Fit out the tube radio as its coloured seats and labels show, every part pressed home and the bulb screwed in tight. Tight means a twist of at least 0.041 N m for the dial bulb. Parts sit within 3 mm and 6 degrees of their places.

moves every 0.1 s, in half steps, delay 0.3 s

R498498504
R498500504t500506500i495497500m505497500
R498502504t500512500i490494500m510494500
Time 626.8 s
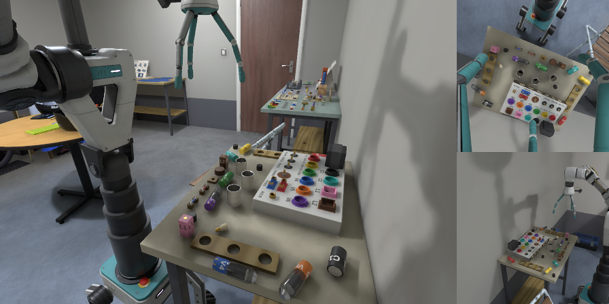C525 R484521395500600501551500586175t500404700i583548700m417548700e439464317

Rt500512500i490494500m510494500
Rt500511500i491495500m509495500
R500500502t500511500i490495500m510495500
Rt500511500i491495500m509495500
Rt500511500i491495500m509495500
Rt500511500i491494500m509494500
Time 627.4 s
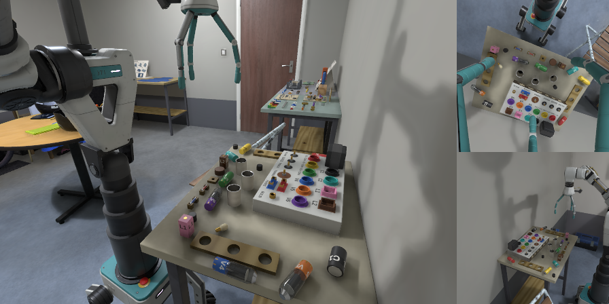C525 R484521395500600501551500586152t500418700i571541700m429541700e439464317

Rt500511500i491494500m509494500
Rt500511500i490494500m510494500
R498496506t500511500i490495500m510495500
Rt500511500i490495500m510495500
Rt500511500i490494500m510494500
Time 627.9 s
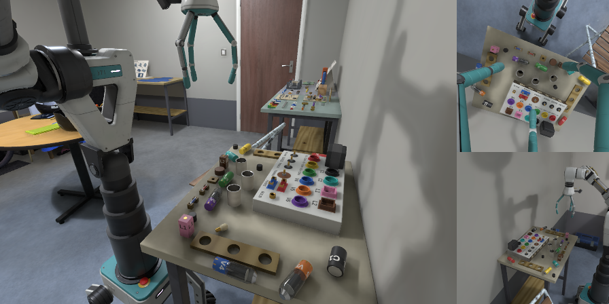C525 R484521395500600501551500586116t500437700i556532700m444532700e439464317

R498498506t500512500i490494500m510494500
Rt500512500i490494500m510494500
Rt500512500i490494500m510494500
Rt500505500i490494500m510494500
Rt500505500i495497500m505497500
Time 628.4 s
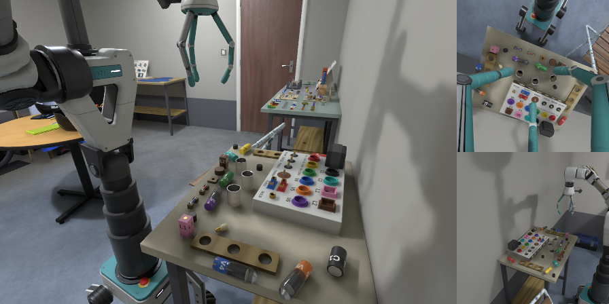C525 R484521395500600501551500586080t500455700i541523700m459523700e439464317

Rt500501500i499500500m501500500 B500502500
Rt500509498i492496498m508496498 B498511500
Rt500502500i498499500m502499500 B496525500
Rt500505499i493496499m507496499 B494539500
Rt500497501i502501501m498501501 B493550499
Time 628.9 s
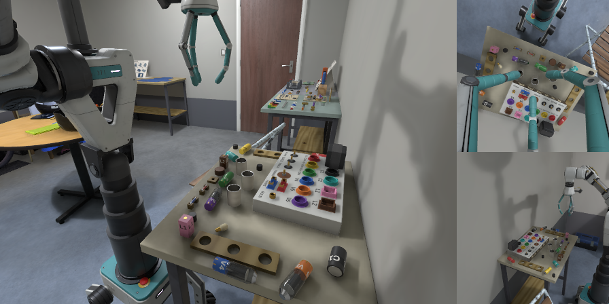C525 R484521395500600501551499586055t500467700i529517700m471517700e440464317

B492557499
B491559499
B491556500
B492550500
Ri501500500 B494540500
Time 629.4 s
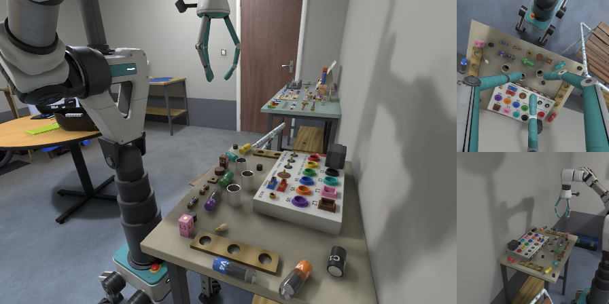C525 R492521415500600501551500586047t500469700i526515700m474515700e449464340

B496528500
B498514500
hold
hold
hold
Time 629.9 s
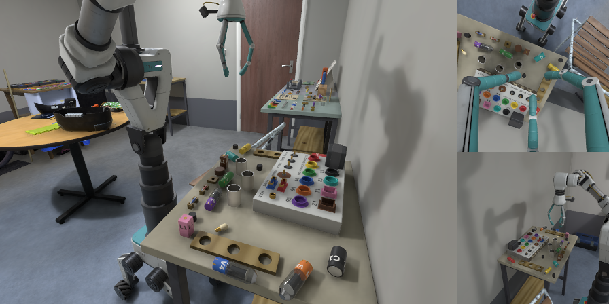C525 R502521441499600500551500586049t500469700i527515700m474516700e456464360

hold
hold
hold
hold
hold
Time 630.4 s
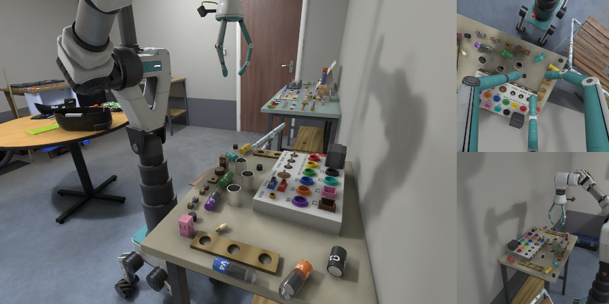C525 R501521438500600501551499586049t500469700i527515700m474516700e456464360

hold
hold
hold
R502500506
R506502508502500498500
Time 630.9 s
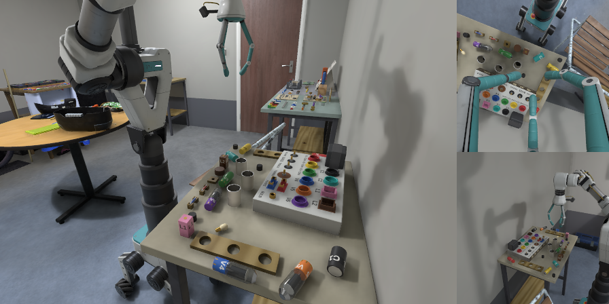C525 R502521440500600501551500586049t500469700i527515700m474516700e457464362

R515504511504500494500e498500498
R523508517506502492500e496498496
R531510520507502488500e494496496
R540512526509500483500e496496498
R550514529511500479500e494496498
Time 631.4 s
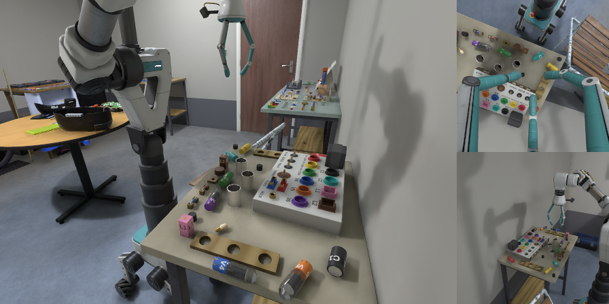C525 R503522440501600502551498586049t500469700i527515700m474516700e457464362

R558514533513498475500e494496498
R564514534514498473500e492496496
R570512538516494469500e492494496
R577510542518492467500e490492497
R579506543518490463500e490492497
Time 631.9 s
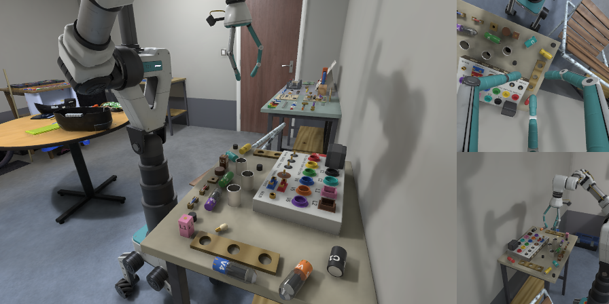C525 R513525445513599508551486585049t500469700i527515700m473516700e457463362

R579502545520486461500e488492497
R575498548520480459500e486490495
R571492548520476457500e484490493
R565486544517470455500e481490489
R558480535515464451500e475492483
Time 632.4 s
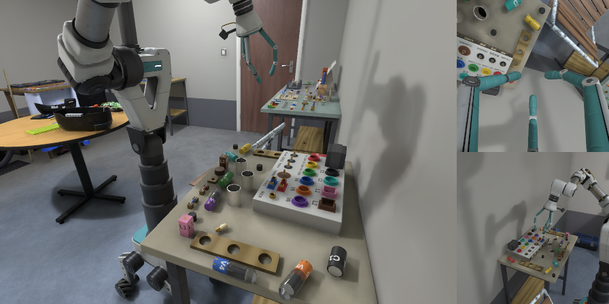C525 R531526454535591521540465585049t500469700i527515700m473516700e455461363

R547474519511458445500e464492474
R531468508505452442500e456496465
R508464504498446438500e453500459
R487462511492440438500e457506458
R467462524488434439500e464510460
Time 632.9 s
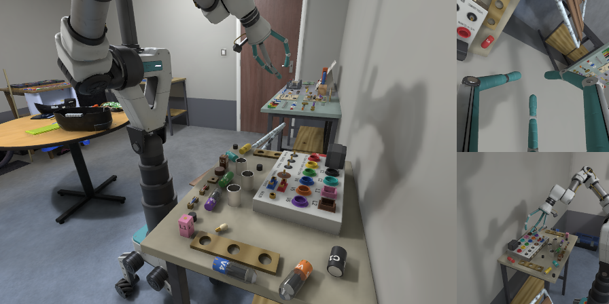C525 R546522463556572541505447585049t500469700i527515700m473516700e451458361

R450464539484428439500e476516467
R439472552480426439500e486520473
R429480560476426439500e499522480
R421492561474426439500e507522488
R415508557471426442500e513524489
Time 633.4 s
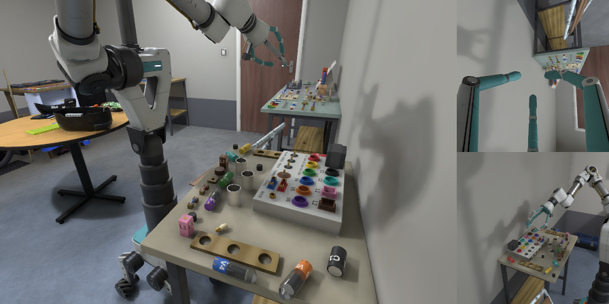C525 R544513467559548565447463576049t500469700i527515700m473516700e442458354

R411528547467426444500e517528489
R410546533465428448500e518526491
R413564517461428450500e518524493
R416580503459430454500e518524493
R425592486457434458500e518524495
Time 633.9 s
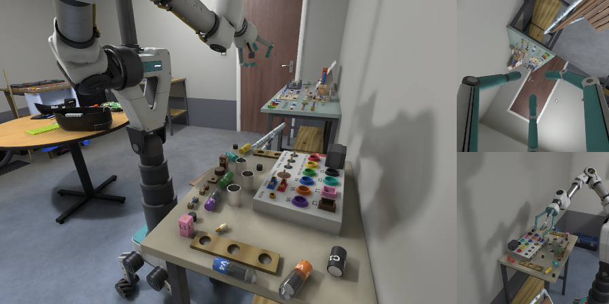C525 R526511480538542583408508539049t500469700i527515700m473516700e444462351

R436602472454438465500e520524497
R453604455452446471500e520522501
R474604439447456483500e525514509
R504596424444472499500e531508520
R529582414441492512500e538504530
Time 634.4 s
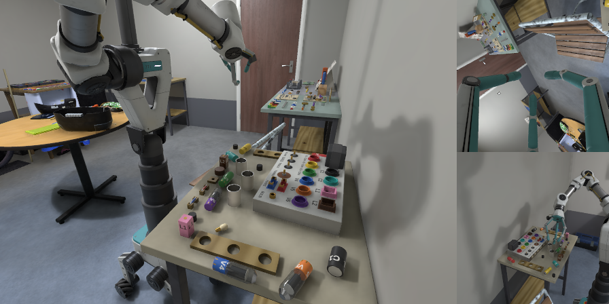C525 R508529480513558581411542484049t500469700i527515700m473516700e447467350

R549566409441510517500e538500534
R557548407441522517500e536498536
R559534406445528515500e534498536
R557522411447532513500e532498536
R555514415453532511500e528498532
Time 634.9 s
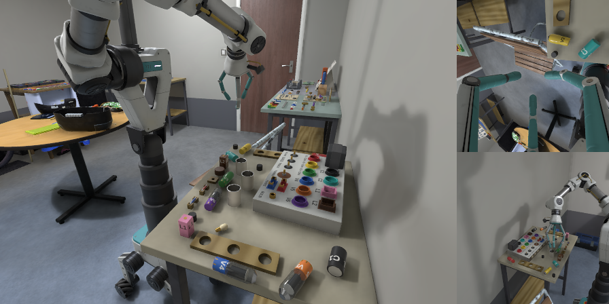C525 R508551462501584554417530454050t500469700i527515700m473516700e454469354

R550506423456532507500e526498531
R542500431462530504500e521500525
R535496442466528502500e517500521
R527496452472524502500e515502517
R522496463478518499500e511502513
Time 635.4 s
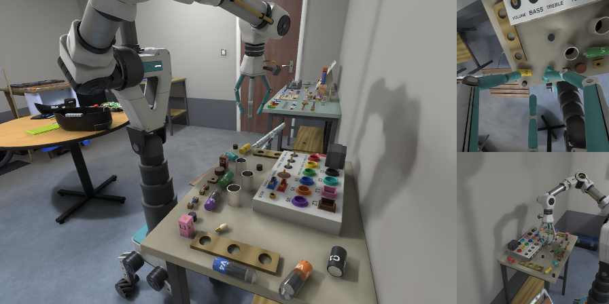C525 R519557440499598521406506467050t500469700i527515700m473516700e461469361

R515496475486512499500
R509496487492508498500
hold
hold
R498498502
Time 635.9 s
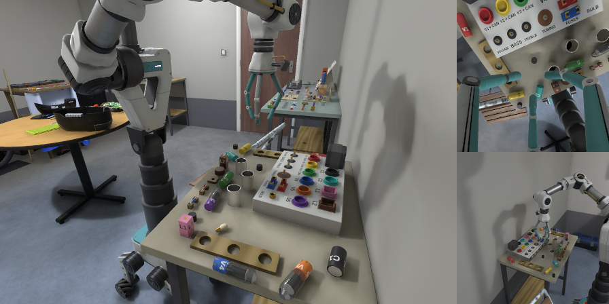C525 R526557428500600502402500482050t500469700i527515700m473516700e464469365

hold
hold
R498512502t500502500i498499500m502499500
R500530502t500505500i495497500m505497500
R500562502t500505500
R500592502498498500500t500505500i495497500m505497500
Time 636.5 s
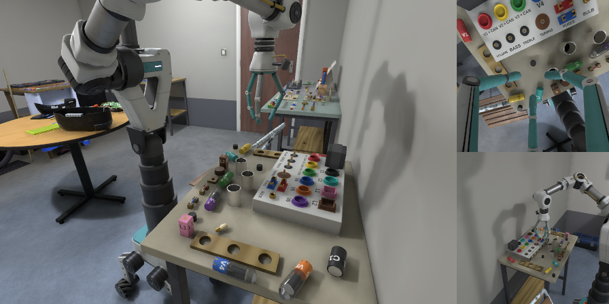C525 R526557427500600500401500484049t500469700i527515700m473516700e464468365

R498618502t500505498i494497498m506496498
R498630502t500516495i481489493m519489493
R498630502500500500500t500503499i496498499m504498499
R498622502t500508498i490494497m509495497
R498594504t500492503i510506504m489506504e522544503
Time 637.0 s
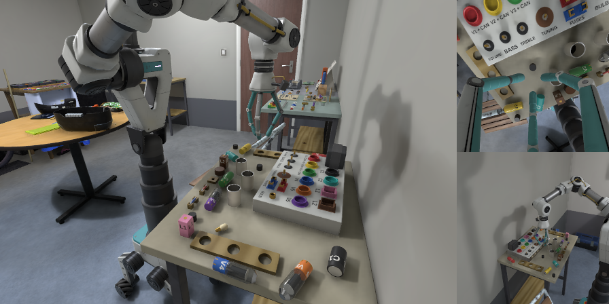C525 R526574427500600500401500483030t500477698i519511699m482510699e467475365

R498566502e516534503
R498534502e508514504
Re504508502
hold
hold
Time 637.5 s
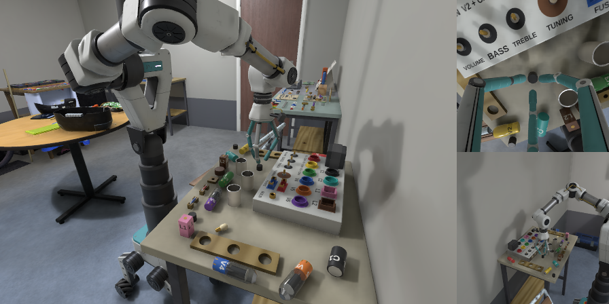C525 R526595427500600500401500483029t500478699i518510699m482510699e473486365

hold
R500508504
R500518504
R500528504
R500528502
R500520500
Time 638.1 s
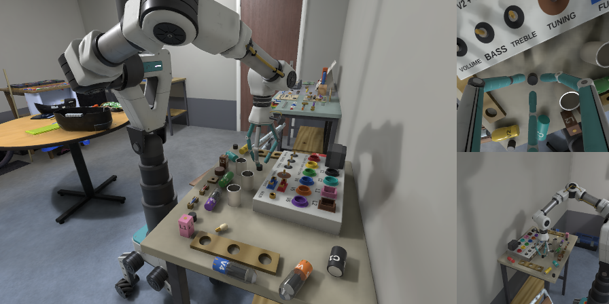C525 R526597427500600500401500483032t500477699i519511699m481511699e474486366

hold
hold
hold
hold
Rt500505500i496497500m505498500
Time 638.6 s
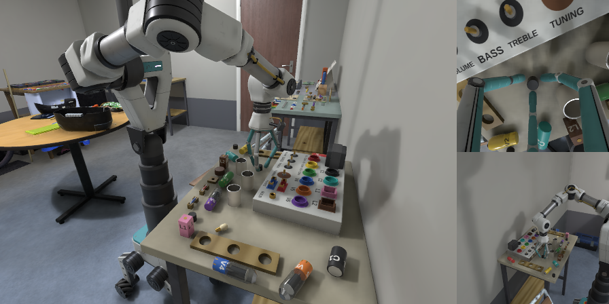C525 R526602427500600500401500483032t500477699i519511699m481511699e475489366

Rt500510500i491495500m509495500
Rt500503499i496498499m504498499
Rt500509497i487493496m512493496
Rt500516494i479488491m521488491
Rt500519493i475486489m525486489
R500490502
R500478502t500517494
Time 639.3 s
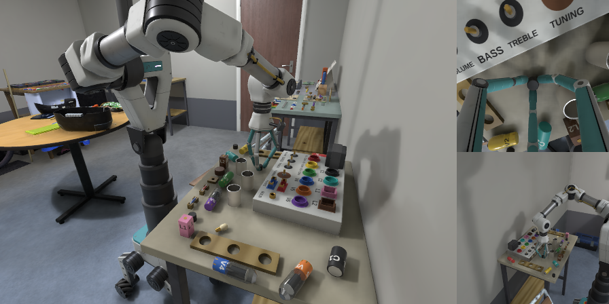C525 R526602427500600500401500483018t500484698i513507699m487508699e475489366

R512458495m524485489
R529434480i476488490
R552418463500498500500
R571412450500496500500
R583424441500494500500
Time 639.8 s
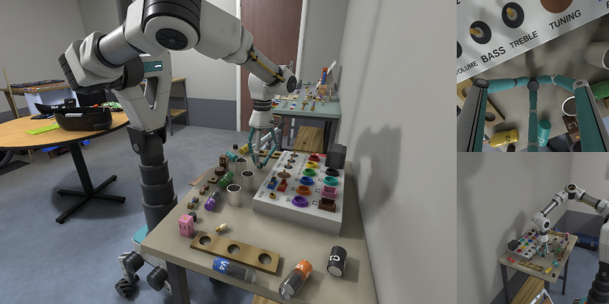C525 R527599427500600500401500483015t500487697i512506698m488508698e474488366

R588438437
R573466446498496500500
R550494465
R525512485
Rt500516495i476489490m525485489
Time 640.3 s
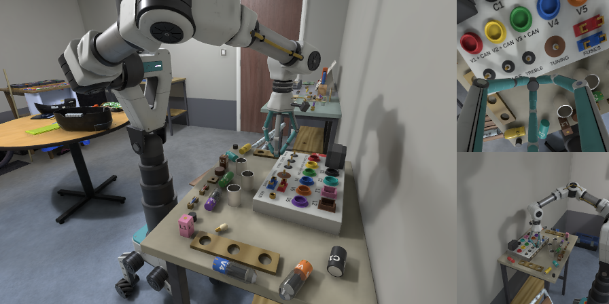C525 R541583416500600500402500481015t500487697i512506698m487508698e473486364

hold
hold
hold
R500504500t500525490i465483482m535479481
R500512500500502502500t500527489i463481480m538478479
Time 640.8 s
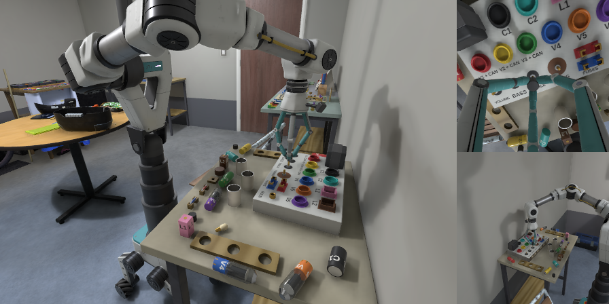C525 R548583411500600500402499480015t500487698i512507698m487508698e474489365

R500520500t500527488i462481479m539477478
R500524502
R500528502
R498530502t500526489
R498530502
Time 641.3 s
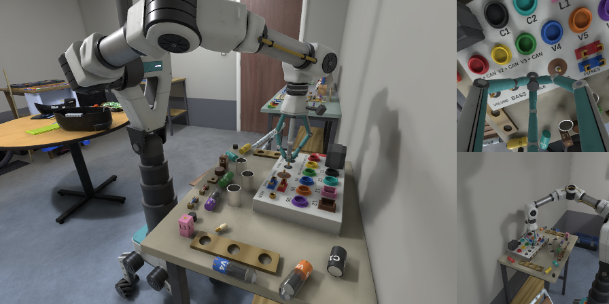C525 R548586410499600500402499480014t500488697i511507698m487508698e475490365

R498528502
R498526502i462482480m538478479
R498528502
Rt500527489i464479481m538478480
hold
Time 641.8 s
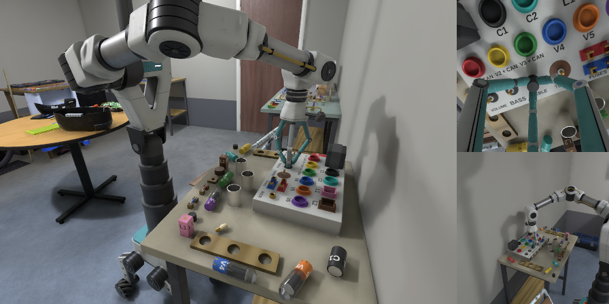C525 R548590410499600500402499481014t500488697i511506697m487508698e476493365

R498516502
R498508502
R498506502
hold
hold
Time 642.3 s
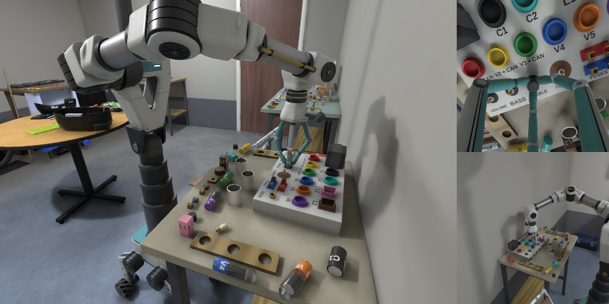C525 R548590410499600500402499481014t500488697i511506697m487508698e476493366

R496506502t500521492i472484486m529483486
R496504502t500507498i490494497m510494497
Rt500499500i500500501m500500501e500496502
R498500502t500499500i501501500m499501500
R498486504t500499500i501501500m499501500
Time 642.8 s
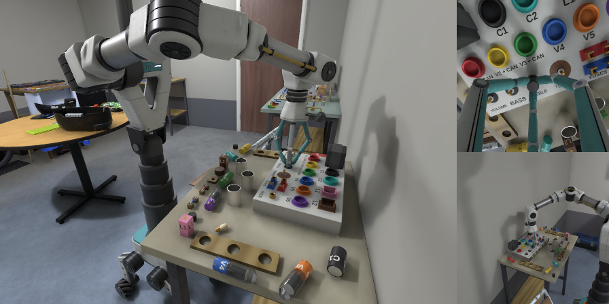C525 R548590410499600500402499481014t500487697i511506698m487508698e476493366

R494468508t500499499i501501499m499501499
R476454537t500498500i502501500m498502500
R452450571m498501500
R430468606t500499500i502502500
R419488623t500497501i503502501m498501501
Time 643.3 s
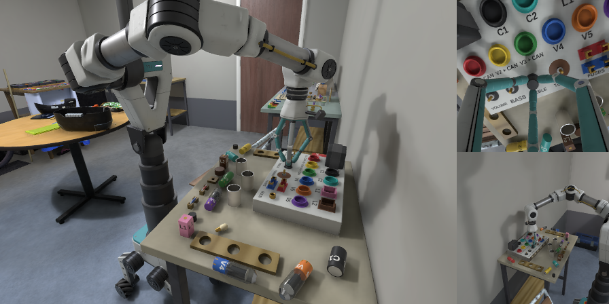C525 R548588411499600500402499481021t500483697i515508698m485509698e476491366

R414506631500502500500t500496502i504502501m498501501
R412514633t500496502i503502501m498501501e517476549
R410518636t500497501m498501500e522478561
R408520636500502500500
R410520636m499500500
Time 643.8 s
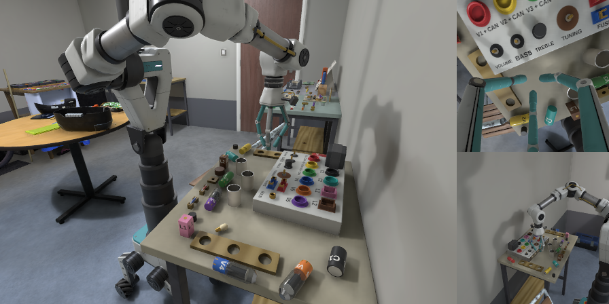C525 R533583433500600499402499481029t500480699i518510699m482511699e476483371

R412522631502504500500
R415530625
R422542613
R443546583
R465544550
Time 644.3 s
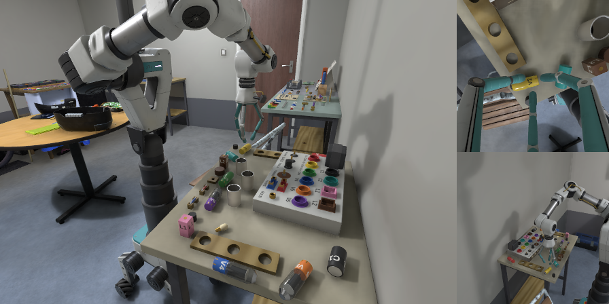C525 R514588462500600499401500483032t500477699i519511699m480511699e481478386

R483530523
hold
hold
hold
hold
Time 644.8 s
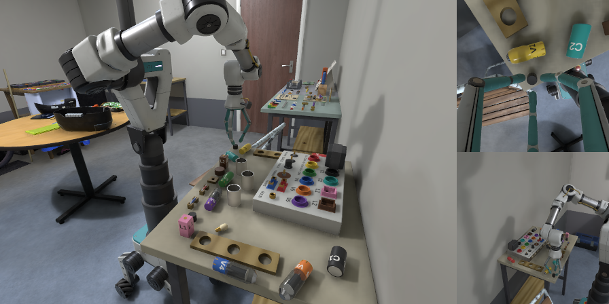C525 R505596475500600500401500483032t500477699i519511699m480511699e485481400

hold
R500498500
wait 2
R500510500
R502520502
R502528502
R502528502
R500520502
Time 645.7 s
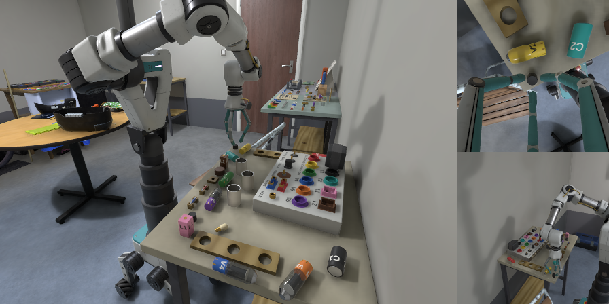C525 R505597475500600500401500483032t500477699i519511699m480511699e486482400

hold
hold
hold
Rt500502500i498499500m502499500
Rt500508500i493496500m507496500
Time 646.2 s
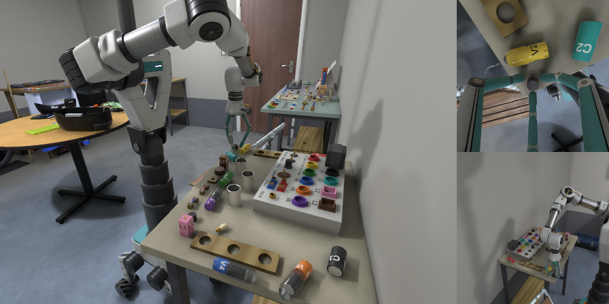C525 R505602475500600500401500483032t500477699i519511699m480511699e487485401

Rt500501500i499499500m501499500
Rt500506498i492495497m508495497
Rt500502500i498499500m502499500
Ri497499501m503499501
Rt500501500i497498500m503498500
Rt500509496i486492494m514492494
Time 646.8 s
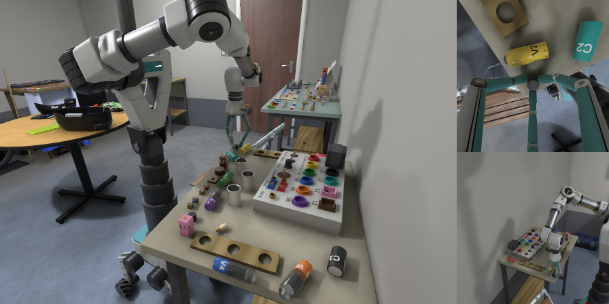C525 R506602475500600500401500483019t500483698i513507698m486508698e487485401

Rt500516493i477487489m522487489
Rt500518493i477487489m523487489
R498496502t500517494
R500484500
R504468498t500516495
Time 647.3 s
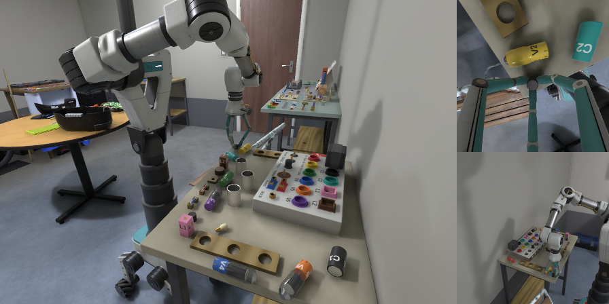C525 R506602475500600500401500483015t500485698i512507698m488507698e487485401

R521446483i478486490
R542428465e480468463
R571426444e479476451
R590436429498498500500e483492445
R603452418e489510445
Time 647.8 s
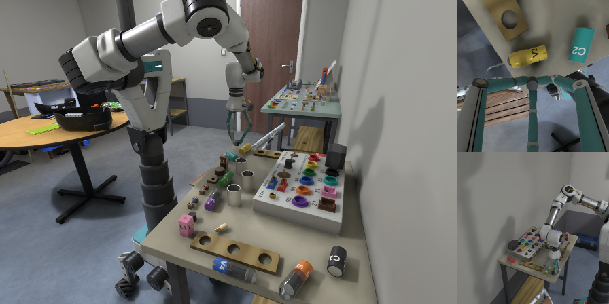C525 R507596474500600500401500483015t500485698i511507698m488507698e486483399

R609462413500496500500e493520450
R611466411
R609470411
R611472409498498500500
R611476411
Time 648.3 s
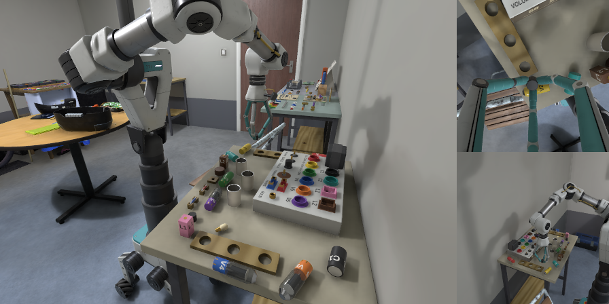C525 R528585457499600500402499482015t500485698i511507698m488507698e482481388

R605486416498498498500
R596500424500498498500i479485490m521486490
R569516446
R542524467
R517520489
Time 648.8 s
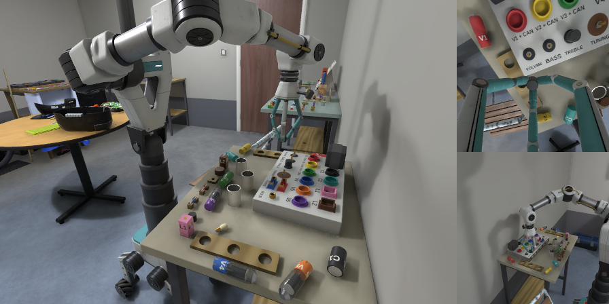C525 R551580438499600500402499480015t500485698i511507698m488507698e483487384

hold
R500502502498500498500
hold
hold
hold
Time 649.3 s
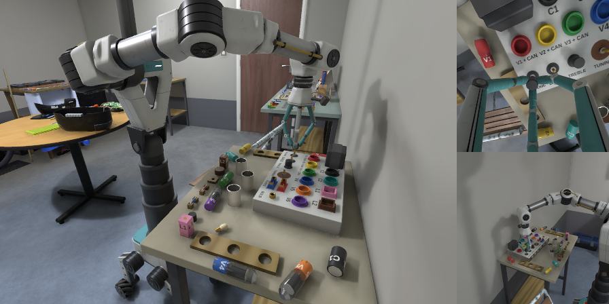C525 R558584432499600500402499480015t500485698i511506698m488507698e485493384

hold
hold
R498498504
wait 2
R496502504500500502500t500525490i469479483m532481483
R496508504502500502500t500527488i466478480m534479480
R496516504t500528488m534479480
R498522502i466477480m534478481
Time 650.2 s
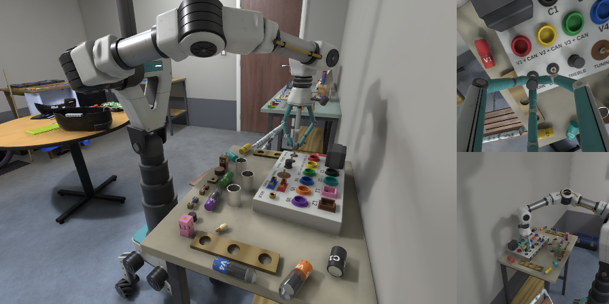C525 R558584432500600500402500480015t500485698i511506698m488507698e485493384

R498526502
R498530502
R498532504
R498528504
R498524504
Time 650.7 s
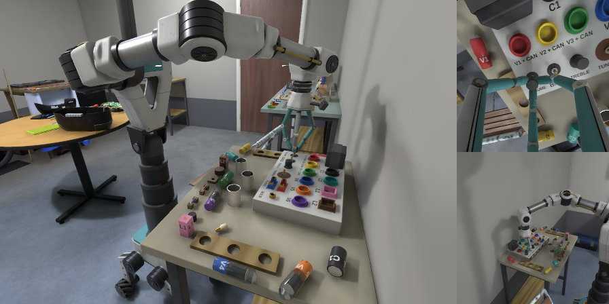C525 R558588432499600501402499480014t500485697i511506698m489507697e486495384

R498526504
Ri465480481m534480481
hold
R498516504
R498506504
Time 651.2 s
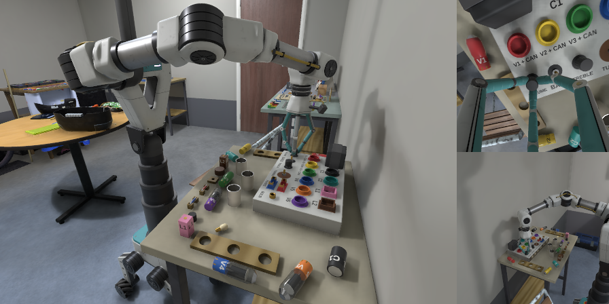C525 R558590432500600501402500480014t500485697i511506697m489507697e486497384

hold
R498506504
hold
hold
R498504504t500514495i482489492m518489492
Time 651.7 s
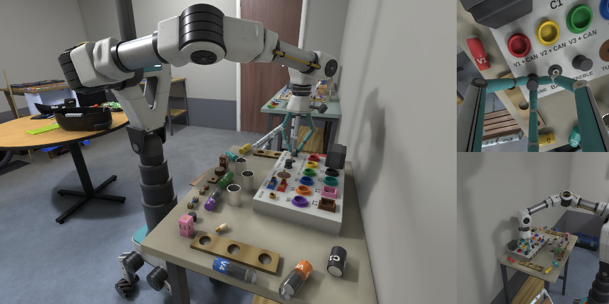C525 R558590432499600501402500480014t500486697i511507697m490507697e486497384

R498500504t500499500i500500501m500500501
R498498504i501500500m499500500
R498496502t500499500i501501500m499501500
R498492502t500499500
R498486502
R498478502
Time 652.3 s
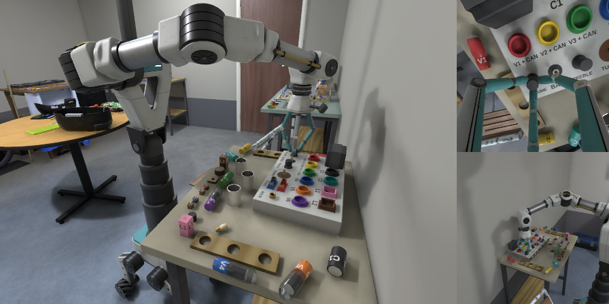C525 R558590432499600500402499480018t500484697i513508698m488508698e486497384

R498472502
R498478502
hold
hold
hold
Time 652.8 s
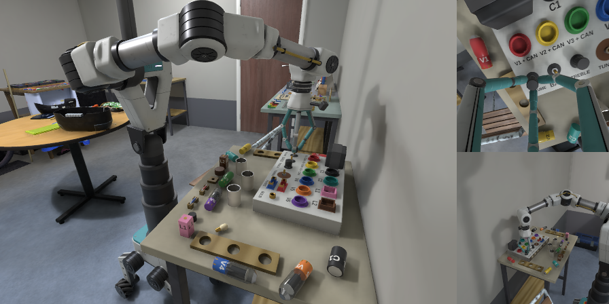C525 R558587432499600501402499480020t500483697i513508698m487509698e485495384

R498494504t500497503i501500502m498500502
R500492504t500499503i499499502m500499502
R500492504t500501501
R500494504t500505500i496497500m503497500
R500496504498500498500t500506500i495497500m504497500
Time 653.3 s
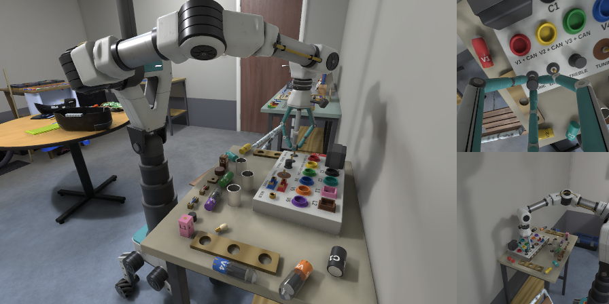C525 R558585432499600501402499480021t500482698i514509698m487509698e485494384

Ri495497500m504497500
R500504502t500505500i495497500m504498500
R500510502t500506500i495497500m504498500e502504502
R498518502t500506500i495497500m504498500e504508502
R498522502t500505500m504498500e506512502
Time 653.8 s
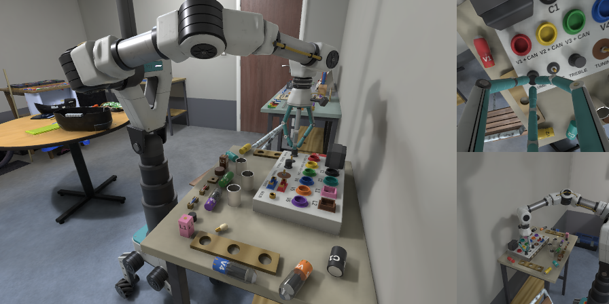C525 R558584433500600500402500480010t500487700i509505700m490506699e485494384

R498524502t500500499m504498500e506516502
R498526502t500505498i495497498m505497498e504518502
R500526502500500502500t500509497i491494496m509495496e504516502
hold
R498512502
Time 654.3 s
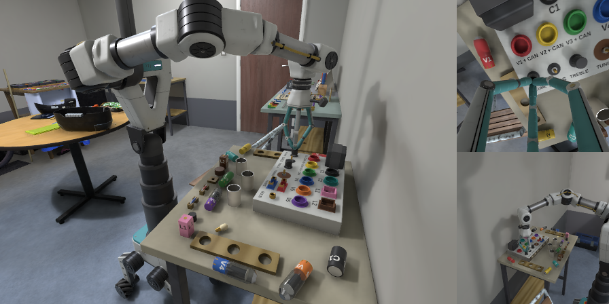C525 R558585432501600500402501480002t500491700i505503700m493504700e485494384

R496504502
R496502502
hold
R494502502
Rt500499500i500500501m500501501
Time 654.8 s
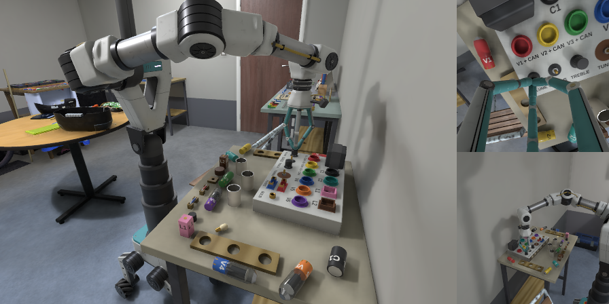C525 R559586432501600500402501480000t500493699i504502698m495502698e486494385

Ri499500501m503499501
hold
R496494502t500496500i507505501m494505501
R494480502t500491500i512508500m488509500
R472466502500504500500t500486500i516510500m483511500
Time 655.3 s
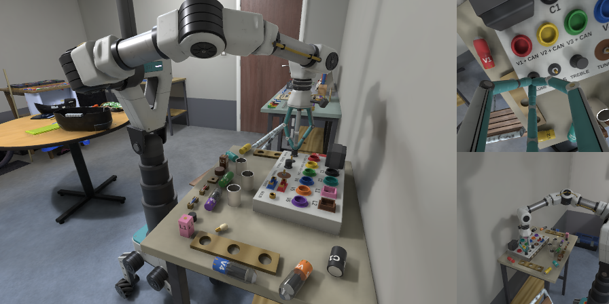C525 R559586433500600500402500480000t500491700i504501699m494502699e485493384

R432454502500510500500t500486500i514509500m486508500
R390462500500520500500
R362478500500532500500m497502500
R346496499500544500500
R342506499500550502500e441440445
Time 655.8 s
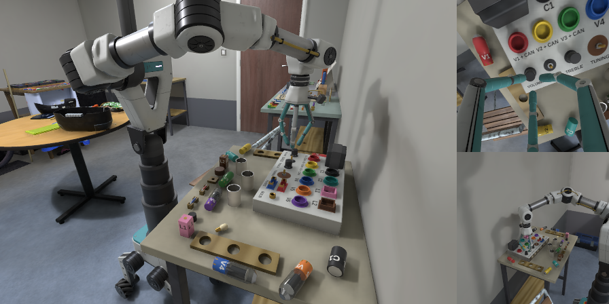C525 R554581433500600500402500482034t500477700i520511700m479512700e483489381

R340512501500550502500
R340514503500550502500
R344522501500546504500
R354530501500540504500
R382538501500528504500
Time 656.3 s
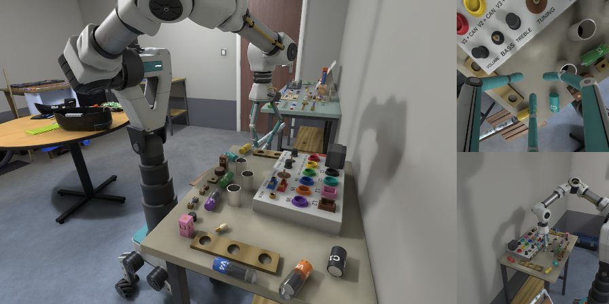C525 R524580432501600500401501512042t500473700i524514700m476514700e470475368

R420542503500516502500
R458534502
R482522503
hold
hold
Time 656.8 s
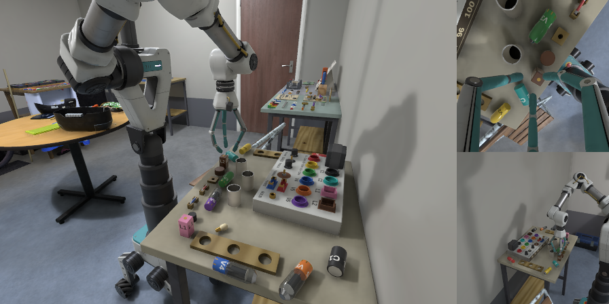C525 R496586432500600500407500537042t500473700i524514700m476514700e462468364

hold
R500498502
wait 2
R500510502
R502522504
R502532504
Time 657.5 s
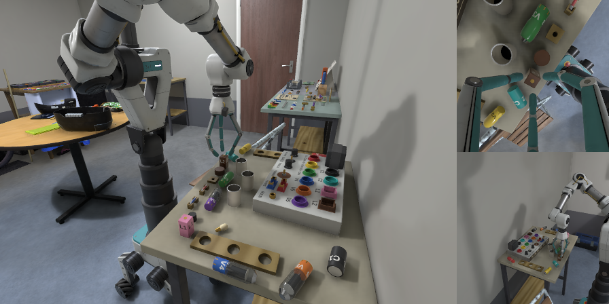C525 R493589432500600500407500538042t500473700i524514700m476514700e463469364

R500534504e515512509
R498524502e511510509
hold
hold
hold
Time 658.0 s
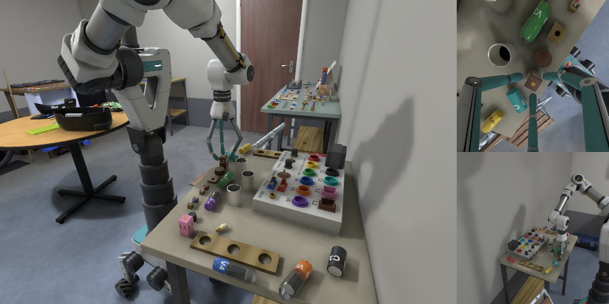C525 R494594432500600500407500538042t500473700i524514700m476514700e465471365

hold
Rt500506500i495497500m505497500
Rt500511500i490494500m510494500
Rt500512500i489493500m511494500
Rt500503499i495497498m505497498
Rt500507497i488494495m512494495
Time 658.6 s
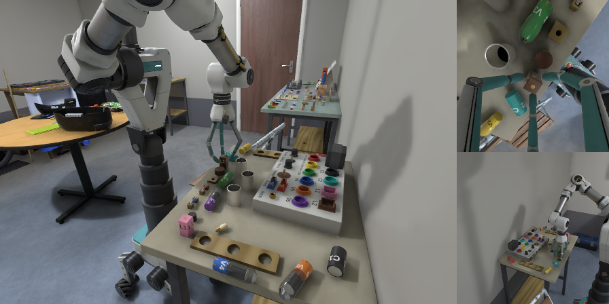C525 R494596432500600500407500538036t500476700i521512700m478512700e466471366

Rt500515493i478488490m521488490
Rt500519493i474486489m526486489
hold
R500490502t500516495
R500474502
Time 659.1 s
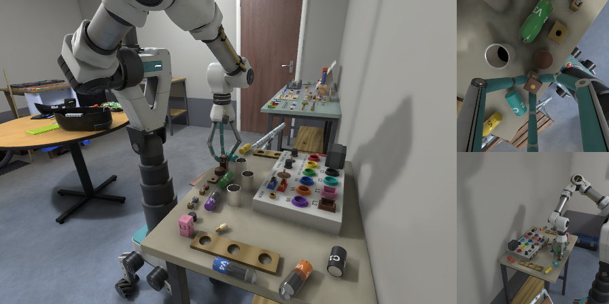C525 R494596432500600500407500538024t500484698i517509699m483509699e466471366

R506442496
R515408487
R536390466
R558394438498502500500
R581420413
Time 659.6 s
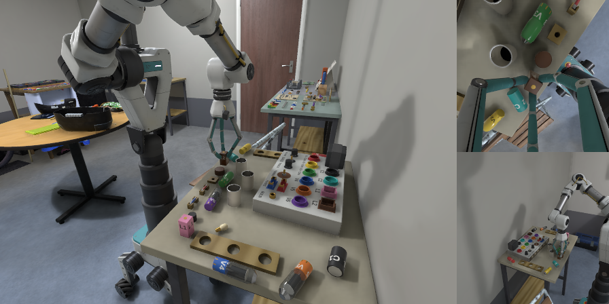C525 R494590431500600500407500538023t500484698i517509699m483509699e464470365

R596452396500504500500
R604476388i474487489m525487490e486532463
R607490384500504500500
R609496383498504500500
R607498384498504500500
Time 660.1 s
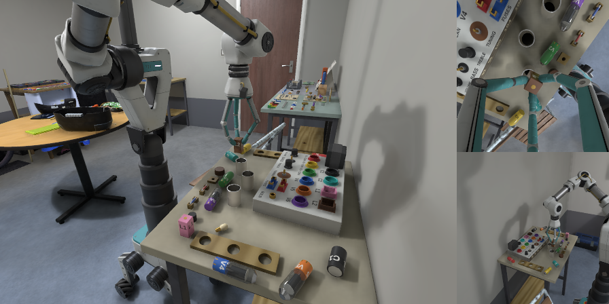C525 R509573416500600500408500539023t500484698i517509699m483509699e454467355

R609498383498504498500
R607498384498504498500i474487489m526488489
R607498384498504498500e537546508
R607500384e547548519
R606506388498504498500
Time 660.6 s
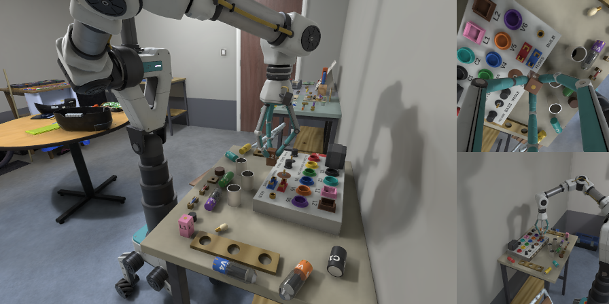C525 R532572390499600500409499541023t500484698i516509699m483509699e455476351

R602516392
R583526411
R555534441
R528530470
Rt500515495i473488489
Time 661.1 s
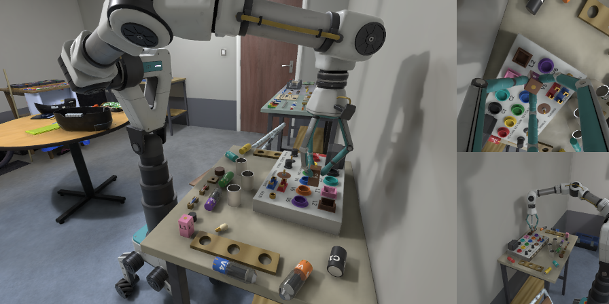C525 R555574365499600500410499544023t500484698i517509699m484509699e466487355

hold
hold
hold
R500504504496500504500
R500510504496502506500
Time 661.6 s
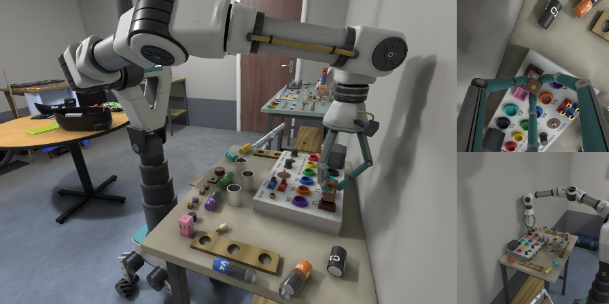C525 R560579359500600500410500544023t500484698i516510699m483509699e471495358

R500518504496502506500
R500522504i473488489m527489489
R498524502
R498524502
R498522502
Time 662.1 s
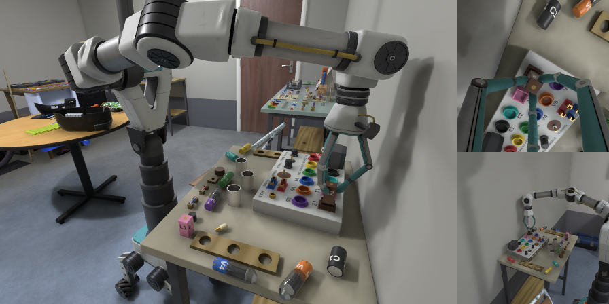C525 R560581359497600498410498544023t500484698i516510699m483509699e473496360

R500522502
R500516500t500513496i473488489m527487489
hold
R498512502m526487490
hold
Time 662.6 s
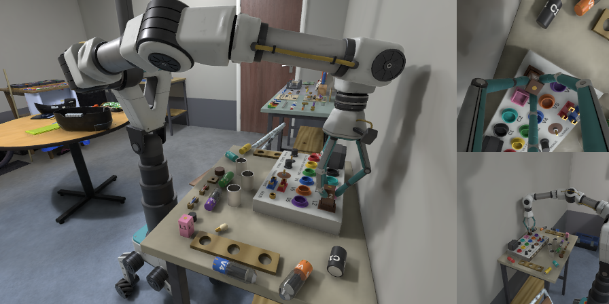C525 R560584359497600498411498545023t500486697i517510699m484511698e474498360

hold
Ri473489489m527487489
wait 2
R498508502t500506499i486494496m514494496
R498502502t500499500i500500501m500500501
R498500502i501500500m499500500
R498498502t500498500i501501500m499501500
R498490502t500498500i501501500m499501500
R498480502t500497500i502502500m499501500
R498468502m498502500
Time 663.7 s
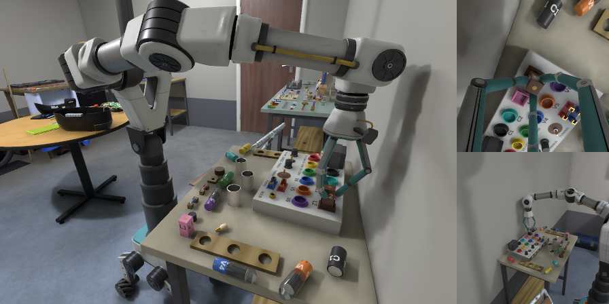C525 R560584359497600498411498545026t500484697i518511699m482511699e474498360

R498460502
R498468504
Rt500497501i501500500
R498494504t500495501m499500500
Rt500495501i501500500
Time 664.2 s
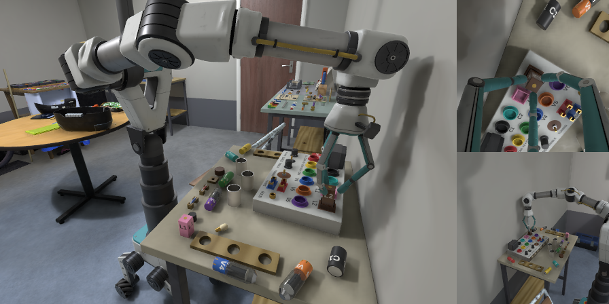C525 R560580359497600498411498545032t500481697i520513699m479513699e473496360

R498496502t500497501
Rt500498501i501500500m499500500
hold
Rt500501500i499499500m502498500
Rt500507500i494496500m507496500
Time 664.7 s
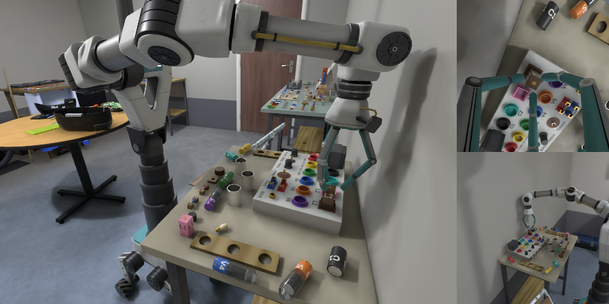C525 R560578359497600498411498545037t500475699i521513699m478513699e473495360

R498496504t500511500i491495500m510494500
R498496504500500498500t500511500i491495500m510494500
R496494504502500498500t500501500i498499500m502499500
R496494502502500496500t500507498i490494497m510494497
Rt500504500i497498500m502499500
R496496504502500496500t500503501i498499501m502499501
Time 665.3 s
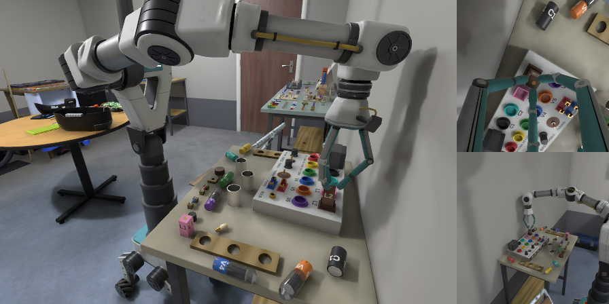C525 R560578359497600498411498545018t500485699i514508699m487507699e473495360

Rt500499501i500500501m501500501
R496498504t500509497i488493496m513493495
R496500504502500498500t500501500i500500501m499500500
R498504504i503502501
R498510502
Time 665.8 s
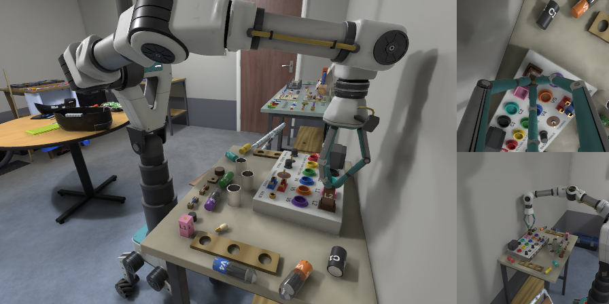C525 R560577359499600499411500545008t500489699i509505699m492505699e471494358

R498526502
R500536500
R498540502
R500538502m501500500
R498536502t500505498i493496498m508496497
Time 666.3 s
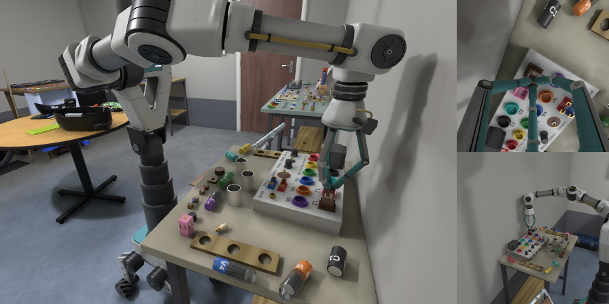C525 R560578359501600500411500545007t500491699i509506699m491505699e470494357

R498530502t500512495i485492494m516491493
R496516502t500519493i477487490m523487489
R494500504
R494498504
R494498504
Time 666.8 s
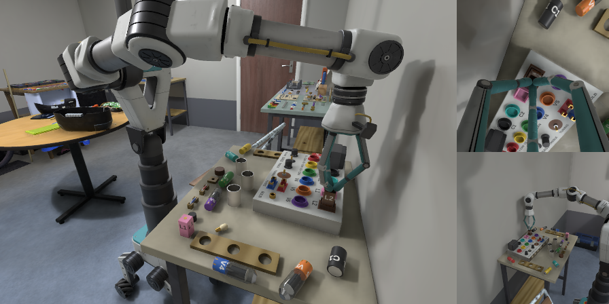C525 R560580359501600500411501545000t500493697i505502696m496502696e471496357

Rt500513495i484491492m518491492
Rt500511496i486493494m515492494
Rt500509497i489494495m512493495
Rt500507498i491495496m511494496
R498506502t500506498i493496497m509496497
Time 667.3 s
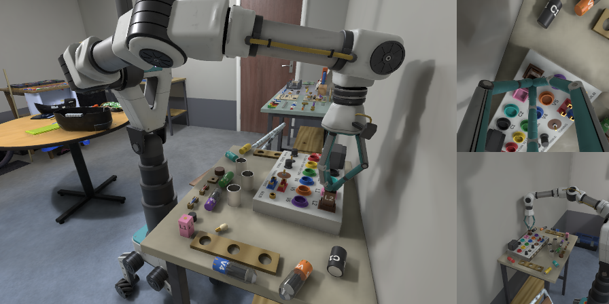C525 R560580359500600500411500545000t500495697i504502697m496502696e470496357

R498520502t500505499i494497498m507496498
R498530502t500504499i495497498m506497498
R498532502i495498499m505497499
Rt500503500i496498499m505498499
R500532502t500504499i494497498m507496498
R500522502t500505498i492495497m509495497
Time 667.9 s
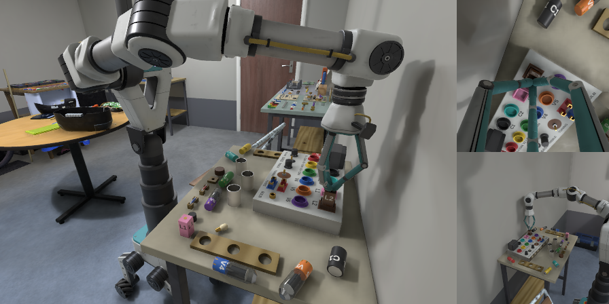C525 R560580359501600500411501545000t500494697i505502697m496502697e470496357

R500506502t500505499
R498498502t500508498i489493496m512493496
R498496502t500511496i485491494m515491494
Rt500509497i487492495m514492495
Rt500507498i490494496m510494496
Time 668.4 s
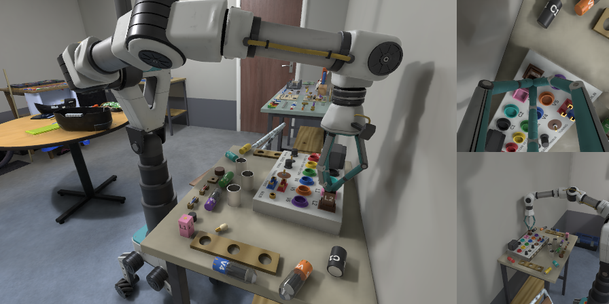C525 R560581359501600500411501545000t500495697i505503696m496502697e471497357

Rt500504499i494497498m506496498
Rt500502500i496498499m503498499
R498496502t500501500i497499499m502499499
R498484502t500497500i501501500m498501500
R490470503t500489501i509505501m491505501
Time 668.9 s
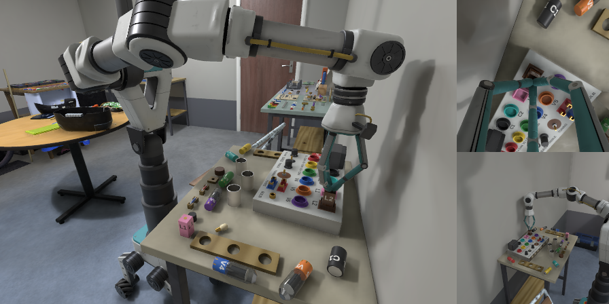C525 R560580359500600500411500545000t500494698i505503697m496502697e470496357

R458462504t500485502i514508502m486508502e462458474
R416466505t500487501
R380484505500502500500
R358504504500504500500
R350520505m499501500
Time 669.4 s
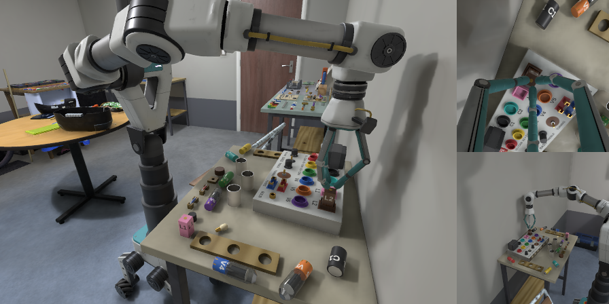C525 R558577359500600500411500545018t500483699i513507699m487507699e468493355

R348526507500504502500e383500421
R350528509
R350528507500504502500
R350530507502504502500
R350530507502504502500e379536445
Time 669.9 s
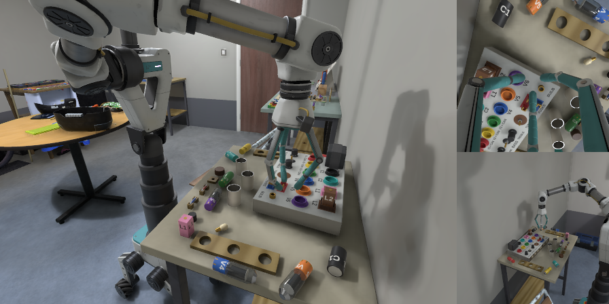C525 R530578359501600499412501547032t500477699i519511700m480511700e445483339

R350532507500504502500
R354534507500504502500e375552457
R364542506e382562465
R378550507e394558474
R414552505e427546484
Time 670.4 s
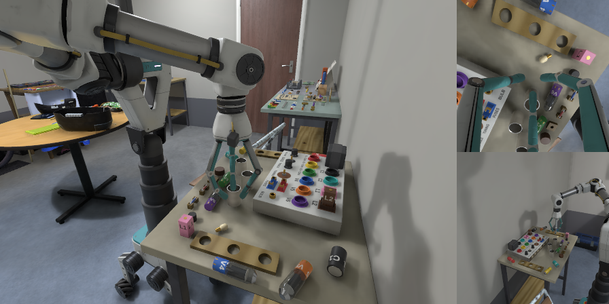C525 R498584360501600500413501549033t500477699i519511700m480511700e419488327

R450544503
R478528503
hold
hold
hold
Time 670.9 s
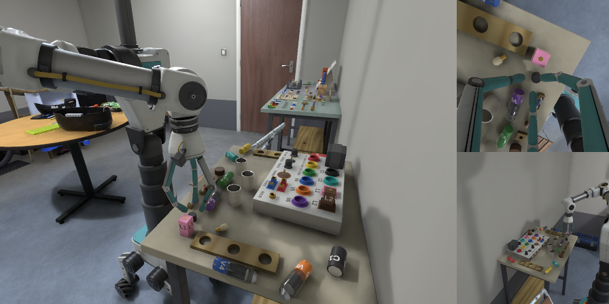C525 R475594361501600500413501550033t500477699i519511700m480511700e400497322

hold
R500508504500502502500
R500520504
R500530504
R500530502e500522496
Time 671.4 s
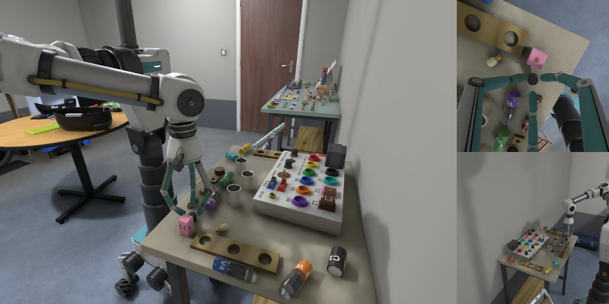C525 R474596361500600500414500550033t500477699i519511700m480511700e399498321

R498520504e496520496
Re492516496
hold
hold
R500498502
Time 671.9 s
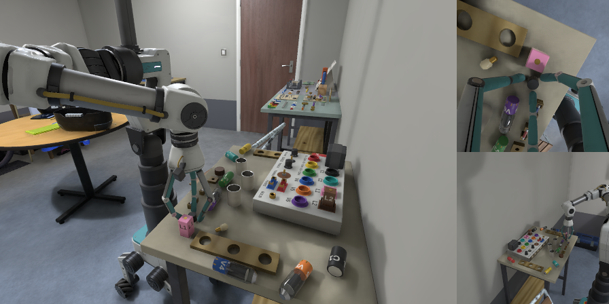C525 R474602361499600500414499551033t500477699i519511700m480511700e401501321

hold
hold
hold
hold
R502498502
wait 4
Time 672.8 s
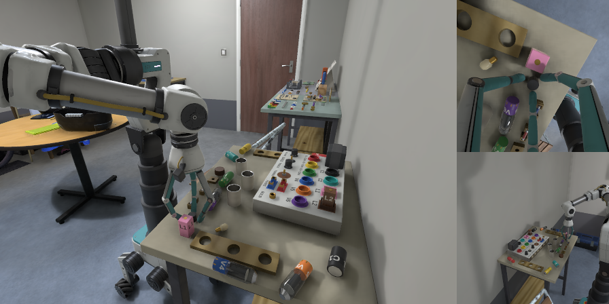C525 R474602361499600500414499551033t500477699i519511700m480511700e401501321

Rt500505500i495497500m505497500
Rt500511500i491495500m510494500
Rt500502500i497498499m504498499
Rt500508498i488493496m512493496
Rt500514494i480489491m520489491
Rt500520493i474486489m525486489
R498488504
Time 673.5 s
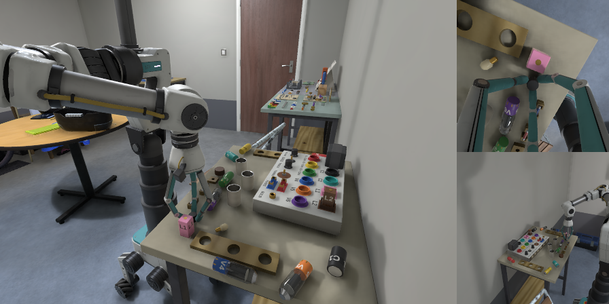C525 R474602361499600500414499551019t500484700i514508700m486508700e401501321

R500472504t500517494m525485488
R511446511
R527418524
R555410545i476488489
R584418567e593450521
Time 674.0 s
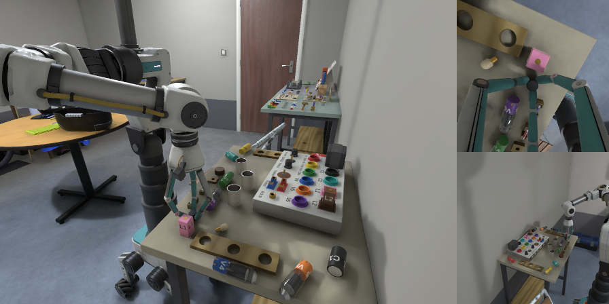C525 R474601361499600500414499551015t500486698i512506698m488507699e401501321

R605440586e626448533
R618460595
R622474599
R622482599
R622484599500500498500
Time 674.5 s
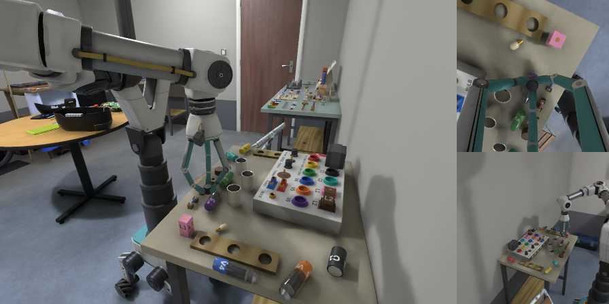C525 R487585370499600500414499551015t500486698i512506698m487507699e415492324

R622484601e627494575
R622486601e623496585
R624484601e615502589
R624486599e610508596
R622486599t500516494i475489489m526486488e604514602
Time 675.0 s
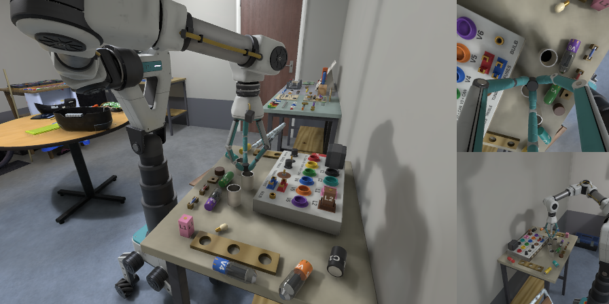C525 R513581390499600500414499551015t500486698i511506698m487507699e446488338

R620494597e594518605
R614504594
R593518577
R561528553
R532528528
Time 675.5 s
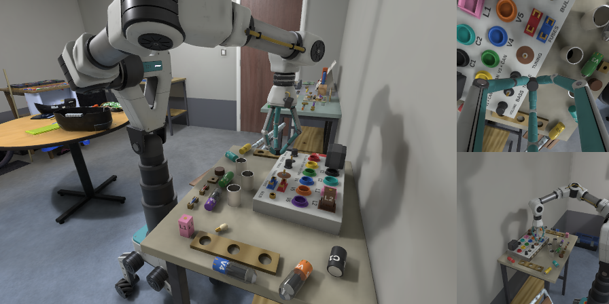C525 R540578411498600500414499551015t500486698i511507698m487507699e470489360

R513518511
hold
hold
hold
R498504500t500519493i470486486m531483484
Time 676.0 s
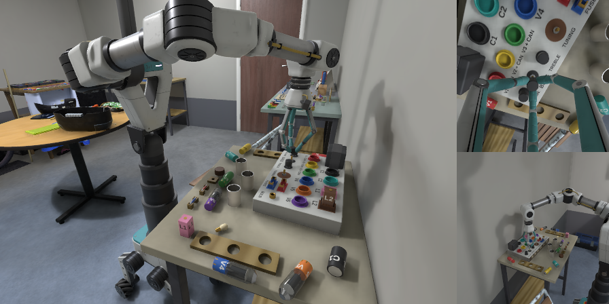C525 R553583421499600500414499551015t500486698i511507698m487507699e481495373

R496510500502500500500t500526489i463482480m539479478
R496518500t500527489i462481479m540478477
R496522502i461481479
R498526502t500525490m540477477
R498530502
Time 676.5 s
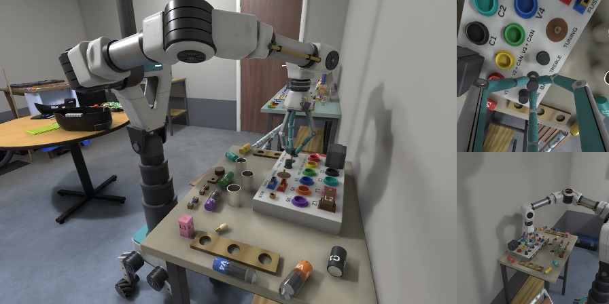C525 R553585421499600500414499551014t500487697i511506698m488508699e481495372

R498532502
R498530502
R498526502i461482479m539478478
R500526502
R500526502t500528488i463479480m538478479
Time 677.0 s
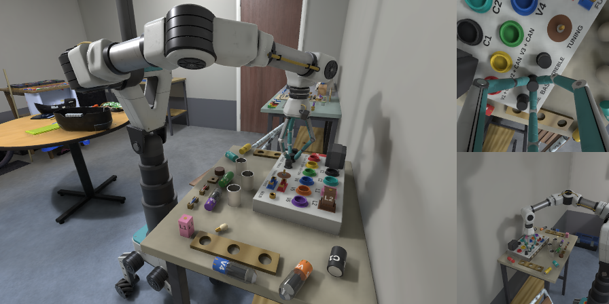C525 R553590421500600501414499551014t500487697i511506698m488508698e481498372

hold
R498514504
R498506504
hold
R498506504
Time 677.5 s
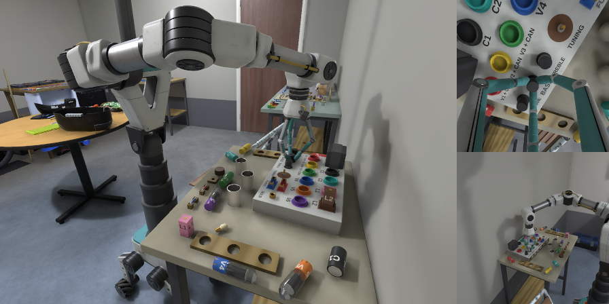C525 R553590421500600501414499551014t500487697i511506698m488508698e481499372

R498506504500498500500
hold
hold
hold
R498504504t500514495i480489492m520488492
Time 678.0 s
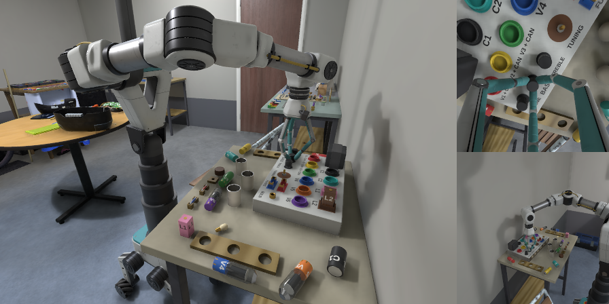C525 R553590421500600501414499551014t500487697i511505698m488508698e481499372

Rt500501500i500500501m500500501
R498502502t500499500i501500500m499500500
R498498502t500499500i501501500m499501500
R498482502t500499499i501501499m499501499
R492462500500502500500t500498500i501501500m498501500
R465438490500508500500t500490501i509506500m491505500
R430428476500518500500t500486502i510506501m490505501
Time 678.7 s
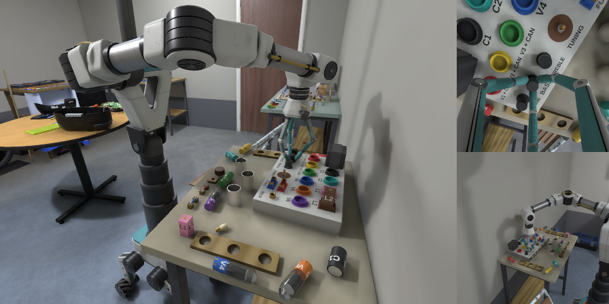C525 R553590421499600501414499550019t500484697i514506698m486509699e481499372

R391446458498544500500t500491502i508506501m493504501
R363476448498570502500
R348504443498588502500e407454409
R346516441500598502500e399460412
R344522441500602502500i501500500
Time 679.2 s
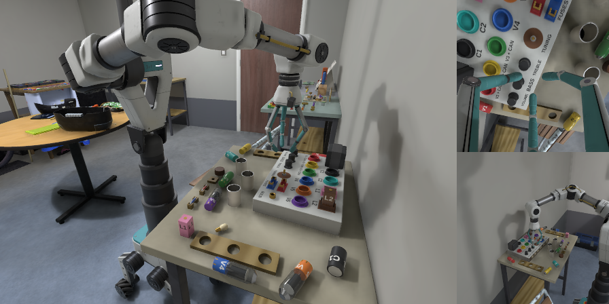C525 R541579416500600501423500563043t500471699i523513699m476514699e474490364

R344522443500604502500
R344524443500604502500
R349528445498600502500
R355536446498586502500e390492442
R367544452500566502500e399504452
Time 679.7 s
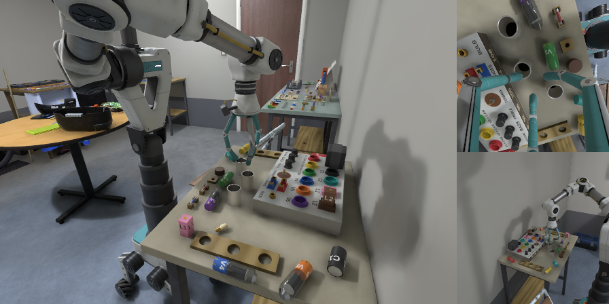C525 R508583403501600500483500599044t500472700i524514699m476514700e452481345

R402548466500542502500e428514462
R441546481
R474530494
R490516501
hold
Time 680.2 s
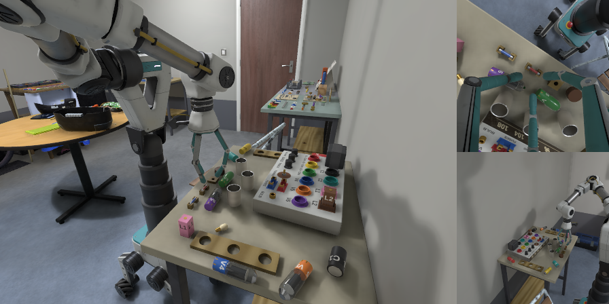C525 R481592393501600500534500594044t500472700i524514699m476514700e429479333

hold
hold
R500510502e498516492
R500522504500502500500e501532488
R500530504e503540486
R500532502e503538488
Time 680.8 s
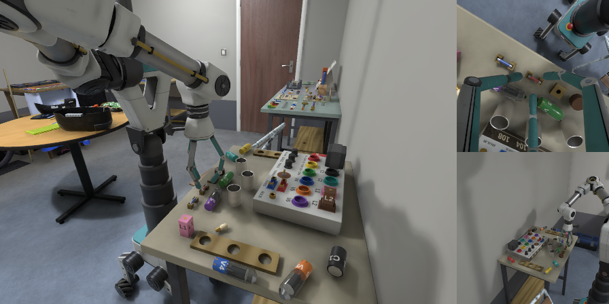C525 R479595392500600500536500593044t500472700i524514699m476514700e429481332

R500522502e499526490
Re498516494
hold
hold
hold
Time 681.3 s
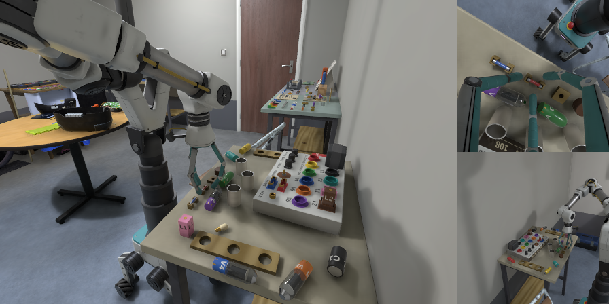C525 R479601392500600500537500593044t500472700i524514699m476514700e430487330

Ri487493501m513492501
hold
Ri486492500m514492500
Ri490494499m509495499
hold
hold
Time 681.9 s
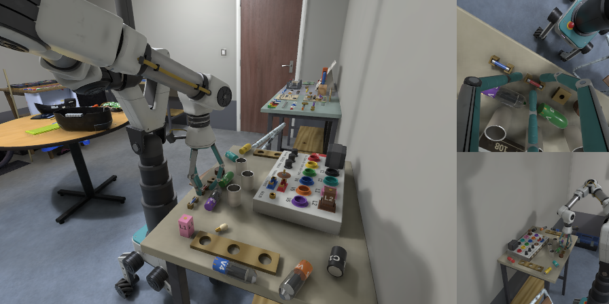C525 R479601392500600500537500593029t500472700i515509700m485509701e431488330

Ri494498499m505497499
Ri492497498m508497498
Ri489497497m510497497
Ri488497496m511497496
Ri486497495m512497495
Ri485498494m514497494
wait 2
R500484502
R506468502
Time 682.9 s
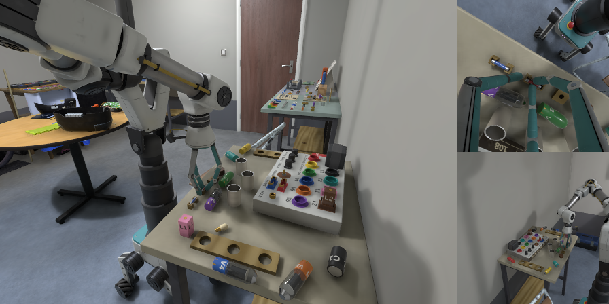C525 R479601392500600500537500593016t500472700i507503700m493503700e431488330

R532446496
R566434490500502500500
R601434482500504500500
R625442479500506500500
R637454476500506500500e560492531
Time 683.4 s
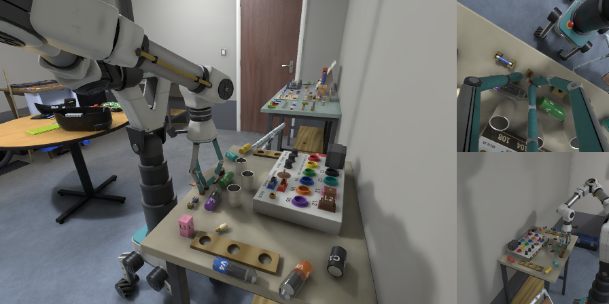C525 R482595391500600500537500593016t500472700i506503700m493502699e429486330

R643460476498506500500
R645464475498506498500
R643468476498506498500
R637482474500506498500
R625494477
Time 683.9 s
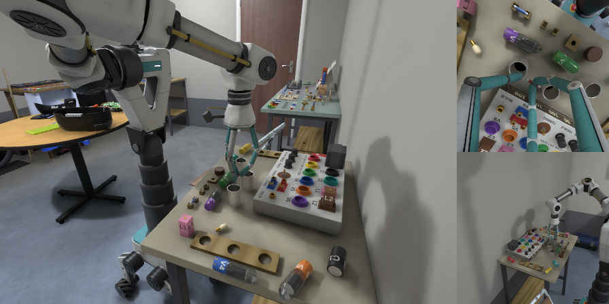C525 R509585386499600500540501591016t500472700i506503699m493502699e440483336

R591512483500504498500
R556520491
R526518496
hold
hold
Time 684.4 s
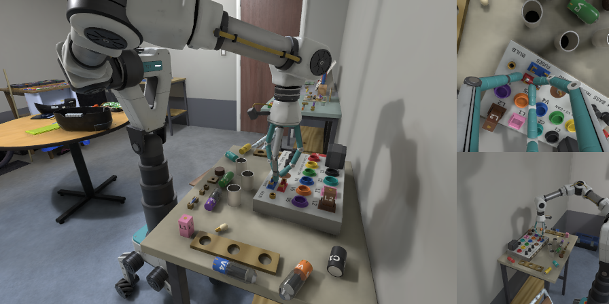C525 R534583381499600500544500590016t500472700i506503699m493502699e456488345

hold
hold
R496502506498496498500
R496504508500492498500
R496510508500492498500
R498512504
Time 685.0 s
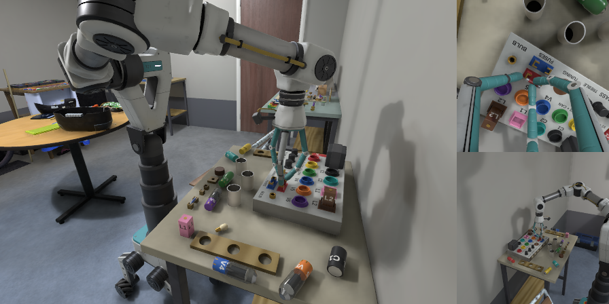C525 R537585380500600500544500590016t500472700i506503699m493502699e458490346

R498512502
R500510502
hold
hold
hold
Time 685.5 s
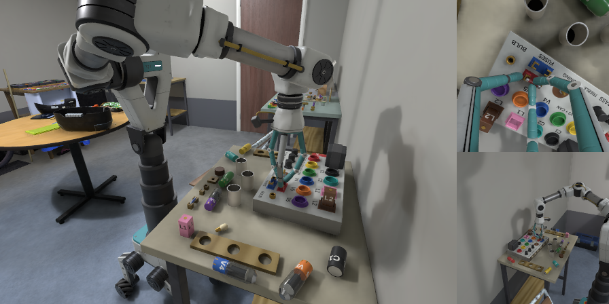C525 R536587381501600500541500591016t500472700i506503699m493502699e458491346

Ri499500500m501501500
R498498502i500500501m501500500
R498496502t500499500i501501500m500501500
R498492504t500498500m499501500
R498486504t500497500i501501499
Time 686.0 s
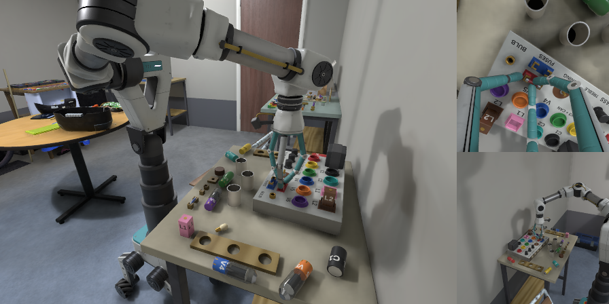C525 R536588381501600500540500591017t500472700i507503700m492502700e458491346

R500482506t500496500i502502500m498501500
R507480522t500492500i511507500m490507500
R514482537t500494500i515510500m485510500
R516488541t500498500i513508500m487509500
R514494535t500502500
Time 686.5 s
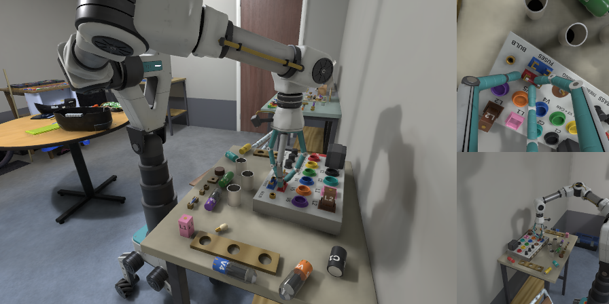C525 R536586381501600500541500591023t500467700i509505699m490504700e457490346

R507504522t500504500
R503514512t500504500
R500526506t500505500
R500534504t500504500
R500532506t500505500
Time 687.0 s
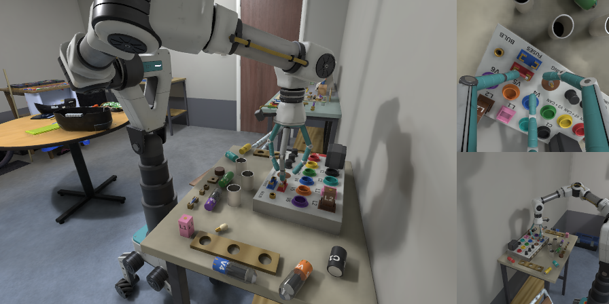C525 R539585387501600500541500591047t500466700i524514700m475514700e461490349

R502530506
Rt500505501
R502524504t500505501
R500512504
R500500504t500506502e492498492
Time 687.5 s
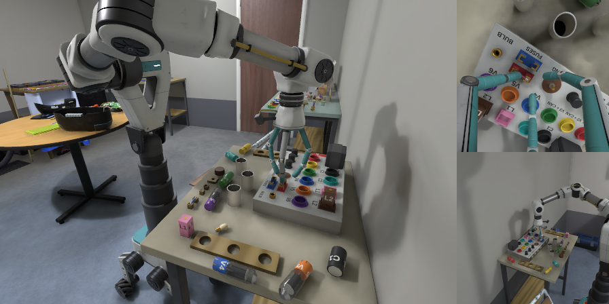C525 R539588387500600498541502591045t500469699i524514700m475514700e463491350

R500498504e489498491
hold
Rt500504500
Rt500503499
hold
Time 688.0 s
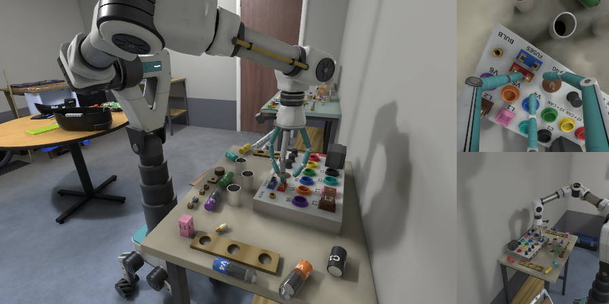C525 R539587387500600498541502591043t500472701i524514700m475514700e463490351

R498502504
R498494502t500501500
R496480502t500500499
R478466499t500499500
R446454493500500500500t500498500
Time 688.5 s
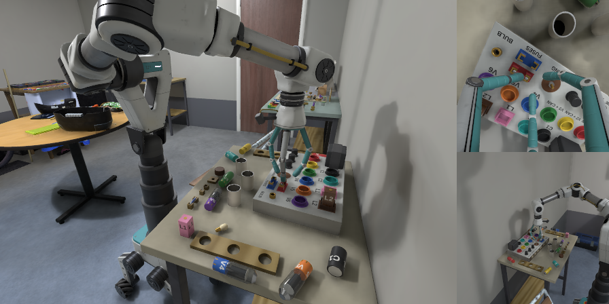C525 R539587387501600499541500591042t500474700i524514700m475514700e462490350

R407458485t500498500
R377474479500498502500t500498500
R360490476500496502500
R354502476
R354506478
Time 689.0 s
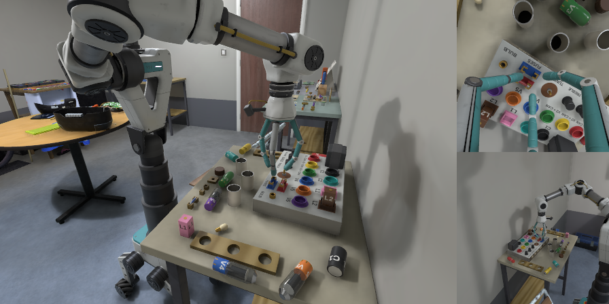C525 R530581386501600500540500591043t500472699i524514700m475514700e455485346

R354508478500498502500e385502447
R356512478500496502500e381508451
R356518478e375512455
R367532482
R383550485500498502500e400550464
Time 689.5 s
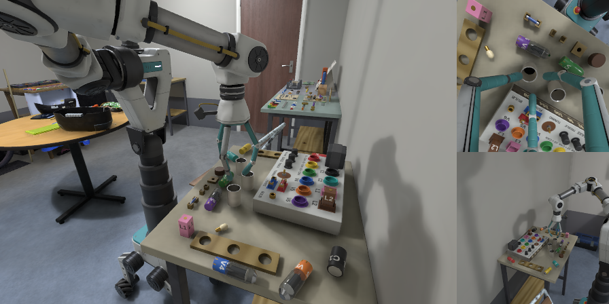C525 R499582380501600500538500592044t500472699i524514700m475514700e432483333

R413560489e426564468
R448556493e461558480
R476540497
hold
hold
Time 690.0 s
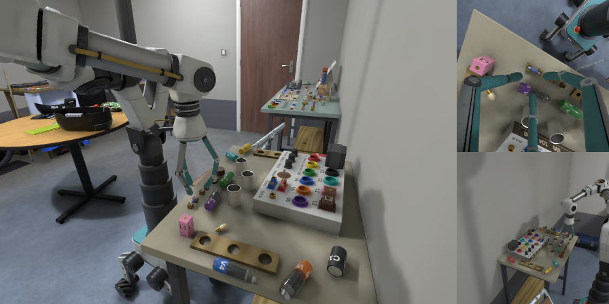C525 R474591376501600500537500593044t500472699i524514700m475514700e409489324

hold
hold
R500512504
R500524504
R500534504
R500534502e504528496
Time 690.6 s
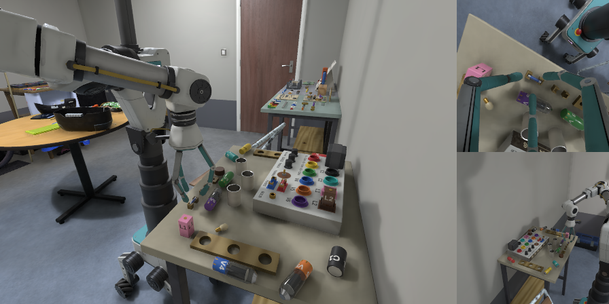C525 R472595376500600500537500593044t500472699i524514700m475514700e407493323

R498522502e498524496
R498510502e494520496
R498502502500500500500e494512498
hold
hold
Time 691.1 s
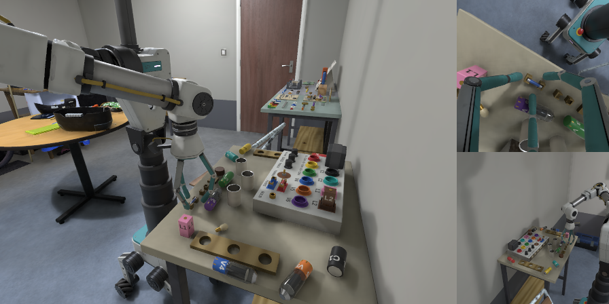C525 R472601376500600500537500593044t500472699i524514700m475514700e409497322

hold
Ri487493501m514492501
hold
Ri486492500m515492500
Ri491494499m509495498
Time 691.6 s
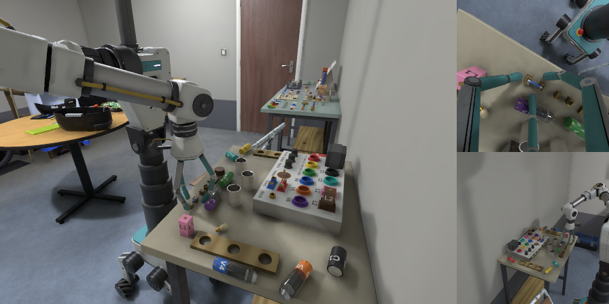C525 R472601376500600500537500593043t500472699i524514700m475514700e409498322

hold
Ri496498499m504498499
Ri494498499m506498499
Ri491498498m509498498
Ri489497497m511498497
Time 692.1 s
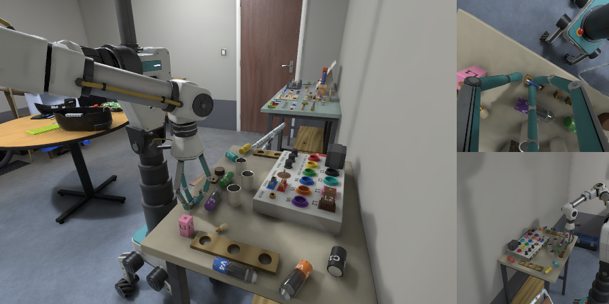C525 R472601376500600500537500593018t500472699i508504700m492504700e409498322

Ri487497495m512498496
Ri486497494m514498495
Ri484497493m515498495
hold
hold
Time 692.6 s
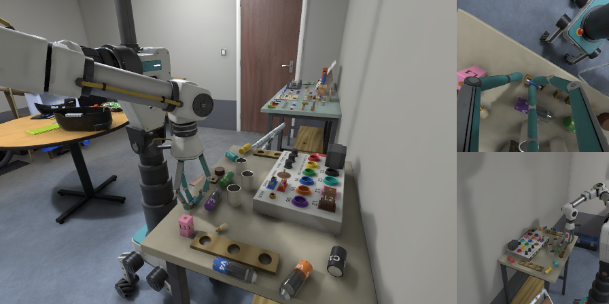C525 R472601376500600500537500593017t500472699i507503700m493503700e409498322

R500482504
R506466504
R533446508
R565434512500502500500
R599434516e578464525
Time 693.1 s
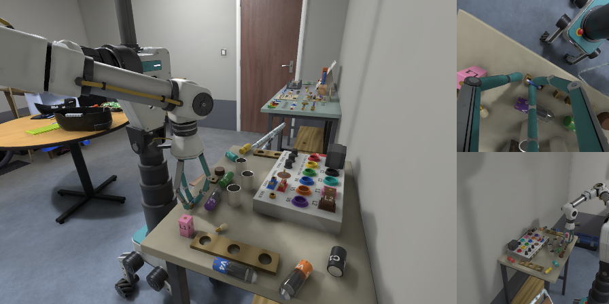C525 R472600376500600500537500593016t500472699i507503699m493503700e409498322

R625442521500506500500e598466532
R638452522500506500500e609472540
R642460524500508500500
R644464524500508500500
R644468524500506498500
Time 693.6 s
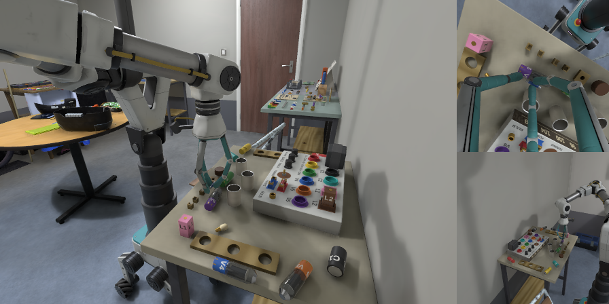C525 R490588378499600500539500592016t500472699i507503699m493503700e420491326

R638478524500506498500
R623494521
R591510517
R555522511
R524518505
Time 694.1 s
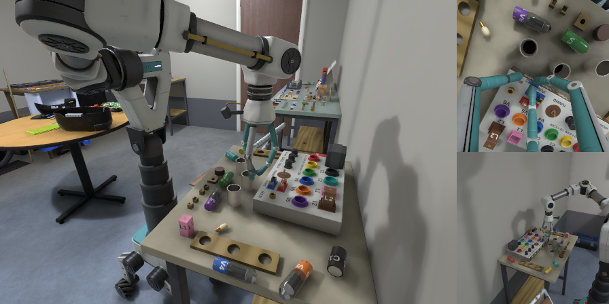C525 R520582382499600500543500590016t500472699i507503699m493503700e444489337

hold
hold
hold
R498498504
hold
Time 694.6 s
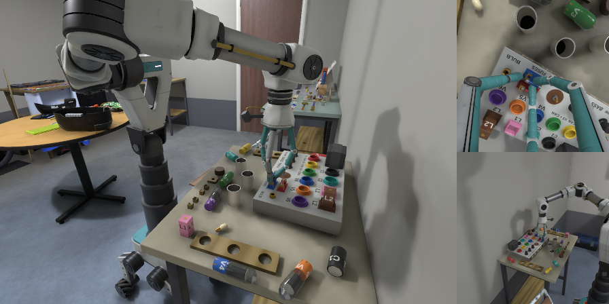C525 R530585383499600500543500590016t500472699i507503699m493503700e454492342

hold
R498502504498506498500
R496508506498512498500
R496514506
R498514506
R498514504
R498510504
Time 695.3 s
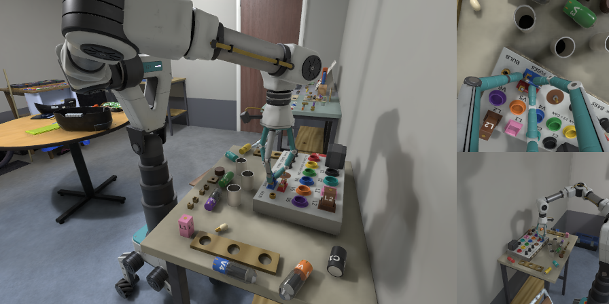C525 R530586384500600500546500589016t500472699i507503699m493503700e454492342

R498506504
hold
Ri499501501m504500499
Ri498502501m506501498
Rm508501496
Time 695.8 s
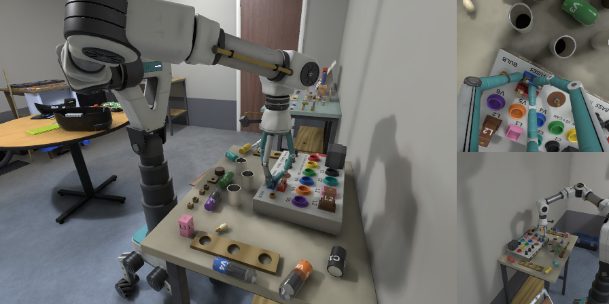C525 R529589384500600499548500588016t500472699i506503699m492503700e454493342

Ri495502500m510501496
Ri497501500m505500498
Ri500499500m500499501
R498496504t500499500i501500499m499500501
R498492502t500498500i502500499m498501501
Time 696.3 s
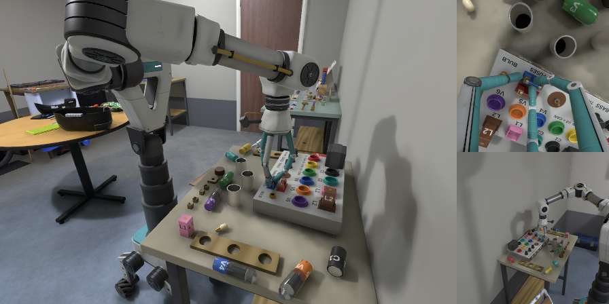C525 R530589384500600499548501588018t500472699i507504701m492504699e455493342

R500488502t500497500i503501500
R500484502t500496500i503502500m498502500
R505480512t500492500i510507500m491507499
R516478529i514509499m486509499
R520482539t500497500i512508499m488508499
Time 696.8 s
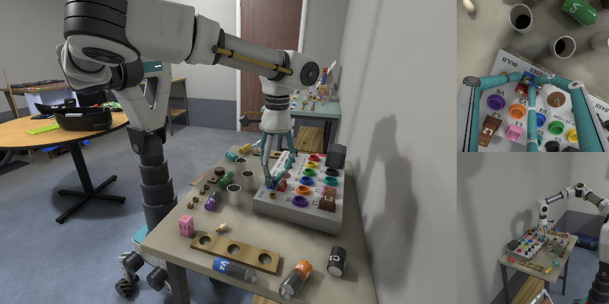C525 R529588384500600499548501588022t500470699i509504700m489504701e454493342

R520488539t500502500e525496523
R514498527t500504500e517498515
R507508516t500504500e511500509
R502520508t500504500e506510502
R500532506t500504500
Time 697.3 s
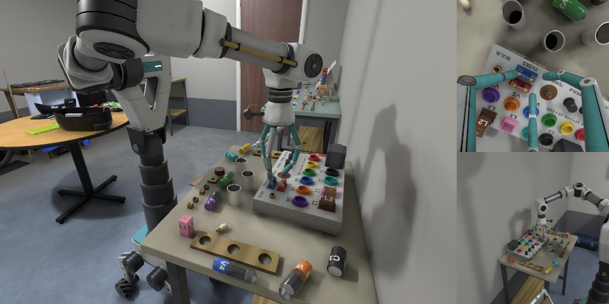C525 R532585389500600499548501588049t500463699i524514699m476514699e458491345

R500534504t500505500
R500530506t500505500
R500530506502500500500t500505501
Rt500506501
R500520504
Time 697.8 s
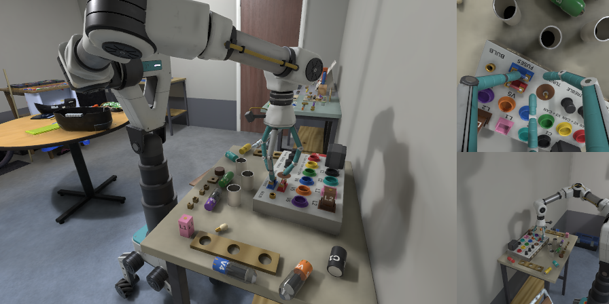C525 R533587390500600499548501588047t500468699i524514699m475514699e460492347

R500504502t500506501
R500498502t500506501
Rt500506501
hold
R498500504
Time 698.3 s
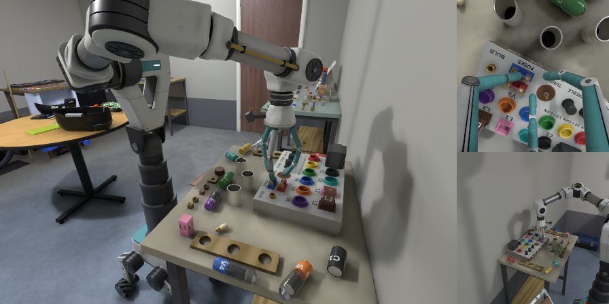C525 R533588390499600497548503587045t500470699i524514699m475514699e461492348

hold
hold
R498488504t500499499i501501500m499501500
R492472506t500498499
R467456524502496500500t500497499i501501500
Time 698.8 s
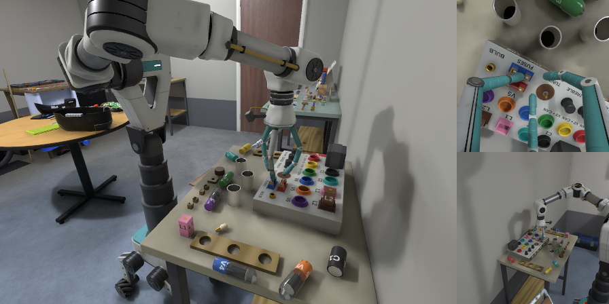C525 R533587391500600499548501588042t500474700i524514699m475514699e460492347

R437450546500488500500t500497500
R408462568500476500500
R388478577500464500500
R381494583500456502500
R377502585500454502500e482482495
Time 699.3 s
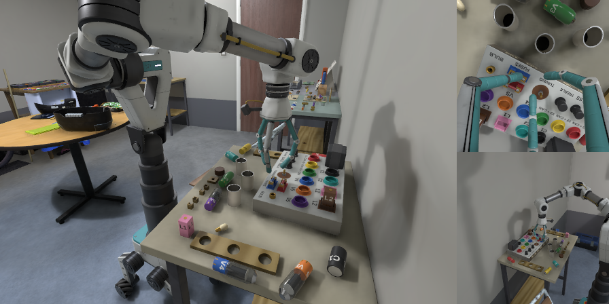C525 R529582394500600500546500589046t500472699i525515699m474515699e457488346

R379516587500454502500
R385534583500456502500
R404560570500464502500
R427580552500476502500
R454576533
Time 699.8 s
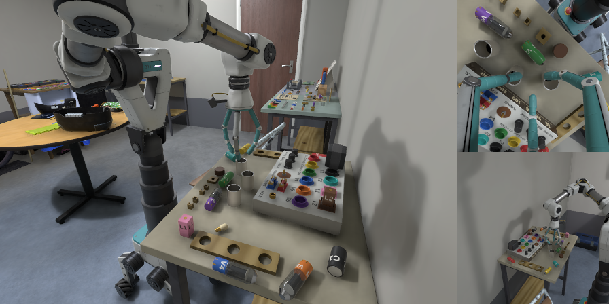C525 R505580411501600499518501598046t500471699i525515699m474515699e452483344

R475560517502494502500
R490534509
hold
hold
hold
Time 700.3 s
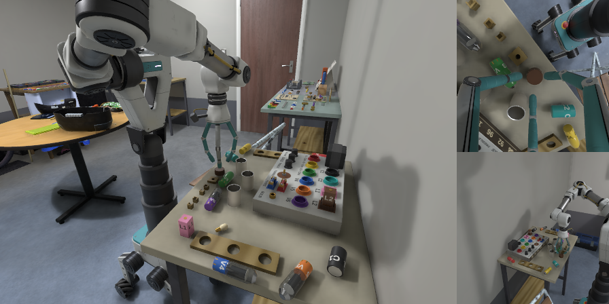C525 R490594421500600499501501600046t500471699i525515699m474515699e457488346

hold
R500508502
R498520502498502500500
R498528504
R498528504
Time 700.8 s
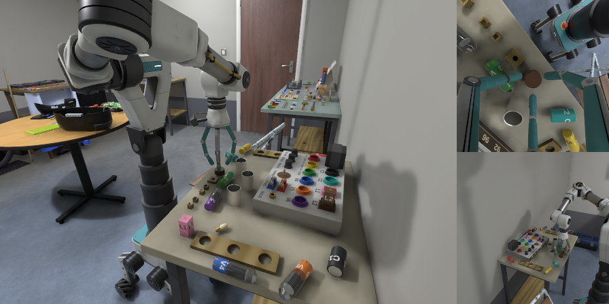C525 R490597421500600500500500600046t500471699i525515699m474515699e458490346

R500520504
R498510502
hold
hold
hold
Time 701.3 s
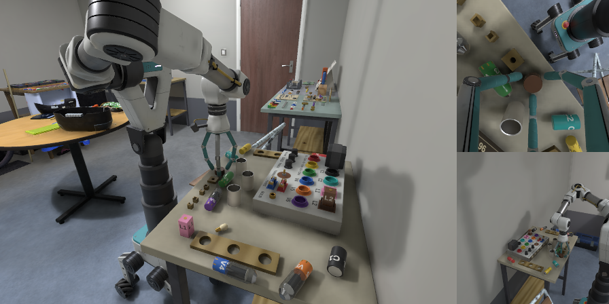C525 R490602421500600499501501600046t500471699i525515699m474515699e460493347

Rt500505500i496497500m505497500
Rt500511500i491494500m510495500
Rt500503499i496497499m504497499
Rt500510497i487493496m513493496
Rt500516494i479488492m521488492
Rt500520493i475486490m525486490
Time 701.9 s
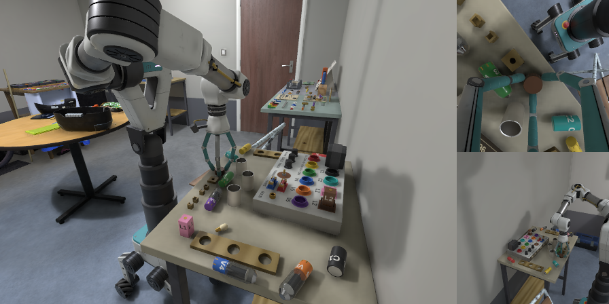C525 R490602421500600499501501600033t500478700i520512699m480512700e460493347

R500490502t500519494
R500474502t500518495m523485491
R512448497i476485491e479470491
R529420490e471462488
R559406479e471460492
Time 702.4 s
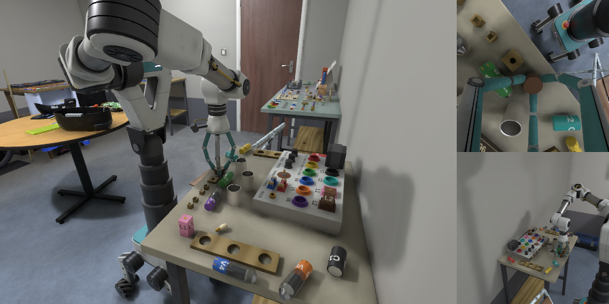C525 R490601421500600499501501600028t500480698i518511698m483511698e460493347

R590412465e480474493
R613430451e492490496
R631450444e508506504
R637466440e523516513
R639474440e531518520
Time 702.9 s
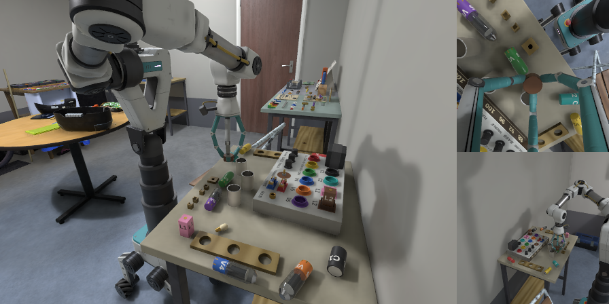C525 R501586416500600499501501600028t500479698i518511698m482511698e456486346

R635484442e538522526
R629496444500498498500e544528531
R605510454
R572524470
R537524486
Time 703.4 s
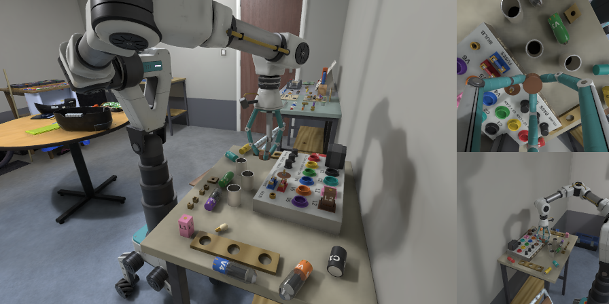C525 R529579403499600500501500600028t500479698i518511698m482510698e461488349

R514516495
hold
R500500502
hold
hold
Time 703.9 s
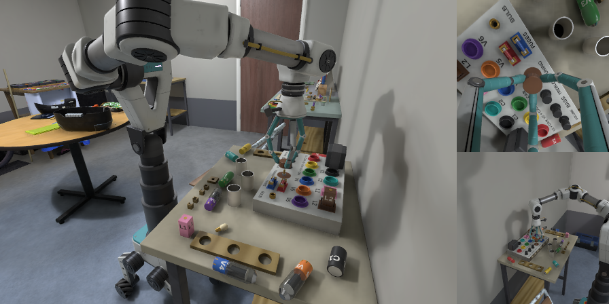C525 R542583398499600500500500600028t500479698i518511698m482510698e467493353

R498502504502502500500t500527491i466479484m534479484
R498508504502502502500t500529489i463477482m536477482
R496518504502502502500t500530489i463477481m537477481
R498522502
R498528502
R498530502
R498530502
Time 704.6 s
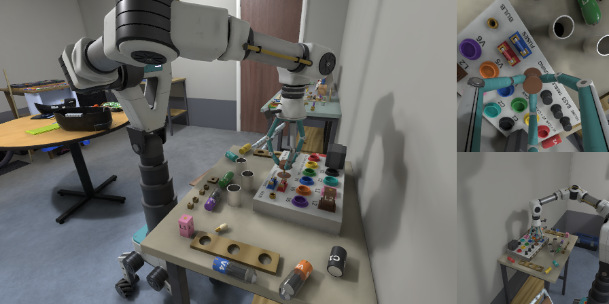C525 R541585398499600501501499600027t500480698i517510698m483510698e467495353

R500528504
R498526504
R500526502
R500526502
hold
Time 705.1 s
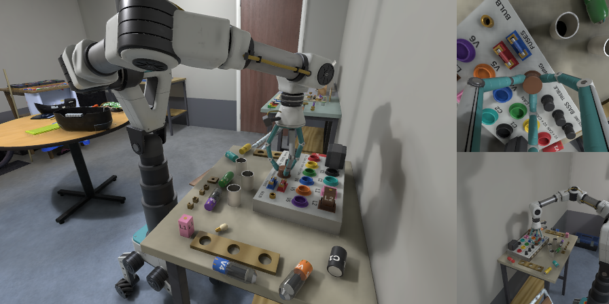C525 R541590398499600501501499600027t500479698i517510698m483510698e467497353

R498516502
R498508502
R498506502
hold
hold
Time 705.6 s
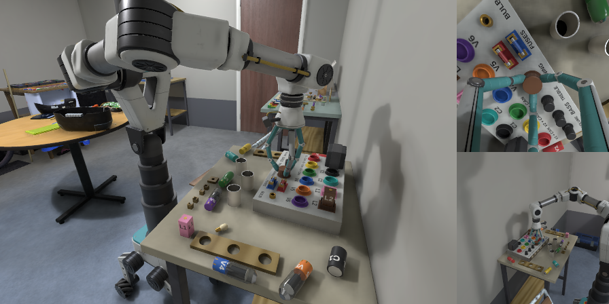C525 R541590398500600501502499600027t500479698i517510698m484510697e468498353

R498504502t500523492i471484488m528483488
Rt500508498i490494497m510494497
R498502502t500499500i501500500m499500500
R498498502t500499500i501500500m499500500
R498484502t500498500i501501500m499501500
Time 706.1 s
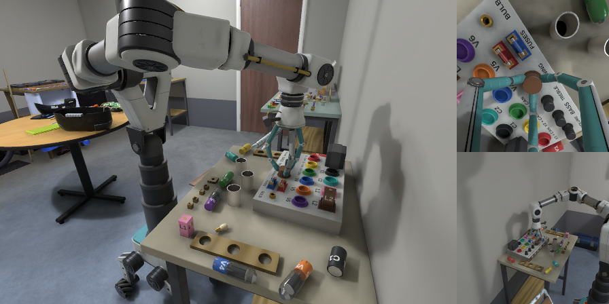C525 R541590398499600501501499600027t500479698i517510698m483510698e467498353

R496466500t500498500i501501500m499501500
R477440487500496500500t500497500i502501500m498501500
R452424471500490500500
R419436447500474500500i503501500m497501500
R398458428500456500500t500498501i503502501m497501501
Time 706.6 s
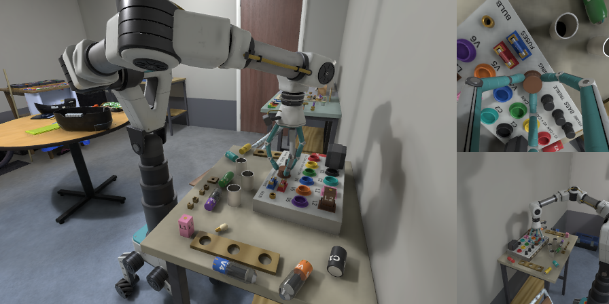C525 R541588398499600501501499600034t500476698i520512698m480512698e467497353

R381484417500440500500m497502501
R377498413500430500500t500498501i502501501m498501501e377508417
R375508413500426500500e369512424
R375510415498424500500
R375510415498424500500m499500500
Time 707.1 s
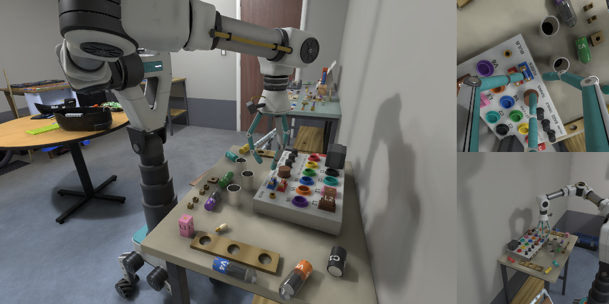C525 R525577386500600501480499598042t500472699i524514699m477514699e450491340

R375510415498424502500
R375512415498426502500
R377516415498428502500
R385524421498442502500e356540478
R396534430498458502500e373538489
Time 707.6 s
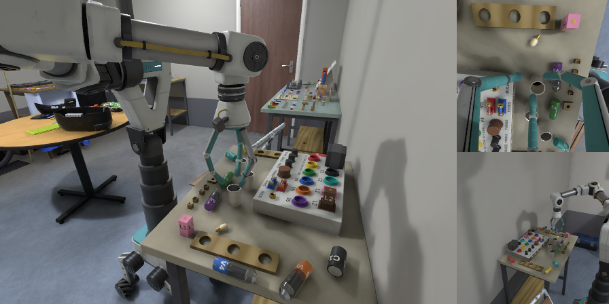C525 R499580367500600500431500573044t500472699i525514699m475514699e421495325

R427538450500476502500e408530495
R456538473500488502500
R481526489
hold
hold
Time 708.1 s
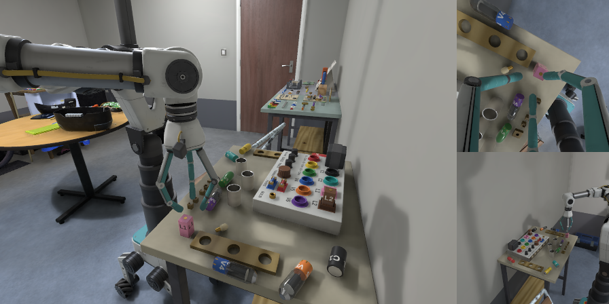C525 R475586350500600500409500541044t500472699i525514699m475514699e393503321

hold
hold
R498510502i499500500
R498522502500500498500t500505499i494497499m506497499
R498532502t500501500i499500500m501500500
R498532502t500505499i494497499m506497499
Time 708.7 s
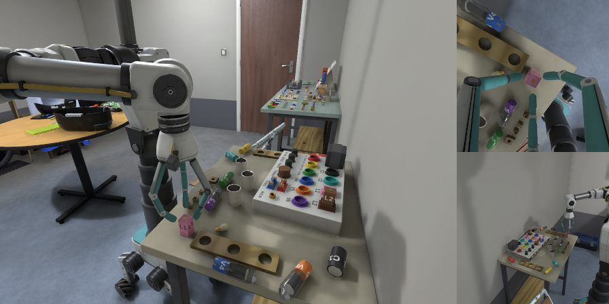C525 R473589349499600500408499539044t500472699i525514699m475514699e390504321

R498522504t500498501i503501501m498501501
hold
hold
Ri501501500
R500498502
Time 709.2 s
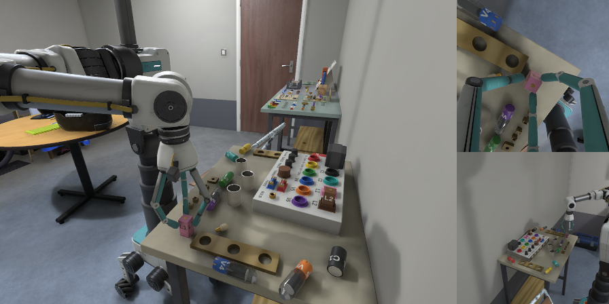C525 R473595349500600500408500539035t500475699i520512699m479512699e390506320

hold
Rt500506500i494497500m505497500
Rt500512500i490494500m510494500
Rt500513500i489494500m511494500
Rt500505498i494497498m506496498
Rt500509496i485492494m515492494
Rt500516493i476487489m524487489
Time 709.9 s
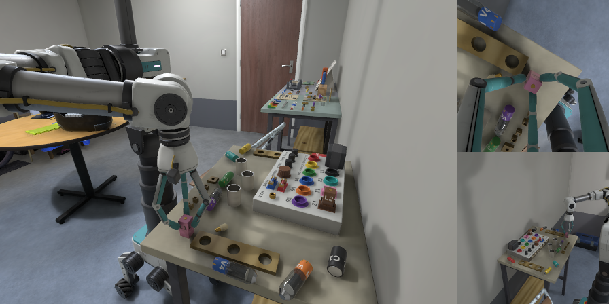C525 R473596349500600500408500539027t500481700i518510700m482510700e390506320

R500490504t500517493i475486488m526487488
R502476504i475487489
R519454509498502500500m525487489
R545434515498508500500t500515495
R580428523500524500500e578460505
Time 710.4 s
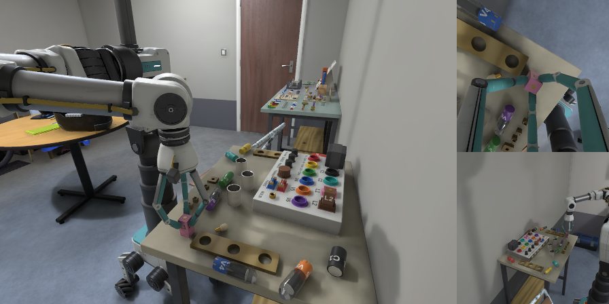C525 R473595349500600500408500539023t500484698i517508699m483508699e390506320

R610438532500544500500
R630452536500562500500
R639466540500576500500
R643476542500584500500
R645480542500588498500e633478542
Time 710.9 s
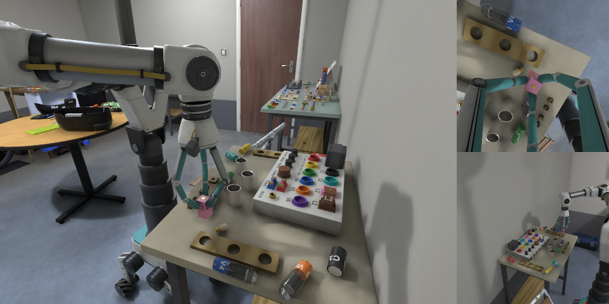C525 R487583352500600500416500554023t500484697i516508699m483508699e402500321

R645480542500588498500i474488489m526488489
R645480542498590498500
R643480542498590498500
R645480542498590498500
R645480540500586498500
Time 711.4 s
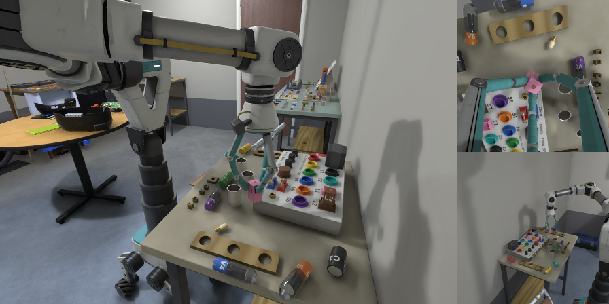C525 R517578360499600500462500593022t500484697i516508699m483509699e432494329

R645482540498584498500
R639490540498572498500
R632500538498554496500
R606514532498532496500
R571524522500516496500
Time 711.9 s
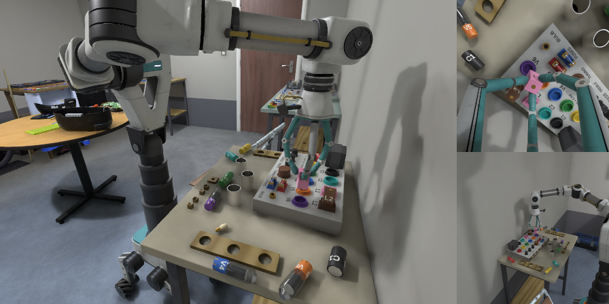C525 R548575368498600500525500597022t500484697i516508699m484509699e460494346

R535526510t500514496i474489489m526489489
hold
R502506500
hold
hold
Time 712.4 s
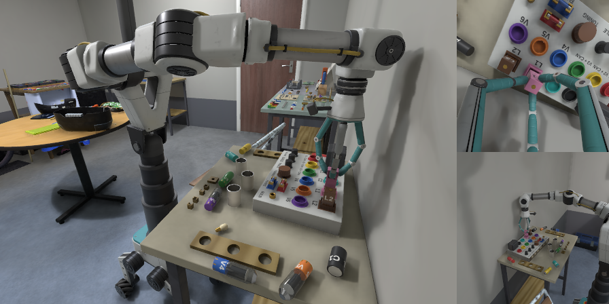C525 R567579373499600500544500590023t500484698i516509699m483509699e477501365

hold
R496502502504500498500
R494508500508500496500
R494514500
R496520500
R498524504502498500500i473490489m527489489
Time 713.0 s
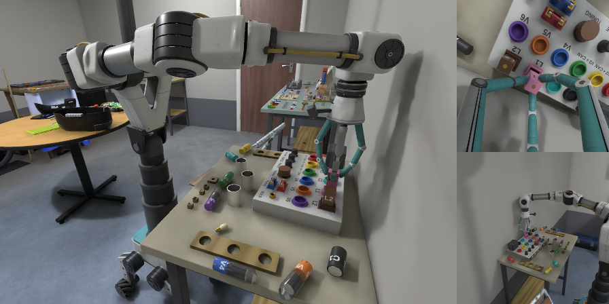C525 R567580372500600501544499590023t500484698i516509699m483509699e477502364

R498524504
R498520504
R498522502500500500500
R498516502
R498512502
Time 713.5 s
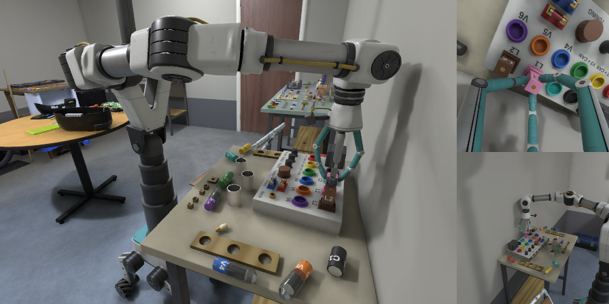C525 R566583372502600504543495590023t500485697i516509699m483509699e476504362

Rt500512497m528489489
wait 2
R498506502t500506498i486494495m514494495
R498502502t500500499i500500501m500500501
R498500502t500499500i501500500m499500500
R498496502t500498500i501501500m499501500
R498490504t500498500i501501499m499501499
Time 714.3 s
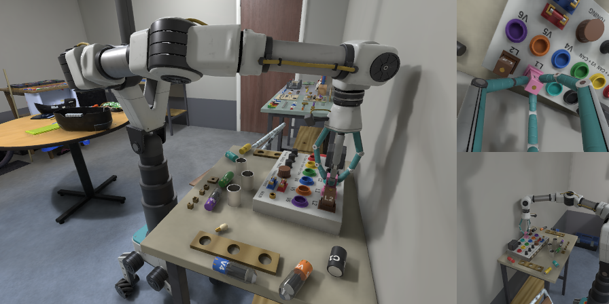C525 R566583372502600504543495590023t500485697i516510699m483509699e476504362

R498482504t500497500i501501500m498502500
R498470504t500497500i502502500m498502500
R498464502m498501500
R498472502t500497501i502501500m498501500
Rt500496501
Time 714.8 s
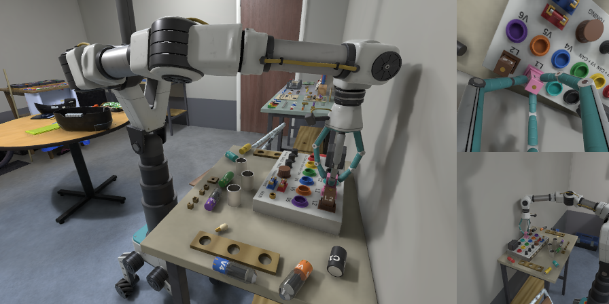C525 R566582372502600504543495590029t500482697i519511699m481511699e476504362

Rt500496502
R498496504t500497501
Rt500498501i501501501
hold
hold
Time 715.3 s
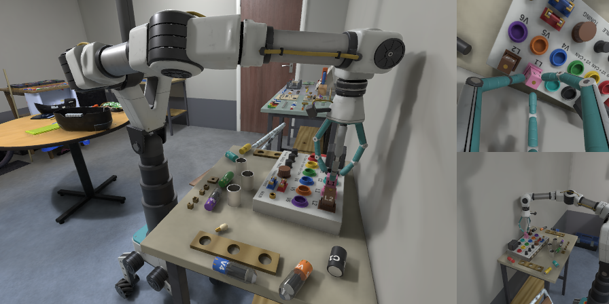C525 R566578372502600504543495590037t500476699i521512699m478512699e475502362

hold
R496498502
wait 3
Rt500502500i497498500m501499501
R500496504498500500500t500508500i492495500m506497501
R500494506t500512500i489493499m510495500
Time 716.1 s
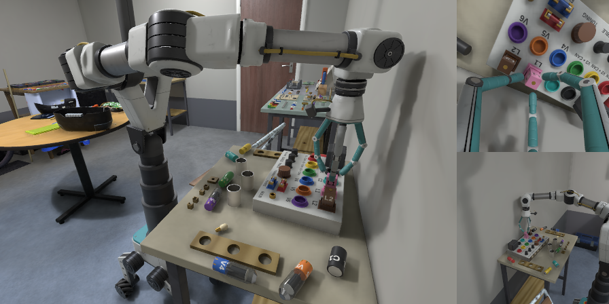C525 R566578372502600504543495590039t500474699i523513700m478512699e475501361

R500492506496500502500t500512500i490494500m511494500
R498494506496500502500t500503499i495497498m505497498
R498494506496500502500t500509497i488493496m512493496
R498496504496500502500t500500501i499500500m500499500
R500498504496502500500t500507499i493496498m508495498
R500500506496502500500t500497501i504502502m497502502
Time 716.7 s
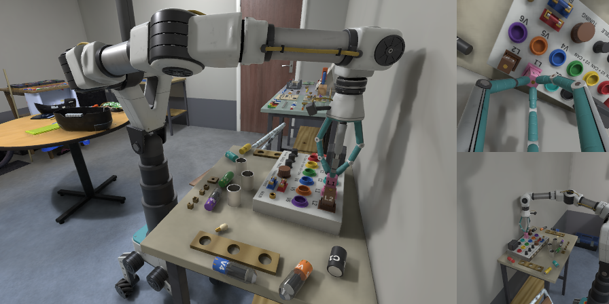C525 R566577373501600503543497590012t500488699i510506699m489507699e476501363

R500500506496500500500t500503499i496498499m504498499
R498504506t500498501i504502502m497502502
R498510504t500499501
R498524502
R498536500
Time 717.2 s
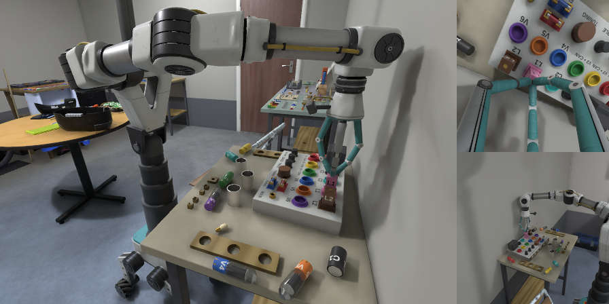C525 R566577373500600500544500590003t500491698i506503698m493504698e477500364

R498540500
Rt500499501i501501501
R500534500i500501501m500501501
R500526502t500504499i494498498m506497498
R498514502t500508497i488494496m512494496
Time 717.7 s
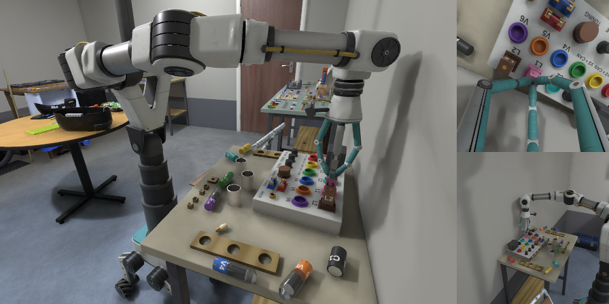C525 R566579373501600499544500590006t500490699i508504699m492504699e477502364

R500502502t500511496i486492494m514492494
R500498504i488493495m512493495
Ri489495496m511494496
Rt500507498i490496496m510495496
Rt500506499i492496497m508496497
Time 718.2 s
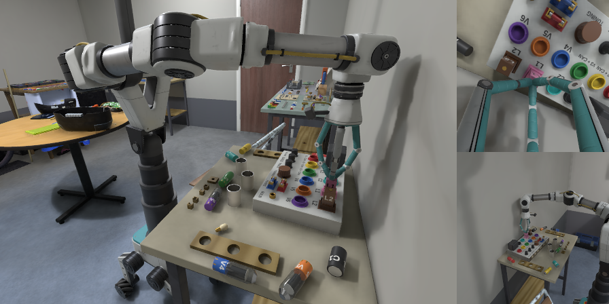C525 R566580373500600499543500590000t500493697i505502697m496502697e477502364

Rt500504499i493497498m507497498
R498498504t500503499i495498498m505498498
R498506504t500501500i498499500m502500500
R498520504t500500501i499500500m501500500
R498528502t500499501i500501501m499501501
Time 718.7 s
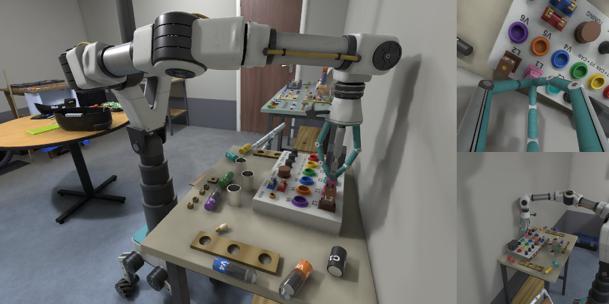C525 R566580373500600499543500590000t500493698i505502698m496502698e477502364

R498532502i501501501
Rt500498501i501501501m498501501
Ri502502501
R498524502m498502501
R498506502t500501501i498499500m502499500
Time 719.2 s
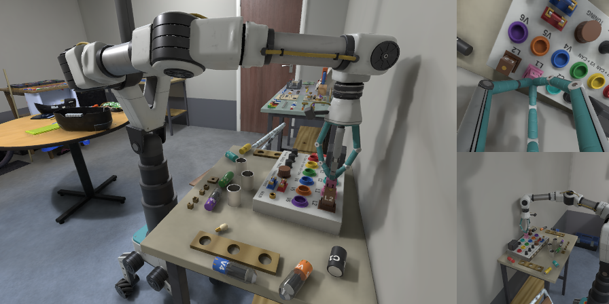C525 R566580373501600499544500590000t500493698i505502697m495502698e477502364

R498498504t500504499i493496498m506496498
R498498504t500505499i492496498m508496498
Rt500503499i494497498m505497498
Rt500502500i497499499m503499499
Rt500501500i499500500m501500500
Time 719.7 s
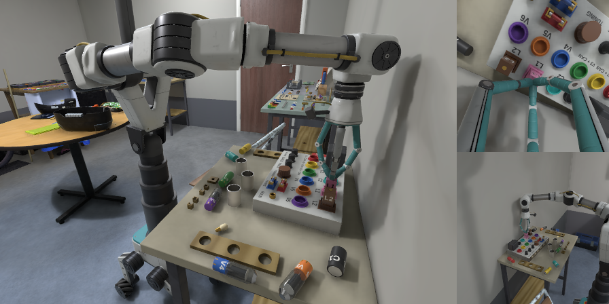C525 R566580373500600499543500590000t500494698i505502698m495502698e477502364

Rt500500501
R498502502t500499500i501501500m499501500
R498518502
R498536502t500498500i501501500m499501500
R498540502t500498501i501501501
R498540502t500502501i497498500m503498500
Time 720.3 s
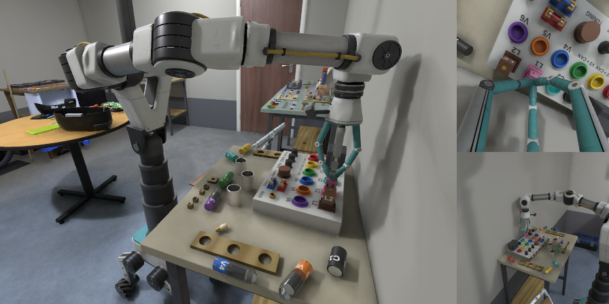C525 R566580373500600500543500590000t500493698i506503698m494503698e477502364

R500540502t500507498i490494497m510494497
R500538502t500513496i483490493m517490493
R500520502t500514495i481489492m519489492
R500500502t500513496i483490493m517490493
R498496504t500512496
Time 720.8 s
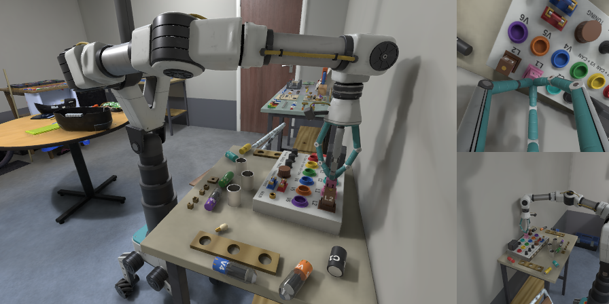C525 R566581373501600499544500590000t500494697i505503697m495503697e477503364

Ri485491494m515491494
Rt500509497i488493495m512493495
Rt500506499i491495497m509495497
Rt500495502i505503502m495503502
R498498502
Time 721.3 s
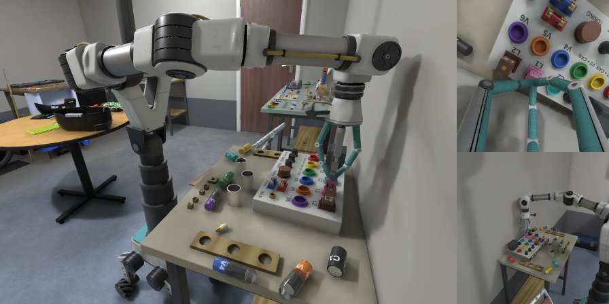C525 R566580373500600499543500590000t500495697i504502697m496502697e477502364

R498490502t500491502i509505502m491505502
R498476504t500485501i513508501m487508501
R483464521498494500500t500481501i517510501m483510501e492470496
R457458551496484498500t500485500i513508500m487508500
R432468578492462496500t500493500
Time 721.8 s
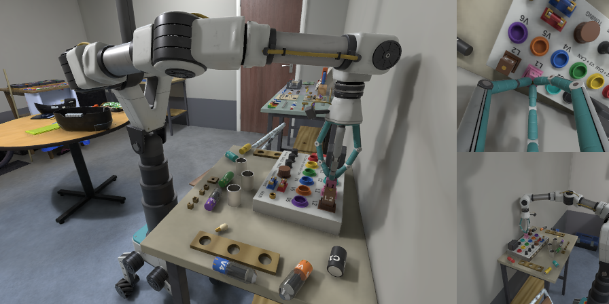C525 R566580373500600500543500590008t500489699i509505699m491505699e477502364

R419484591486438495500
R421498593482418495500
R427506586478408497500
R433510580476404501500
R436512576474404504500
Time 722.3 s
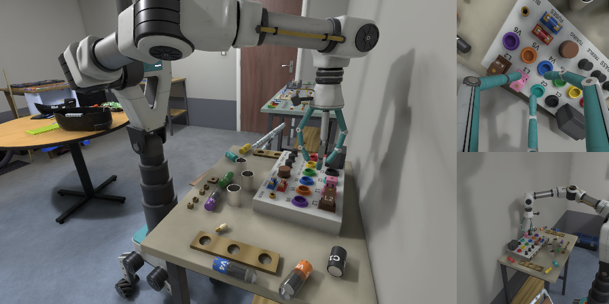C525 R558574383503600495526504596048t500470700i526515700m474515700e471492359

R438512574472406506500
R438512574470406508500
R438512574469406510500e512468535
R438512574467408514500e517468543
R438512574465410516500
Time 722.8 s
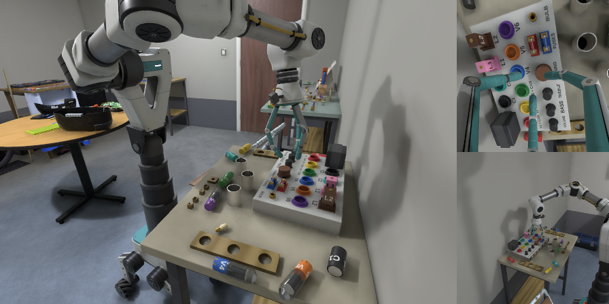C525 R544576398511598482459521589048t500470700i526515700m474515700e468485358

R438512574463410518500
R438512572461412520500
R438512572459412522500
R438514572457414525500
R438514574458416529500
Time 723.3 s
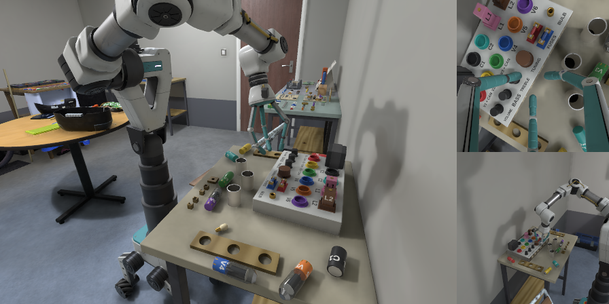C525 R531578413520593468412531536048t500470700i526515700m474515700e471478368

R438514574456418531500
R438514574454420533500e530486608
R436514574452420535500
R434516578450422537500
R434522576456434533500
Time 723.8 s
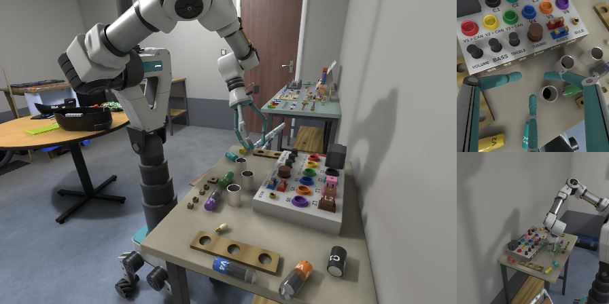C525 R519581427527585456406513468048t500470700i526515700m474515700e478474386

R442526568467452524500e524530597
R449528557477468517500e528554564
R455530553485476515500e541604524
R464532542491484511500e546636495
R474534530494492504500
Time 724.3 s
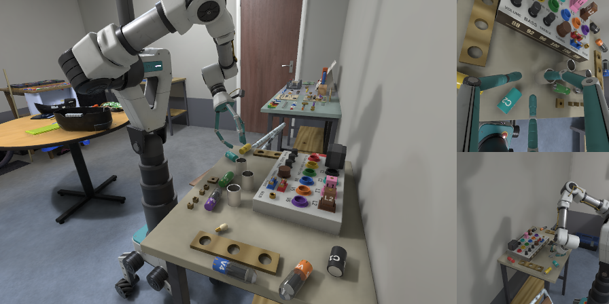C525 R506585442534576445436476427048t500470700i526515700m474515700e484475412

R485526517
R490514509e512556491
hold
hold
hold
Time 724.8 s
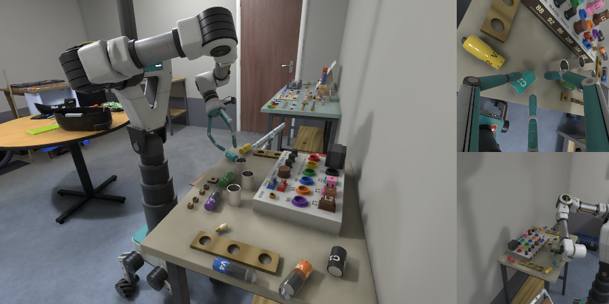C525 R500591450535574443447466422048t500470700i526515700m474515700e491495415

hold
R498506502
R500516500e504520494
R500528500e506534492
R500536500e506546494
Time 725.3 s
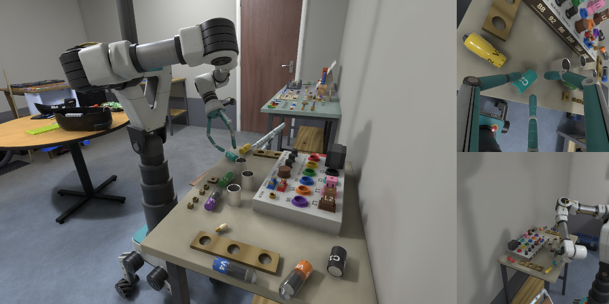C525 R499592450536574443447466423048t500470700i526515700m474515700e492500413

R498534500e506542492
R498528502e504534496
R498516502
hold
hold
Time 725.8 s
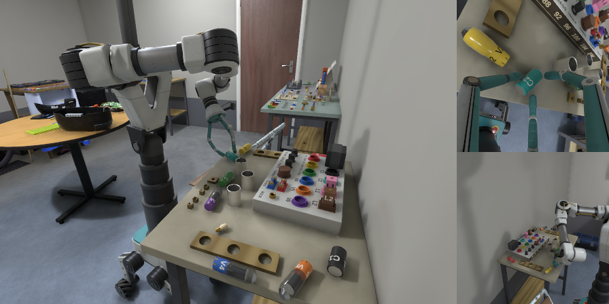C525 R499598450535574443447466423048t500470700i526515700m474515700e493506413

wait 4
R500498500
hold
hold
R498498500
hold
hold
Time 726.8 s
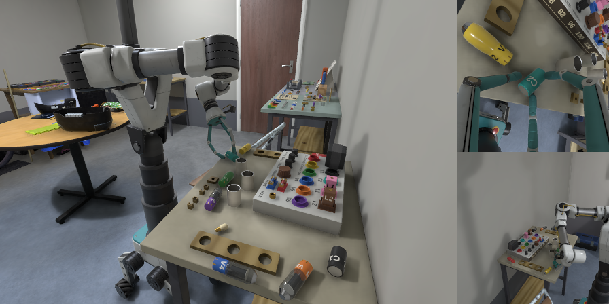C525 R500600450536574443447466423048t500470700i526515700m474515700e493509413

Rt500506500i496497500m505497500
hold
Rt500506500i496498500
Rt500504500i495498500m504498500
Rt500504499i496498499m504498499
Rt500508497i490494497m511494497
Rt500514496i485491495m517490494
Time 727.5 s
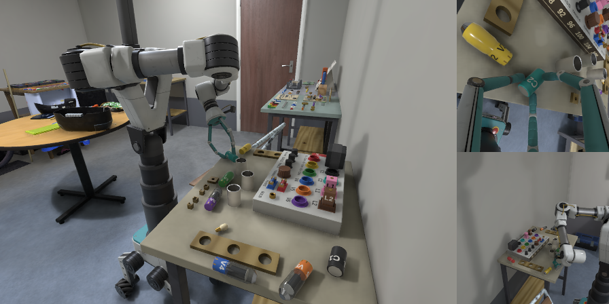C525 R499600449536574443447466423037t500477700i522513699m478512700e493509413

Rt500514495i485491494m518488493
R500490500t500511497i488493496m515489494
R500474500502500500500t500508498i492495498m512490496
R509446489504502498500t500506499i495497499m511489496e493448476
R527414474510506493500i499500500m509490497e483406455
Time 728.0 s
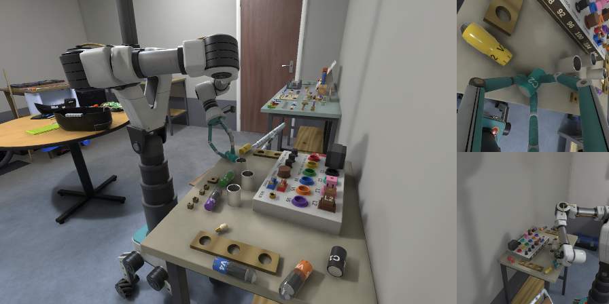C525 R499600449536574443447466423027t500481698i516509698m481513699e493509413

R551402451521516483500t500505499i502503501m506491497e467374418
R572410430540530468500t500504499i503504501m505492498e452386373
R585432415556542459500i501500500e442430333
R589452409565550454500i499498500
R589468407570552456500t500506498i497497499m507492497
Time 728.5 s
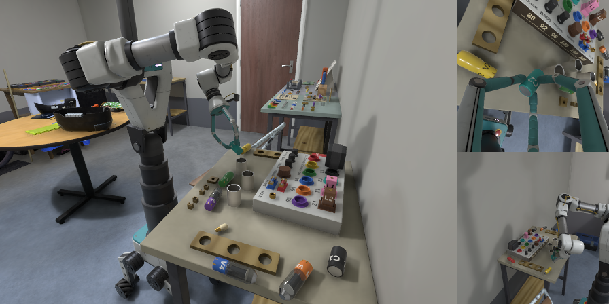C525 R505586444537576447441475423027t500479699i513508698m481512699e491496406

R587474409572554458500t500507498i497498499m508492497e417550313
R587478411574556462500t500506498i499499499
R587478411574556466500t500505499i500501500m507493497
R589480409576556469500i501501500
R589480411579556473500t500506499i499500500m508492497
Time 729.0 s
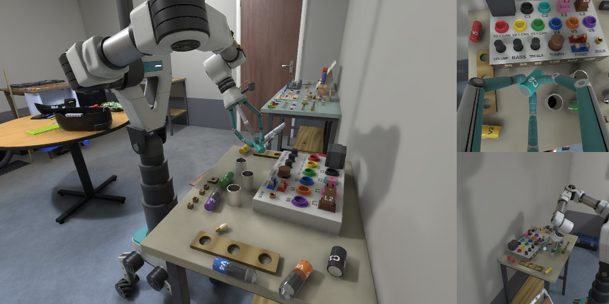C525 R525578427547583471417530452026t500479699i513507697m480511699e477490369

R591480411579556477500e396578400
R591480411581556481500t500506498i498499499
R593482408581554485500t500505498i500499500m507492497
R595486406583552487500t500504499i501501501m506493498
R597498404576546492500t500505499i500501500m507492497
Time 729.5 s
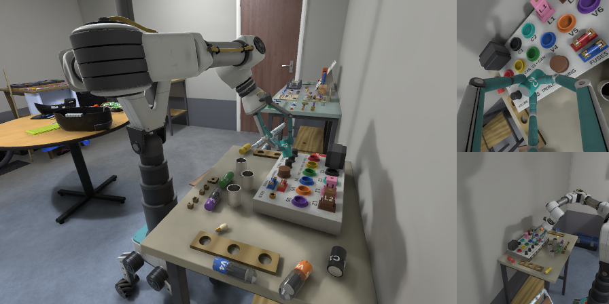C525 R545574409557582497419557515026t500479699i513508697m480512699e455506340

R599518404560536494500t500507498i496498499m510490496e471572488
R582536423540524496500i497498499
R553546453520512497500m509491497
R525538481i499499500m508491497
R508522496
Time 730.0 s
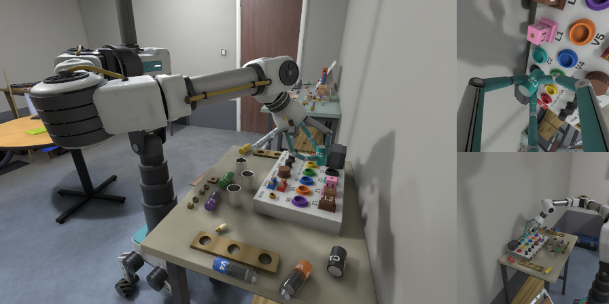C525 R566574390564574519437538567026t500479699i513508697m481511699e443523331

hold
hold
Rt500506499
Ri499500499
hold
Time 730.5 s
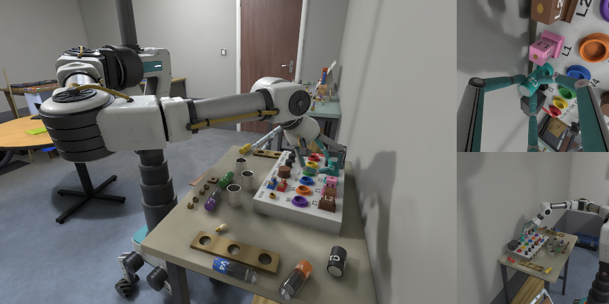C525 R571581385566572521439535571026t500479699i513508697m481512699e443529332

Rt500505499m507492498
R498496504i500501501m506492498
hold
Ri501501501
R500496504t500504499i501501500m505493498
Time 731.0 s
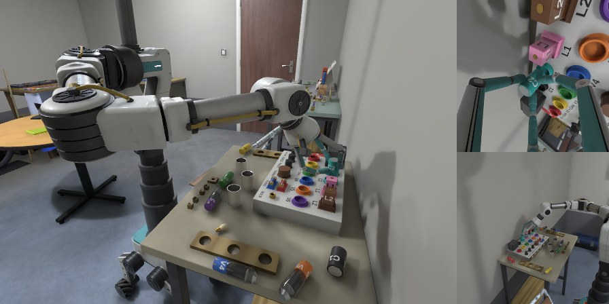C525 R571581385566572521439535571027t500479699i513508697m481511699e443529332

Rt500502499i503501500m504495498
Rm503496498
Rt500503499i501500500m504495498
Rt500508498i495497499m508492497
R500502502500500504500t500513496i488493496m514488495
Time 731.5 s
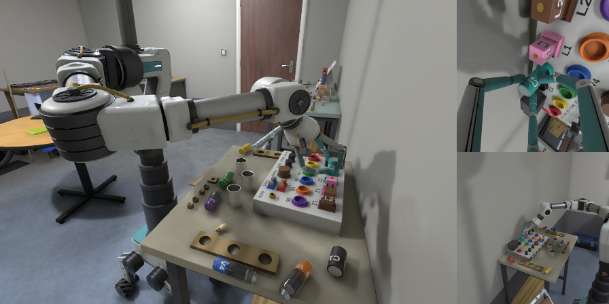C525 R571580385566572521439535571029t500478699i515509698m481511699e443529332

R500506502502500508500t500515496i487492495m516487494
R500512502502500508500t500513496i492495497m515487494
R500518504t500510497i496498498m513488495
R498520504t500508498i498499500m510488496
R498520504t500507498i499500500m509489496
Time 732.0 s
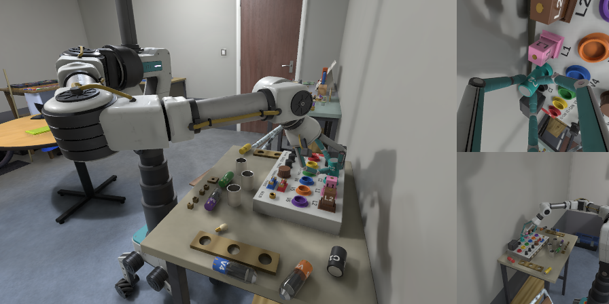C525 R571581385564574521439533572024t500480699i511507696m481512699e444529332

R498518504i500500501
hold
Rt500511497i498499499m512489496
R502514504t500514497i494497498m515487495
Rt500515496i494496497m516487494
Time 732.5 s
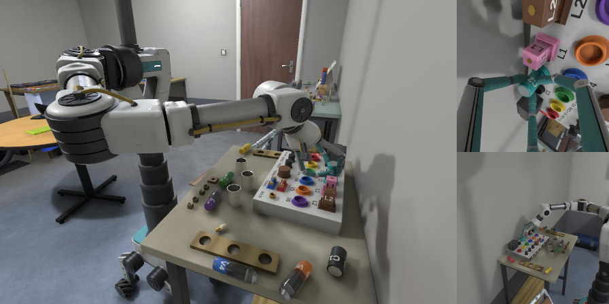C525 R570584385564574522438532572025t500478699i511506697m480510698e444531333

Rm516486494
Rt500513496i495497498
hold
R502506504
R502496504
R502486504
R500476504498500502500t499514496
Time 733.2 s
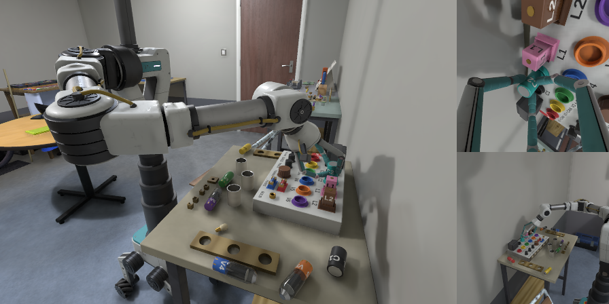C525 R570584385564574522438532572024t500479698i511506696m480510698e444531333

R500472504
Rt499515496i495496498m517484493
hold
Rt499514496
Rt499513497m516484494
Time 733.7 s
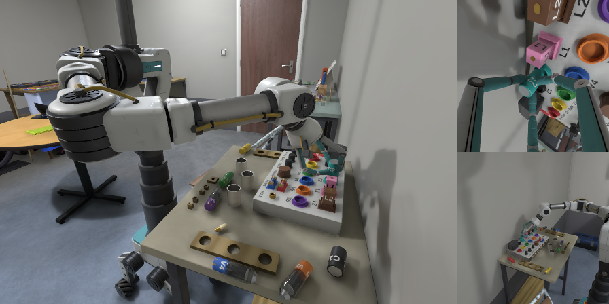C525 R571582385563575521438532572024t500479698i511506696m481510698e445529333

hold
R498496504500500502500
R498498504496500508500t499513496i497498499m514485494
R500500504495500514500t499511497i500499500m512486495
R500502504493500516500t499510498i502500501m511488496
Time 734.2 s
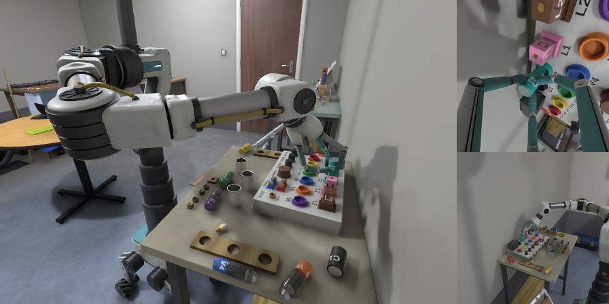C525 R571581385563575521438532572024t500479699i511506696m481510699e445529333

R500502504495500514500t499509498i502501501m510489496
R502506502t499509498m509489496
R502508502t499507498i502501501m508491497
R500510502t500506498i499500499m507493497
R498504506498500500500t500505499i500501500m506494498
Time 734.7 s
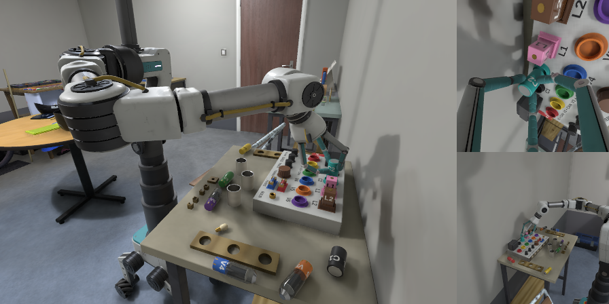C525 R571582385556580519435528571026t500479699i513506697m481511699e449526335

Rm505494498
R496500506t500508498i498499500m509491497
R496500502i497499499m509491496
R496500500t500507498
Ri501501500m506491497
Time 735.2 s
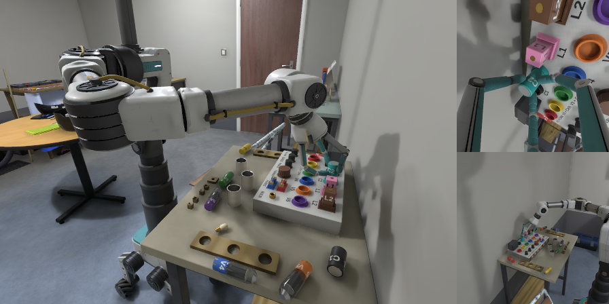C525 R571583386555581518435528570027t500478699i513507697m481511699e450526336

R500500500t500506499i502501501m506492498
Rt500507498i499499500m509491497
R500502502t500510497i496498498m510490496
R500508504t500509498i496498499m509491497
R500514504t500507498i501500500m508491497
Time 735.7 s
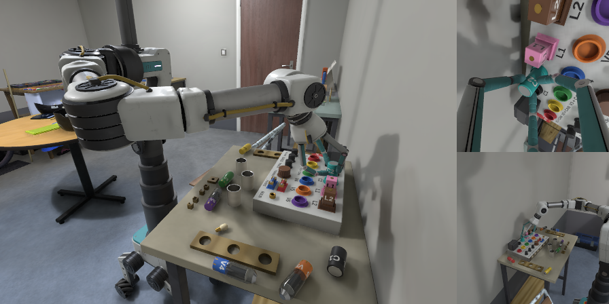C525 R570583385555581518435528570026t500478699i513508697m481511699e449526336

R500516504i501500500
hold
R498512502t500511497i496498499m512492496
Rt500514496i491495497m517490494
Rt500515496i491495497m518489494
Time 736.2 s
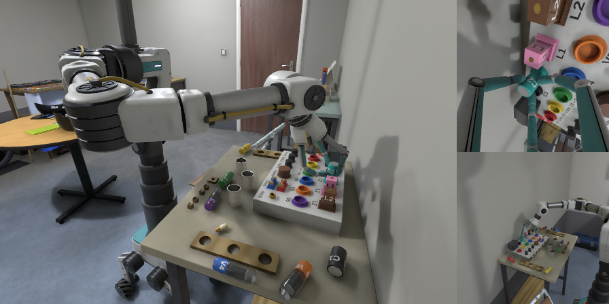C525 R571584385555581518435528570026t500478699i512507697m480509699e450527336

Ri493496497
Rt499514496m517489494
Rt499513497i495496498m516490495
R498506504t500507499i497498499m508495498
R498502504t500501500i500500501m501500500
R498498504t500499500i501501500m499501500
R500496504t500499500i502501500m499501500
R500490504t500498500i503502500m499501500
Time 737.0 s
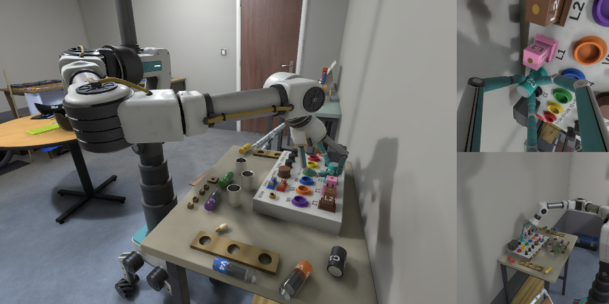C525 R571585385556581518435529570025t500478699i510505696m479509699e449527336

R500484504
R500474504m499500500
R498466504i504502501
R498458502i507504502m500501500
R498456502i507504502
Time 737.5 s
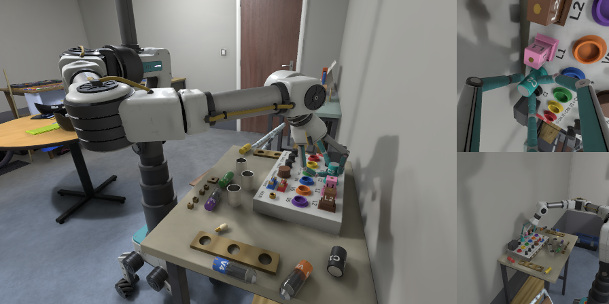C525 R571584385555582518435528570031t500475699i513507697m478511699e450527336

R500462502
Ri503502501m500501500
R500488504
Rt500499500
hold
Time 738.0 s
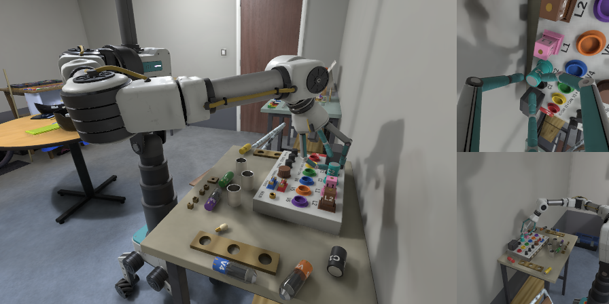C525 R571576385555582518435528570037t500475699i520512699m478512699e450523336

hold
R502496504498500506500t500502500i498499500m502499500
R504494504497500512500t500508500i493496500m507497500
R508492506493500520500t500511500i490494500m510495500
R512490505490500529500t500511500i490494500m510495500
R514490507488500533500t500502499i498499499m502499499
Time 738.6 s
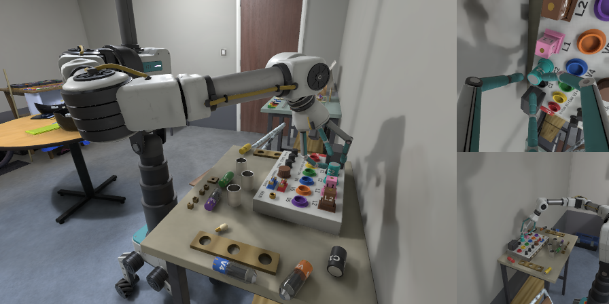C525 R571575385554582518435528570038t500474699i522512699m478512699e451523336

R515492509488502535500t500508497i490494496m510494496
R515496509488502535500t500503501i498499501m503498501
R512500507488502533500t500505500i494496499m506496499
R510502507488500529500t500510497i487492495m513492495
R508504506491500523500t500500501i499500500m500500501
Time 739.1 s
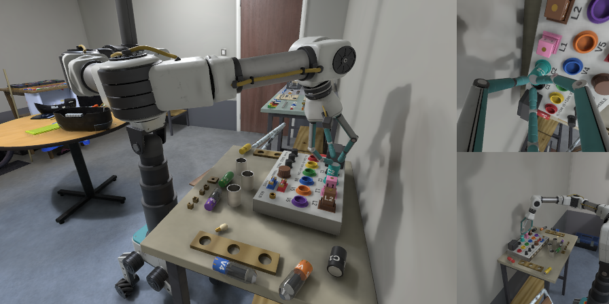C525 R572575386537592513430519569013t500486698i510506698m489507698e462516345

R504506504t500497502i504503503m496503503
R500512502496500506500i504503502m496503502
R498520502
R496528504
R498530504i503502502
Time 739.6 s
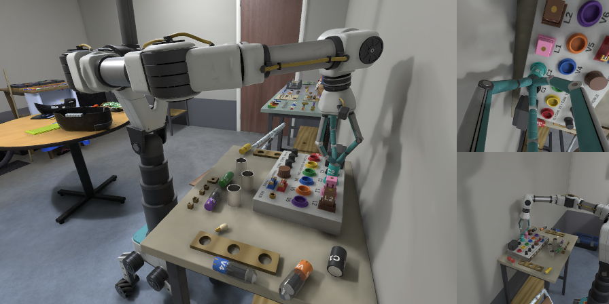C525 R573576386518598507427509568003t500491699i506503699m493504699e474512358

R498528502i505503503
R500522502
Ri507504503m500501501
R502510504i507504504
R502502504i508504504
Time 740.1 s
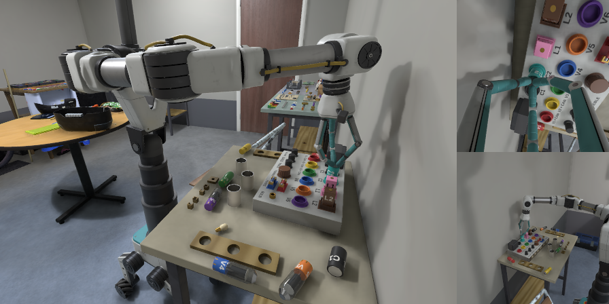C525 R573578386518598506428509568005t500490699i505503697m491505699e474513358

R502500504i509505504
R500500504i509505504
Ri509505504
Ri509505504
Rm500499500
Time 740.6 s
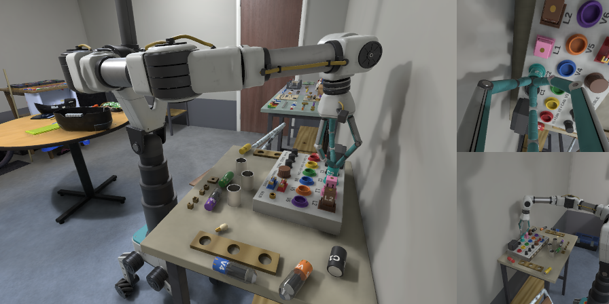C525 R573578386517598506427509568006t500490700i506504698m491506700e475513359

hold
R496494502t500495500i514508504m495502500
R494480500t500489500i520512503m491506500
R473470492500500502500t500490500i522513502m491506500
R438472476496498508500t500494500i513508500
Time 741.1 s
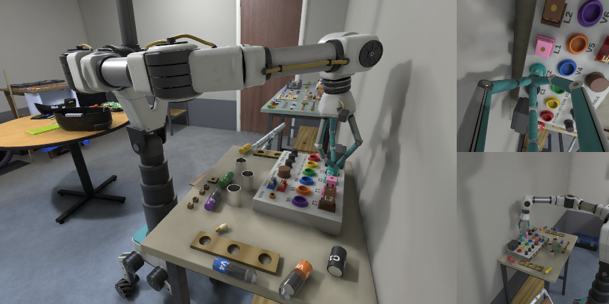C525 R573578386518598506427509568007t500490700i508504699m491505700e475513359

R405484459493494518500i496498498
R387506449486490531500i491495498
R383524447482488543500
R383534451481486551500i496498499
R387538453479486555500
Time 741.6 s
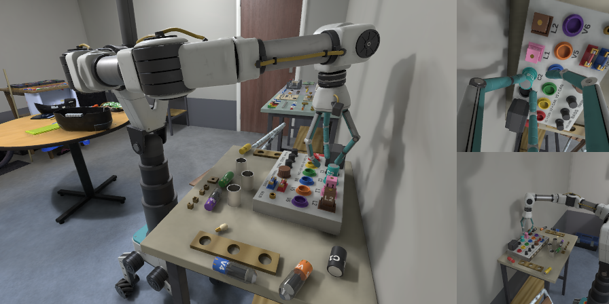C525 R565574383513599504426507567038t500478700i528516701m481511700e470510353

R387540453481486555500i499499500e504500506
R387540453481486555500e504488508
R387540451483486555500e509478512
R387540449483488557500e511474517
R385544449485488557500e515480519
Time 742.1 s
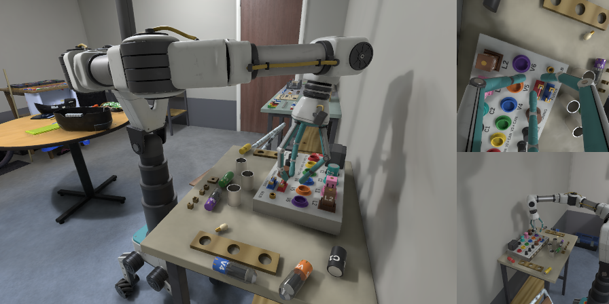C525 R538581370479597491421489560032t500478700i520512699m481511700e468509351

R385544449487490553500e506496508
R383542449489492545500
R395536454492494533500
R418526465495496520500
R447516479
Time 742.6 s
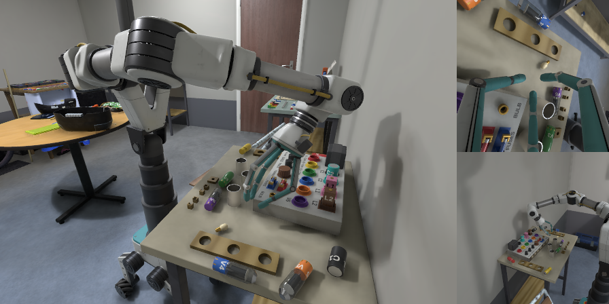C525 R511589358445580477425464555031t500478700i519511700m481511700e469505353

hold
hold
hold
hold
R509494489502502496500t500495500i504503500m495502500
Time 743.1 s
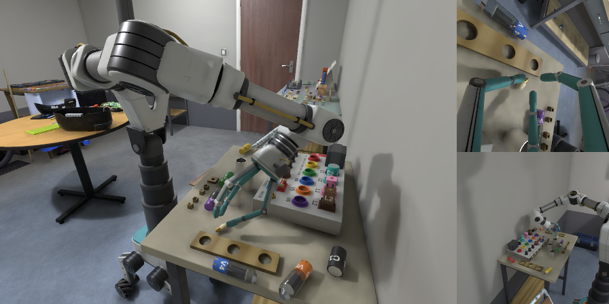C525 R495594351434570473429454554031t500478700i519511700m481511700e464507348

R519490475502506492500t500492500i506504500m493503500
R528484460505512478500m494503500
R531480452508520465500
R529478450512526457500
R525480450515530453500
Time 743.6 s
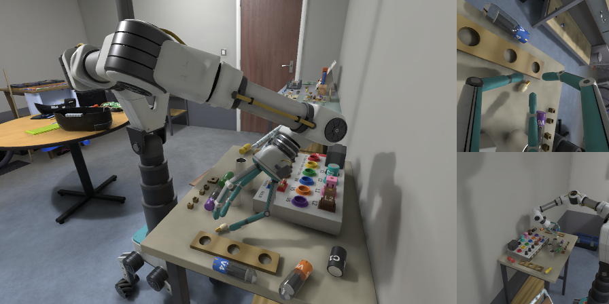C525 R497594348435572474429456555043t500472700i524514700m476514700e464507347

R523482453517534453500
R523482455519534453500
R523482457521536455500
R523482457523536457500
R521484455526538458500
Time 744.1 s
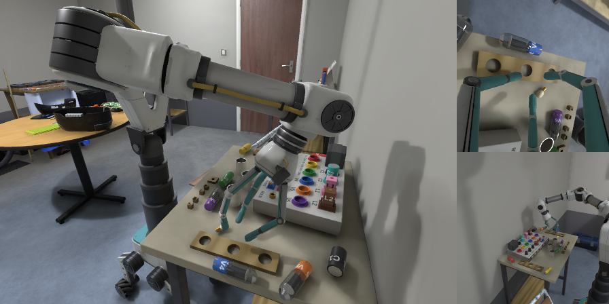C525 R504592339458590494431472566046t500470700i525515700m474515700e450503337

R521486455528538460500
R523488455530538462500
R523488455532538464500
R523490455534536466500
R521492455536536468500
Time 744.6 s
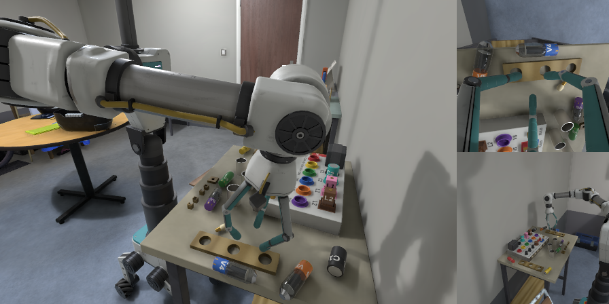C525 R511589330489598518443478579046t500470700i525515700m474515700e432506327

R523494457538536468500
R525498454540536470500
R531502446540534472500
R535508442539528476500
R531520450527520482500
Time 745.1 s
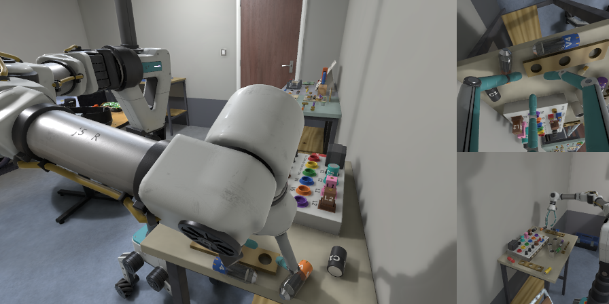C525 R518588322520589542459468586046t500470700i525515700m474515700e421516323

R524528469
R513522485
hold
hold
hold
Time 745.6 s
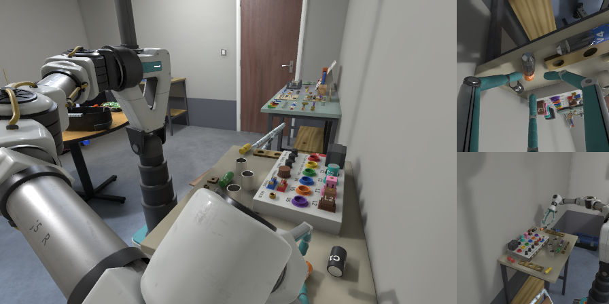C525 R526591312539574555468455583046t500470700i525515700m474515700e423527324

R498498504500500500500
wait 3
R498504504
R498512504500502500500
R498526504
R498534504
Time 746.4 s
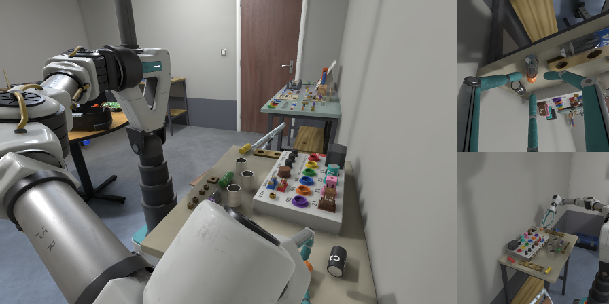C525 R527591311539574555468455583046t500470700i525515700m474515700e425528324

R498534504
R498528504
R498516504500502500500
hold
hold
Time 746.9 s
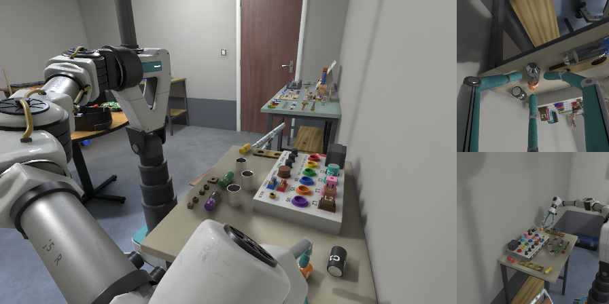C525 R527597311539574555469455584046t500470700i525515700m474515700e425531325

R498498504500500500500
hold
hold
hold
Rt500506500i495497500m505497500
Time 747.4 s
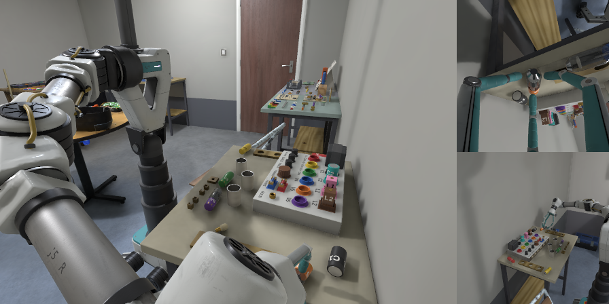C525 R527600311540574555469455584046t500470700i525515700m474515700e425532325

hold
Rt500506500i495497500m505497500
Rt500502499i498499499m502499499
Rt500507499i492495498m508496498
Rt500512496i485491495m515492495
Rt500516495i481488493m519489493
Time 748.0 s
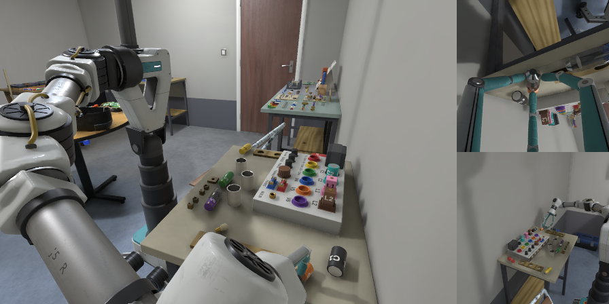C525 R527600311540574555469455584034t500477700i520512700m480512700e426532325

Rt500514496i484488494m513492496
R496488504t500507498i490491496m504497499
R498474504i491491497m502499501
R501444518494496496500t500505498i493491497m501500500e485466491
R508412540483490489500t500505499i494491497m500501500
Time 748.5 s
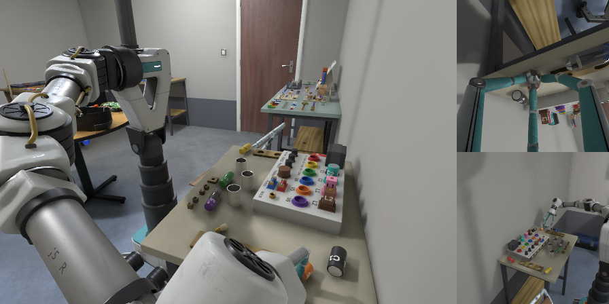C525 R527599311540573555469454583024t500481698i518512699m488507697e426532325

R516398561467478480500t500504499i495492498m498502500
R517410577450466471500i494492498m501500500
R521432585438454464500t500506498m502498499
R521450589432448462500t500507499i492491497m504497499
R521460591428446464500t500507498i491490496
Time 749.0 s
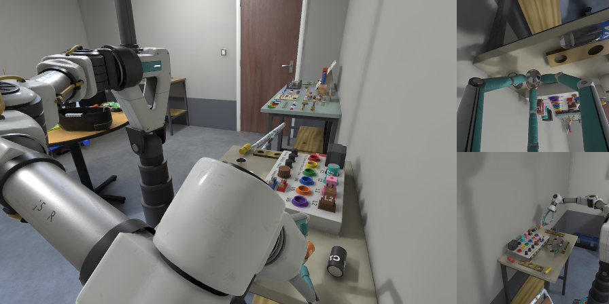C525 R528586317541577549460467586026t500479699i518512699m487508697e419524323

R521468591426446468500
R523474593426446474500t500506499i493492497m500500499
R523476591425444478500t500504499i494493497m498501500
R523476591423444482500i495493498m498502501
R523476591423444486500i495494498m499501501e541446512
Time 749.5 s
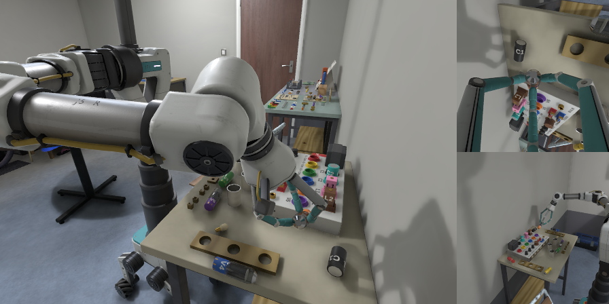C525 R534578334548585523429523566023t500479699i518511699m490506697e410515320

R523478593421444491500t500506498i493492497m502499499
R523480591420446495500t500507498i492491497m503498499
R523482591420446499500
R523482591418448503500t500508498i489490496m504497499
R526486599422452507500
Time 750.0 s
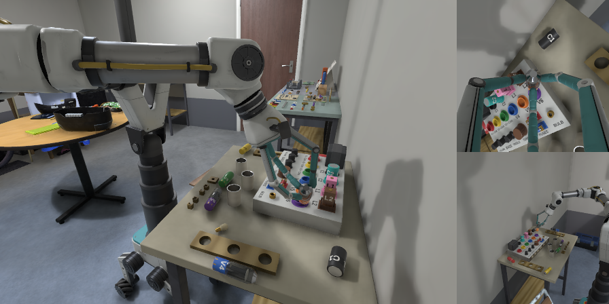C525 R539573351554584495416554510024t500479699i519511699m489507697e416504322

R531494610428458508500i490490496m503498499e624440573
R530504604444468507500t500507498i492490496m502499499
R523518577466480504500t500506499i492491497m501500500
R511522543i493491497m500501500
hold
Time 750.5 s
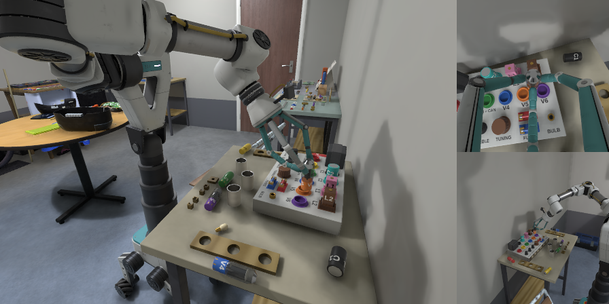C525 R545571369558576470422540452023t500479699i518511699m490506697e438492332

R498508506
Rt500505499i495492498m499501501
Rt500504499i495493498
R500496504i496493498m498502501
Rt500503499i496495498m498500500
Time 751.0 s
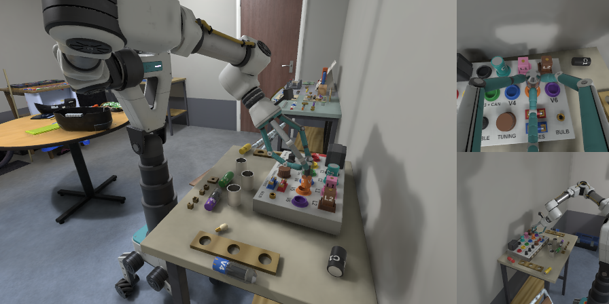C525 R548574376559573466425534443024t500479699i518511699m489507697e449489340

Rm498500500
R498498504500500502500
R498500504502502504500t500507498i492492497m504498499
R498502504502502506500t500510497i489490496m508496497
R498502504502502506500t500511497i488489496m508496497
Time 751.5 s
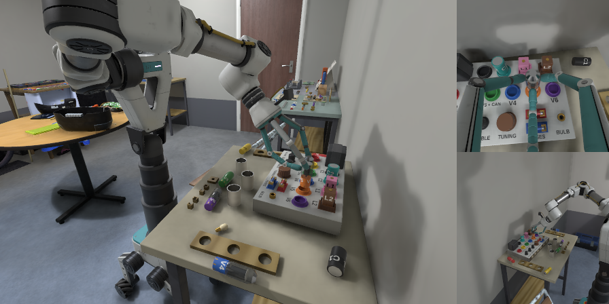C525 R548574377559573466425534444027t500478699i519511699m486508698e450490340

R498506504t500509498m504497499
R498512504t500508498i490490496m501499500
R498518502t500507498i491491496m500500501
R500522502t500506498i494492497m498502500
R500518502t500504499i495493498m497503501
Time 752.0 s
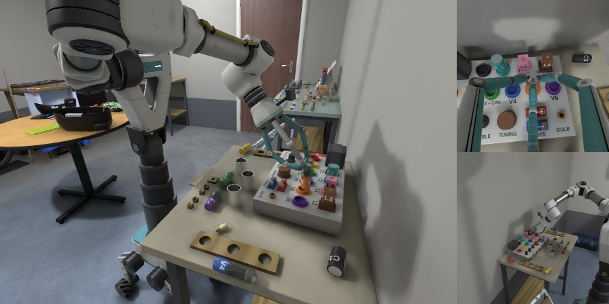C525 R547575377556576466423532445023t500479699i518511699m490505697e450490340

R500512502i496493498m496503501
Rt500506499i491492497m502499500
Rt500510497i487490495m507495497
Rt500512497i485488494m510494496
Rt500510497i487489495m506497498
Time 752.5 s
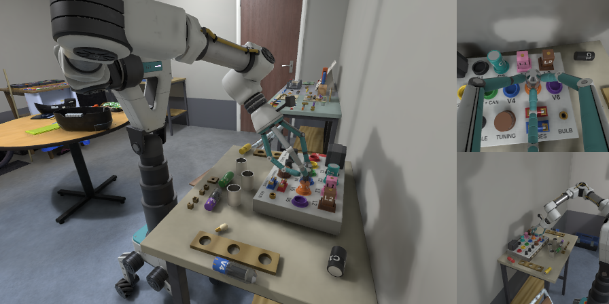C525 R548579377556576466423532445027t500479699i519511699m486508698e451492340

R498502504i488490496m504498499
Rt500509498i489491496m502498499
Rt500506498i491493497m502499499
R498500502t500502500i497498499m500499500
R498498502t500499500i501500500m499500500
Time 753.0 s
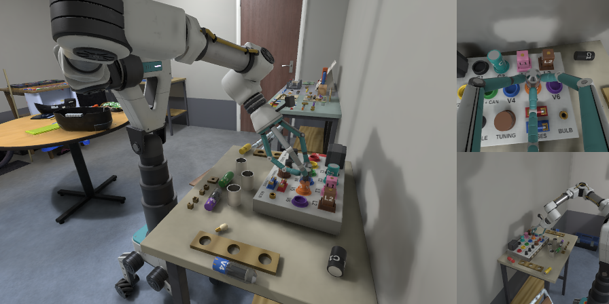C525 R547579377556576466423532445023t500479699i519510699m490506696e451492340

R498496502t500499500i501501500m499501500
R500494502t500498500i501501500m498501500
R500484502t500498500i501501500m498502500
R500474504m498501500
R498462504m496502501
R498456504m493504502
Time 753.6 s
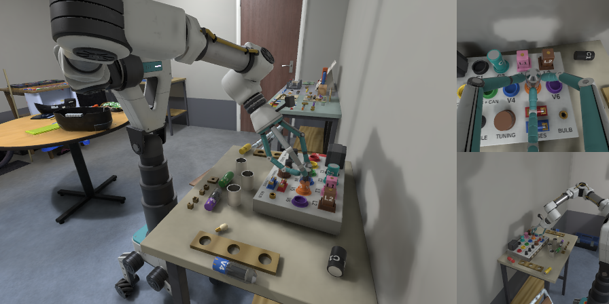C525 R547579377556576466423532445027t500477699i521512699m489507696e451492340

R498452502m493504502e486476499
R500454502t500499501m494503502e486476499
R500466502
hold
R500492502
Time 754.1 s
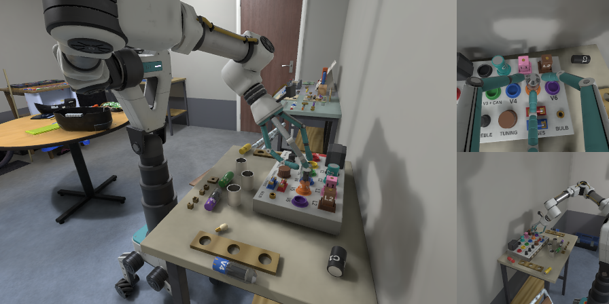C525 R547572377556576466423532445034t500476699i522512699m482511698e449489340

hold
hold
R500494502504500506500t500506499i496498500m504498500
R504492500509500514500
R508486498514500525500t500505500m504498500
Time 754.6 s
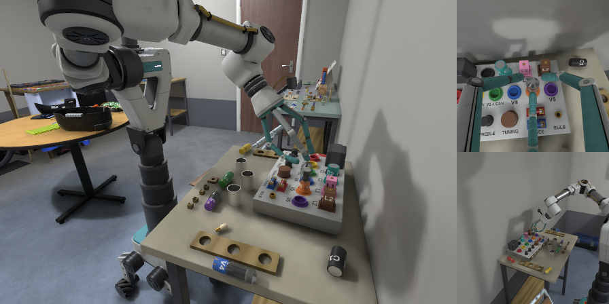C525 R547568377556576466423532445037t500475700i522512699m479512699e448486340

R512484495518500533500t500504500i496498500m504498500
R514484495522500539500t500504500m504498500
R516486495526500541500t500505500i497498500m504498500
R516492495527500543500t500504500i497498500m504497500
R516496495527500543500t500504500i497498500m504497500
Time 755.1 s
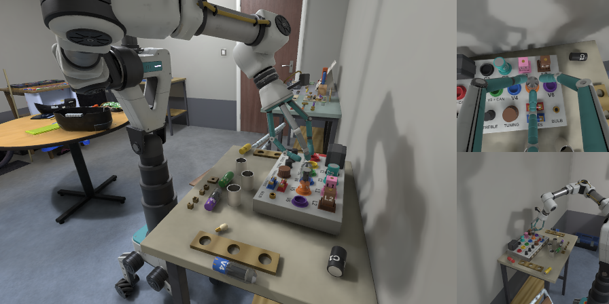C525 R548567376543586473419525447024t500482699i516510699m484509699e449487340

R516502495525500543500t500504500i497498500m504498500
R516506495524502541500t500504500i497498500m504498500
R514506495520502533500t500504500i497498500m504498500
R510506497515500525500t500504500i497498500m504498500
R504508500t500504500i497498500m504498500
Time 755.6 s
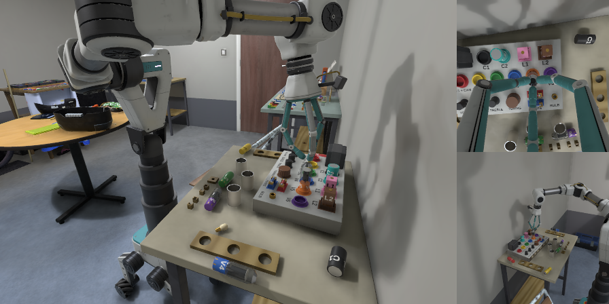C525 R550567375514599491413508451011t500489699i512507699m490506699e457492345

R500510502502500506500t500504500i497498500m504498500
R498518502t500504500i497498500m504497500
R496522502i496498501
R498522502i496498500m502498500
R500522500i495498500
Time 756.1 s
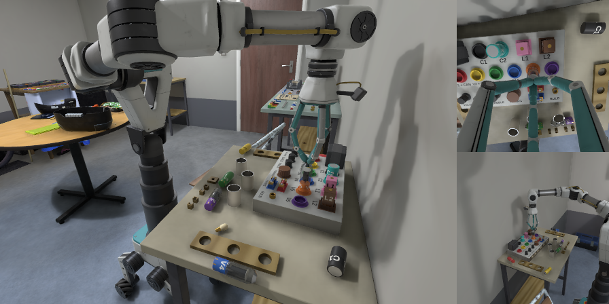C525 R550569375500600500413500452001t500494700i507504699m495504700e465497350

R500522500t500509496i490495495m508495496
hold
R500510502
R500500502m508494498
R500498502t500508498
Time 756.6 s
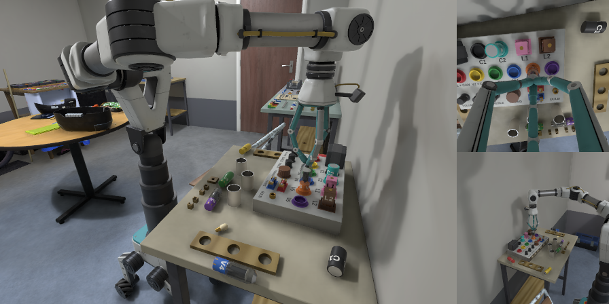C525 R550570375500600500412500452000t500495699i507504700m497503698e465497350

R498498502
Ri491495497m508494497
R498500502t500509497i490494496m509493496
Rt500510496i488494495m511492495
Rt500508497i491495497m508494497
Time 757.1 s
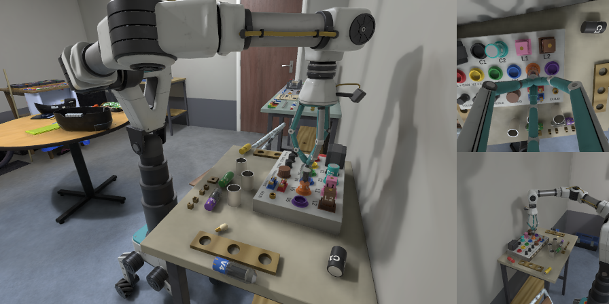C525 R550570375500600500412500452000t500496699i506503699m497503699e465497350

R498492502t500504498i494497498m505496498
R498478500t500492499i504503499m494502499
R499470480504508498500t500479500i516509500m482509500
R499474446508520494500t500476501i520512501m478512501
R497490418517536489500t500483501i516509501
R497506410525552486500i507504500
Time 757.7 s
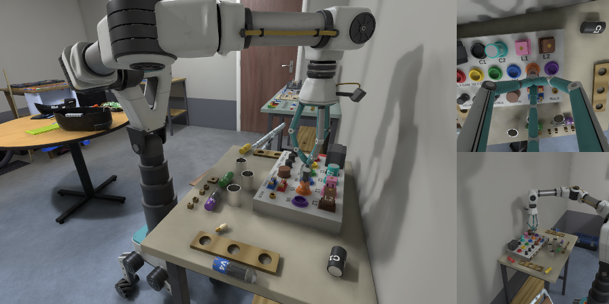C525 R550569375500600499412499452000t500494699i506504699m495503699e465497350

R495518414533562484500m498501500e436542438
R495524422537568486500e434546442
R494528426539568488500
R496530428542568492500
R496530428544566493500
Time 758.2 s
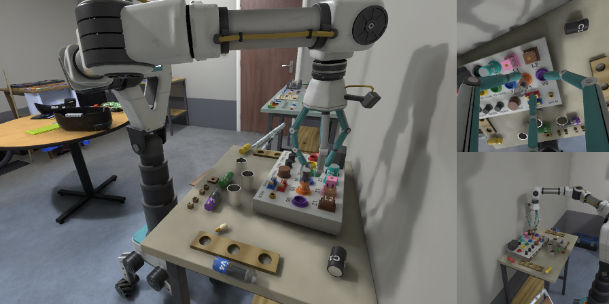C525 R550568361508599512403511478048t500470700i526515699m474515700e456500341

R496530428546564497500
R496532428550564499500
R496534430552562503500
R496536430554560505500
R496538432554556507500
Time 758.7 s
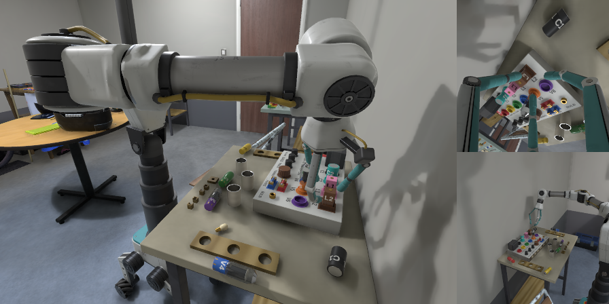C525 R551574346526591533406515531048t500470700i526515699m474515700e443512331

R496544430555552509500
R496556426551546511500
R498560436539534510500
R499554456522520505500
R499538480
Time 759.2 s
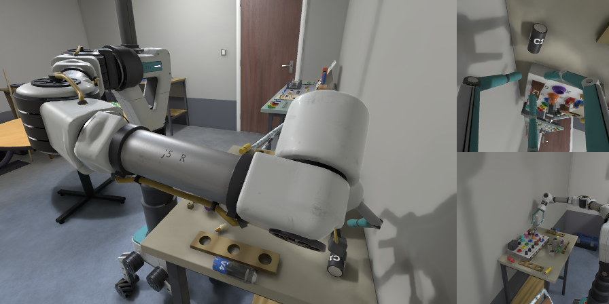C525 R551581332541575552428491569048t500470700i526515699m474515700e438526329

R498518494502502500500
R496506502
hold
hold
hold
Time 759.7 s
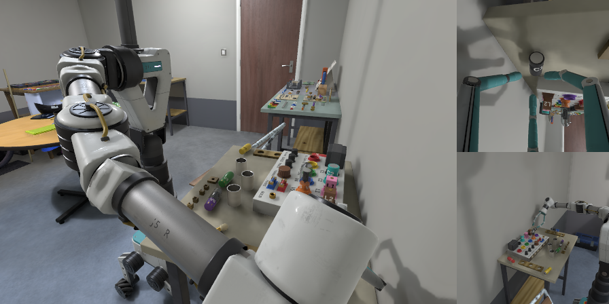C525 R551591322547566558440475576048t500470700i526515699m474515700e445535334

hold
hold
R496496506
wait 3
R496504506
R496514508
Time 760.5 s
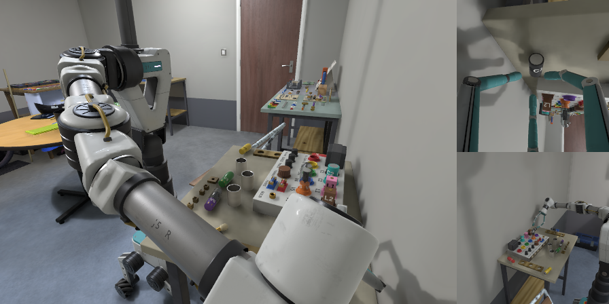C525 R551591323546567558440475576048t500470700i526515699m474515700e445535334

R496528508500502498500
R496538506
R496538506
R496530506
R498516506
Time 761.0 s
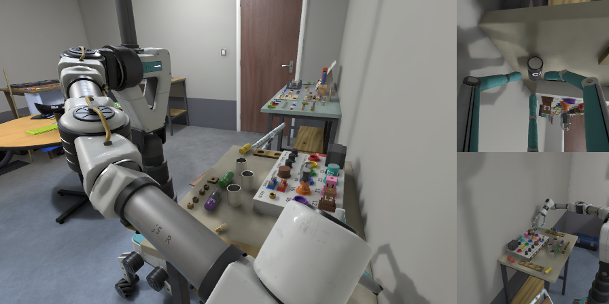C525 R551594323547566558440475576048t500470700i526515699m474515700e445536334

hold
hold
hold
hold
Rt500506500i496498500m505497500
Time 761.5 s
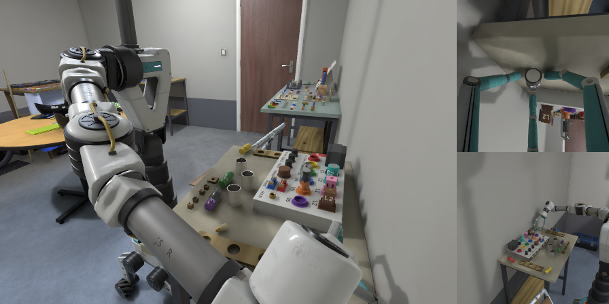C525 R551600323548566558441476577048t500470700i526515699m474515700e445540336

hold
Rt500506500i496497500m505497500
Rt500504500i496497500m504498500
Rt500503499i497498499m503498499
Rt500508498i491495498m510494497
Rt500513496i484491495m516491495
Rt500515496i482488494m517490494
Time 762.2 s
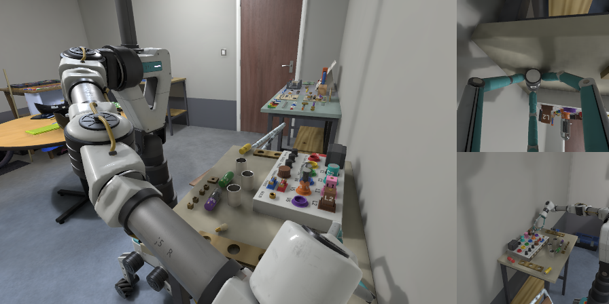C525 R551600323547566558441476577035t500477700i521512699m480512700e445540336

R496486504t500512496i486489495m510494496
R496472504t500505499i495493498m502499499
R499440512498498498500t500503499i498493498m499502500
R504402526494496494500t500502500i499494499m496503502
R511378549479484485500m498501501
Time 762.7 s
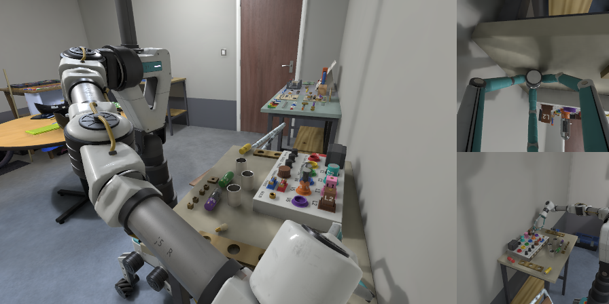C525 R551599323547566558440476577025t500480699i518513699m487507697e445539335

R518376575458470470500t500504499i494494498m501499500
R526394597442454459500t500505499i493494498m503498499
R529420611431444454500t500507499i492494498m504497499e469440480
R531442616427440454500t500506499i493494498m502499500e489452491
R533456620423436456500t500504499i495495499m499500501e500454498
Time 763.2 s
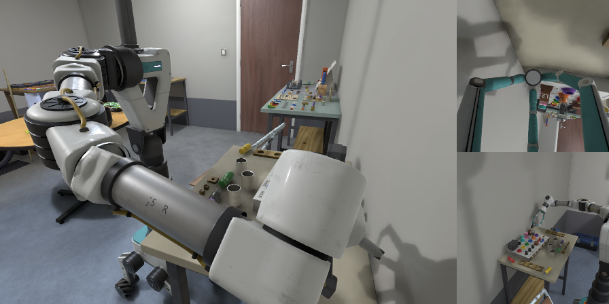C525 R553581329548569555433488574028t500479699i521511699m486509698e437530329

R533462622424436460500t500503499i496495499m497502501
R535464622422434463500t500502499i497496499
R535466622422432467500i497497499m497502500
R535466622420432471500t500501499i498497499
R535468622418432475500t500501500m498501500
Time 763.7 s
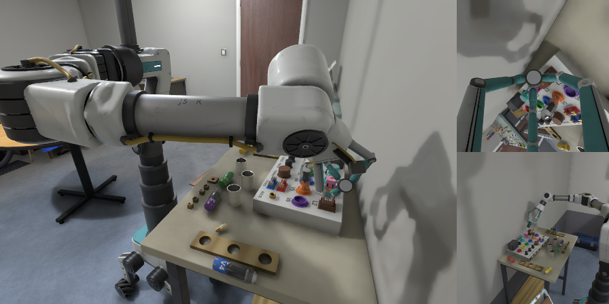C525 R560570352552577536415543530027t500480700i520512700m487507698e434518327

R535470622419432479500t500502500i497497499
R535480626419432483500t500505499i492493498m504497499
R538498630419432487500t500507498i491493497m506496498e588442571
R535532622431442492500t500506499i493493498m505497499e586462573
R528574601452460495500t500504499i496494498m500501500e574494562
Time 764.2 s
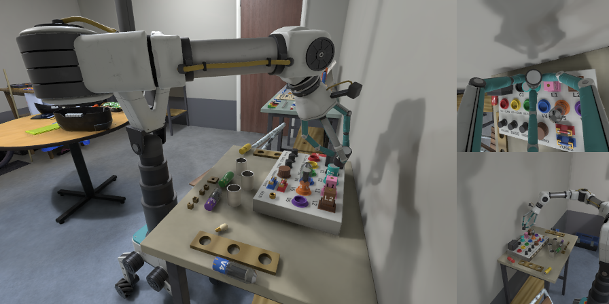C525 R569564376556582516429556457030t500479700i520512700m484510698e445506333

R518592567472476498500t500503499i498494499m498502501
R508584536i498495499m497502501
R501556514t500502499i498496499
Rt500502500i498497499
Rm499501500
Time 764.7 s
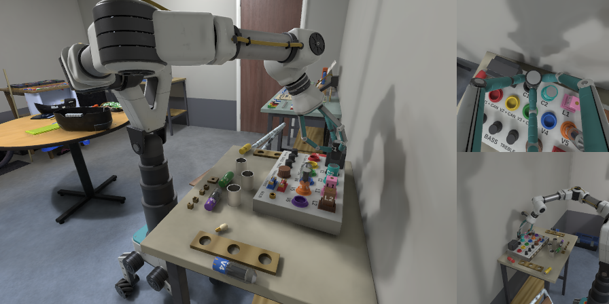C525 R576573397558582500457530415027t500479700i519512699m487508698e462500347

Rm499500500
hold
Ri499497499
hold
Rm499501500
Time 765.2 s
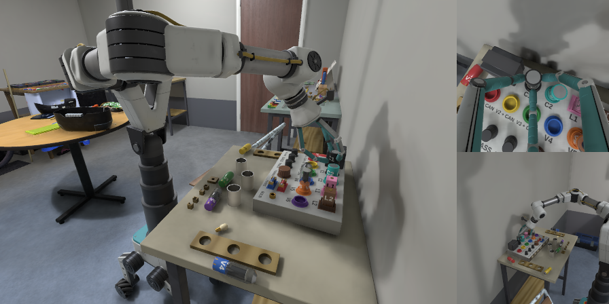C525 R576580399558582500459529413029t500478700i520512700m484509699e464503348

R500498502i498498500
hold
R500500502
Rt500501499
hold
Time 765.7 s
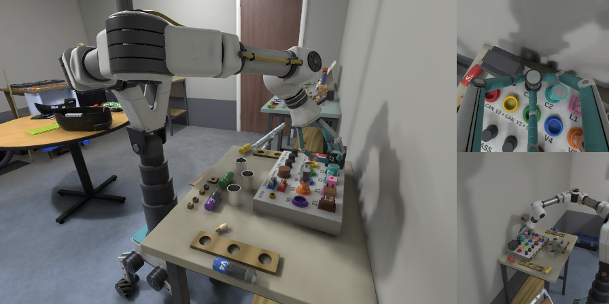C525 R576580399558582500459529414030t500479700i520512700m483510699e464503348

hold
Rt500504499i496495498m502499499
R500498502498500500500t500508498i491492496m508495498
R500500502496494500500t500509498i490491496m509495498
R500504502494488502500
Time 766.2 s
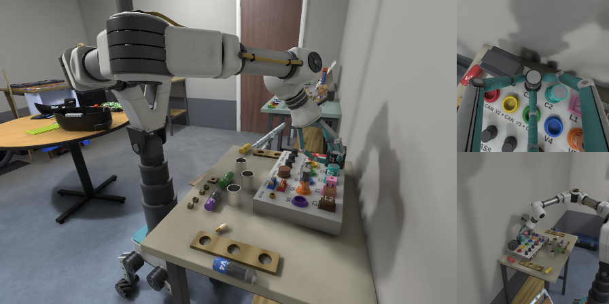C525 R576580399558582500459529414031t500478699i520513700m483510699e464503348

R500512504t500506499i494492498m501500500
R498518504t500504499i496493498m498501500
R498522504t500503499i498494499m497502501
R498520504i498495499m497502501
R498516502t500503500i498497500m498501501
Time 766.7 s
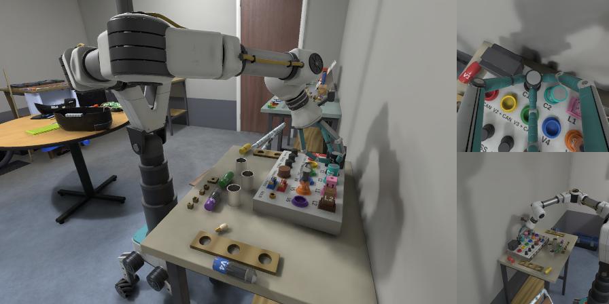C525 R577581398557582501463527411025t500480699i519512699m488507698e464504348

R498514502i496498499
Rt500505499i493496498m502498499
Rt500504499i494497499m501499500
Rt500503499i496497499
Ri496498499m498501500
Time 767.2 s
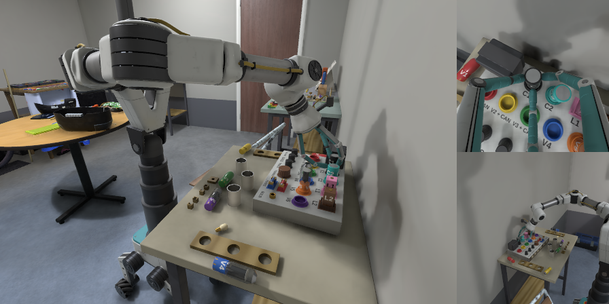C525 R577585399557582501463527411029t500479700i521511700m485509699e464506348

Ri497498499m498501500
Rt500502499
Rt500501500i498499500
R498500500t500500501i499500500m501499500
R498496502t500499500i501500500m501500500
Rt500499500i502501500m499500500
R500488502t500498499i502501500m498501500
R500480502t500497500i502501500m497502500
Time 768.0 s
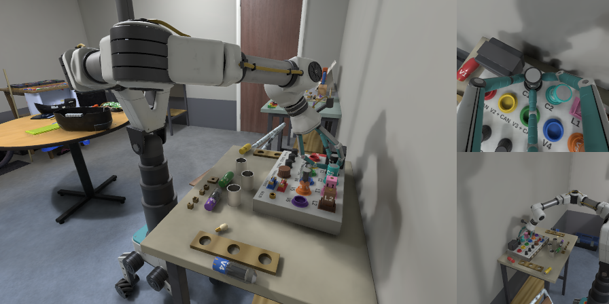C525 R576585399557582501463526411030t500478700i521512700m485508698e464506348

R500468502t500497500i502501500m494504501
R498458504i500501500
R498452504t500499500i499500500m496503501
R500450504m498501500
R500460502
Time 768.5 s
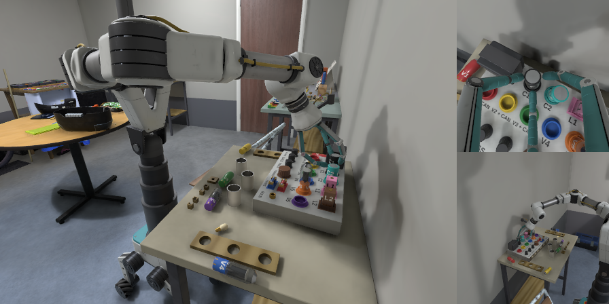C525 R577582399557582501463526411038t500474700i524513700m480511699e464505348

R500474504
hold
hold
hold
R502496502498500506500t500503500i497499500m502499500
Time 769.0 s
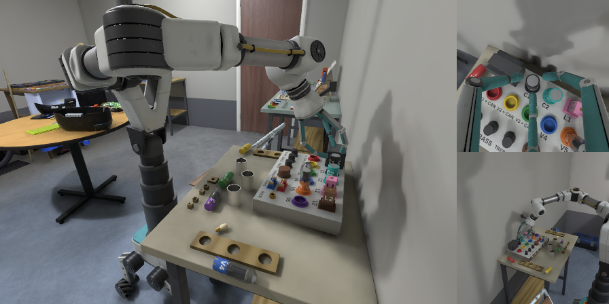C525 R577574399557582501463526411040t500474700i523513700m477513699e463501348

R504494502499500512500t500509500i492496500m507496500
R510492503499500522500t500512500i489494500m510494500
R512492503500500528500t500512500i490494500m510494500
R514494503500500534500t500503499i497498499m503498499
R514498503498500536500t500509497i489493496m511494496
R516500503498500536500t500502500i498498500m503498500
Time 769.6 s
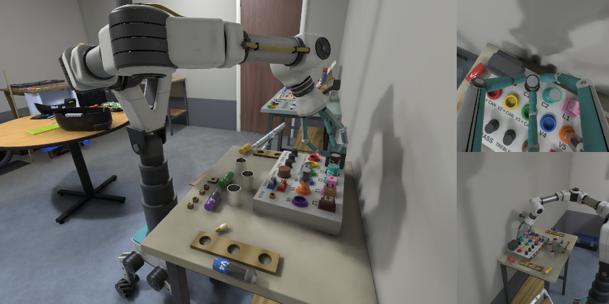C525 R577574399552586500462524411025t500482700i516510700m483510699e466501350

R514504505498502534500t500505499i493496498m506497499
R512504505498502528500t500497501i503502502m497502502
R508506506499500522500t500503499i496498499m503498499
R504508504499500514500t500509497i489494496m511494496
R500512502t500499500i499500500m501500500
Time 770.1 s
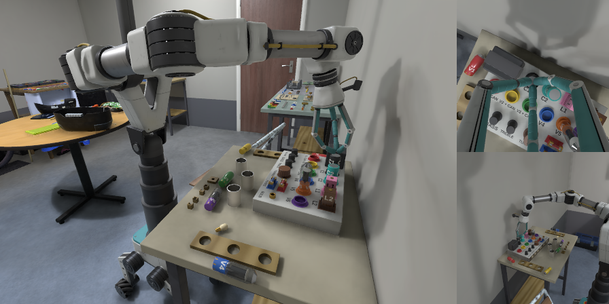C525 R579574399528596500457513411004t500491699i507504698m493504698e477502363

R498522500t500496502i504503502m496502502
R498530498
R498532498i503502501m495503502
R498530498m494503503
Ri504503502m494504504
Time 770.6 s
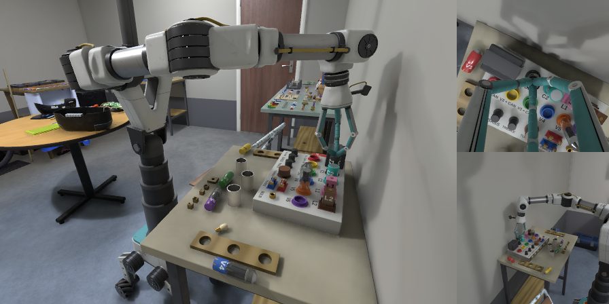C525 R580577399518598500456508411002t500491698i506503698m495503697e482504371

R498522498i504504502m493505504
R500510500m492505504
R500500500t500499501i504503502m491506504
R500498500i504503502m490506504
Rm490506504
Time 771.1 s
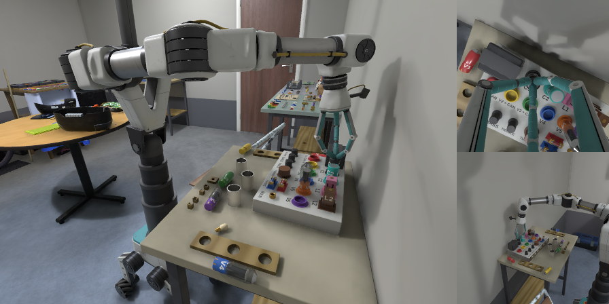C525 R579578399519598500456508411003t500490699i508504699m495503698e481505370

Ri502502501m490507504
Ri499500500
Ri498499499m491507504
Ri498498499m491507504
R496494500t500495500i503501499m486509503
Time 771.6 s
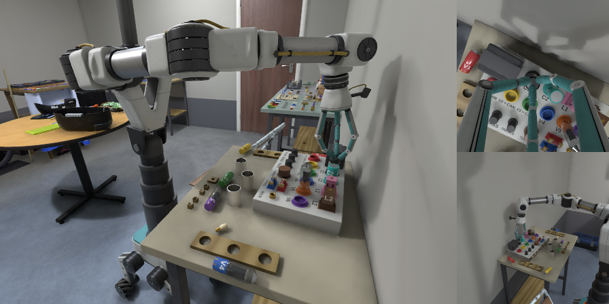C525 R580578399518598500456508411009t500489700i511507701m492504699e482505371

R494480500t500489500i509504500m480513503
R470468506496496502500t500485500i513507500m474516501
R431464512492490504500t500486500i512507500m482510499
R395474518483480511500m499500498e465450458
R373494521471466522500m507495499
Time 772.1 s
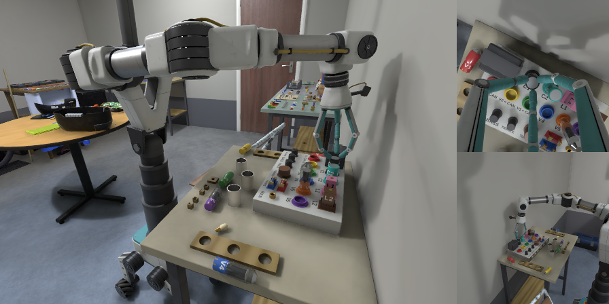C525 R579576399518598500456508411030t500481700i516509700m477514702e481504371

R367510526464454532500m508495499
R369520528460448540500
R373524527461446544500
R373526525463446548500
R373528525467448550500
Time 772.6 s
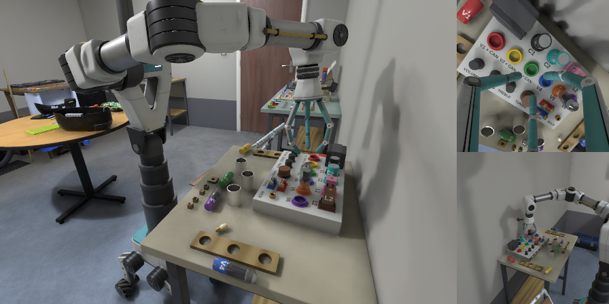C525 R556574401507599485476487404047t500470700i525514700m473515700e476495364

R373528525469448554500e523496543
R373530523471450556500e525488555
R373530525473452560500e528490562
R373538523477460555500e526486567
R373548521483468547500e521500549
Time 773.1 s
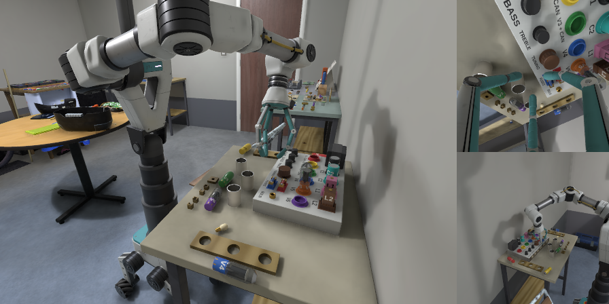C525 R527580405485590459523463410047t500470700i525514700m474515700e479492371

R393552516490480533500
R424552510495488520500
R460538504
R484522503
hold
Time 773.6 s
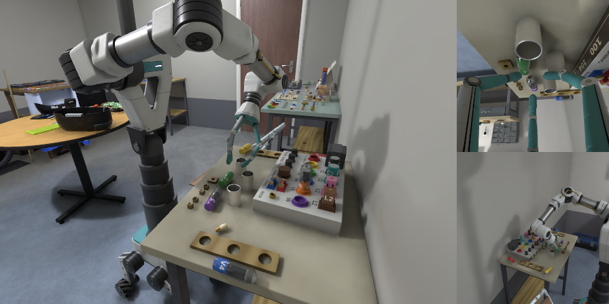C525 R501588408469575441557465426047t500470700i525514700m474515700e484490383

hold
hold
R500506504
R498514504500502498500
R498528506
R498536504
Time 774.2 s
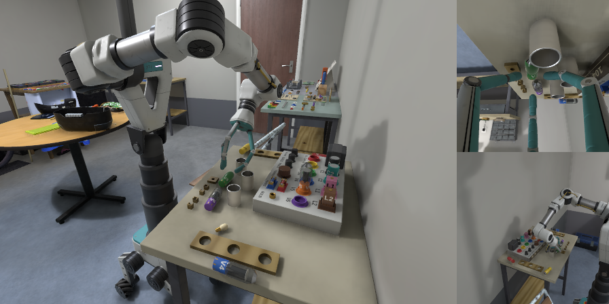C525 R498592408468574441559467427047t500470700i525514700m474515700e485493383

R500534504
R500528504
hold
R498506502
hold
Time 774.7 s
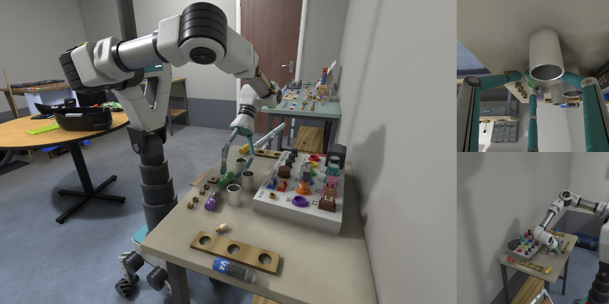C525 R498598408468574441558466426047t500470700i525514700m474515700e486497384

R498500502
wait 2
Rt500506500i495497500m505497500
hold
Rt500506500
Rt500501500i499500500
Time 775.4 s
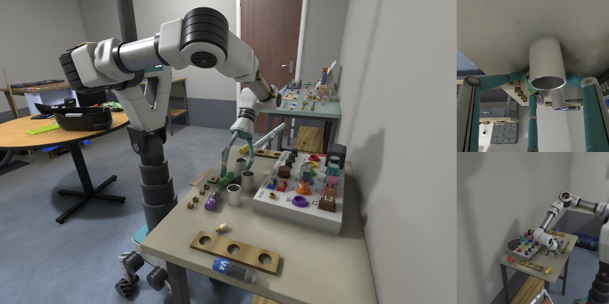C525 R498600408468574441558466426047t500470700i525514700m474515700e486499384

Rt500506498i493496498m506496498
Rt500502500i498499500m502499500
Rt500504499i495497499m504498499
Rt500509497i490493496m509495497
Rt500515495i482488493m516491494
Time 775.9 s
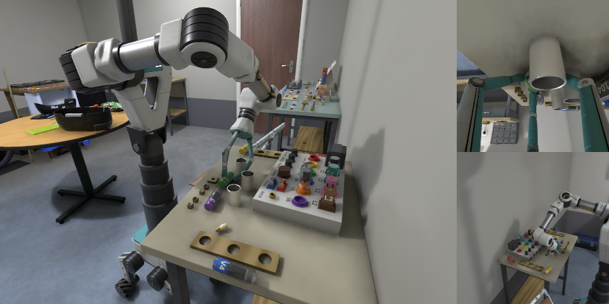C525 R498600408468574441558466426033t500477700i520511699m480511699e486499384

Rt500512496i485489494m513493495
R500490502t500507498i491491497m507496498
R500476502
R506446502500504496500t500508498i490490496
R516412501497508490500m507496498
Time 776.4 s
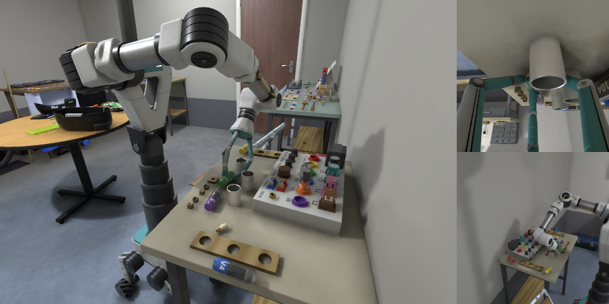C525 R498600408468574441558466426026t500480698i517512699m485509698e486499384

R532396500494518474500e476422495
R546400497489534453500
R558418497486548435500
R564438494486556425500t500509497i489490495m508495497
R568456494487558423500t500511497i487489495m510494497
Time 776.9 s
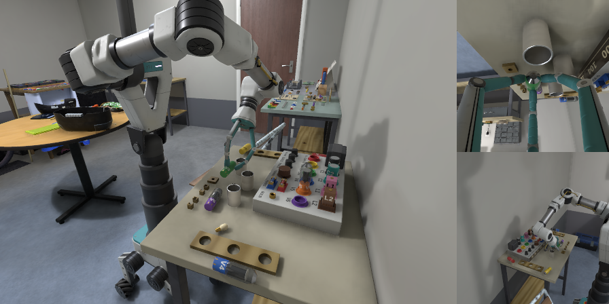C525 R500588408470576442553462424026t500480699i518511699m485509698e484490382

R572470494491560422500t500512497i486488494m511494496
R574480494495560422500t500513496i485487494m513493495
R576486494499560420500m512493495
R574488494503562420500i486487494m511494496
R574488494507562421500
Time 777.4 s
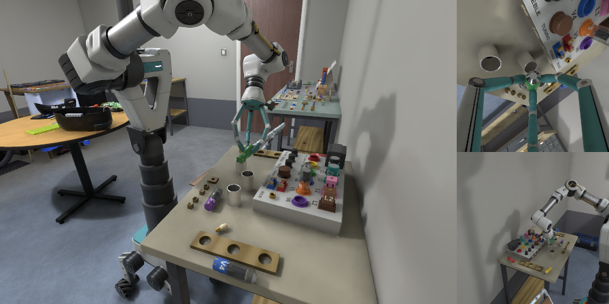C525 R515576406488581443495442419026t500480698i517511699m485509698e478477383

R574490494511562421500
R576492494516562423500i485486494m511493496e492486498
R576492494518560423500
R576492494522560423500t500511497i488487495m509494497
R582500493524556428500t500509498i490489496m507496498
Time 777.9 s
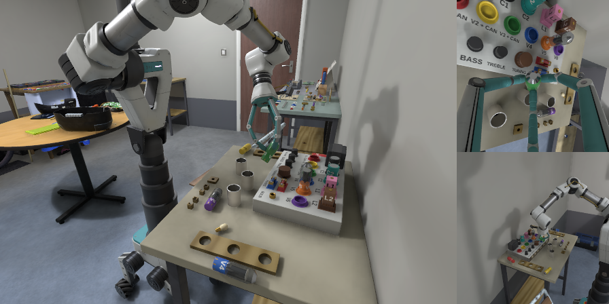C525 R533574404510583445432465435025t500480698i518511699m486509698e476472383

R594510490524550436500t500511497i488488495m509495497
R588522491519538453500t500509498i490490496m505496498
R564530496510522471500m505497498
R534526500505510486500m505496498
R512516503t500509498i491490497m504497499
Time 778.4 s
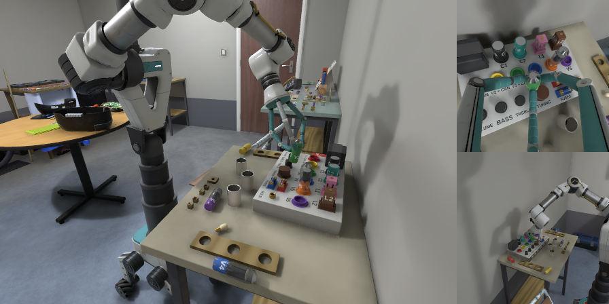C525 R551573402531580448406518470026t500479699i518510699m486509698e476472383

hold
R500500502i492491497m504498499
Rt500507498m503498499
Rt500506498i494492497m502499499
Rt500505499i495493498m500499500
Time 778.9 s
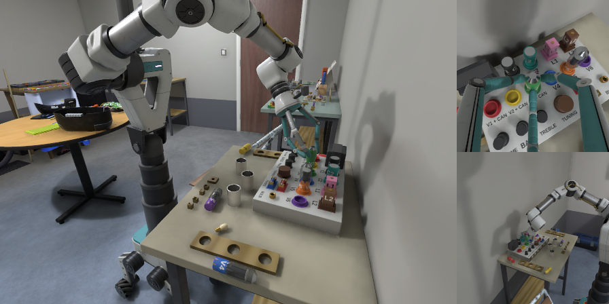C525 R560578402536578449407531482027t500479699i518510699m485509698e479477384

R498502502496500498500t500506499i494493498
R500504502494500496500t500507498i492492497m502498499
R500506502492500496500m503498499
R500506502i493492497m502499499
R500510502496500498500
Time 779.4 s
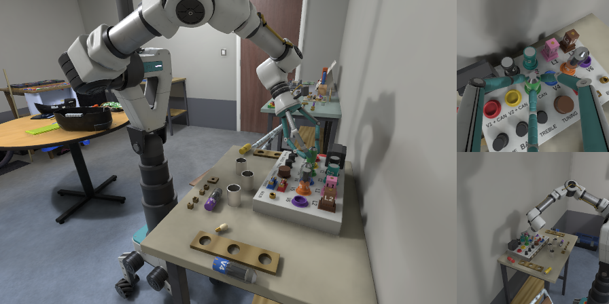C525 R560578401537577448407531481027t500479699i518510699m484509698e479477384

R498516502
R498520504t500507498i492491496m503498499
R498520504t500508498i491491496m504497499
R500516502
Rt500509497i490490496m505497498
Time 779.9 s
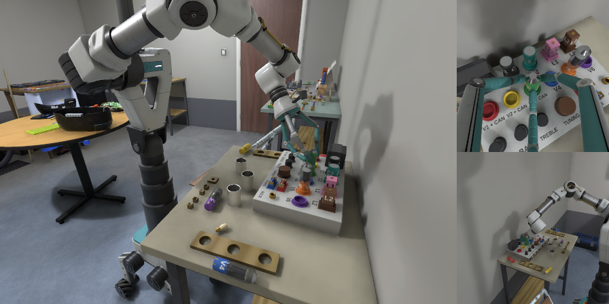C525 R561581401538575446407532480027t500479699i518510699m485509698e481478386

hold
R498504502t501511497i488489495m506496498
Rt501513497i484487494m509494497
Rt501515496i483487493m510493496
Rt501515496
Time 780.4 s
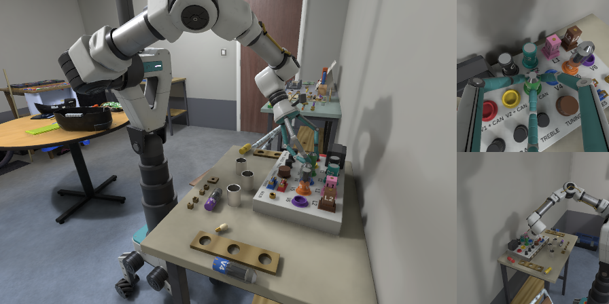C525 R561583401538575446408533480026t500479698i519509699m486508697e481480387

Rt501515496
Rt500507498i491493497m504497499
R500500502t500499500i500500501m500500501
R500498502i501500500m499501500
R500496502t500499500i501501500m498501500
R500490502t500499500i501501499
R498478502
R498466502
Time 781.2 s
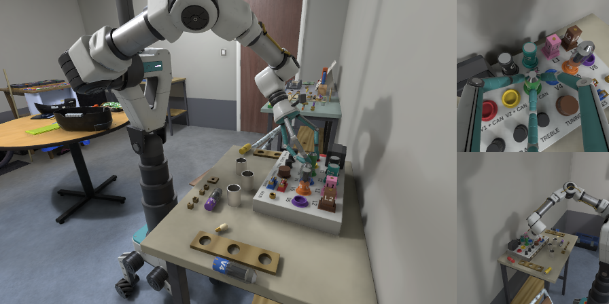C525 R561583401538575446408532480028t500477699i520510699m486508698e481480387

R498456502
R498450502
R500446504t500501500m499501500
R500456504m498501500
R500472502t500499500i500501500m496502501
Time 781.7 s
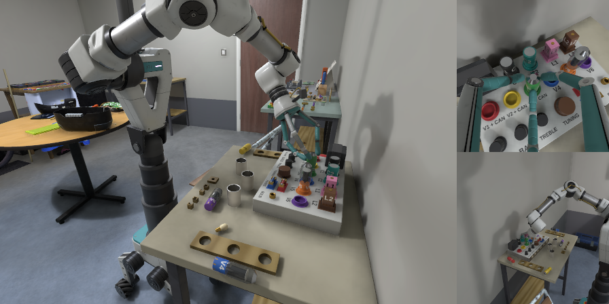C525 R561579401538575446407532480031t500476699i521511699m485509697e480477386

Ri501501501m496502502
Rt500498501i501502501m496502502
hold
Rm498501500
Rt500503500i498499500m502499500
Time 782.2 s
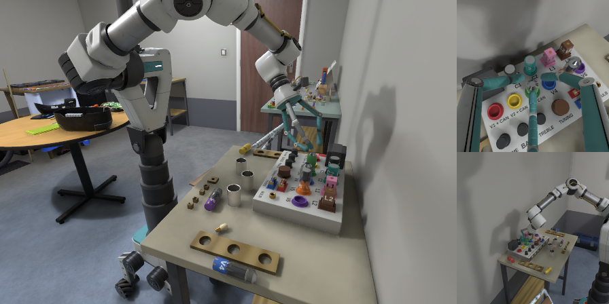C525 R561571401538575446407532480034t500476699i521511699m481511698e478474385

R500496502506500504500t500505500i496498500m504498500
R502492500513500509500t500505500i496498500
R504486496523500517500t500505500i496498500m504498500
R506484492531500522500t500505500i496498500m504498500
R507484490538500526500t500505500i496498500m504498500
R509490489542500530500t500505500i496498500m504498500
R509494489542500530500t500505500i496498500m504497500
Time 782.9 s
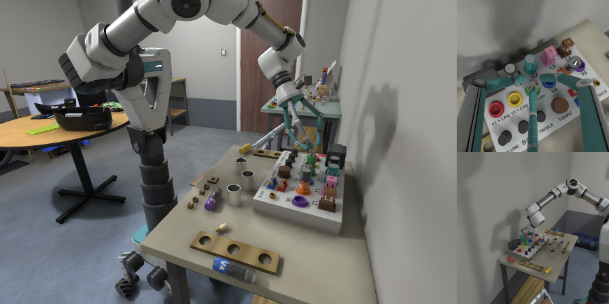C525 R561571401534580451406529482027t500481700i518510699m483510699e477475382

R509500489542500530500t500505500i496497500m504497500
R509504489542500528500t500505500i496497500m504497500
R509508489540500528500t500505500i496497500m504498500
R508508492533500522500t500505500i496498500m504498500
R504508494525500517500t500505500i496498500m504498500
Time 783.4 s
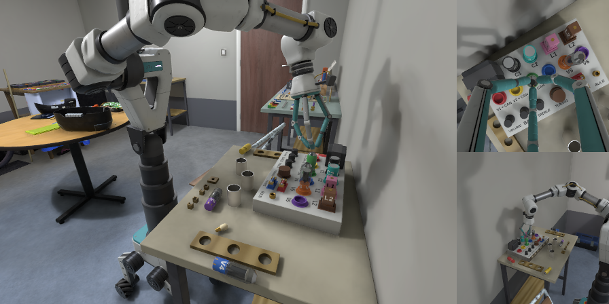C525 R561570400516596476402513489012t500489700i512507699m489506699e476484371

R502508500515500509500i496498500m504498500
R500510502i496497500m504497500
R500518504t500503499i497498499m503498499
R498522502t500507497i494496497m507496497
R498522502t500510496i490494495m510494495
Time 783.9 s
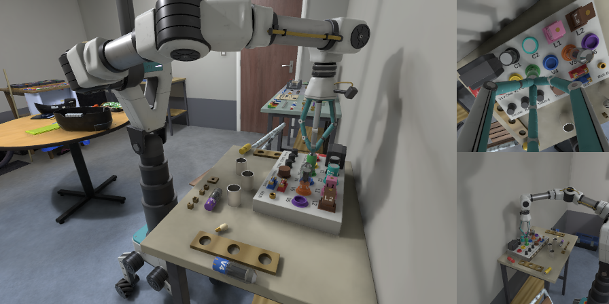C525 R562572399500600499400500490000t500495700i507504700m494504700e478494368

R498522500
R500522500m509494497
R498518502
R498510502
R498500502
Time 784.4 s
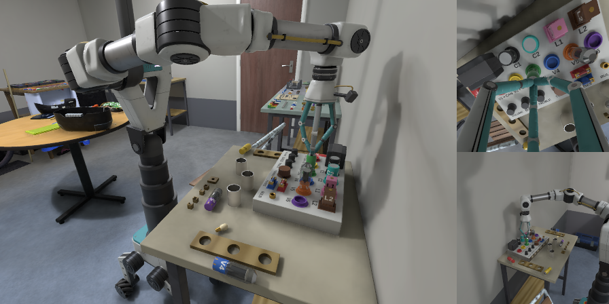C525 R562574399500600500400501490000t500496700i506504699m496504699e478496368

hold
hold
hold
R496484502t500506497i493496497m506496497
R486470503t500493499i504503499m494502499
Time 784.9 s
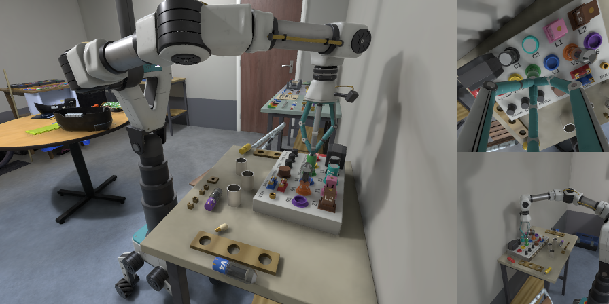C525 R562574399500600500400500490000t500496699i506503699m496503699e478496368

R450466501t500478500i517510500m482509500e470468466
R408478499500498500500t500474501i521512501m478512501e444458435
R372502496500496500500e425466412
R355524494500494500500
R350542497500492502500
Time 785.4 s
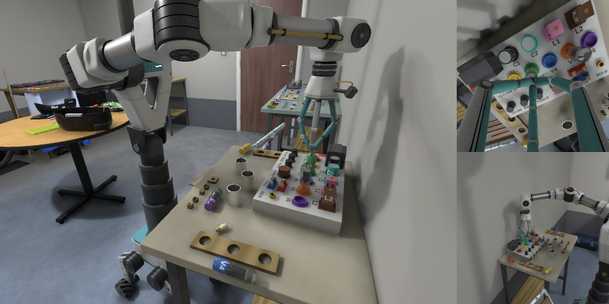C525 R560571399500600500400500490012t500487699i510506698m490506698e477493366

R352552497500492502500
R360558498500492502500
R376564499500494502500
R410562501
R446552503
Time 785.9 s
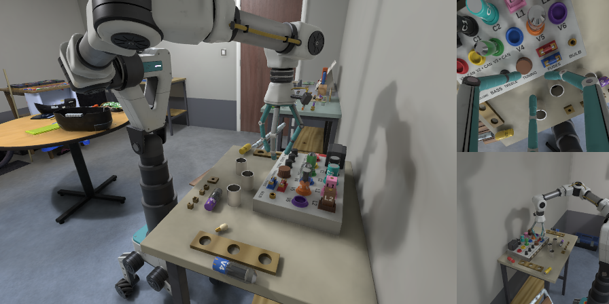C525 R531576398501600499401500486049t500469700i527516700m473515700e459488348

R476532503
hold
hold
hold
hold
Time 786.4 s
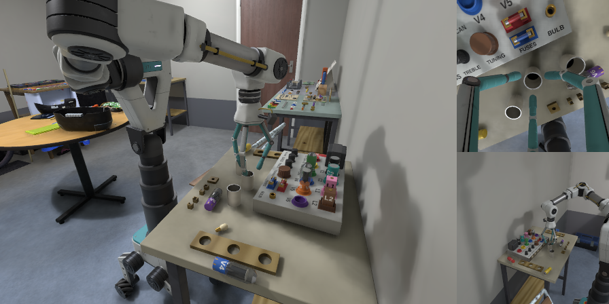C525 R513588397500600499401500483049t500469700i527516700m473516700e451492339

R500510504
R500522506502500500500
R500532506
R500532504e504512500
R498522504e502510498
Re500506498
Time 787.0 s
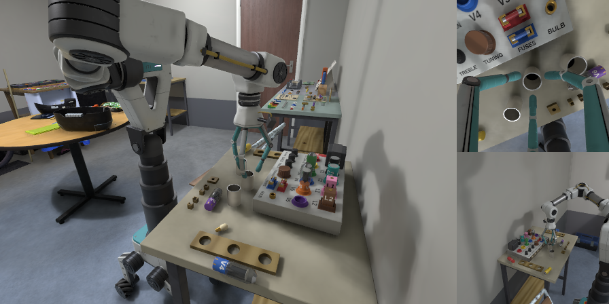C525 R513590398500600500401500483049t500469700i527516700m473516700e451493339

hold
hold
hold
Rt500503500i497498500m503499500
Rt500509500i492495500m507496500
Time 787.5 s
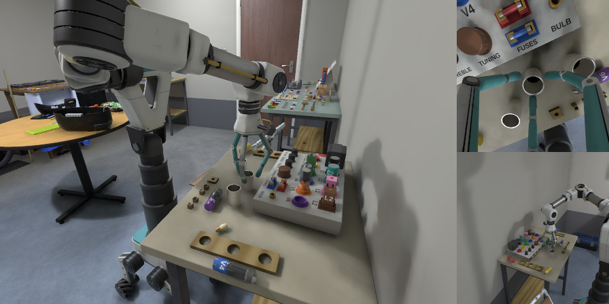C525 R513594398500600500401500483049t500469700i527516700m473516700e452495339

Rt500502499i497498499m503498499
Rt500509498i489494497m511493497
Rt500501500i499500500m503498500
Rt500500501i499500500m500500501
Rt500507498i490494497m510495497
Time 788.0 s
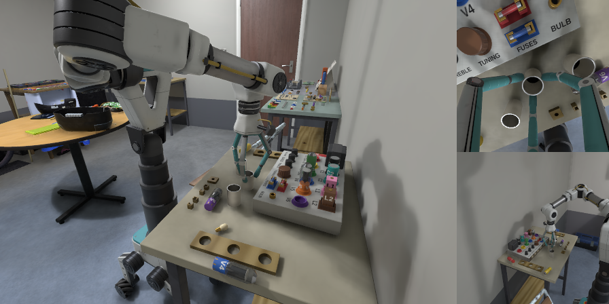C525 R513594398500600500401500483038t500474699i522512699m478513699e452495339

Rt500516495i479487493m520489493
R500496502t500520493i475485490m525486490
R500484502
R504468502t500518494
R522440503t500517495i476484490
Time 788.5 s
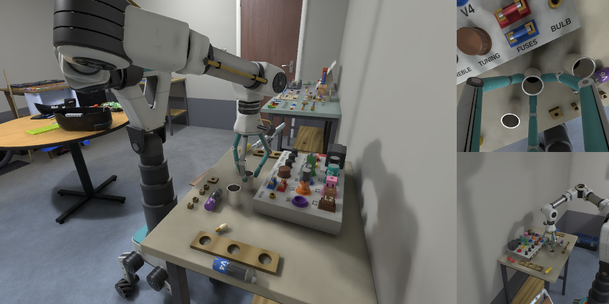C525 R513594398500600500401500483033t500476699i520512699m480512699e452495339

R544416503
R572406506498498500500
R595406508
R611414510498496500500e555476557
R621420509e562480566
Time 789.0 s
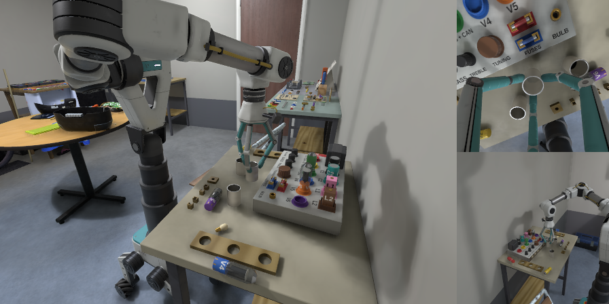C525 R518584398500600501401500483033t500477698i519512699m481512699e452492340

R625426507500496500500
R627430507
R625444507
R615460507498498498500
R587484507
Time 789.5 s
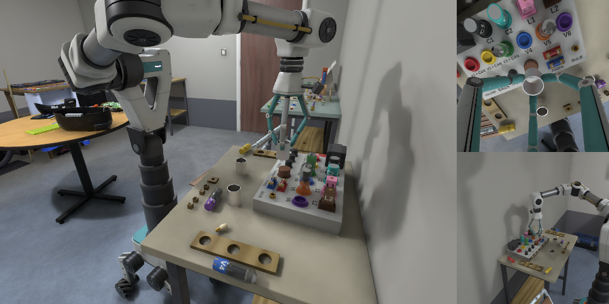C525 R542567399499600500402499481033t500477698i520512699m481512699e464487353

R552504505
R522512503
hold
hold
R500498502500500498500
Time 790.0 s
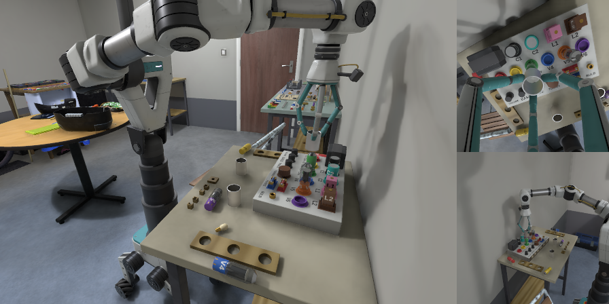C525 R561562400499600500402499480033t500477698i520512699m481512699e477490370

hold
hold
R498504504t500526491i464478483m535479484
R498510506498500502500t500531488i459475478m540476479
R498524506i459474478m541476479
R500538506
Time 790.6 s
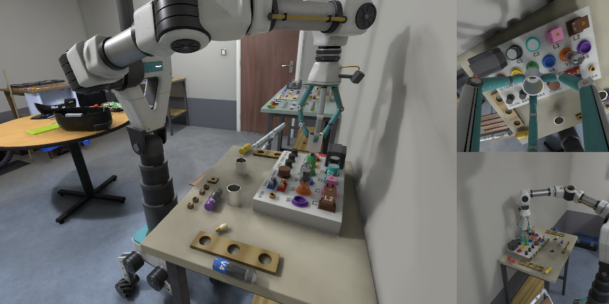C525 R562563399500600500402500480033t500477698i519512699m481512699e478490370

R500552504
R498558502
R498558502
R498554502
R498544502
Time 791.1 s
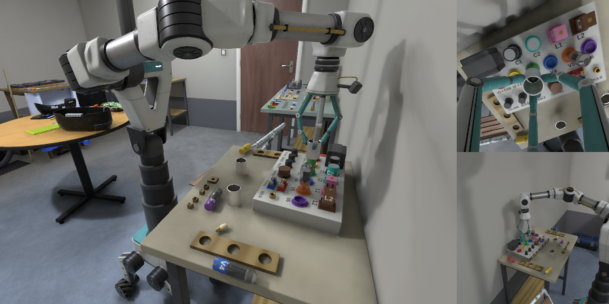C525 R562570400499600499402498480032t500478698i519512699m481512698e479493370

R498536502500500500500
R498530502
R498528504
R500528504
R498532502
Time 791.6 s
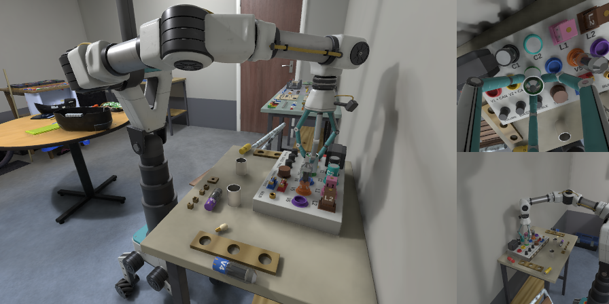C525 R562581399498600499402498480032t500478698i519512699m481512698e479499369

R500528502
R500524502
R500524502t500531488i459475479m539476480
hold
R500516500500500502500
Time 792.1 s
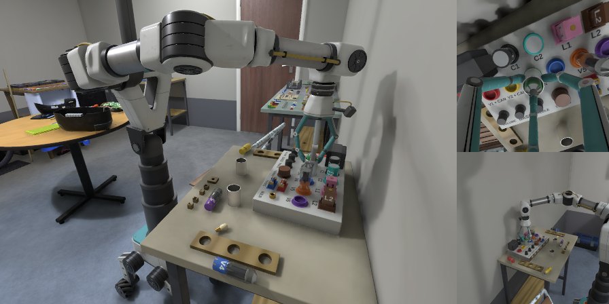C525 R562584400499600499402499480032t500478697i519512698m482512698e480501369

R500510502
R500508502
hold
hold
R498508502t500524492i468481486m530481487
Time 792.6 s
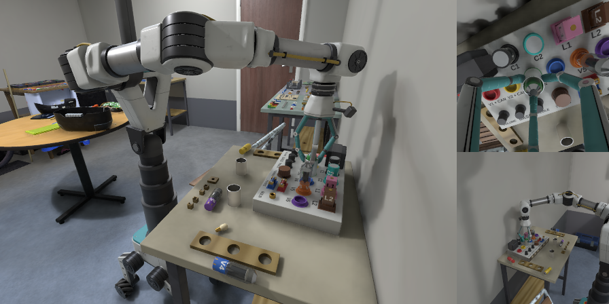C525 R562584400498600499402498480032t500478697i519512698m482512698e480501369

R498506502t500508498i489493497m511493497
Rt500499500i500500501m500500501
R498502502t500499500i501500500m499500500
R498486502t500498500i501501500m499501500
R496464504t500498500i501501499m499501499
R489428521500502500500i501501500
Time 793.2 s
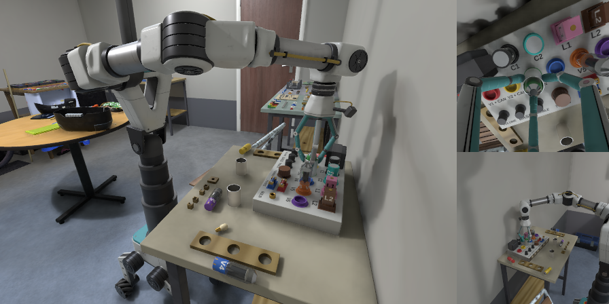C525 R562584400498600499402498480034t500477697i520513699m481513698e480501369

R476406541500508500500m499500500e490444509
R456420577500526500500i502501500m497501500e486438507
R436456608498546498500t500498501i503501500m496501501
R423496629498566500500t500497502
R420522637500578500500t500497502i502500501m498501501
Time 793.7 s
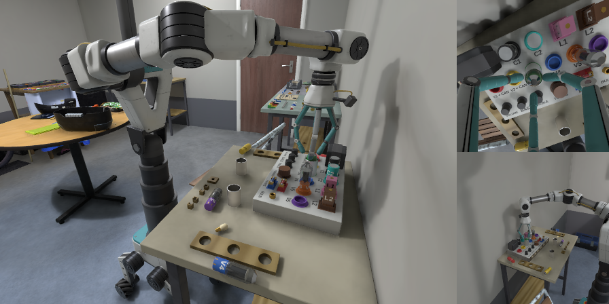C525 R561575402498600500402498481039t500474697i522514699m479514698e479496369

R420536637500584500500t500498501m498500501
R420540637500586498500
R420540637500588498500t500499500m499500500
R420540637500588500500
R420544635502588500500
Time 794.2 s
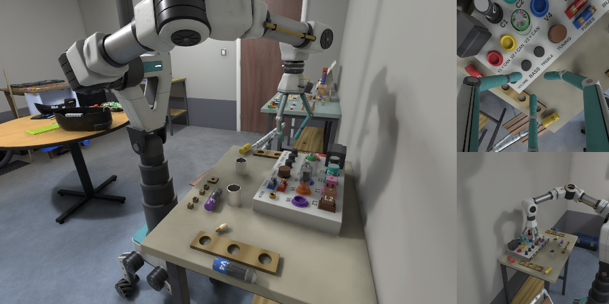C525 R546573427499600499403499526047t500471699i526515699m475515699e478487373

R422546633502584500500e523484577
R425554625502570500500e523490581
R432560612500552500500
R451558581500530500500
R471550550
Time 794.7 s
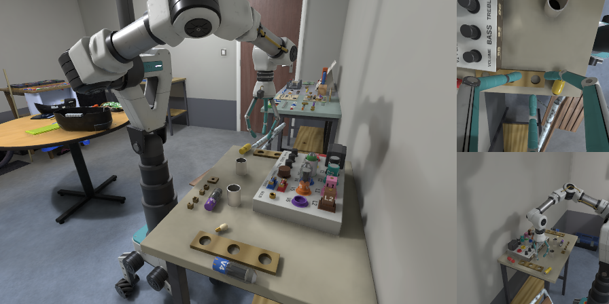C525 R530582456500600499438500578048t500470699i526515700m474515699e482482386

R487532523
hold
hold
hold
R498498500
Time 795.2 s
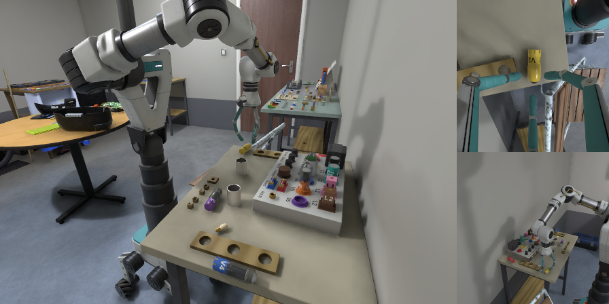C525 R520593472500600499458501591048t500470699i526515700m474515699e486483399

hold
R498506502
R498518502502502500500
R498532504
R498538502
R498534502
hold
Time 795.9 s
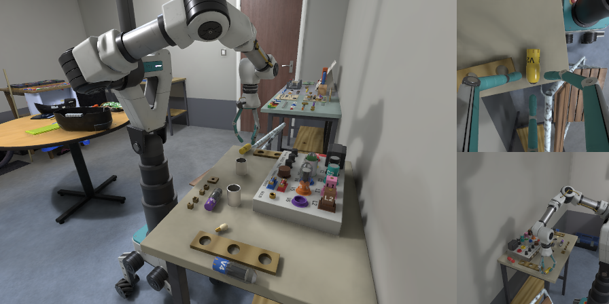C525 R520595472500600500458500591048t500470699i526515700m474515699e487485399

hold
hold
hold
hold
hold
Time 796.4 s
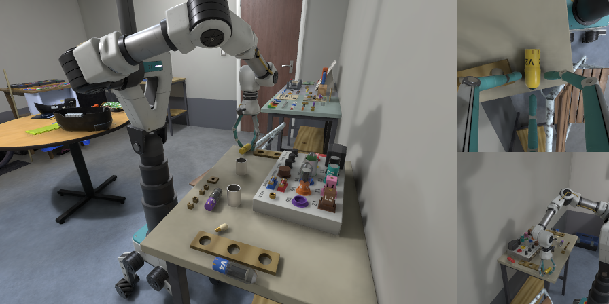C525 R520601472500600500458499591048t500470699i526515700m474515699e488488399

R500500500
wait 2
R498500500t500505500i495497500m505498500
Rt500510500m509495500
Rt500505500
Rt500505500i495497500m504498500
Rt500503499i495497499m503498499
Rt500510498i488493497m509494497
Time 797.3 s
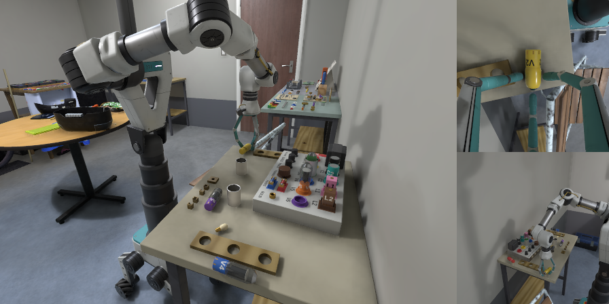C525 R520601472500600500458499591038t500475699i522513700m478513699e488488399

Rt500514495i483489493m516490494
Rt500515495i482487492m515491494
R498488500t500511496i486489494m510495496
R498474496t500508498i490490496m507497498
R499460482500482498500
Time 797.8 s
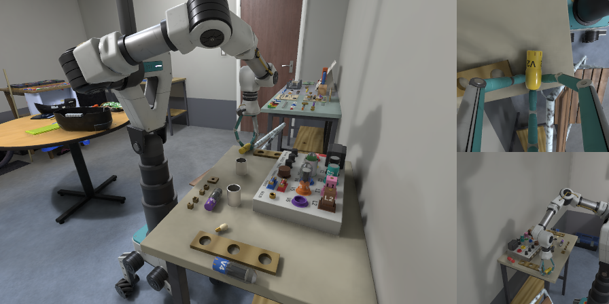C525 R520601472500600500458499591025t500480699i517512699m486508698e488488399

R500456458500454500500
R498460440500424500500i490490496
R498472432498404500500
R498482434498392500500t500510497i489489495m509496497
R498488434498388500500t500512497i487488495m510495497
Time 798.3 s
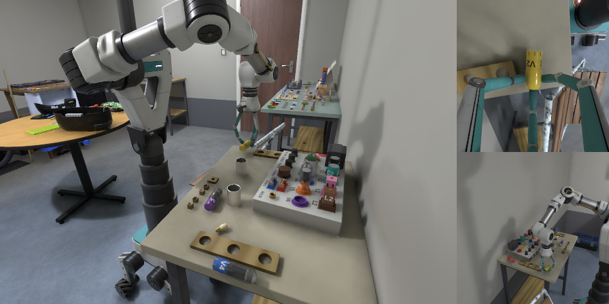C525 R520596469500600500450500586025t500480699i517512699m486508698e486485395

R498494436500388502500t500513496i485486494m512494496
R498498434500388502500t500514496i484486493m512493495
R498504432498390500500
R498510430498394500500
R498522438498414500500e479522447
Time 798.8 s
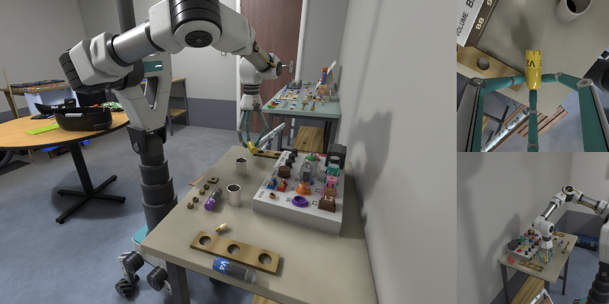C525 R520592454500600500404500528025t500480699i518511699m487508698e482488380

R497532454500446500500
R498532474500474500500
Rt500509498i489489496m505497499
hold
hold
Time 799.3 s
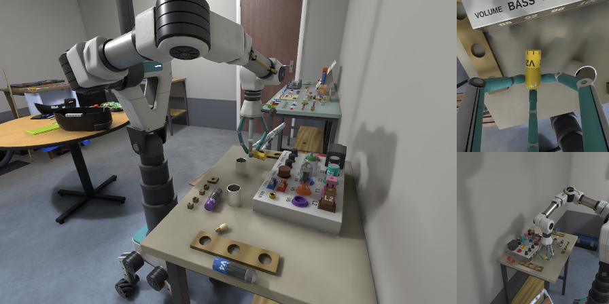C525 R520596440500600500408500462024t500480699i518511699m488508697e478494368

Ri490489496m506496498
hold
hold
hold
hold
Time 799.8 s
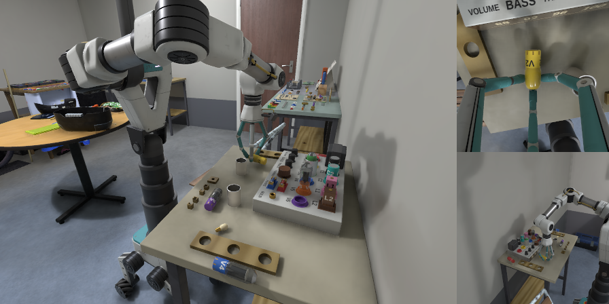C525 R519599439500600500409500458025t500479699i519510699m487508698e478495367

R500498504i490490496m505497498
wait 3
R500504504
R500510504
R500516504
R500516504500500498500
R500512504
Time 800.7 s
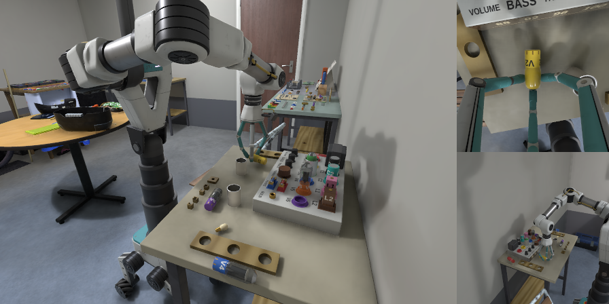C525 R520599439500600500409500458025t500479699i519510699m487508698e478495367

Rt501511497i489490496m504496499
hold
hold
Rt500508498i492492497m503497499
Rt500503499i497497499m501499499
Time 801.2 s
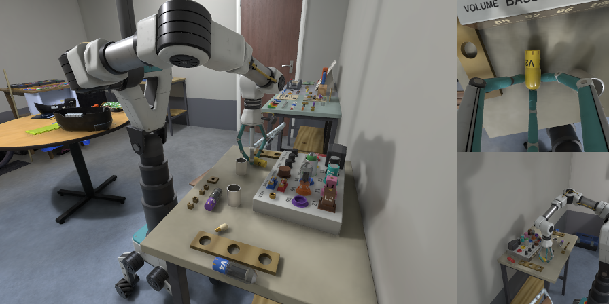C525 R520602439500600500409500458025t500479699i519510699m487508698e478497368

Rt500499500i501500500m500501500
Rt500499500i501500500m499501500
Rt500498500i502500500m498501500
Rt500498500i502501500m497501500
Rt500494500i505503500m493504500
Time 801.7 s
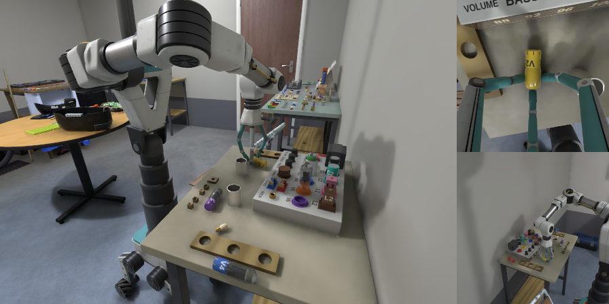C525 R520602439500600500409500458027t500478699i519511699m486508698e478497368

Rt500494500i505503500m491505501
Ri503502500
Rm496503501
hold
R500496502m499501500
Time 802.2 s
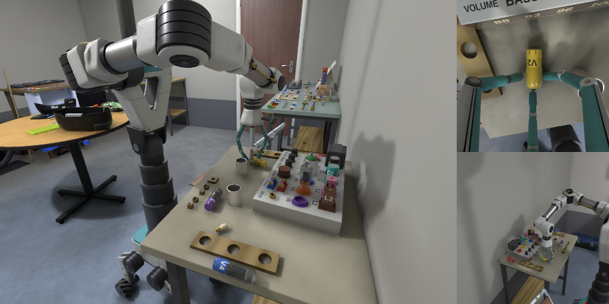C525 R520602439500600500409500458041t500472699i525514699m479512698e478497368

R500494502
R500478502
R500464502498496498500
R498462502493480488500
R494470502485462477500
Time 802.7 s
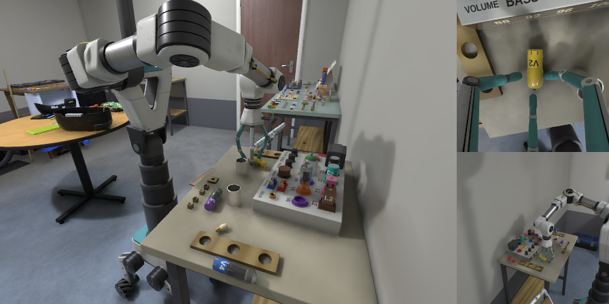C525 R520601439500600500409500458046t500471699i525514699m475515699e478497368

R492480504476446467500
R494486504470438464500
R494490504466436464500
R494492502462436466500
R494492500456438467500e508438576
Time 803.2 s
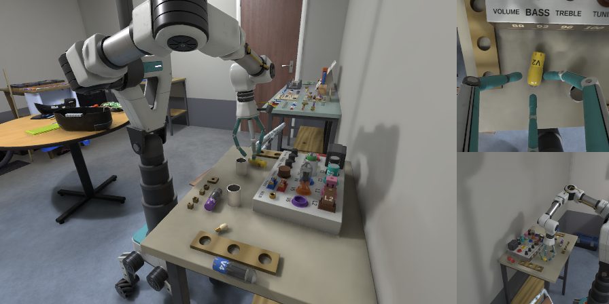C525 R520595439515599492421507439046t500471699i525514699m475515699e477490369

R496494500452440469500e511440589
R496494502450444471500
R498496500452450475500
R498494500459462480500
R500494498469474488500
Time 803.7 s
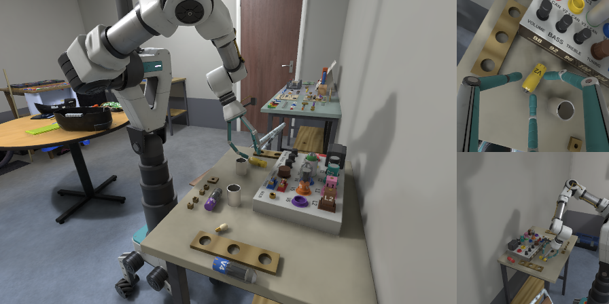C525 R522593438545586478459498409046t500471699i525514699m475515699e478477383

R500494500482486493500
R500498500
hold
hold
hold
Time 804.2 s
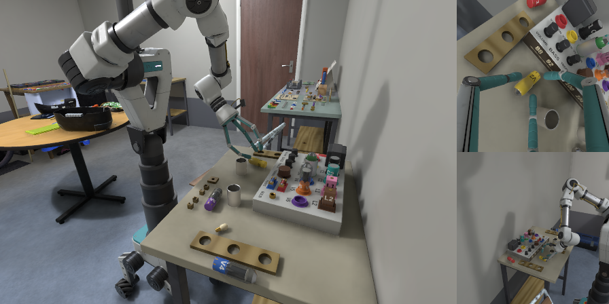C525 R523592437561574471479479404046t500471699i525514699m475515699e481471399

R498506502e506514494
R498516500500502500500e511526487
R500528500e521554475
R500536498500502498500e524566471
R500536500e522566473
R498530500e517556477
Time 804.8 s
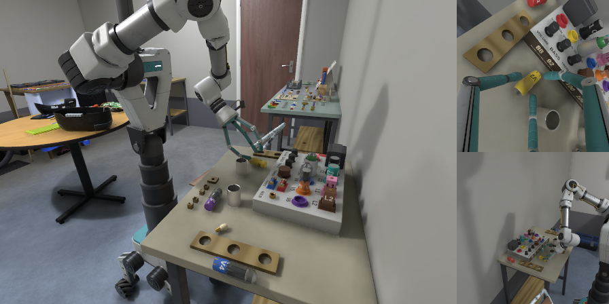C525 R522593436560574470479479405046t500471699i525514699m475515699e481473399

R498518502e509532485
hold
hold
hold
Rt500502500i498499500m502499500
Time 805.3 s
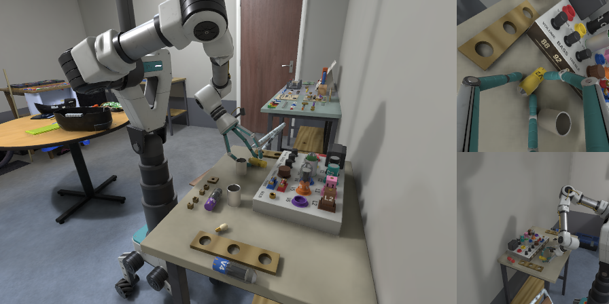C525 R523600436561573470478479405046t500471699i525514699m475515699e485485394

Rt500504500i496498500m504498500
Ri496498500
Rt500504500i496498500m504498500
Rt500504500i496498500m503497500
Rt500504500m503498500
R500498502500502500500t500503499i495497499m504497499
Rt500508497i489494496m511493496
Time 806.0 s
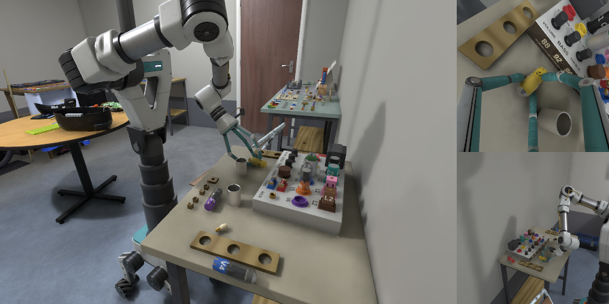C525 R523600436561573470478479405037t500475699i521512699m479513699e486485394

Rt500513496i483490494m518489494
Rt500513496m517488493
R498496504t500511497i491495497m515489495
R498482504t500509498i494497498m511491496
R502462502502500500500m511490496
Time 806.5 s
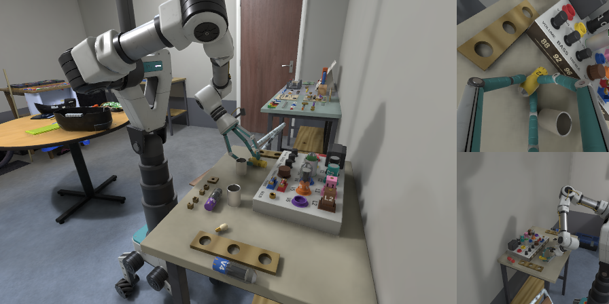C525 R523600436561573470478479405025t500479698i513507697m483511699e486485394

R512426493510508497500
R521398487524518493500
R535396478545534487500
R542414471565550484500t500508498m510490496e436492368
R548438467577560483500t500510498i492496498m512488496e438524361
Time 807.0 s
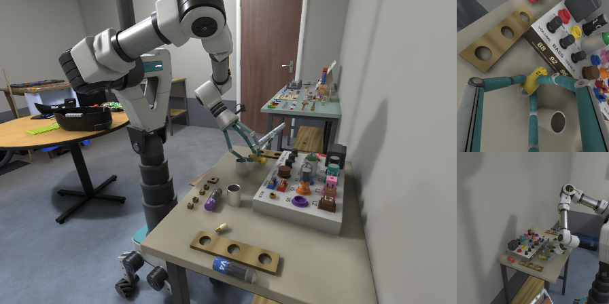C525 R523595436561574470477481405024t500479698i513507697m483511699e484482391

R554452463583564485500t500511497i491495497m513487495e436542368
R556464463583566487500t500513496i490495496m515487494
R558472461584568491500t500510497i492496497m513488495
R562480460584568495500t500508498i495497498m511489496
R564484458584568499500i496497499m510490496
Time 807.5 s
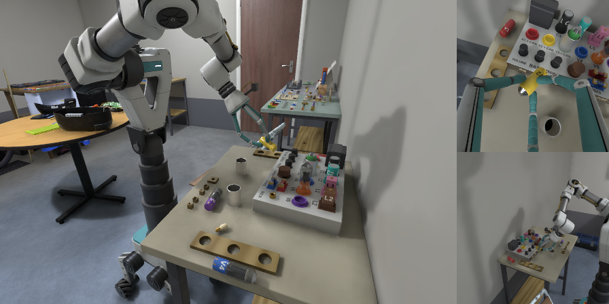C525 R532578430560578484445525420024t500479699i512507698m482511699e471480366

R564488458582568501500t500507498i497497499e450578429
R564490458582568505500m509491496
R564492460581568509500t500506499i497498499
R566496458581568513500
R573502454577564514500t500508498m510490496
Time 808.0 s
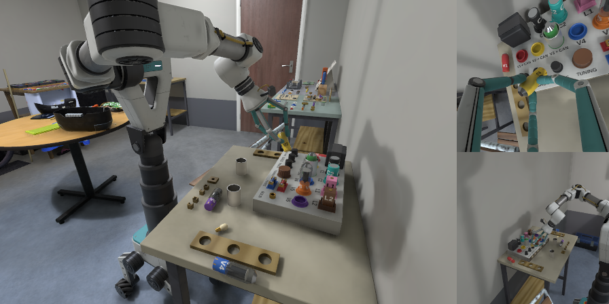C525 R545574423559581503421559484025t500479699i512508698m482510699e459496345

R577512451569558514500t500508498m509491497
R564522460547540509500t500507498i498499499m508491497
R543530473524520505500t500506498i499499499m507492497
R519522491
R506512500502502500500i499499500
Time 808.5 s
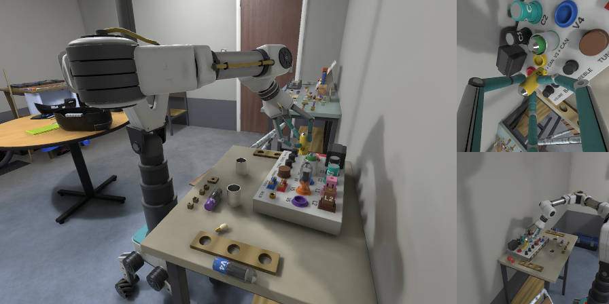C525 R560574414557579521425540553025t500479699i512507698m482510699e454512338

Rt500510497i495497498m511489495
Rt500512497i491495497m514487494
Rm514486494
hold
R500500502502500496500t500507499i499500500m508490497
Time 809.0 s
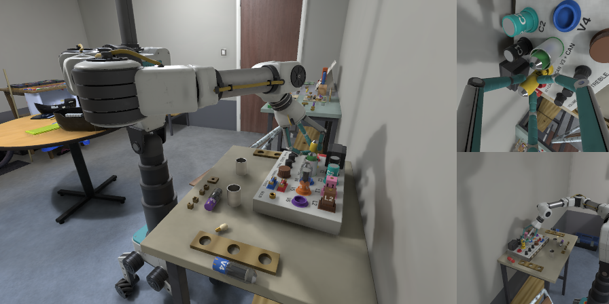C525 R565578410558578525430532564025t500479698i513507698m482510699e454518338

R498504502504500492500t500506499i501500501m508491497e485508489
R498508502505500490500m507492497
R496508502505498490500t500505498i502501500m506493497
R498508504t500504499i502501500m505494498
R498514502t500503499i500500499m505496498
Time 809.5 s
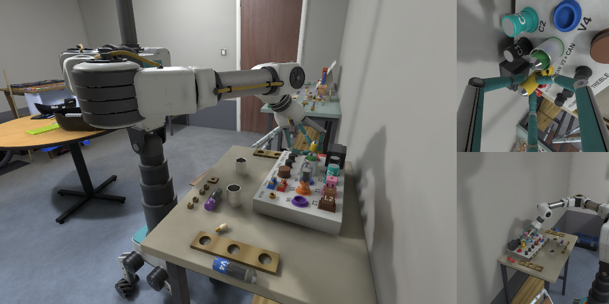C525 R565579410559577525431533564025t500479699i512507698m482510699e453518337

R500518504500500498500t500507499i496498499m508493498
R500522504t500510497i492496497m511491496
R498518504m511489495
R498512502t500508498i496497499m509490496
R498506502500500500500t500505499i500500501m507492497
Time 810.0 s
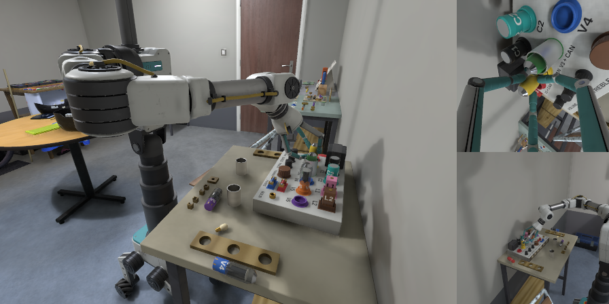C525 R565581410562573527432534564026t500478699i513507698m482511699e451521336

Rt500508498i498498500m510491497
Rt500510497i496498498m511491496
Ri495497498m512491496
Rt500509498i497498499m511491496
Rt499510498i496497499m513490496
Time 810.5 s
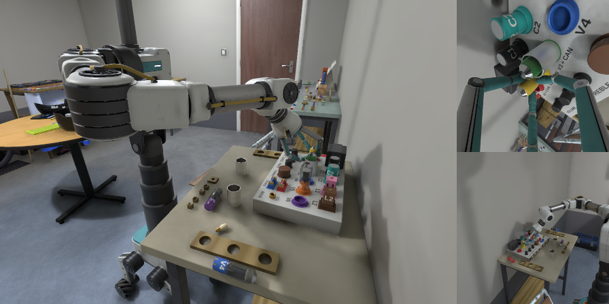C525 R565583411563573528432534565024t500478699i512506697m481510699e450522336

Rt500508498i497497499m510492497
R500502502t500503499i499499499m503498499
R500500502t500499500i500501500m499500500
R500498502t500499500i501501500m499501500
R500494504t500498500i502501500m499501500
R500484504i503501500m499501500
R498474504i502501500
R498462504
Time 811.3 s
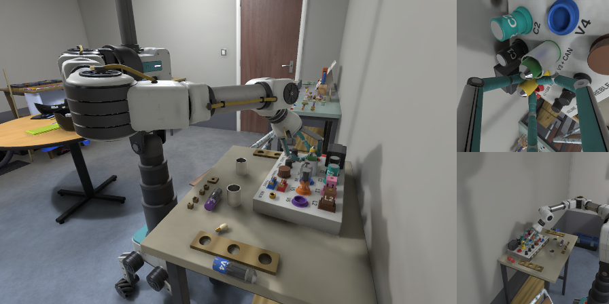C525 R565584410563573528432534565027t500477699i511507697m480511699e450523336

R498454502t500501500
R498450504i505503501
R498450502t500499500i507504502m500501500
R500464504m499501500
Ri504502501
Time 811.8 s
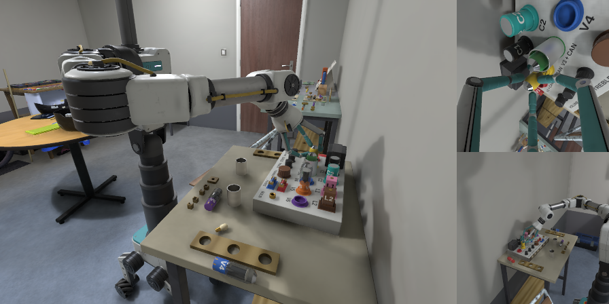C525 R565578411563573528432534565030t500476699i514508697m479512699e450520336

Rt500499501i502501501
hold
R498496502
hold
hold
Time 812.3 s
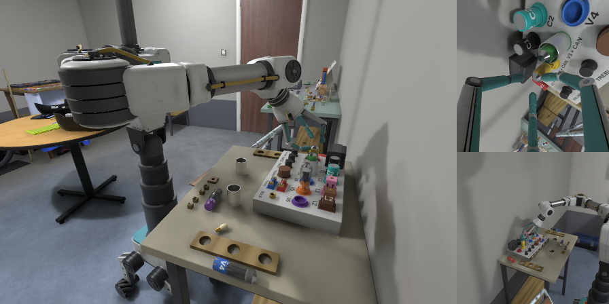C525 R566572411563573528432534565038t500474699i522512699m478512699e451517336

R500496504498500504500t500503500i498499500m502499500
R504494504495500510500t500506500i496498500m504498500
R508490506489500521500i496498500m504498500
R510486507486500531500t500506500i496498500m504498500
R513484509482500537500t500506500i496498500m504498500
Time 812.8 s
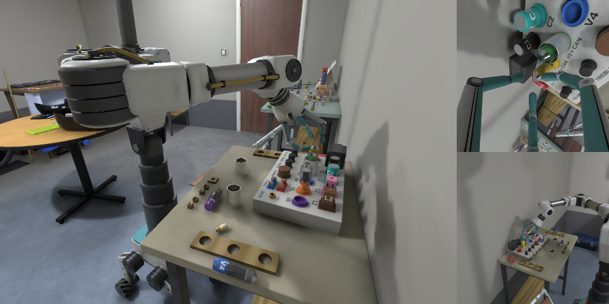C525 R565572410562574527431534564036t500476700i521512699m479512699e451517336

R513484509482500541500t500506500i496498500m504498500
R513488511480500541500t500506500i496497500m504498500
R513492509480502541500t500506500i496497500m504498500
R513498509480502541500t500506500i496497500m504498500
R513502509480500541500t500506500i496498500m504498500
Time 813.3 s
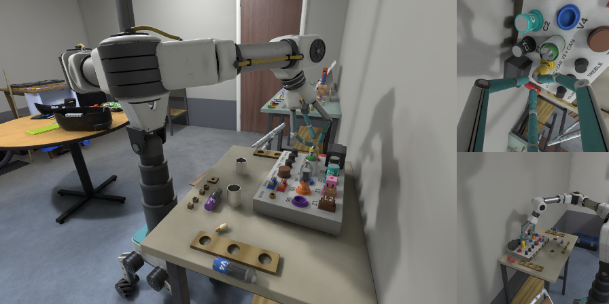C525 R567570411542589519424523561019t500486700i515509699m485509699e462510345

R515504509480500541500t500506500i496498500m504498500
R513506509482500539500t500505500i496498500m504498500
R511506509484500531500i496498500m504497500
R506504508489500521500i495497500m504497500
R502506504493500510500i495497500m504497500
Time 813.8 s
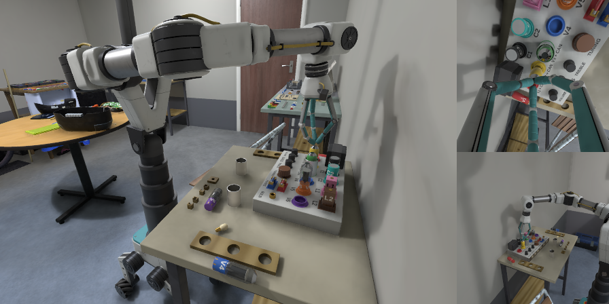C525 R568571411513599506420507559003t500496700i509505699m491506699e477504364

R498510502m505497499
R498518500t500506498i493496497m506496498
R498522502
R498524502t500506497m506496497
R500524502t500511496i490494496m510494495
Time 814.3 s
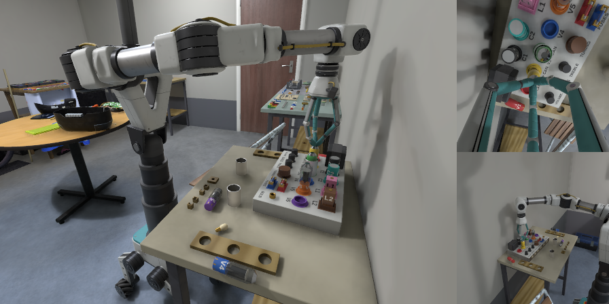C525 R568573412501600500419500559000t500496701i506503701m494504700e485504378

R500524502
R500520502m510494496
R500512502
R500502502
R498500502
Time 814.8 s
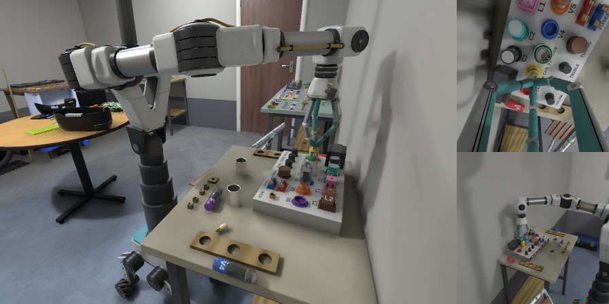C525 R568574412501600500419501559000t500496700i504503699m494504699e485504378

hold
hold
R496486504t500509497i492494497
R488472505t500501498i499498498m502498498
R455466511500502500500t500484500i512506500m488506500
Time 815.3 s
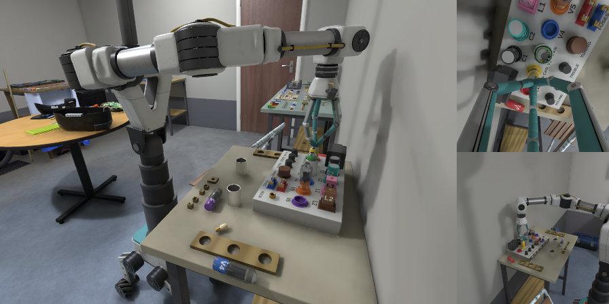C525 R568574411501600500419501559000t500497700i504504699m494504699e485504378

R417472515t500473500i521511500m479511500
R381492519500504500500t500475500i520511501m480511501e449482411
R361512522500504502500i512507500e443488409
R353528525500506502500
R351536525500506502500m499501500
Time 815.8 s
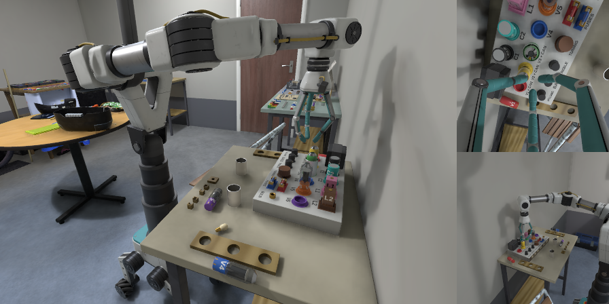C525 R560570413501600499420501560034t500476700i520511699m480511699e482501373

R351540525500506502500
R355546525500506504500
R365552524
R381558521502504504500
R415556515
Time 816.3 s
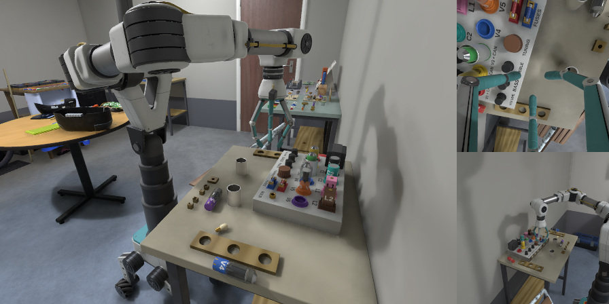C525 R529576417501600499422502563050t500468699i527516699m473516700e469499354

R449548511
R478530507
R492514504
hold
hold
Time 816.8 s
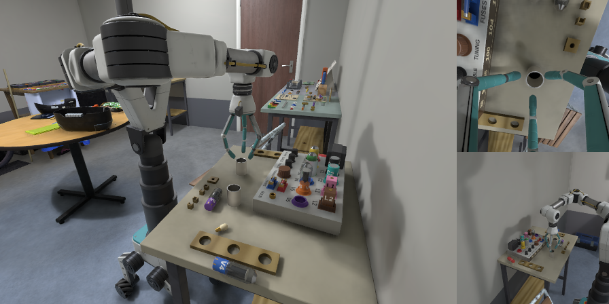C525 R509587421500600500424500565050t500468699i527516699m473516700e463504346

hold
R500510504
R500522504500500498500
R500530504
R500530504
R500522504
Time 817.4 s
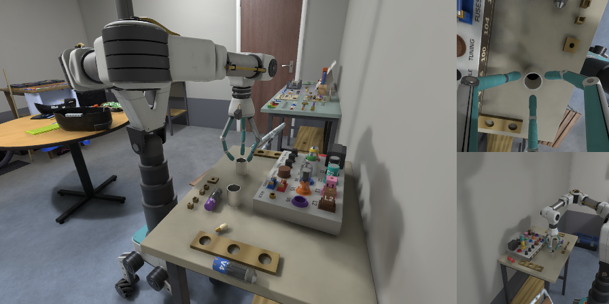C525 R509589421499600500424500565050t500468699i527516699m473516700e463506346

hold
hold
hold
R498498502
hold
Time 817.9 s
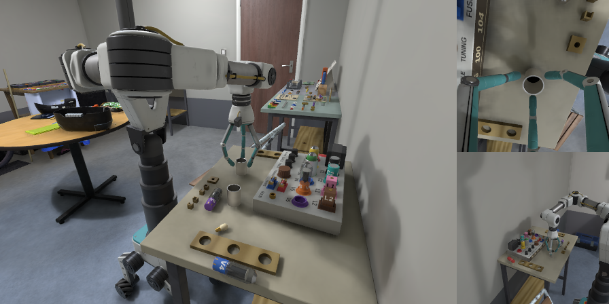C525 R509594421500600500424500565050t500468699i527516699m473516700e463509346

Rt500505500i496497500m505497500
Rt500511500i491495500m510494500
Rt500507500i495497500m505497500
Rt500505499i493496498m507496498
Rt500511496i484491494m516491494
Rt500519494i475485491m526485490
R502490502t500519494i475486491
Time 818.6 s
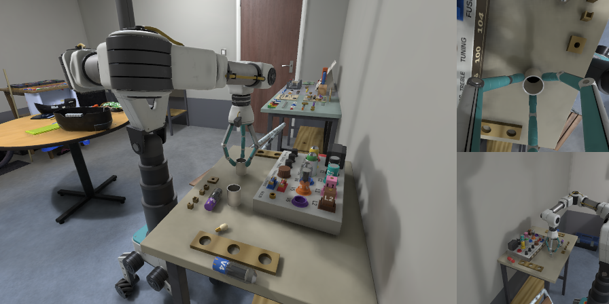C525 R509594421500600500424500565037t500476699i522513700m479512700e463509346

R510478501
R532458498i476485491
R564440492498502500500
R593426489
R615418485e532466540
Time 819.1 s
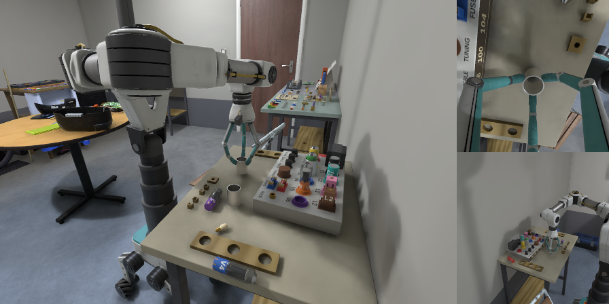C525 R510593421500600500424500565033t500477698i520512699m481511699e463508346

R627418485500502500500e537468548
R631418482500502500500e544466560
R633420482500504500500
R633420482
R633426482
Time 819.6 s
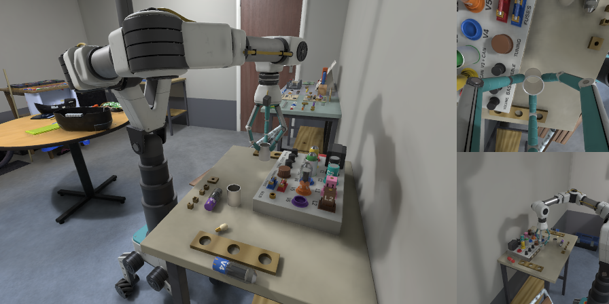C525 R532577417500600500425500566033t500477698i520512699m481511699e469502353

R631438482498502498500
R611462485
R578490489
R542508494
R518510497
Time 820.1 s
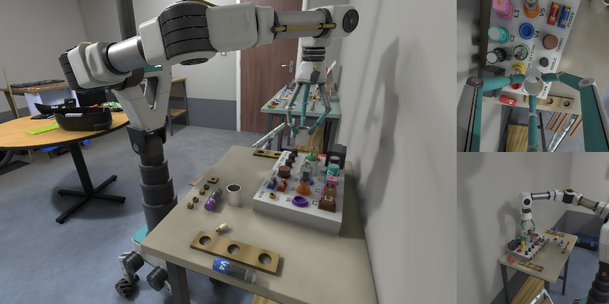C525 R560562413498600500426499567033t500477698i520512699m481511699e480497371

hold
Ri477484491m525487491
R498498504500500498500
hold
R498498502
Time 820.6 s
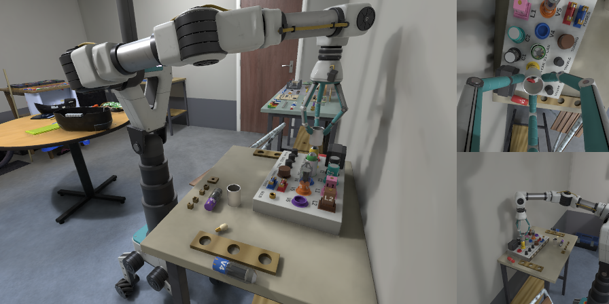C525 R568563411499600499426500567033t500477698i520512699m481511699e485498381

Rt500522493i470482488m528483488
R498504504t500531488i460476480m538477480
R498510506502502500500t500532487i458475479m540476479
R498524504
R498538504t500531488
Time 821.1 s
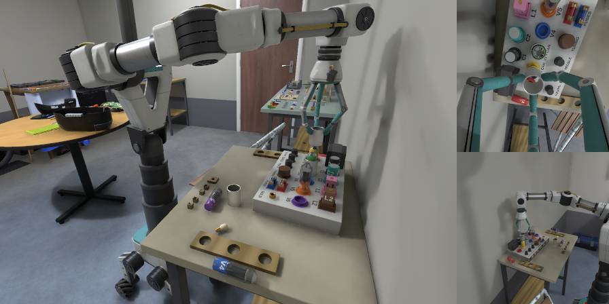C525 R568563411500600500426500567033t500477698i521511699m481511699e485498380

R498552502
R498558502
R498558502
R498554504
R500542504
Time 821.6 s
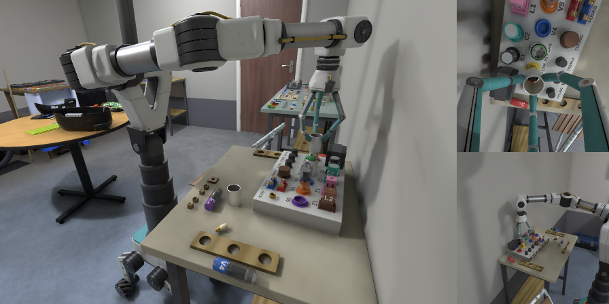C525 R568570412500600500427500568032t500478697i520512699m482511699e485501379

R498536504
R498530502
R498530502i458473478
R498528502
R498530502
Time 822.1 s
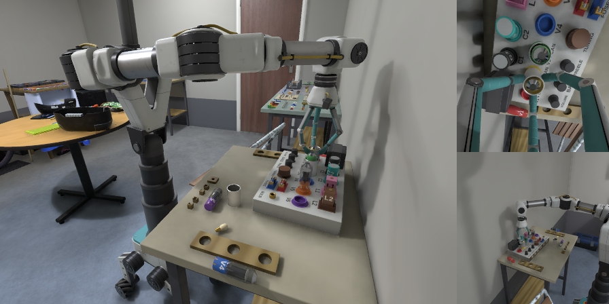C525 R568581412500600501426499568032t500478697i520512699m482511699e485507378

R498528502
R498524502i459474479
Rt500532488i458476480
hold
R498516502
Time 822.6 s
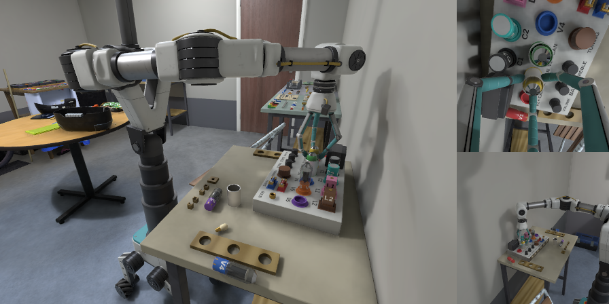C525 R568584412500600501427500568032t500477697i520511698m482510698e485509377

R498510502
R498508502
hold
hold
R498508502t500517495i478487492m521488492
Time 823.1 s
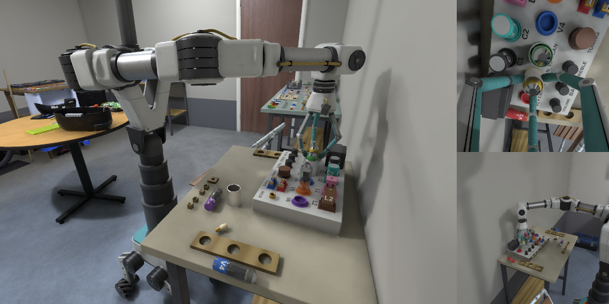C525 R568584412500600501427500568032t500477697i520512698m482511698e485509378

R498506502t500501500i500500501m500500501
Rt500499500i501500500m499500500
R498502502t500498500i501501500m499500500
R498486502t500498500i501500500m499500500
R496462502t500498500i501501500m499501500
R486428493
R467408478500504500500t500501500
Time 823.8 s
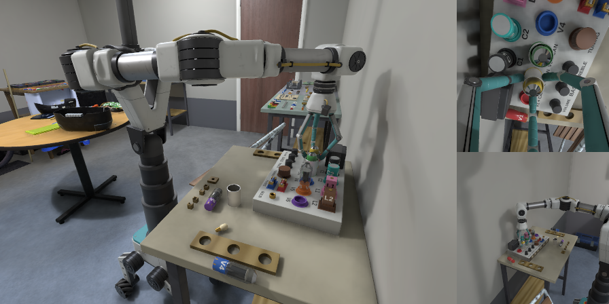C525 R568585412500600501426500568037t500475698i522513699m479512699e485509378

R437420452500512500500t500501500i501500500m499501500
R410452427500522500500t500498501i502501500m496502500
R391492410500532500500t500496501
R384518405500538502500i502501501m497502501
R382532405500542502500t500498501
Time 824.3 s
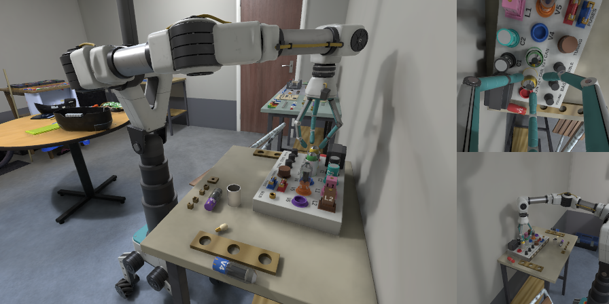C525 R563572408500600500428500570039t500474698i523514699m478513699e481502371

R382538407500544502500
R382540407500546502500
R384540407500546502500e387514412
R384540407500546502500e383510423
R384540407498546502500e382516431
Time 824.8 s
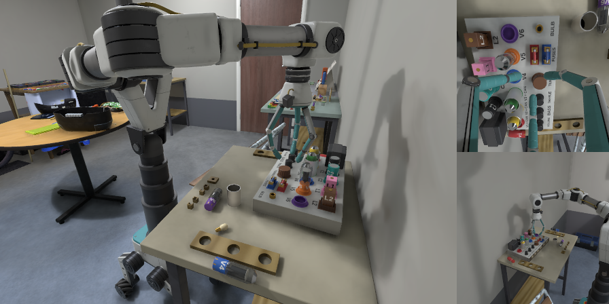C525 R540574388501600500449500586047t500470699i526515700m474515700e461501345

R384540409498544502500e376522437
R386544408500542502500e373524445
R395550414500534502500e377526455
R405556425500524502500
R431558448
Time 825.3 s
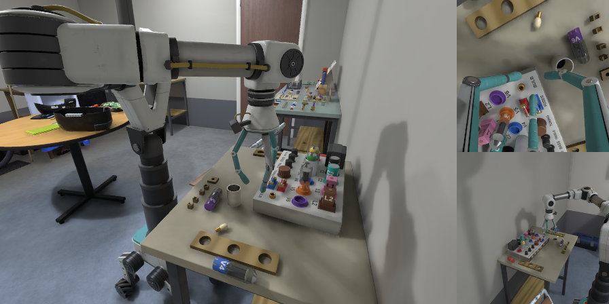C525 R515584368500600500481501598047t500470699i526515700m474515700e435504328

R460548470
R483530489
hold
hold
hold
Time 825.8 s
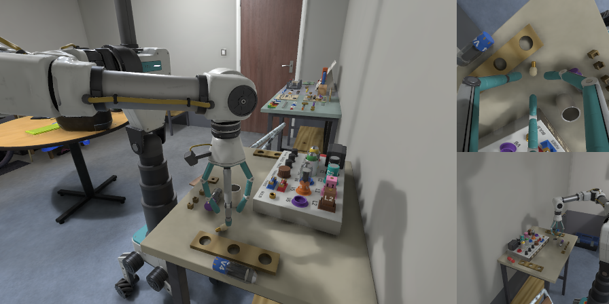C525 R497595353500600500498500600047t500470699i526515700m474515700e415510322

hold
R500496502500502500500t500505500i496497500m505497500
hold
Rt500505500i495498500m505497500
Rt500501500i498499500
R498498504t500506499i493496498m507496498
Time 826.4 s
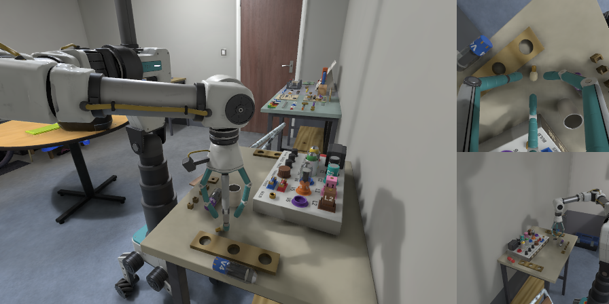C525 R497597352499600500498500600042t500473699i524513700m476514700e415511322

Rt500502500i498499500m501499500
Rt500503499i496498499m504498499
Rt500499501i502501501m498501501
R500504502
R500516504500504498500
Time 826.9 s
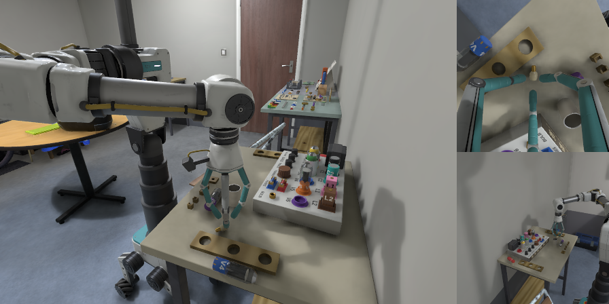C525 R496597352499600500499500600028t500479699i517510699m483510699e415511321

R498526504500506498500
R498532504
R498526504
R500516504
hold
hold
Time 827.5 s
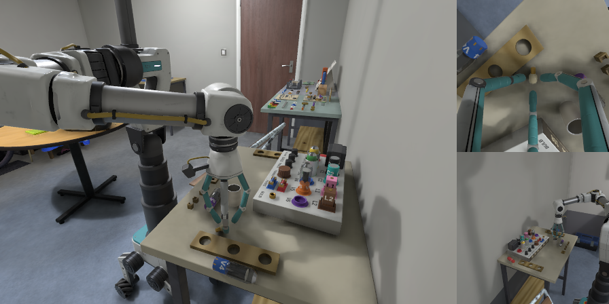C525 R496601352500600500501500600031t500478700i519511699m482511700e415512321

hold
Rt500504500i498499500m502498500
Rt500506500i496498500m504497500
Rt500506500m504497500
Rt500504500i496498500m504498500
Rt500503499i497499499m503499499
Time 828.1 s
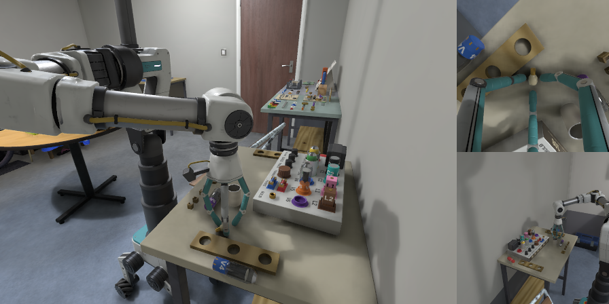C525 R497603353500600500501500600028t500480700i518510699m482510700e415513321

Rt500507497i492495497m508496497
Rt500501500i499499500m501500500
Rt500504499i495496499m504497499
Rt500508498i491493497m507496498
Rt500510496i488492495m510494496
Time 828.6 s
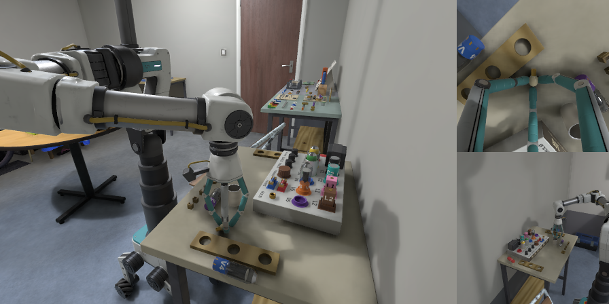C525 R497603353500600500501500600014t500487699i513509699m490506698e415513321

R498494502t500507498i492493497m505497498
R498482502t500502500i498496499m499500501
R500464508i498495499
R508434526500494500500i498496499m499501501
R515412549500484500500t500502499i499497499m499501500
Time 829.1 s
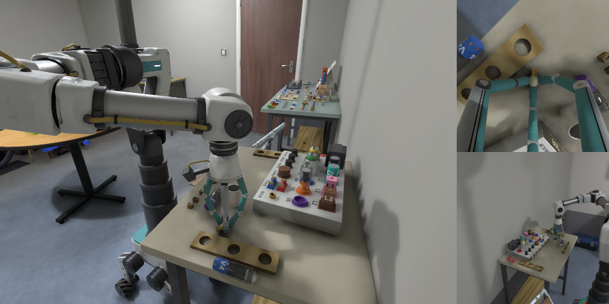C525 R496603352500600500501500600011t500488699i512509699m492504698e415513321

R525414585498464500500t500501499e551460515
R533430614498444502500i500498499m498501500e573462522
R540456636498430502500t500501500
R543476646500424502500t500503499i496496498m502499499
R543498648500422502500t500506498i492494497m506497497
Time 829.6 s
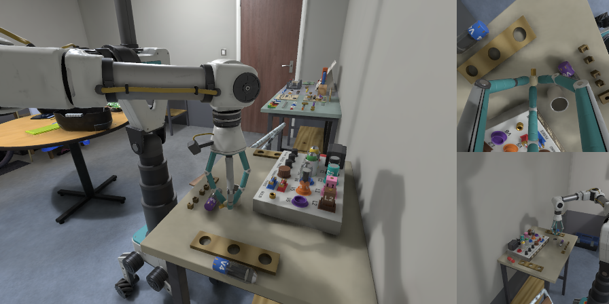C525 R499589361501600500489500599014t500486699i513508699m490506699e418508322

R540518644502426500500t500507498i491494497m507496497
R533550624502440500500i491493497
R526574597502458500500t500507498i491493497e575532542
R516576561500478500500t500505499i493494498m502499500e550534529
R508560532500490498500t500504499i495494498
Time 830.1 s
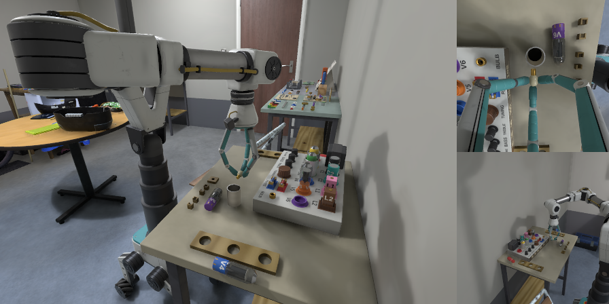C525 R508587391499600499439500579011t500488699i513508699m493504697e442505331

R501534512t500503499i496495498m501500500
Rt500502499i497496498m500501500
Ri497496499
hold
Rm500499500
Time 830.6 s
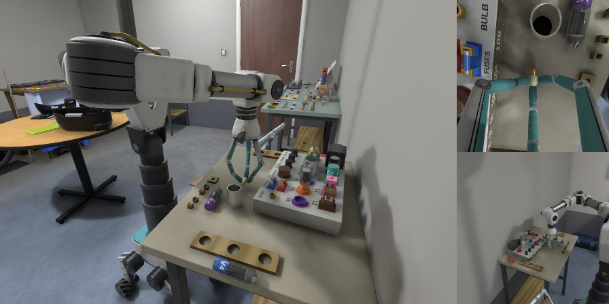C525 R511600401500600499428500569012t500487699i513508699m492505698e453511338

Rt500503499i496495498
R500502504m501499500
R498508506
R498514506500502500500
R498516504
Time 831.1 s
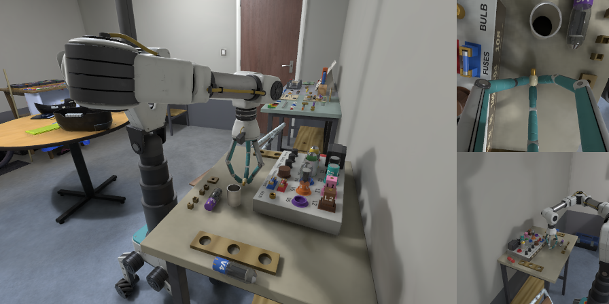C525 R511600401500600500428500569013t500487699i513508699m492505698e452511337

R500514504
hold
hold
hold
Rt500502500i497497499
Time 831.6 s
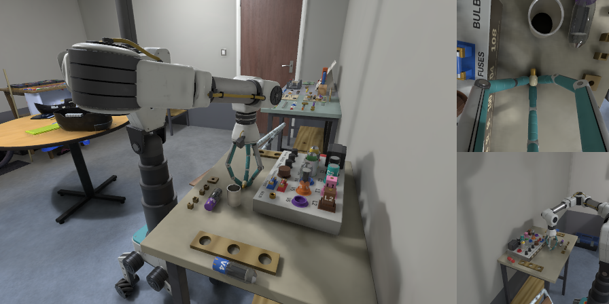C525 R511603402500600500429500570012t500487699i513508699m492505698e453513338

Rt500501500i499499500m500500499
Rt500499500i501500500m499500500
Rt500499500i501501500m499501500
R498498502t500498500i502501500m498501501
Rt500497500i503501500m497502500
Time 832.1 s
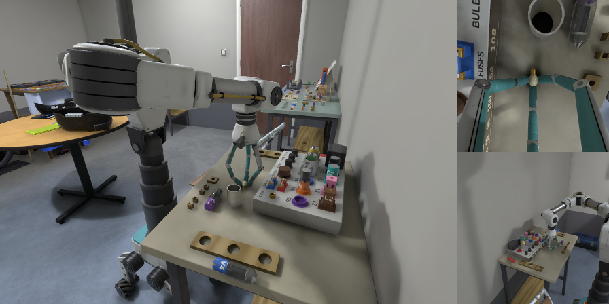C525 R511603402500600500429500570013t500486699i513508699m492505698e453513338

Rt500494500i506503500m493504501
Rt500494500m492504501
Rm494504501
hold
Rm498502500
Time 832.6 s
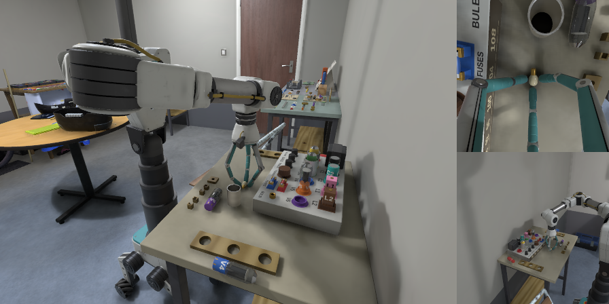C525 R511603402500600500429500570024t500481699i518510699m486508698e453513338

Ri499500500
R500494502
R500482502
R500468504498496500500
R500466506488484503500
R500472508478468507500
R500484508467454514500
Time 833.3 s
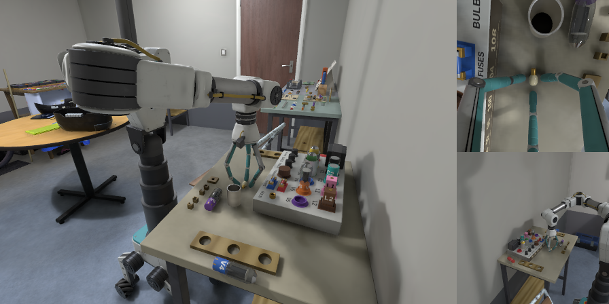C525 R511602401500600500429500570031t500478699i519512699m481511699e453513338

R500490508461446518500
R500494508459442522500
R500494508459442524500
R502496508462442528500
R500496508462444532500
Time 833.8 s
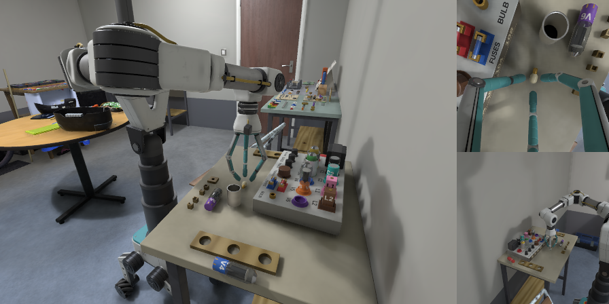C525 R511598401496599484414505551031t500478699i519512699m481511699e462507345

R500498506462446536500
R498500506462448540500e558478597
R500502504464452540500e552470601
R500500504468458538500
R500500502476468531500
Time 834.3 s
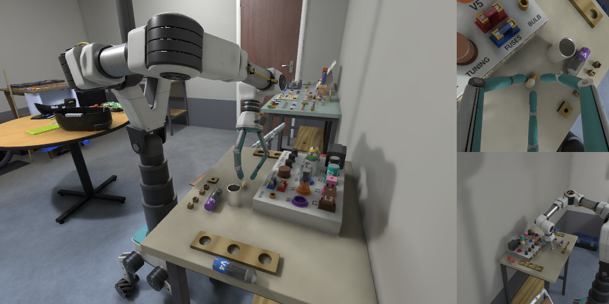C525 R511596400489588453401493511031t500478699i519512699m481511699e476502363

R498500500483478523500
R498500498491488515500
hold
R498498502498498502500
hold
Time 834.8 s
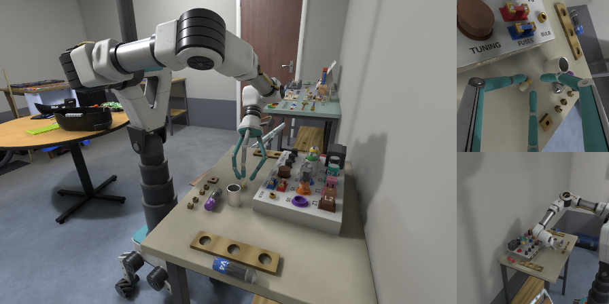C525 R511596399484572433406467487031t500478699i519512699m481511699e485500380

hold
R498510504500502498500
R498522504500504498500
R498530504
R498532504
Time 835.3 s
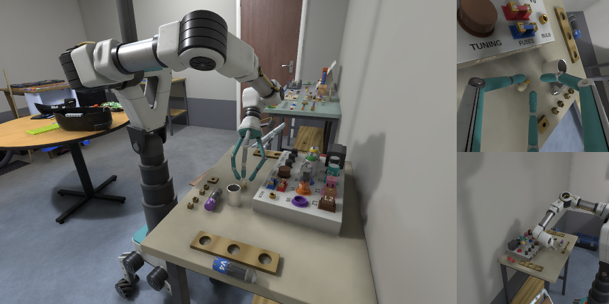C525 R511596399484570431408464485031t500478699i519512699m481511699e486500382

R498522504
hold
hold
Rt500499501
hold
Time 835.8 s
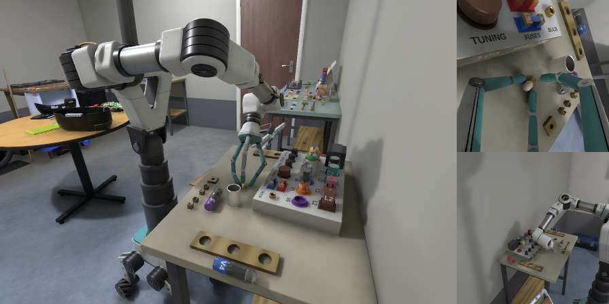C525 R510602399483570431407465487031t500478699i519512699m481511699e487504382

Rt500498501
Rt500504501i497498501m503498501
Rt500504500
Rt500505500i497497500m503497500
Rt500503500i495497500m504497500
Rt500504499i494497498m505496498
Rt500505499i493496498m506496498
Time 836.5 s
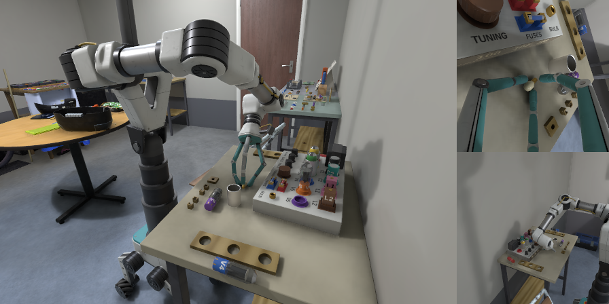C525 R510602399483570431407465487024t500483699i517510700m484510700e487504383

R500490500t500505498
R502474498t500505499i497498499m504496499
R505458490501508486500
R509448477502522460500
R510448467504536436500t500503499i501500500
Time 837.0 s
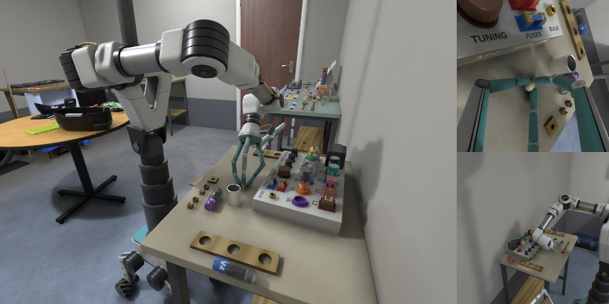C525 R510601399483570431407465487013t500487699i509505698m488509699e487504382

R510454463505546422500
R510462465509550417500
R510468467513554415500i501501501m502495499
R510472467517554417500t500502500i501501501m502496499e446468431
R510474465521556417500e442474429
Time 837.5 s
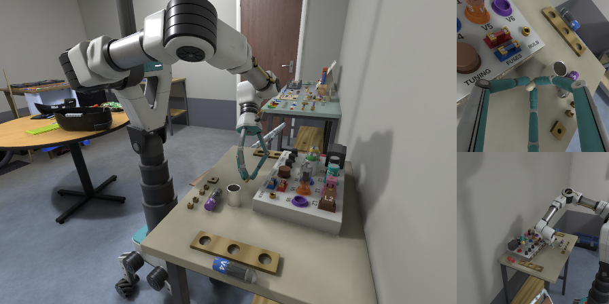C525 R513592393496576435400501507012t500487699i509505697m488509699e481495373

R510476465525556418500i501501500m501497499
R510476465529556418500t500501499i502501500
R512478465531556420500
R512478465535556422500m501498500
R512480465540556424500t500503500i498499500m504497499
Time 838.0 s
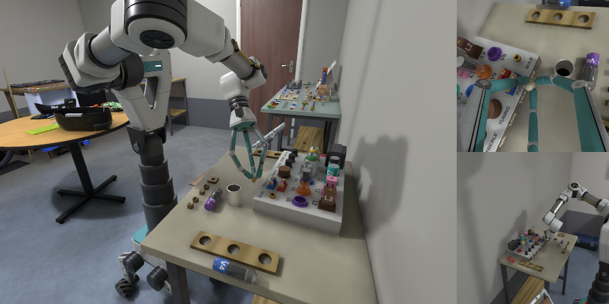C525 R517587386520580443429552547014t500487700i510506698m487508699e469488359

R512482463544554425500t500508498i493496498m509494497e417528421
R514486459548552427500t500510497i489494496m513491495e411536423
R517488453548548431500t500507497i494497498m509492496
R517498455541538446500t500506498i499499500m506492497
R516512461526524464500t500503499i502501501m504494498
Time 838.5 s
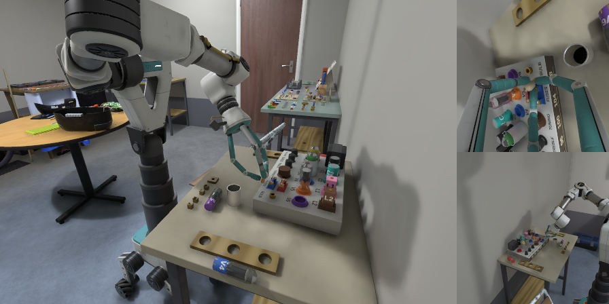C525 R521583378544576452489557581011t500488699i508504697m488509699e454491343

R511520475513512483500i502502501m503494499
Rt500502500i502502501m502495499
Ri502501501
Rt500502500m502496499
Ri502500500m502497499
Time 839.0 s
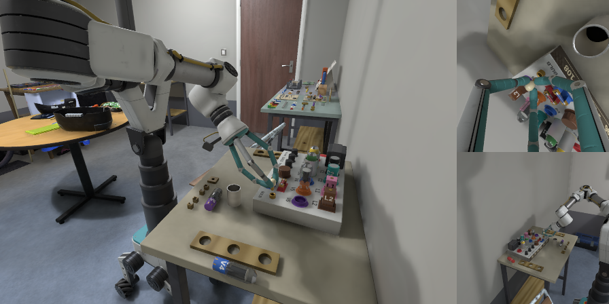C525 R525585370557571458522536591012t500487699i508505698m488508700e440500331

hold
Rt500502499i501501500m502498499
R500502504500502504500
R500506504500502506500
R500512504500502506500
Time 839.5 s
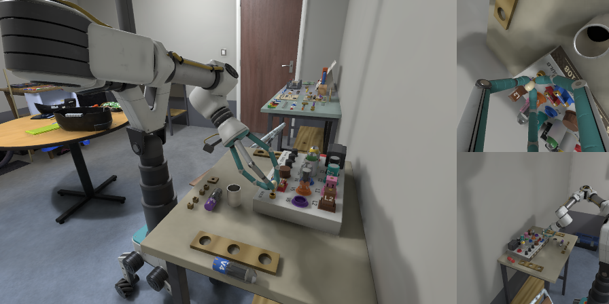C525 R526585370557571458523536591015t500487700i511506699m487508700e440501331

R498514504
R498516502
R498514502
Ri501500500
hold
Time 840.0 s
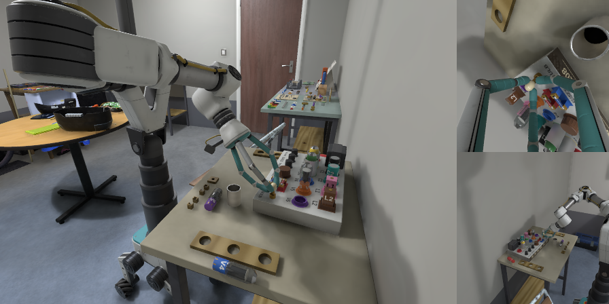C525 R526587370554573458523536590015t500487699i511506699m487508700e441502332

hold
Rt500501500m501499500
hold
Rt500499500m499500500
Rt500499500i501501500m499501500
Rt500498500i502501500m498501500
Rt500497500i503502500m498501500
Rt500494500i505503500m495503500
Rt500494500i505503501m496502500
hold
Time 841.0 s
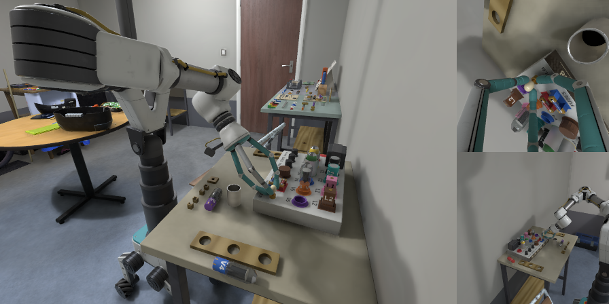C525 R525589370554573458523536590018t500485700i512507699m485509700e442503332

Ri503502501
hold
Ri503502501
R500494504i504502501e498494502
R500480504498500500500i504503501e496484500
R500468504496494504500e490476501
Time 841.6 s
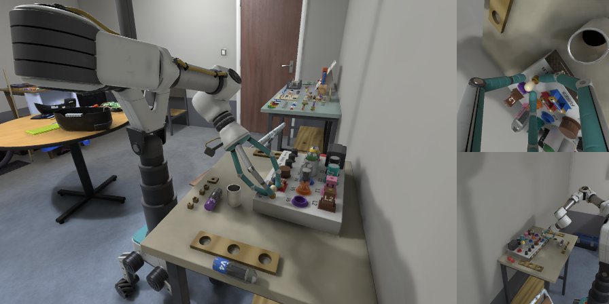C525 R526589370554573458523536590030t500478700i517510699m481511700e442503332

R500470502485476519500i500501500e490464503
R502478498472454534500i499499500
R504486498463434546500
R504490500459424552500
R504492500457418555500e493448510
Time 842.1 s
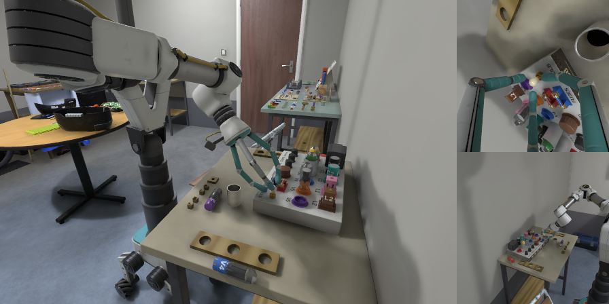C525 R526585370553574458514541590033t500478700i520512700m481511700e441499332

R502492500459414552500e493452512
R504492500459412552500
R502492500461410552500
R504494500463410550500
R504494500465408548500e494478506
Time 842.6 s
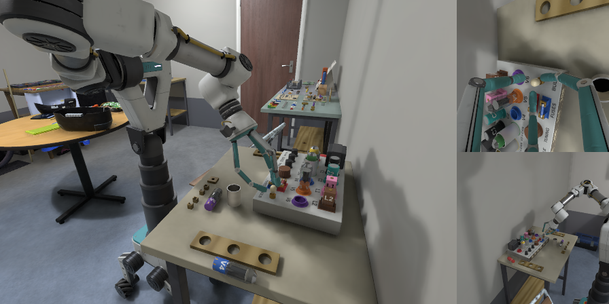C525 R526584370546581464448558563032t500478700i520511700m481511700e441488335

R504492500469406546500
R502494500469404546500
R502492498471404544500e494488502
R504494500473402544500e498492502
R504494500474400542500
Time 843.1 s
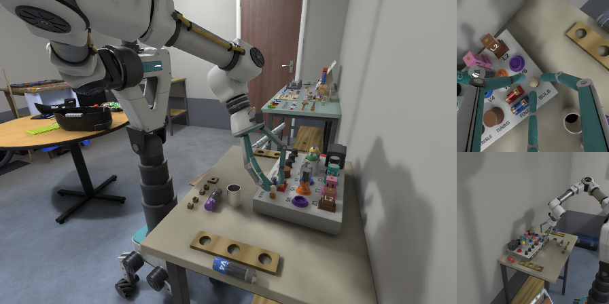C525 R526584370538588470408539499032t500478700i520511700m481511700e440482337

R504494500476398539500
R504494500480398537500
R502494500482398537500
R502494500482396535500e502512496
R504494500484396533500
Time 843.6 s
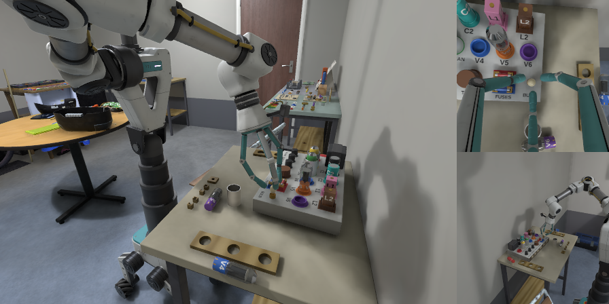C525 R527583369529593477428505431032t500478700i520511700m481511700e440480338

R504494500486394531500
R504494500490394531500
R504496498492394529500
R504496500494394526500e510522497
R504496500495392524500
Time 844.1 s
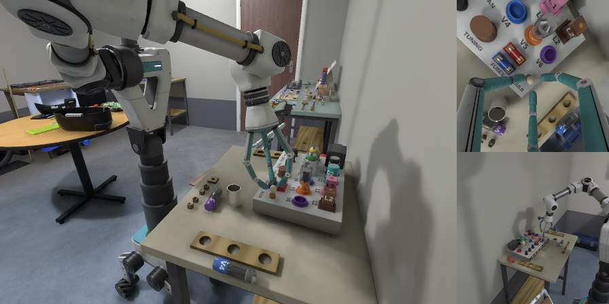C525 R527582369519597484496485401032t500478700i520511700m481511700e441483337

R504494500497392524500
R504494500499392522500
R504494500501392520500
R504494500503396518500e512524499
R502494500505404514500
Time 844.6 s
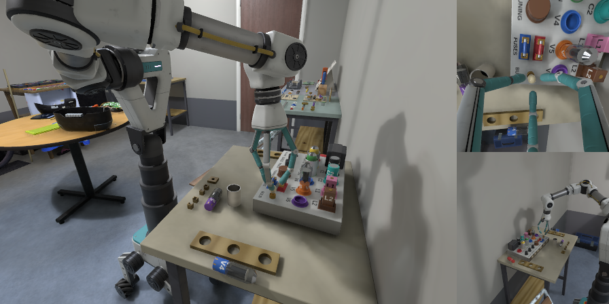C525 R527582369509599492569488429032t500478700i520511700m481511700e443488336

R502494500505422512500
R502494500504442508500
R502496500502466504500
hold
hold
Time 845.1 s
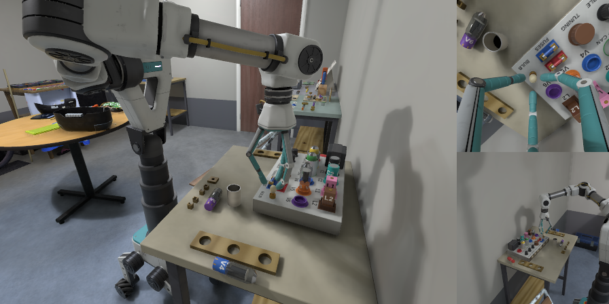C525 R527581369501600499599499489032t500478700i520511700m481511700e445492336

hold
hold
R498508504
R498520506500502500500
R498530506
R498530506
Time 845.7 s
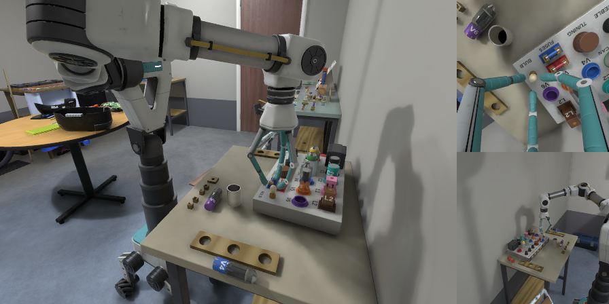C525 R528581369500600500600500500032t500478700i520511700m481511700e446494336

R498520504
hold
hold
hold
Rt500503500i497498500m503498500
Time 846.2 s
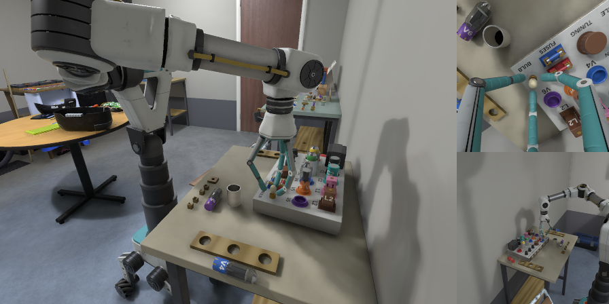C525 R527587369500600500600500499032t500478700i520511700m481511700e447496336

R500498504t500505500i495497500m505497500
Rt500505500i495497500m505497500
Rt500505500i495497500m505497500
Rt500505500i495497500m505497500
Rt500505500i495497500m505497500
Rt500505500i495497500m505497500
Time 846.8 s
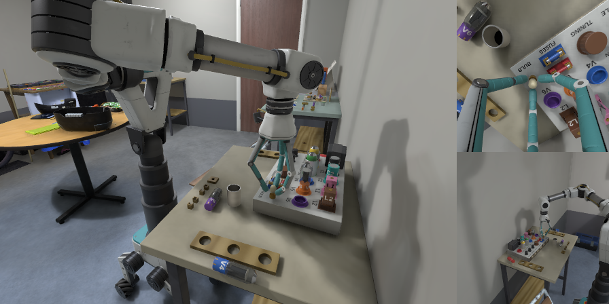C525 R527587369500600500600500499021t500483700i515508700m485509700e447496336

Rt500503499i496498498m505497498
Rt500507497i491495496m510494496
Rt500511495i486492493m515491493
Ri486492494m515491493
R498500502
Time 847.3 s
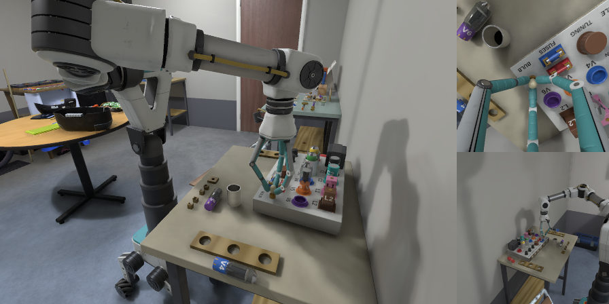C525 R527587369500600500600500499012t500487700i511506700m489507701e447496336

R498500502500504500500
R498500502498526500500e502498502
R500500502498554500500
R500500502500586500500
R498500502500610500500t500508497i488494495m511492495e500486504
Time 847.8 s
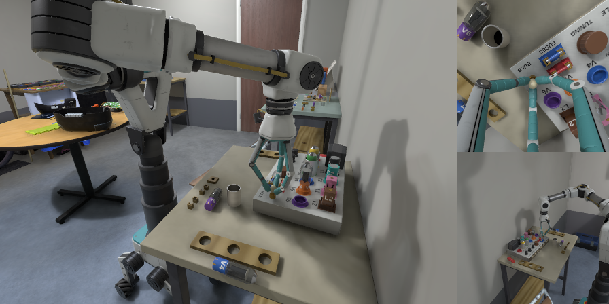C525 R527587369500600500600500497011t500488699i510506699m490506700e447496336

R498500502500624500500t500507498i490496496m509494496
R498500502498628500500t500508498i488495496m510493496
R498500504500630500500t500509497i487494495m512492495
R498500502500632498500t500510497i485492494m514490494e502486506
R498500502500632498500
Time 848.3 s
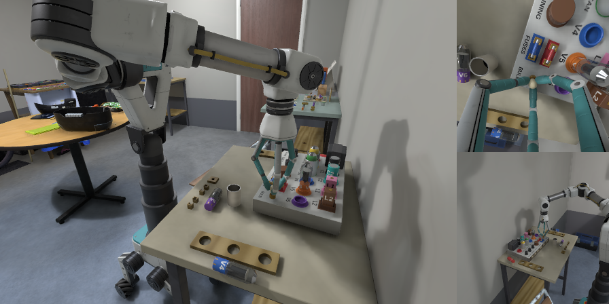C525 R527587369500600500575500434011t500488699i510505699m490507699e447494337

R498498504498632500500
R498498502500632500500e505480510
R500500504500632500500
R498498502500632498500
R498498504498632500500
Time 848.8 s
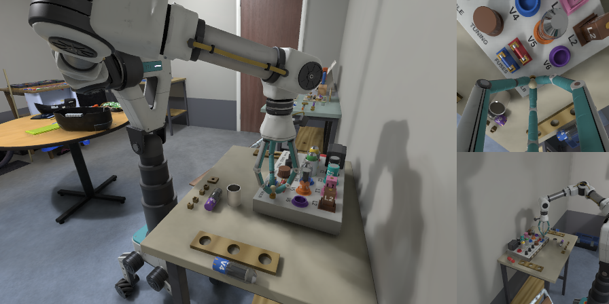C525 R527587369500600500489500401011t500488699i510505699m490506699e448490338

R498498504498632500500e502504500
R500498504498632500500
R500498502500632498500
R498498502500632498500i485494495m513490495e498506496
R498498504500632498500
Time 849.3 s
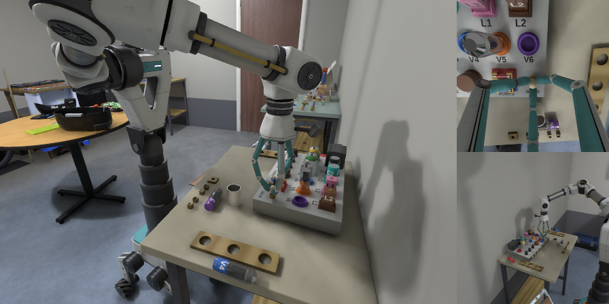C525 R527587369499600500412499453011t500488699i510505699m490506699e448486340

R500498504500632500500
R500498504500632500500e502508498
R500498504498632500500
R500498502500632500500
R500498502500630500500e500510496
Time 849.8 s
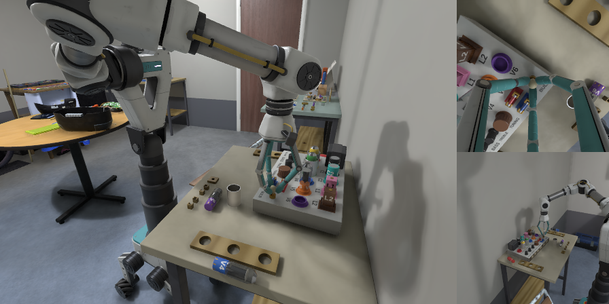C525 R527587369500600500411500545011t500488699i510506699m490506700e448486340

R500498502500630500500
R500498502498632500500
R500498502498632500500e502504500
R500498504498632498500e496508494
R498498502500632498500
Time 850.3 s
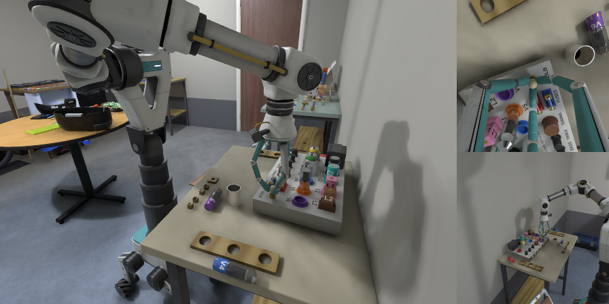C525 R527588369500600500486500599011t500488699i510506699m490506700e448487340

R498498502500626498500
R500498502500590500500
Ri486492494m514490494
hold
hold
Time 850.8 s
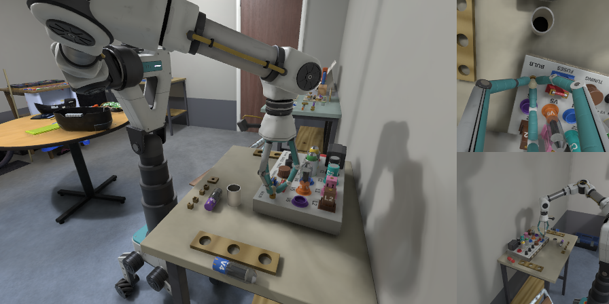C525 R527588369500600500572500569011t500488699i510506699m490506700e448486340

Rt500508497i488494495m512492494
Rt500506498i490496496m509493496
Rt500503499i495498498m505497498
Rt500501500i499500500m500500501
Rt500499500i501500500m499500500
Rt500499500i501501500m499500500
Rt500498500i501501500m498501500
Rt500497500i502501500m498501500
Rt500495500i504503500m495503500
Rt500497500
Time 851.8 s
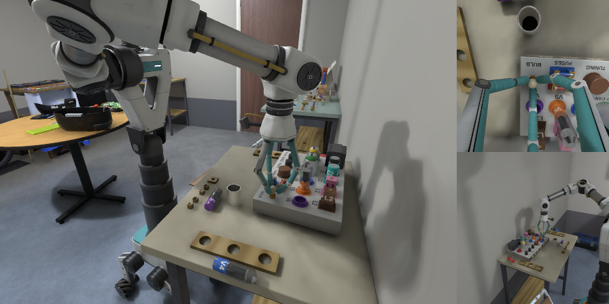C525 R528588369500600500580500560015t500486699i512506700m488507700e448486340

hold
hold
R498498504500486500500
R498498504500460500500
R498498502500426500500
R498496502500396500500
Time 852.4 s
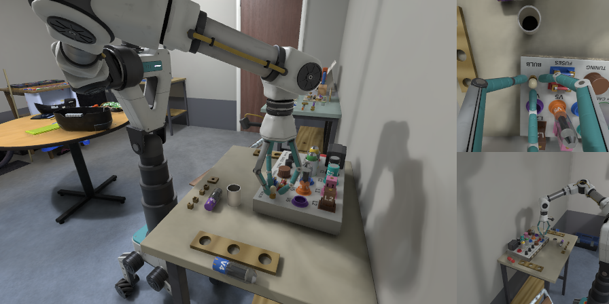C525 R528588369500600500580500560025t500482699i516509700m483510700e448486340

R500496502500374500500e498518492
R500498504500364500500
R500498504500362500500
R498498504498362500500
R498498502498360500500
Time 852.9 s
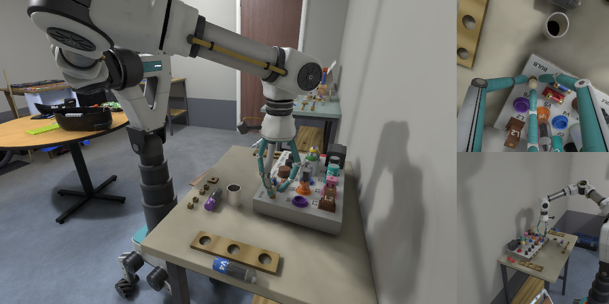C525 R527588369500600500537500593025t500482699i516509700m483510700e448488339

R498498502500360500500
R500498502500360502500e498520492
R500498502500360500500
R500496504500360500500
R498498504500360500500
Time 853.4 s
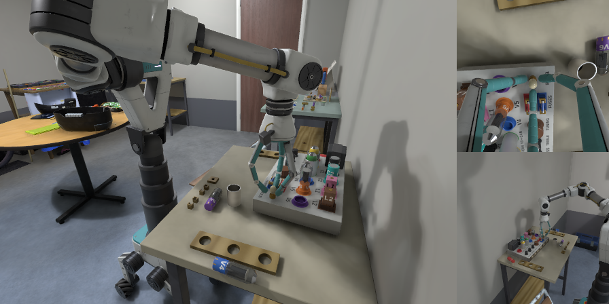C525 R527588369500600500441500581025t500482699i516509700m483510700e447493337

R498498502500360500500
R500498502500360500500e500514494
R500496504500360500500
R500498504500360500500
R500496502500360500500
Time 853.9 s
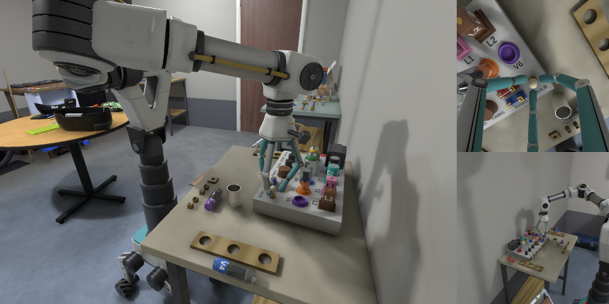C525 R527588369500600500400500491025t500482699i516509700m483510700e447497336

R498498502500360500500e500516496
R498498502500360500500
R498498504500360500500
R498498502500360500500
R500498502500360500500e500510498
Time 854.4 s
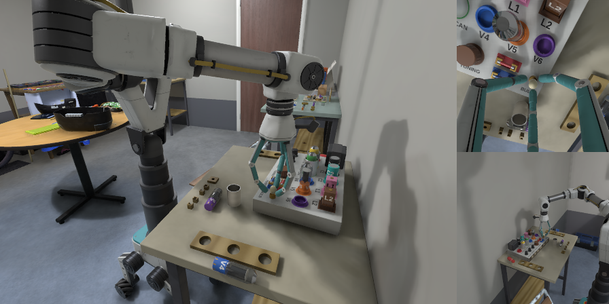C525 R527588369500600500456500410025t500482699i516509700m483510700e447500335

R500496502500360500500
R500498504498360500500
R498498504498360502500
R498498502500360502500
R500496502500384502500
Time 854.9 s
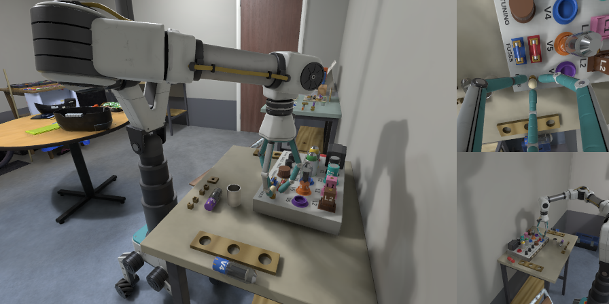C525 R527588369500600500554500416025t500482699i516509700m483510700e446502335

R498498502500428500500
hold
hold
hold
hold
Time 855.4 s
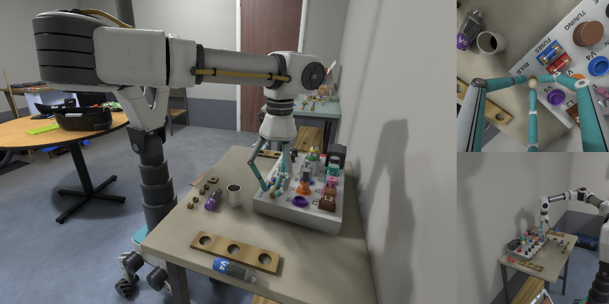C525 R527588369500600500599500488025t500482699i516509700m483510700e447504334

Rt500502500i497498500m504498499
Rt500504500i495497500m505497499
Rt500504500m505497500
Rt500504500i495497500m504497500
Rt500504500i495497500m504498500
Rt500504501i499500500m501499500
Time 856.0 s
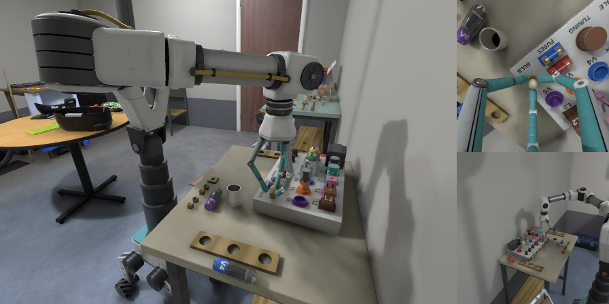C525 R527588369500600500600500492020t500484699i514508700m486508699e446504334

Rt500502499i496498498m504498498
Rt500506497i490494495m509494496
Rt500509496i486492494m513492495
Rt500507498i489494496m510494497
Rm510495496
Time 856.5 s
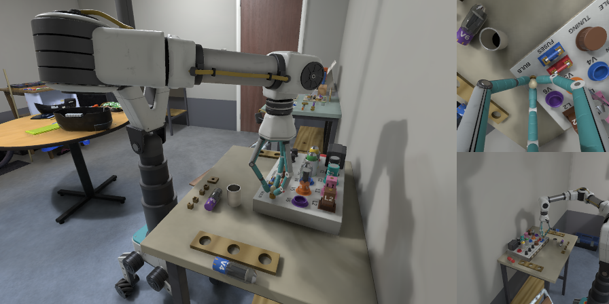C525 R527588369500600500600500492013t500487700i511506700m489507700e446504334

R500498504t500506498
R500500502500504500500
R500500502500528500500e500498500
R500500502500556500500
R500500504500590500500
R498498504500616500500
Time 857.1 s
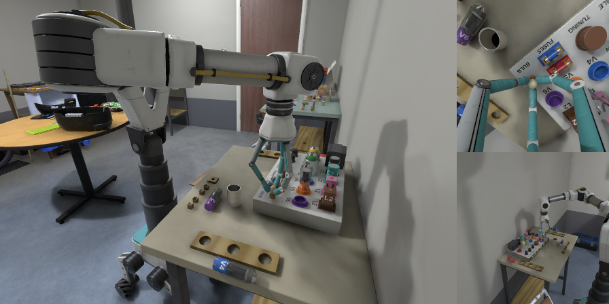C525 R527588369500600500600500491011t500488699i510506699m490506699e447504334

R498498504500630500500t500509497i488494495m512494496e500488502
R498498504498636500500t500510497i486493495m513493495
R500498502498638500500i486492495m514492495
R500500502498640498500i486492494
R500498502500640498500
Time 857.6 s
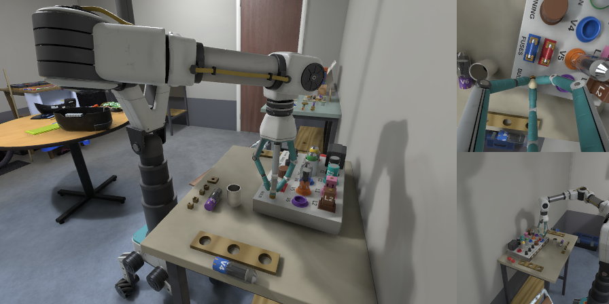C525 R527588369499600500568500427011t500488699i510506699m490506699e447503334

R498498502500640498500e498490500
R498498502500640498500
R498498504500640500500
R500498504500640500500
R500498504500640500500e502486504
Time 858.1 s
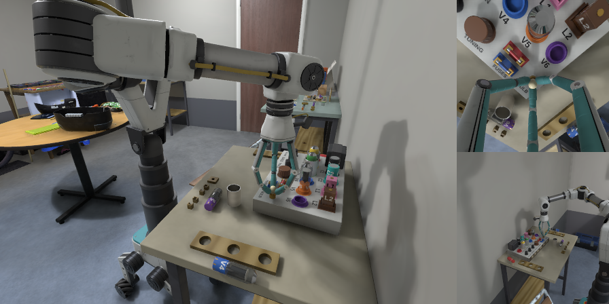C525 R527588369500600500473500404011t500488699i510506699m490506699e447501335

R500498502498640500500
R498498502498638500500
R498498502498638498500
R498498502500640498500
R500498504500640498500e500486504
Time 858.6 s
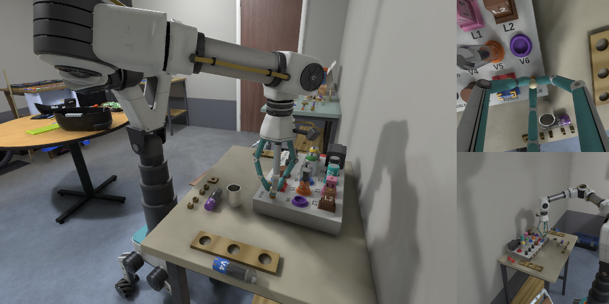C525 R527588369499600500404499472011t500488699i510506699m490506699e447497336

R500498502500640500500
R500498504500640500500
R500498504500640500500
R500498502498640500500e502480508
R498498502498638500500
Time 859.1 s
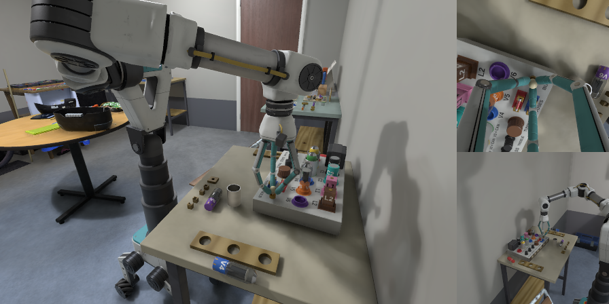C525 R527588369500600500426500567011t500488699i510506699m490506699e447494337

R498498502500638500500
R500498502500640500500
R498498502500640500500e502482508
R500496502498632500500
R498496504498594500500
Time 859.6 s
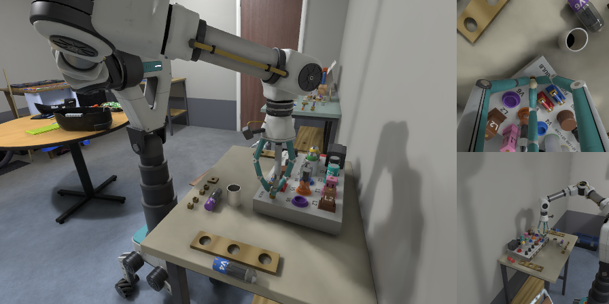C525 R527588369500600500518500598011t500488699i510506699m490506699e448490338

hold
R498496502500518500500
Rt500506497i490494496m510496496
hold
Rt500506498
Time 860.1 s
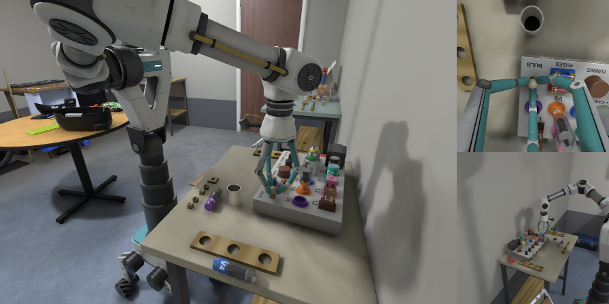C525 R527588369499600499578501562011t500488699i510506699m490506699e449486340

Rm510495496
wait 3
Rt500503499i495497498m505497498
Rt500499500i500500501m500500501
Ri501500500m499500500
Rt500498500i501501500m499501500
Rt500498500i502501499m498501499
Rt500497500
Ri503502500m497502500
Rt500497500i503502500m497502500
hold
hold
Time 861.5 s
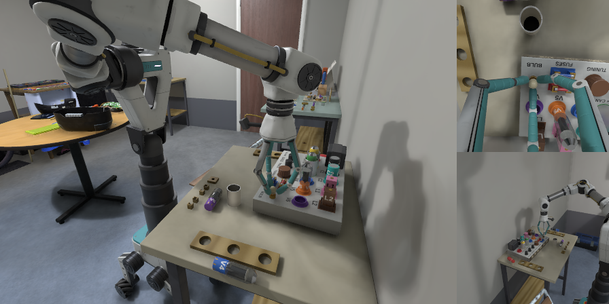C525 R527588369499600500579501561018t500485699i513508699m487508699e448486340

R498496504500486500500
R498496504500460500500
R500496502500428500500
R500498502500398500500
R500498502500378500500
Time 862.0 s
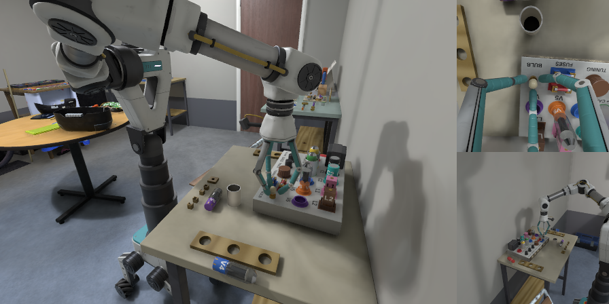C525 R527588369499600500578501563024t500482699i516509699m484510699e448486340

R498498504500368500500e498518492
R498498502500366500500
R498498502500364500500
R500498502500364500500
R500498502500364500500
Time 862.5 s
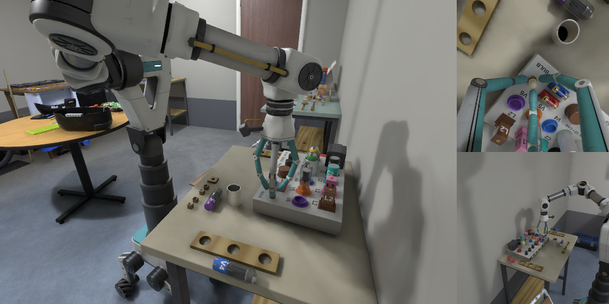C525 R527588369500600500518500598024t500482699i516509699m484510699e448490338

R500498504500364502500
R500498504500364502500e500520494
R500496504500364500500
R498498502500364500500
R498498502500388500500
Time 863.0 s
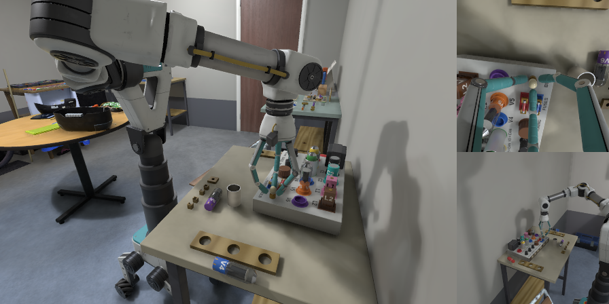C525 R527588369500600500427500569024t500482699i516509699m484510699e447494337

R498498502500430500500
hold
hold
hold
hold
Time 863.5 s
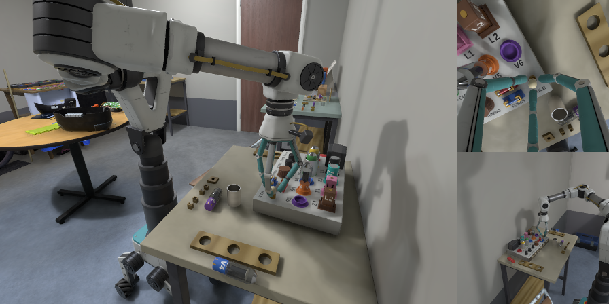C525 R527588369500600500401500489024t500482699i516509699m484510699e447497336

hold
hold
hold
R500500502
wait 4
Rt500503500i496497500m504497500
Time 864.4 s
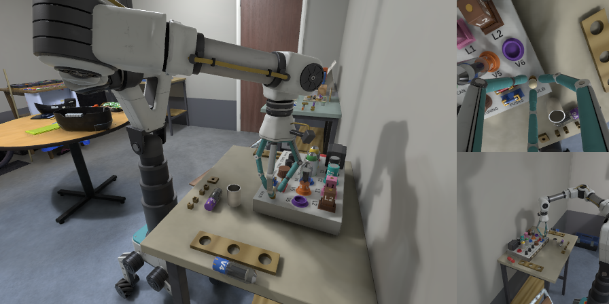C525 R527588369500600500401500485024t500482699i516509699m484510699e447498336

hold
Rt500503500i496497500
Rt500503501i496498500m504498500
Rt500503501i496498500m504498500
Rt500504500i499500500m500500501
Rt500501499i498499499m502499499
Rt500505498i493496497m507496497
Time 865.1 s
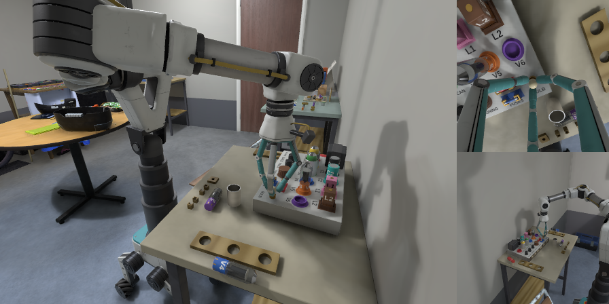C525 R527588369500600500401500485015t500486699i512506700m488507699e447498336

Rt500509497i487493495m513493495
Rt500511496i485491494m515491494
R498496504500514500500i485492494
R498498504500538500500m514492494
R498498504498570500500e500488502
R498498504498600500500
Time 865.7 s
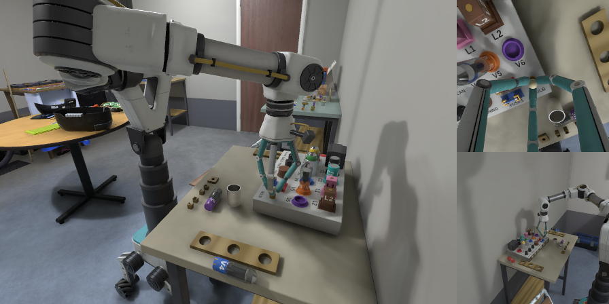C525 R527588369500600500401500486011t500488699i510506699m490506699e447498336

R498496504498620500500
R500498502500630498500e500486504
R500496502500632498500
R500496502500632498500
R498496502500634500500
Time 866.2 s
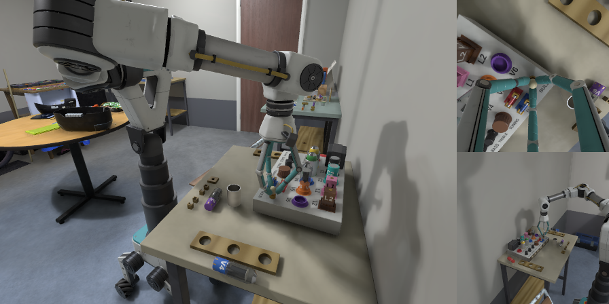C525 R527588369499600500411500545011t500488699i510505699m490506699e447495336

R500496502500634500500e500482506
R498496502500634500500
R498496504498634500500
R498496504498610500500i483496494m512489494
R498496504500570500500t500506498i486501496m506489496
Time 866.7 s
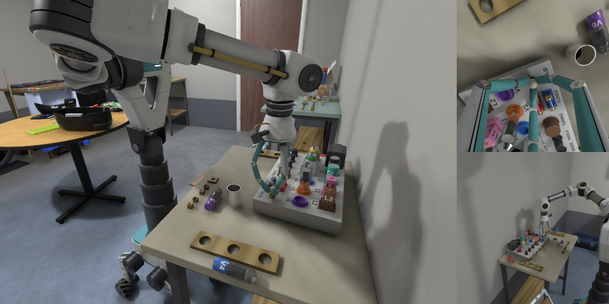C525 R527588369500600500487500599011t500488699i511504699m491507699e447492338

Ri484502496m505487496
Rt500508498i483502495m506485496
Rt500509497i482503495m507483495
Rt500510497i482503495m509482494
Rt500507498i488499497m508489496
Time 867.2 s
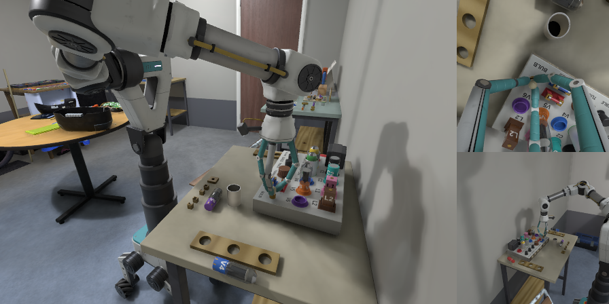C525 R527588369500600500545500589011t500488699i511501699m492510699e448489339

Rt500502499i496501499m502495499
Rt500499500i501500500m499500500
Rt500499500i501501500m499501500
Rt500498500i501502500m498501500
Rt500498500i501502500m498501500
Rt500494500i505505499m494502500
Rt500489500i509509500m489503500
Rt500487500i512510500m487504500
Ri508508500m490503500
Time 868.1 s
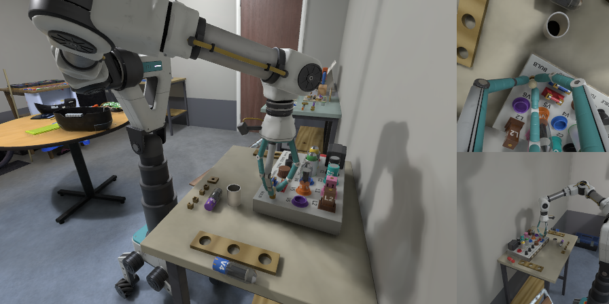C525 R527588369500600500545500589017t500485699i514503699m490511699e448489339

Ri504504500
Rm498500500
hold
hold
R498494502
R498480502
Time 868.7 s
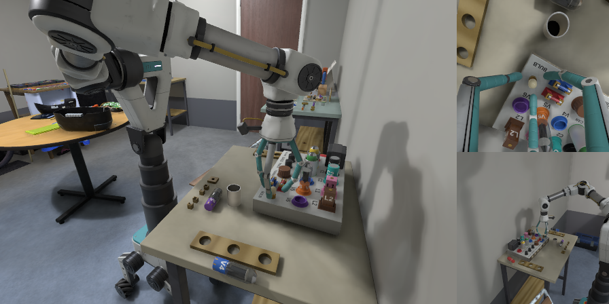C525 R527588369500600500545500589046t500471699i525514699m475515699e448489339

R494464504498496500500
R475450514494472502500
R455444523490444505500
R447448525488418509500e482466503
R453458523487404511500e488472505
R461466520487398515500e499476510
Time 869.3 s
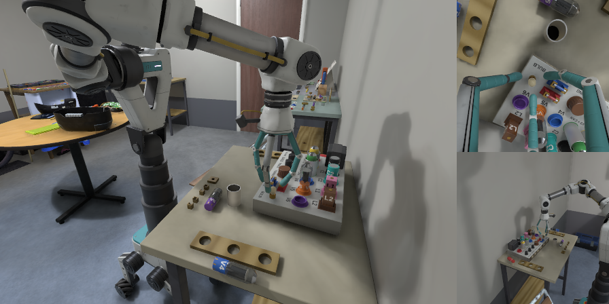C525 R525582370499600498538502593046t500471699i525514699m475515699e447486339

R467472520487396517500
R469472520487396521500
R469472520489396523500
R469474518489396525500
R469474518490396527500
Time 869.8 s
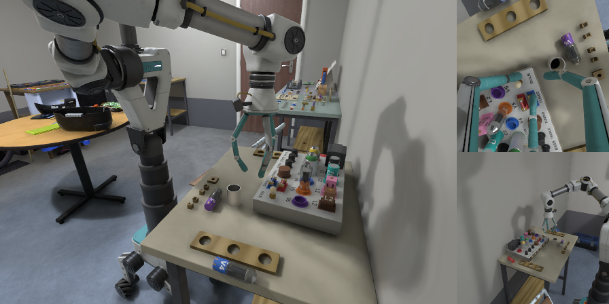C525 R516574373496599487468511594046t500471699i525514699m475515699e444480340

R469472518490396531500e509482516
R469472518492398533500e511482517
R471472518492398537500e511484515
R469474518494400538500e511488515
R469476518494400540500
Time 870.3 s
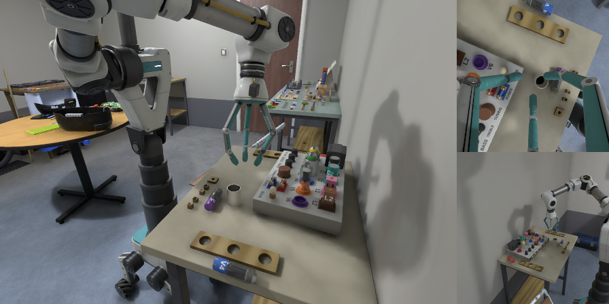C525 R509569376492596475410504544046t500471699i525514699m475515699e446477343

R469476518496402542500
R467476520497402546500
R465478520497404548500
R463484520497406550500e515490517
R463490520497406552500
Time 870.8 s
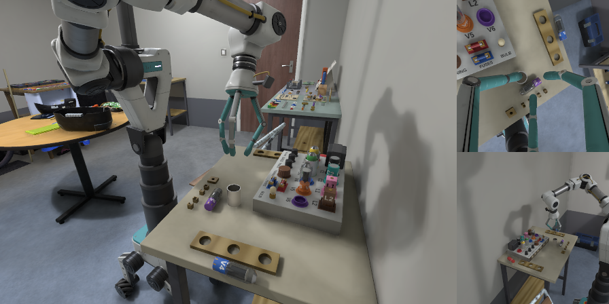C525 R502564378488592463406477473046t500471699i525514699m475515699e448474347

R463496520499408554500
R463506520499408558500e520484527
R469518518502410560500e526490531
R473526516502412562500e532500530
R479534513502414564500e537518524
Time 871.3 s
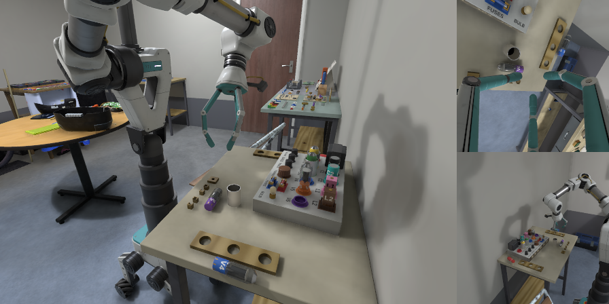C525 R495561381484586452458450424046t500471699i525514699m475515699e452472351

R485542511504416566500e540508536
R490556509504418568500e546516537
R492572508504422566500e552532535
R494598506503444550500e558562525
R496618504502468530500e555578517
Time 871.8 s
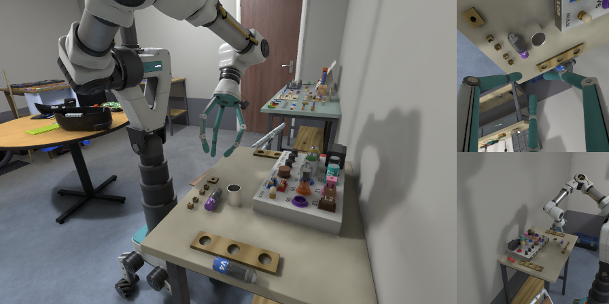C525 R490568383480579441536450421046t500471699i525514699m475515699e460472358

R498606504503486512500e541568510
R498578504e526554504
R498542502e512530501
R498518502
hold
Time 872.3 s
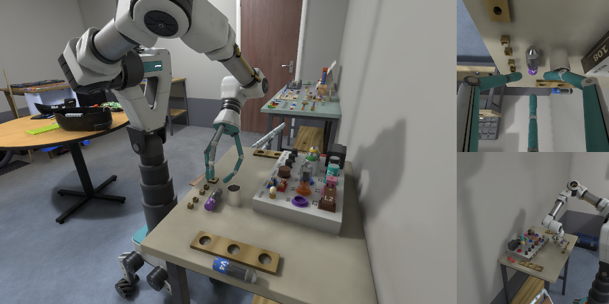C525 R489588383478574436571467437046t500471699i525514699m475515699e471483364

hold
hold
R500506504
R500514504
R498526506
R498534506
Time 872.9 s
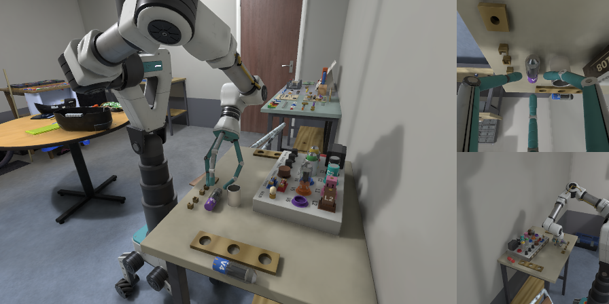C525 R489592383479574437571467437046t500471699i525514699m475515699e473486364

R498534504
R498528504
R498516502
hold
R500500502
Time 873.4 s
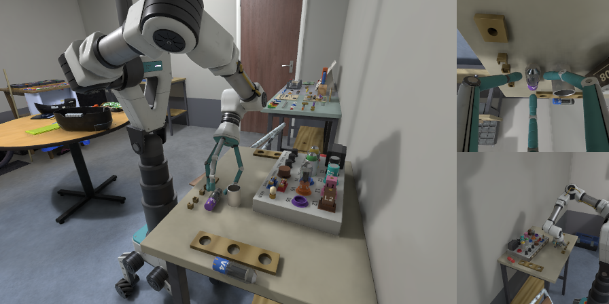C525 R489598384479574437571467437046t500471699i525514699m475515699e475490365

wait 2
Rt500504500i496498500m504497500
hold
Rt500504500i496498500m504497500
Rt500504500i496498500m504498500
Rm503498500
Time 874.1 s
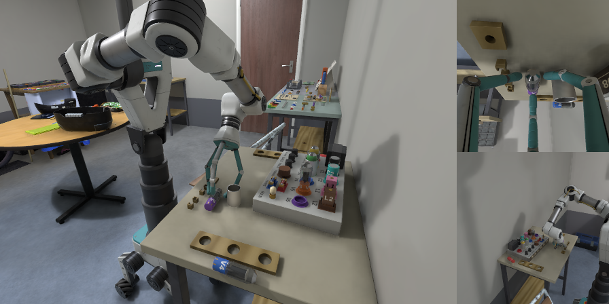C525 R489600384479574437571467437044t500472699i525514699m476515699e475492365

Rt500500501i499499500m501499500
Rt500505499i492495498m508496498
Rt500511497i485491495m514492495
R500488502t500510497i488493496m512493496
R500474502i490492496m510494497
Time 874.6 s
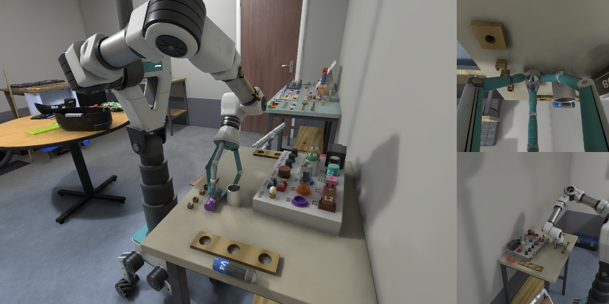C525 R489600384479574437571467437032t500477699i520512699m481511699e475492365

R500442502m507496498
R498404502500502498500i492491497m505498499
R500374502499508486500i493491497m501500500
R504360500502520466500t500507498i494491497e426400470
R512370495505532444500i495491497m500499500
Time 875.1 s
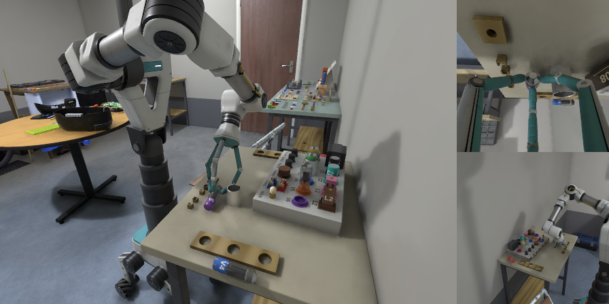C525 R489596383479574437571467437024t500478699i516512699m488507697e474489365

R523390489508540429500i494490497m501499499
R537418482512546423500t500508498i493489497m502498499
R553442477516548423500t500510497i491488496m504497498
R564462472518550425500t500511496i489487495m505496498
R570480470522552425500i489486495
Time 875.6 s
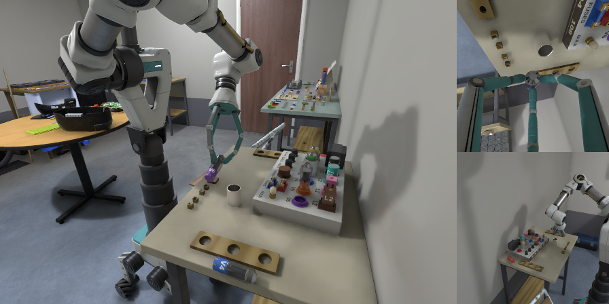C525 R492571383491580441549452427025t500478699i517511699m487507698e459470358

R572496470526552426500t500512496i488485494m506496498e445514449
R574506468532552426500t500513497i487484494m507496498e445526445
R574512468536550428500t500514496
R572516468538550430500i486484493
R572518468542550431500i486484493
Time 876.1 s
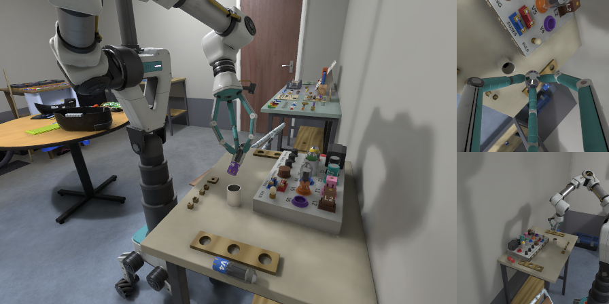C525 R506564377518585451489452413024t500478698i517510699m488506697e444467348

R572518470546548433500
R578522467548546437500
R586528465547540443500t500515496i486483493m505497498e473576457
R582532465537532456500e488564471
R567532474524520473500
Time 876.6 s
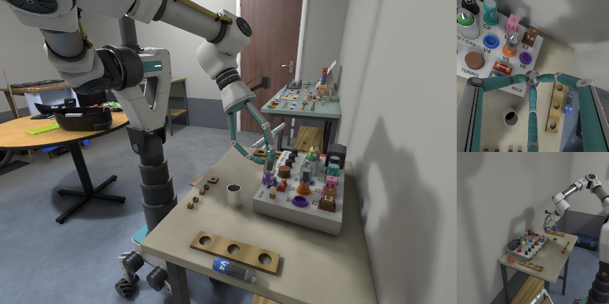C525 R524567370545581463442496419023t500478698i517510698m489506697e435477336

R541526486t501514496m504497499
R520514497504502494500
hold
Rt501513496i487483493m503497498
hold
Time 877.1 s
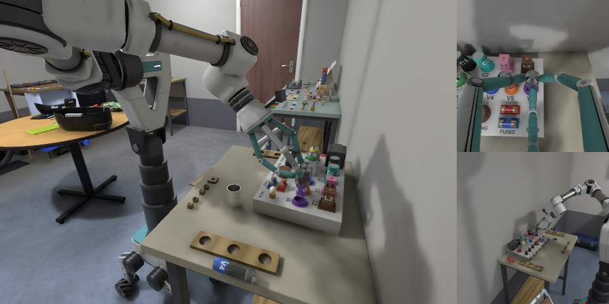C525 R541573364561574471430533436023t500478698i517510698m489506697e433489331

Rt501513496m502498499
R500498502t501514496i486483493
R500500502500500508500
R502500502503500514500
R502500504505502518500
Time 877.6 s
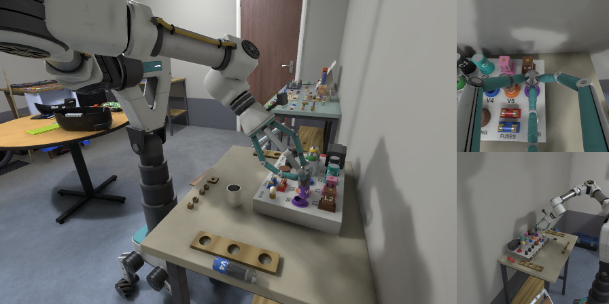C525 R542574364562574472431534436024t500478698i517509698m489506697e433490331

R502500504505502516500
R502498504505500514500
R502500504505500510500
R500506504502500506500
R498514502
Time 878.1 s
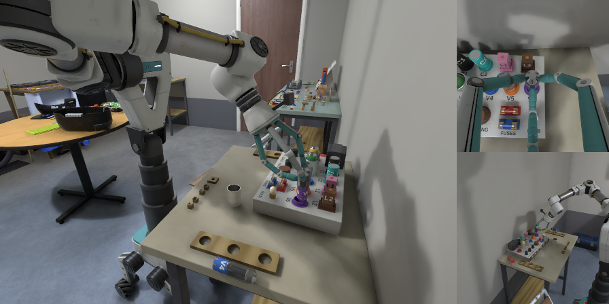C525 R542575364555579473427529438024t500478698i517510698m489506697e435489332

R498520502
R498520502
R500516502t501514496m501497500
hold
hold
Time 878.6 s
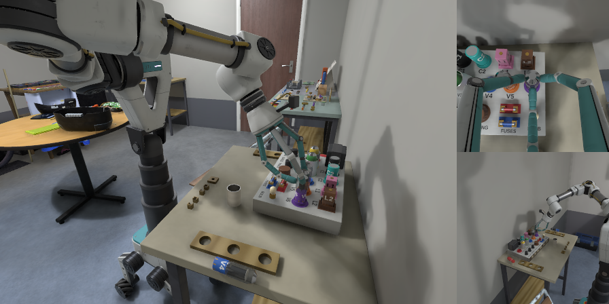C525 R542577364551582475426527438024t500478698i517510698m489506697e437490332

hold
R500504502t500507498i493492497m501499500
R498500502t500501500i499500500m500501500e500496502
Rt500499500i501501500m499501500
R498496504t500499500i501501500m498501500
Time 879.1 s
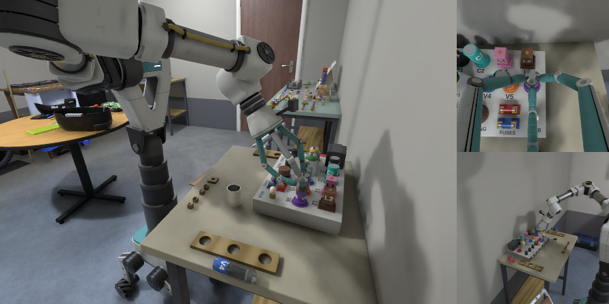C525 R542579364552582474426527438024t500478698i518509698m488506697e437491332

R500486504t500499500i501500500m497501500
R500474504t500499500i501500500
R500462502
R498456502
R498452502m497502501
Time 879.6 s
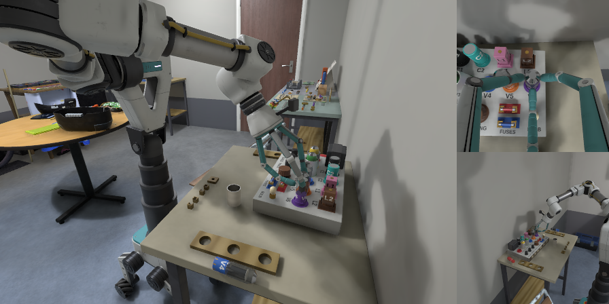C525 R542578364551582475426527438029t500475699i519511699m486507697e437490332

R498454502i501501500m494504501
R500466504t500500501i502502501m494504502
R500480504m495503502
Rm497502501
hold
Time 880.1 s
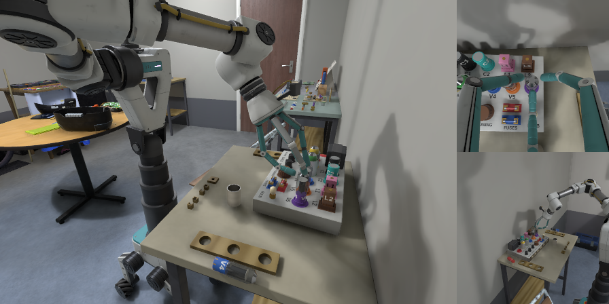C525 R541569364551582475426527438033t500475699i521511699m482510698e435487332

hold
R500496502502500506500t500505500i495497500m504498500
R504494502505500512500
R508490500509500521500t500505500m504498500
R512488497514500529500t500505500i495497500m504498500
R514486495518500535500t500505500i495497500m504498500
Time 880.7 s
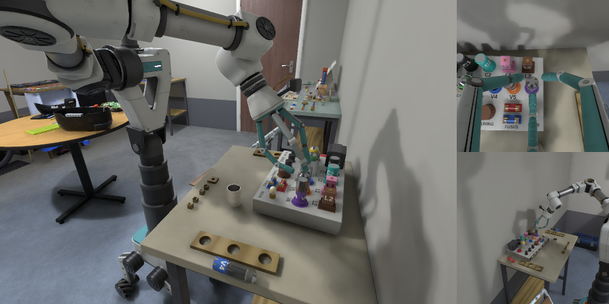C525 R542568364551582475426527438036t500476700i521512700m479512699e435486333

R514490497518500537500t500505500m504498500
R514492497518500539500t500505500i495497500m504498500
R514498499518500539500t500505500i495497500m504498500
R516502497518500539500t500505500m504498500e562518534
R514506497518500535500t500505500i495497500m504497500
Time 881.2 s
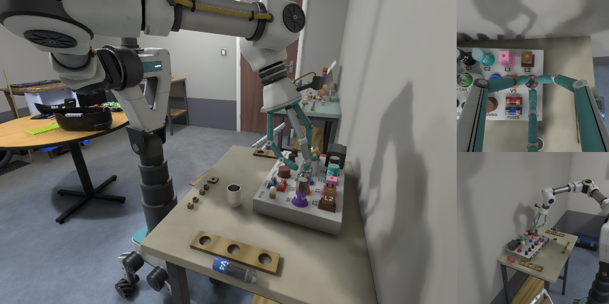C525 R543567363532593484421517441018t500485700i513507700m485508699e441487335

R512506497516500529500t500505500i495497500m504497500
R508506500511500521500t500505500i495497500m504497500
R504508502507500514500t500505500m504498500
R500510502m504498500
R498516502t500503499m502499499
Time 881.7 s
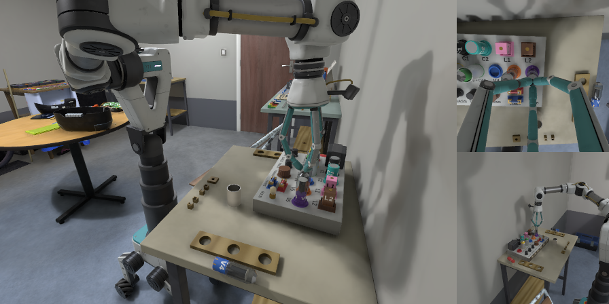C525 R544568363506600497419503442003t500493700i506503700m491505699e454491342

R496522502t500506497i492495496m506496497
R498524502m506497498
R498524502t500509497i488492495m509495497
hold
R498520502
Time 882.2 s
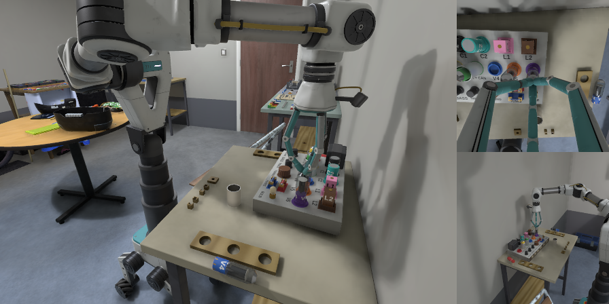C525 R544570363500600500419500442000t500495700i505504700m494503699e457493344

R498512502
R498502502
R496500502
hold
hold
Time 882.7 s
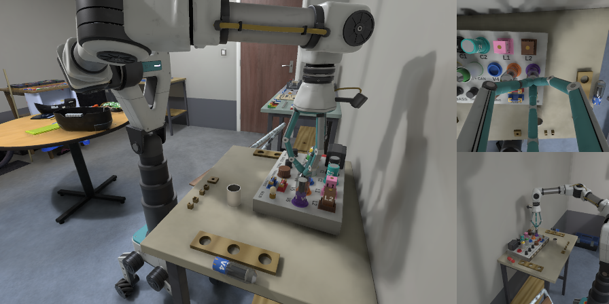C525 R544570363500600500419500442000t500495700i505504700m495503698e457494344

R496486502
R492474496t500501498i496498497m501500499
R470472468502490498500t500486499i511506499m489507500
R446482433504476496500t500477500i520511500m481511501
R424508402510452493500t500478501i520511501m482511501
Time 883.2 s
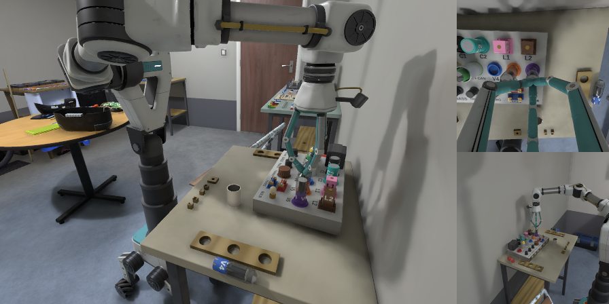C525 R544570363500600500419500442000t500495700i504503700m495503699e457493344

R415530387513430489500
R411548381517416487500m496502500
R411554381517410483500e390556438
R411558383515408479500e391560448
R413560387513412477500e401558460
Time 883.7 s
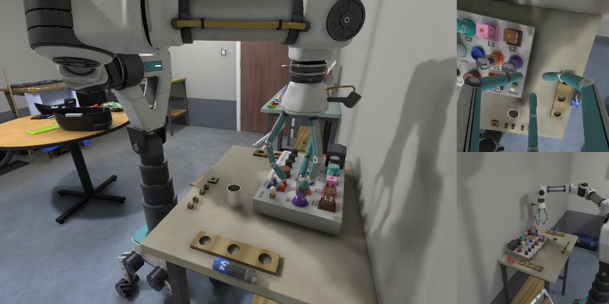C525 R534569349503600505435506425044t500471700i524514700m476514700e443495334

R418568397511424479500
R430570408507440484500
R450564437503462488500
R470552464
R487532487
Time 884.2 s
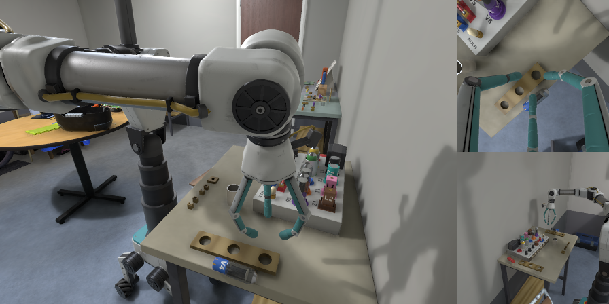C525 R516582325509598520494521402046t500470700i525515700m475514700e420508323

hold
hold
hold
hold
R500506504
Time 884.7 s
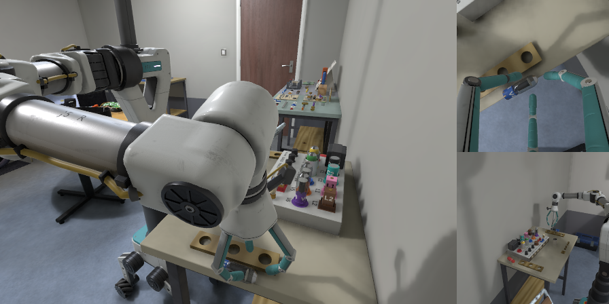C525 R509592316511597523511522403046t500470700i525515700m475514700e415514321

R500516506500498500500
R500532506
R500540506500498500500
R500538506500498500500
R498532504
hold
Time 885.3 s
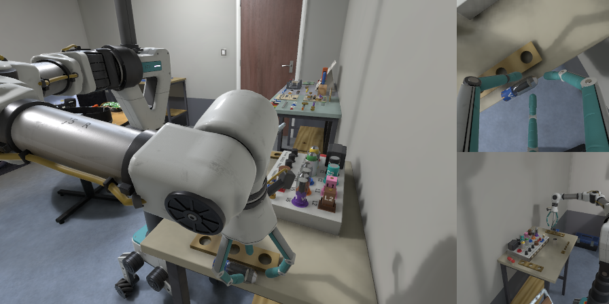C525 R509595316510597523511522403046t500470700i525515700m475514700e415515321

R498508502
hold
hold
hold
Rt500503500i497498500m503499500
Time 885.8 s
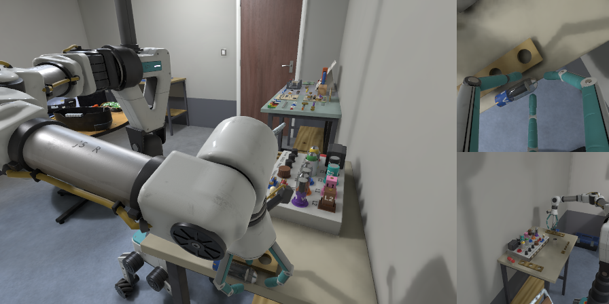C525 R509601316510597524512522403046t500470700i525515700m475514700e416518321

Rt500506500i495497500m504498500
Rm504497500
Rt500506500i495497500m504497500
Rt500505500i496498500m504497500
Rt500505499i494497499m505497499
Rt500509497i488493496m512493496
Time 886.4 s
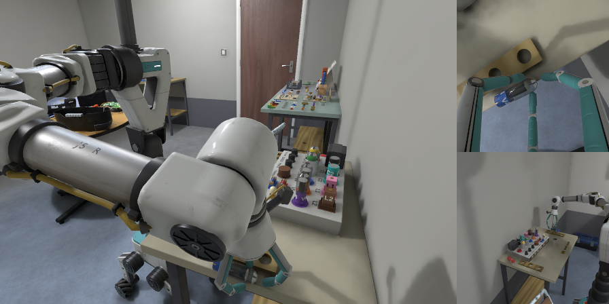C525 R509601316510597524512522403036t500476700i521512700m479512699e416518321

Rt500513495i484491493m518489493
R500494504t500510497i490494496m514490495
R500480506t500506498i496498499m508491497
R501462514i498499500
R500438542498494500500i497499499
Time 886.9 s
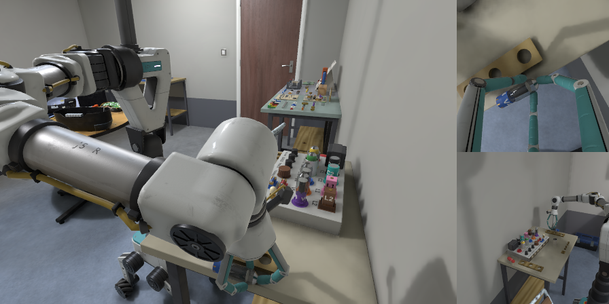C525 R509601316510597524512522403023t500481698i512507697m483512699e416518321

R503426580498484500500t500507498i496498498m509490496
R505432618494464500500i495498498e512462503
R508450644492444500500t500508498i495498498m510489496
R509468660490428501500t500509498i494498499
R510480666492420500500m511489496
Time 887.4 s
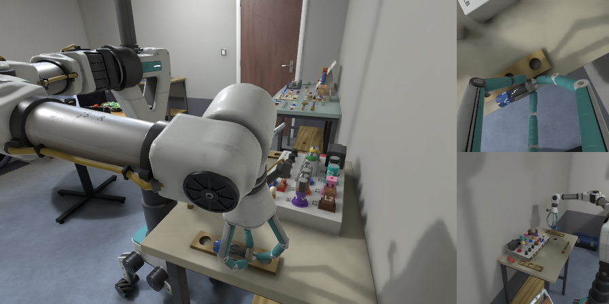C525 R510592324509597523517521404024t500480699i512507697m482511699e415515321

R510484666494416502500
R510486666496414504500i496498499m510489496e586488529
R510486666498414504500t500507498i497499499m508490497e594486537
R508486666500414504500t500506498i498499499m507491497
R510486666502414506500i499500499m507492497
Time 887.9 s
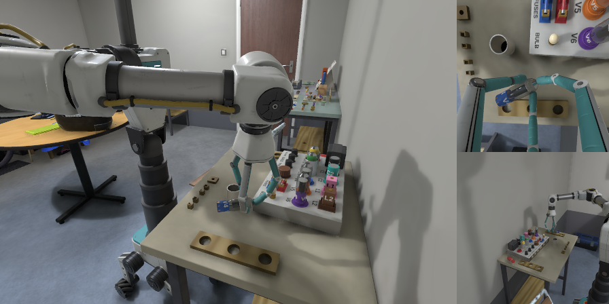C525 R511586357497598519565516425024t500480699i511507698m482511699e425509324

R508488666504414508500t500506499i500500499
R510498666506420508500t500507498i498499499m509491496
R509512660508428508500t500509498i496498499m511489496e605512576
R506540640508446506500i495497499m511489495
R505568612506464504500t500510497i495497499m512488495
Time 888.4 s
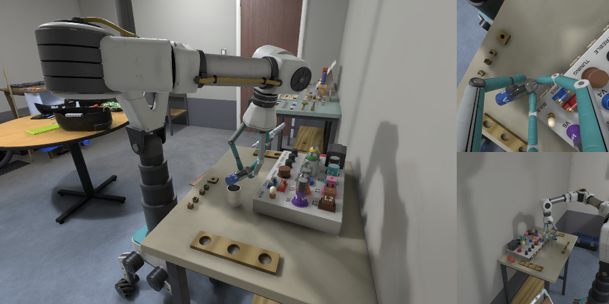C525 R513584392483598513596519478025t500480699i512508697m481511699e447507334

R500576572i496498499m511488495
R500562538t500509497i497499499m510489495
R499538514t500508498i498499500m509490497
Ri499499500m509490496
Ri498498499m511489496
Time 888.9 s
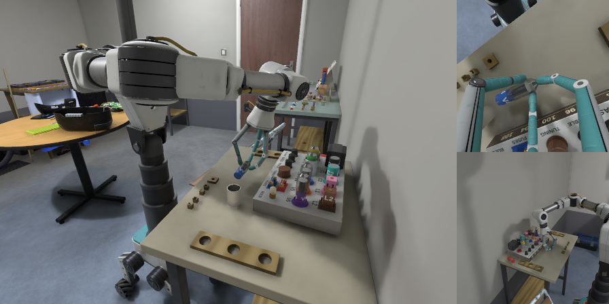C525 R514595416476596510597523511024t500480699i511507697m481510699e466512348

Ri498499499m510489496
hold
hold
R500504504i499500500
R500510506
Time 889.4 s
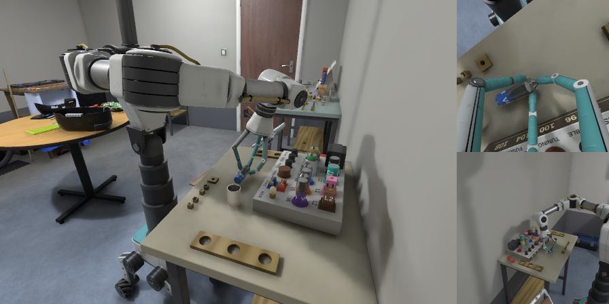C525 R514598417476597511597523511024t500480699i512507697m481510699e467515349

R498514506
R498514506
R498510504
hold
hold
Rt500509497i498498499m511489495
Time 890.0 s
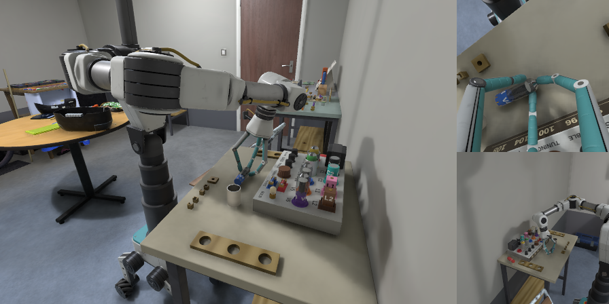C525 R514601417476597511597523511024t500480699i512508698m481510699e467517349

hold
Rm511488495
Rt500505499i499499500m505494498
Rt500500501i500501500m500500501
Rt500499500i501501500m499501500
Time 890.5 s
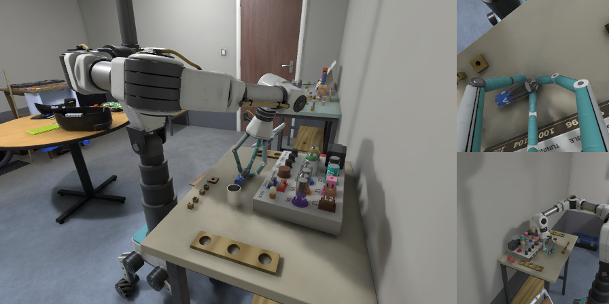C525 R514601417476597511597523511024t500480699i512507698m482510699e467517350

Rt500499500i502501500m499501500
Rt500498499i502501500m498500499
Rt500497500i503502500m498501500
Rt500493500i510506501m494503500
Rm495503500
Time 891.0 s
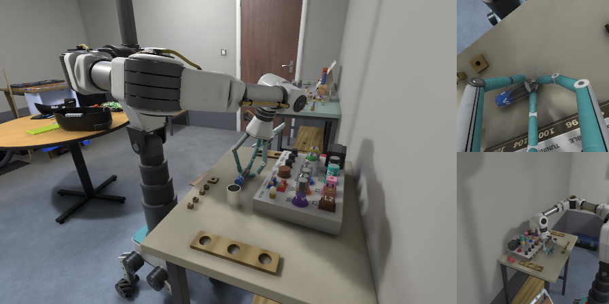C525 R514601417476597511597523511028t500478699i513508698m480512699e467517350

Ri508504501m497502500
hold
Ri502501501
hold
R500490502
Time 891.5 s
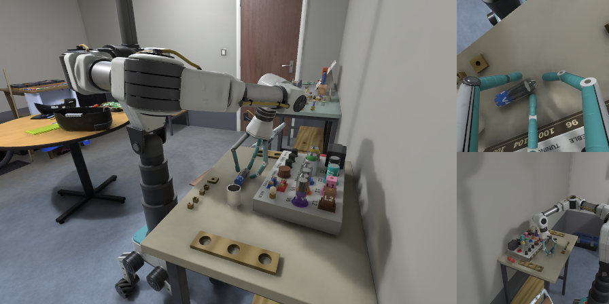C525 R514601417476597511597523511045t500471699i523514699m474515699e467517350

R500476502
R498468502490508501500
R496472502474522504500
R496480504460536504500
R498486504450546503500e546448559
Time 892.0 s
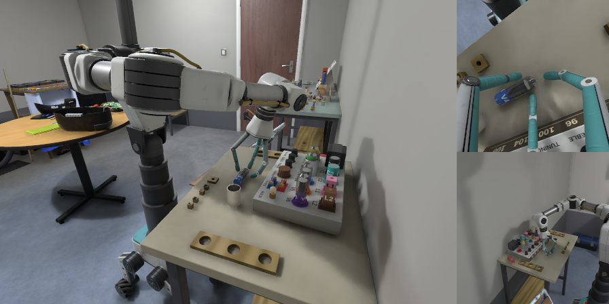C525 R514600417476597511597523511046t500471699i525515700m474515699e467516349

R498490504444550499500
R498492504440552496500
R496492506440552494500
R498492506441552489500
R496492504441550485500
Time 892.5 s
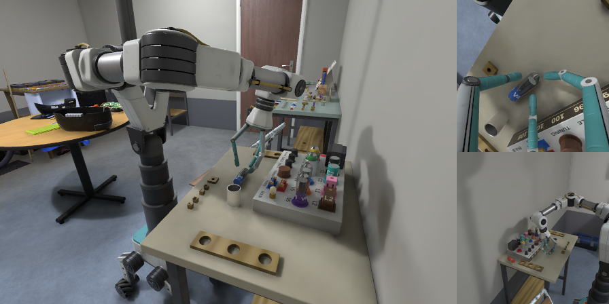C525 R513596416474596491595524480046t500471699i525515700m474515699e474507358

R496494504441548481500
R496494504441546479500
R496494504445542477500
R498494502453534479500
R498492500465524484500
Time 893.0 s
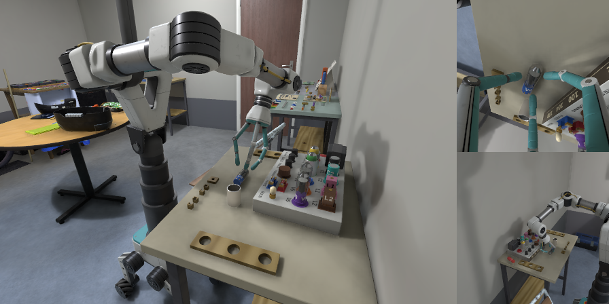C525 R512594414472587460581499441046t500471699i525515700m474515699e483500376

R498494500477516489500
R498496500488508495500
hold
R498498502
hold
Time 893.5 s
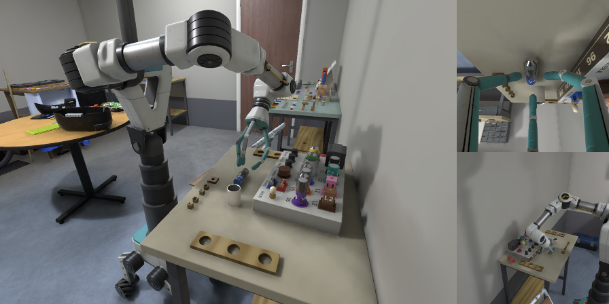C525 R512593413470575441563469429046t500471699i525515700m474515699e488499390

hold
R496506504500498500500
R492514504502496500500
R490526507
R492530504
R494530504500498500500
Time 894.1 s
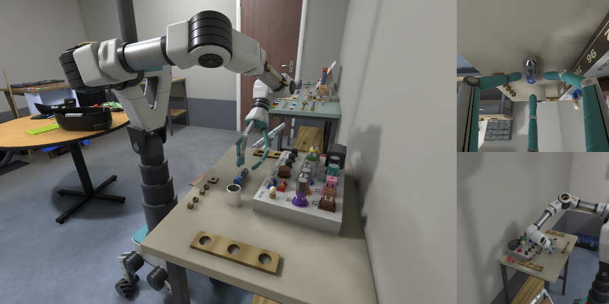C525 R512593413471574439562466429046t500471699i525515700m474515699e489499391

R496526502
R498518502
hold
hold
hold
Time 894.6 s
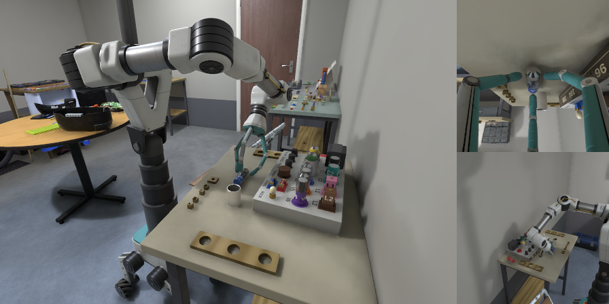C525 R511599414472574439563467430046t500471699i525515700m474515699e489503391

hold
Rt500504501i495497500m504498501
R498498502
Rt500504500i495497500m504498500
Rt500505500i496498500m505497500
Rt500506498i494497498m506496498
Rt500502500i499499500m502499500
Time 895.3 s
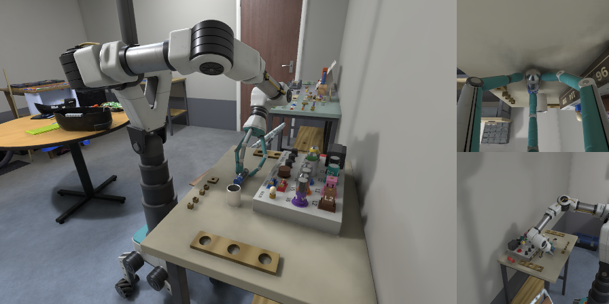C525 R511600414472574440563467430038t500474700i521512700m478513700e489503391

Rt500503499i496496499m503498499
Rt500509498i490492497m509495497
Rt500515496i482488493m516490494
Rt500514496m514492495
R500490502t500509498i489491496m507496498
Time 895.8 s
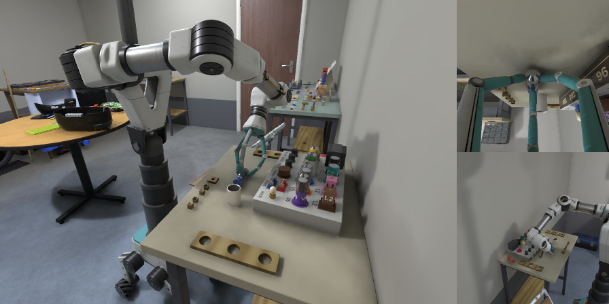C525 R511600414472574440563467430029t500478699i518511700m483510699e489503391

R500478502t500505498i493493497m502499500
R506452498500504492500t500503499i496494498m500500501e494462496
R518422491497512480500t500502499i497494498m497502501
R527408484494524462500m499500500
R535414480491538444500t500504499
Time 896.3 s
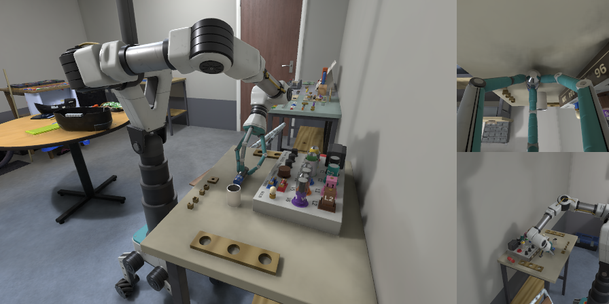C525 R511598413472574439563467430025t500479699i517512699m487508697e489503391

R537430476492548430500t500507498i493492497m505497498
R539444474494554424500t500512497i488489495m510495497
R541454474495556422500t500514496i485487494m512493496
R543460473499558422500m508495497
R545466473503558422500t500511497i487489495m504497498
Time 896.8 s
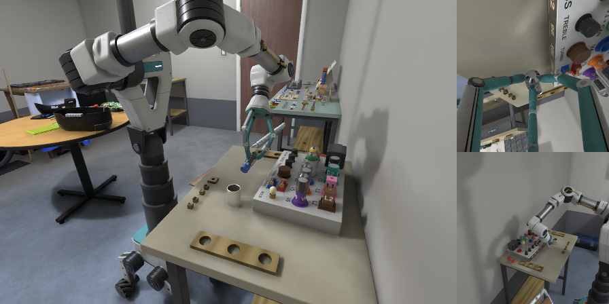C525 R518582409485579441530447421025t500478699i517511699m488507697e485488387

R546468471505558422500t500507498i492491497m499500500
R546470471509558421500i493491497
R546470471514558423500t500506498i494490497
R548472471518558423500t500507499m501500500
R548474469522558425500t500508498i492489496m503499499
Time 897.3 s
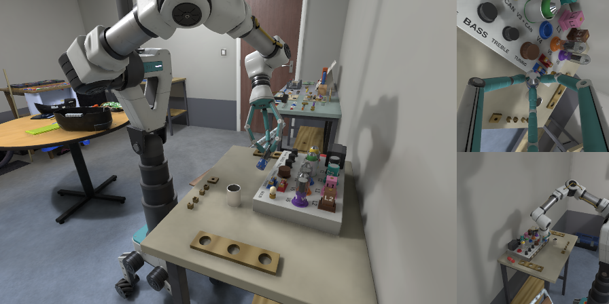C525 R529575403507582443464449422023t500479699i517511699m489506697e478478379

R548478469526558424500t500510498i490488496m505498499
R550478469528556424500t500509497i491489496m503498499
R556488467530552430500t500508498i492490497m501499500e480502465
R566504460528544438500t500506499i494491498m498501501
R562522462521534455500i495491498
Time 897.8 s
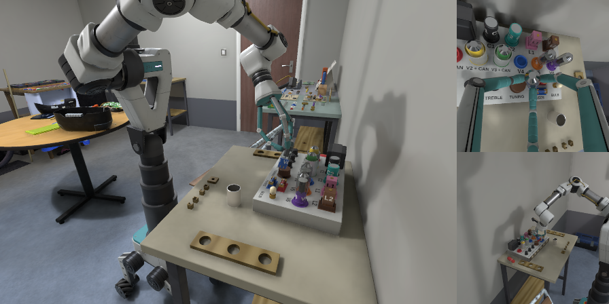C525 R541570396529580447417494445023t500479699i517510699m490506697e471474372

R543534475512520473500t500505499i495492498m497501501
R523532491t500504499i496495498
Rt500503499i497496498m497502500
Rt500502500i498497499m497502501
R498500502
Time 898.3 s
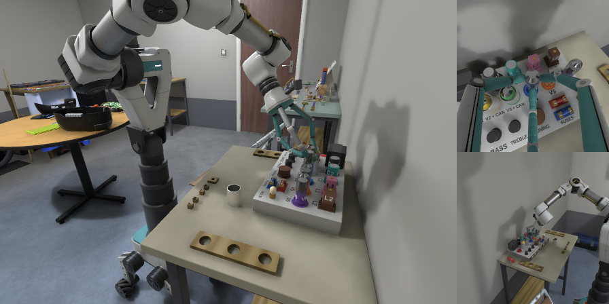C525 R554572389543575450410532471025t500478699i518510699m487507698e469477366

Rt500506498i493494498m503498499
Rt500508497i492492497m506496498
Rt500507498i493493498m505497499
R498500504502498500500i494492498m502499500
R498504504504498500500
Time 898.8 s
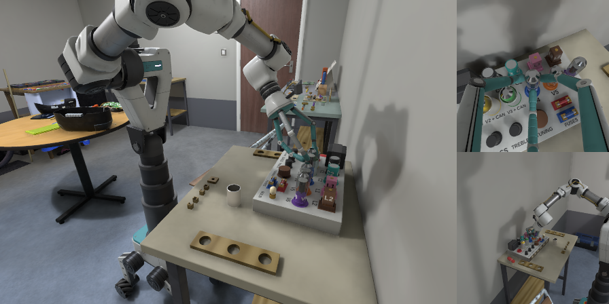C525 R554574389544575450410533471026t500478699i517511699m486508698e470479366

R496506504t500505499i495492498m500501500
R496506504504498498500t500504499i496493498m498502500
R498510504t500503500i497495499m497502501
R498516504i497496499
R498520502i496495498m500499500
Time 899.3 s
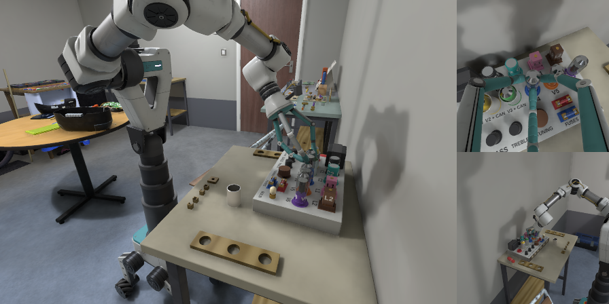C525 R554575389544576452410534471025t500479699i517511699m487507698e470479365

R498520504i497495499m500499500
R500514504t500503499i498496499
R500508504m499501500
Rt500503499i498498499
Rm498501500
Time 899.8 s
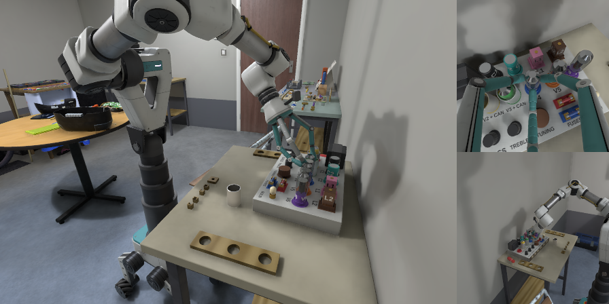C525 R554579389545576453411535470027t500478700i518511699m485508698e470481364

Rt500505499i494497499m502499500
Rt500508498i489494497m507496498
Rt500510497i487493496m509495497
Rt500509498i489493497m505497498
Rt500504499i495497499m501499500
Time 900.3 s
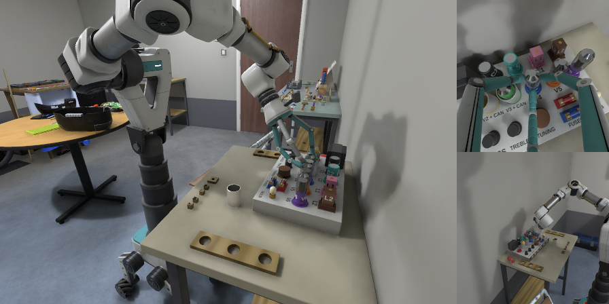C525 R554580389545575453411535470028t500478699i519510699m485508698e471482364

R498498502t500499500i501500500m499501500
Rt500498500m498501501
Rt500498500i502501500m497502500
R500488502t500498500i502501500m497502500
R500476502t500498500i502501500m496502500
R500462502m496502501
R498454502m495503501
R498450502m496503501
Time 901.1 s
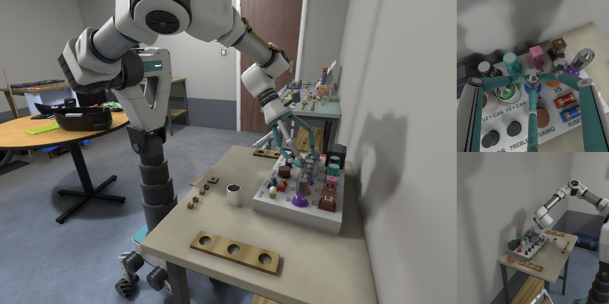C525 R554580389545576453411535470030t500476699i520512700m485508698e471482364

R498448502m497502501e486472503
R500454504e488476503
hold
R500486504m499500500
hold
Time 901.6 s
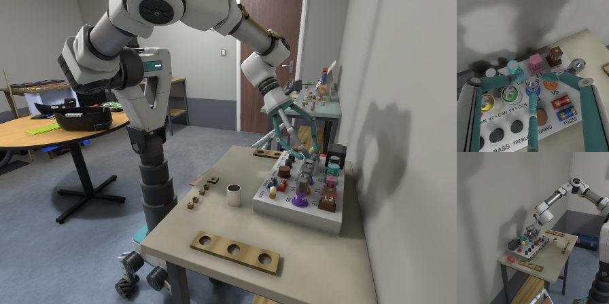C525 R554571389545576453411535470037t500474699i521512700m479512699e468477364

hold
R500496500504500506500t500505500i496498500m504498500
R502492500511500511500
R506488496519500521500t500505500i496498500m504498500
R510486493528500526500t500505500i496497500m504498500
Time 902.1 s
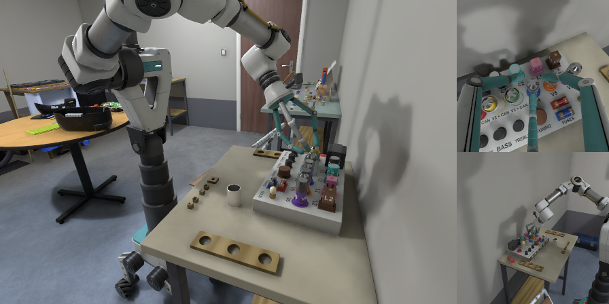C525 R554567389545576453411535470038t500474699i521512700m478512699e467475364

R512484491534500532500i496497500m504498500
R511488489536500534500t500505500i496497500m504498500
R511494489538500534500t500505500i495498500m504498500
R511500489536500534500t500505500i495498500m504498500
R512504491536500534500t500505500i495498500m504498500
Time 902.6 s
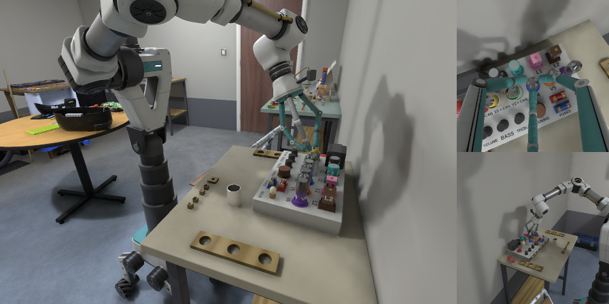C525 R554566389533588464406525475022t500483699i515508700m484509699e465479359

R512508491534500532500t500505500i496497500m504497500
R510508493530500526500t500505500i496497500m504497500
R506508496521500519500t500505500i496497500m504497500
R502508500513500511500t500505500i496498500m504498500
R500512502t500504500i496498500m504498500
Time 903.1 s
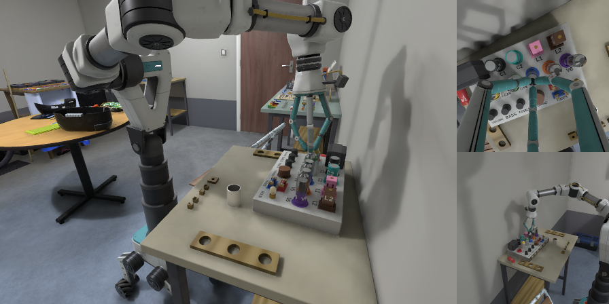C525 R555567388509599490402506479007t500491699i508505700m490506699e469490357

R500518502t500501499i498499499m501499499
R500522502t500506498i493495497m507496497
R498522502t500509497i489493495m510494496
R500522502
R500522502
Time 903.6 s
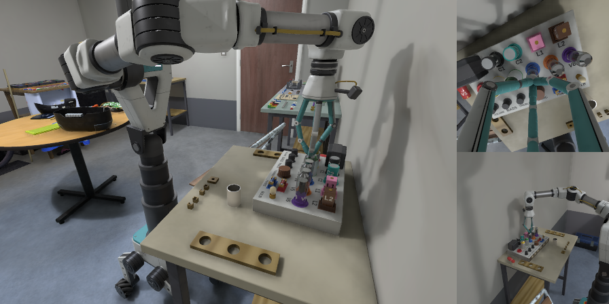C525 R556570387500600500402500480000t500494700i506504700m494504700e471495358

R500520502
R498512502
R498502502
R498500502
hold
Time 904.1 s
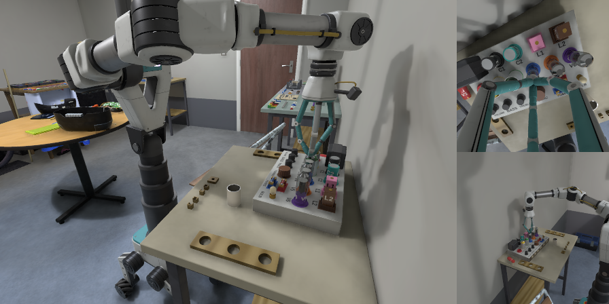C525 R556570387500600500402501480001t500495700i506504700m494504699e472496358

hold
R498488504t500508497
R503472510t500500498i497498497m501499498
R522456537498492496500t500486500i510506500m489506500
R542450566494480494500t500477500i520511500m481511500
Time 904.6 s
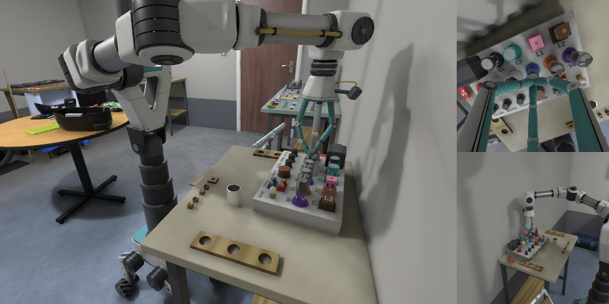C525 R556570387500600500402500480000t500495700i505503700m495503699e472495358

R562462597487458489500t500479501i519511501m481511501
R571478612481440483500
R575492620477426481500i504502500
R573498620473420482500t500499500
R573502618469418484500
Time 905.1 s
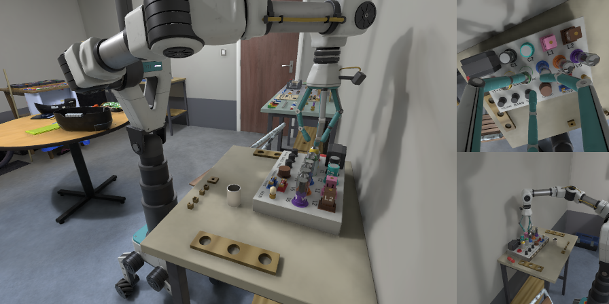C525 R562563395503600498405502470038t500474699i521513700m478512699e476492367

R573508616465418484500
R571522614461420486500
R566542608459422488500
R556572595459428492500
R545600576464436494500
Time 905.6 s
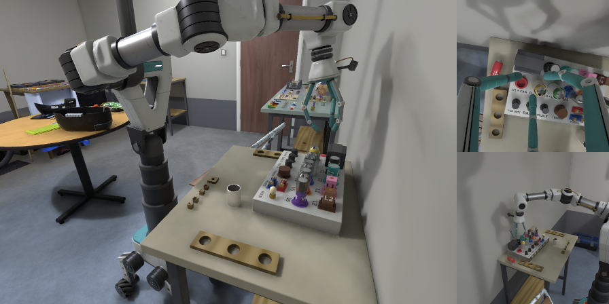C525 R579562419520597484437500423046t500471700i525514700m474515700e486491388

R529618550474456496500
R516622527486476497500
R505600512
R500570504498496498500
R498536500
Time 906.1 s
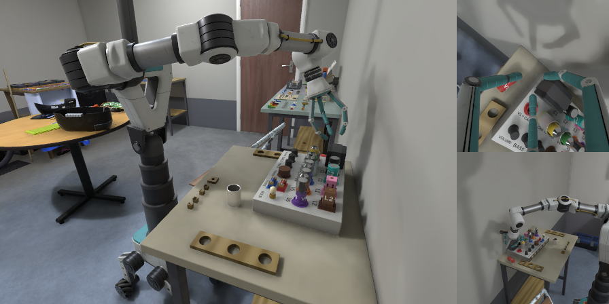C525 R592578437536589473481478404046t500471700i525514700m474515700e492500408

hold
R496504500
hold
hold
hold
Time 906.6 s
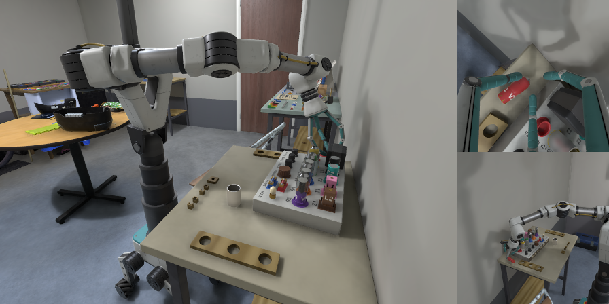C525 R593593438538588472485476404046t500471700i525515700m474515700e493508411

hold
hold
R496496500
hold
hold
R498498500
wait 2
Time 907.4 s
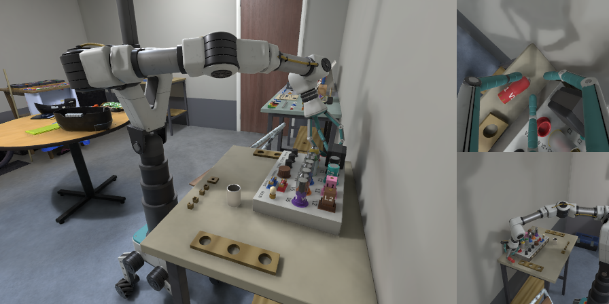C525 R593593438538588472485476404046t500471700i525515700m474515700e493508410

R498504502
R498514502502500500500
R498526504
R498534502
R498532502
R498526502
hold
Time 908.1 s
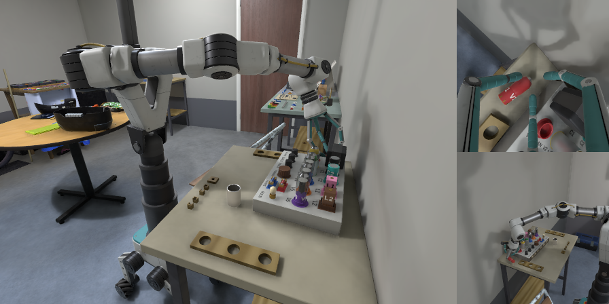C525 R593595438538588472485476404046t500471700i525515700m474515700e493509410

R496504502500498500500
hold
hold
R498498500
hold
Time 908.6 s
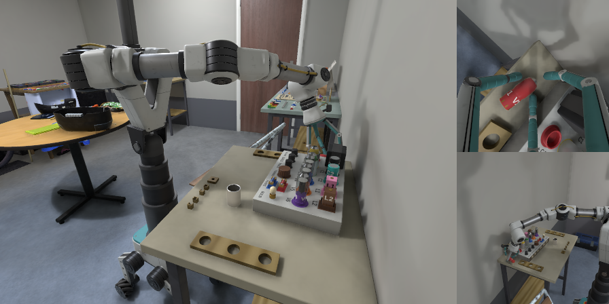C525 R593600438538588473485477404046t500471700i525515700m474515700e493512411

Rt500505500i495497500m504497500
hold
Rt500505500m504498500
Rt500505500i496498500m505498500
Rm505498500
Rt500504499i494497499m505497499
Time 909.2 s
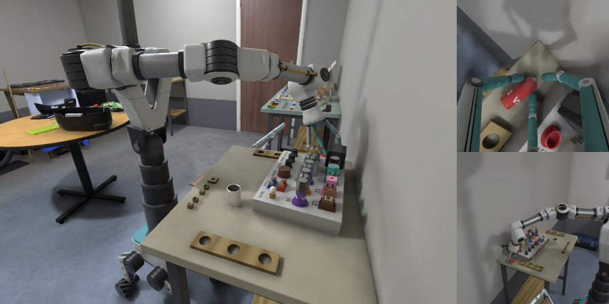C525 R593600438538589473485477404037t500475700i521512700m478512700e493512410

Rt500509497i489493496m511492496
Rt500515495i483490493m517488493
R498488500t500513496i487493495
R498470502t500510497i492496497m512490495
R488440501500502500500t500508498i495497499m510491496
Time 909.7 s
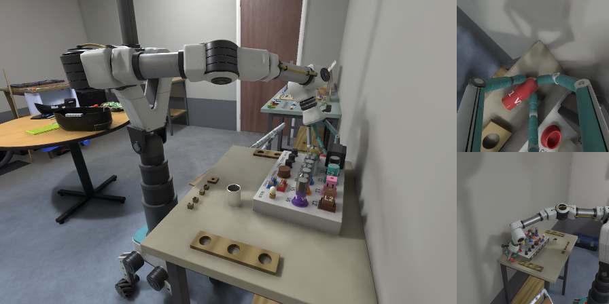C525 R593600438538589473485477404025t500480699i513508698m482512699e493512410

R474404500500504500500e491432477
R442390497502512500500i494497498m511490496e486406461
R406396498502524502500m510490496
R372428496504536504500
R351460495502546506500t500509497i493496497m511489495
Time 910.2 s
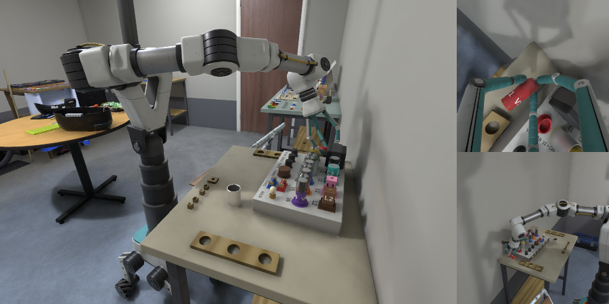C525 R591590438538588472484477404025t500480699i513508698m482512699e493506408

R339486495502550506500t500511497i491495497m513488495
R335500496500554504500t500512496i490495496m515487494
R335506496500554504500t500513496i489494496m516487493
R337508496498554502500
R337514496496554502500t500513496m516486493
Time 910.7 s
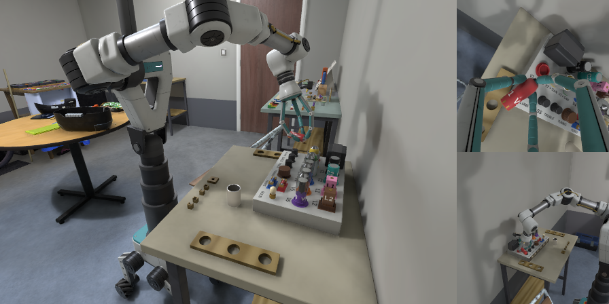C525 R563578437528590465459479411024t500480699i512507698m482511699e487487398

R339524495494552500500
R352546497494544500500
R374572495494532500500
R408584497496520502500
R446578499t500511497i492496497m513487494
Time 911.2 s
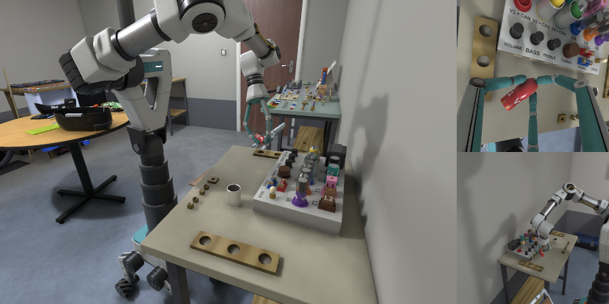C525 R528581435513589456429478434024t500480698i512507697m482511699e484480394

R476556501t500509498i495497499m510489496e512528507
R492530502500502500500
hold
hold
Rt500509497i496498498
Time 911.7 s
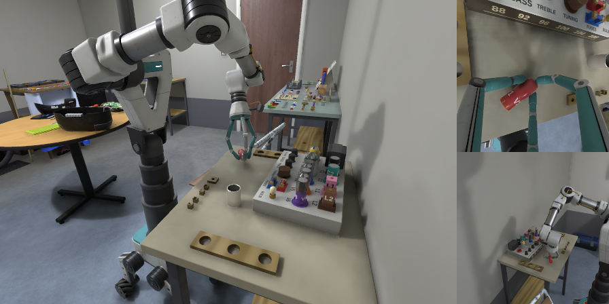C525 R512596434507588453422476443024t500480699i512507698m481510699e486486395

Ri497498499m510490496
Rt500508498i498499499m509490496
Rt500509498i496498499m510489496
Rt500509497i495497498m511489495
R500498504t500510497
hold
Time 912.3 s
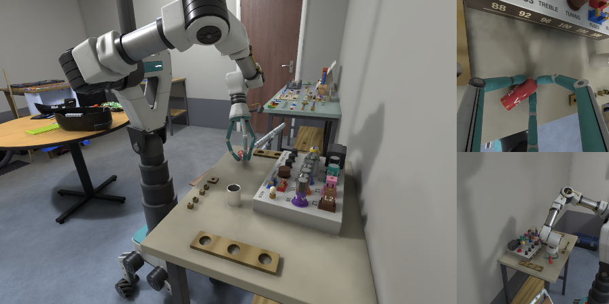C525 R512597434507588453421476443025t500480699i513507698m481510699e486486395

hold
hold
hold
R498504504
R498512504502500500500i496498498
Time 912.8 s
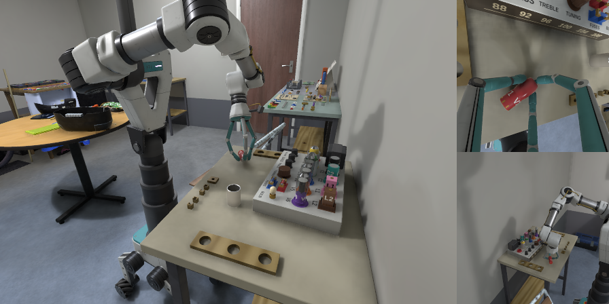C525 R512597434507588453421476443025t500480699i512507698m481510699e487486396

R498518504
R500518504
R500512504i497498499m512489495
hold
hold
R498498502
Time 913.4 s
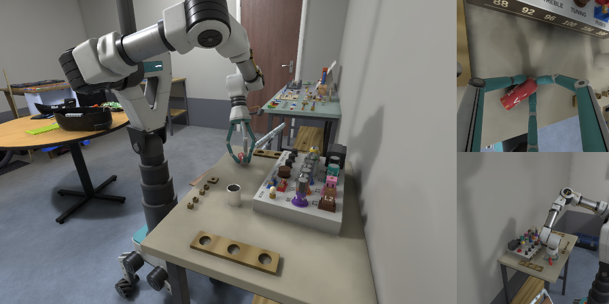C525 R512600435507588454421477443025t500480699i512507697m481510699e487488396

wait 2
Rt500505499i499499500m506494498
Rt500499500i500500501m500500501
Ri501501500m499500500
Rt500499500i501501500m499500500
Rt500498500i502501499m498501499
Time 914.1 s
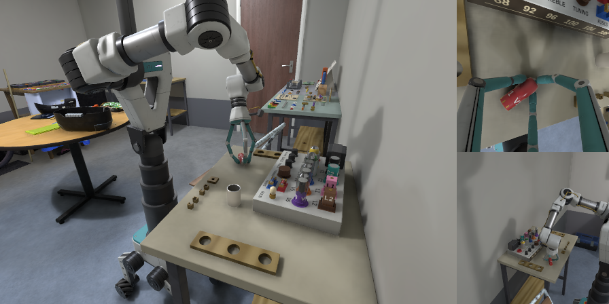C525 R512601435507589454421477443025t500479699i513507698m481511699e487489396

Rt500497500i503502500
Rt500493500i509505501m495503500
Rt500495500i509505501
Ri507504501
Ri504502501
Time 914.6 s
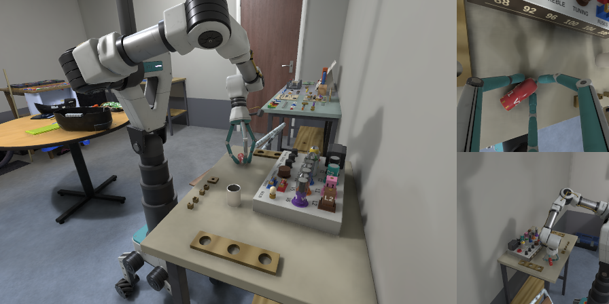C525 R512601435507589454421477443032t500475699i516509698m478512699e487489396

hold
hold
R498488502
R498474502
R500464502508506498500
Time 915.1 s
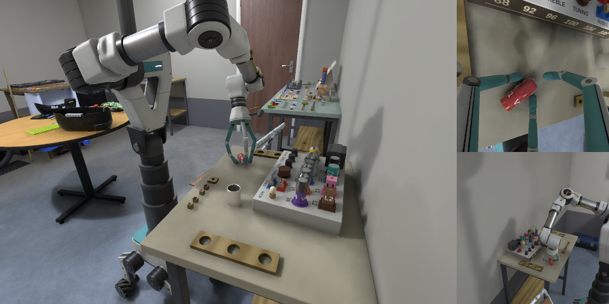C525 R512601435507589454421477443045t500471699i525514699m475515699e487489396

R500466500522518495500
R500474496536530494500
R500482492546538493500
R499488490550542497500
R500490492552542499500
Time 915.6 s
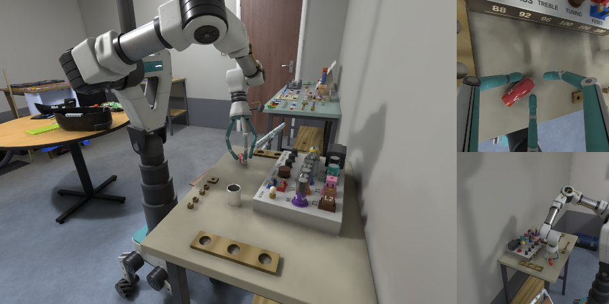C525 R512596435506591460418482446045t500471699i525514699m475515699e486486392

R500492492552544501500
R500494494550544505500
R500494494551546509500
R502496494551546511500
R502496494549544515500
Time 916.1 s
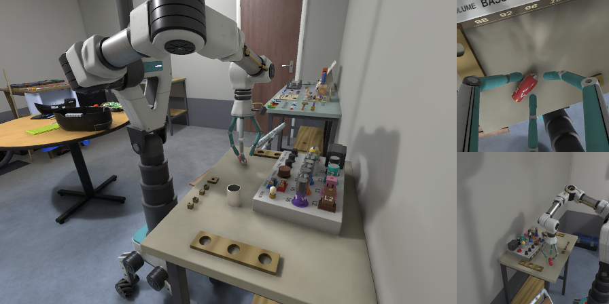C525 R512594436501600495404499470045t500471699i525514699m475515699e476491367

R502498494549542517500
R502498496549542521500
R500500496547542523500e438578442
R500500496546540527500
R500500498544536527500
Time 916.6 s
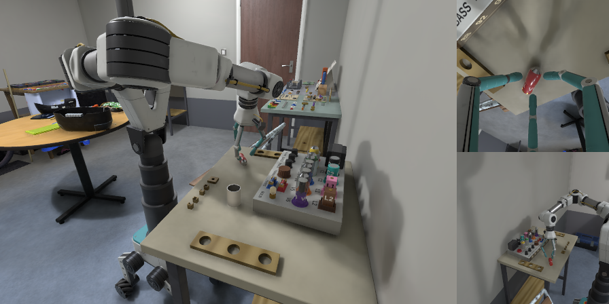C525 R512593436495595531400494502045t500471699i525514699m475515699e463505347

R500500500537530524500
R500500502529522520500
R500498504519514513500
hold
hold
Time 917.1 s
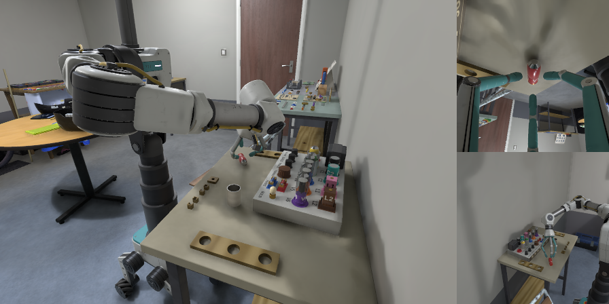C525 R512592437492579561407472523045t500471699i525514699m475515699e452521337

hold
R498498502
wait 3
R498512506500498500500
R498526506500496500500
R498538506
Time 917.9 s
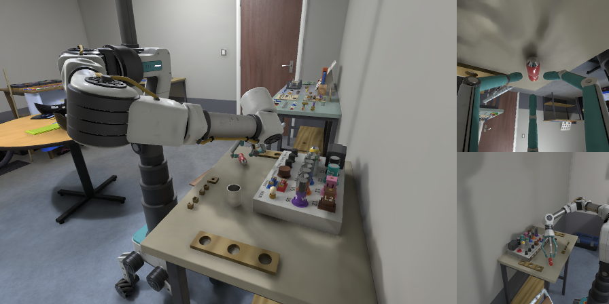C525 R512592438491574566409467525045t500471699i525514699m475515699e449525335

R500538504
R498528504
R498514504500500500500
hold
hold
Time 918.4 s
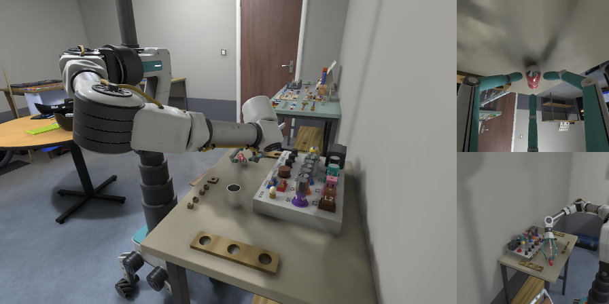C525 R512598438490574566409466524045t500471699i525514699m475515699e450529336

hold
Rt500504500i496498500m504498500
hold
Ri496498500
Rt500504500i496498500m504498500
Ri497498500m503498500
Rt500499500i500499500m499500500
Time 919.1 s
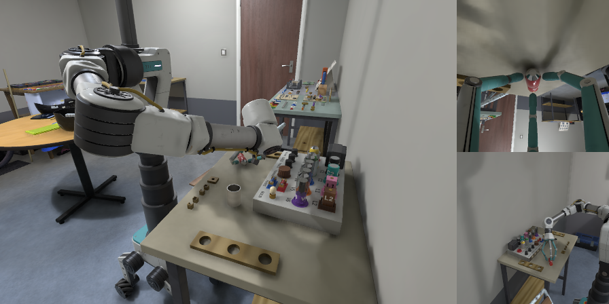C525 R512599438490574566409466524039t500474699i522513699m477513699e450530337

Rt500503499i494496498m505497498
Rt500510497i487492495m512493496
Rt500516496i481489493m519489494
Rt500514496i484488494
R500490502t500514496i485486494
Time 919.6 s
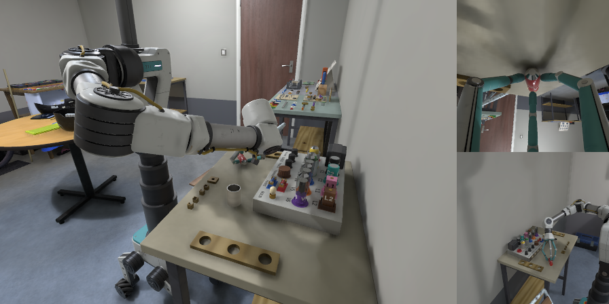C525 R512599438490574566409466524033t500476699i519511699m480511699e450530337

R502474502t500509498i491489497m504497499
R518448499497494490500m504498499
R542424494492484474500t500508498i492488497m501500500
R561416488485472455500t500507498i494489497m500501500
R569426488480462439500t500505499i496489498m498502501e518438507
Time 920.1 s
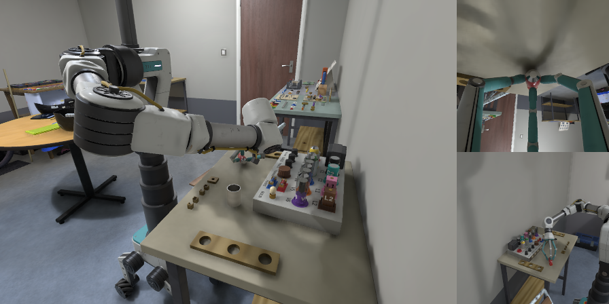C525 R512598438490574566409466524021t500480698i515512698m490506696e450529336

R569442488474456429500i496490498m497502501
R567454488470450428500t500504499i496492498m498500501
R569460488466448428500t500505499i494493497
R569466488462446430500
R571468488460446432500
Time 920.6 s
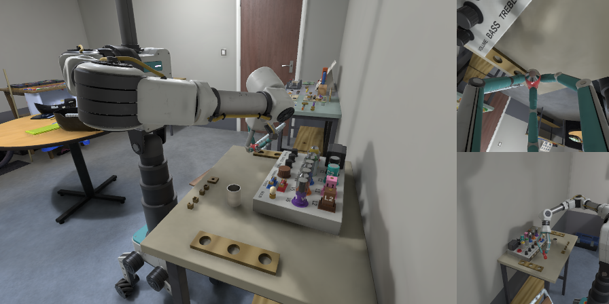C525 R524584435503582557400499506024t500479699i518510699m489507697e453518338

R571470488456446434500
R572470490452446437500
R570470490448448439500e517448523
R572472490445448443500
R571476488441448445500
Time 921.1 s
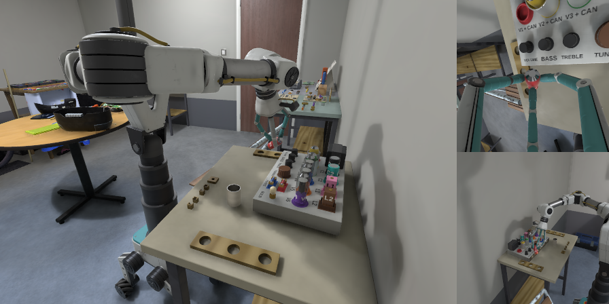C525 R541578430528588540418543462025t500478699i518510699m488507697e457509341

R581486485441452451500
R593502481443458457500
R587520483456468469500t500507498m501500499
R559534488473482482500
R530534494
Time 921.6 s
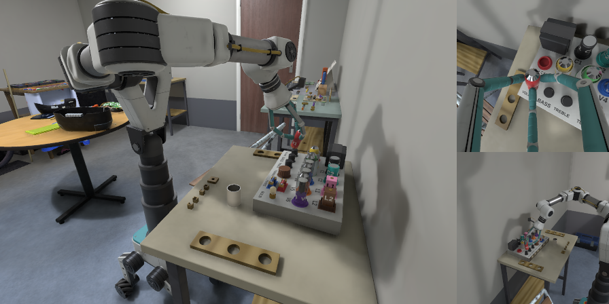C525 R558572426552583520461544419025t500478699i518510699m488507697e462499347

R510522497t500508498i492490497m502499499
Rt500509498i490488496m505497499
Rt500510497i489488495m505497498
Rm504498499
Rt500508498i492489497m501500500
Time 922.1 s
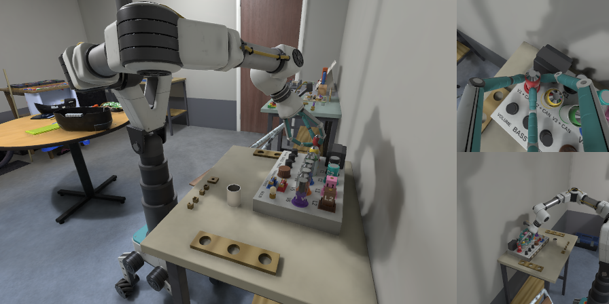C525 R571578423561578512479531407024t500479699i518510699m489506696e467500352

Rt500507499i493490497m499501501
R496502504504500496500
R494506504506498492500t500506498i494491497m498501500
R494514504t500504499i495493498m498501501
R496518502t500503499i496495498m496502501
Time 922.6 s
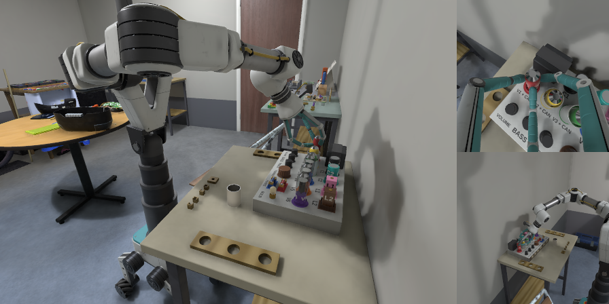C525 R571578422561578512479531407022t500479699i518510699m491506696e467500352

R498522504t500504499i495494498m498501501e502510500
R498522504
R498516504t500507498i493492497m503498499
Rt500508498i492491497m504497499
Rt500509498i490490497m505497498
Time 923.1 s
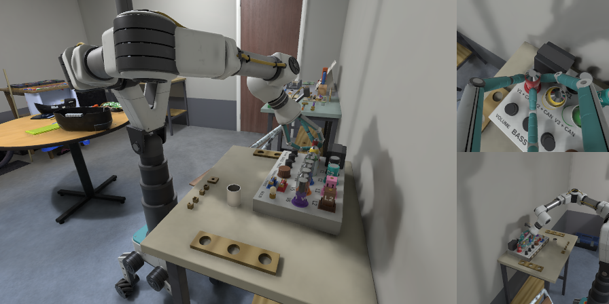C525 R571581423564576514481534408026t500478699i518511699m487508698e466503350

R500504502
Rt500508498i491492497m501500500
Rt500507499i493493498m498501501
Rt500506499i494493498m497502501
Rt500505499i495494498m497502501
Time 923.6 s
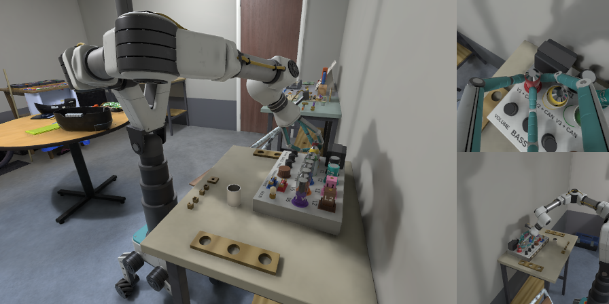C525 R571583423564575514481534408022t500479699i518510699m491505696e466503350

Rt500503499i497497499m499500500
R498500502t500500499i499500500m502499500
R498498502t500499500i500501500m501499499
R500496504t500499500i501501500
R500490504t500498500i502501500m498501500
R500480504t500498500i502501500m497502500
R498470504t500498500
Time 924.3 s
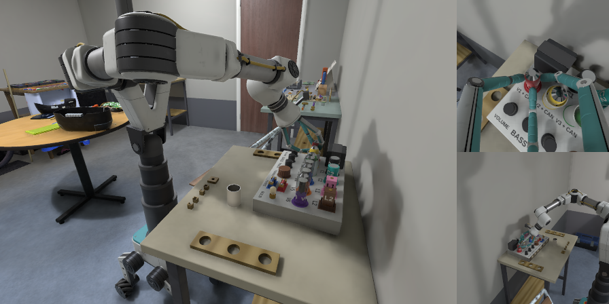C525 R571583423564576514481534408025t500477699i519511700m489506697e466503350

R498460502t500500501i501501500m493504501
R498454502m493504502
R500452502m494504502
R500460504m496502502
R500474504m498501501
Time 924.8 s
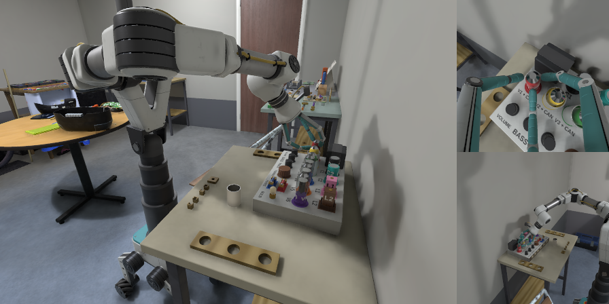C525 R571579423564576514481534408032t500474699i521512700m485508697e466501350

hold
hold
hold
R502496502498500506500t500504500i497498500m503499500
R504492504497500514500t500506500i495497500m504498500
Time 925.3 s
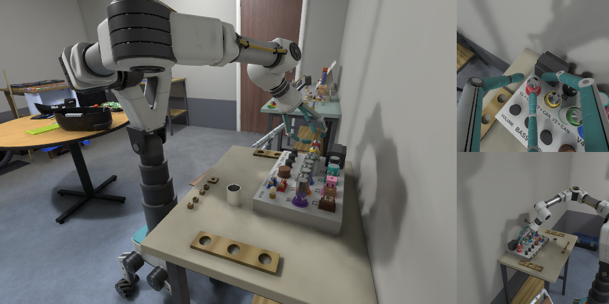C525 R571572423564576514481534408037t500475700i521513700m479512700e465498350

R510488505494500528500t500506500m504497500
R512486507492500539500t500506500i495497500m504497500
R516486507491502545500t500506500i495497500m504497500
R516488507489500547500t500506500m505498500
R517490509489500549500t500506500i495497500m505498500
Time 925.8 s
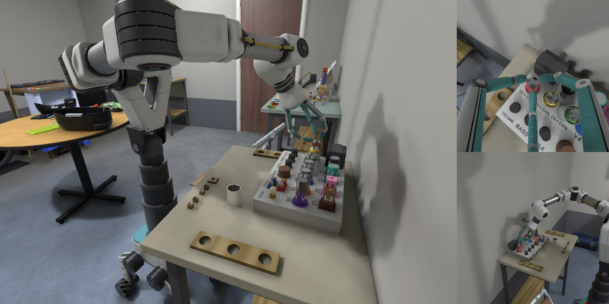C525 R571571423556582512477530407026t500481700i517510700m482510700e467497352

R517496509489500549500t500506500i496497500m505498500
R519502509489500549500t500506500i495497500m504497500
R518506507489500547500t500506500i495497500m504497500
R514508507490500539500t500505500i495498500m504497500
R508506506492502529500i495497500m504498500
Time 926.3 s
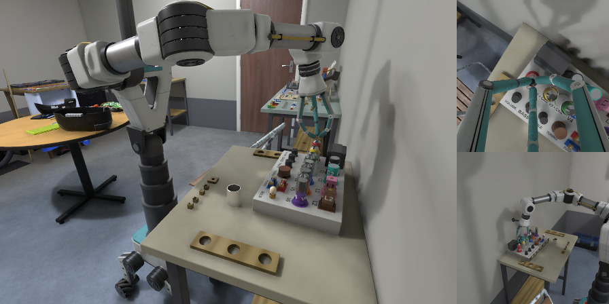C525 R573571423524597506469513406008t500491700i510505700m490506700e479497369

R502508504m505497500
R500510502496500506500t500504499i497497499m503498499
R498516500t500507497i493495496m506496497
R498522500t500506497i493496497
R498522500t500508498i493495497m506497498
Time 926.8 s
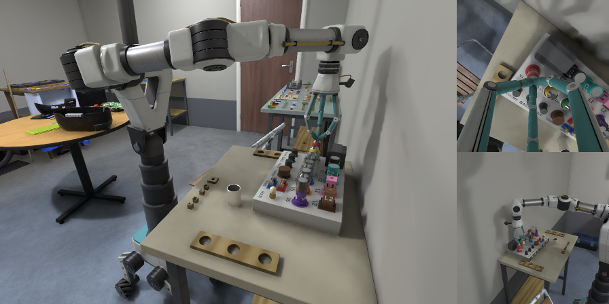C525 R574573424500600501467501405000t500495701i506504701m494504700e489502392

R498522500t500510497i489493496m509495497
hold
hold
R498510500
R498502500
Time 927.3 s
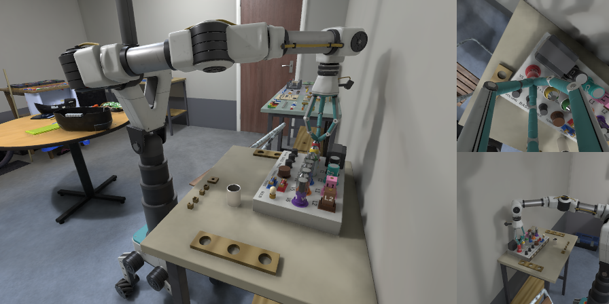C525 R574574424500600500468500405000t500496700i505504700m495503699e490503393

R498500500
hold
hold
R496486500
R490472495500502500500t500501498i498498497m501499498
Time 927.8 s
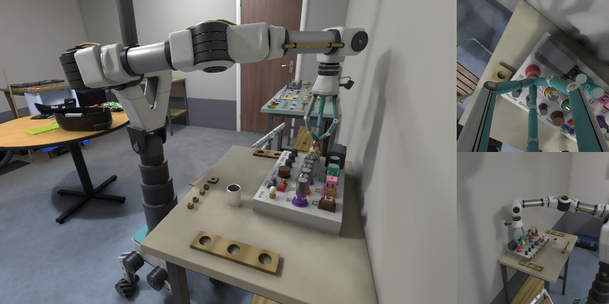C525 R574574424500600500468500405000t500496700i505504700m495503699e490503393

R463462478500506500500t500485500i512506499m488506500
R429464458500514500500t500474499i521511499m479511500
R398480438500528500500t500476500i521512501m480512501
R381500425500544500500t500487500e423470354
R373514421500556500500e416476361
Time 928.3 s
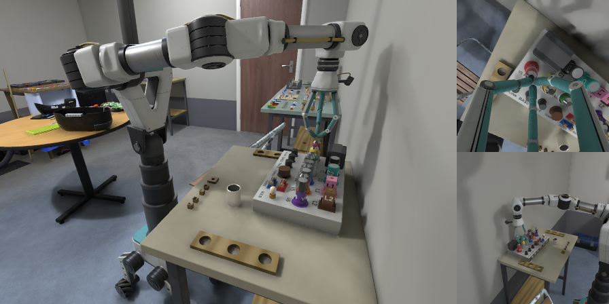C525 R571570422500600500466500406012t500488700i510506699m489506699e489500390

R369522422500564502500e408480371
R369524424500566502500e407490383
R371528423500568502500e401494392
R373526423500568502500
R373526425500568502500
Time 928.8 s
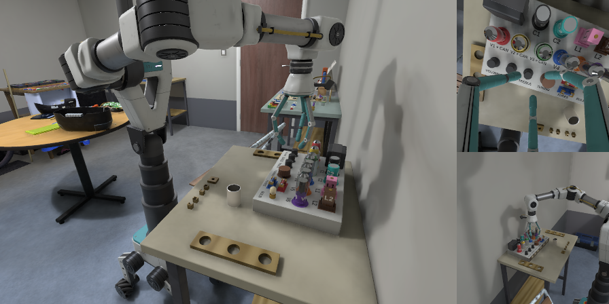C525 R546571406501600500436500423050t500469700i527516700m473516699e473493361

R373530423500566502500
R375532425500562502500
R384540431500550502500
R396546438500536502500e399520444
R427548458500520502500
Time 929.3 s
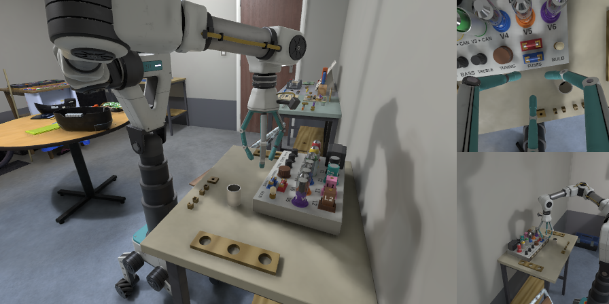C525 R519577389501600500407500463050t500469700i527516700m473516699e450492339

R457542477
R482528493
hold
hold
hold
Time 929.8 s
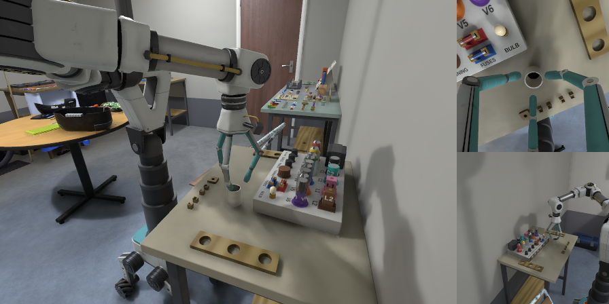C525 R502587378500600500401500483050t500469700i527516700m473516699e432496328

hold
R498510504500502500500
R498520506
R498530506
R498530504
R500522502
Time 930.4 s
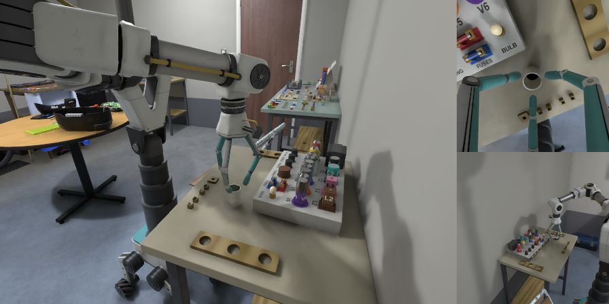C525 R502589378500600500401500484050t500469700i527516700m473516699e431497328

R500510502
hold
hold
hold
Rt500506500i495497500m505497500
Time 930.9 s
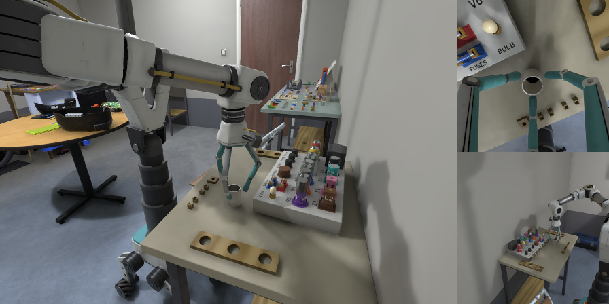C525 R502594378500600500401500484050t500469700i527516700m473516699e432499328

Rt500511500i490494500m509494500
Rt500504499i495497499m505497499
Rt500510497i487492496m513492496
Rt500517494i479488492m522487492
Rt500521493i475486490m525485490
R500490504t500519494m525486491
R504476506i475486491
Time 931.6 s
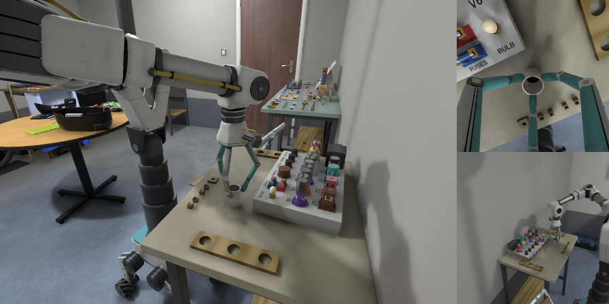C525 R502594378500600500401500484036t500476699i521512699m479512699e432499328

R521456517500506500500
R548438533500514500500
R579428551500534500500e569460542
R602430568500560500500
R615436577498580500500
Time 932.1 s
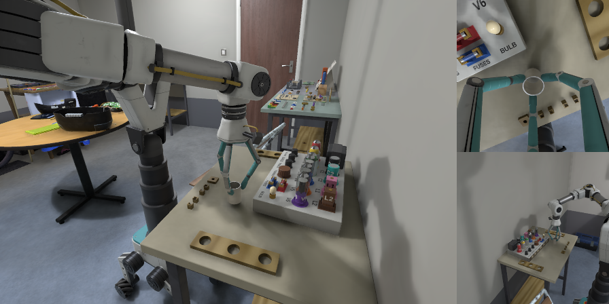C525 R503591379500600500401500485033t500478698i520512699m480512699e433498328

R619440581498592500500
R621444581498598498500
R621446581500600498500
R621446579500600498500
R621446579500600498500
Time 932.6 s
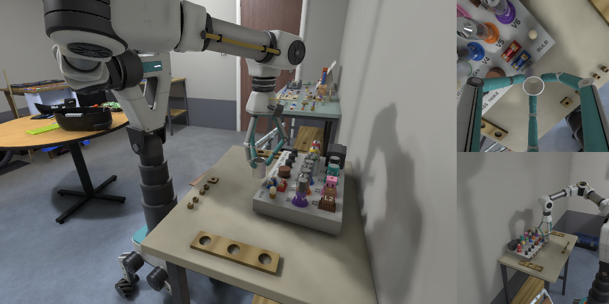C525 R523577391499600500404499527033t500478698i520512699m480512699e452490342

R621446581498600498500
R621448581498598498500
R621454581498586498500
R619468577498566496500
R598486564498542496500
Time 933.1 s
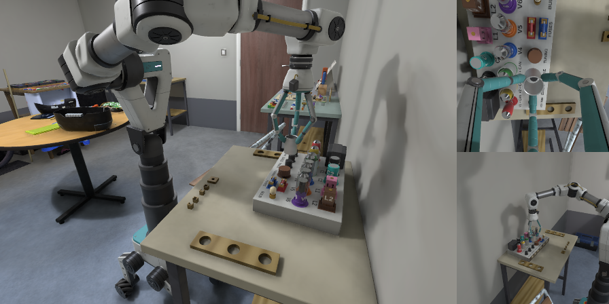C525 R549566408499600500447499585033t500478698i520512699m480512699e473486365

R565506544500522496500
R533514524
R512512507t500517495i475486490m526486490
hold
hold
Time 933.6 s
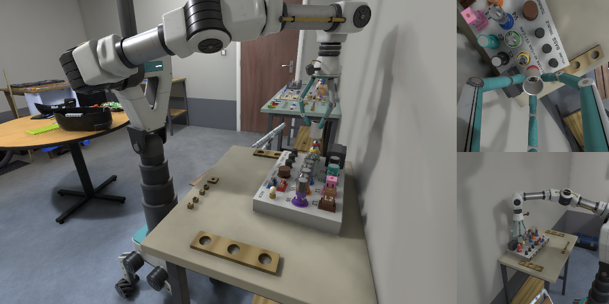C525 R572561422499600500489500599033t500478698i520512699m480512699e488492394

hold
hold
hold
R496502502502500500500t500521493i470484487m530483487
R494508504504500500500t500530489i459478480m541477480
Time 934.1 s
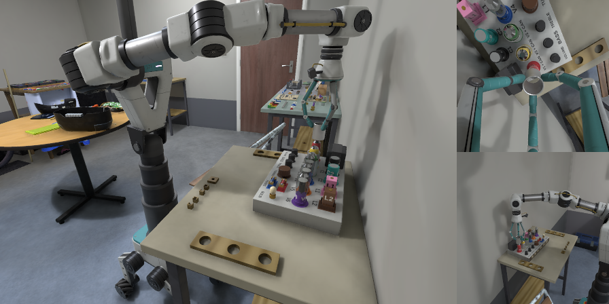C525 R574563423500600500490500600033t500478698i520511699m480512699e489494396

R494522504t500531489i458477479m542476479
R496538502i458477479m543476478
R498550502
R498558502
R498558502
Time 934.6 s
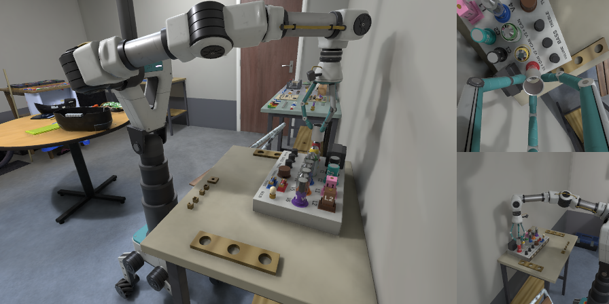C525 R574565424500600502490498600032t500479698i520512698m480512699e488494394

R498554502
R498544502
R498536502
R498530504
R496530504
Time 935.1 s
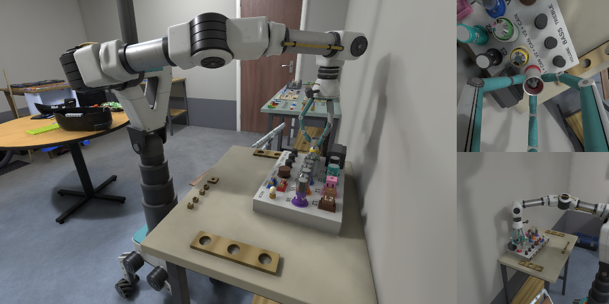C525 R574577423500600502491498600032t500479698i520512698m480512698e489500392

R498528504
R498530502
R498526502
R498524502
R498524502t500532488i459476480m542476480
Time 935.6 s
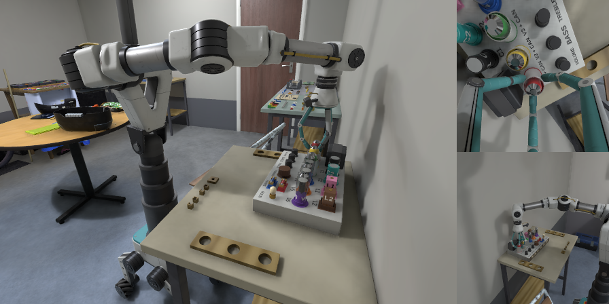C525 R574583423500600502491498600032t500479698i520512698m480512698e489503391

hold
R498516502
R498510504
R498508504
hold
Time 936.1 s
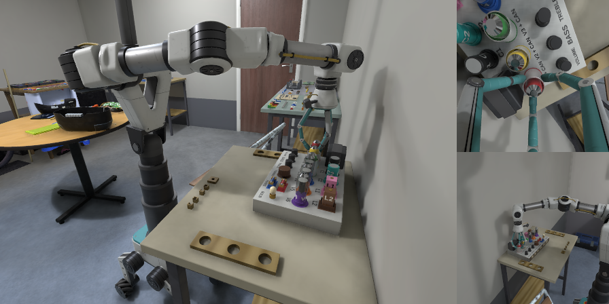C525 R574584423501600502491498600032t500480697i520511698m480512698e490504392

hold
R498508504t500524491i468482486m532481486
R498506504t500508498i489493497m511493497
Rt500499500i500500501m500500501
R498502502t500499500i501501500m499501500
R498488502t500499500i501501500m499501500
R496468500t500499500i501501500m499501500
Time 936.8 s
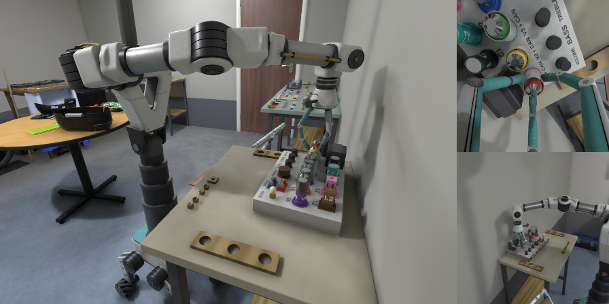C525 R574584423500600502491498600033t500478698i520512698m479512698e490504392

R483438487500496500500t500494500i505503500m495503500e485456481
R466416470500488500500t500487501i511506500m490506500e477438455
R445406445500472500500t500482501i515508500m485509500
R430410426500456500500t500481501i516509500m484509500
R419416413498444500500t500485501i512507501m488507501
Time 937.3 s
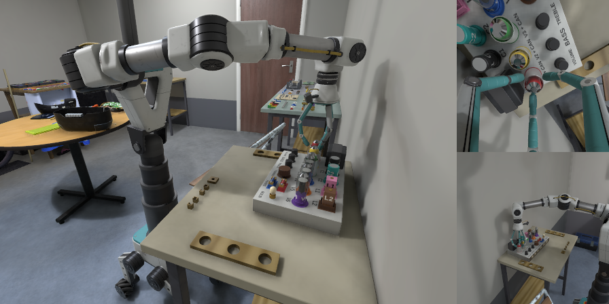C525 R573578422500600502489498599044t500473698i525514699m475515699e489501391

R412422407498438500500
R410426405498436500500i503502500
R410430405498436502500m499500500
R413442409498446502500
R419458417498458502500
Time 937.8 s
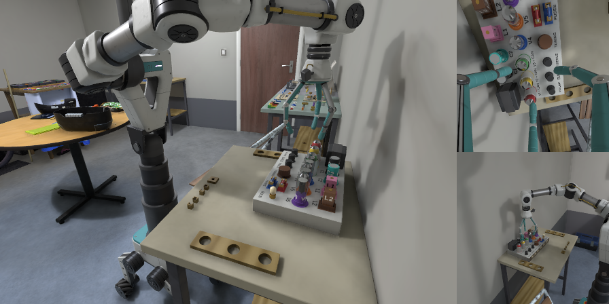C525 R557560405501600501456500590089t500449700i544525700m456526700e477485371

R438484438498474502500
R462506462
R483512485
hold
R498502502
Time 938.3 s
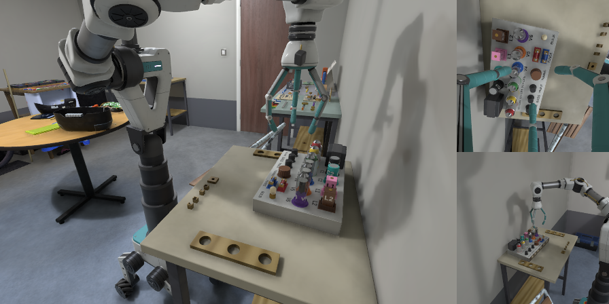C525 R541551387500600500429500570090t500449700i545526699m456525700e460480352

hold
hold
hold
R500498504
hold
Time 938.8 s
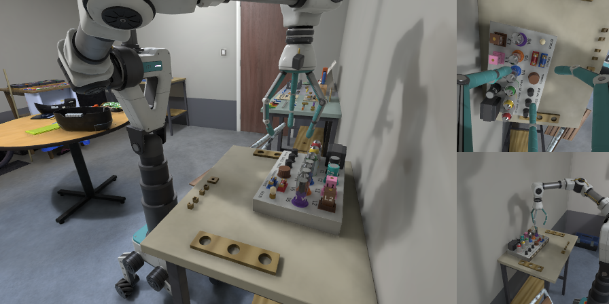C525 R539553386500600500428500570090t500449700i545526699m456525700e458480350

hold
hold
hold
hold
hold
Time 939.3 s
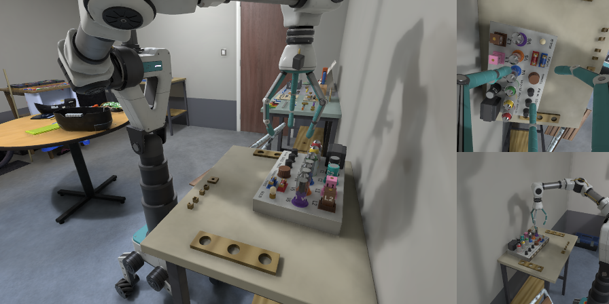C525 R539553386500600500429500570090t500449700i545526699m456526700e458480351

done
